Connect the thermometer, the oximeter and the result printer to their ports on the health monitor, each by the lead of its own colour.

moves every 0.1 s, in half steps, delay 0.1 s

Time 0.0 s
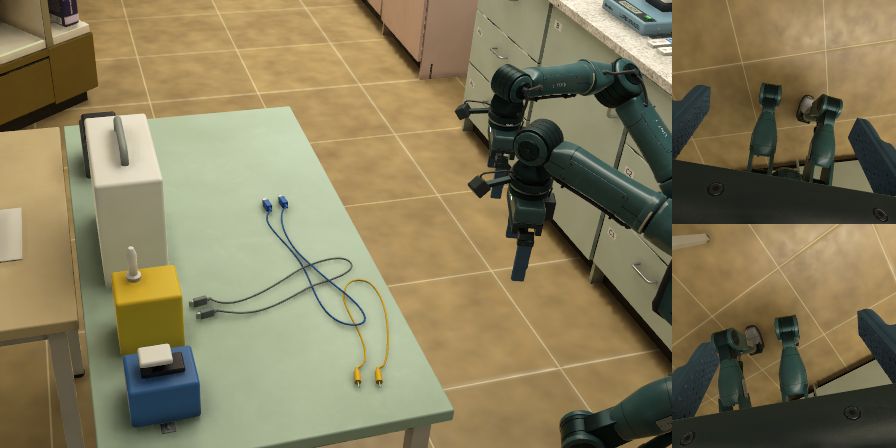C535 R590739636501600500509500600110e654698673 L583721548500600500509500600110e641687505

hold
B501499500
B503497501
B505495502
B508492504
B511489505
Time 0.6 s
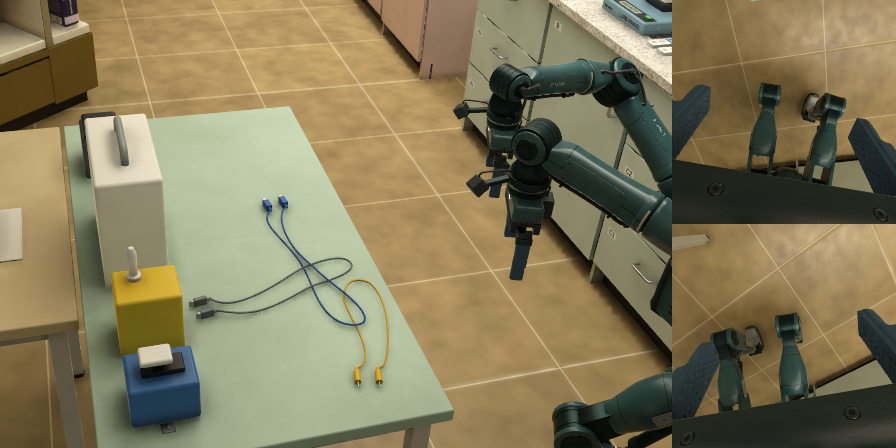C535 R588739637501600500509500600110e652698674 L582721549500600500509500600110e641687506

B514486506
B516484506
B519481508
B521479509
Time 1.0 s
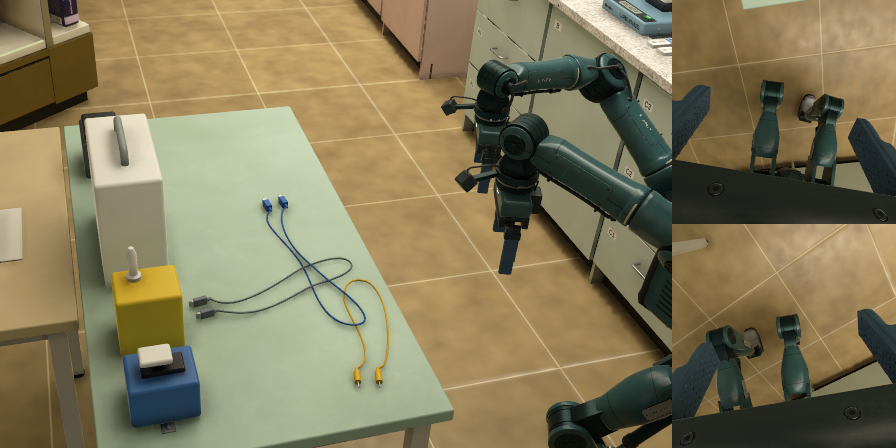C535 R582739641501600500507500600110e646698679 L577721553500600500507500600110e637687511

B523477510
B526475510
B528472512
B530471512
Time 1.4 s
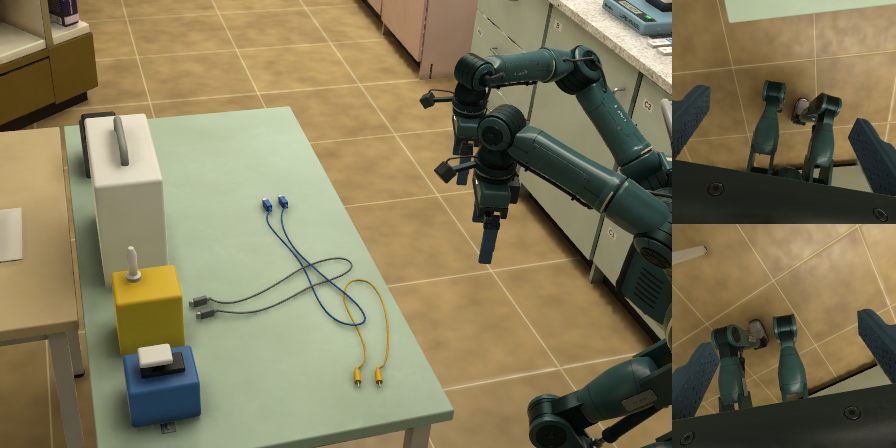C535 R570739649501600500504500600110e630698691 L567721561500600500504500600110e627687523

B532469513
B533467514
B534466515
B536464515
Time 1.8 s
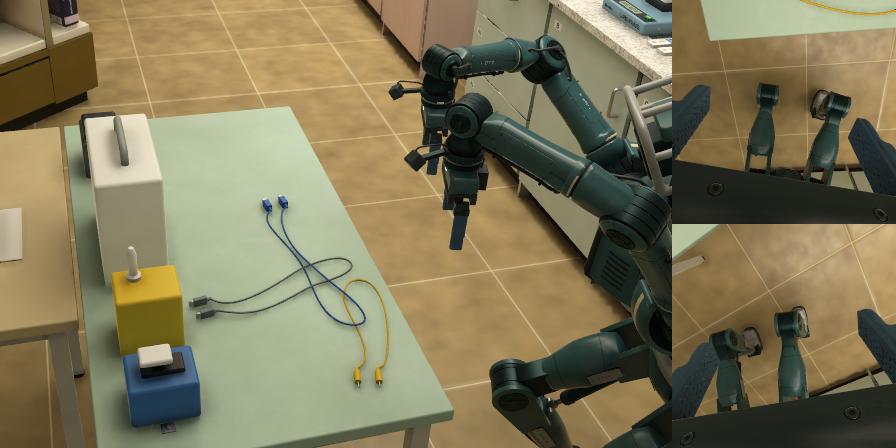C535 R554739658501600500500500600110e612698703 L555721570500600500500500600110e616687535

B537463515
B538463516
B539462516
B540461516
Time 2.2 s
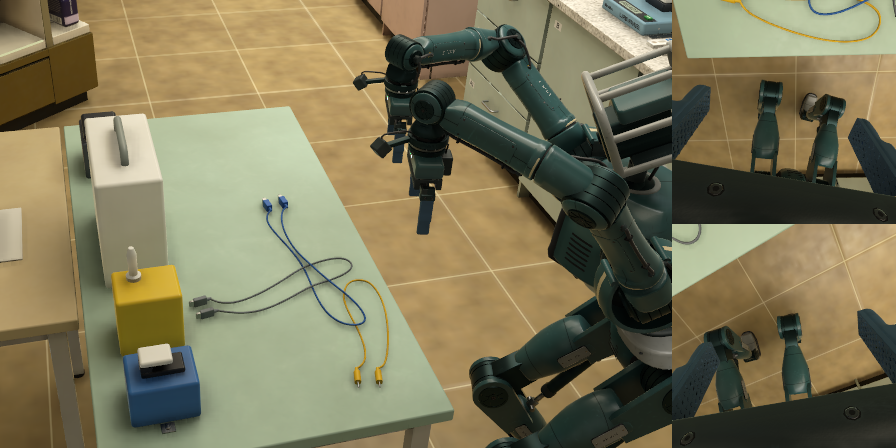C535 R538739667501600500496500600110e596698712 L543721579500600500496500600110e606687545

B540460517
B541460517
B540461517
B540461516
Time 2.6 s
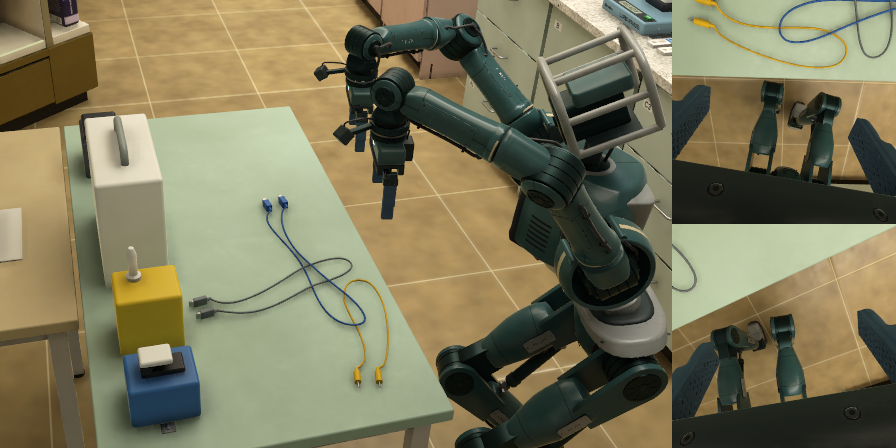C535 R514739678501600500490500600110e568698728 L524721590500600500490500600110e588687561

B540461517
B539462516
B538462516
B538463516
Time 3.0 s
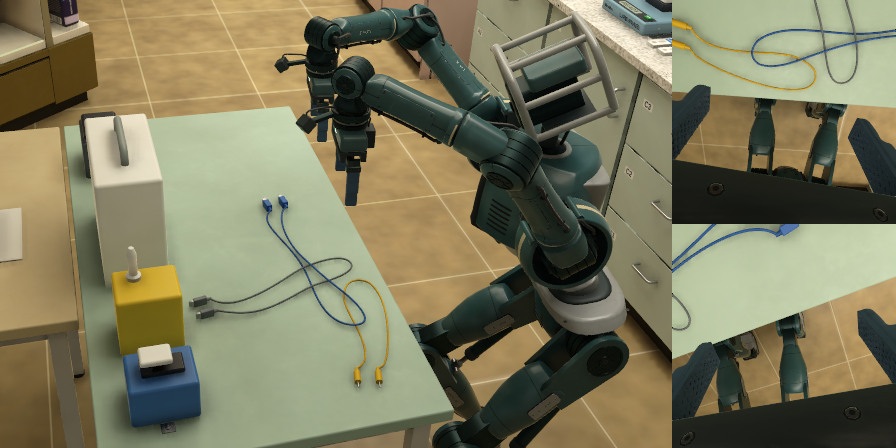C535 R494739687501600500485500599110e544698739 L508721599500600500485500599110e573687574

B537464515
B535465514
B534466514
B532468514
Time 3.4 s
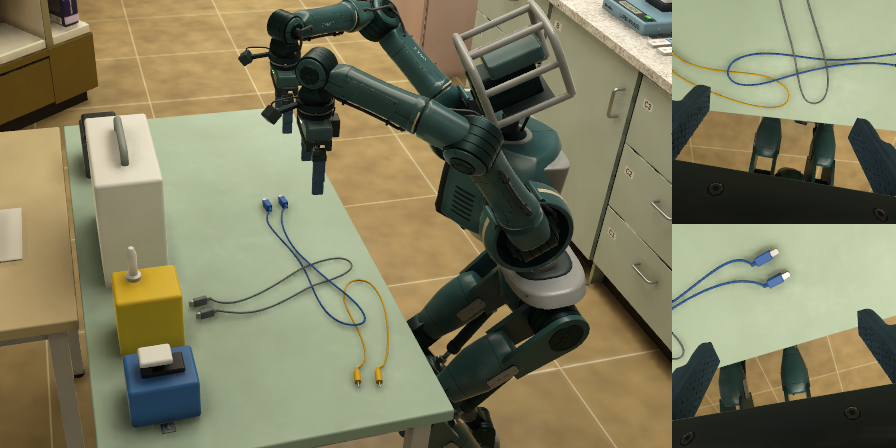C535 R477739693501600500481500598110e528698746 L494721606500600500481500598110e563687582

B530470513
B528472512
B527474511
B525476510
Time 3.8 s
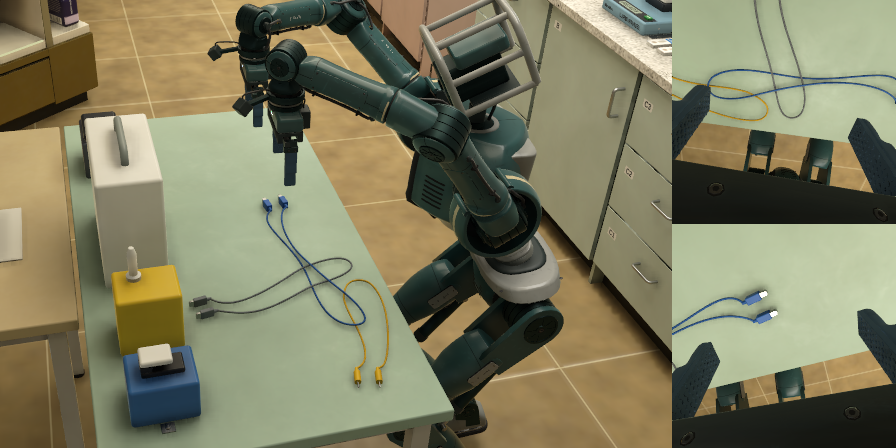C535 R458739699501600500477500597110e505698755 L480721613500600500477500597110e548687592

B522478509
B519480508
B517483507
B515486506
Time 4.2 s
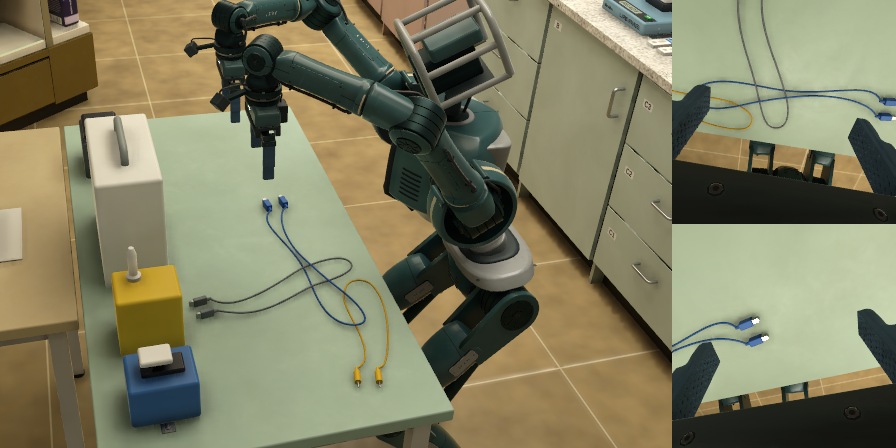C535 R447739702501600500474500597110e493698759 L470721617500600500475500597110e539687598

B512488505
B509491504
B507493503
hold
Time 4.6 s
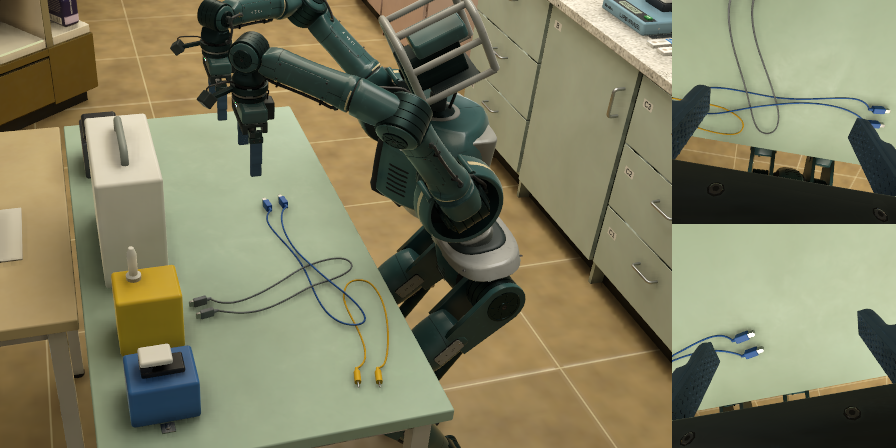C535 R441739704501600500473500596110e488698761 L466721619500600500473500596110e536687600

hold
hold
hold
hold
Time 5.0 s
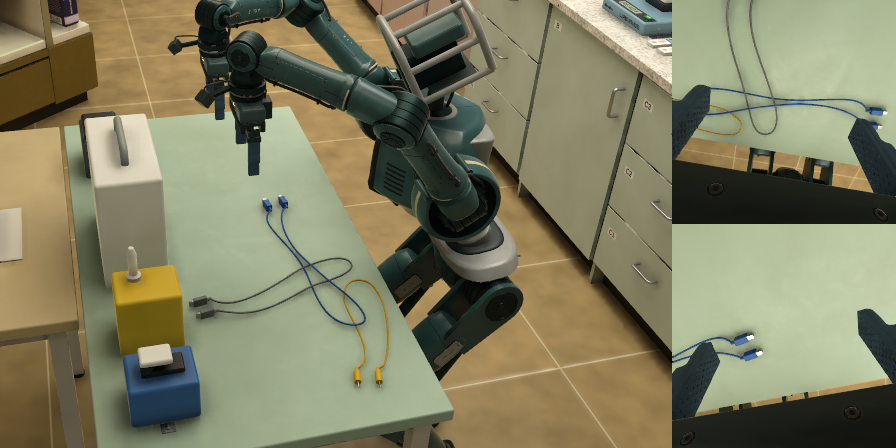C535 R440739704501600500473500596110e486698761 L465721619500600500473500596110e535687600

hold
hold
R516512491484504503460 L489528488500498502460e493514478
R529524483468508507460 L475560475498494504460e488528460
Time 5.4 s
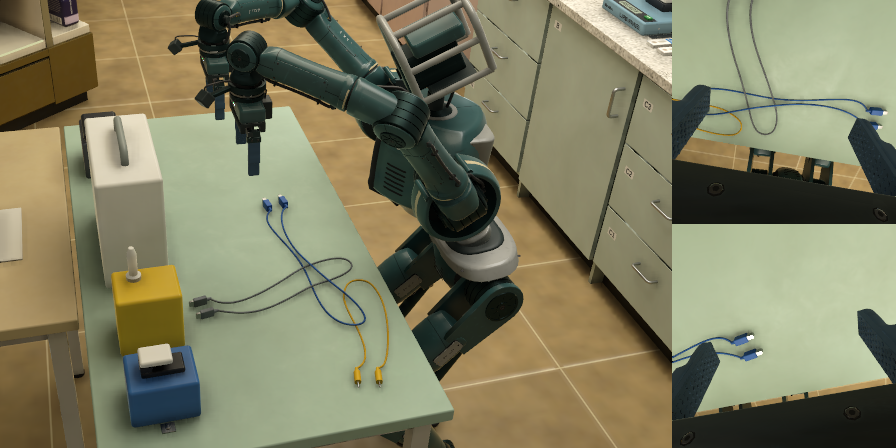C535 R441740703500600496474504596107e487698764 L464723618499600500473500596106e535688598

R541534476456510510460 L464586466498492506460e484542449
R549538470448512512460 L460594462496490508460e484544453
R551538468445512514460 L460600458496490510460e482550453
R553536470443512517460 L458602458496490510460
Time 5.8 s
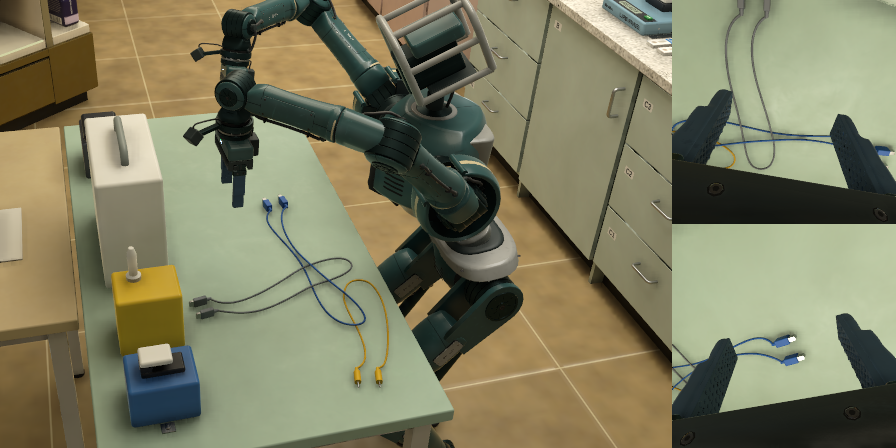C535 R451748697488592462480535591071e493707783 L456743610494600497466500594070e530697588

R551536470443514519463 L458602456496490508460
R549534472447512518500 L460600458496490508464e477552467
R545528476455510516500 L460602458496490508500
R535520482464508512500e520558539 L460598456496490508500
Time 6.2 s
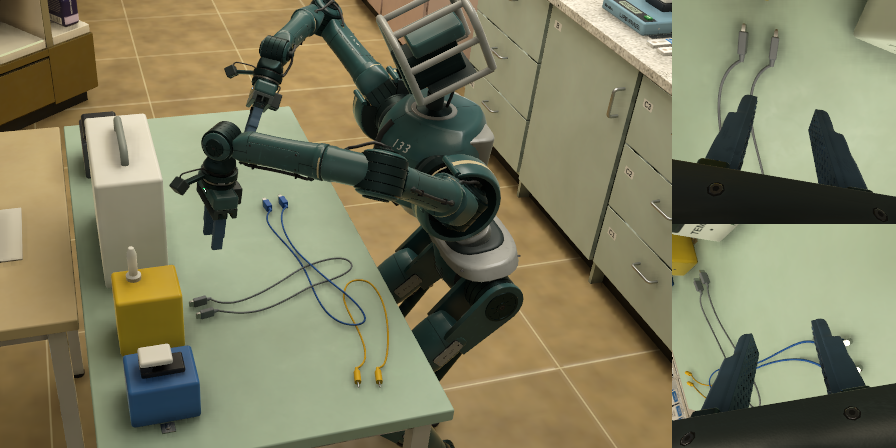C535 R461755691472569433481565574035e500721799 L447765601488599494459500591034e525708582

R520510491480504507500e509540524 L464586462496490508500
R506504498494500502500 L473566471496492506500
L485536483498496504500
L496512494
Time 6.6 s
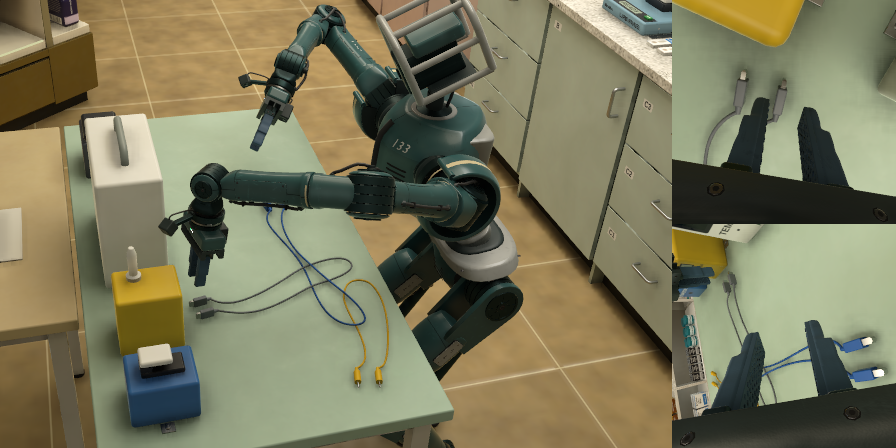C535 R464757690469561427480570568034e501726802 L441779595485598492454500589025e522714581

hold
hold
hold
L496520498492502496500e488512505
L492542496486502495500e474526509
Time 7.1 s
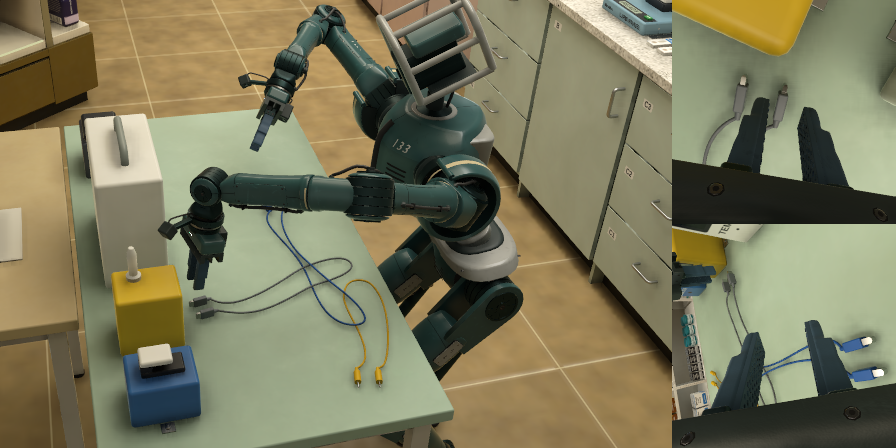C535 R464757690469561427480570568034e501726802 L441779594484598491454501589025e521716581

L490552496488500493500e472534509
L490546494492500496500e478530507
L494536496494500498500
L496526498
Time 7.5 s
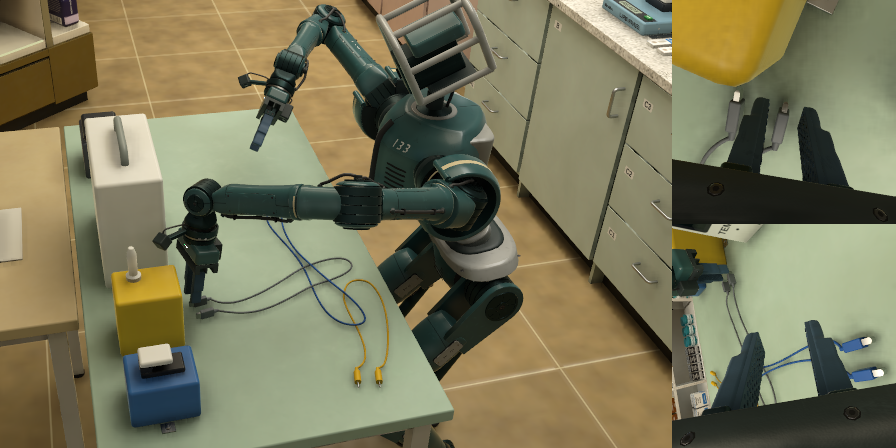C535 R464757690469561427480570568034e501726802 L439790593488598483455510589025e516722582

L498514500
hold
hold
hold
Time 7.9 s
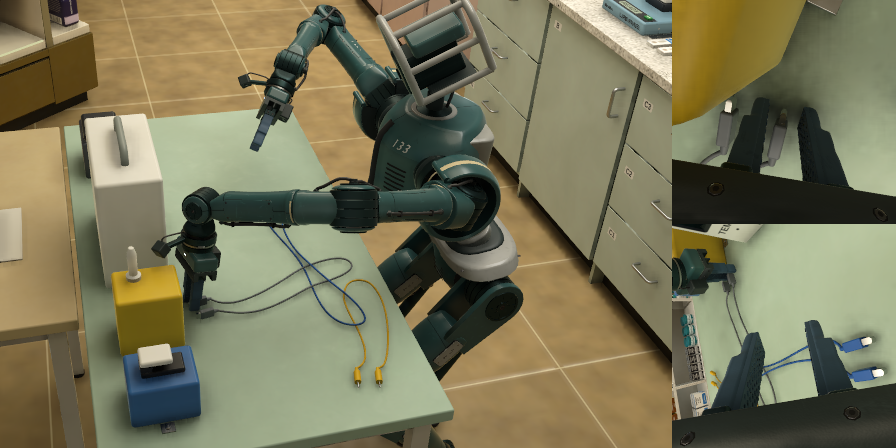C535 R464757690469561427480570568034e501726802 L438792593488598482455511589025e516723582

L500498500500500500475
hold
hold
hold
hold
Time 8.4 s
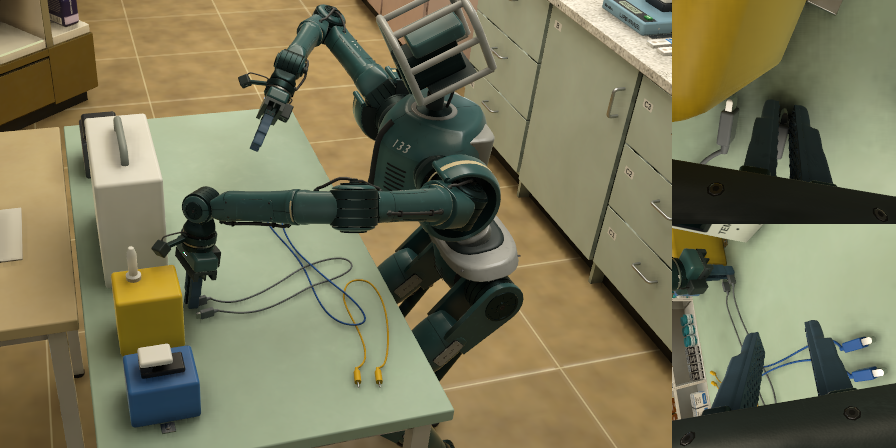C535 R464757690469561427480570568034e501726802 L438792593488598482455511589009e516723582

hold
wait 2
L510476506
L519452513502500502500
L526438535510502506500
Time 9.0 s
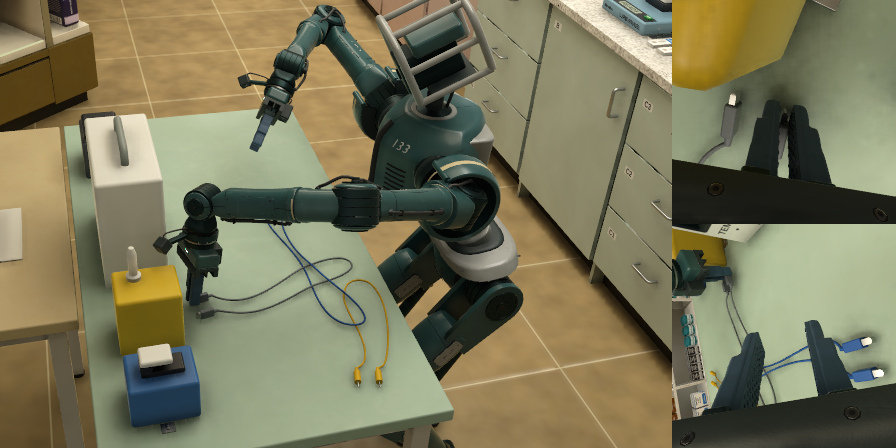C535 R463757690469561427480570568034e501726802 L440789594488598482455511589009e516722582

L527440559522504509500
L524450585537508514500
R500500494 L521462605549512520500e540502462
R496502460 L517468615555512522500e536514462
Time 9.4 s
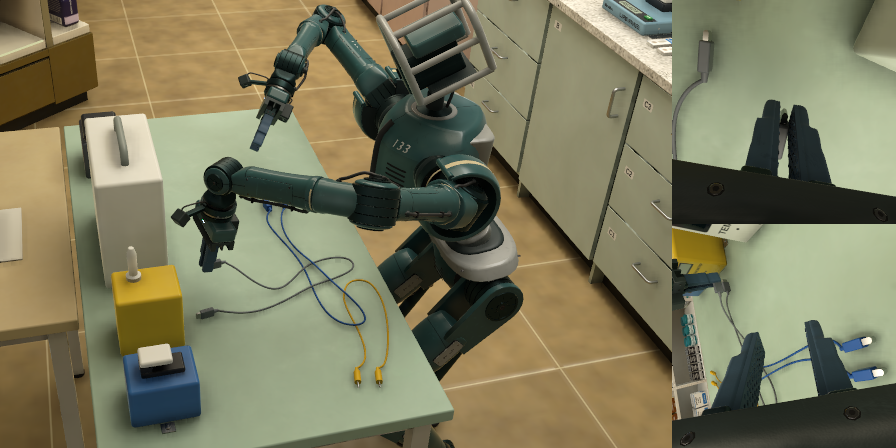C535 R464757689469561427480570568034e501726802 L446776612477597508461483590009e526717575

R493506422 L517468617555512522500e530524465
R491510386500500498500 L517468617557512522500e525532467
R490510372 L517468611555512522500
R493508380 L514470595547510518500
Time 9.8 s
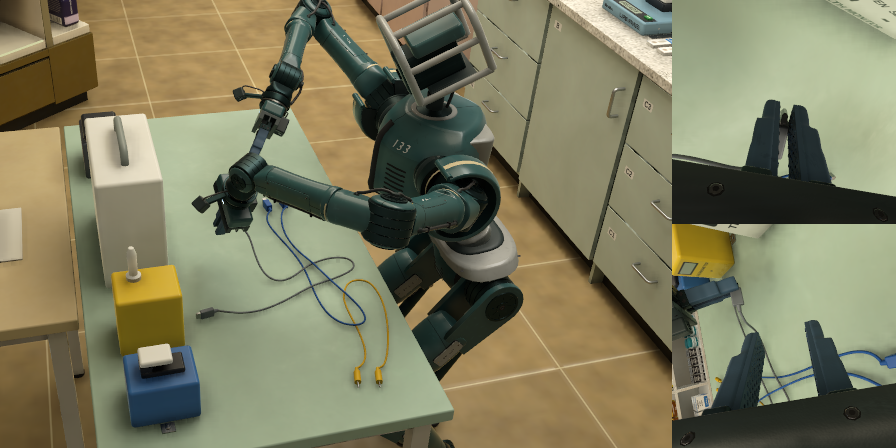C535 R462758671470562428480570568034e492714788 L450770634467584543472448581009e531721570

R496506406498500500500 L511478572537506512500
R498502446 L508488542522504507500
L503496514
hold
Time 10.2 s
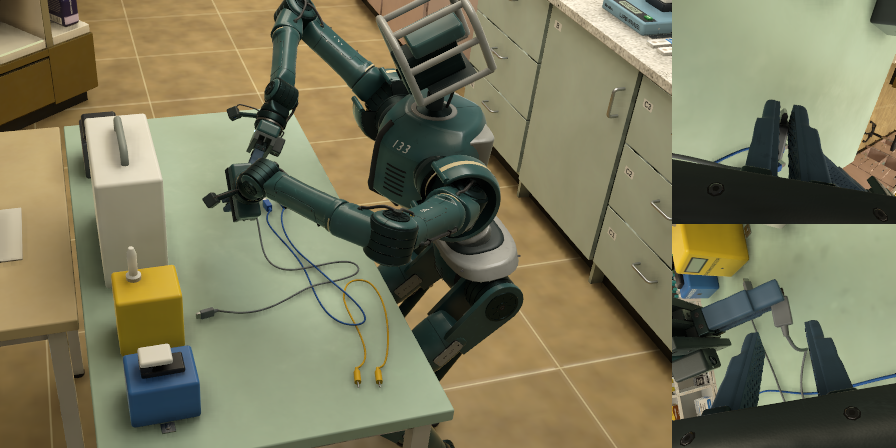C535 R461759655470562427480571568034e482707767 L452766646463570562480429568009e532727566

hold
hold
hold
R497514484e493498480
R493528468e482502463
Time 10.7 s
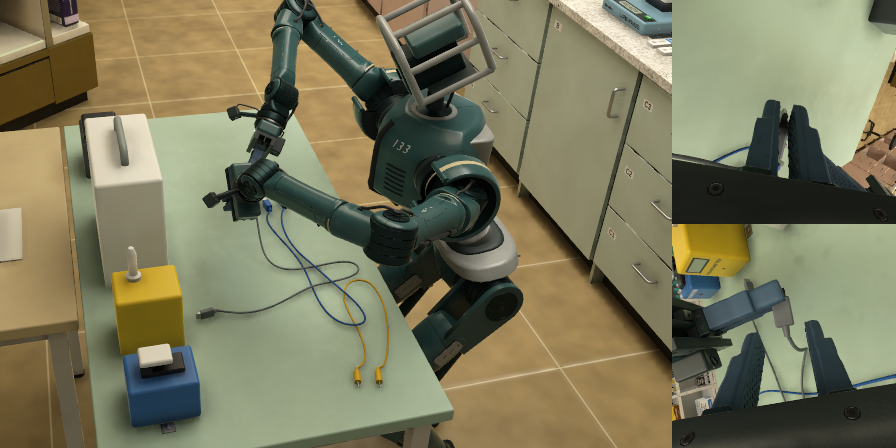C535 R461759655469561427480571568034e482707768 L452766646463570561480429568009e532727566

R490532464e476510459
R489526468498500500500e478514465
R489522472
R489518478
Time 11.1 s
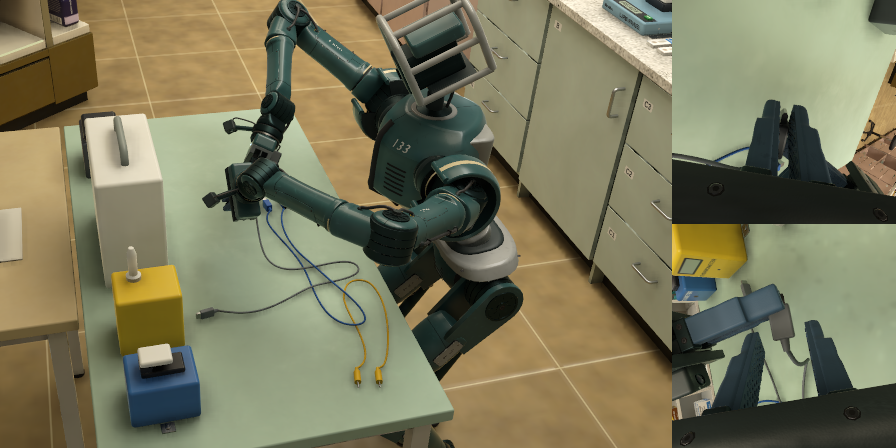C535 R458766647469561427480571567034e477709758 L452766646463570561480430568009e532727566

R493508486
L500500500
R500500500
hold
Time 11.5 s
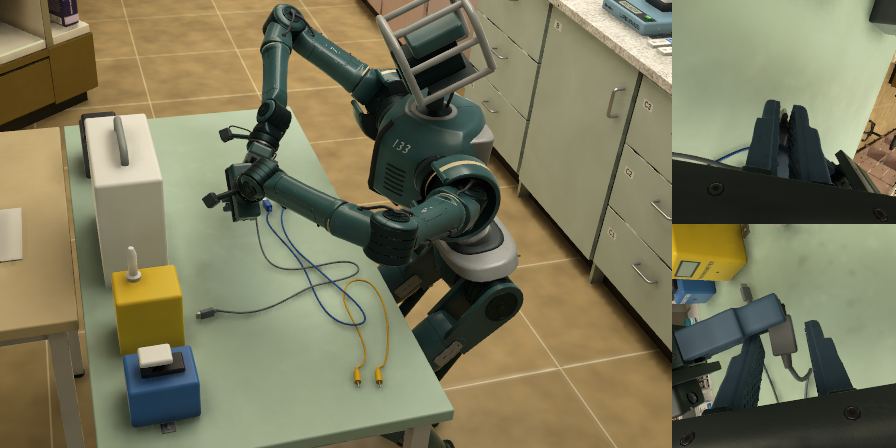C535 R457767645469561427480571567034e476710757 L452766646463570561480429568009e532727566

R500502500500500500466
hold
hold
hold
hold
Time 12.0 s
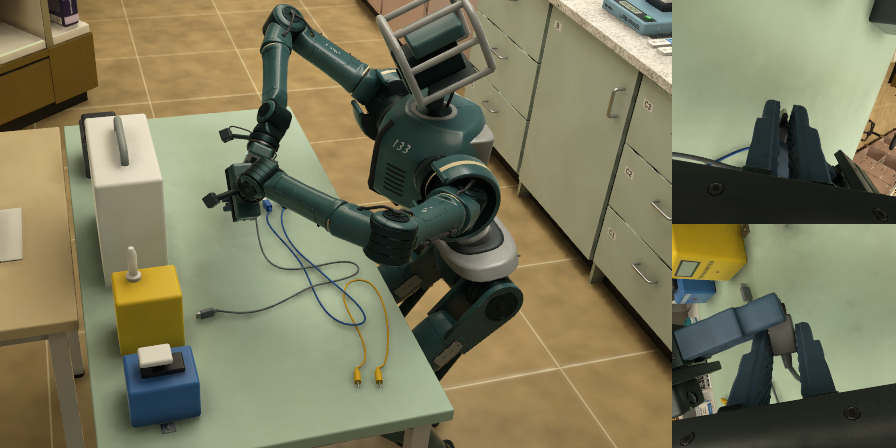C535 R457768645469561427480571567017e476710757 L452766646463570561480429568009e532727566

hold
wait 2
L500500500500500500516
hold
hold
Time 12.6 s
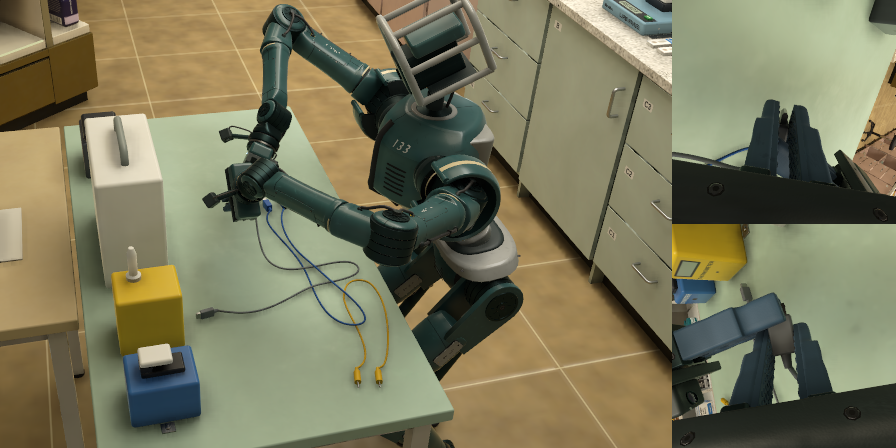C535 R457768645469561427480571567017e476710757 L452766646463570561480429568019e532727566

hold
L506490492
L515472475
R489506513510500502500 L520466447494498498500
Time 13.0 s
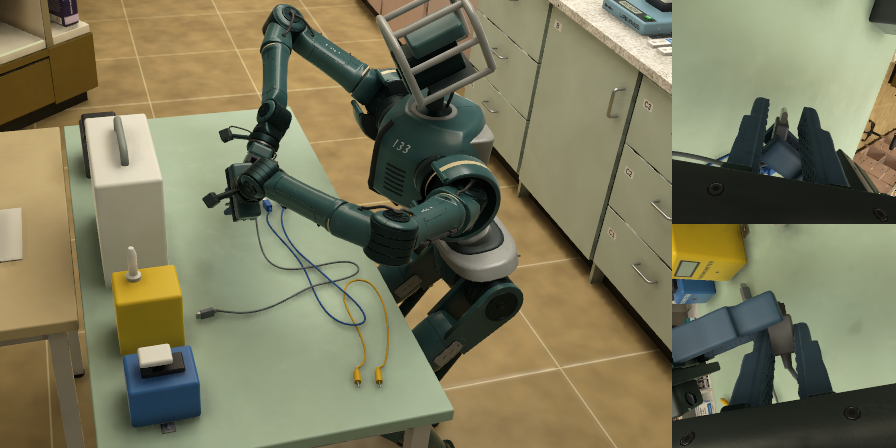C535 R457768645469561427480571567017e476710757 L453764645463570561480429568025e534727565

R469516533528500505500 L514476417482496495500e537482486
R450526556546500510500 L502500398470494489500e522476497
R437534577559500515500 L487530388461490484500e502478506
R428538585565500517500 L477548385455488482500e487480515
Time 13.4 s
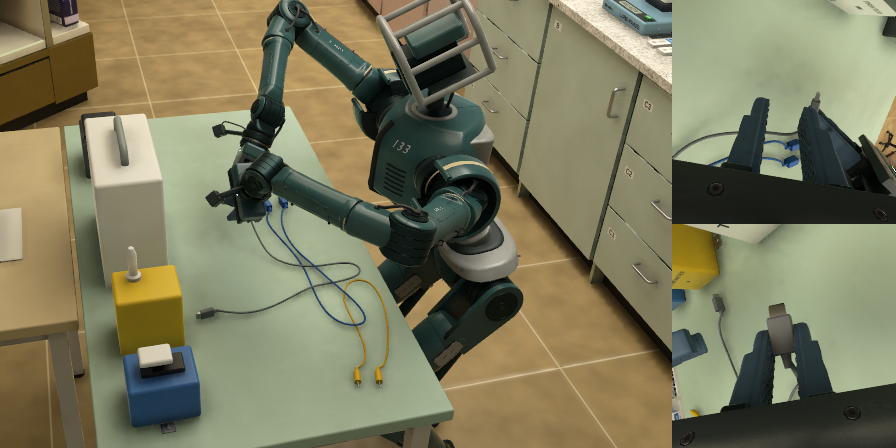C535 R450772654466575443477552583017e480703754 L454762627465580548474442578025e539723564

R424536585565500521500 L475552385451488482500e477482521
R425534571557498522500e489508470 L475550383451488482500e469484523
R428530547541500516500e477524473 L477550383453488480500e463488526
R433532521524500511500e469540477 L477546395457490482500e463492528
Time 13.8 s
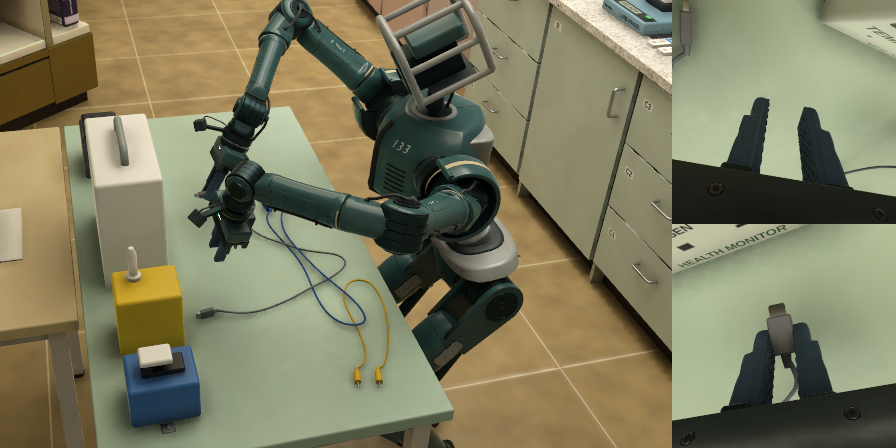C535 R436778669456587476472513595017e479703750 L449771605472594519463471588025e535721567

R440530499510500506500e471544479 L482536415463492486500
R456522490 L489524442474494491500
R478510493500500502500 L495512472
hold
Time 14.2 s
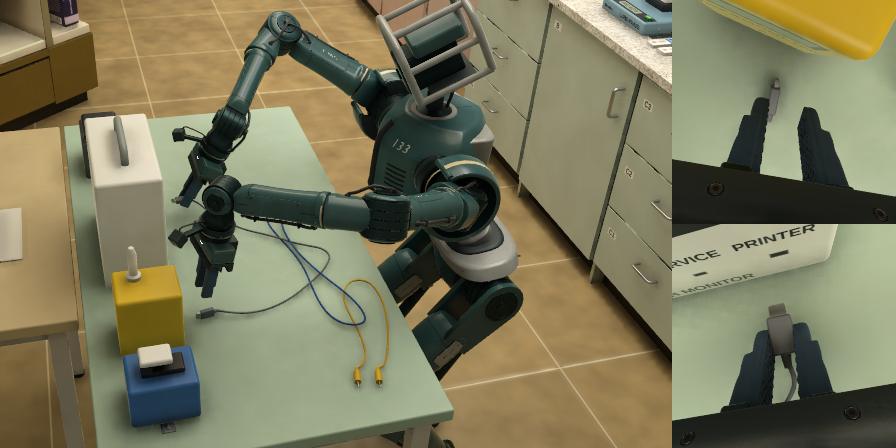C535 R423785671453587486472501596017e473711745 L445779586482598492455499589025e528720572

hold
hold
hold
R498500500
R494500500
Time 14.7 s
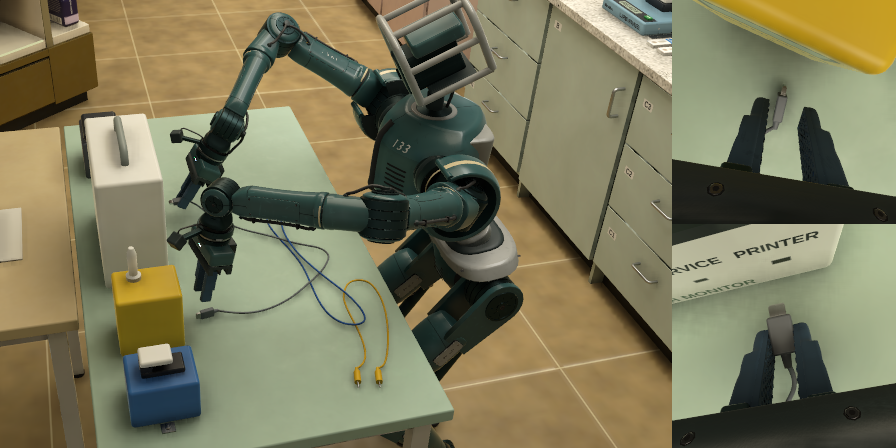C535 R423785671452587486472500596017e473711745 L445779586481598491455500589025e528720572

R492500500
R490500500
R490502500
R488502501
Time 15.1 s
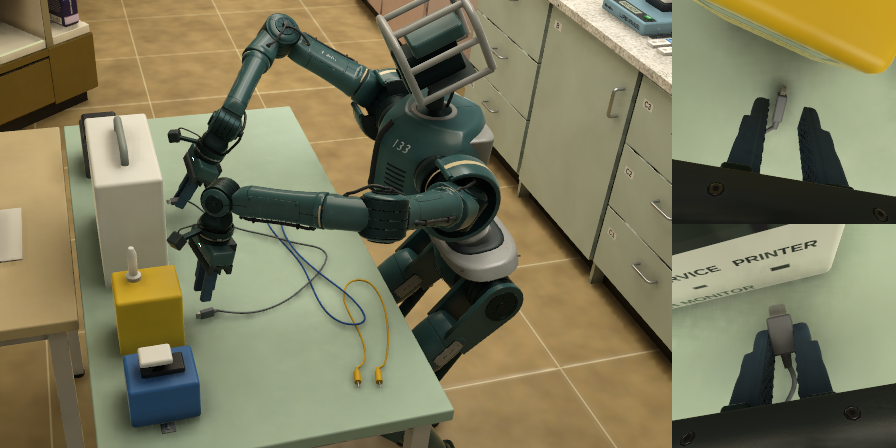C535 R421785671452586486472500596017e473711745 L445779586481598491455500589025e528720572

R488500501
R490500500
R490500500
R488500501
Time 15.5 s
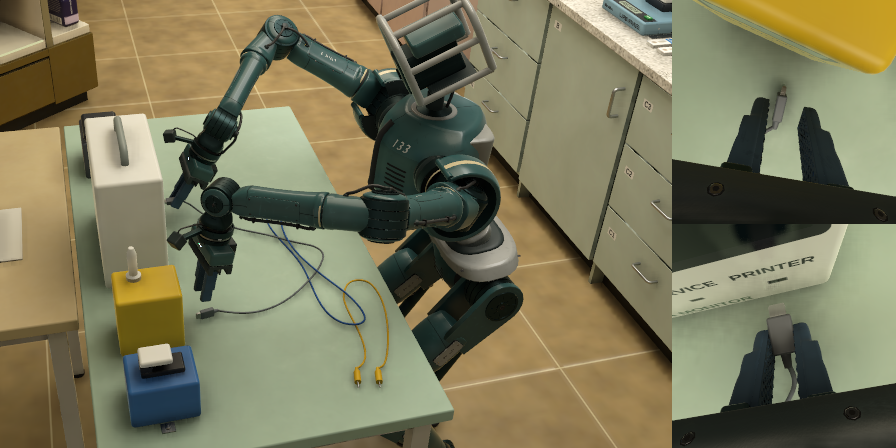C535 R418785671452587486472500596017e472713745 L445779586481598491455500589025e528720572

R488500501
R490500500
R490500500
R488500501
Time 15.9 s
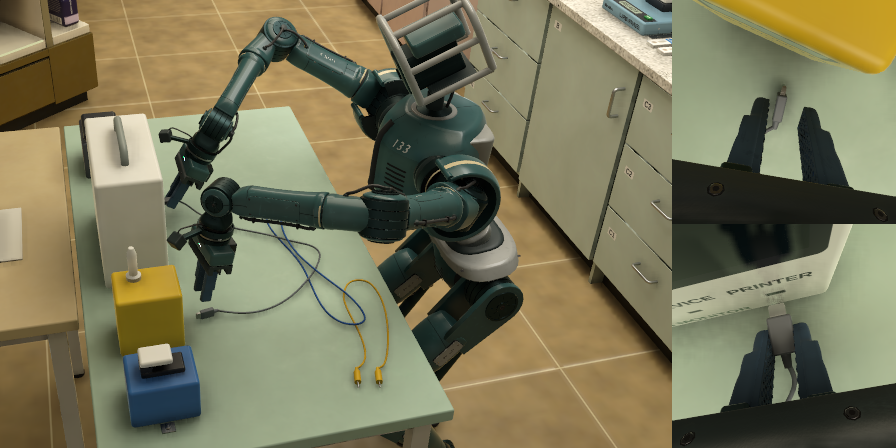C535 R416785671452587486472500596017e472714744 L445779586481598491455500589025e528720572

R488500499
R490500496
R490500496
R488500497
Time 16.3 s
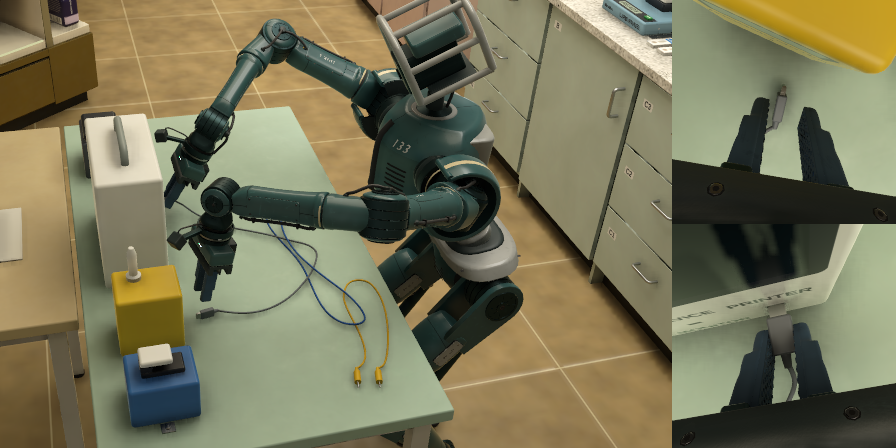C535 R414785671452587486472500596017e471715743 L445779586481598491455500589025e528720572

R486500497
R482500497
R480500495
R478502495
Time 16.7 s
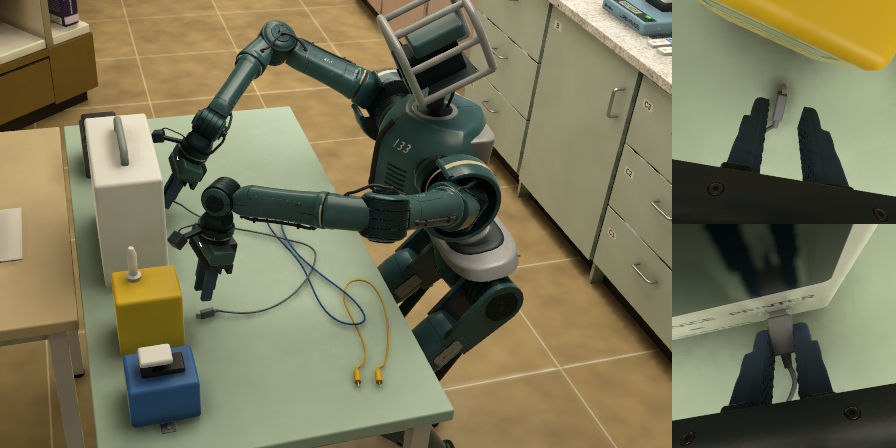C535 R413785670453587486471500596017e471716742 L445779586481598491455500589025e528720572

R482500495
R498500500500500502500
hold
hold
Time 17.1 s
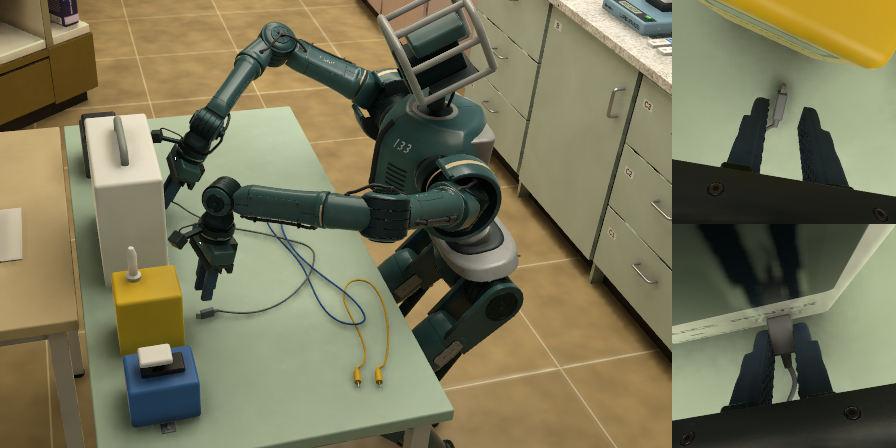C535 R412785670453587486471500596017e471715742 L445779586481598491455500589025e528720572

hold
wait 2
R500498500
R502498502
hold
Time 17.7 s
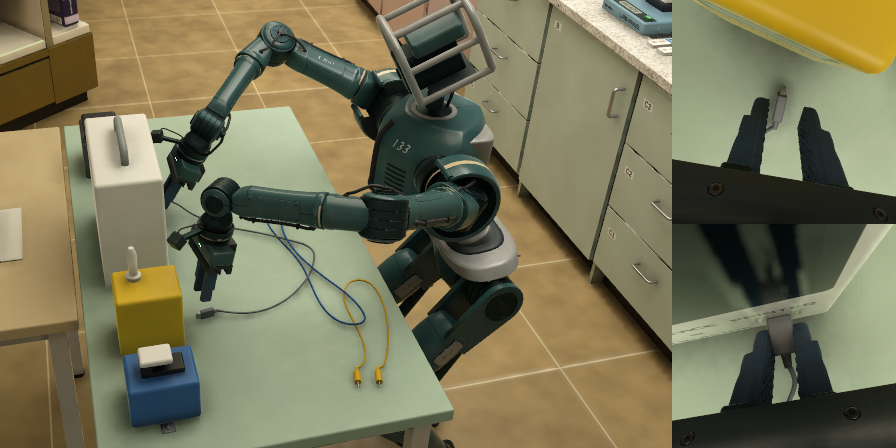C535 R412785670452587486471500596017e471715743 L445779586482598491455500589025e528720572

hold
R502498502500502500516 L496522498
R506496502 L492544496
R520478507 L492554494
R537460512 L492546494
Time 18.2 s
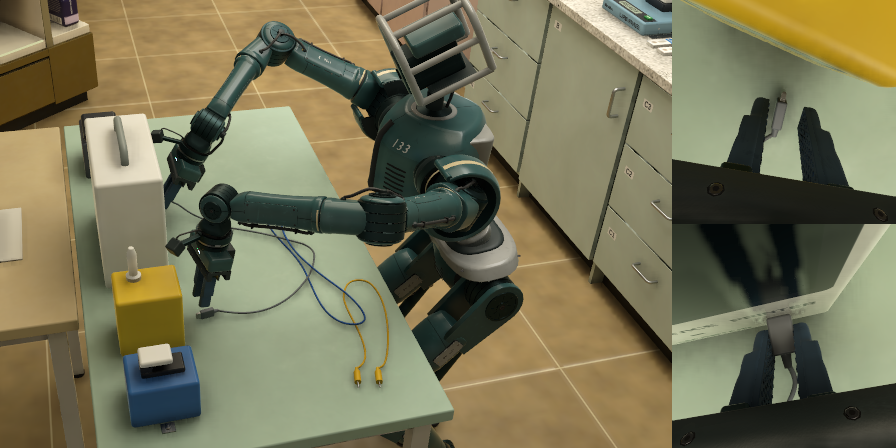C535 R412785670452587486472500596017e471715743 L444785585482598491455500589025e527723572

R545442514498500502500 L496536496500498500500
R539450512 L498524498
R520478507 L496516498
hold
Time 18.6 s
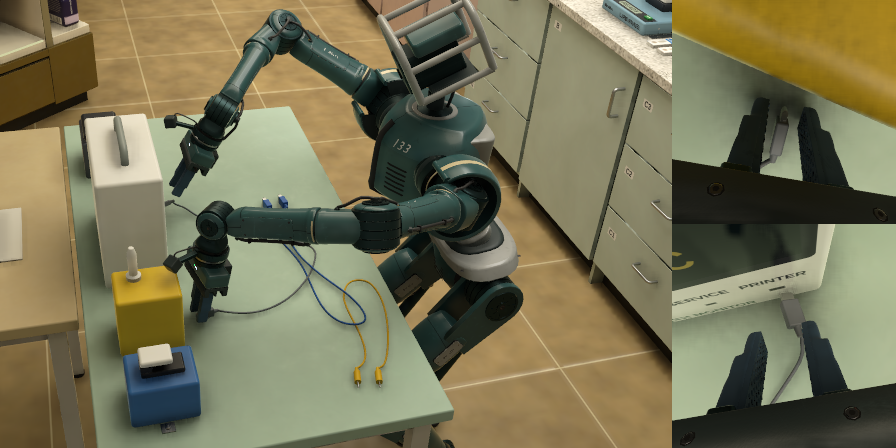C535 R420775673452586485472500596033e475709748 L443792584482598491454500589025e525726572

L500500500
R500500500
hold
hold
L500500500500500500475
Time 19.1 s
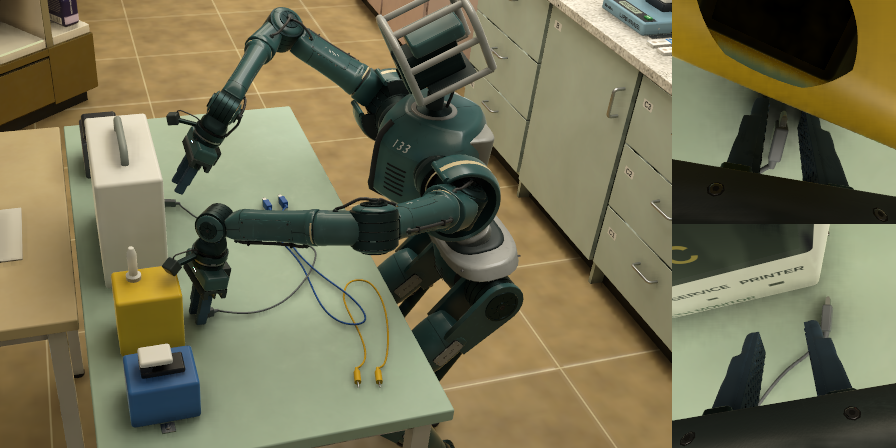C535 R421775673452587486472500596033e475709748 L443793584482598491454500589025e525726572

hold
hold
hold
hold
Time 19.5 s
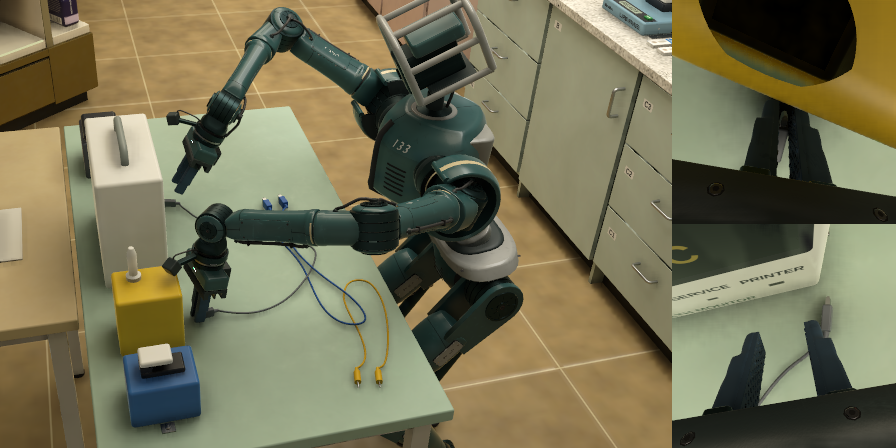C535 R421775673452587486472500596033e475709748 L443793584482598491454500589009e525726572

hold
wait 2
L510474506
L521448517
L524434545506502502500
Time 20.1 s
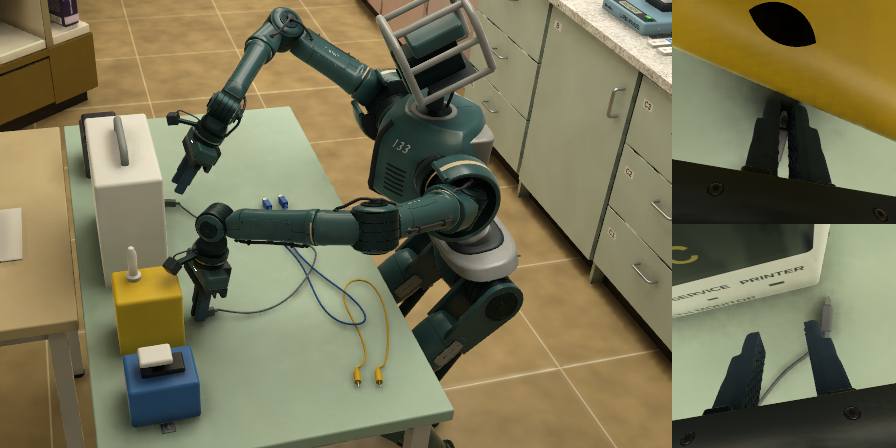C535 R421775673452587486472500596033e475709748 L443791585482598491454500589009e526725571

L521442573512504505500e520468499
L514460601518506507500e512476503
L509474620524506509500e500488506
L504482628526506511500e494496506
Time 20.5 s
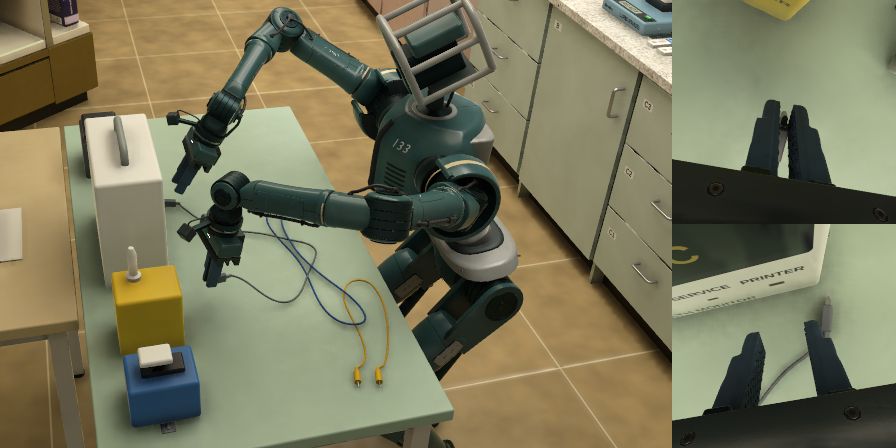C535 R421775673452587486472500596033e475709748 L448778603477597502458489590009e529719572

L504484630529506513500e490498508
L504484632528508511500e485498513
R504498502498500498500 L504482632528508511500e481498517
R531490517484500493500 L504482632528506511500
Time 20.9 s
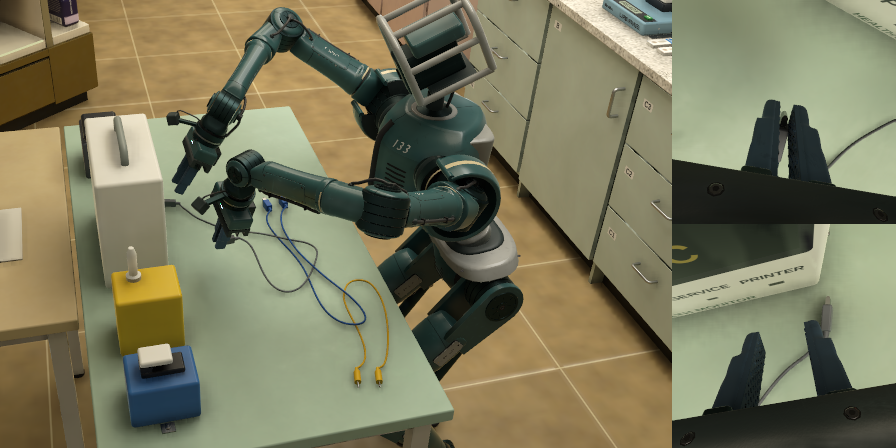C535 R421775673452587486472500596033e475709749 L450775631470593522464468587009e526718575

R564480535467500485500 L504482632529506513500
R590470550453500482500e540514638 L504480630527508513500
R605466558443500480500e557534660 L506482630526508511500
R611464561439500481500 L506482630528506511500
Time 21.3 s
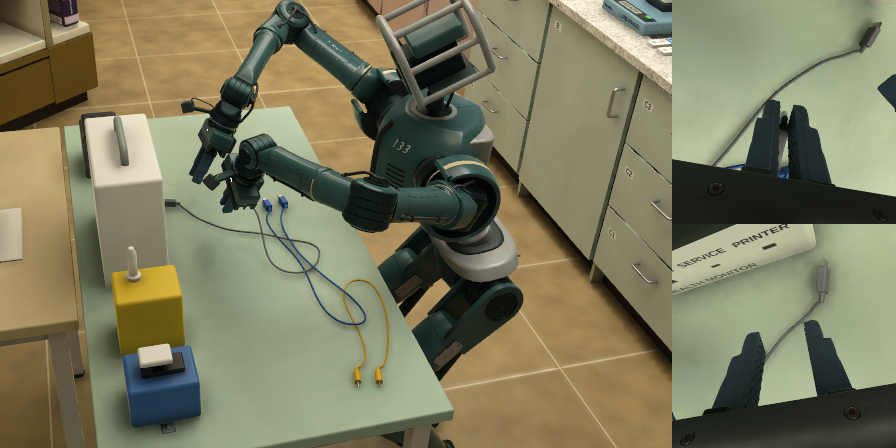C535 R436770681461584463473528592033e483712776 L451771659465584542472448580009e520718581

R609460561439500483500 L504480628528506511500e466496544
R594464552447500486500 L505482612524506509500
R576470541458500490500 L504484590518504509500
R543484522476500493500 L502492552512502505500
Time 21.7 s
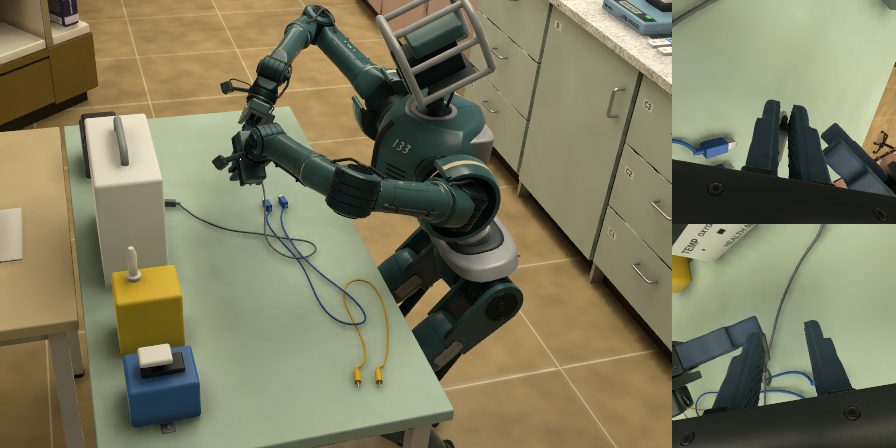C535 R455763692468568434478563575033e497727799 L453767682462573557478433571009e514717588

R514496505
R502500498 L498500498
hold
hold
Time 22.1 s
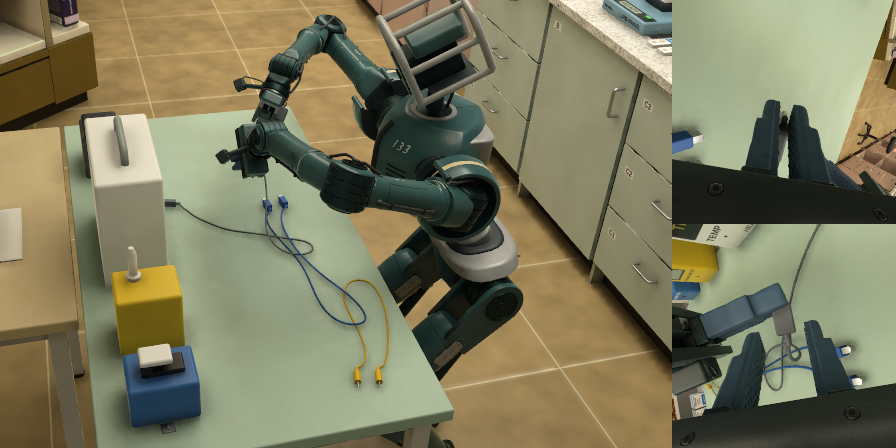C535 R461761694469561427480571568033e503734805 L453766689461569561480429568009e513717591

hold
R499512488500500500496
R499522476
R497526472
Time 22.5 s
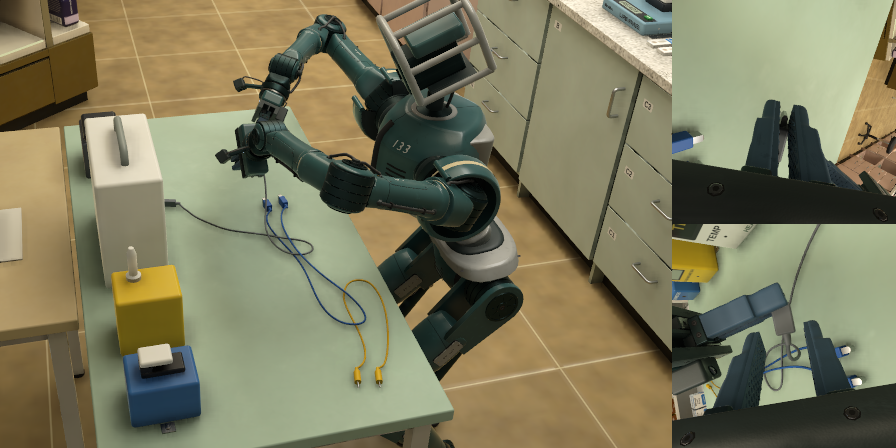C535 R460762693469561427480571568029e502733804 L453766689461569561480429568009e513717591

R495520476500500502500
R491516480e483482485
R491514484
R496508490
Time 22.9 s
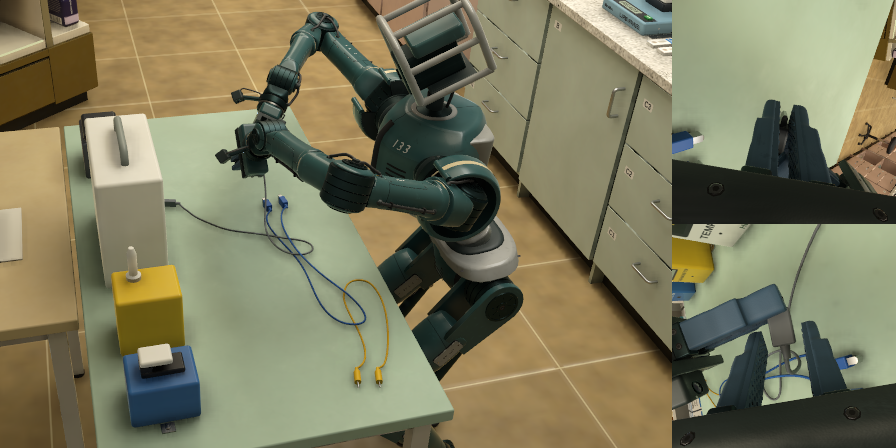C535 R459767688469561427480570568029e496729800 L453766689461569561480429568009e513717591

hold
hold
R500500500500500500471
hold
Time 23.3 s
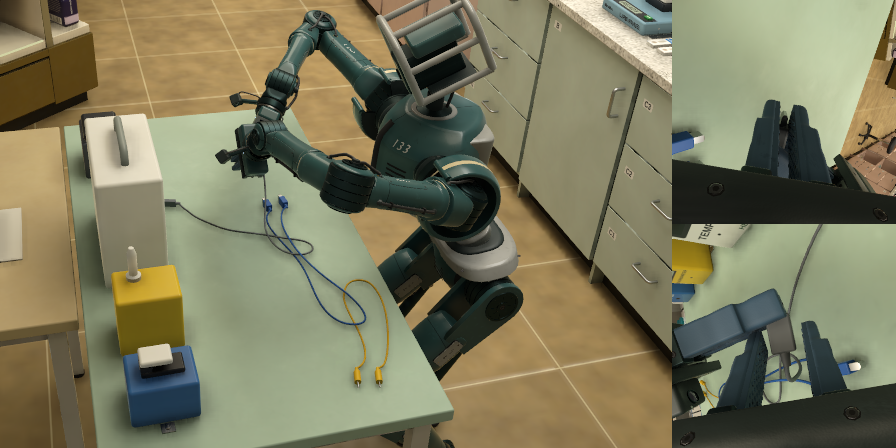C535 R459768687469561427480571568029e496729799 L453766688461569561480429568009e513717591

hold
hold
hold
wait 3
L500500500500500500516
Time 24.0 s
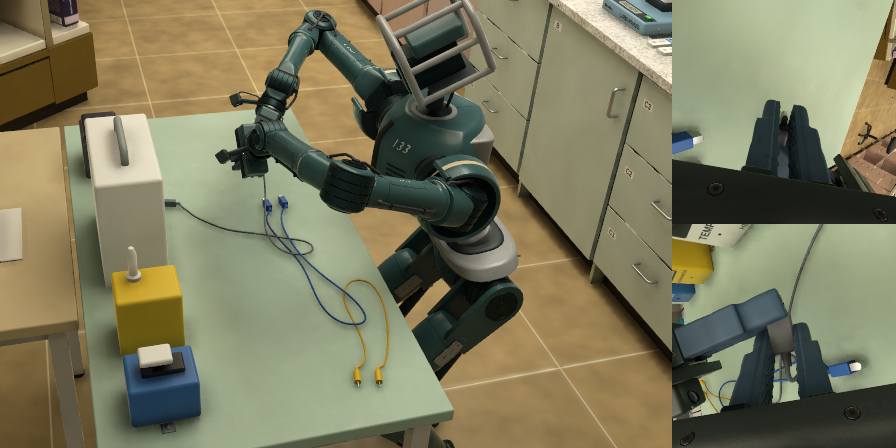C535 R459768687469561427480571568017e496729799 L453766689461569561480429568009e513717591

hold
hold
hold
hold
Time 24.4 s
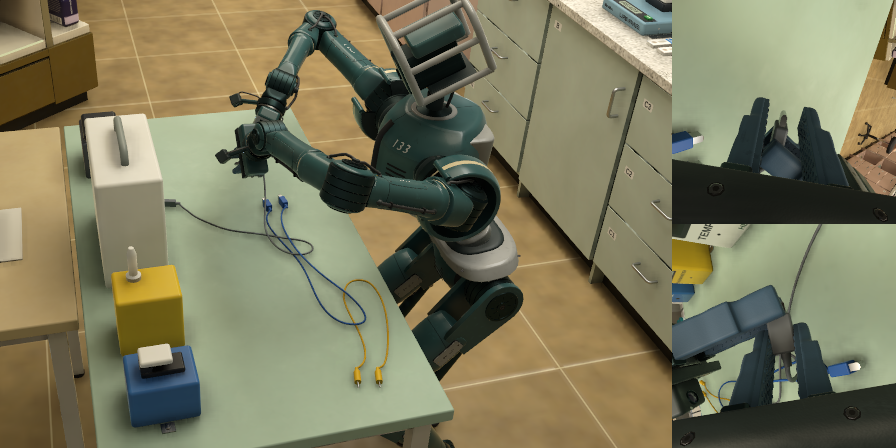C535 R459768687469561427480571568017e496729799 L453766689461569561480429568025e513717591

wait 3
L507488488
L519466469
R487502513506500502500 L531454441498500498500
R462510540518500503500 L542458410496502496500
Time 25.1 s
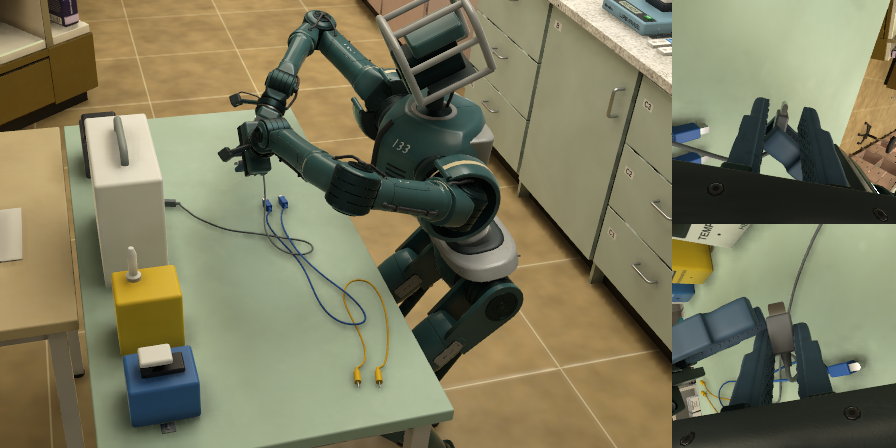C535 R458768688469562428479569569017e496729799 L457760682461570560480430568025e518716585

R437518565530500505500 L543474388492502494500e573508423
R422524583538500506500 L543492378490500492500e577514427
R412524594542500510500 L542500372488500493500e579522430
R408524598543500512500 L540504370488500491500e579526438
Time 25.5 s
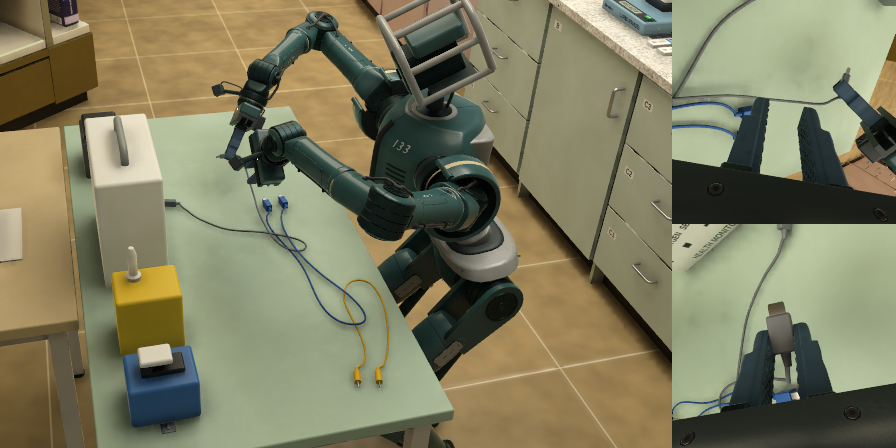C535 R444772702466575443477552582017e497730800 L464757660464574556477434572025e530718572

R410524598543500512500 L540504372488502491500e578528449
R408524600545502514500e486502491 L540504370488502491500e578530455
R408522592543502516500e481502487 L540502370488500491500e574528463
R409524582537502514500e481496483 L538502372488500491500e571526471
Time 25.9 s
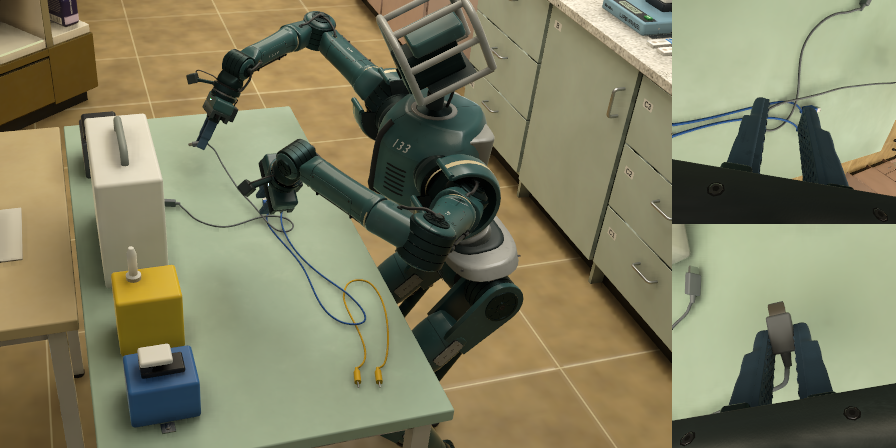C535 R423778726458586471473518594017e495730799 L473757628469582549474443578025e551725558

R417524566531500513500e477492479 L537504378488500493500e563526479
R428522539521500511500e475492475 L532504397490500492500e549520486
R437522515512500507500 L523502427492500494500
R444526496 L511502466
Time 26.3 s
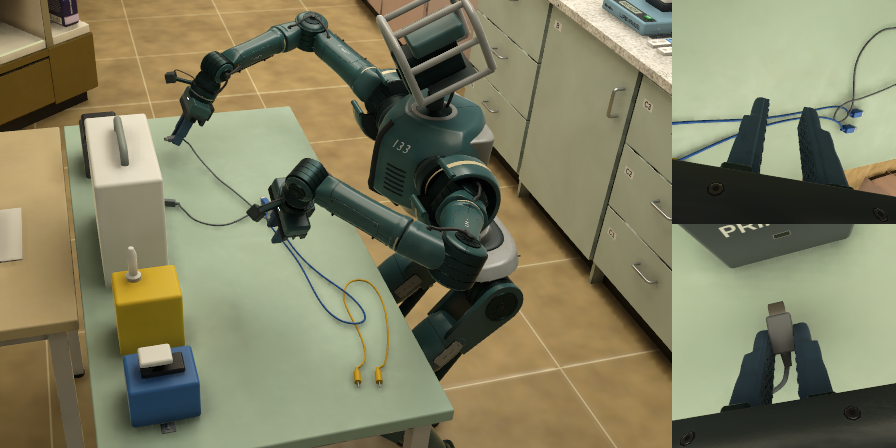C535 R407783735452587486472500596017e489728793 L480758607472586543471450582025e562730554

R458520490
R480510493
L500500500
hold
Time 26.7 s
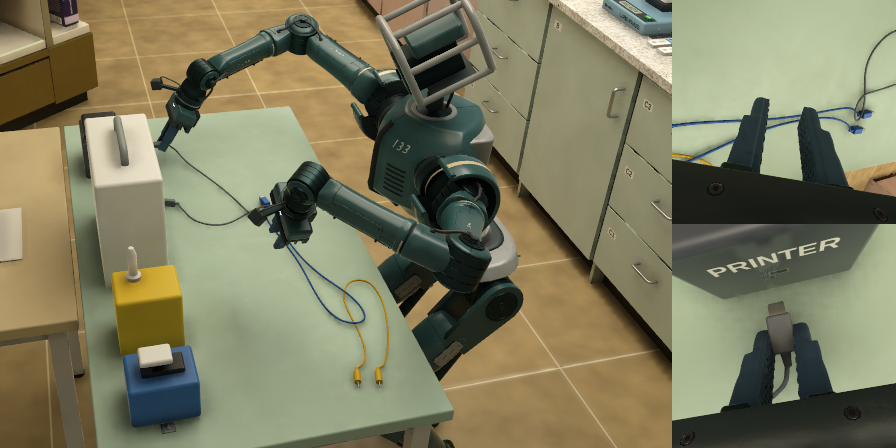C535 R402785734452587486472500596017e485728789 L480758606473587542471451582025e562730554

hold
hold
hold
R494500500
R490500502
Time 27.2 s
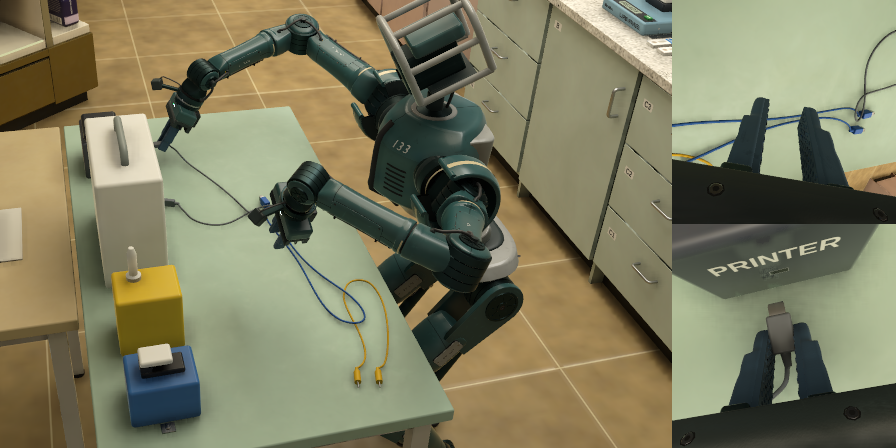C535 R401785734452586486472500596017e485728789 L480758606473587542471451582025e562730554

R488500503
R490500500
R490500500
R488500501
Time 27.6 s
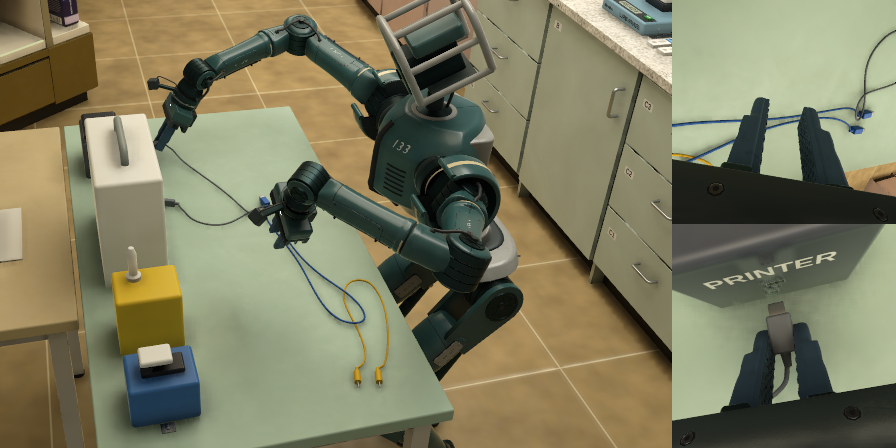C535 R399786734452587486472500596017e484728788 L480758606473587542471451582025e562730554

R488500501
R488500501
R488500499
R490500496
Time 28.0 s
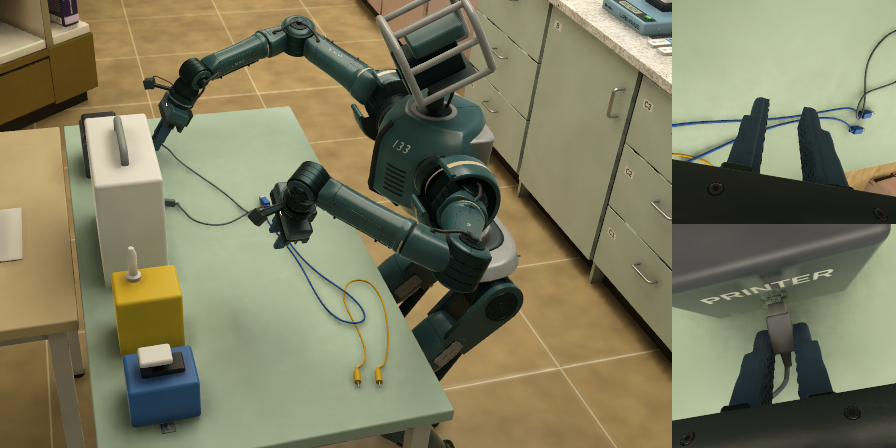C535 R396786734452587486472500596017e483729787 L480758606473587542471451582025e562730554

R490500496
R490500496
R488500497
R484500497
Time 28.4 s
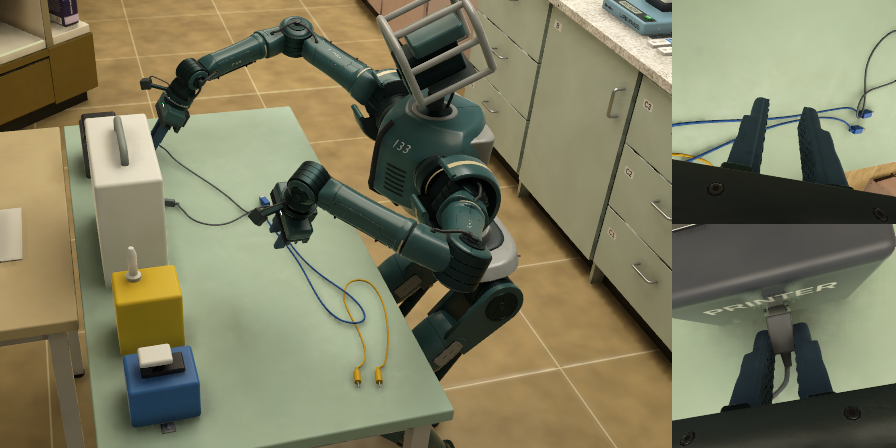C535 R395786734452587486472500596017e482729785 L480758606473587542471451582025e562730554

R482502497
R480502497
R480502495
R498502500500500500500
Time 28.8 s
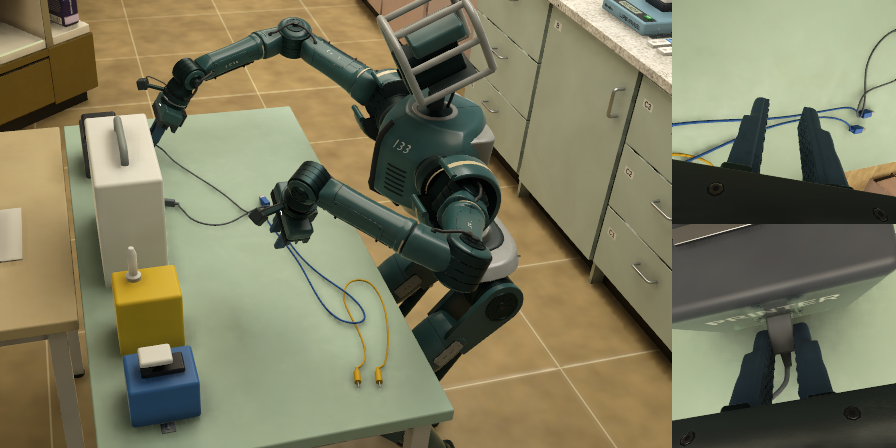C535 R393785733453587486472500596017e480729783 L480758606473587542471451582025e562730554

R498500500
R498500500
hold
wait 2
R500500502498502502500
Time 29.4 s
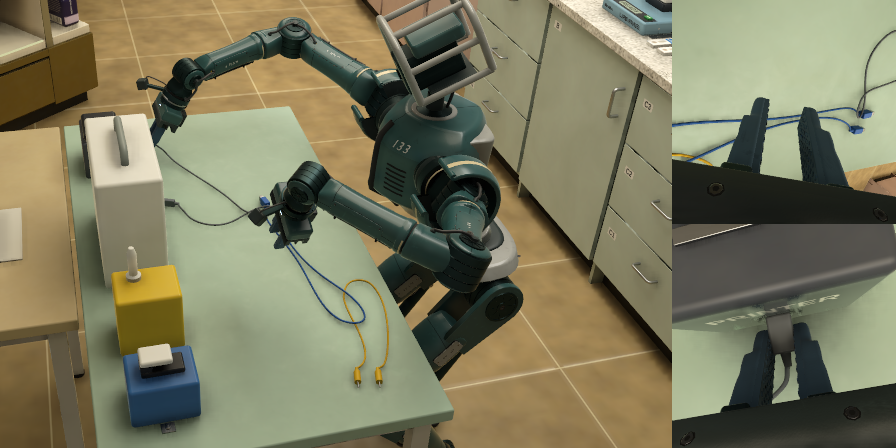C535 R393785733453587486471500596017e481729784 L480758606473587542471451582025e562730554

R502500502
hold
hold
R502498502502500500516 L501498528505494512509
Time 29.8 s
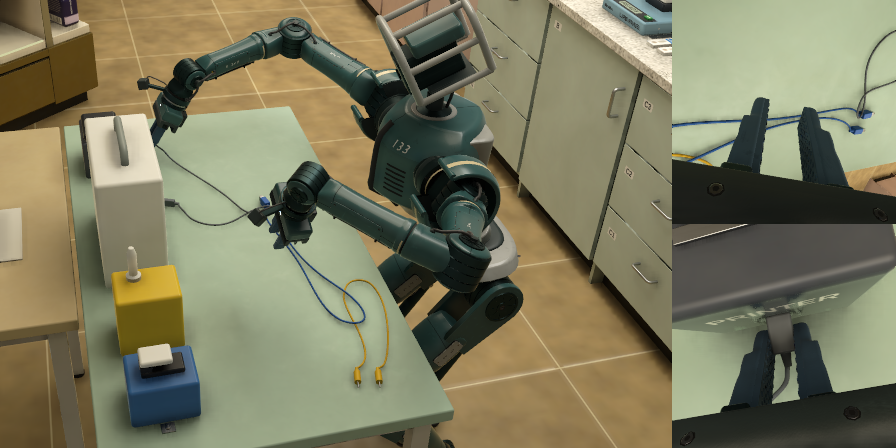C535 R393786733452586485472501596017e481729785 L480758606473587542471451582025e562730554

L503496558511486526500
L504494584514480537500
L502492594516478543500
L504490588516480541500
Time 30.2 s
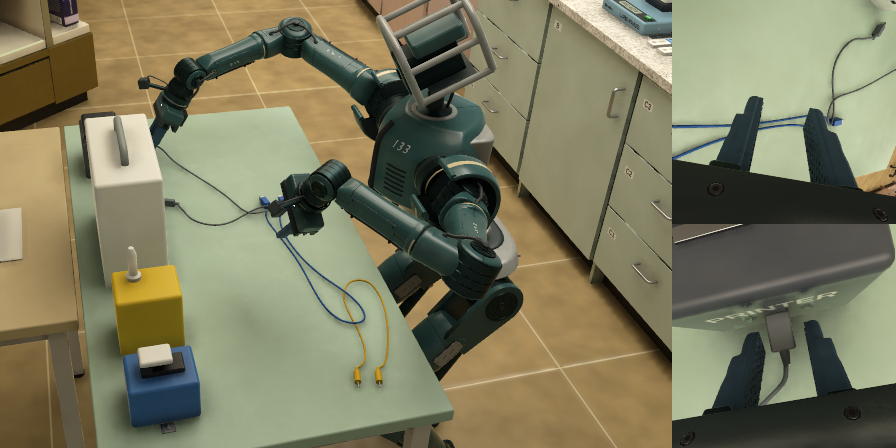C535 R394785734452587486472500596033e481729785 L480757619451575544474439575034e567733553

R504498502 L505492566511486532500
R518480505 L504496538507494518500
R534462505500502500500
R549456476500508496500
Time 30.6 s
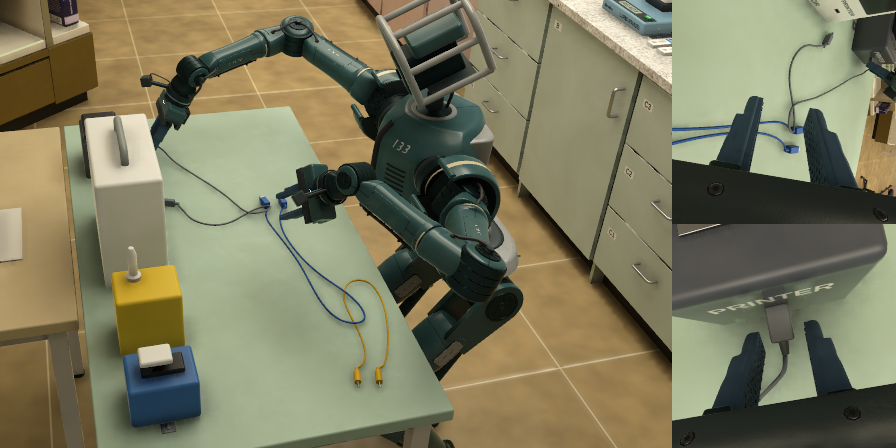C535 R398781735452587486472500596033e484728787 L482756631435561545480429568034e569734553

R555466438501516488500
R548484406503520484500e471458439
R537500392503522484500e460460414
R533508386503524482500e458468402 L500500500e502494502
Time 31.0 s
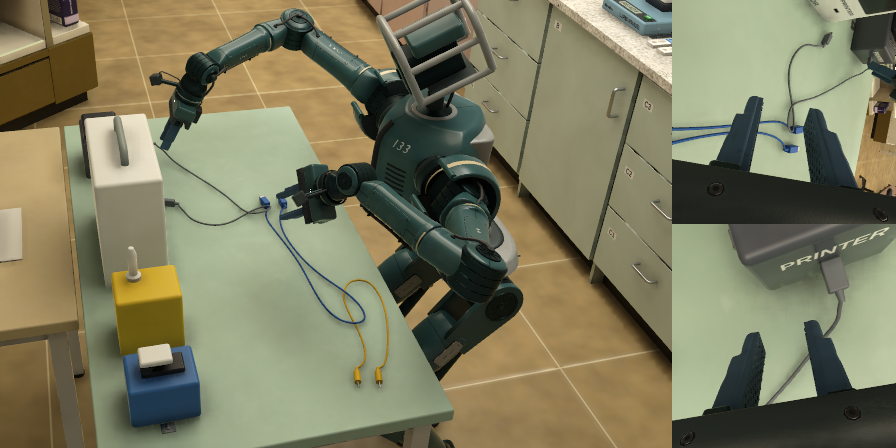C535 R407777717459591494486500599033e479720777 L482756631435561545480429568034e569734553

R533510384501524482500e459478394
R533508384499524482500e467484391
R531508391499524484500
R528506405499520486500
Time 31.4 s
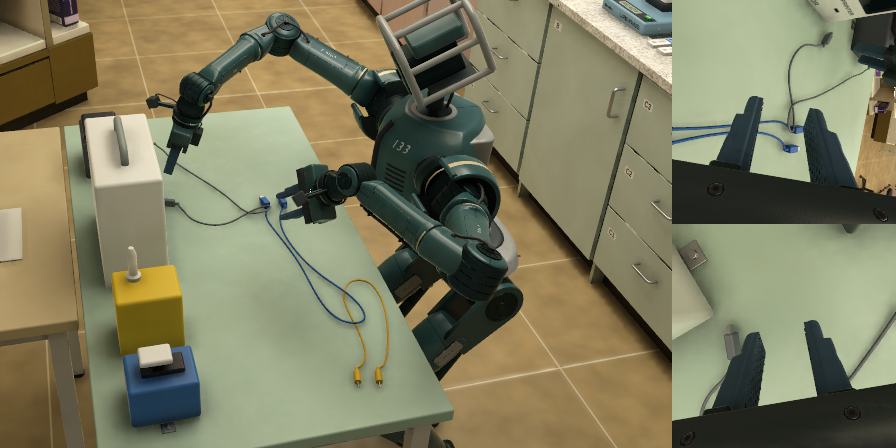C535 R414779692471596501505500600033e472716754 L482756631435561545480429568034e569734553

R523506425499514488500
R512504459
R503500486498502498500
hold
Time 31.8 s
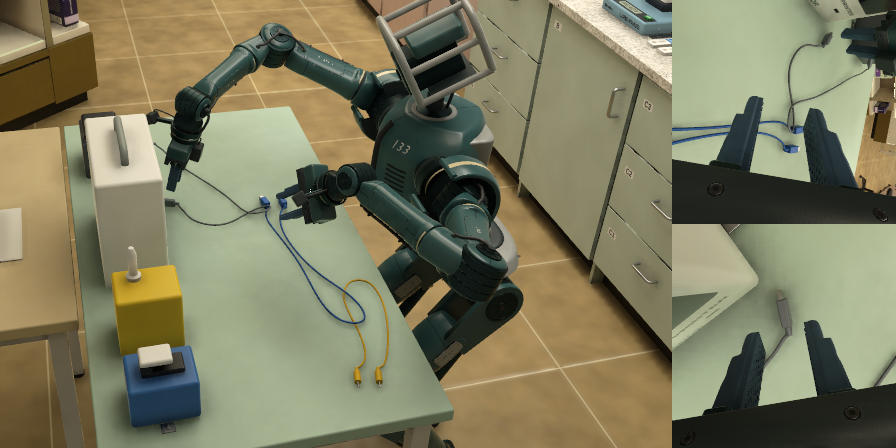C535 R417779682476597503511500599033e470717744 L482756631435561545480429568034e569734553

hold
hold
R496522502502500502492
R494544502
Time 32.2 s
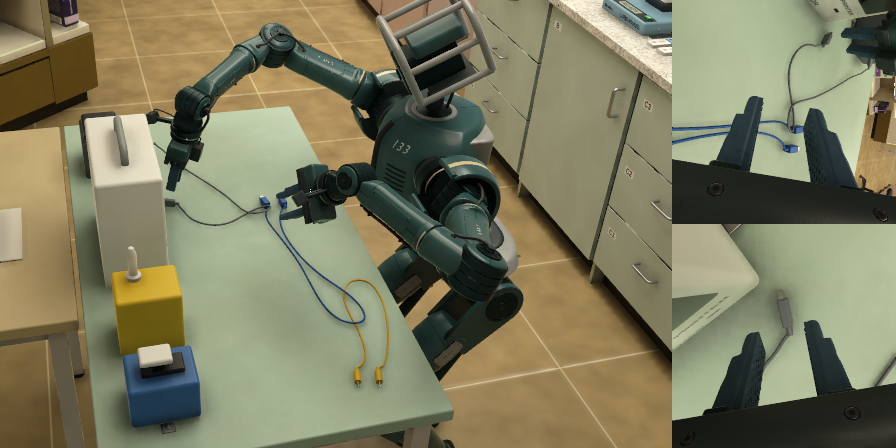C535 R417781682476597503512500599029e470718744 L482756631435561545480429568034e570734553

R494552500
R494546500
R494538500
R496526500
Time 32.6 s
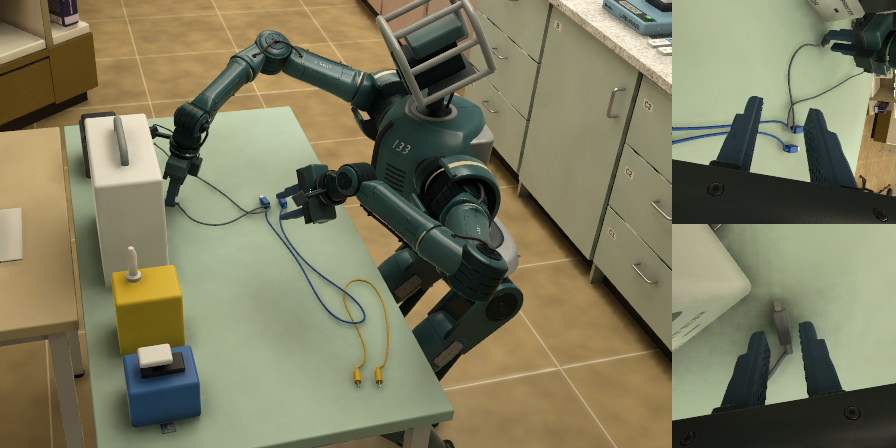C535 R416791682476597503512500599025e468722743 L482756631435561545480429568034e570734553

R498512500
R500504502
hold
hold
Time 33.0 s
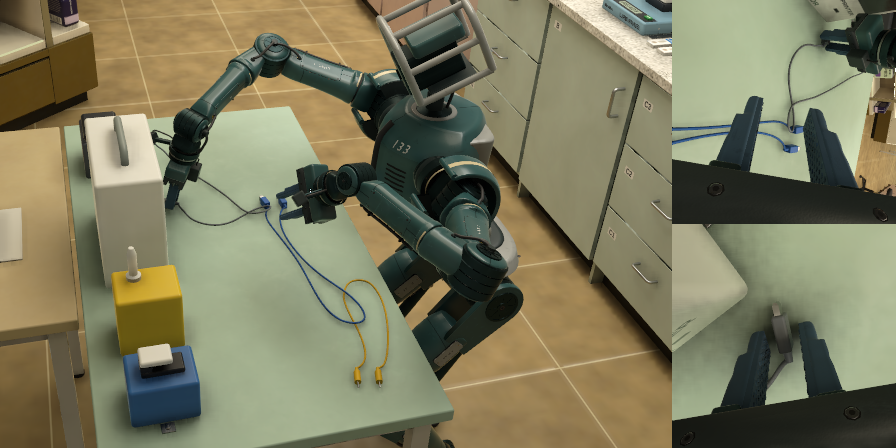C535 R415793682476597503512500599025e468723743 L482756631435561545480429568034e570734553

R500500500500502500475
hold
R500500500500500500500
hold
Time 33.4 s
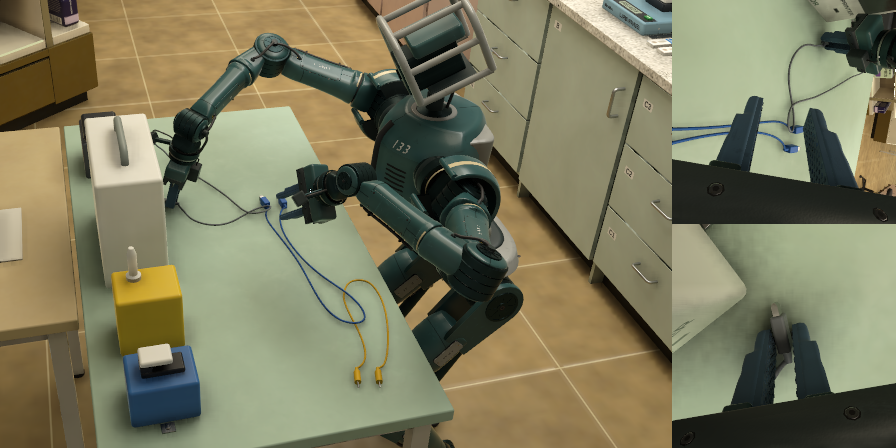C535 R415793682476597503512500599011e468723743 L482756631435561545480429568034e570734553

hold
hold
hold
hold
R516494497
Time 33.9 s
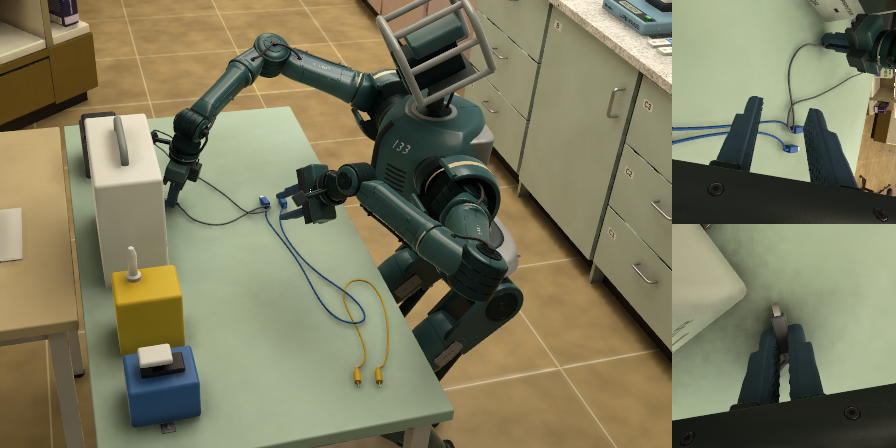C535 R415793682476597503512500599009e468723743 L482756631435561545480429568034e570734553

R530490497e508478508
R534492497
R532498497
R530506497
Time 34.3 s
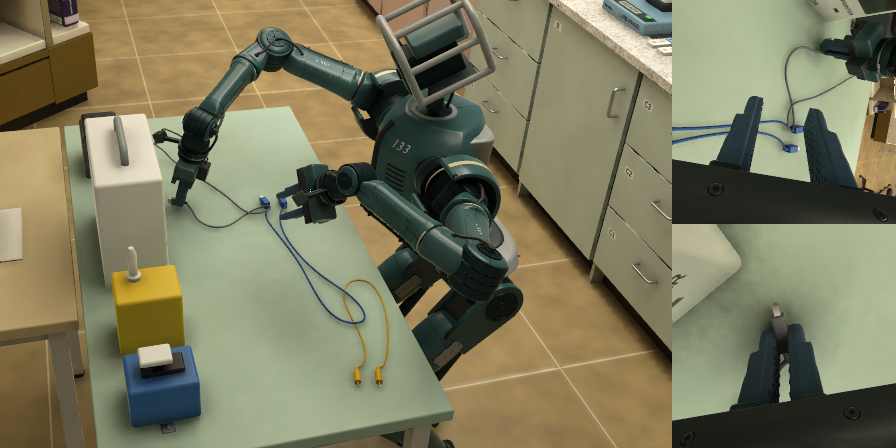C535 R421791682475597503512500599009e469720744 L482756631435561545480429568034e570733553

R526508497
R516506497
R506502500
R502500500
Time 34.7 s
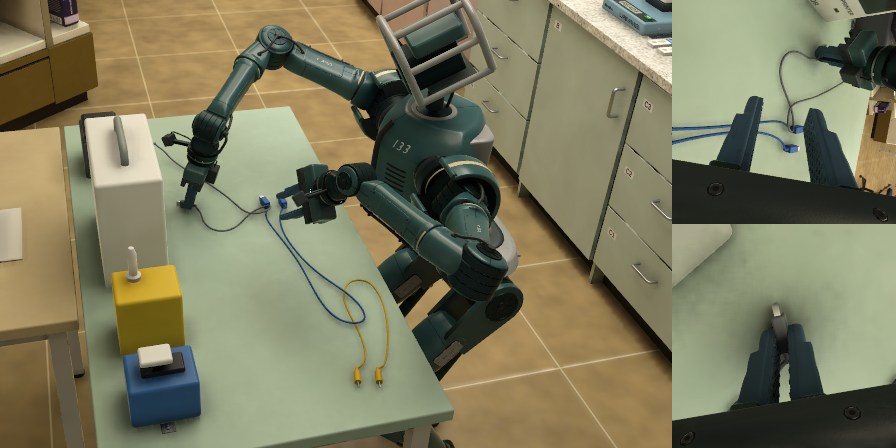C535 R426793681475597503512500599009e469719745 L482756631435561545480429568034e570734553

hold
hold
R500500500500500500516
hold
hold
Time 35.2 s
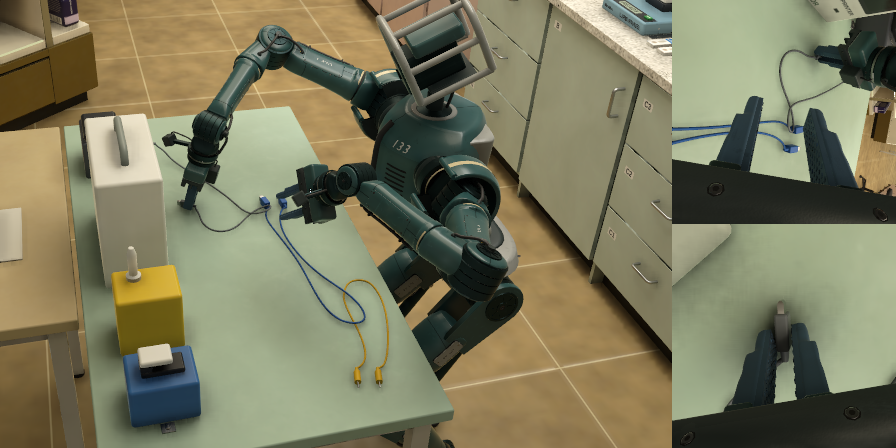C535 R426793681476597503512500599019e469719745 L482756631435561545480429568034e570734553

hold
hold
hold
R494502500500500492500
R486502501497500480500
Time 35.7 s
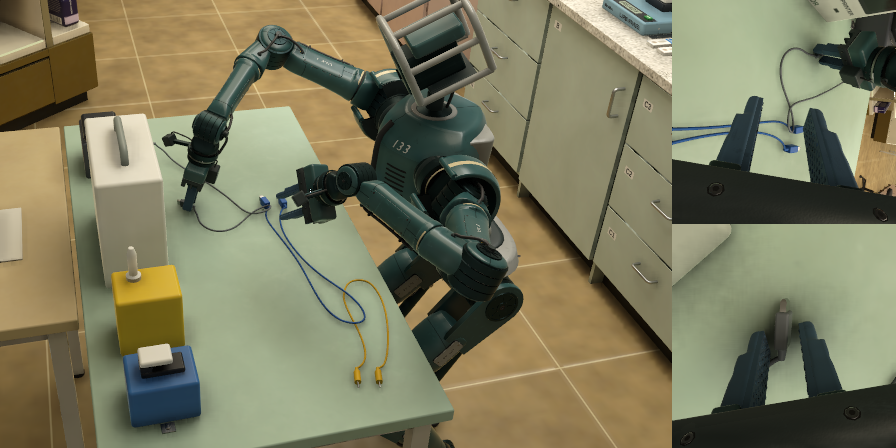C535 R425793681478597503512499599025e469720745 L482756631435561545480429568034e570734553

R478504501497500470500
R478502503497500468500
R484502501497500474500
R492500500
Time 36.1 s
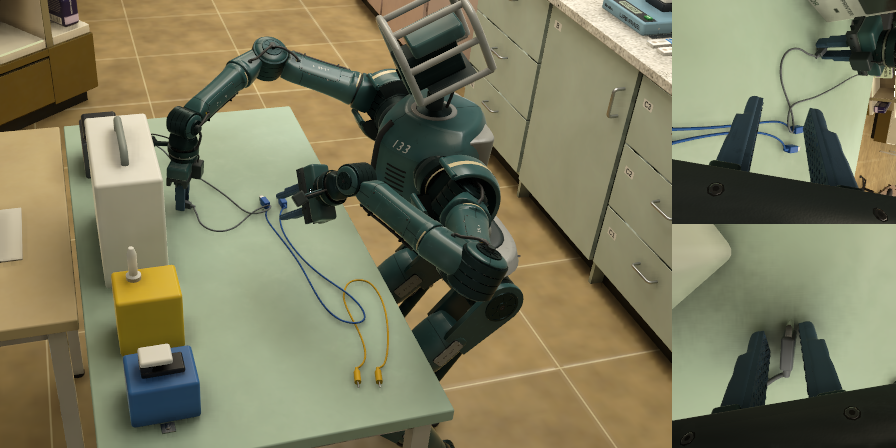C535 R421793682499600500512500599025e466726741 L482756631435561545480429568034e570733553

R498500500
R500500500500500500500
hold
hold
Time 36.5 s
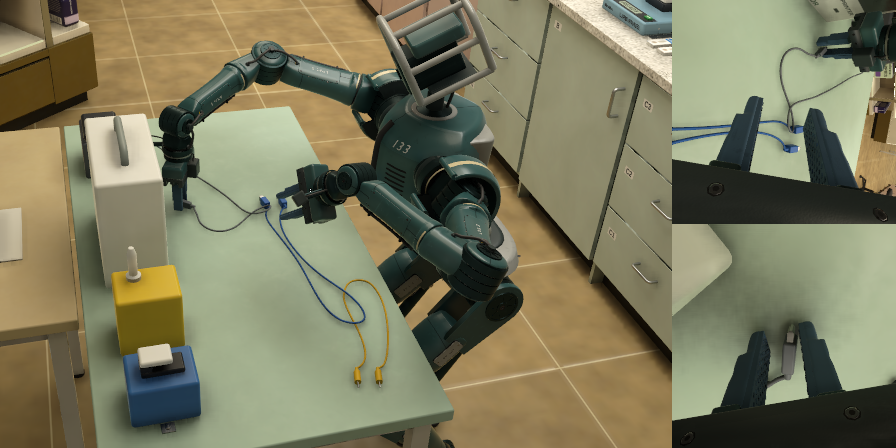C535 R421793682500600500512500599025e466727740 L482756631435561545480429568034e570733553

hold
R498500504500510500500
R496500506500520500500
R496500508498524500500
R496500506498522500500
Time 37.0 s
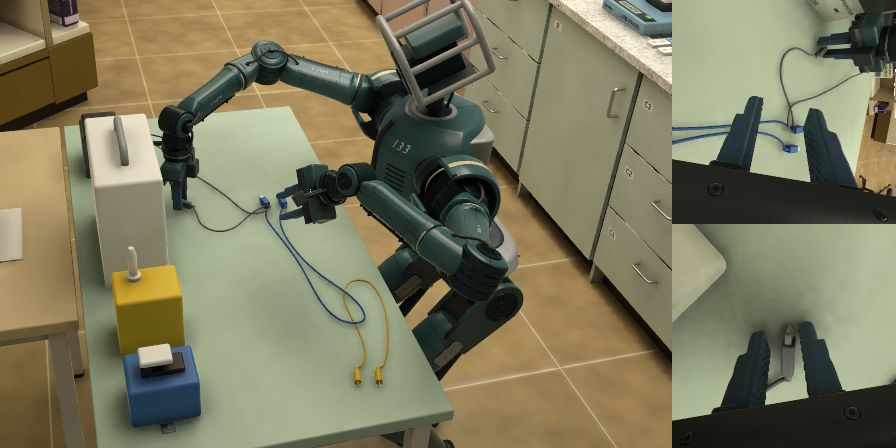C535 R421793682500600500522500598025e466727741 L482756631435561545480429568034e570734553

R498500504500514500500
R498500502
R500500500500502500500
hold
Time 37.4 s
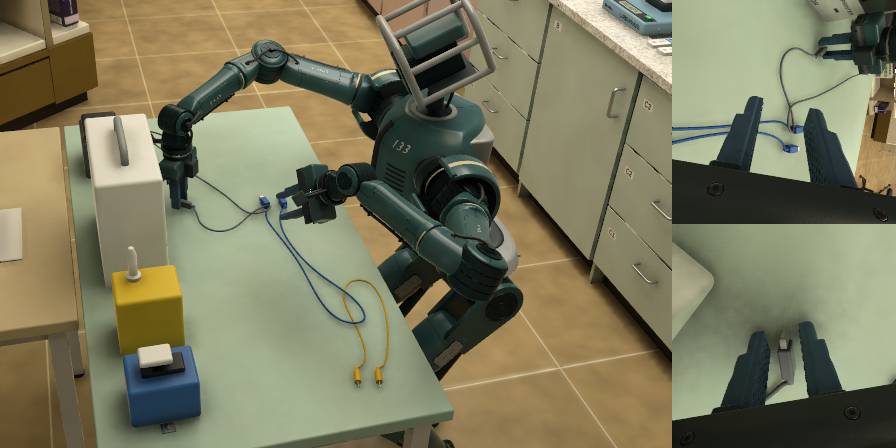C535 R420793683500600500530500595025e466727742 L482756631435561545480429568034e570734553

R500500500
hold
R500500500500500500475
hold
hold
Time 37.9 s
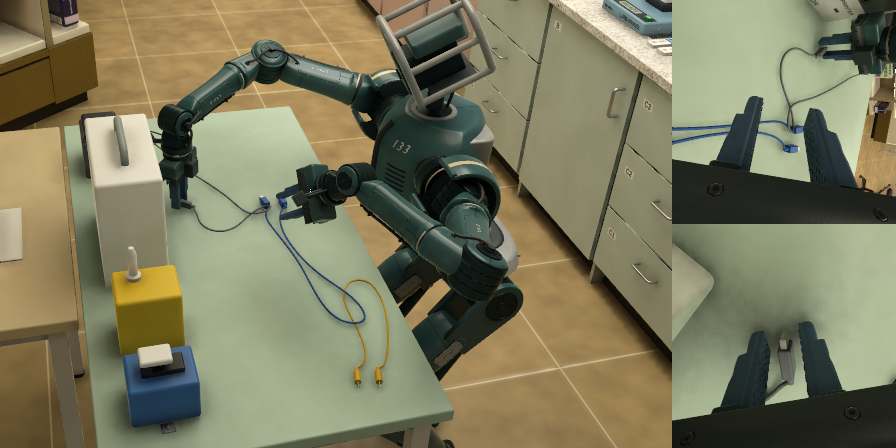C535 R420793683500600500530500595023e466727742 L482756631435561545480429568034e570734553

hold
hold
hold
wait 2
R510474504
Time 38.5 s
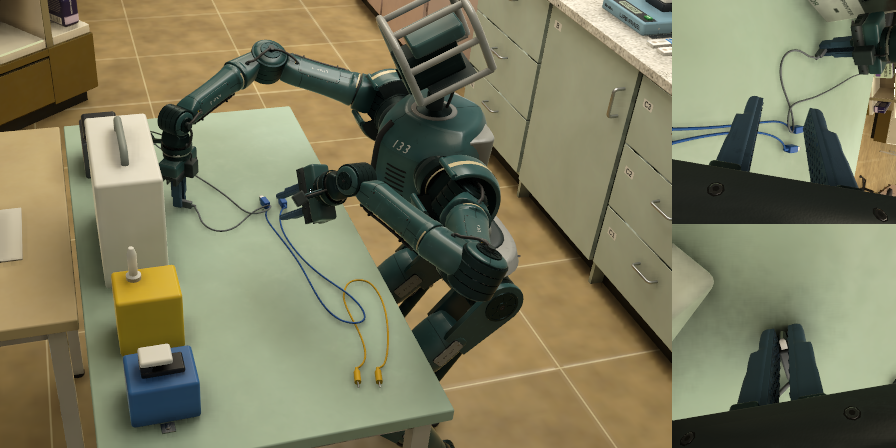C535 R420793683500600500530500595009e466727742 L482756631435561545480429568034e570734553

R522448505498498502500
R542432496488490505500
R557436483476482505500e521462559
R569448467464472506500
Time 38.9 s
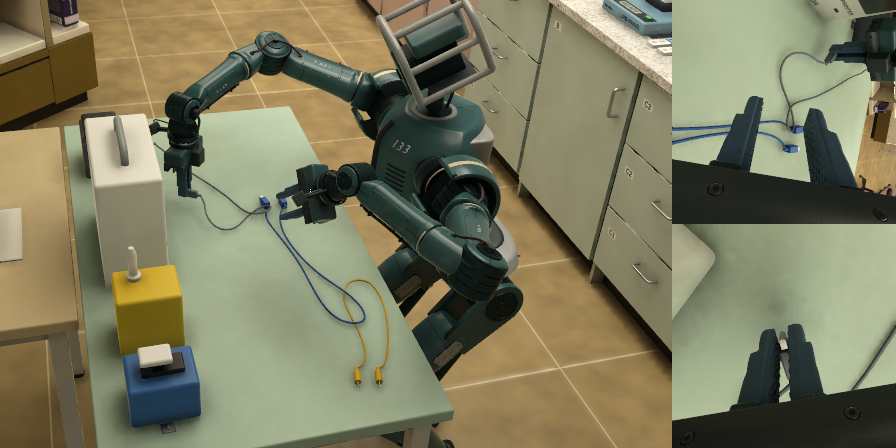C535 R427783683498600494526507596009e470720751 L482756631435561545480429568034e570734553

R574462457456464506500 L498500506
R578468453450462504500 L487502535
R578468455450462500500 L477506569
R580468456450462496500 L466508598500498500500e393438535
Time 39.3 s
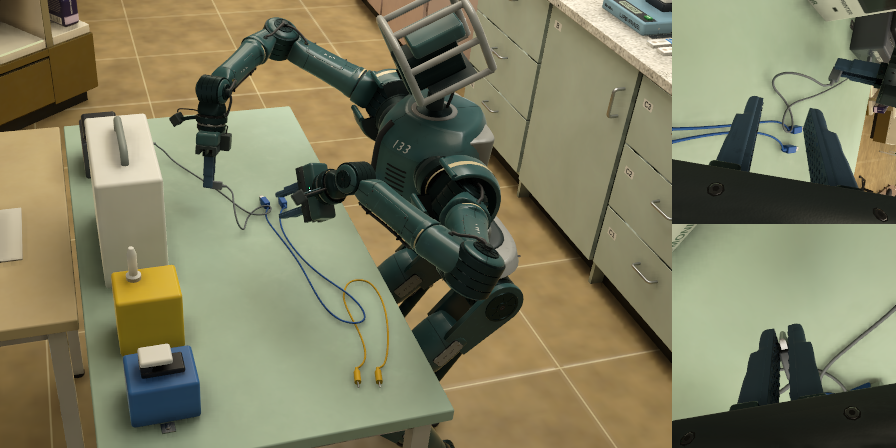C535 R443774673499592461500539592009e473723766 L480756636435561545480429568034e561729555

R580470456452462492500 L463508614e376432553
R568474463458468492500 L466508604e389446561
R551480472468474491500 L474506581
R531486485482486495500 L484502547
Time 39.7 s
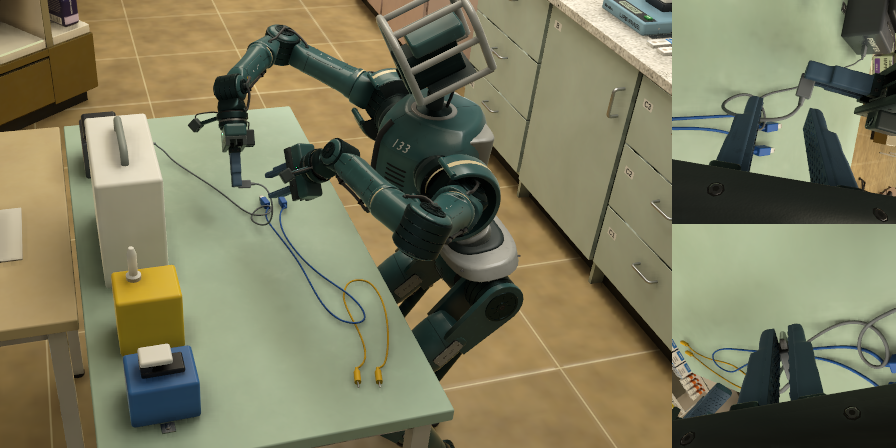C535 R457768666514577437483564575009e473729771 L474758656435562544480429568034e542719564

hold
R502500498
hold
hold
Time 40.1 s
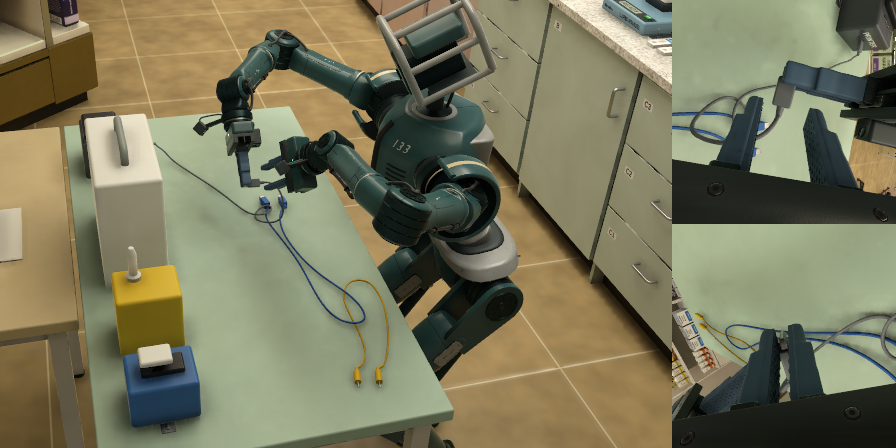C535 R461766664519571432480570568009e473732772 L472758662435561545480429568034e536717568

R500500500500498500500
hold
hold
L490514510
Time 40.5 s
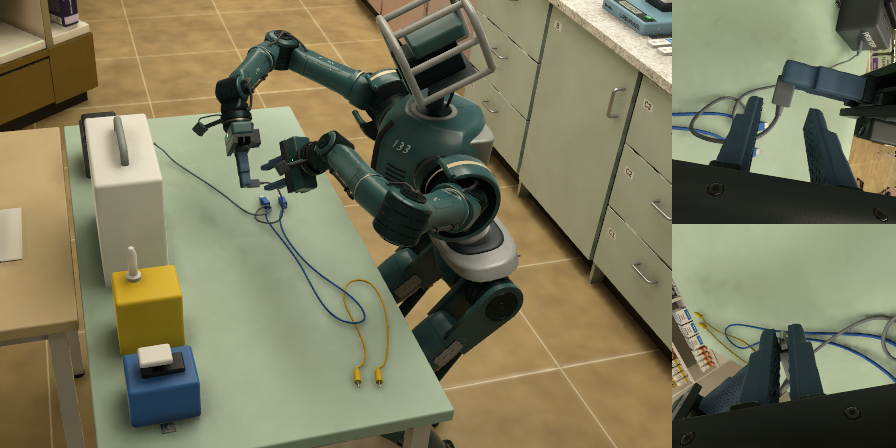C535 R461766663520571432479571568009e473732772 L472758662435561545480429568034e536717568

L479528521
L473532525
L475526521
L479522515498500502500
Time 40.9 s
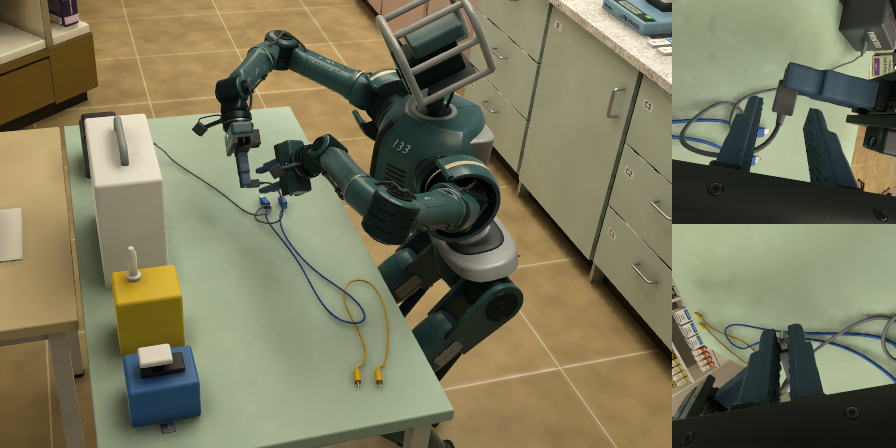C535 R460767664520571432479570568009e473732772 L468764666435561545480429568034e529719572

L480518511
L488510507
hold
hold
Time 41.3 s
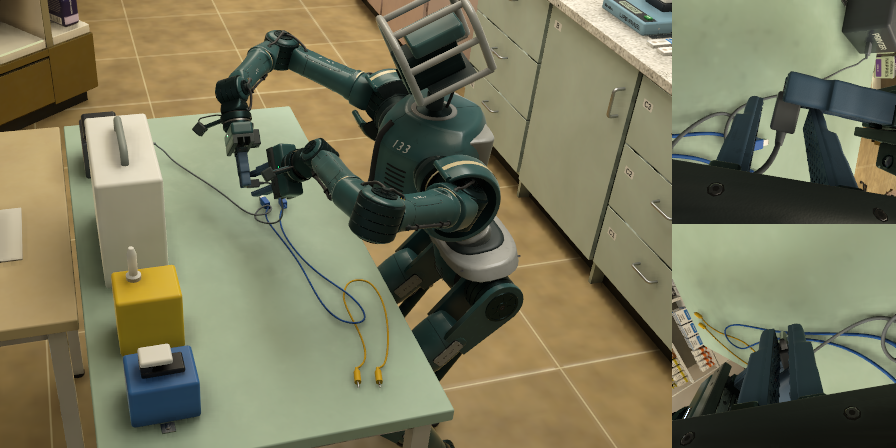C535 R460767664520571432479570568009e473732772 L464767668434561544480429568034e526721574

L498500500500500500466
hold
hold
L500502500
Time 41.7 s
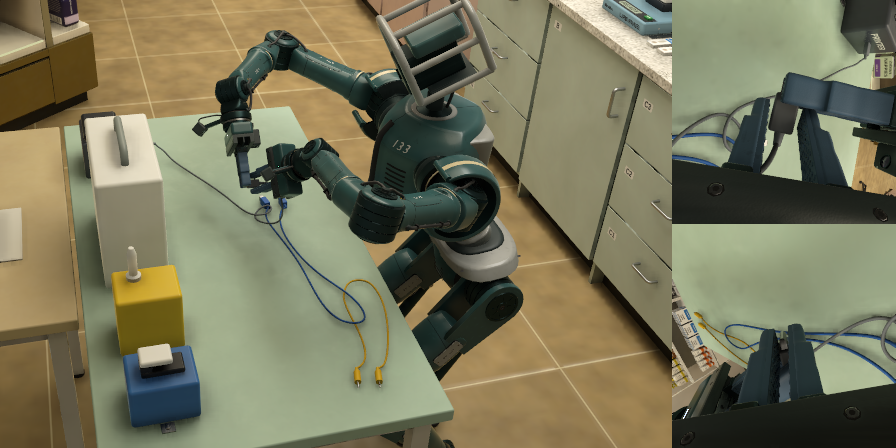C535 R460767664520571432479570568009e473732772 L464766668434561544480429568020e526721574

hold
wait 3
R500500500500502500516
hold
hold
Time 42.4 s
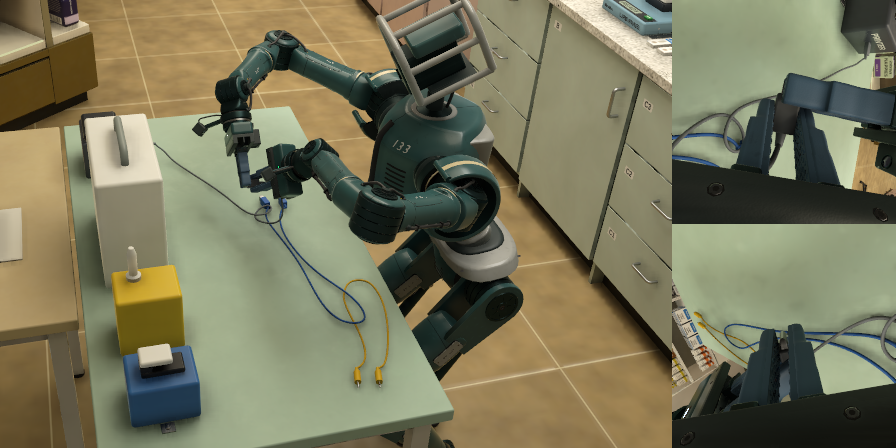C535 R461767664520571432479570568009e473732772 L464766668434561544481429568017e526721573

hold
hold
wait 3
R498490510
R493472526
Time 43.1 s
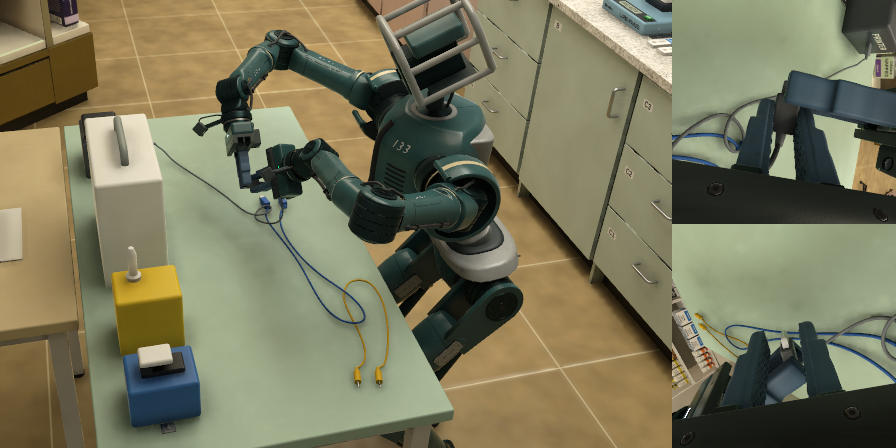C535 R461766664519571432480570568025e473732773 L464767668434561544480429568017e526721574

R486460549502500500500 L488504505494500496500
R477456575506500502500e526490541 L468514511482500491500
R470466595512500503500e532488547 L445522520465502485500
R467484608518500505500e532492545 L425528525453502480500
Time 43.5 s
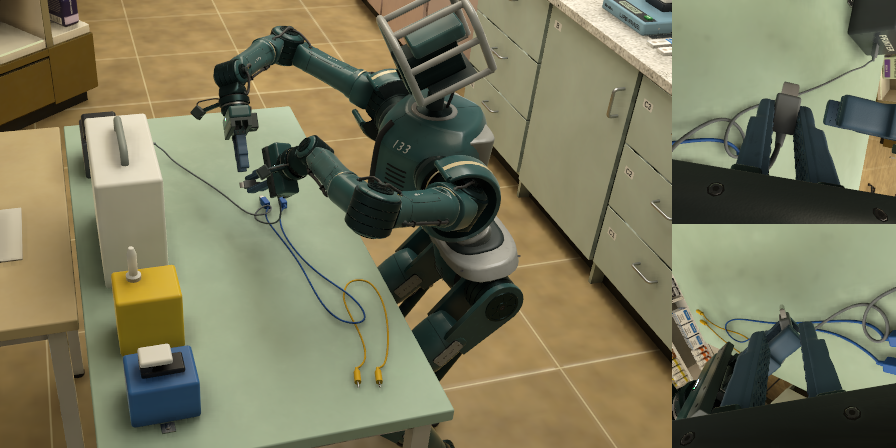C535 R457758676519573434479568570025e478730781 L460769670437568538477437574017e520716582

R469500609522500505500e530498541 L415532528445500480500
R467506610522500507500e530502539 L413530528443500482500
R470506597520500505500e525502531 L415528526447500486500
R475504579518500503500e519500521 L419528520451500488500
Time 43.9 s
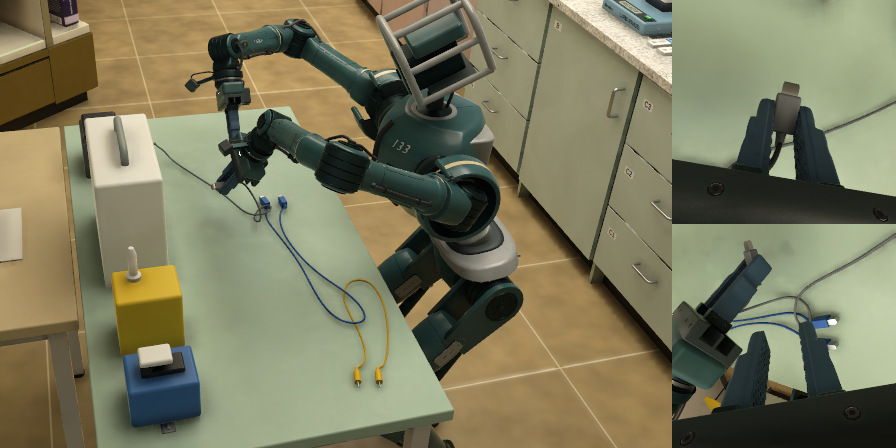C535 R451757697516582444477558578025e483730788 L444775675447584512472470591017e508712604

R484502551512500503500 L424528511462500494500
R493502522 L436526501476502497500
L444522490488500499500
L449522486494500500500
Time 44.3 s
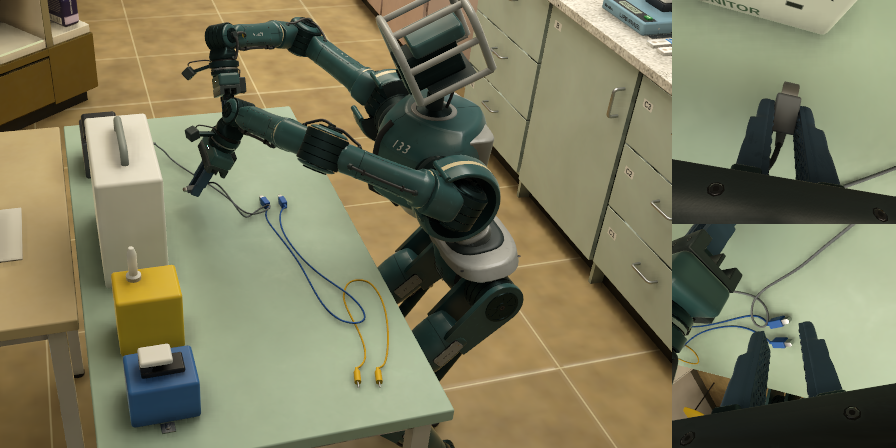C535 R448758709514586451476551583025e486731791 L428781678452587488472498596017e501719627

L464520490
R500500500 L482510493500500502500
L494502496
hold
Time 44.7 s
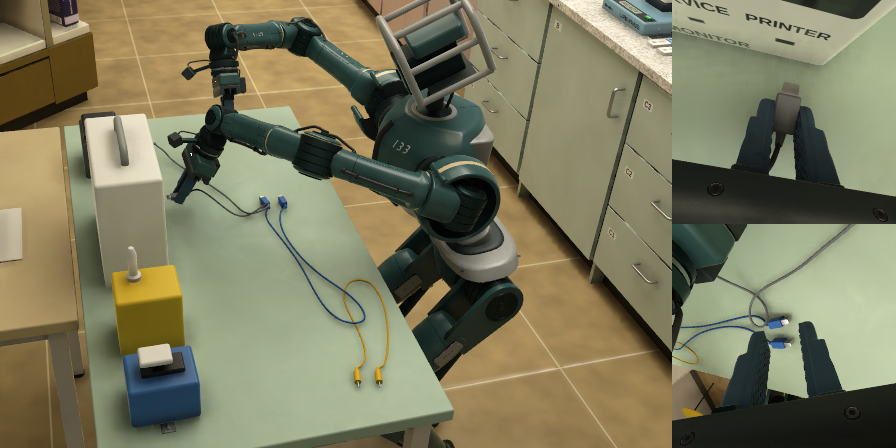C535 R448758709514586452476550583025e486731791 L420784676452587486472501596017e499725631

hold
L498500498
L494500496
L492500494
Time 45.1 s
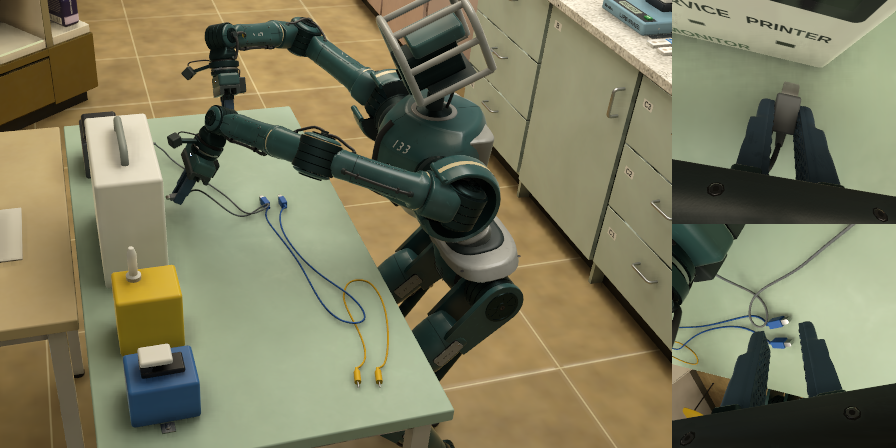C535 R448758709514586452476550583025e486731791 L420784676452587486472500596017e498725631

L492500492
L492500492
L492500492
L492502492
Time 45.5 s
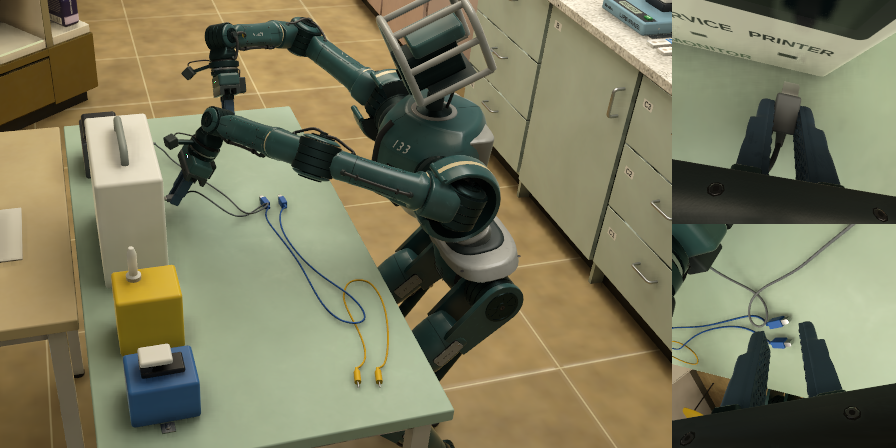C535 R448758709514586452476550583025e486731791 L418784674452587486472500596017e498726631

L492502492
L492500492
L492500492
L492500492
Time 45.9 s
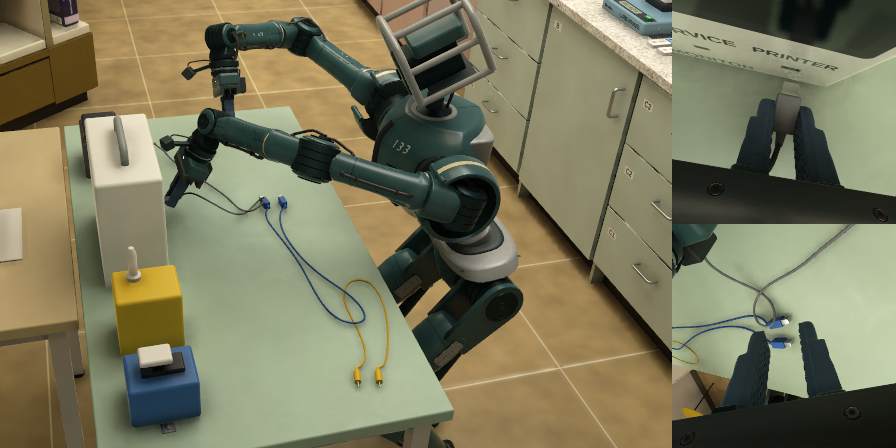C535 R448758709514586452476550583025e486731791 L416784673452587486472500596017e498727631

L490500494
L490500496
L490500496
L490500496
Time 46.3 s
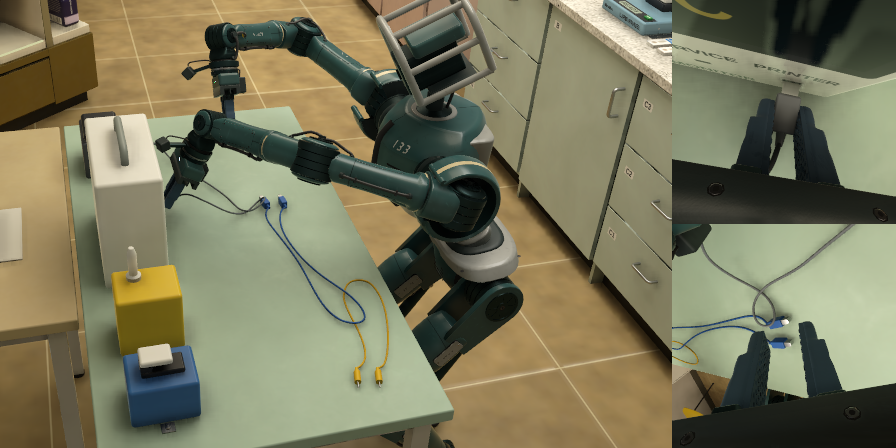C535 R448758709514586452476550583025e486731791 L414785672452587486472500596017e498729631

L488500497
L484500495
L480500493
L480500493
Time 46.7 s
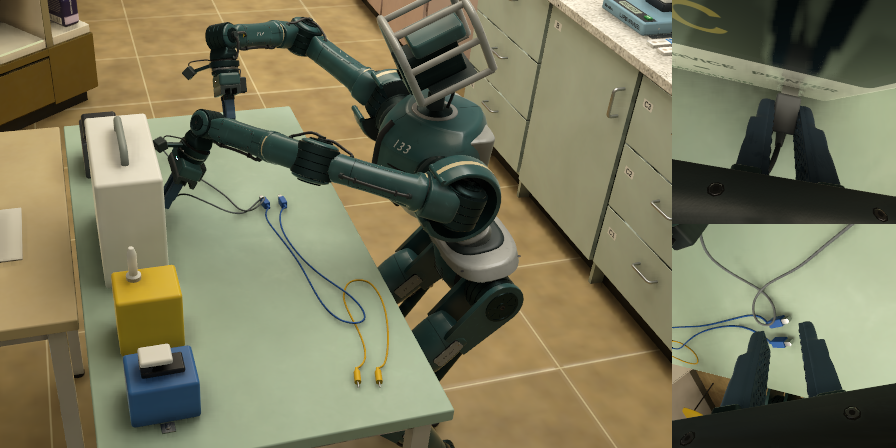C535 R448758709514586452476550583025e486731791 L413784672453587486472500596017e497730633

L476500491
L482500493
L498502500500500500500
L498502500500500502500
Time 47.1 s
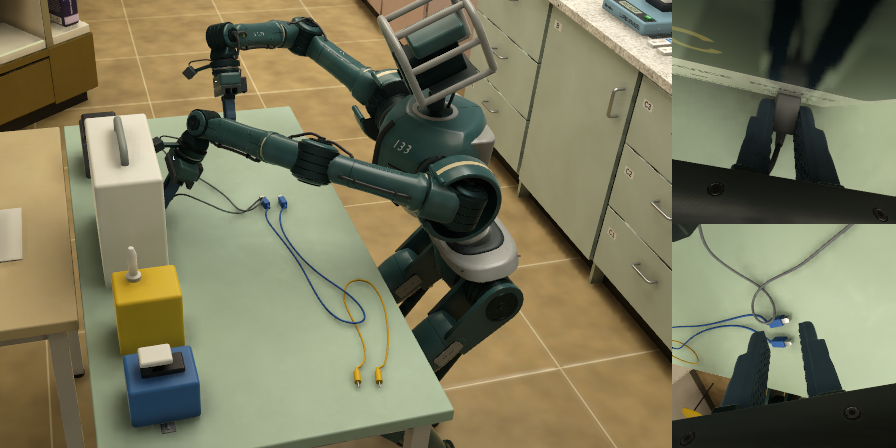C535 R448758709513586452476550583025e486731791 L412784671454588486472501596017e497731634

hold
hold
hold
hold
L500500500500500504500
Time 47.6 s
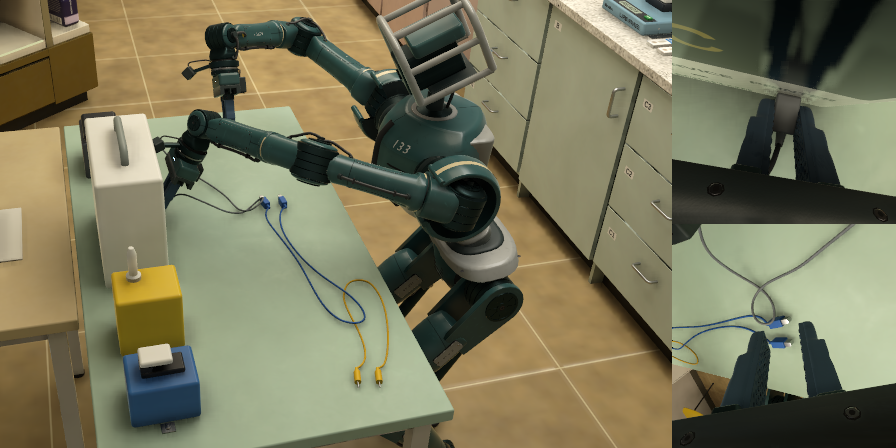C535 R448758709514586452476550583025e486731791 L412784671453587486471500596017e497730633

L502500500
hold
hold
R500500500500500500504 L502500502500500500517
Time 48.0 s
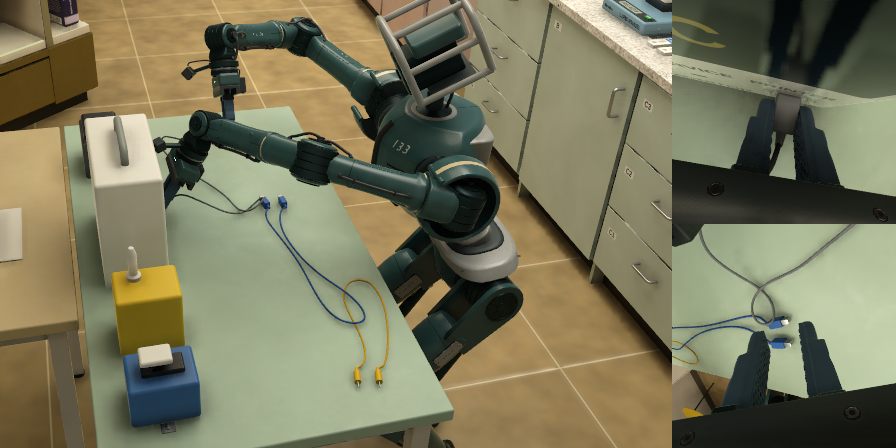C535 R448758709514586452476550583025e486731791 L412785671452586486472500596017e497730632

hold
hold
hold
hold
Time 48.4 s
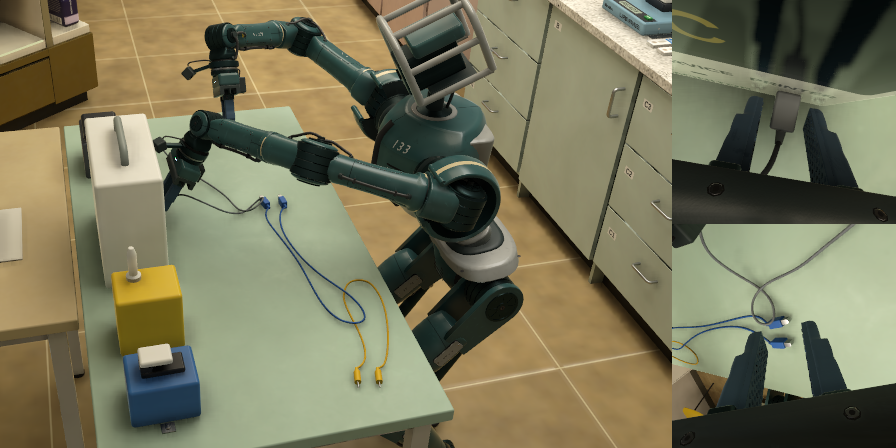C535 R448758709514586452476550583029e486731791 L412785671452586486472500596034e497729632

hold
R504500500500502500500
R520504497506514502500
R540508494512530503500 L504496500
R562512491516544503500 L522474505
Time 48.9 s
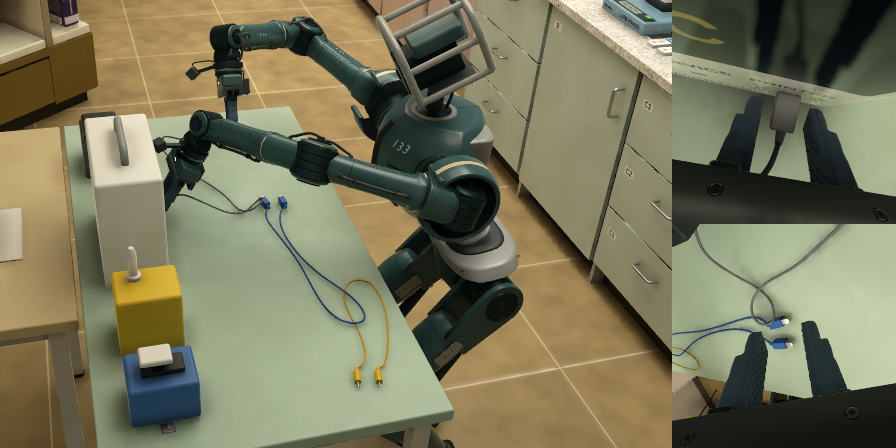C535 R450759708510588454481547586029e487731792 L412785671452586486472500596034e497729632

R574514491520554501500 L542452508502500500500
R576514491520556497500 L566446493510500502500
R566516489520554495500e504466490 L581454472520500503500
R555520484520554493500 L590462452528500505500
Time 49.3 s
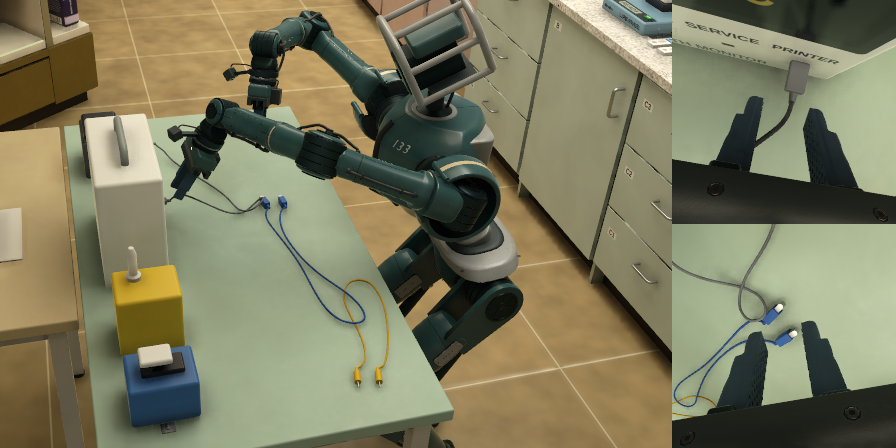C535 R466762706494594466516534592029e491728795 L423775671451586490472495596034e500721624

R547526476520558493500 L599468438534500507500
R531534469520558489500 L601472432538498506500
R512540461519560487500 L603472429538498508500
R494546452517560483500e458462412 L603472429538500508500
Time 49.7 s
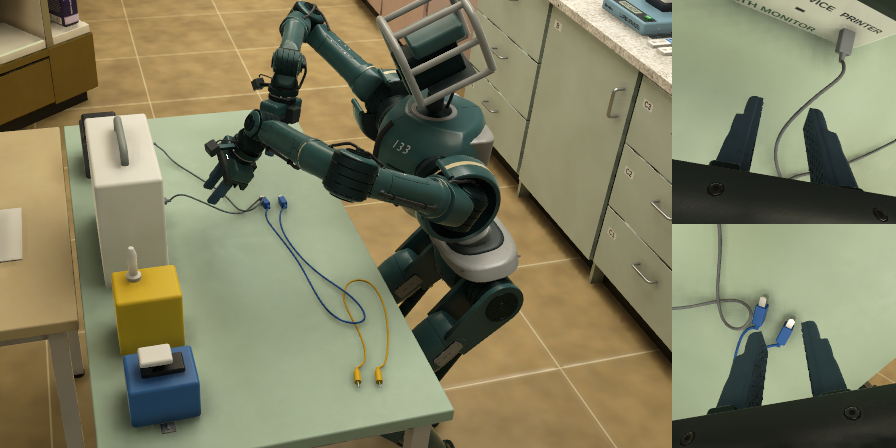C535 R474768700490598485555518581029e487718786 L444768657446583511472469591034e514713593

R480550445515560483500e458472406 L603472429538500510500
R476546449511550485500e462490418 L601472430539500512500
R478538461507540488500e473500437 L599470428537500512500
R487522477504524492500 L591472434533500513500
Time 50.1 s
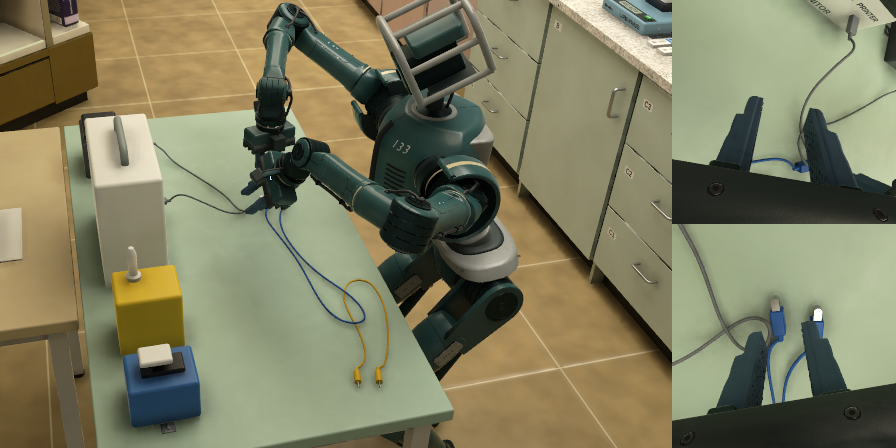C535 R470779689499600499586501551029e477713764 L468761640438570536477440577034e547723560

R496508490 L580476444528500511500
L549486466518500507500
L517494487
L502500498
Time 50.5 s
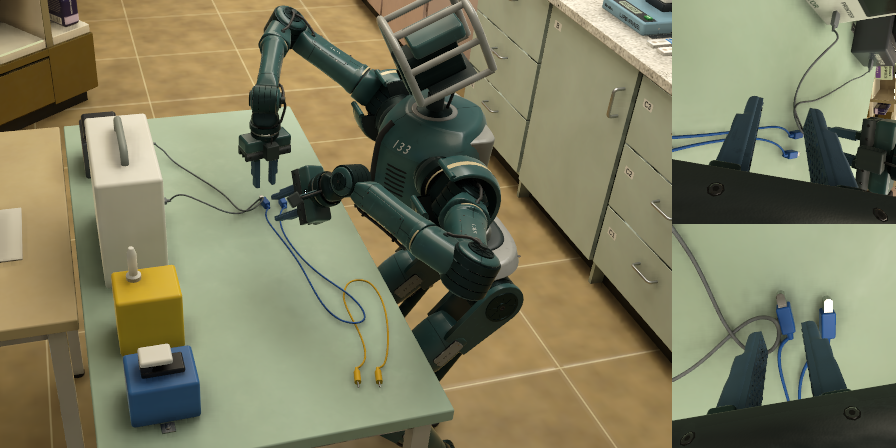C535 R469780688500600500588500548029e476713762 L479757632434561545481429568034e566733553

hold
hold
hold
R493520512500502500492
R487540525
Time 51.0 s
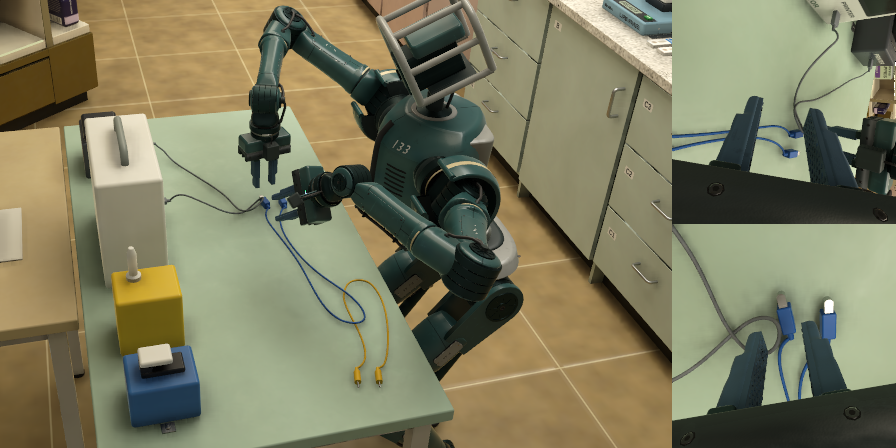C535 R468781689500600500588500548025e476714763 L479757632435561545480429568034e567734553

R489548524
R493546516
R498538506
R502530498
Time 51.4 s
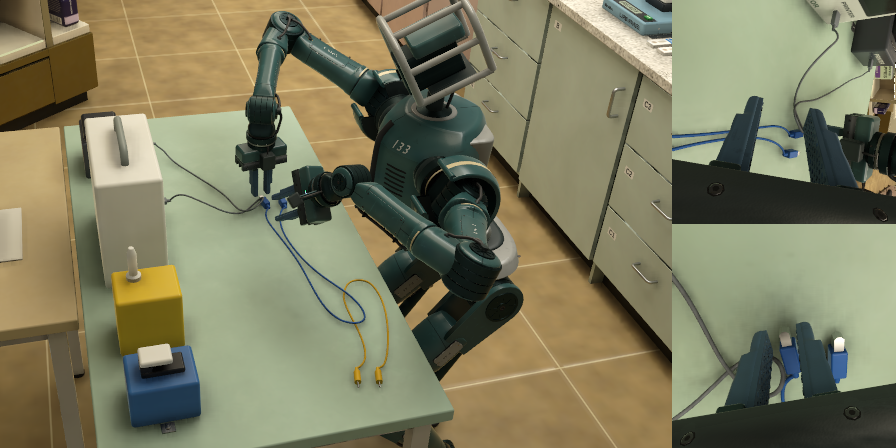C535 R467790693500600500588500547021e475718766 L479757632435561545480429568034e567734553

R504518492
R506508490
R504500492
hold
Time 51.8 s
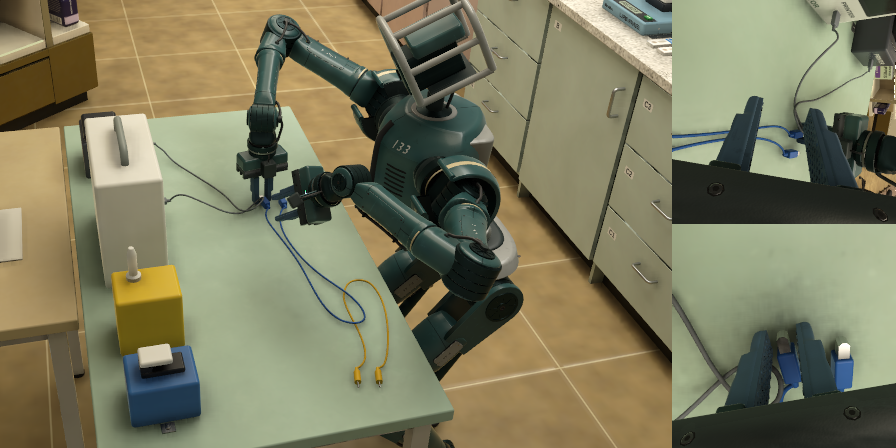C535 R468793691500600500588500547021e473719764 L479757632435561545480429568034e567734553

hold
R500500500
R500500500500500500479
hold
hold
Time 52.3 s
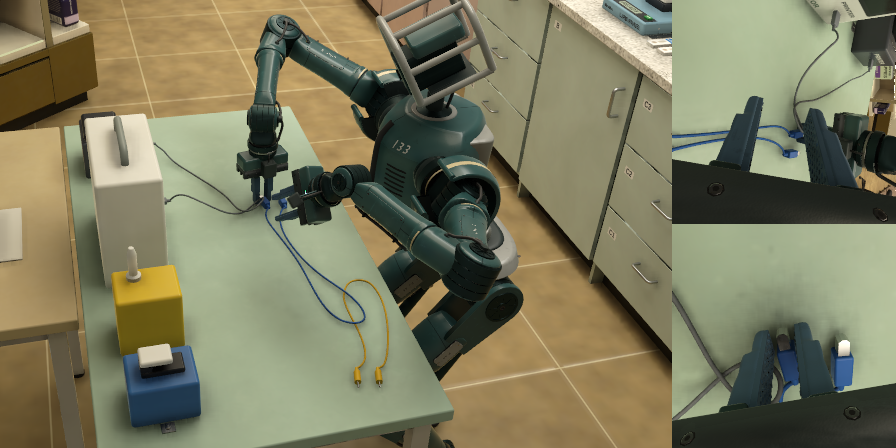C535 R468793691500600500588500547014e473719764 L479757632435561545480429568034e567734553

hold
hold
hold
R508474502
R514446499500498500500
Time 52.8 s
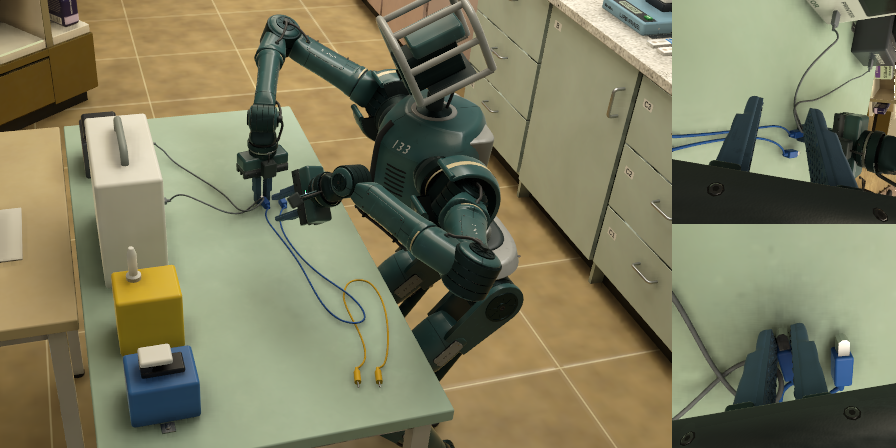C535 R468791691500600500588500547013e474719764 L479757632435561545480429568034e567734553

R507428480500486502500e511466487
R492426454498470504500e504466464
R477434423496454504500e493478438
R466448403496442504500e484492419
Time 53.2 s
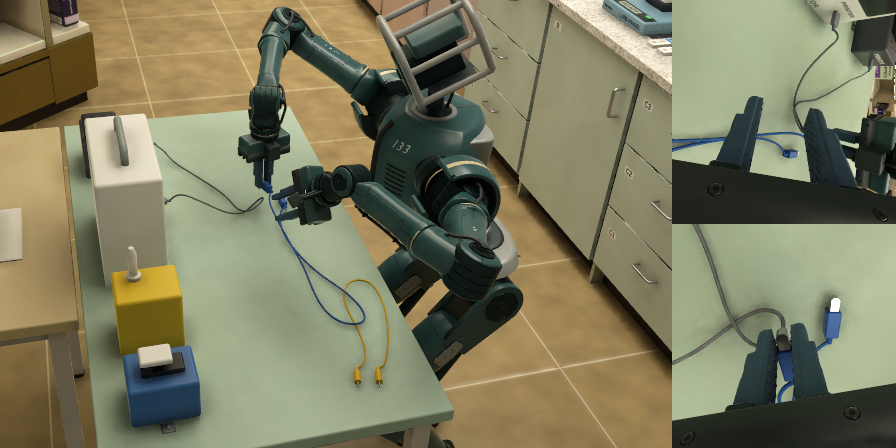C535 R468778684498600499580502560013e475713761 L479757632435561545480429568034e567733553

R465456395494438506500e484500411
R469458395492438506500e490502412
R481460395492438504500
R493462394492438504500
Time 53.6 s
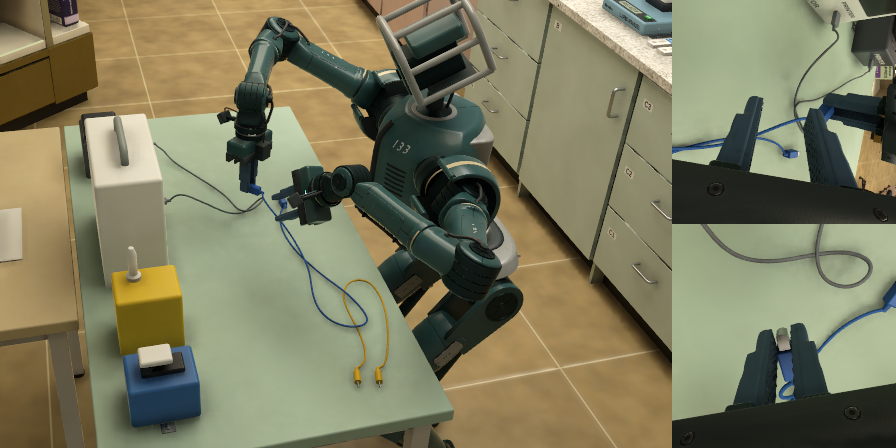C535 R461767659497600492539508592013e472713738 L479757632435561545480429568034e567734553

R511464395492438504500
R527466395490438502500
R540472396486438501500
R544482406480444499500
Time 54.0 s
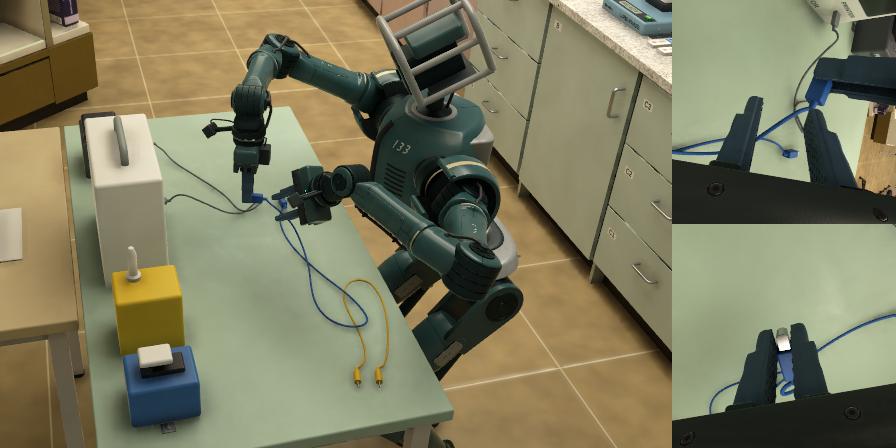C535 R465760636501599485494515599013e474715719 L479757632435561545480429568034e567733553

R537498428466458495500
R524516453450474490500e468544543
R509526480441488485500
R506530496441496481500 L500500498500500500500
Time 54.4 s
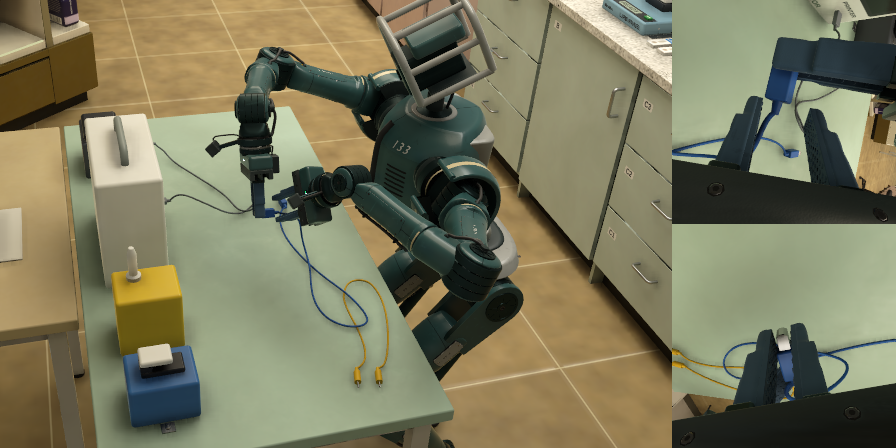C535 R470761625511591460475542587013e471721719 L479758632435561545480429568034e567734553

R502528502451500484500 L505508472
R502526502466500489500 L510514452
R502514500480500495500 L510512460
L505506484
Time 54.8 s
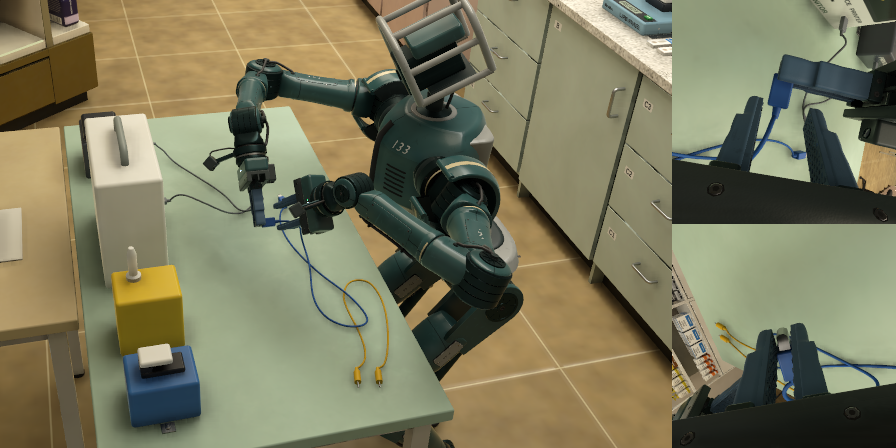C535 R471766625519571432480570568013e464737737 L481760625435561545480429567034e574738552

L500502498
hold
hold
hold
L492508510e486488503
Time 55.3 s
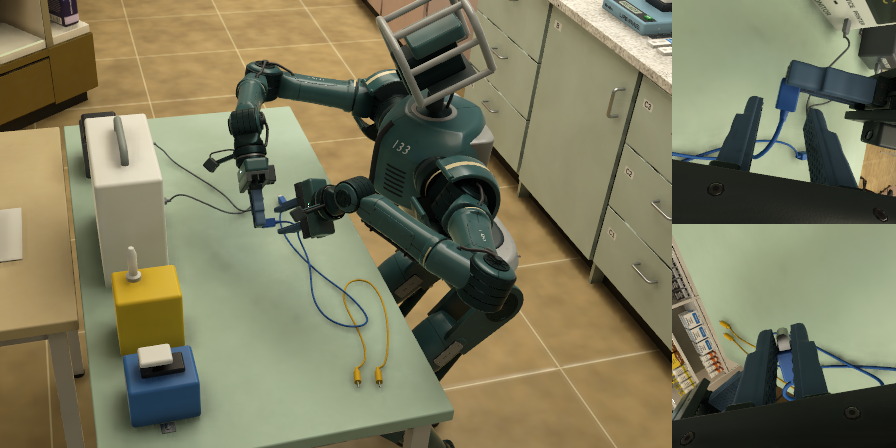C535 R471766625519571432480571568013e464737737 L481760624435561545480429568034e574739552

L483518521e472482503
L479520521
L481518515
L482516511
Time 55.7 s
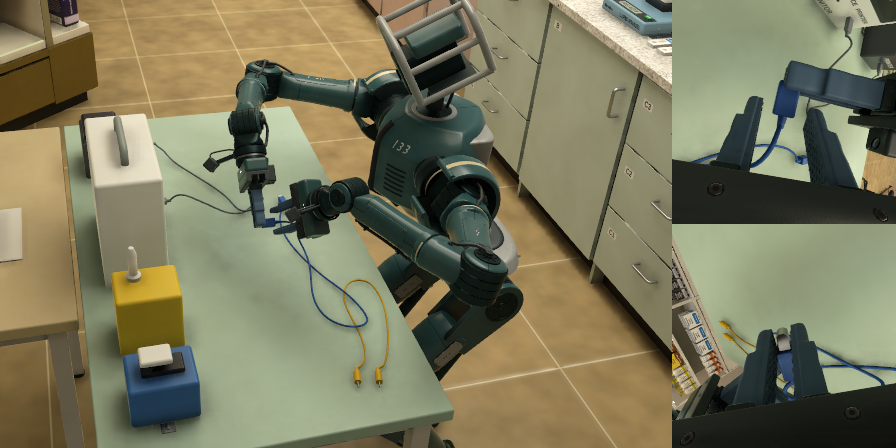C535 R471766625519571432480571568013e464737737 L477764628435561545480429568034e568736553

L484514511498502500500
L490508506
L496502502500500500500
hold
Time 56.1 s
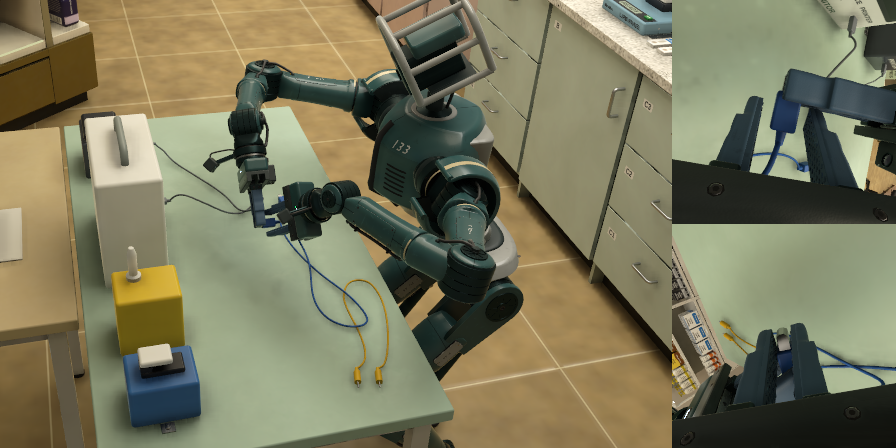C535 R471766625519571432480571568013e464737737 L475766630435562545480430568034e565735553

hold
L500500500500500500466
hold
hold
hold
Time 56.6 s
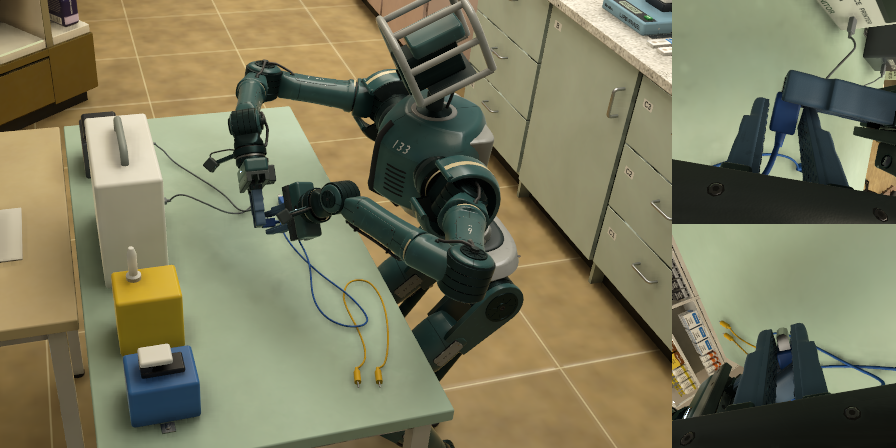C535 R471766625519571432480571568013e464737737 L475766630435562545480430568018e565735553

L500500500
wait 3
R500500500500500500516
hold
hold
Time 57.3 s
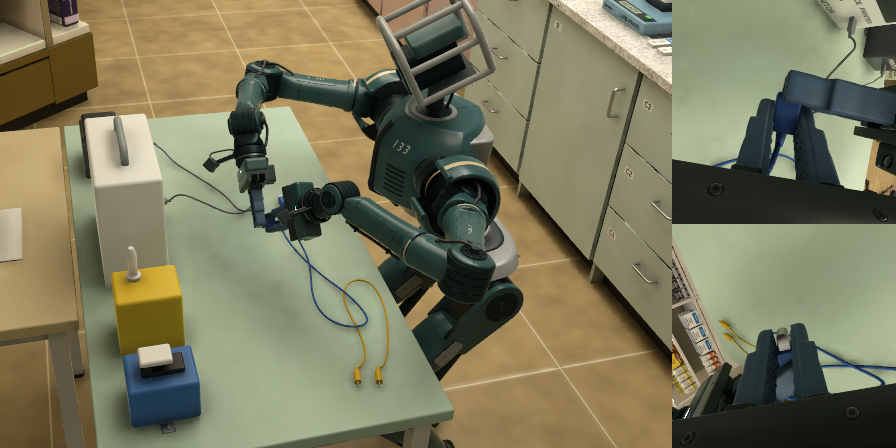C535 R471766625520571432480571568021e464737737 L475766630435561545480429568017e565735553

hold
hold
hold
R497488512
R489466532
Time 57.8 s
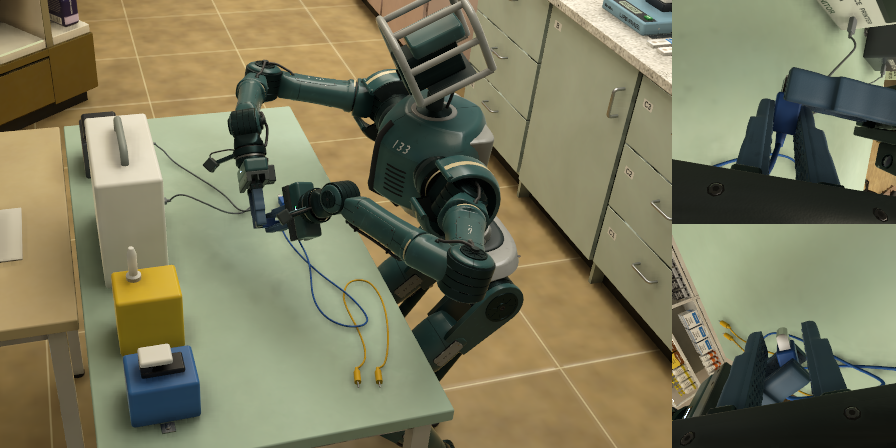C535 R471766625520571432480570568029e464737738 L475766630435562545480430568017e565735553

R481454563502500500500 L488504507492500496500
R472460593506500502500 L465514520480500491500
R465474616508500502500e512492592 L439526535465500485500
R461490626510500502500e518496595 L424534543453500482500
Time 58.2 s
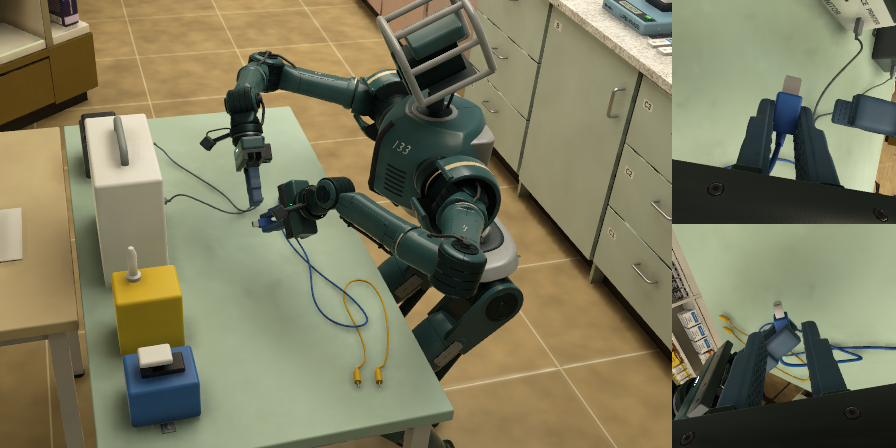C535 R466757641519573434480569570029e466735753 L470768633438568539478438575017e551728557

R460498630512500503500e524502595 L412534548443500480500
R462504630514498503500e528506587 L408534550441500483500
R462504630514498503500e532508583 L412532544445500486500
R462504630514500503500e535506577 L417530536452500490500
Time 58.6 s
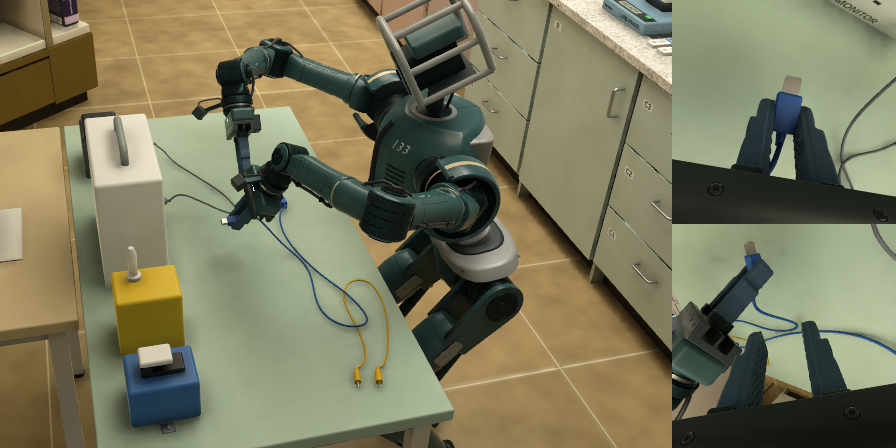C535 R458757669517578440478562575029e472736772 L451776643449585507472475593017e520715582

R462504630514500503500e537504568 L425528523464500494500
R462504630514500503500 L434528509476500495500
R463502620514500503500 L444526496488500499500
R468502603512500503500 L449526488
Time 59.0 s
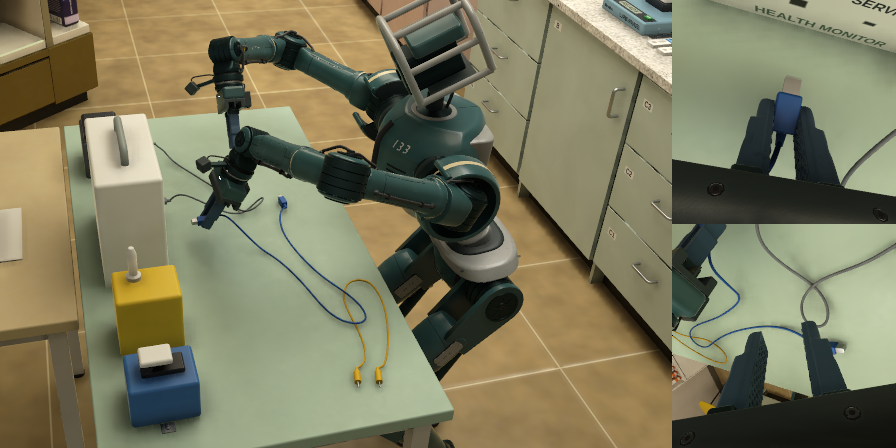C535 R451757696515584448477554581029e480737786 L436782647453587486471500596017e508717599

R479502569508500502500 L463518488
R489502532 L482508493
hold
R500502500 L498500498498500500500
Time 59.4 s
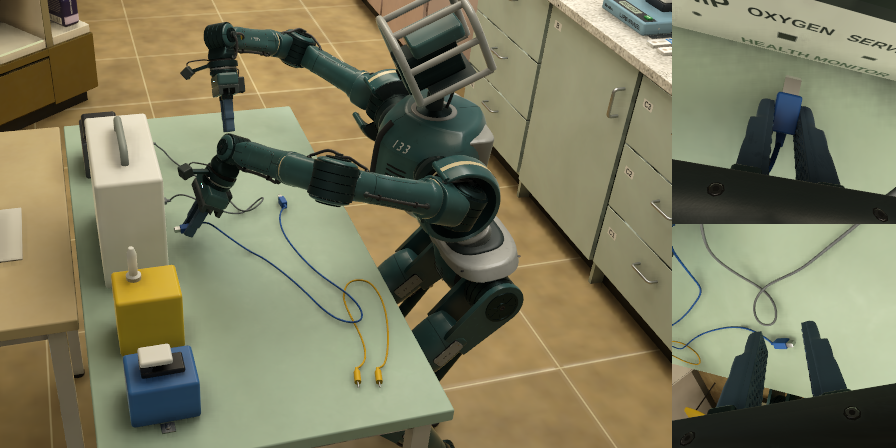C535 R447758708514586451476551583029e483738790 L430785646452587486471500596017e506720600

hold
L500500500500500500500
hold
L500500498
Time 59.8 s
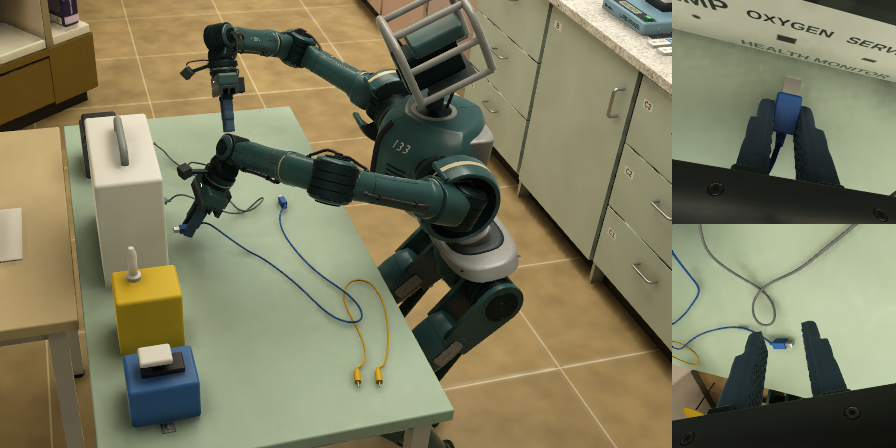C535 R447758708514586452476550583029e483738789 L430785646452587485471501596017e506720600

L496500496
L492500492
L492500492
L494500492
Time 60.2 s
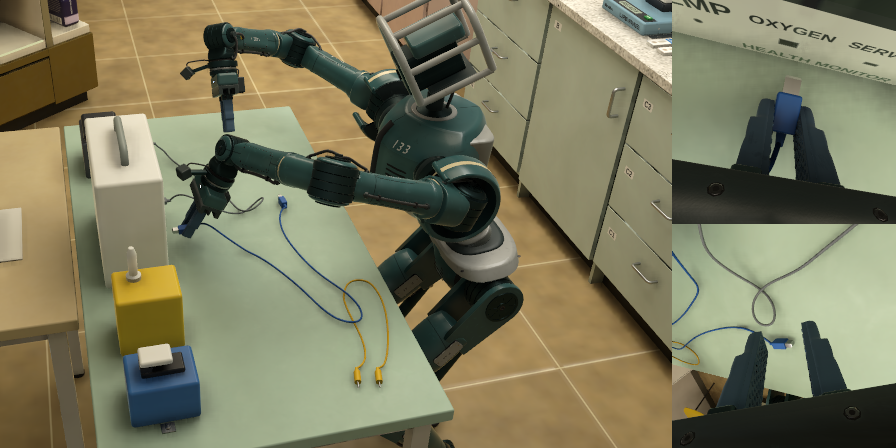C535 R447758708514586452476550583029e483738789 L429785645452587485471501596017e506721600

L494498492502500500500
L492498492
L492500494
L492500494
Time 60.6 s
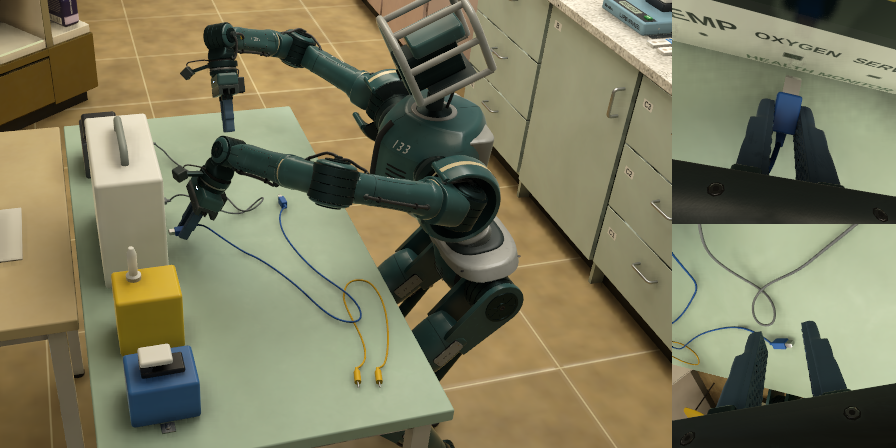C535 R447758708514586452476550583029e483738789 L427785643453587486471500596017e506721599

L492500494
L492500494
L490500496
L490500496
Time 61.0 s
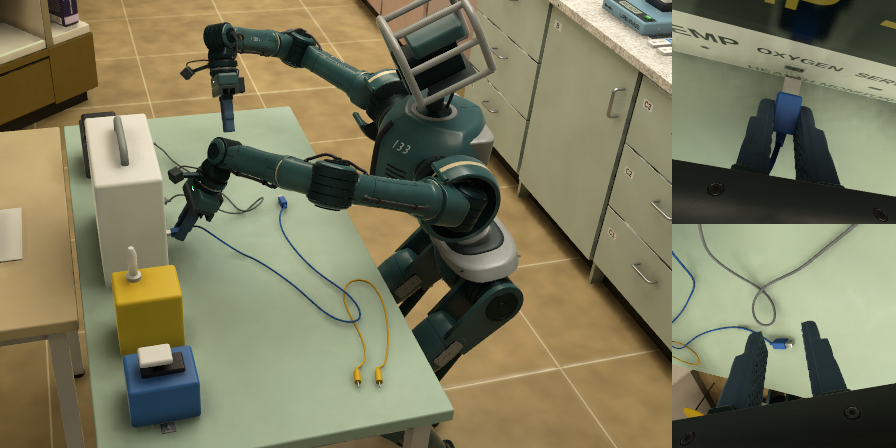C535 R447758708514586452476550583029e483738789 L425785642453587486471500596017e506722600

L490500496
L490500496
L490500496
L488500497
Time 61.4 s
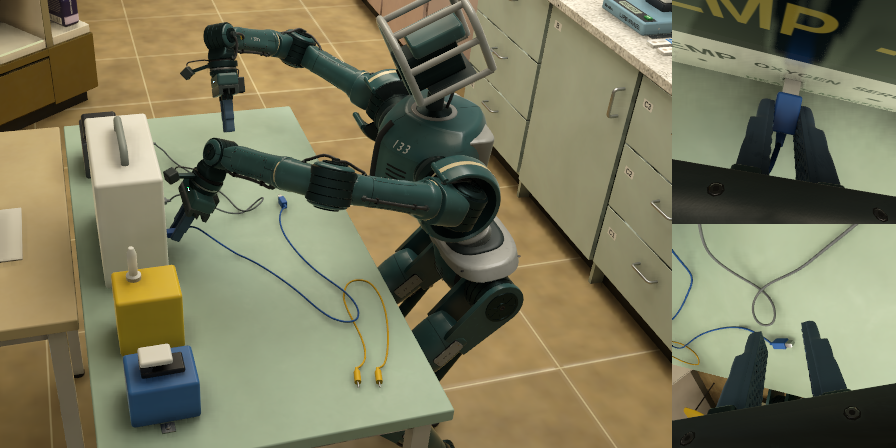C535 R447758708514586452476550583029e483738789 L423785641453587486471500596017e505723600

L486500495500500500500
L486500495
L484500495
L480500493
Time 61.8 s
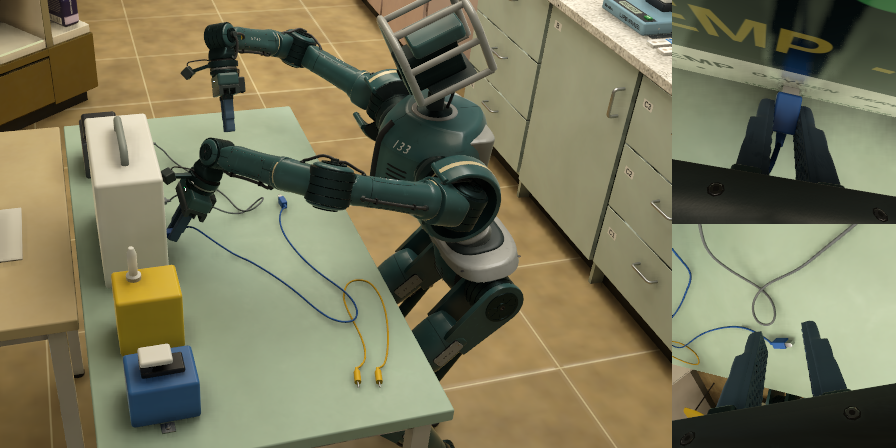C535 R447758708514586452476550583029e483738789 L422785641454588486472500596017e504724601

L478500491
L482500493
L498500500500500502500
hold
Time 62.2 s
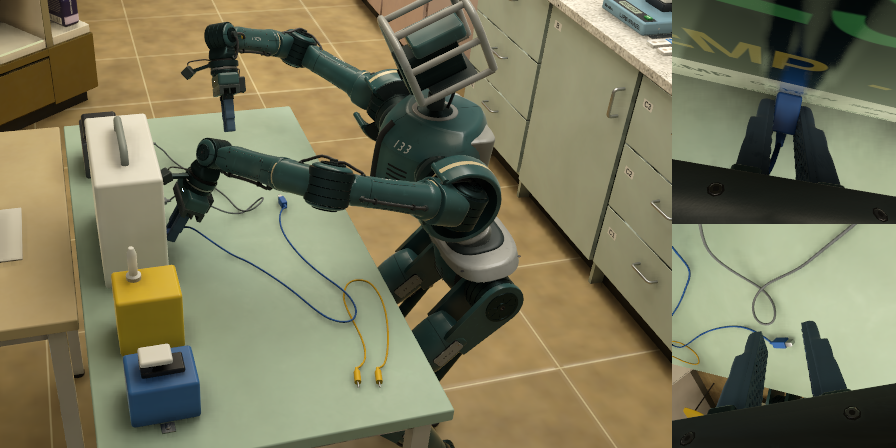C535 R448757708514586452476550583029e483738789 L421785641454588486471500596017e504724601

hold
hold
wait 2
L500500500
L502500500500500502500
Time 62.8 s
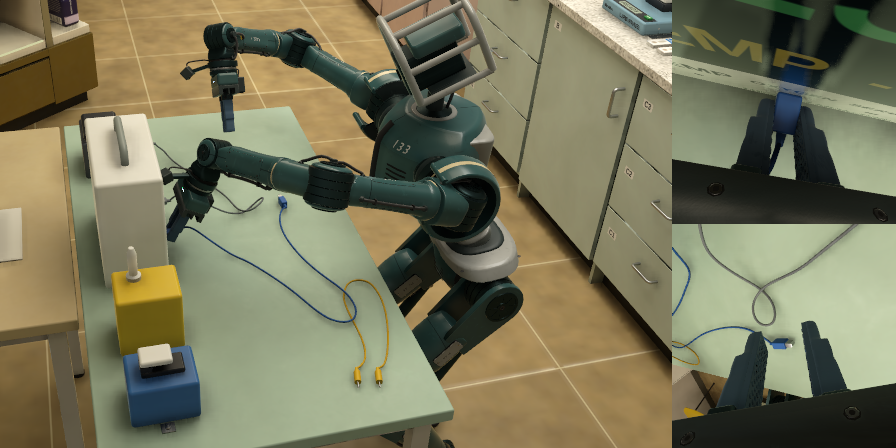C535 R447758708514586452476550583029e483738789 L421785641454588486471500596017e504724601

L504500500
hold
hold
L500500500500500500500
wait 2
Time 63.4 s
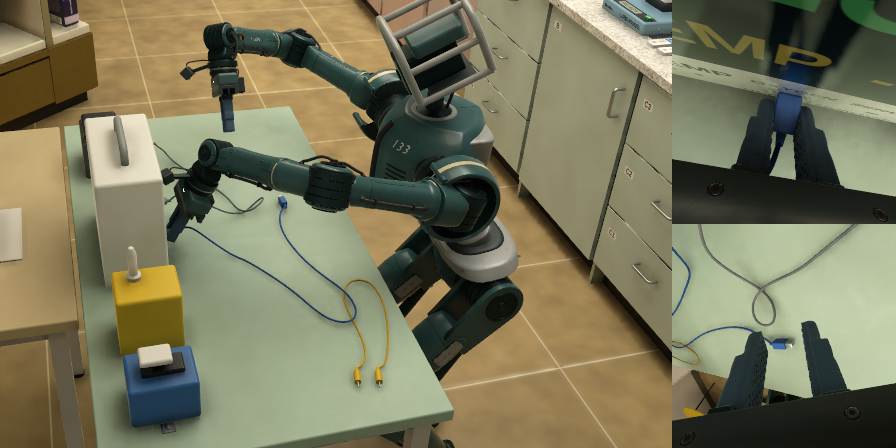C535 R447758708514586452476550583029e483738789 L421785641452587487472499596017e505724601

hold
R512510491506518502500 L502500500500500500517
R525520483512536503500
R537526476518548503500
R541530474520556501500
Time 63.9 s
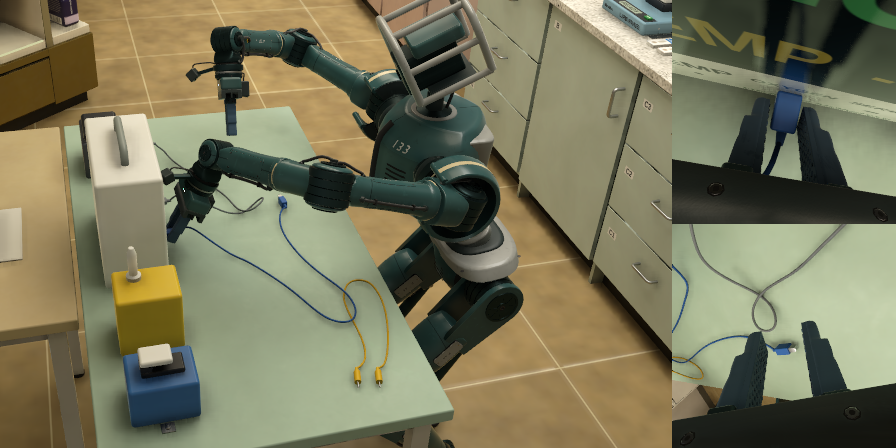C535 R451761706505590456490545589029e484737791 L421785641452587487472499596033e505724601

R543534472520560497500
R543532474520560495500 L502496500
R547532474522560493500e476468459 L518478505
R549532474520560491500e476464455 L540458510502500500500
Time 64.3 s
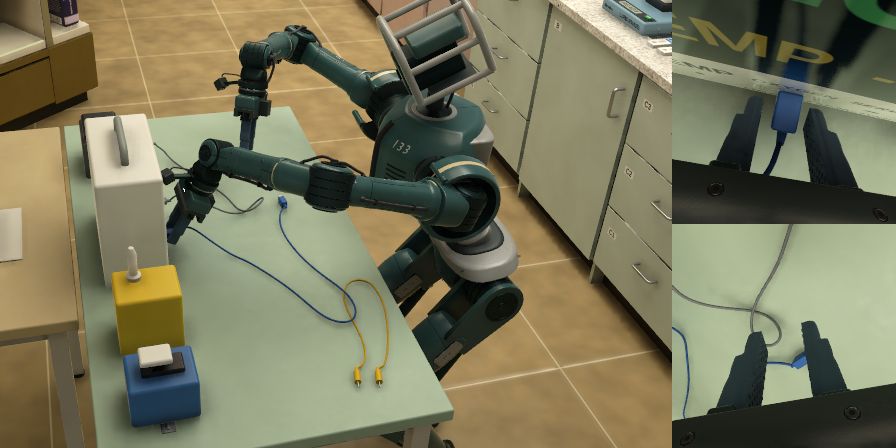C535 R459767701492595470526532591029e482735788 L421784641452587486472499596034e505724600

R549530474518560489500 L568444507512500501500
R549530474517560485500 L590444498524500503500
R553532472515560483500 L604450487538500508500
R553530474513558483500 L607458481546498510500
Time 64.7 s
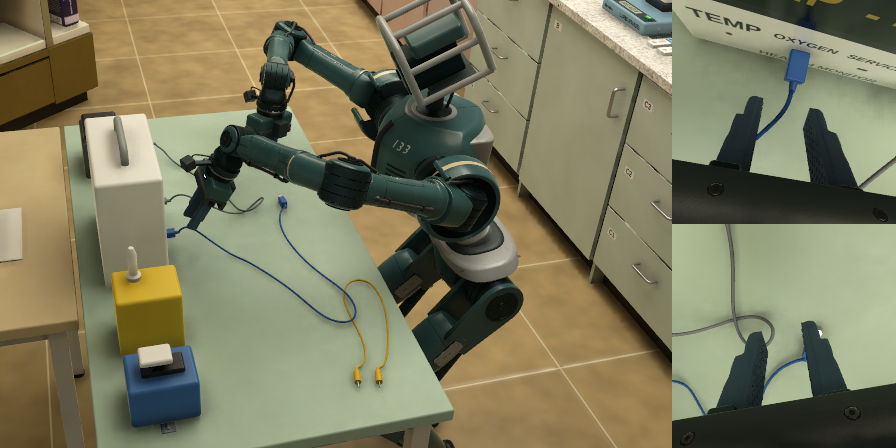C535 R469774695490599489565515574029e476728776 L435774641451587494472491595034e513717590

R545528478511552483500 L609462479549498512500
R535522480507542488500 L609462477549500514500e626534396
R521512487504524492500 L609462477549500516500
L605460477547498516500
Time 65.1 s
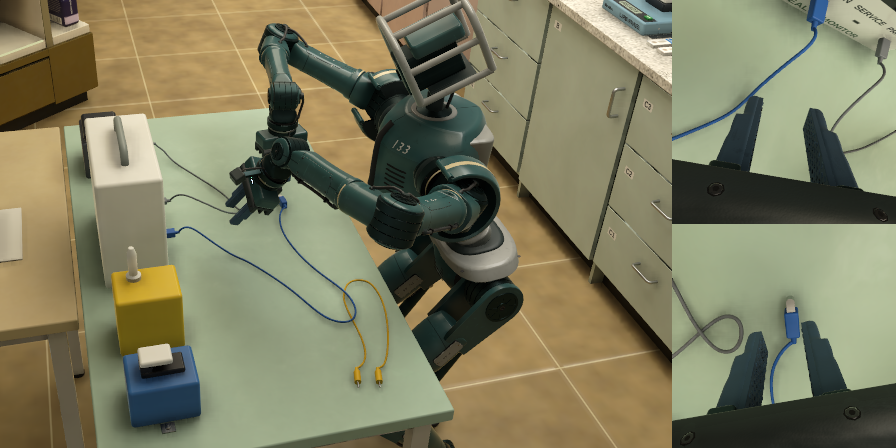C535 R479779690499600499589502545029e472725765 L458765637443579523474456586034e537720566

L591466480539498514500
R500500500500500500500 L569474485529500513500
L538486492518500507500
L512496497
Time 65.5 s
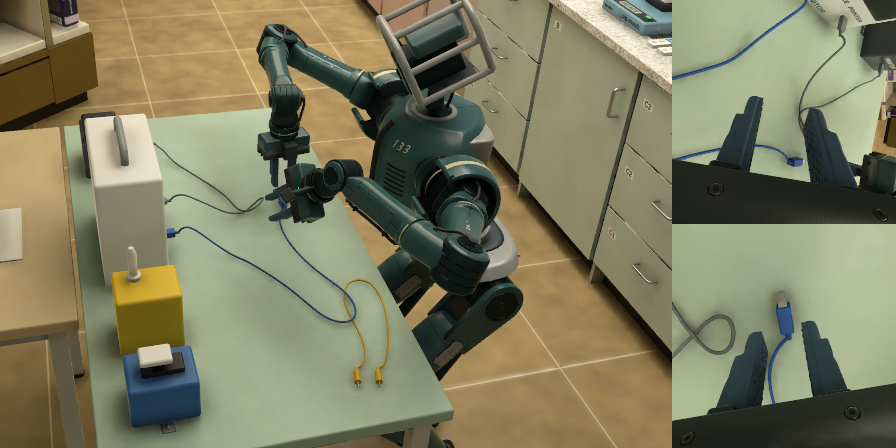C535 R480780689500600500591500542029e471725764 L479757632435562544480430569034e566734553

hold
hold
hold
R498522506500504500500
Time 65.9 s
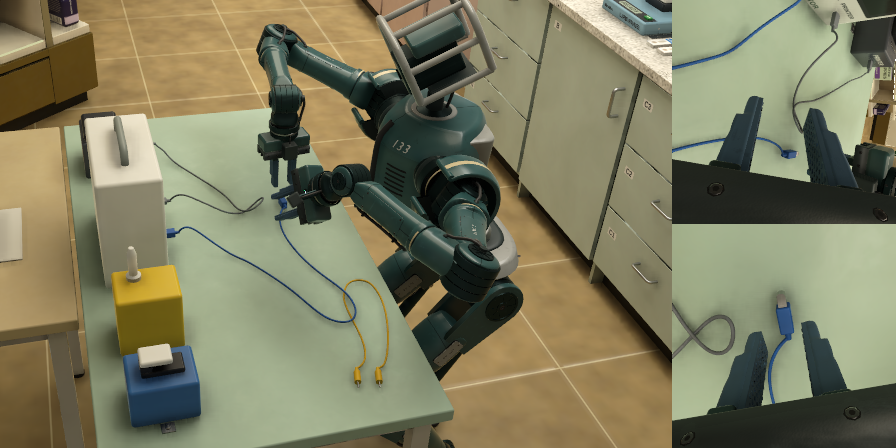C535 R480780689500600500591500542029e471725764 L479757632435561545480429567034e566734553

R496544510500510500500
R495554512500510500500
R495548512500506500500e500516510
R496538510
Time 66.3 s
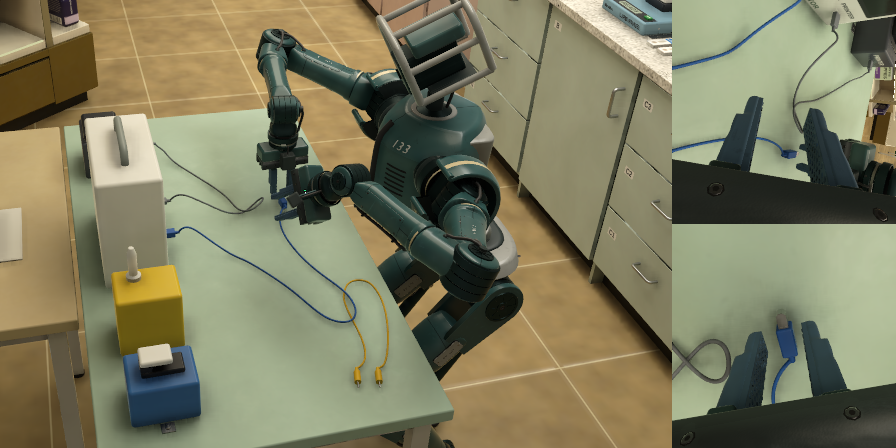C535 R479790692500600500593500537029e471730766 L479757632435561545480429567034e566734553

R498526506
R500514502
hold
hold
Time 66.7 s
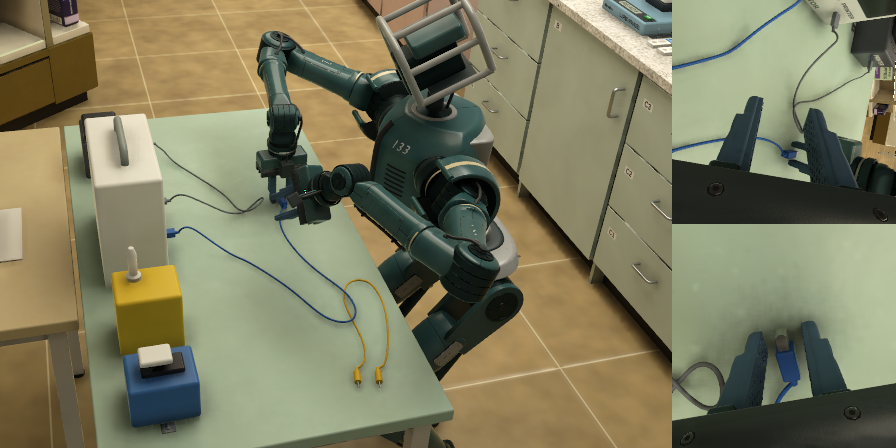C535 R479793693500600500593500537029e471731767 L479757632435561545480429567034e566734553

hold
R498500500500500500471
hold
R500500500
hold
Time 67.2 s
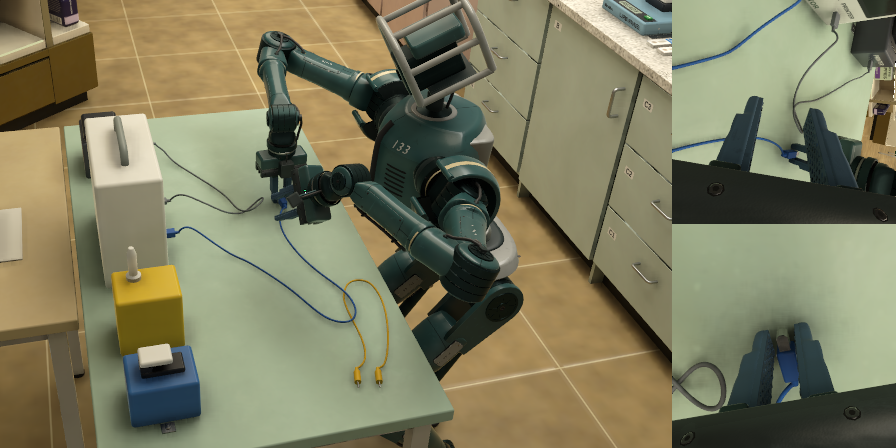C535 R479793693500600500593500537014e471731767 L479757632435561545480429567034e566734553

hold
hold
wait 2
R500470500
R500440498
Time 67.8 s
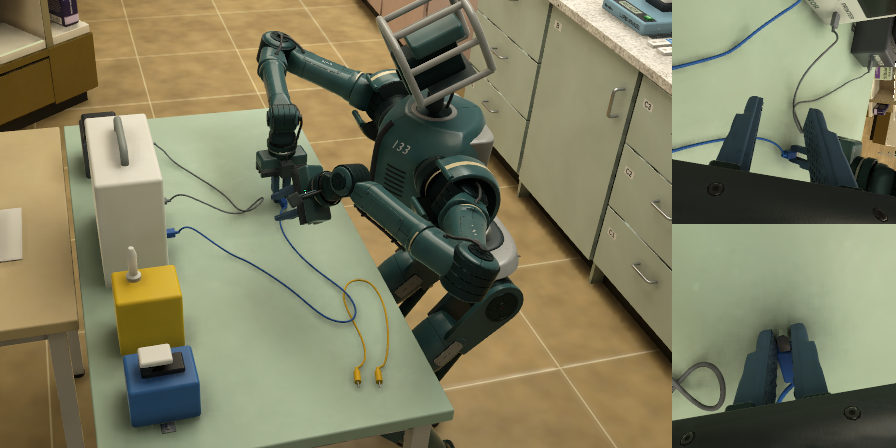C535 R479791693500600500593500537013e471730767 L479757632435561545480429567034e566734553

R498416494500496502500
R491408484500488502500
R478418455498470502500
R467436427498454504500
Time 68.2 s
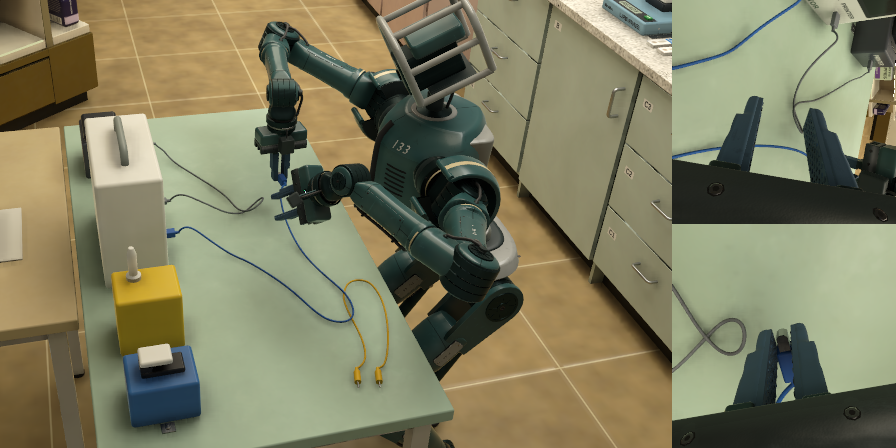C535 R476773688499600499588502547013e472723763 L479757632435561545480429567034e566734553

R458456410498442506500e486480419
R456468406496438506500
R460472404492438506500
R466474401492438504500
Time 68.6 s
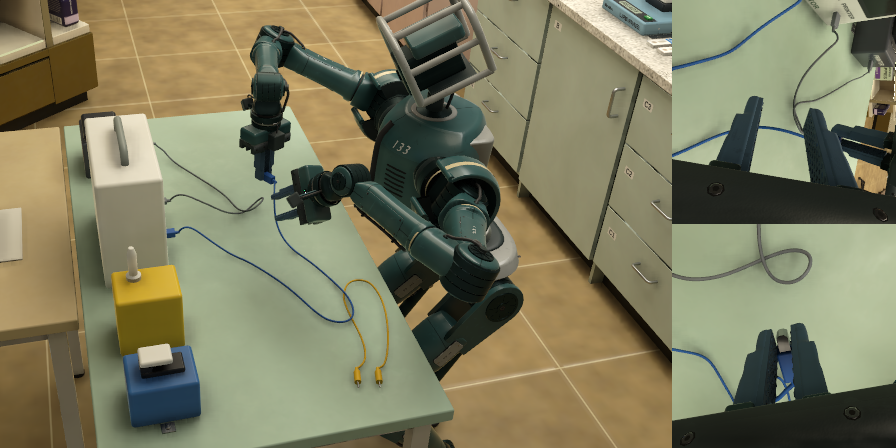C535 R467765668497600495560506580013e469720745 L479757632435561545480429567034e566734553

R478476401492436504500
R490478402492438504500
R504480402492438504500
R518482399492438502500
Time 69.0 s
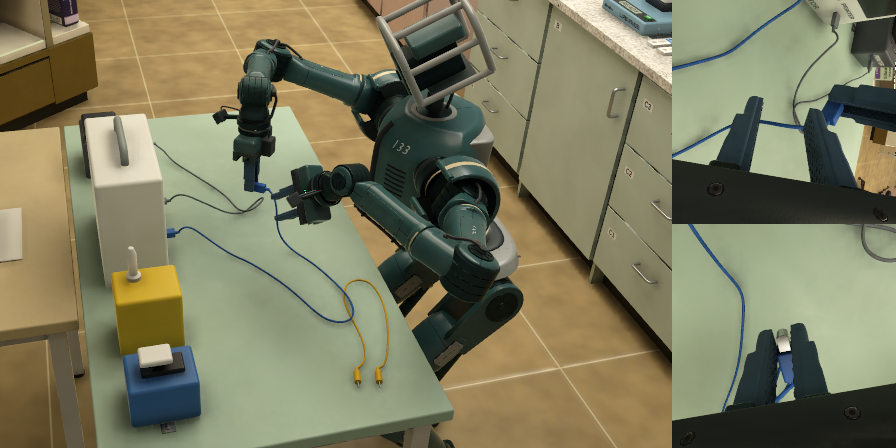C535 R465759647498599489517511598013e469721727 L479757632435561544480429567034e566734553

R528488399488438501500
R534496404480442499500
R529510429464456496500
R524520451447474488500
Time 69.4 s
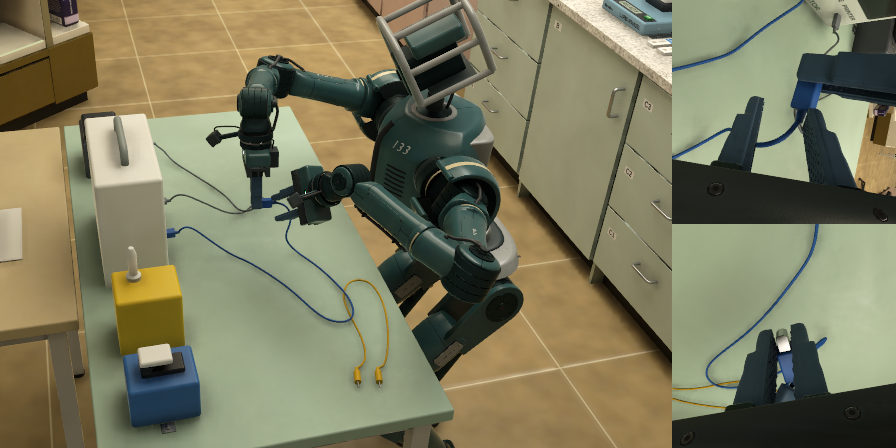C535 R471759628506597475477526594013e471726714 L479757631434561545479429567034e567735553

R507530478441488483500
R500532492441496481500e462590594 L500500498
R502532498449502484500e476580581 L507502478500502502500
R502530500464502492500 L514506455
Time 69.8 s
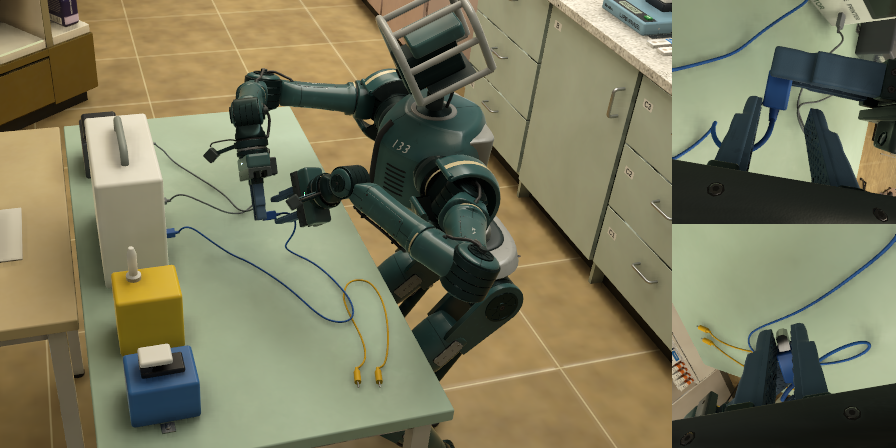C535 R471762625518579442477561576013e465739727 L479758631435562544479430568035e566734553

R502518498480500495500 L512510461
L505506484
hold
R500502502
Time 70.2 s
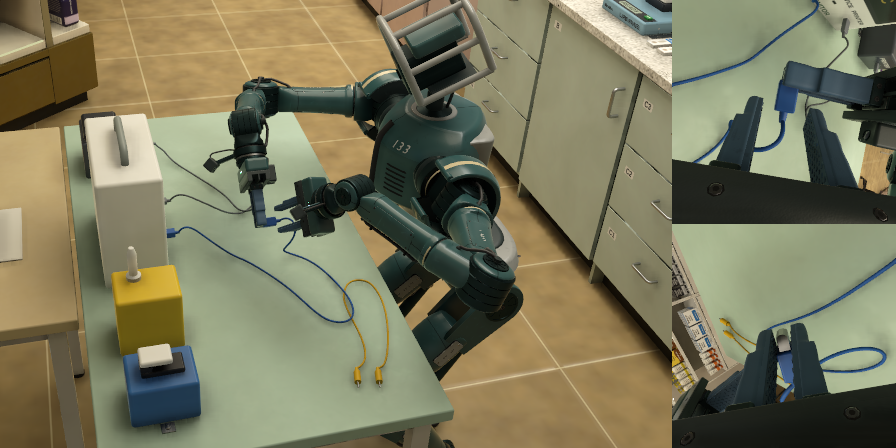C535 R472766625520571432479571568013e463748735 L481759625435561545480429568034e573739552

hold
hold
hold
B500502500
B500506500
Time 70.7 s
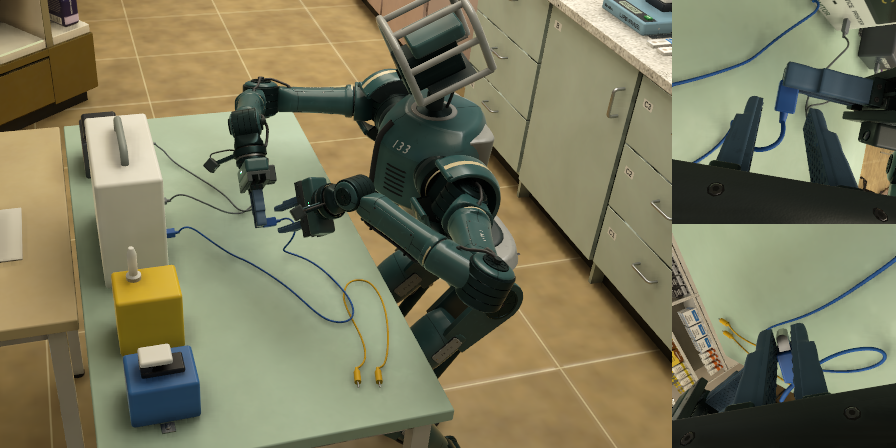C535 R472766625520571432480571568013e463748735 L481759625435561545480429568034e573739552

B499510500
L500500498 B498514500
B498519500
B498523500
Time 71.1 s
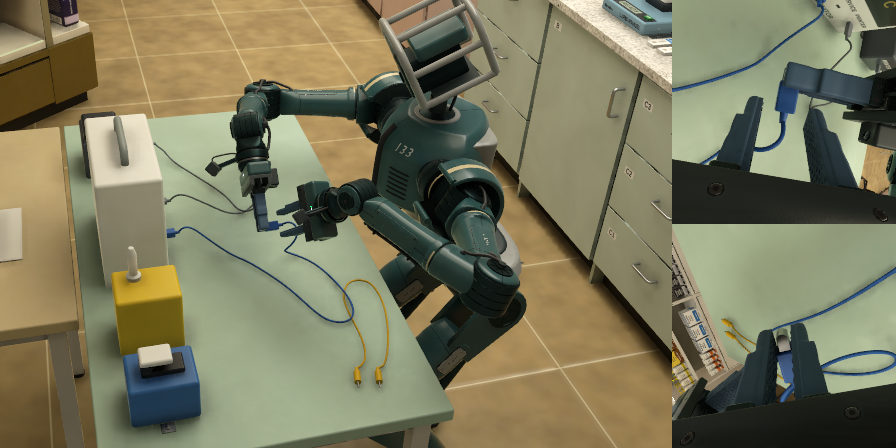C535 R474766620520571432480571568013e466748729 L483759619435561544480429568034e576739546

B498526500
B497528500
B497530500
B497533500
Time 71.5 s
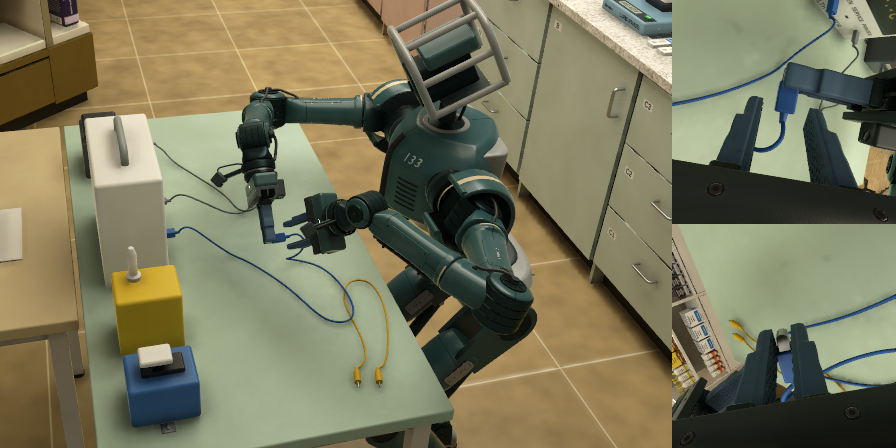C535 R478766608520571432480571568013e470748718 L487759608435561545480429568034e580739535

B496535501
B496537501
B496538500
B496539500
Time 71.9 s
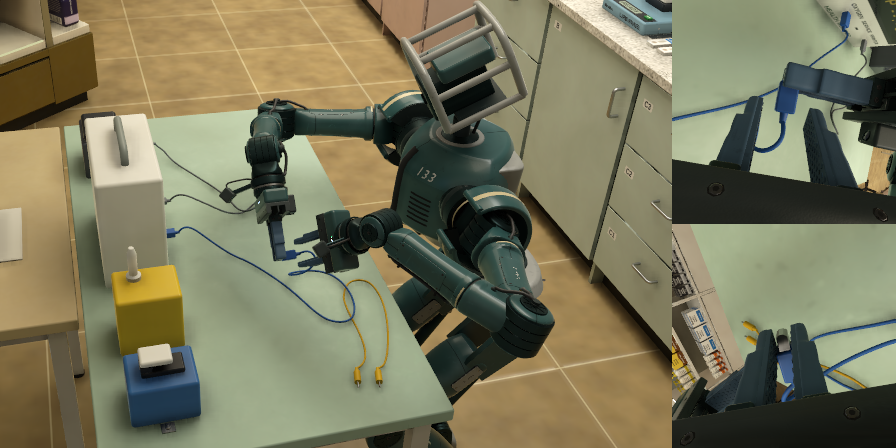C535 R484766595520571432479571568013e474748707 L493759595435561544480429568034e585739524

B496539500
B497538500
B497537500
B496536500
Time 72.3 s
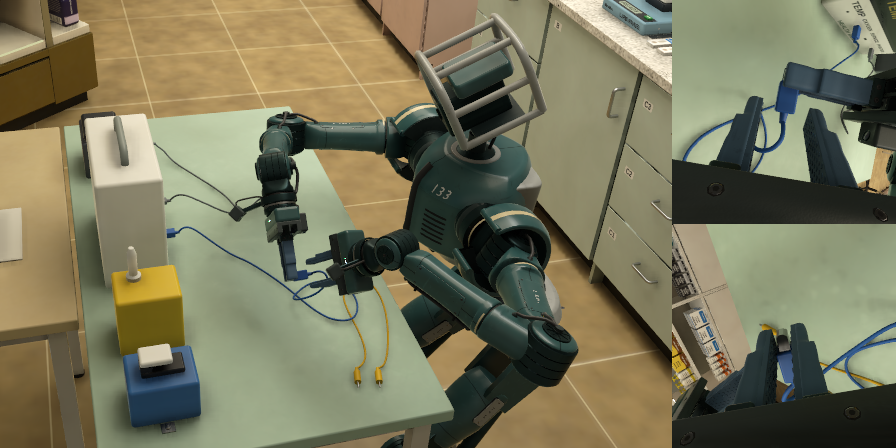C535 R490766578520571432480571568013e482748687 L499759577435561544480429568034e592739505

B496534500
B497531501
B497529501
B498526500
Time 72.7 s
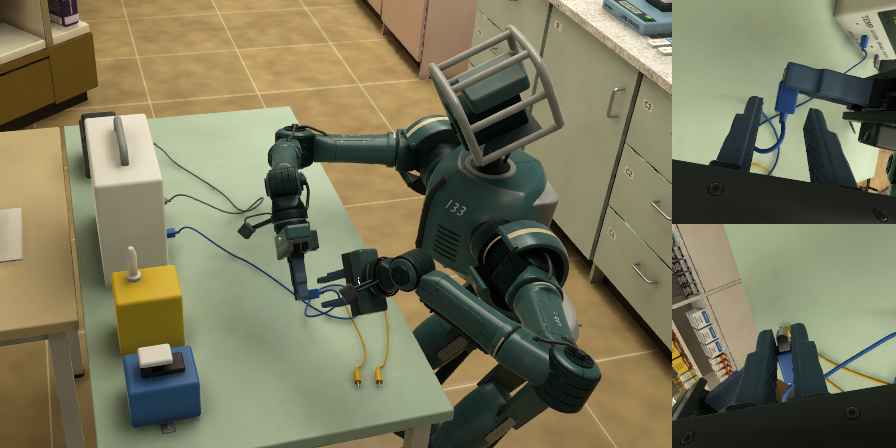C535 R496766565521571432479571568013e487748674 L505759564435561544480429568034e598739492

B498523500
B498519500
B498516500
B499512500
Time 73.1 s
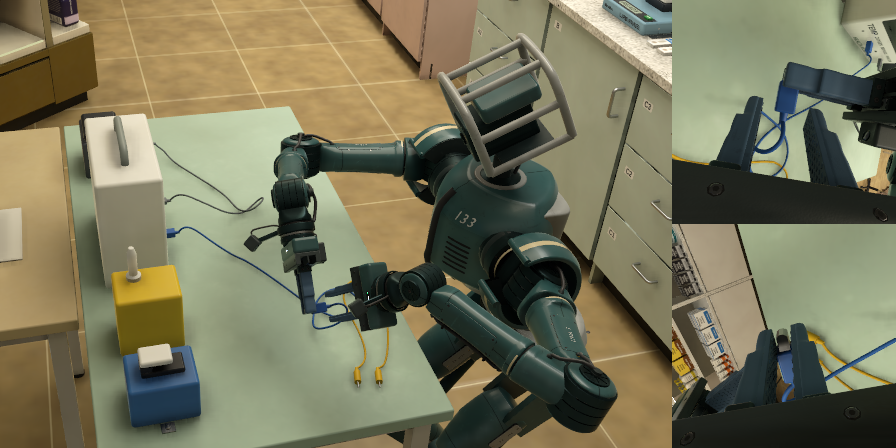C535 R499766557520571432479571568013e490748666 L508759556435561544480429568034e601739484

B499507500
hold
hold
hold
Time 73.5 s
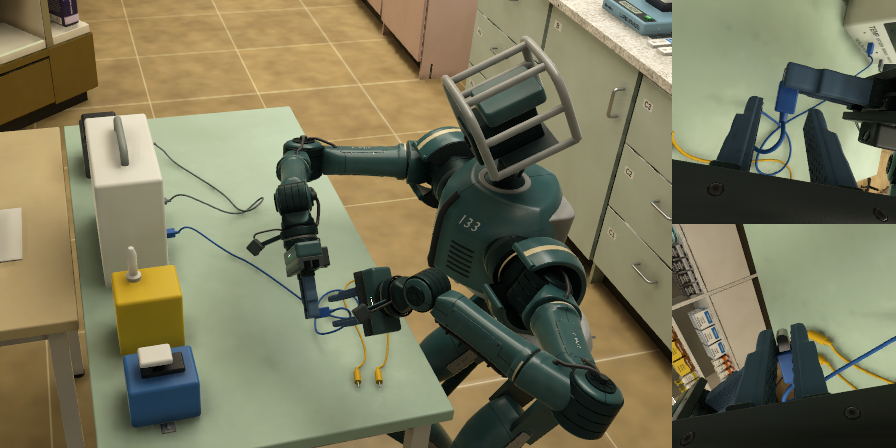C535 R500766555521571432479571568013e491748665 L509759555435561544480429568034e602739482

hold
hold
L492510510
L485520521
L483524523
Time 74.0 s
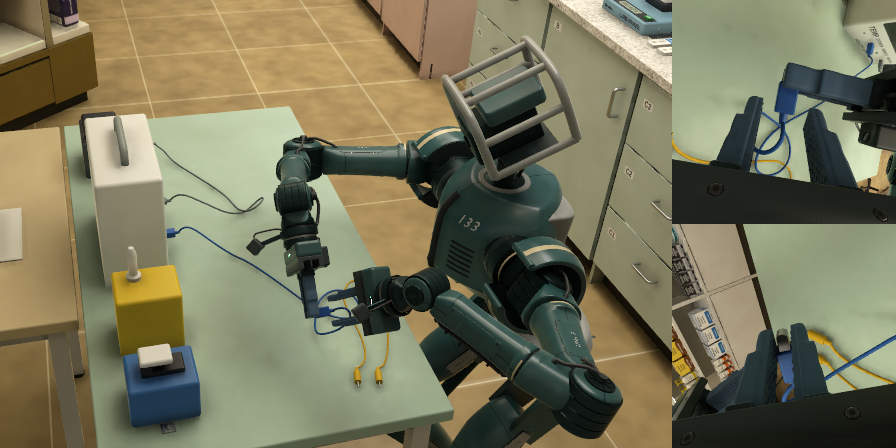C535 R500766555520571432479571568013e491748665 L508761556435561544480429568034e599738482

L483520517500498500500
L483516513
L482514511
hold
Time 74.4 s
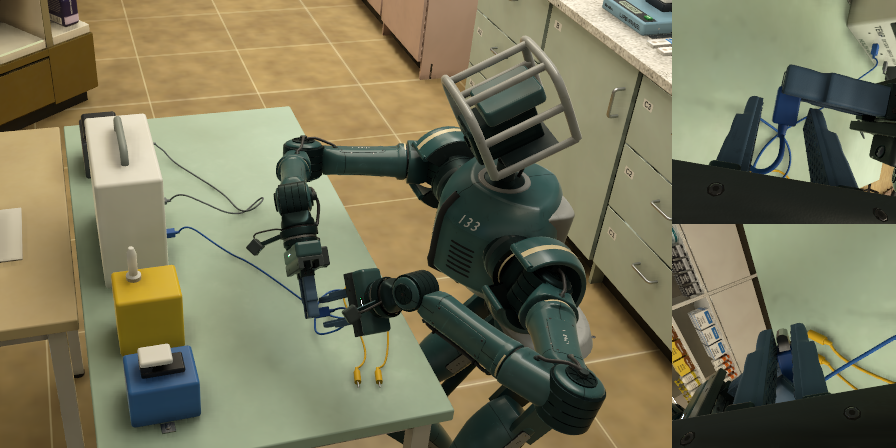C535 R500766555520571432479571568013e491748665 L505765559434561544479429568034e594737483

hold
L500500498
hold
hold
hold
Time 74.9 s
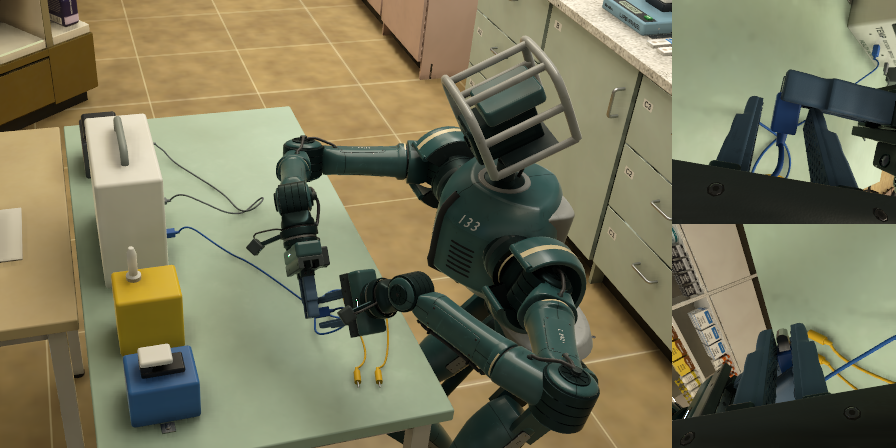C535 R500766555521571432479571568013e491748665 L503765560434561544479429567034e593737483

L500500500500500500466
hold
hold
hold
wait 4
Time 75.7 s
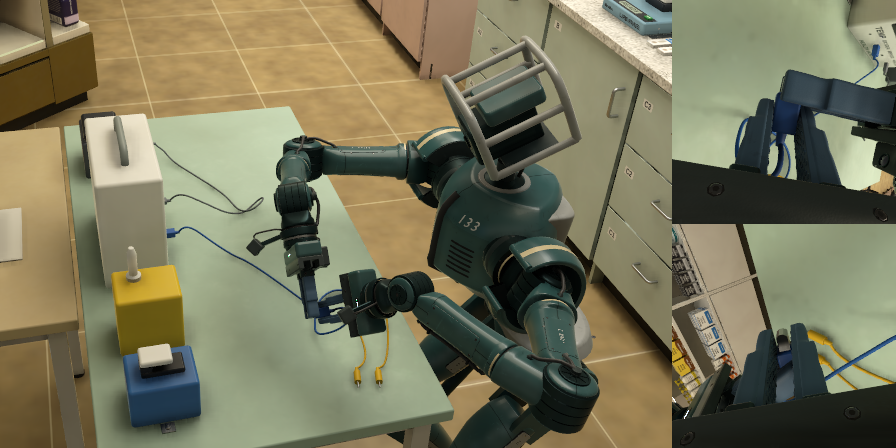C535 R500766555520571432479571568013e491748665 L503765560434561544479429567018e593737483

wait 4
R500500500500500500516
hold
hold
hold
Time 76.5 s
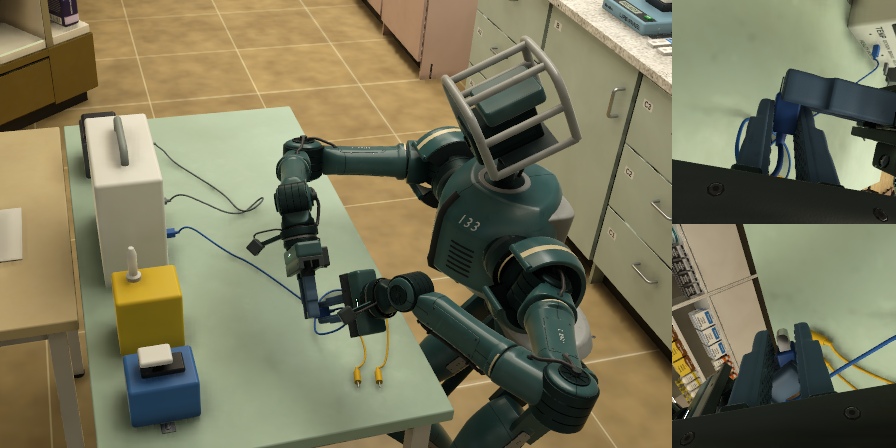C535 R500766555520571432479571568023e491748665 L503766560434561544479429567017e593737483

hold
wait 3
R497488512
R489466532
R481454565502500500500 L490506494492500496500
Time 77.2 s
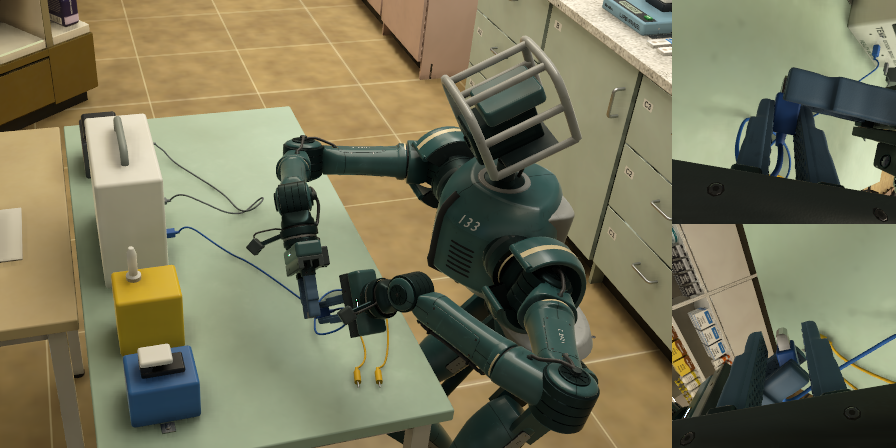C535 R499765556520571432479571568029e491747665 L503766560434561544479429567017e593737483

R472458595506500502500 L471514483480502491500
R463472616508500504500 L449524470465502485500
R461488626510500504500 L432532459453502482500e415456528
R462500628512500501500 L422536451445500480500e404450540
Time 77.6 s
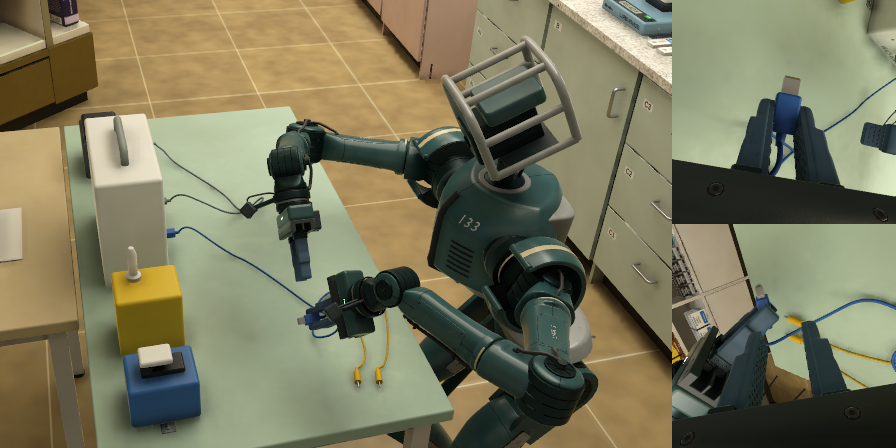C535 R494757575519573435479568570029e492744680 L497768557439571535476441577017e585734485

R462504630514500503500 L420534447441500483500e402452550
R462504630514498503500 L420532449443500484500
R462504628514498503500 L424528453451500488500
R462504630514500503500e537494574 L430528459462500494500
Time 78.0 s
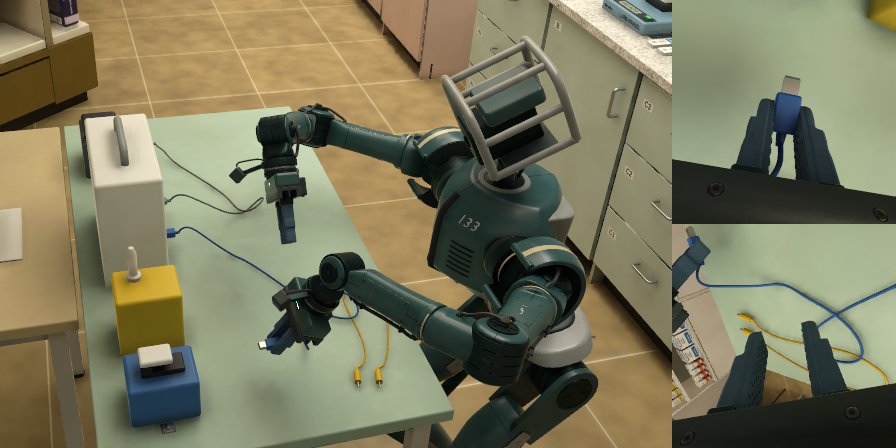C535 R485757606517580442477560576029e499745703 L478777545450587499471484594017e560723498

R462504628514500503500 L439526469476502497500
R463502620514500503500 L447526476488500499500
R468502603512500503500 L451524482496500500500
R479502571508500502500 L463520488
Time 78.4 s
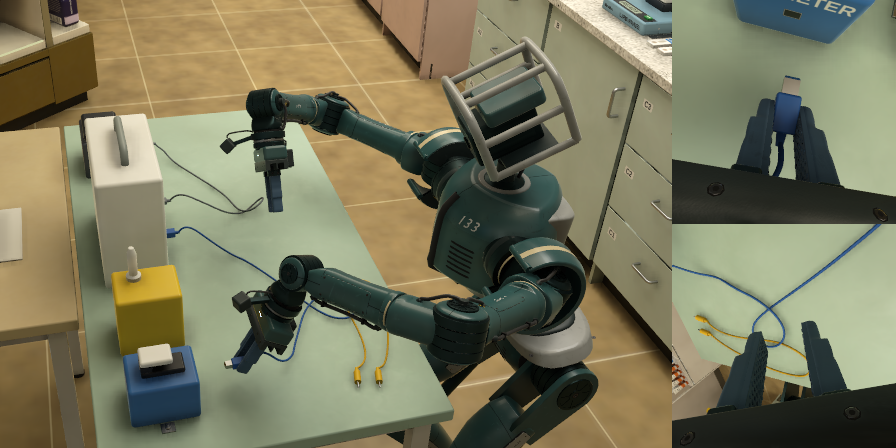C535 R477757632515585450475552582029e507745716 L465783539453587486471500596017e552726504

R489502532 L482508495
hold
hold
L500500500
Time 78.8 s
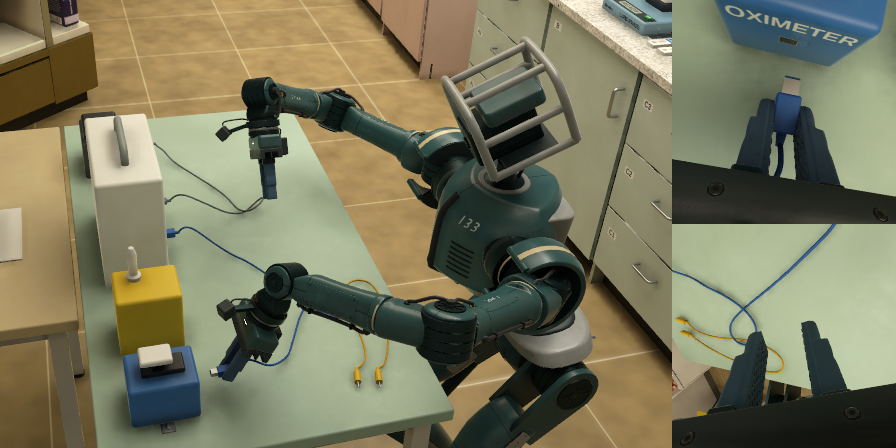C535 R475758638514586452475550583029e508745718 L461784538452587486472500596017e550726504

R500500500
hold
L498500498
L496500496
L494500494
L492500492
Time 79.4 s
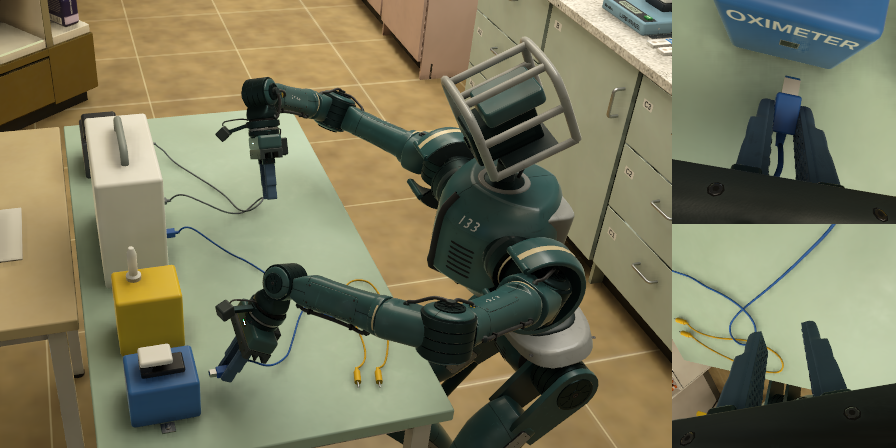C535 R475758638514586452475550583029e508745718 L461784537452587486472500596017e550727505

L492500492
L492500492
L492500492
L492500492500500498500
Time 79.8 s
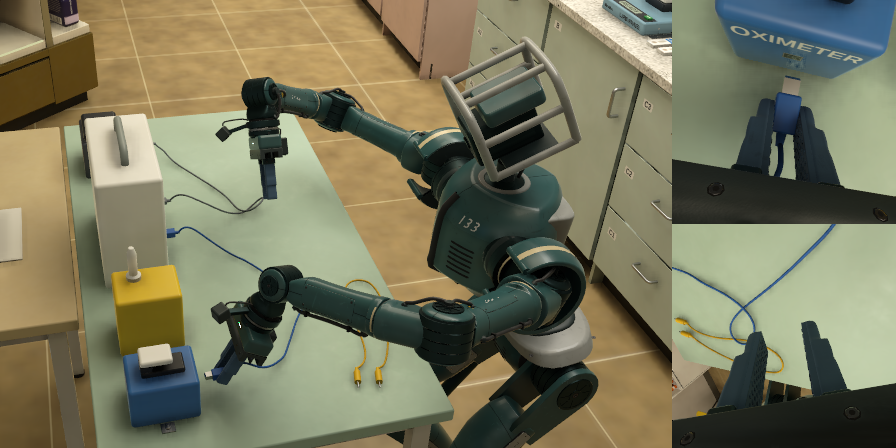C535 R475758638514586452475550583029e508745718 L459784536452587486472500596017e550727505

L492500494
L492500494
L490500494
L490500496
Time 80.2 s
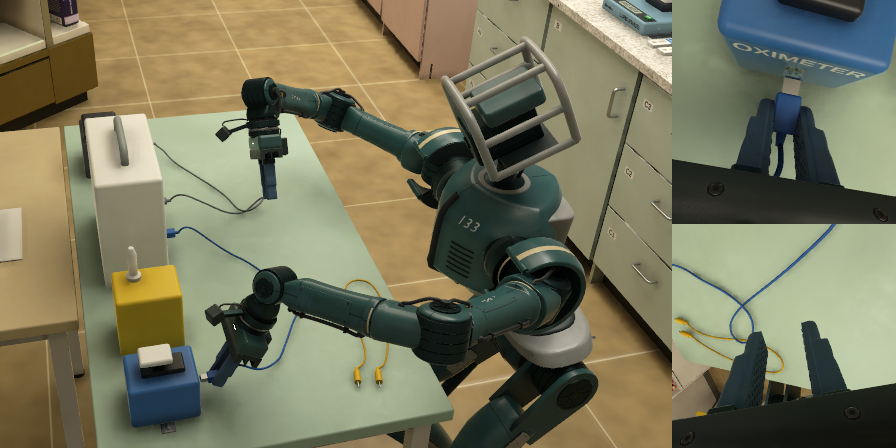C535 R475758638514586452475550583029e508745718 L457784534453587486472500596017e548728506

L490500496
L490500496
L490500496
L488500495
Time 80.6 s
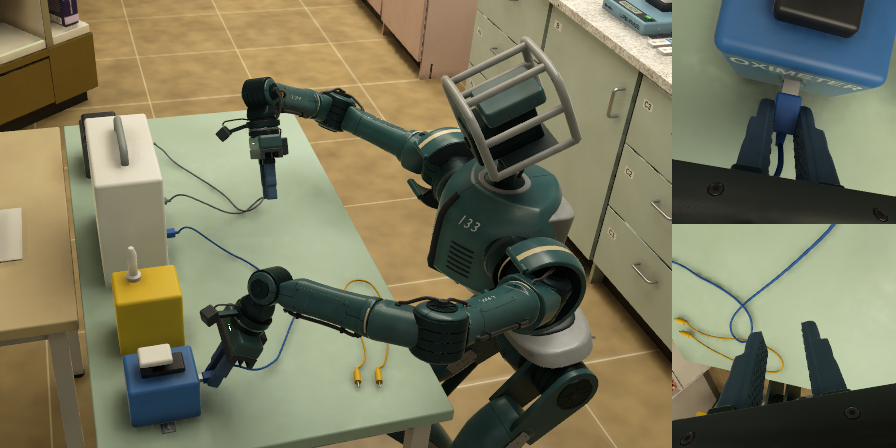C535 R476757638514586452475550583029e508745718 L455784534453587486472500596017e547728506

L486500495
L486500495
L484502495
L482502493
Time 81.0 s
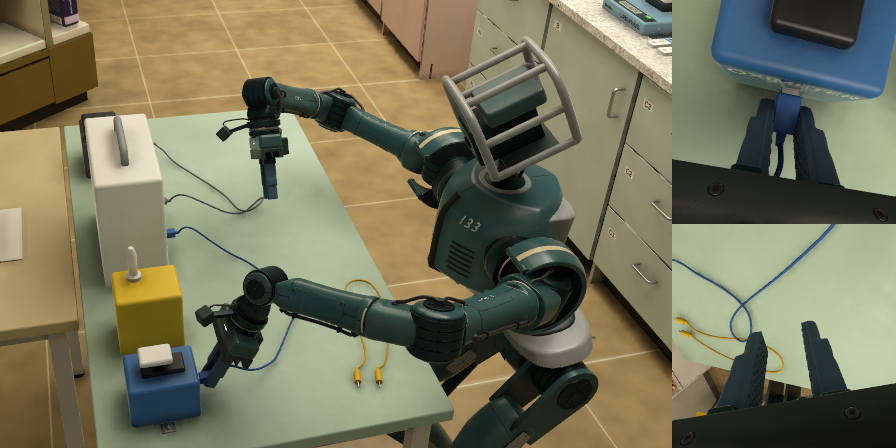C535 R476757638514586452475550583029e508745718 L454784534454588486472500596017e546729508

L482502491
L482500493
L498502500500500500500
L498504498
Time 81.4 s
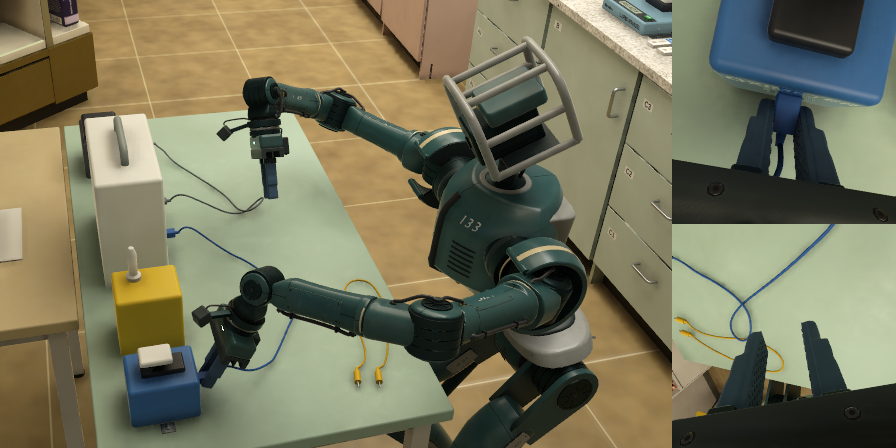C535 R476757638514586452475550583029e508745718 L453784533454588486472500596017e546729508

hold
hold
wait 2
L496504498500498502500
L500504500
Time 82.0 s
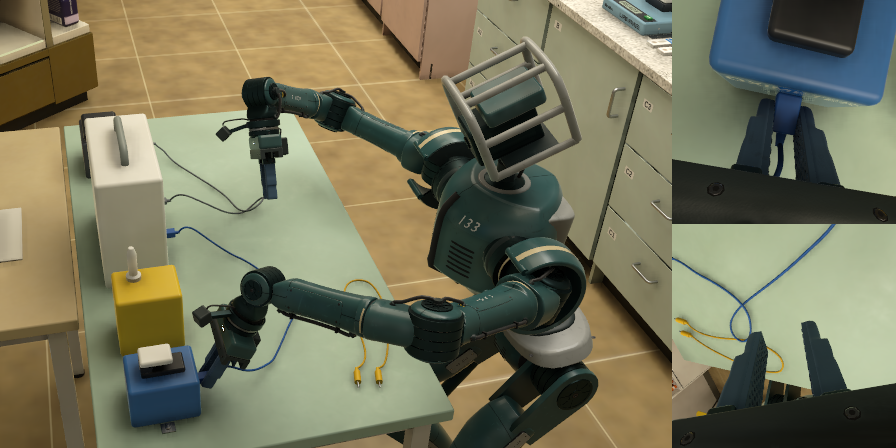C535 R475757638514586452475550583029e508745718 L453784533454588486472500596017e546729508

L502504500
L504504500498500500500
hold
hold
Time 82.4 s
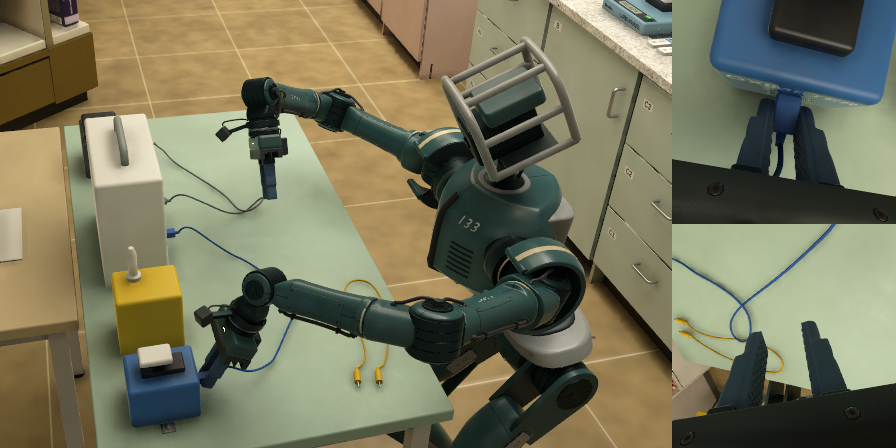C535 R475758638514586452475550583029e508745718 L453784533452587485471500596017e546729508

L500500500500500500500
hold
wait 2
R519508469504488508500 L500500500500500500516
R537518436507474516500
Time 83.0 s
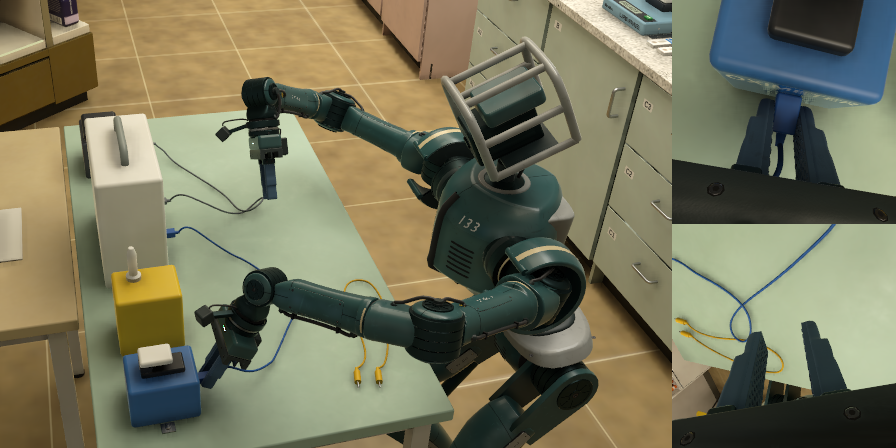C535 R477758636514587453471549582029e507745716 L453784533452587485471501596021e546729508

R550524414509464520500
R554528406507460522500
R556528399505458526500
R556528397503458526500e465494423 L504496500
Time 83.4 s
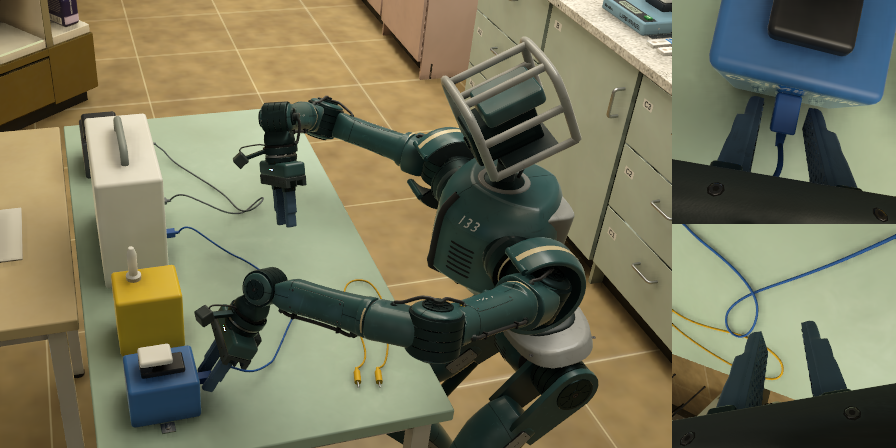C535 R488764616511592462441537572029e499745703 L453784533452587485471501596033e546729508

R556526397501458526500e468492417 L518482505502500498500
R556526397497458526500e474492417 L536466508
R556526397495458526500 L562452507
R558526395493458524500 L584446504
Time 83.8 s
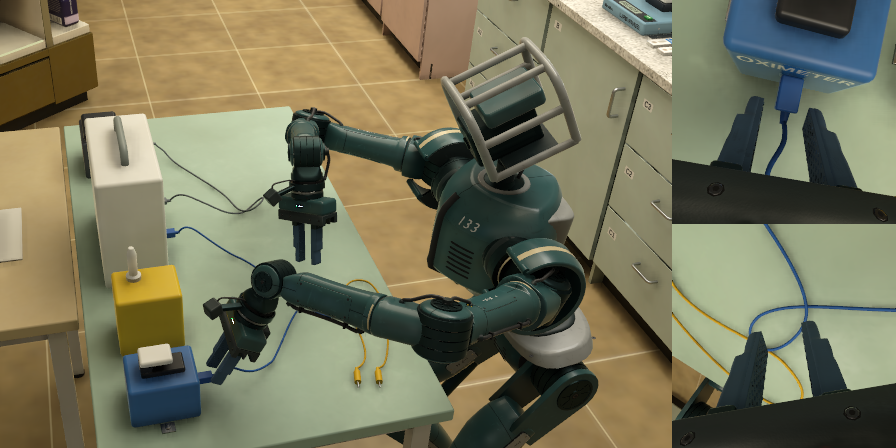C535 R498769597506593465419525552029e494743689 L458779534453587486472500596033e549727506

R558524395491458524500 L596454494
R558526395487458525500 L603466485
R557526393485458523500 L607474479e586490454
R556524395485458521500 L603476481
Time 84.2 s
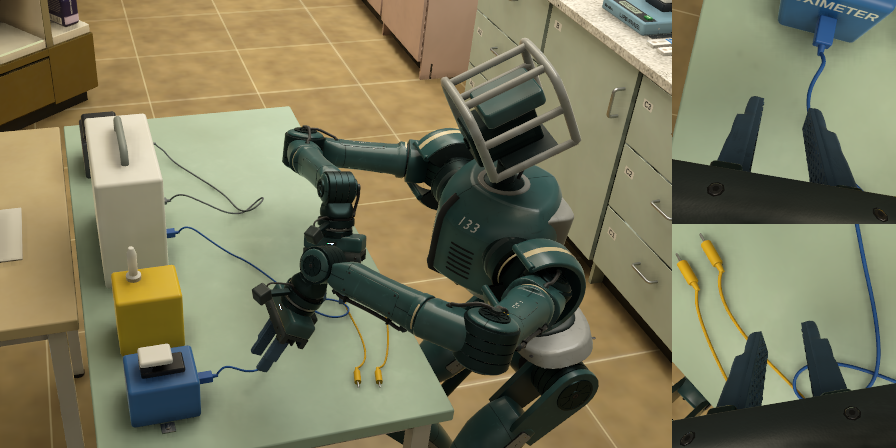C535 R512775571501591458402509518029e491744664 L482769532452587486471500596033e569722494

R550520408485464517500 L585480484
R541518424487470513500 L564486487
R522510457492484506500 L534494493
R505502486496496502500
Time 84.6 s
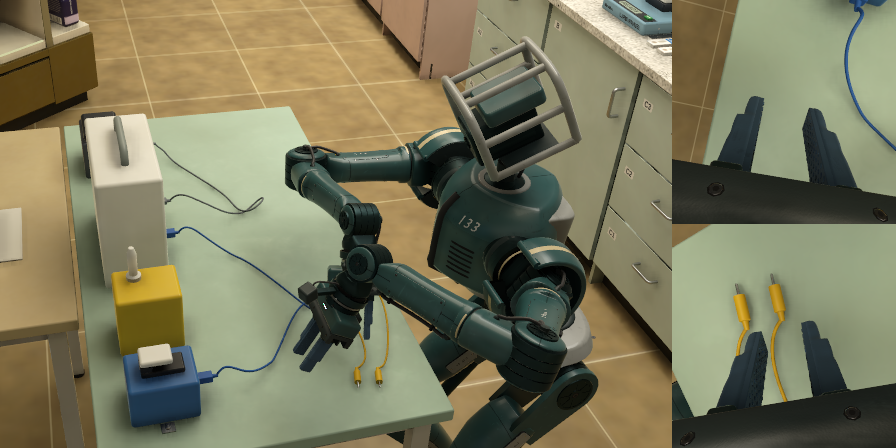C535 R521779555502587451400500497029e493746652 L496766529452587486471500596033e579723489

L500500502
hold
R498500502500500500500
hold
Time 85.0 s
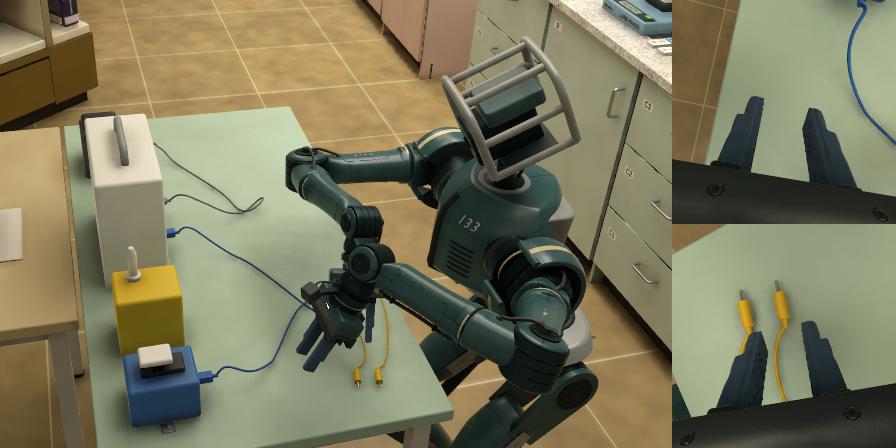C535 R521779555502587450400500496029e493746651 L496766529453587486471500596033e580723489

R500504498
R501520482
R503540466500498500500
R504550460
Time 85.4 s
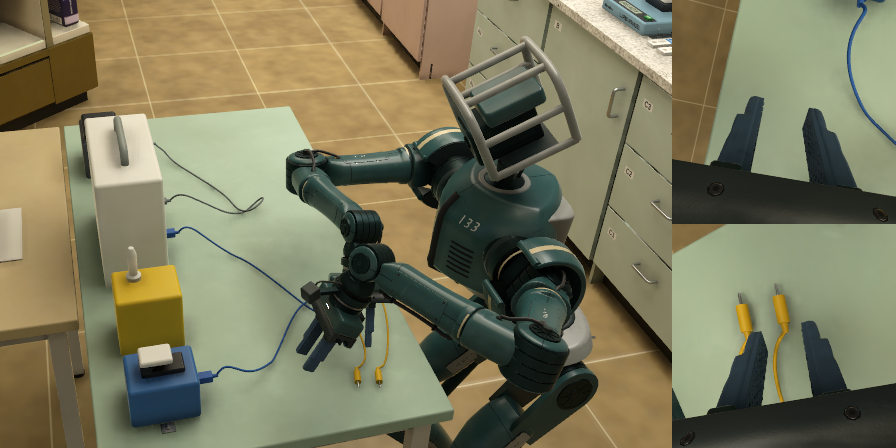C535 R521782552502587450400500496029e493747650 L496766529453587486471500596033e580723489

R502548464
R503542476
R501532488
R500516496
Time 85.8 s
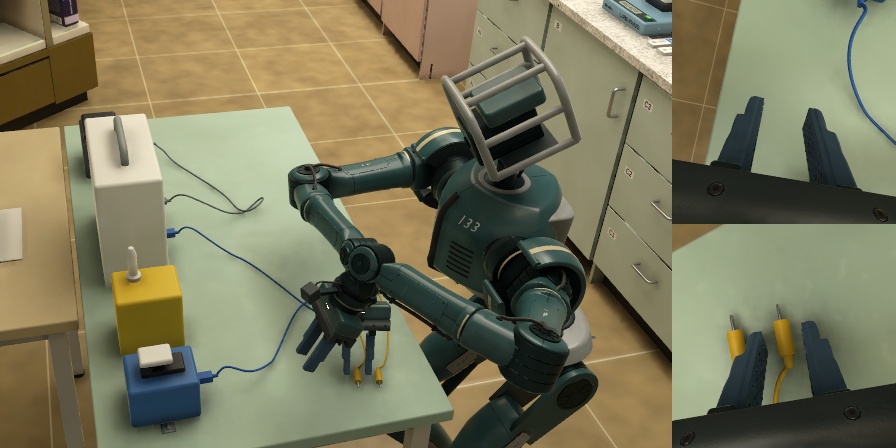C535 R521792546502587450400500495029e495753644 L496766529453587486471500596033e580723489

R500506498
hold
hold
R500500500500500500471
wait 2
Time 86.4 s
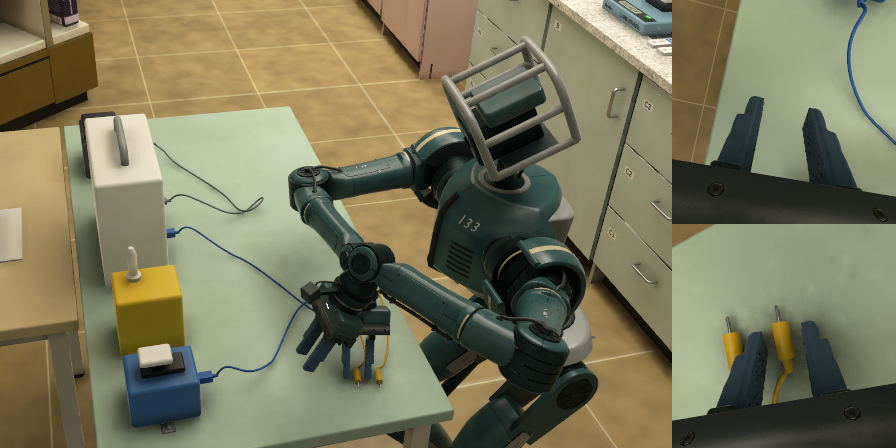C535 R521793546502587450400500495028e495753644 L496766529453587486471500596033e580723489

hold
hold
hold
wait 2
R500470500 L521500477
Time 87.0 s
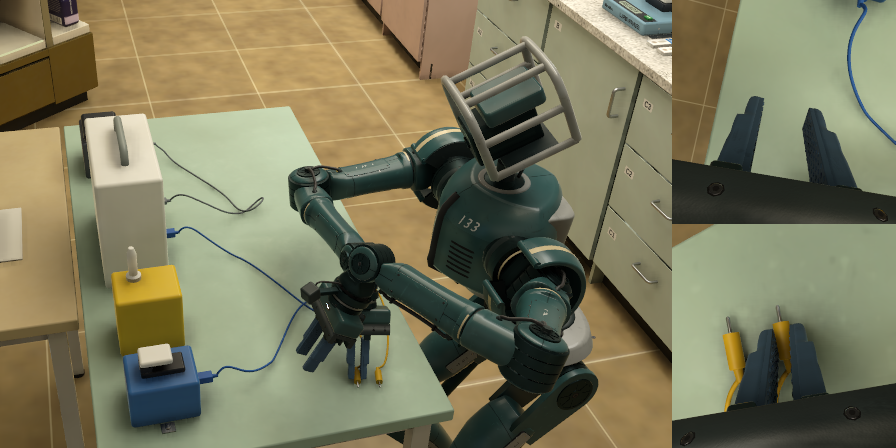C535 R521793546502587450400500495011e495753644 L496766529453587486471500596033e580723489

R496440502 L544498452
R484424507500510500500 L565498431
R463426518500522500500 L575500423
R431450531500540500500 L565500431
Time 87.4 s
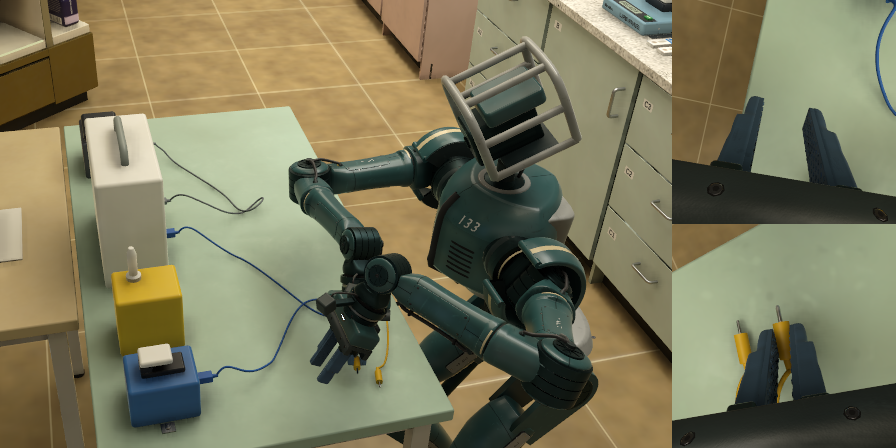C535 R519781547500586450400500500011e495745645 L506766518453587486471500596033e597732484

R406478544500556500500 L550500448
R394498551500564500500 L527500473
R392504553500564500500
R394504553500564500500
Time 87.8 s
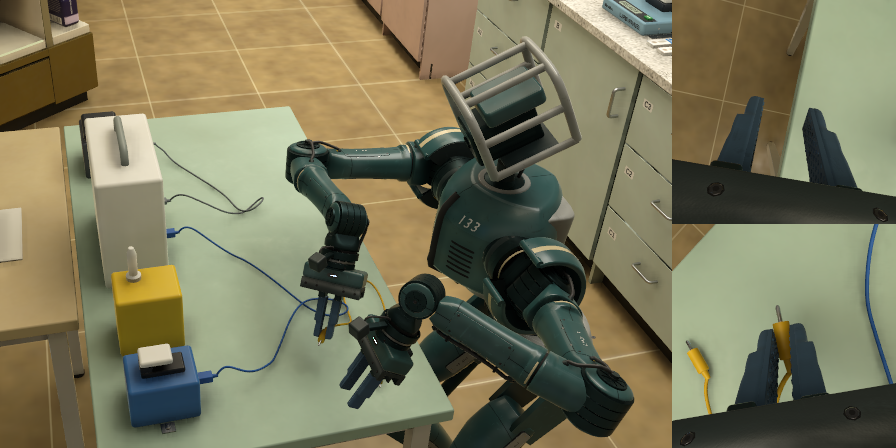C535 R502776555483587453406500535011e493742652 L515766508453587486471500596033e606738483

R394502553500564500500 L498500500
R396502553500564500500
R394504555500564500500
R396506551500560500500
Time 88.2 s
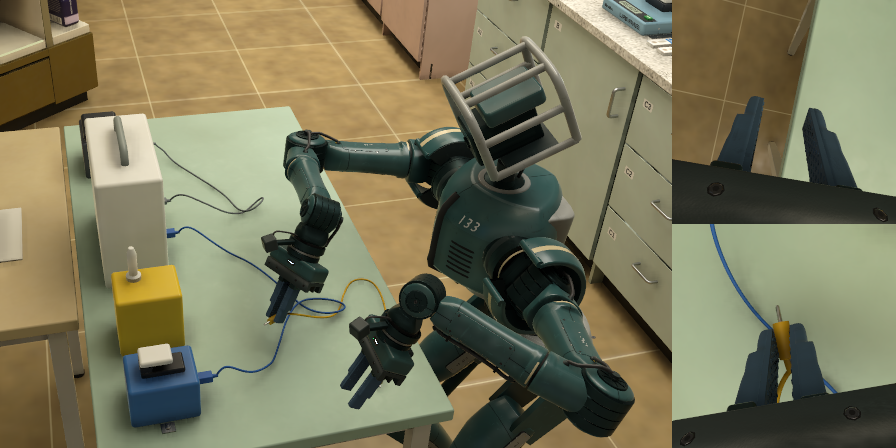C535 R476777568461587469438500578011e492740660 L515766508453587485471501596033e606738483

R404508542500554500500e500506498
R417512528500540502500
R430518511500524502500
R442522497500510500500
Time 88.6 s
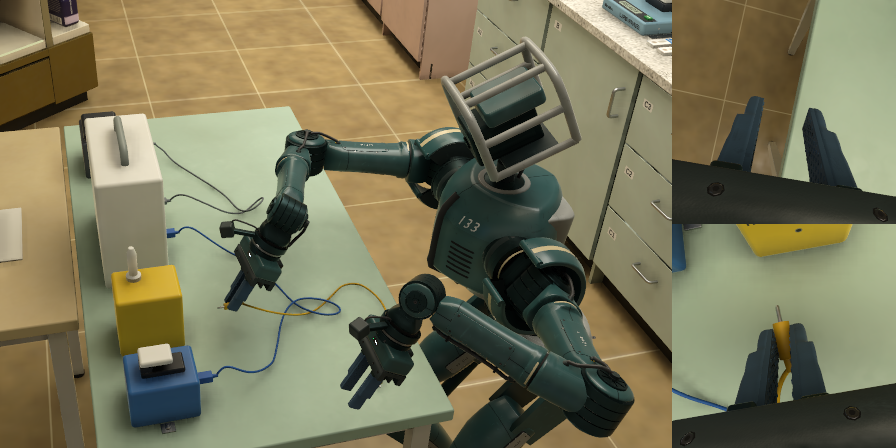C535 R458779576453587483467500594011e492741659 L515766508453587485471501596033e606738483

R452522490500502500500
R470514491
R490506494500500502500
hold
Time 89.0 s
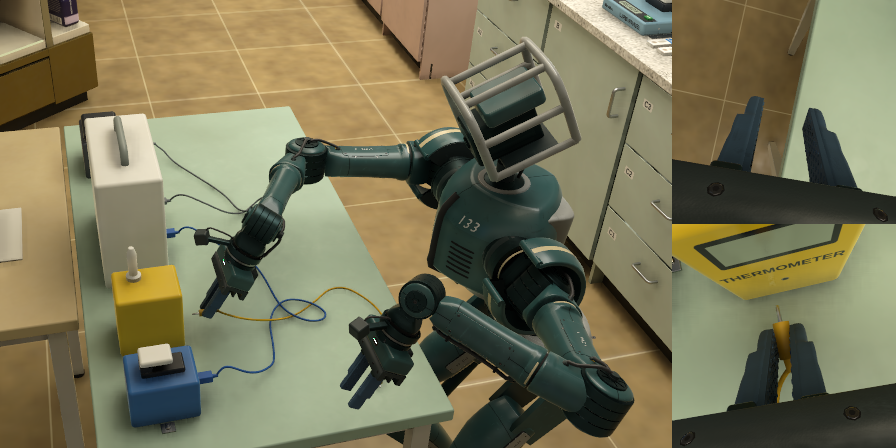C535 R448783575452587486471500596011e492743655 L515766508453587485471501596033e606738483

hold
hold
R498500502
R494500504
R490500504
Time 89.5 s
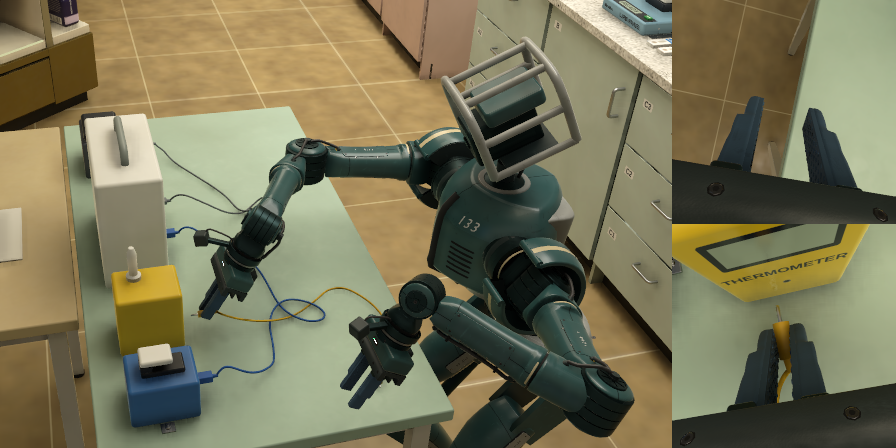C535 R448783575452586486471500596011e492743655 L515766508453587485471501596033e606738483

R490502504
R490502504
R490502504
R490502504
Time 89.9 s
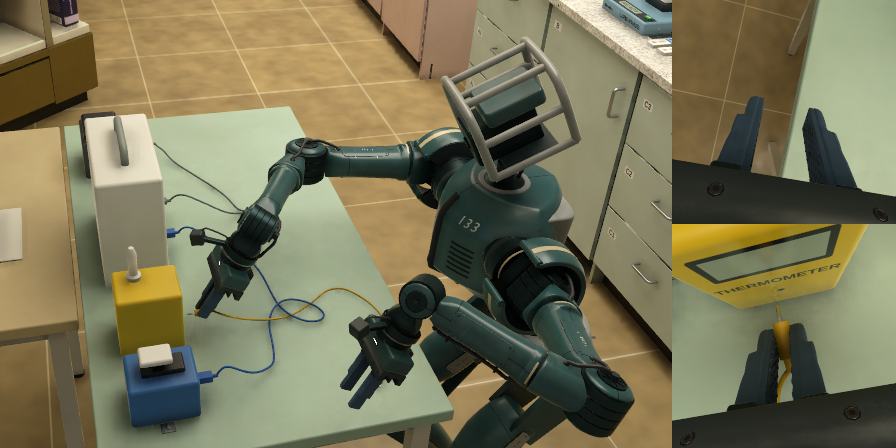C535 R446784576452587486471500596011e492743656 L515766508453587485471501596033e606738483

R490502502
R490500500
R490500498
R490500496
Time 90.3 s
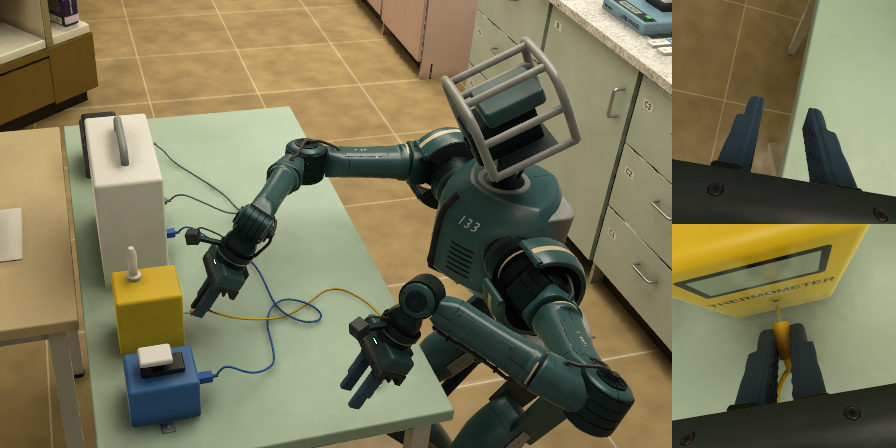C535 R443784576452587486471500596011e492744655 L515766508453587485471501596033e606738483

R490500496
R488500497
R488502497
R486502497
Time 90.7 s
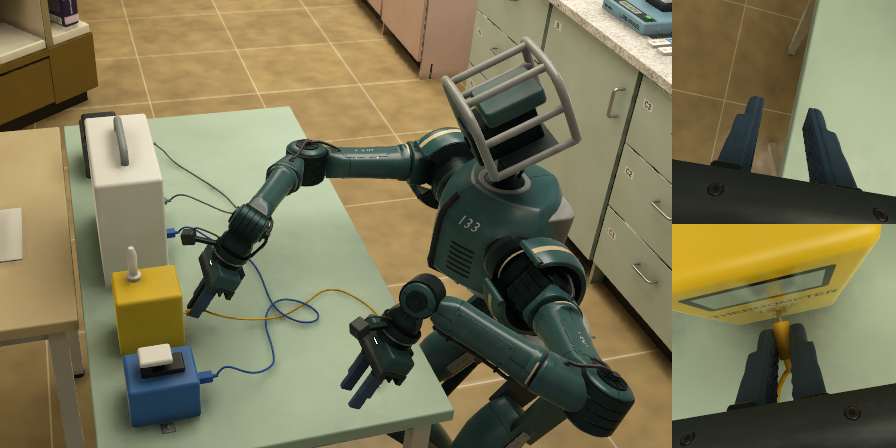C535 R442784576452587486471500596011e493743654 L515766508453587485471501596033e606738483

R486502497
R484502497
R482502495498500502500
R478502495
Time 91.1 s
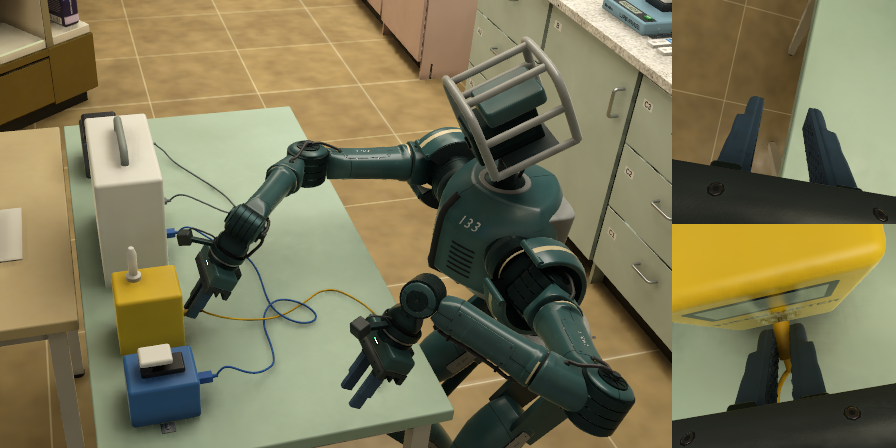C535 R441784575453587486471500596011e493743653 L515766508453587485471501596033e606738483

R480502495
R498502500500500500500
R498504500498500502500
hold
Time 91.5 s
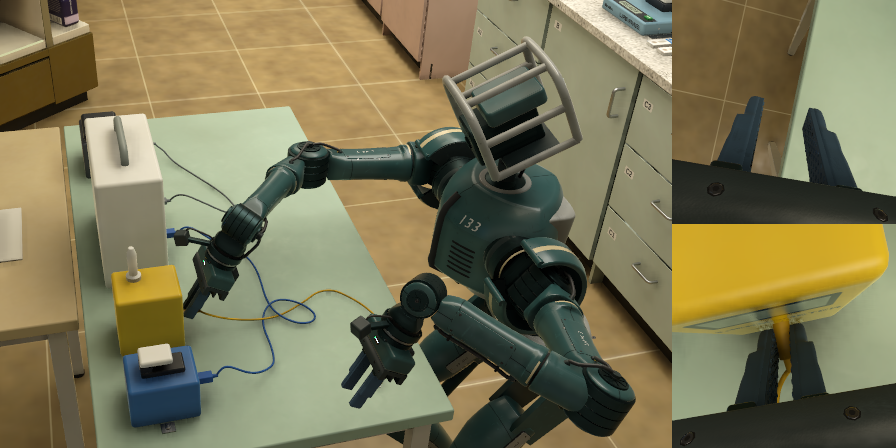C535 R440784575453587486471500596011e493743653 L515766508453587485471501596033e606738483

hold
hold
hold
R500504500500500502500
R502504502
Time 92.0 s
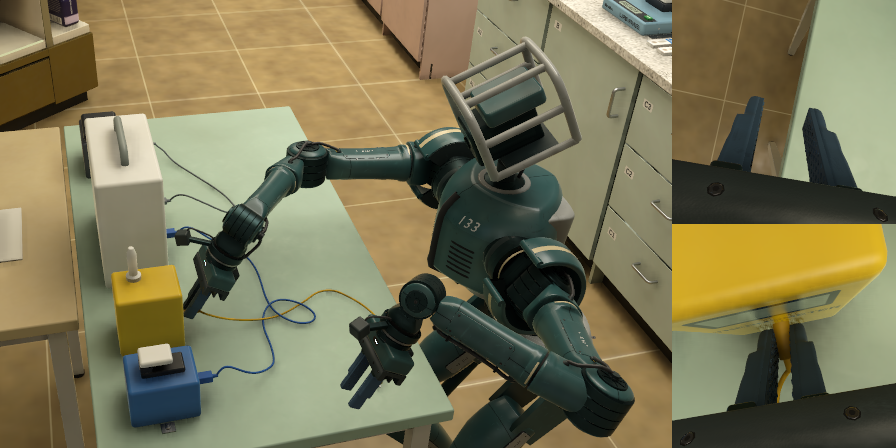C535 R440784575452586485471500596011e493744653 L515766508453587485471501596033e606738483

hold
hold
R502504502500500498517
hold
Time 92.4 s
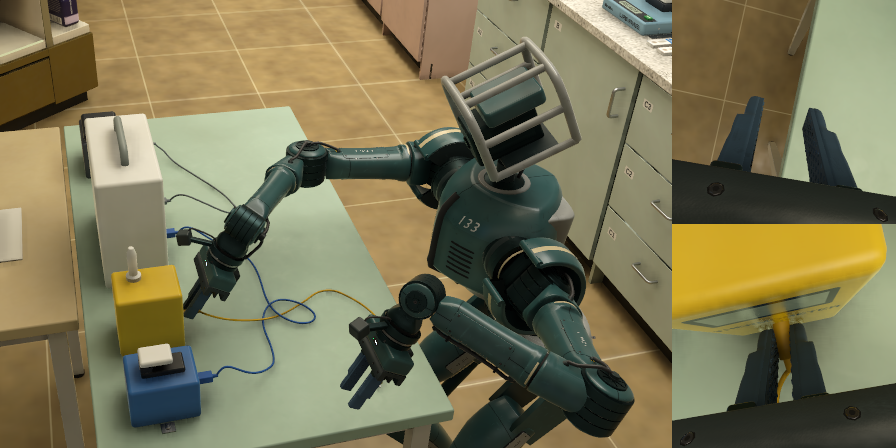C535 R440784575451586485471500596014e493744653 L515766508453587485471501596033e606738483

hold
hold
hold
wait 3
R504496500
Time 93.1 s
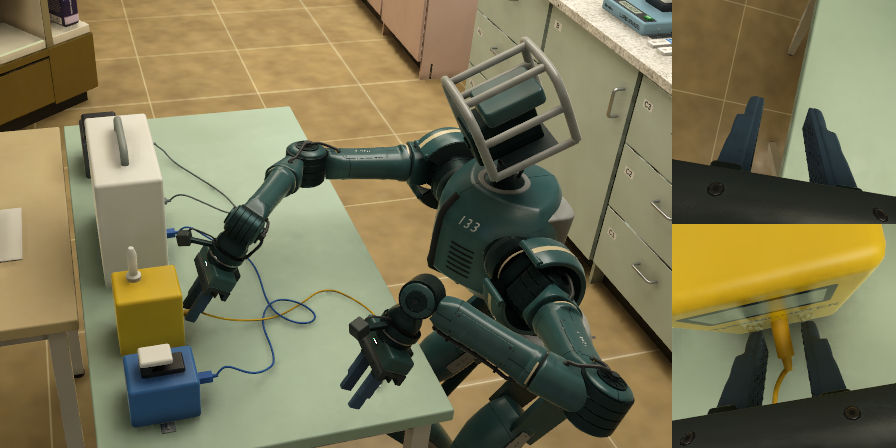C535 R440784575452586485471501596028e493744654 L515766508453587485471501596033e606738483

R518478505
R538460510500498500500
R568456503500486500500
R596466492502472500500
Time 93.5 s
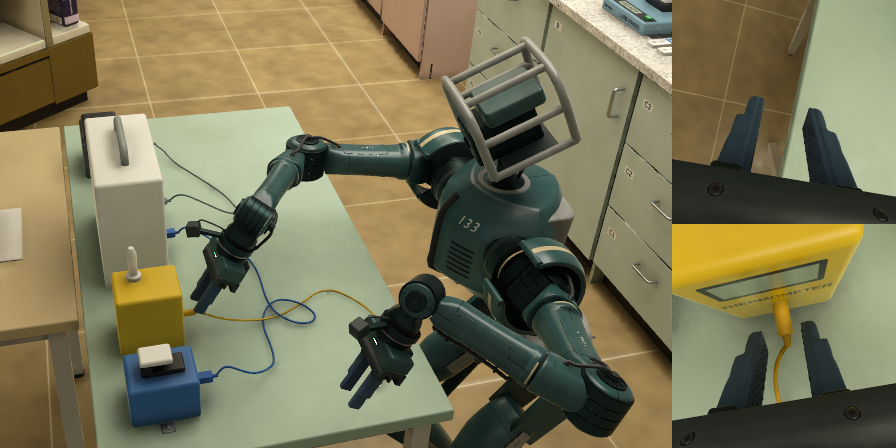C535 R446779576452586484469501595028e492742656 L515766508453587485471501596033e606738483

R613484479502458500500
R619498471500448500500
R619508467500444498500
R623510465500442498500
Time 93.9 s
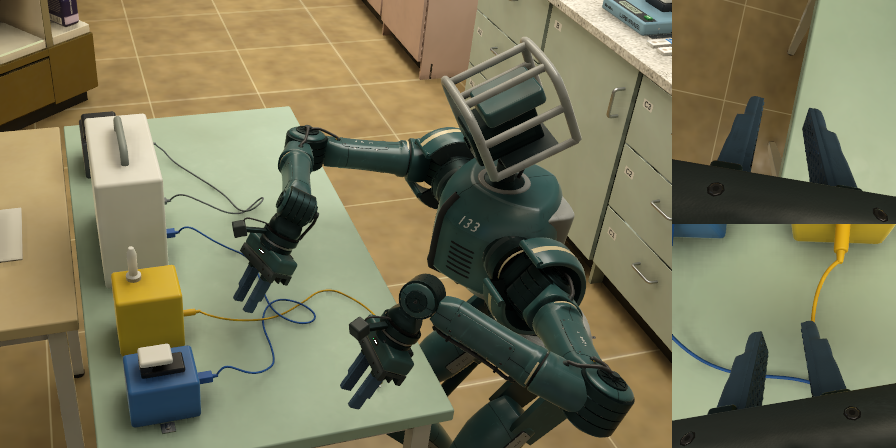C535 R473776571461586468437500577028e492740663 L515766508453587485471501596033e606738483

R625508465500442500500
R623508467502442500500
R623510467502442498500
R623508469500444498500
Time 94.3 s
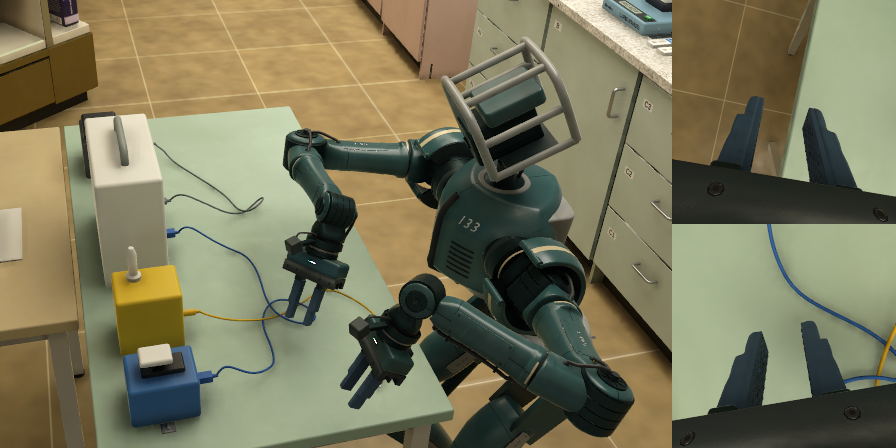C535 R499777563478587455410500544028e492742660 L515766508453587485471501596033e606738483

R625508471500444500500
R619508473500446500500
R605506475500452498500
R583504480500462498500
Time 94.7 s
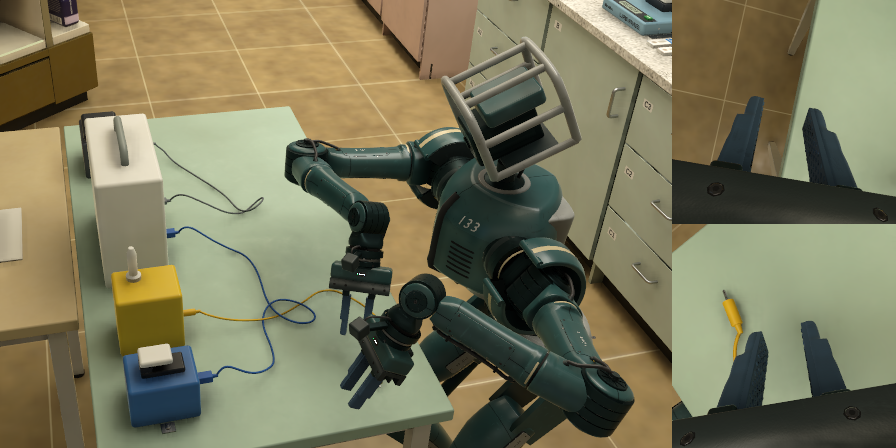C535 R524779557497586450400500506028e493743651 L515766508453587485471501596033e606738483

R546504490500478500500
R514502497
R500500500
hold
hold
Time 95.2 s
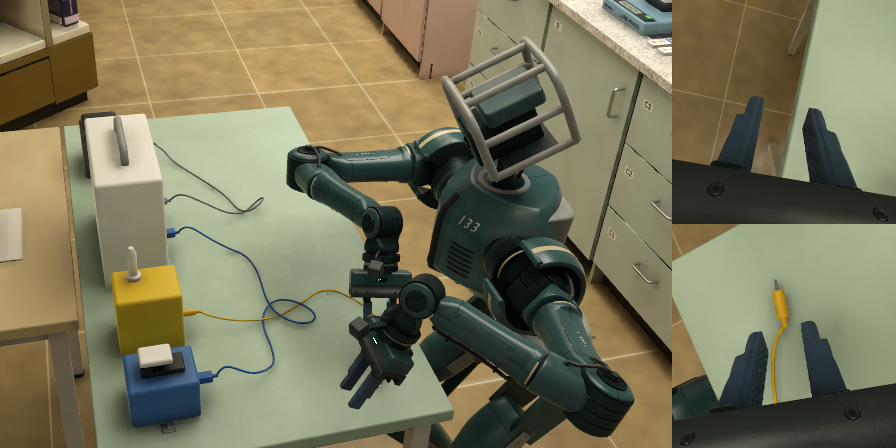C535 R530779556502586450400500496028e494744648 L515766508453587485471501596033e606738483

R501520482
R504540464502498500500
R506550458
R504548464e509530470
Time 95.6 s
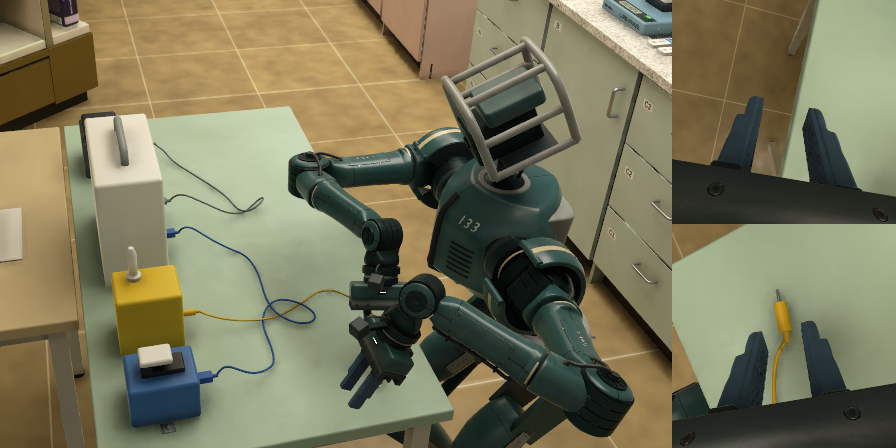C535 R531786550503587451400500495028e495747643 L515766508453587485471501596033e606738483

R501540476e507530482
R499530488
R500516496
hold
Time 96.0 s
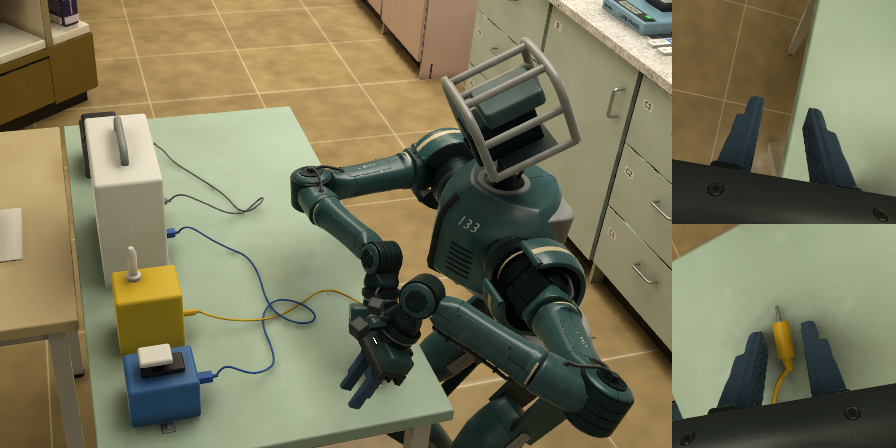C535 R531793546503587451400500495028e497752640 L515766508453587485471501596033e606738483

hold
R500500500
R500500500500500500472
hold
hold
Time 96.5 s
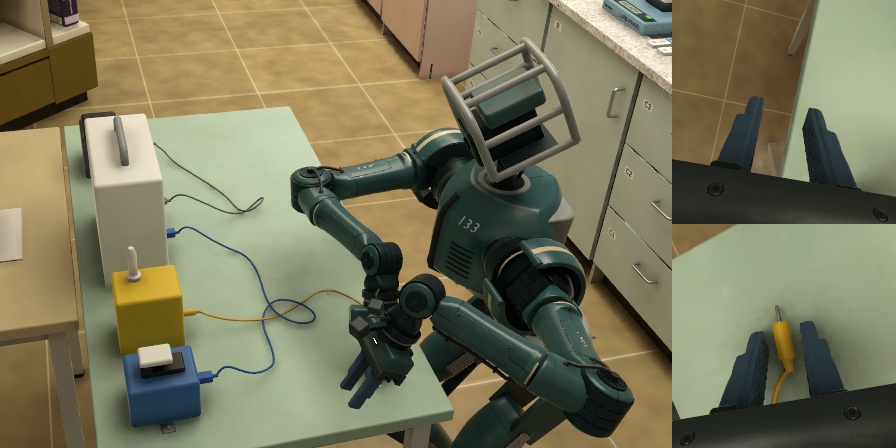C535 R531793546503587450400500495022e497752640 L515766508453587485471501596033e606738483

hold
hold
hold
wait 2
R500470500
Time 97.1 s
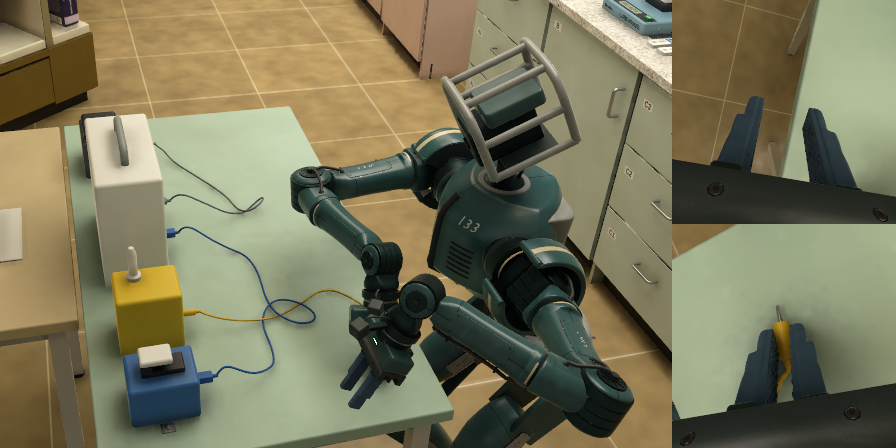C535 R531793546503587450400500495012e497752640 L515766508453587485471501596033e606738483

R498440502
R487424513500506500500
R467426527500514500500
R440452553500526500500
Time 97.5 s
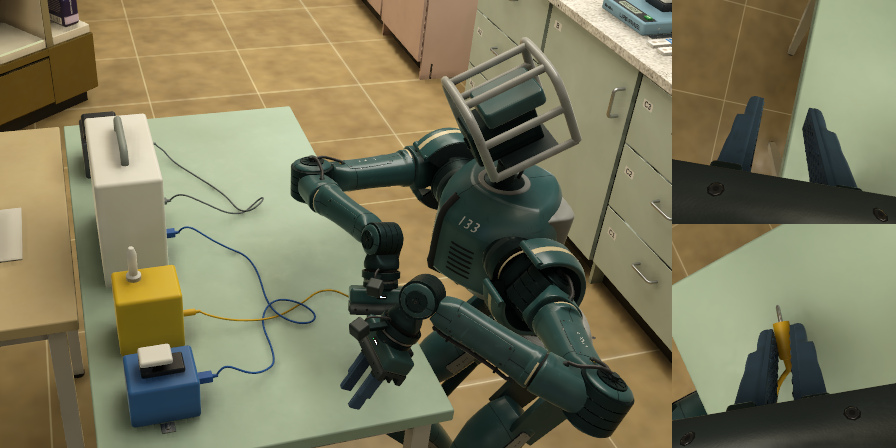C535 R528778549500587450400500500012e496744643 L515766508453587485471501596033e606738483

R415480574500536500500
R404496584500542500500
R404500584500542500500
R402502586500542500500
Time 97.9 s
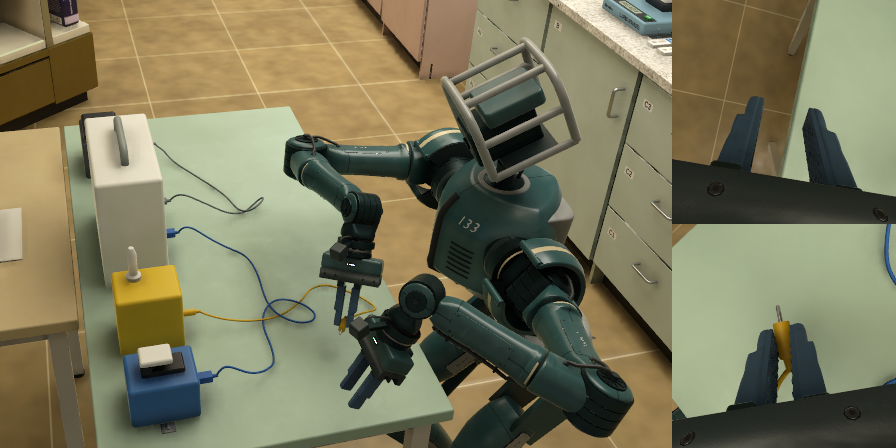C535 R509776566486586452404500529012e492742662 L515766508453587485471500596033e606738483

R402504588502542500500
R404504588502542500500
R404504588500542500500
R402504588500542500500
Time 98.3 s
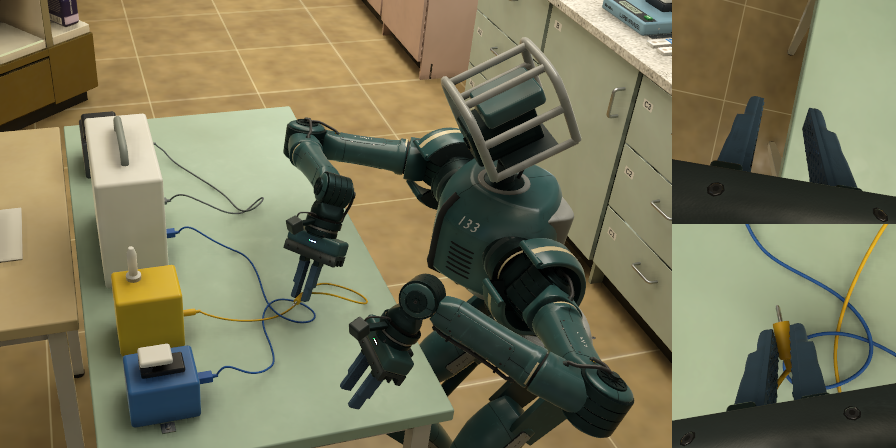C535 R488777585472587459418500557012e492743681 L515766508453587485471500596033e606738483

R402502588500542500500
R404502588502542500500
R406502588502542500500
R404502590500544500500
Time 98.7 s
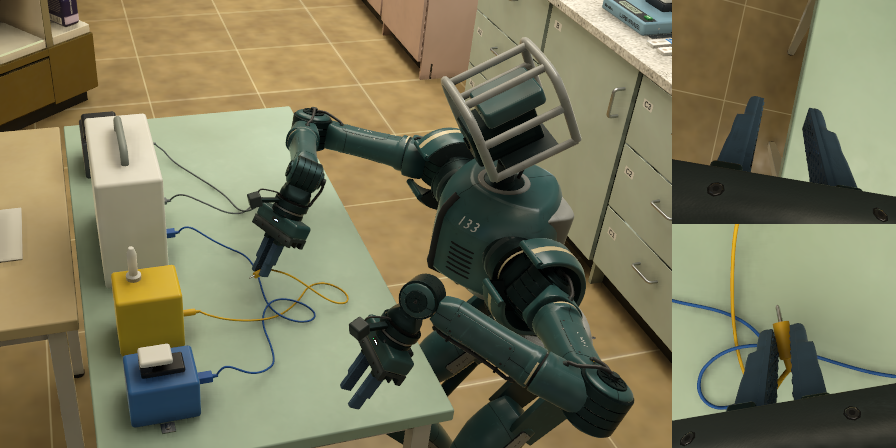C535 R470777602462587468436500577012e494744692 L515766508453587485471500596033e606738483

R406502588500542502500
R409506580500538502500
R411508570500534500500
R422512547500526500500
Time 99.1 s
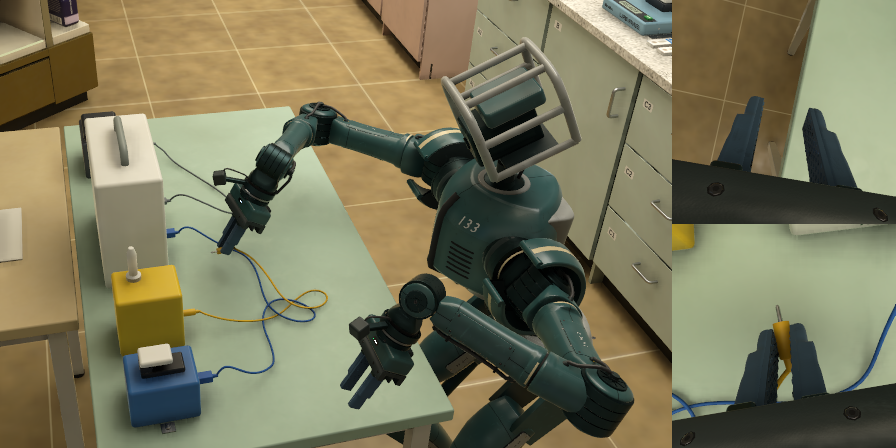C535 R448778622454587482464500593012e498745701 L515766508453587485471501596033e606738483

R433516523500516502500
R444520500500508502500
R452522490
R472514491
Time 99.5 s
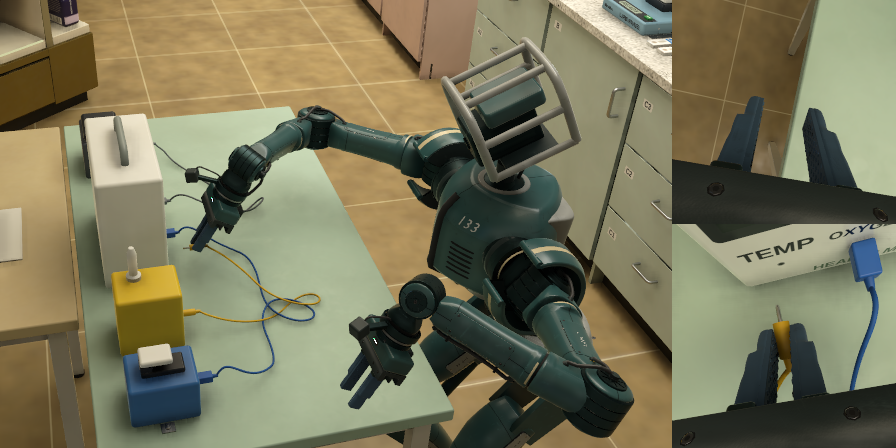C535 R435783624452587486472500596012e496747697 L515766508453587485471501596033e606738483

R490506496
R498500498
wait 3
R498498502
R494500504
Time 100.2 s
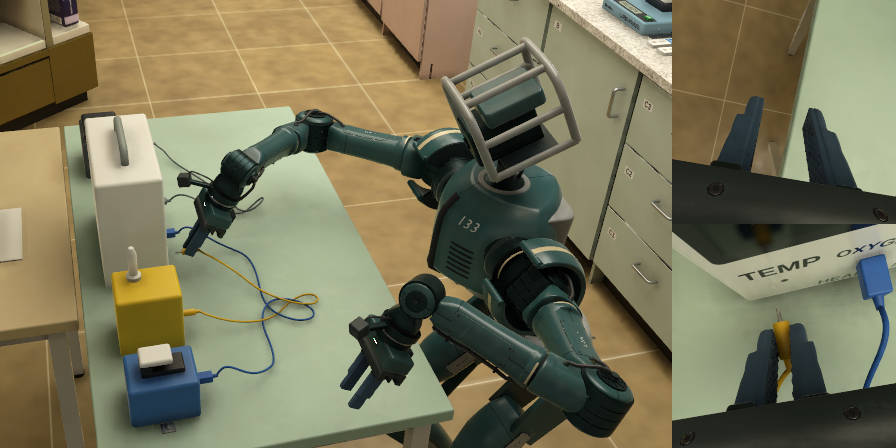C535 R433783624452587486472500596012e496748696 L515766508453587485471501596033e606738483

R490500504
R490500504
R490500502
R488500503
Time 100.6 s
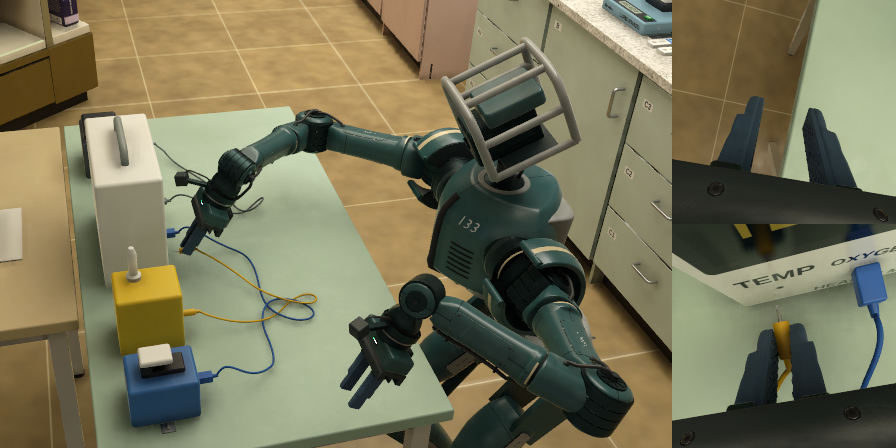C535 R432783625452587486472500596012e496748696 L515766508453587485471501596033e606738483

R488500503
R490500500
R490500496
R490500494
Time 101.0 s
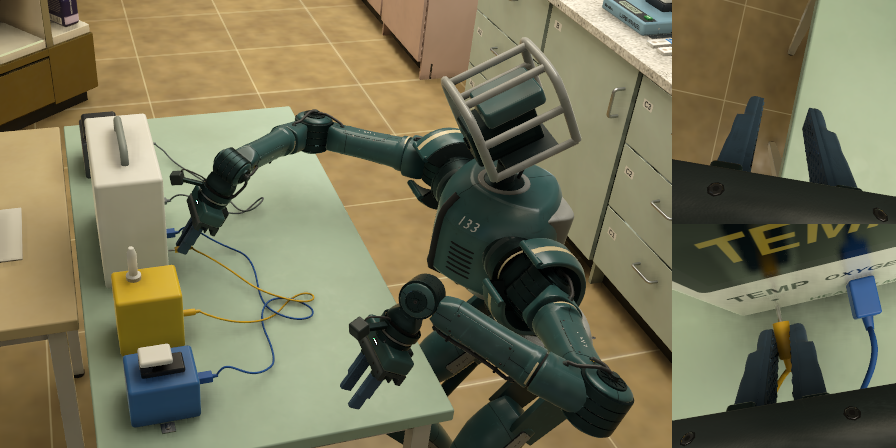C535 R429783625452587486472500596012e496748696 L515766508453587485471501596033e606738483

R490500496
R488500499
R488498497
R486498497500500502500
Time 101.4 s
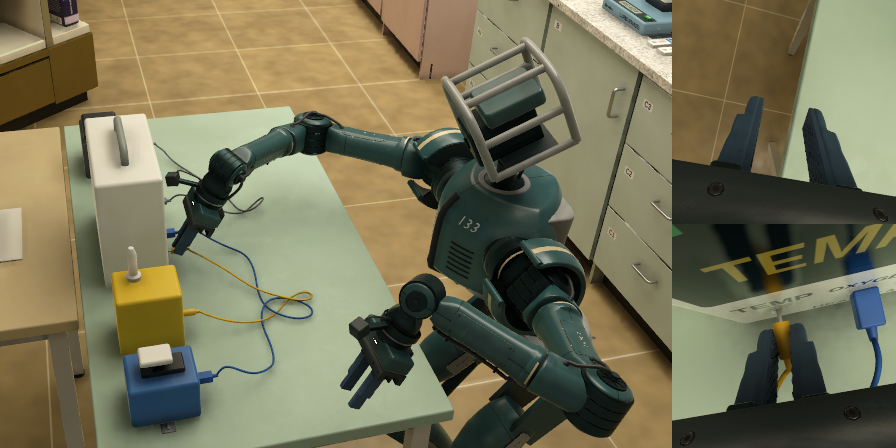C535 R427784624453587486472500596012e495748693 L515766508453587485471501596033e606738483

R486498497
R484498495
R480500495
R478500495
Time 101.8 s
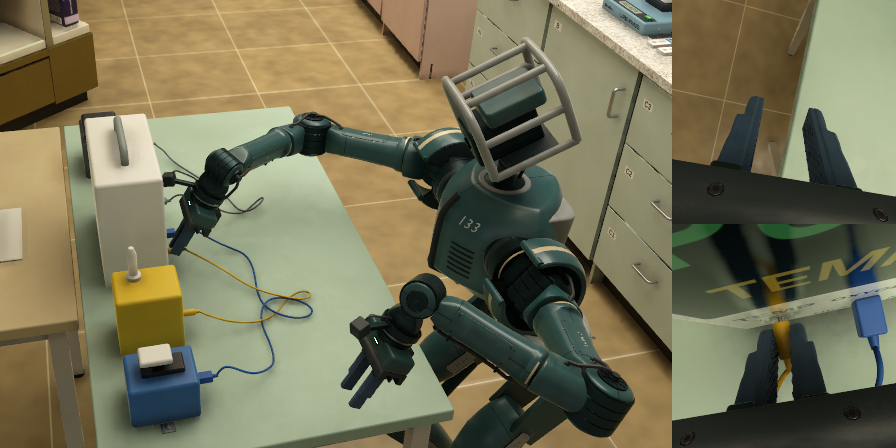C535 R426784624453587486472500596012e494747692 L515766508453587485471501596033e606738483

R484500495
R498500500500500502500
hold
hold
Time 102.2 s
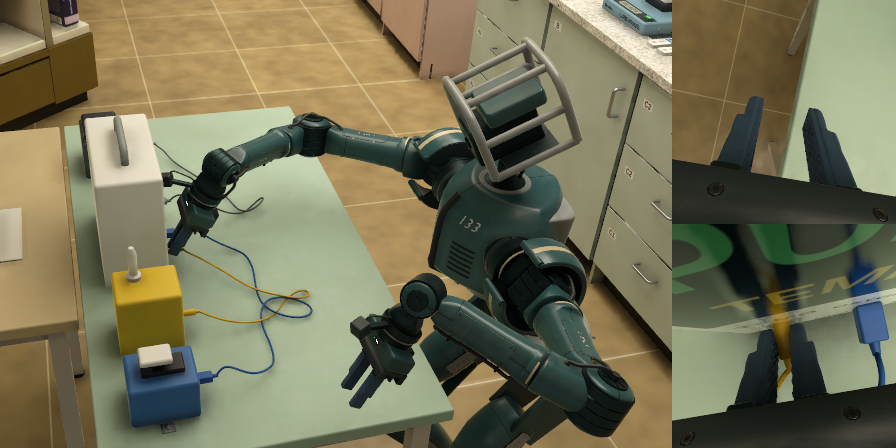C535 R425784624453587487472500596012e494747691 L515766508453587485471501596033e606738483

hold
hold
hold
R500500500498500504500
R502500502
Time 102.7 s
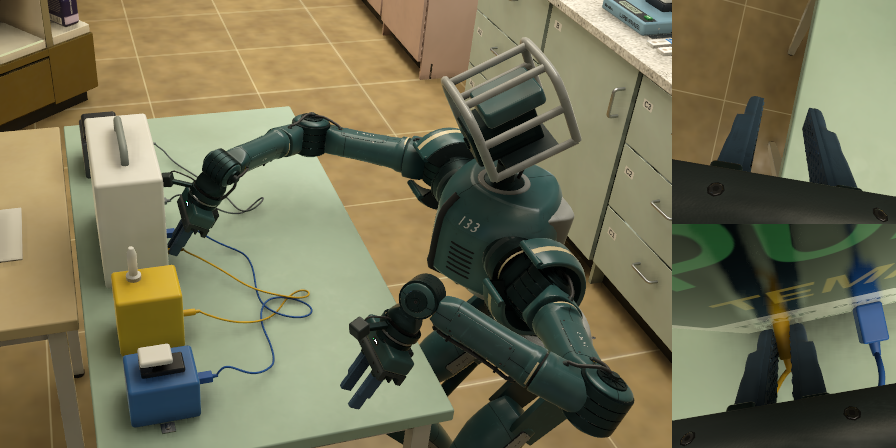C535 R425784624453587487472499596012e494747691 L515766508453587485471501596033e606738483

hold
hold
R502500500500500500534
hold
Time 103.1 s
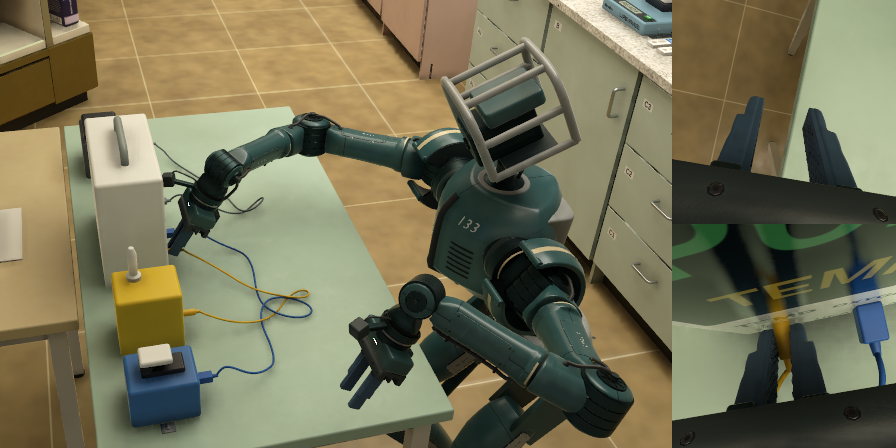C535 R425784624451586486471500596012e495748692 L515766508453587485471501596033e606738483

hold
R502500502
hold
hold
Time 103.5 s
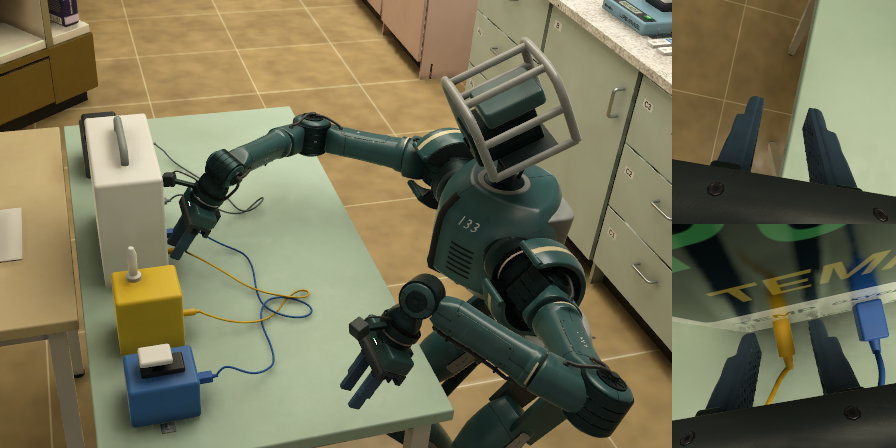C535 R426784624451586486472500596044e495748693 L515766508453587485471501596033e606738483

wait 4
R502496500
R520474507
R547452514
R579442525
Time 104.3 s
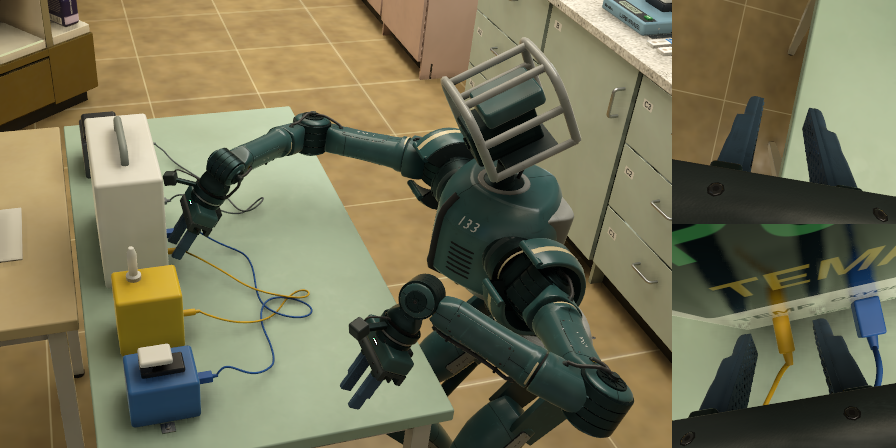C535 R427782624452586486472500596046e495747694 L515766508453587485471501596033e606738483

R603448532
R620456537500500498500
R620466537
R603476532
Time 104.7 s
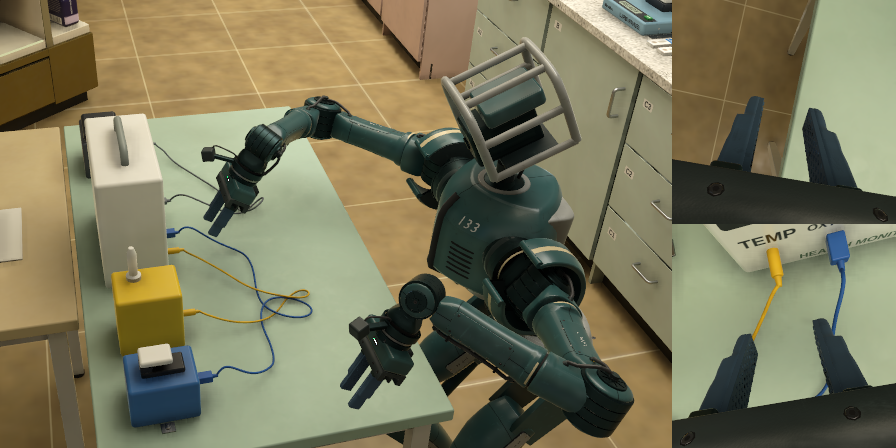C535 R451769631451586485471500596046e502742709 L515766508453587485471500596033e606738483

R581482524502500498500
R545492514
hold
hold
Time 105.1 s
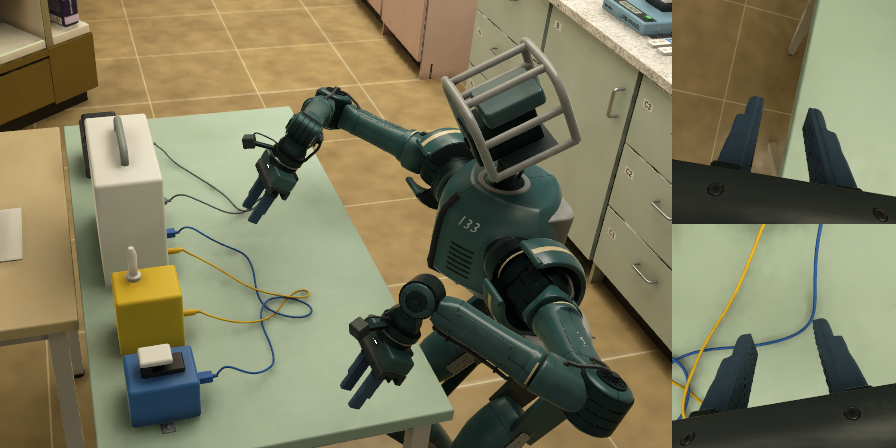C535 R465766636452586486471499596046e505741714 L515766508453587485471501596033e606738483

hold
hold
hold
hold
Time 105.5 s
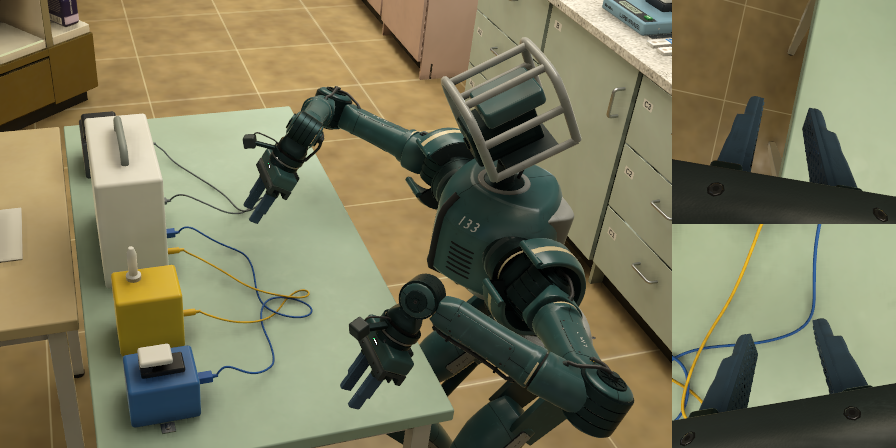C535 R465766636452587486471499596046e505741714 L515766508453587485471501596033e606738483

hold
hold
hold
hold
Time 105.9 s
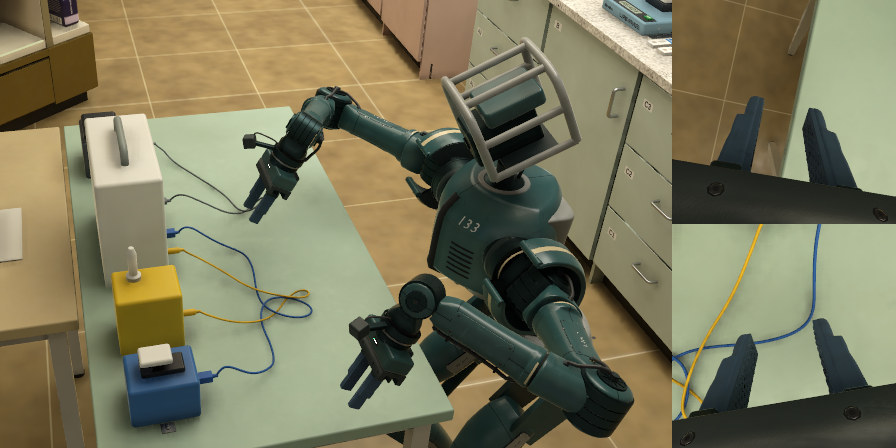C535 R465766636452587486471499596046e505741714 L515766508453587485471501596033e606738483

hold
hold
hold
hold
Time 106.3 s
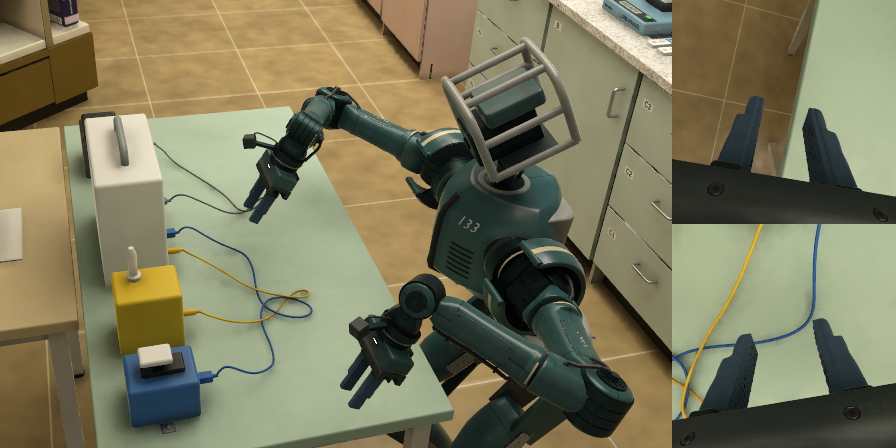C535 R465766636452587486471499596046e505741713 L515766508453587485471501596033e606738483

done
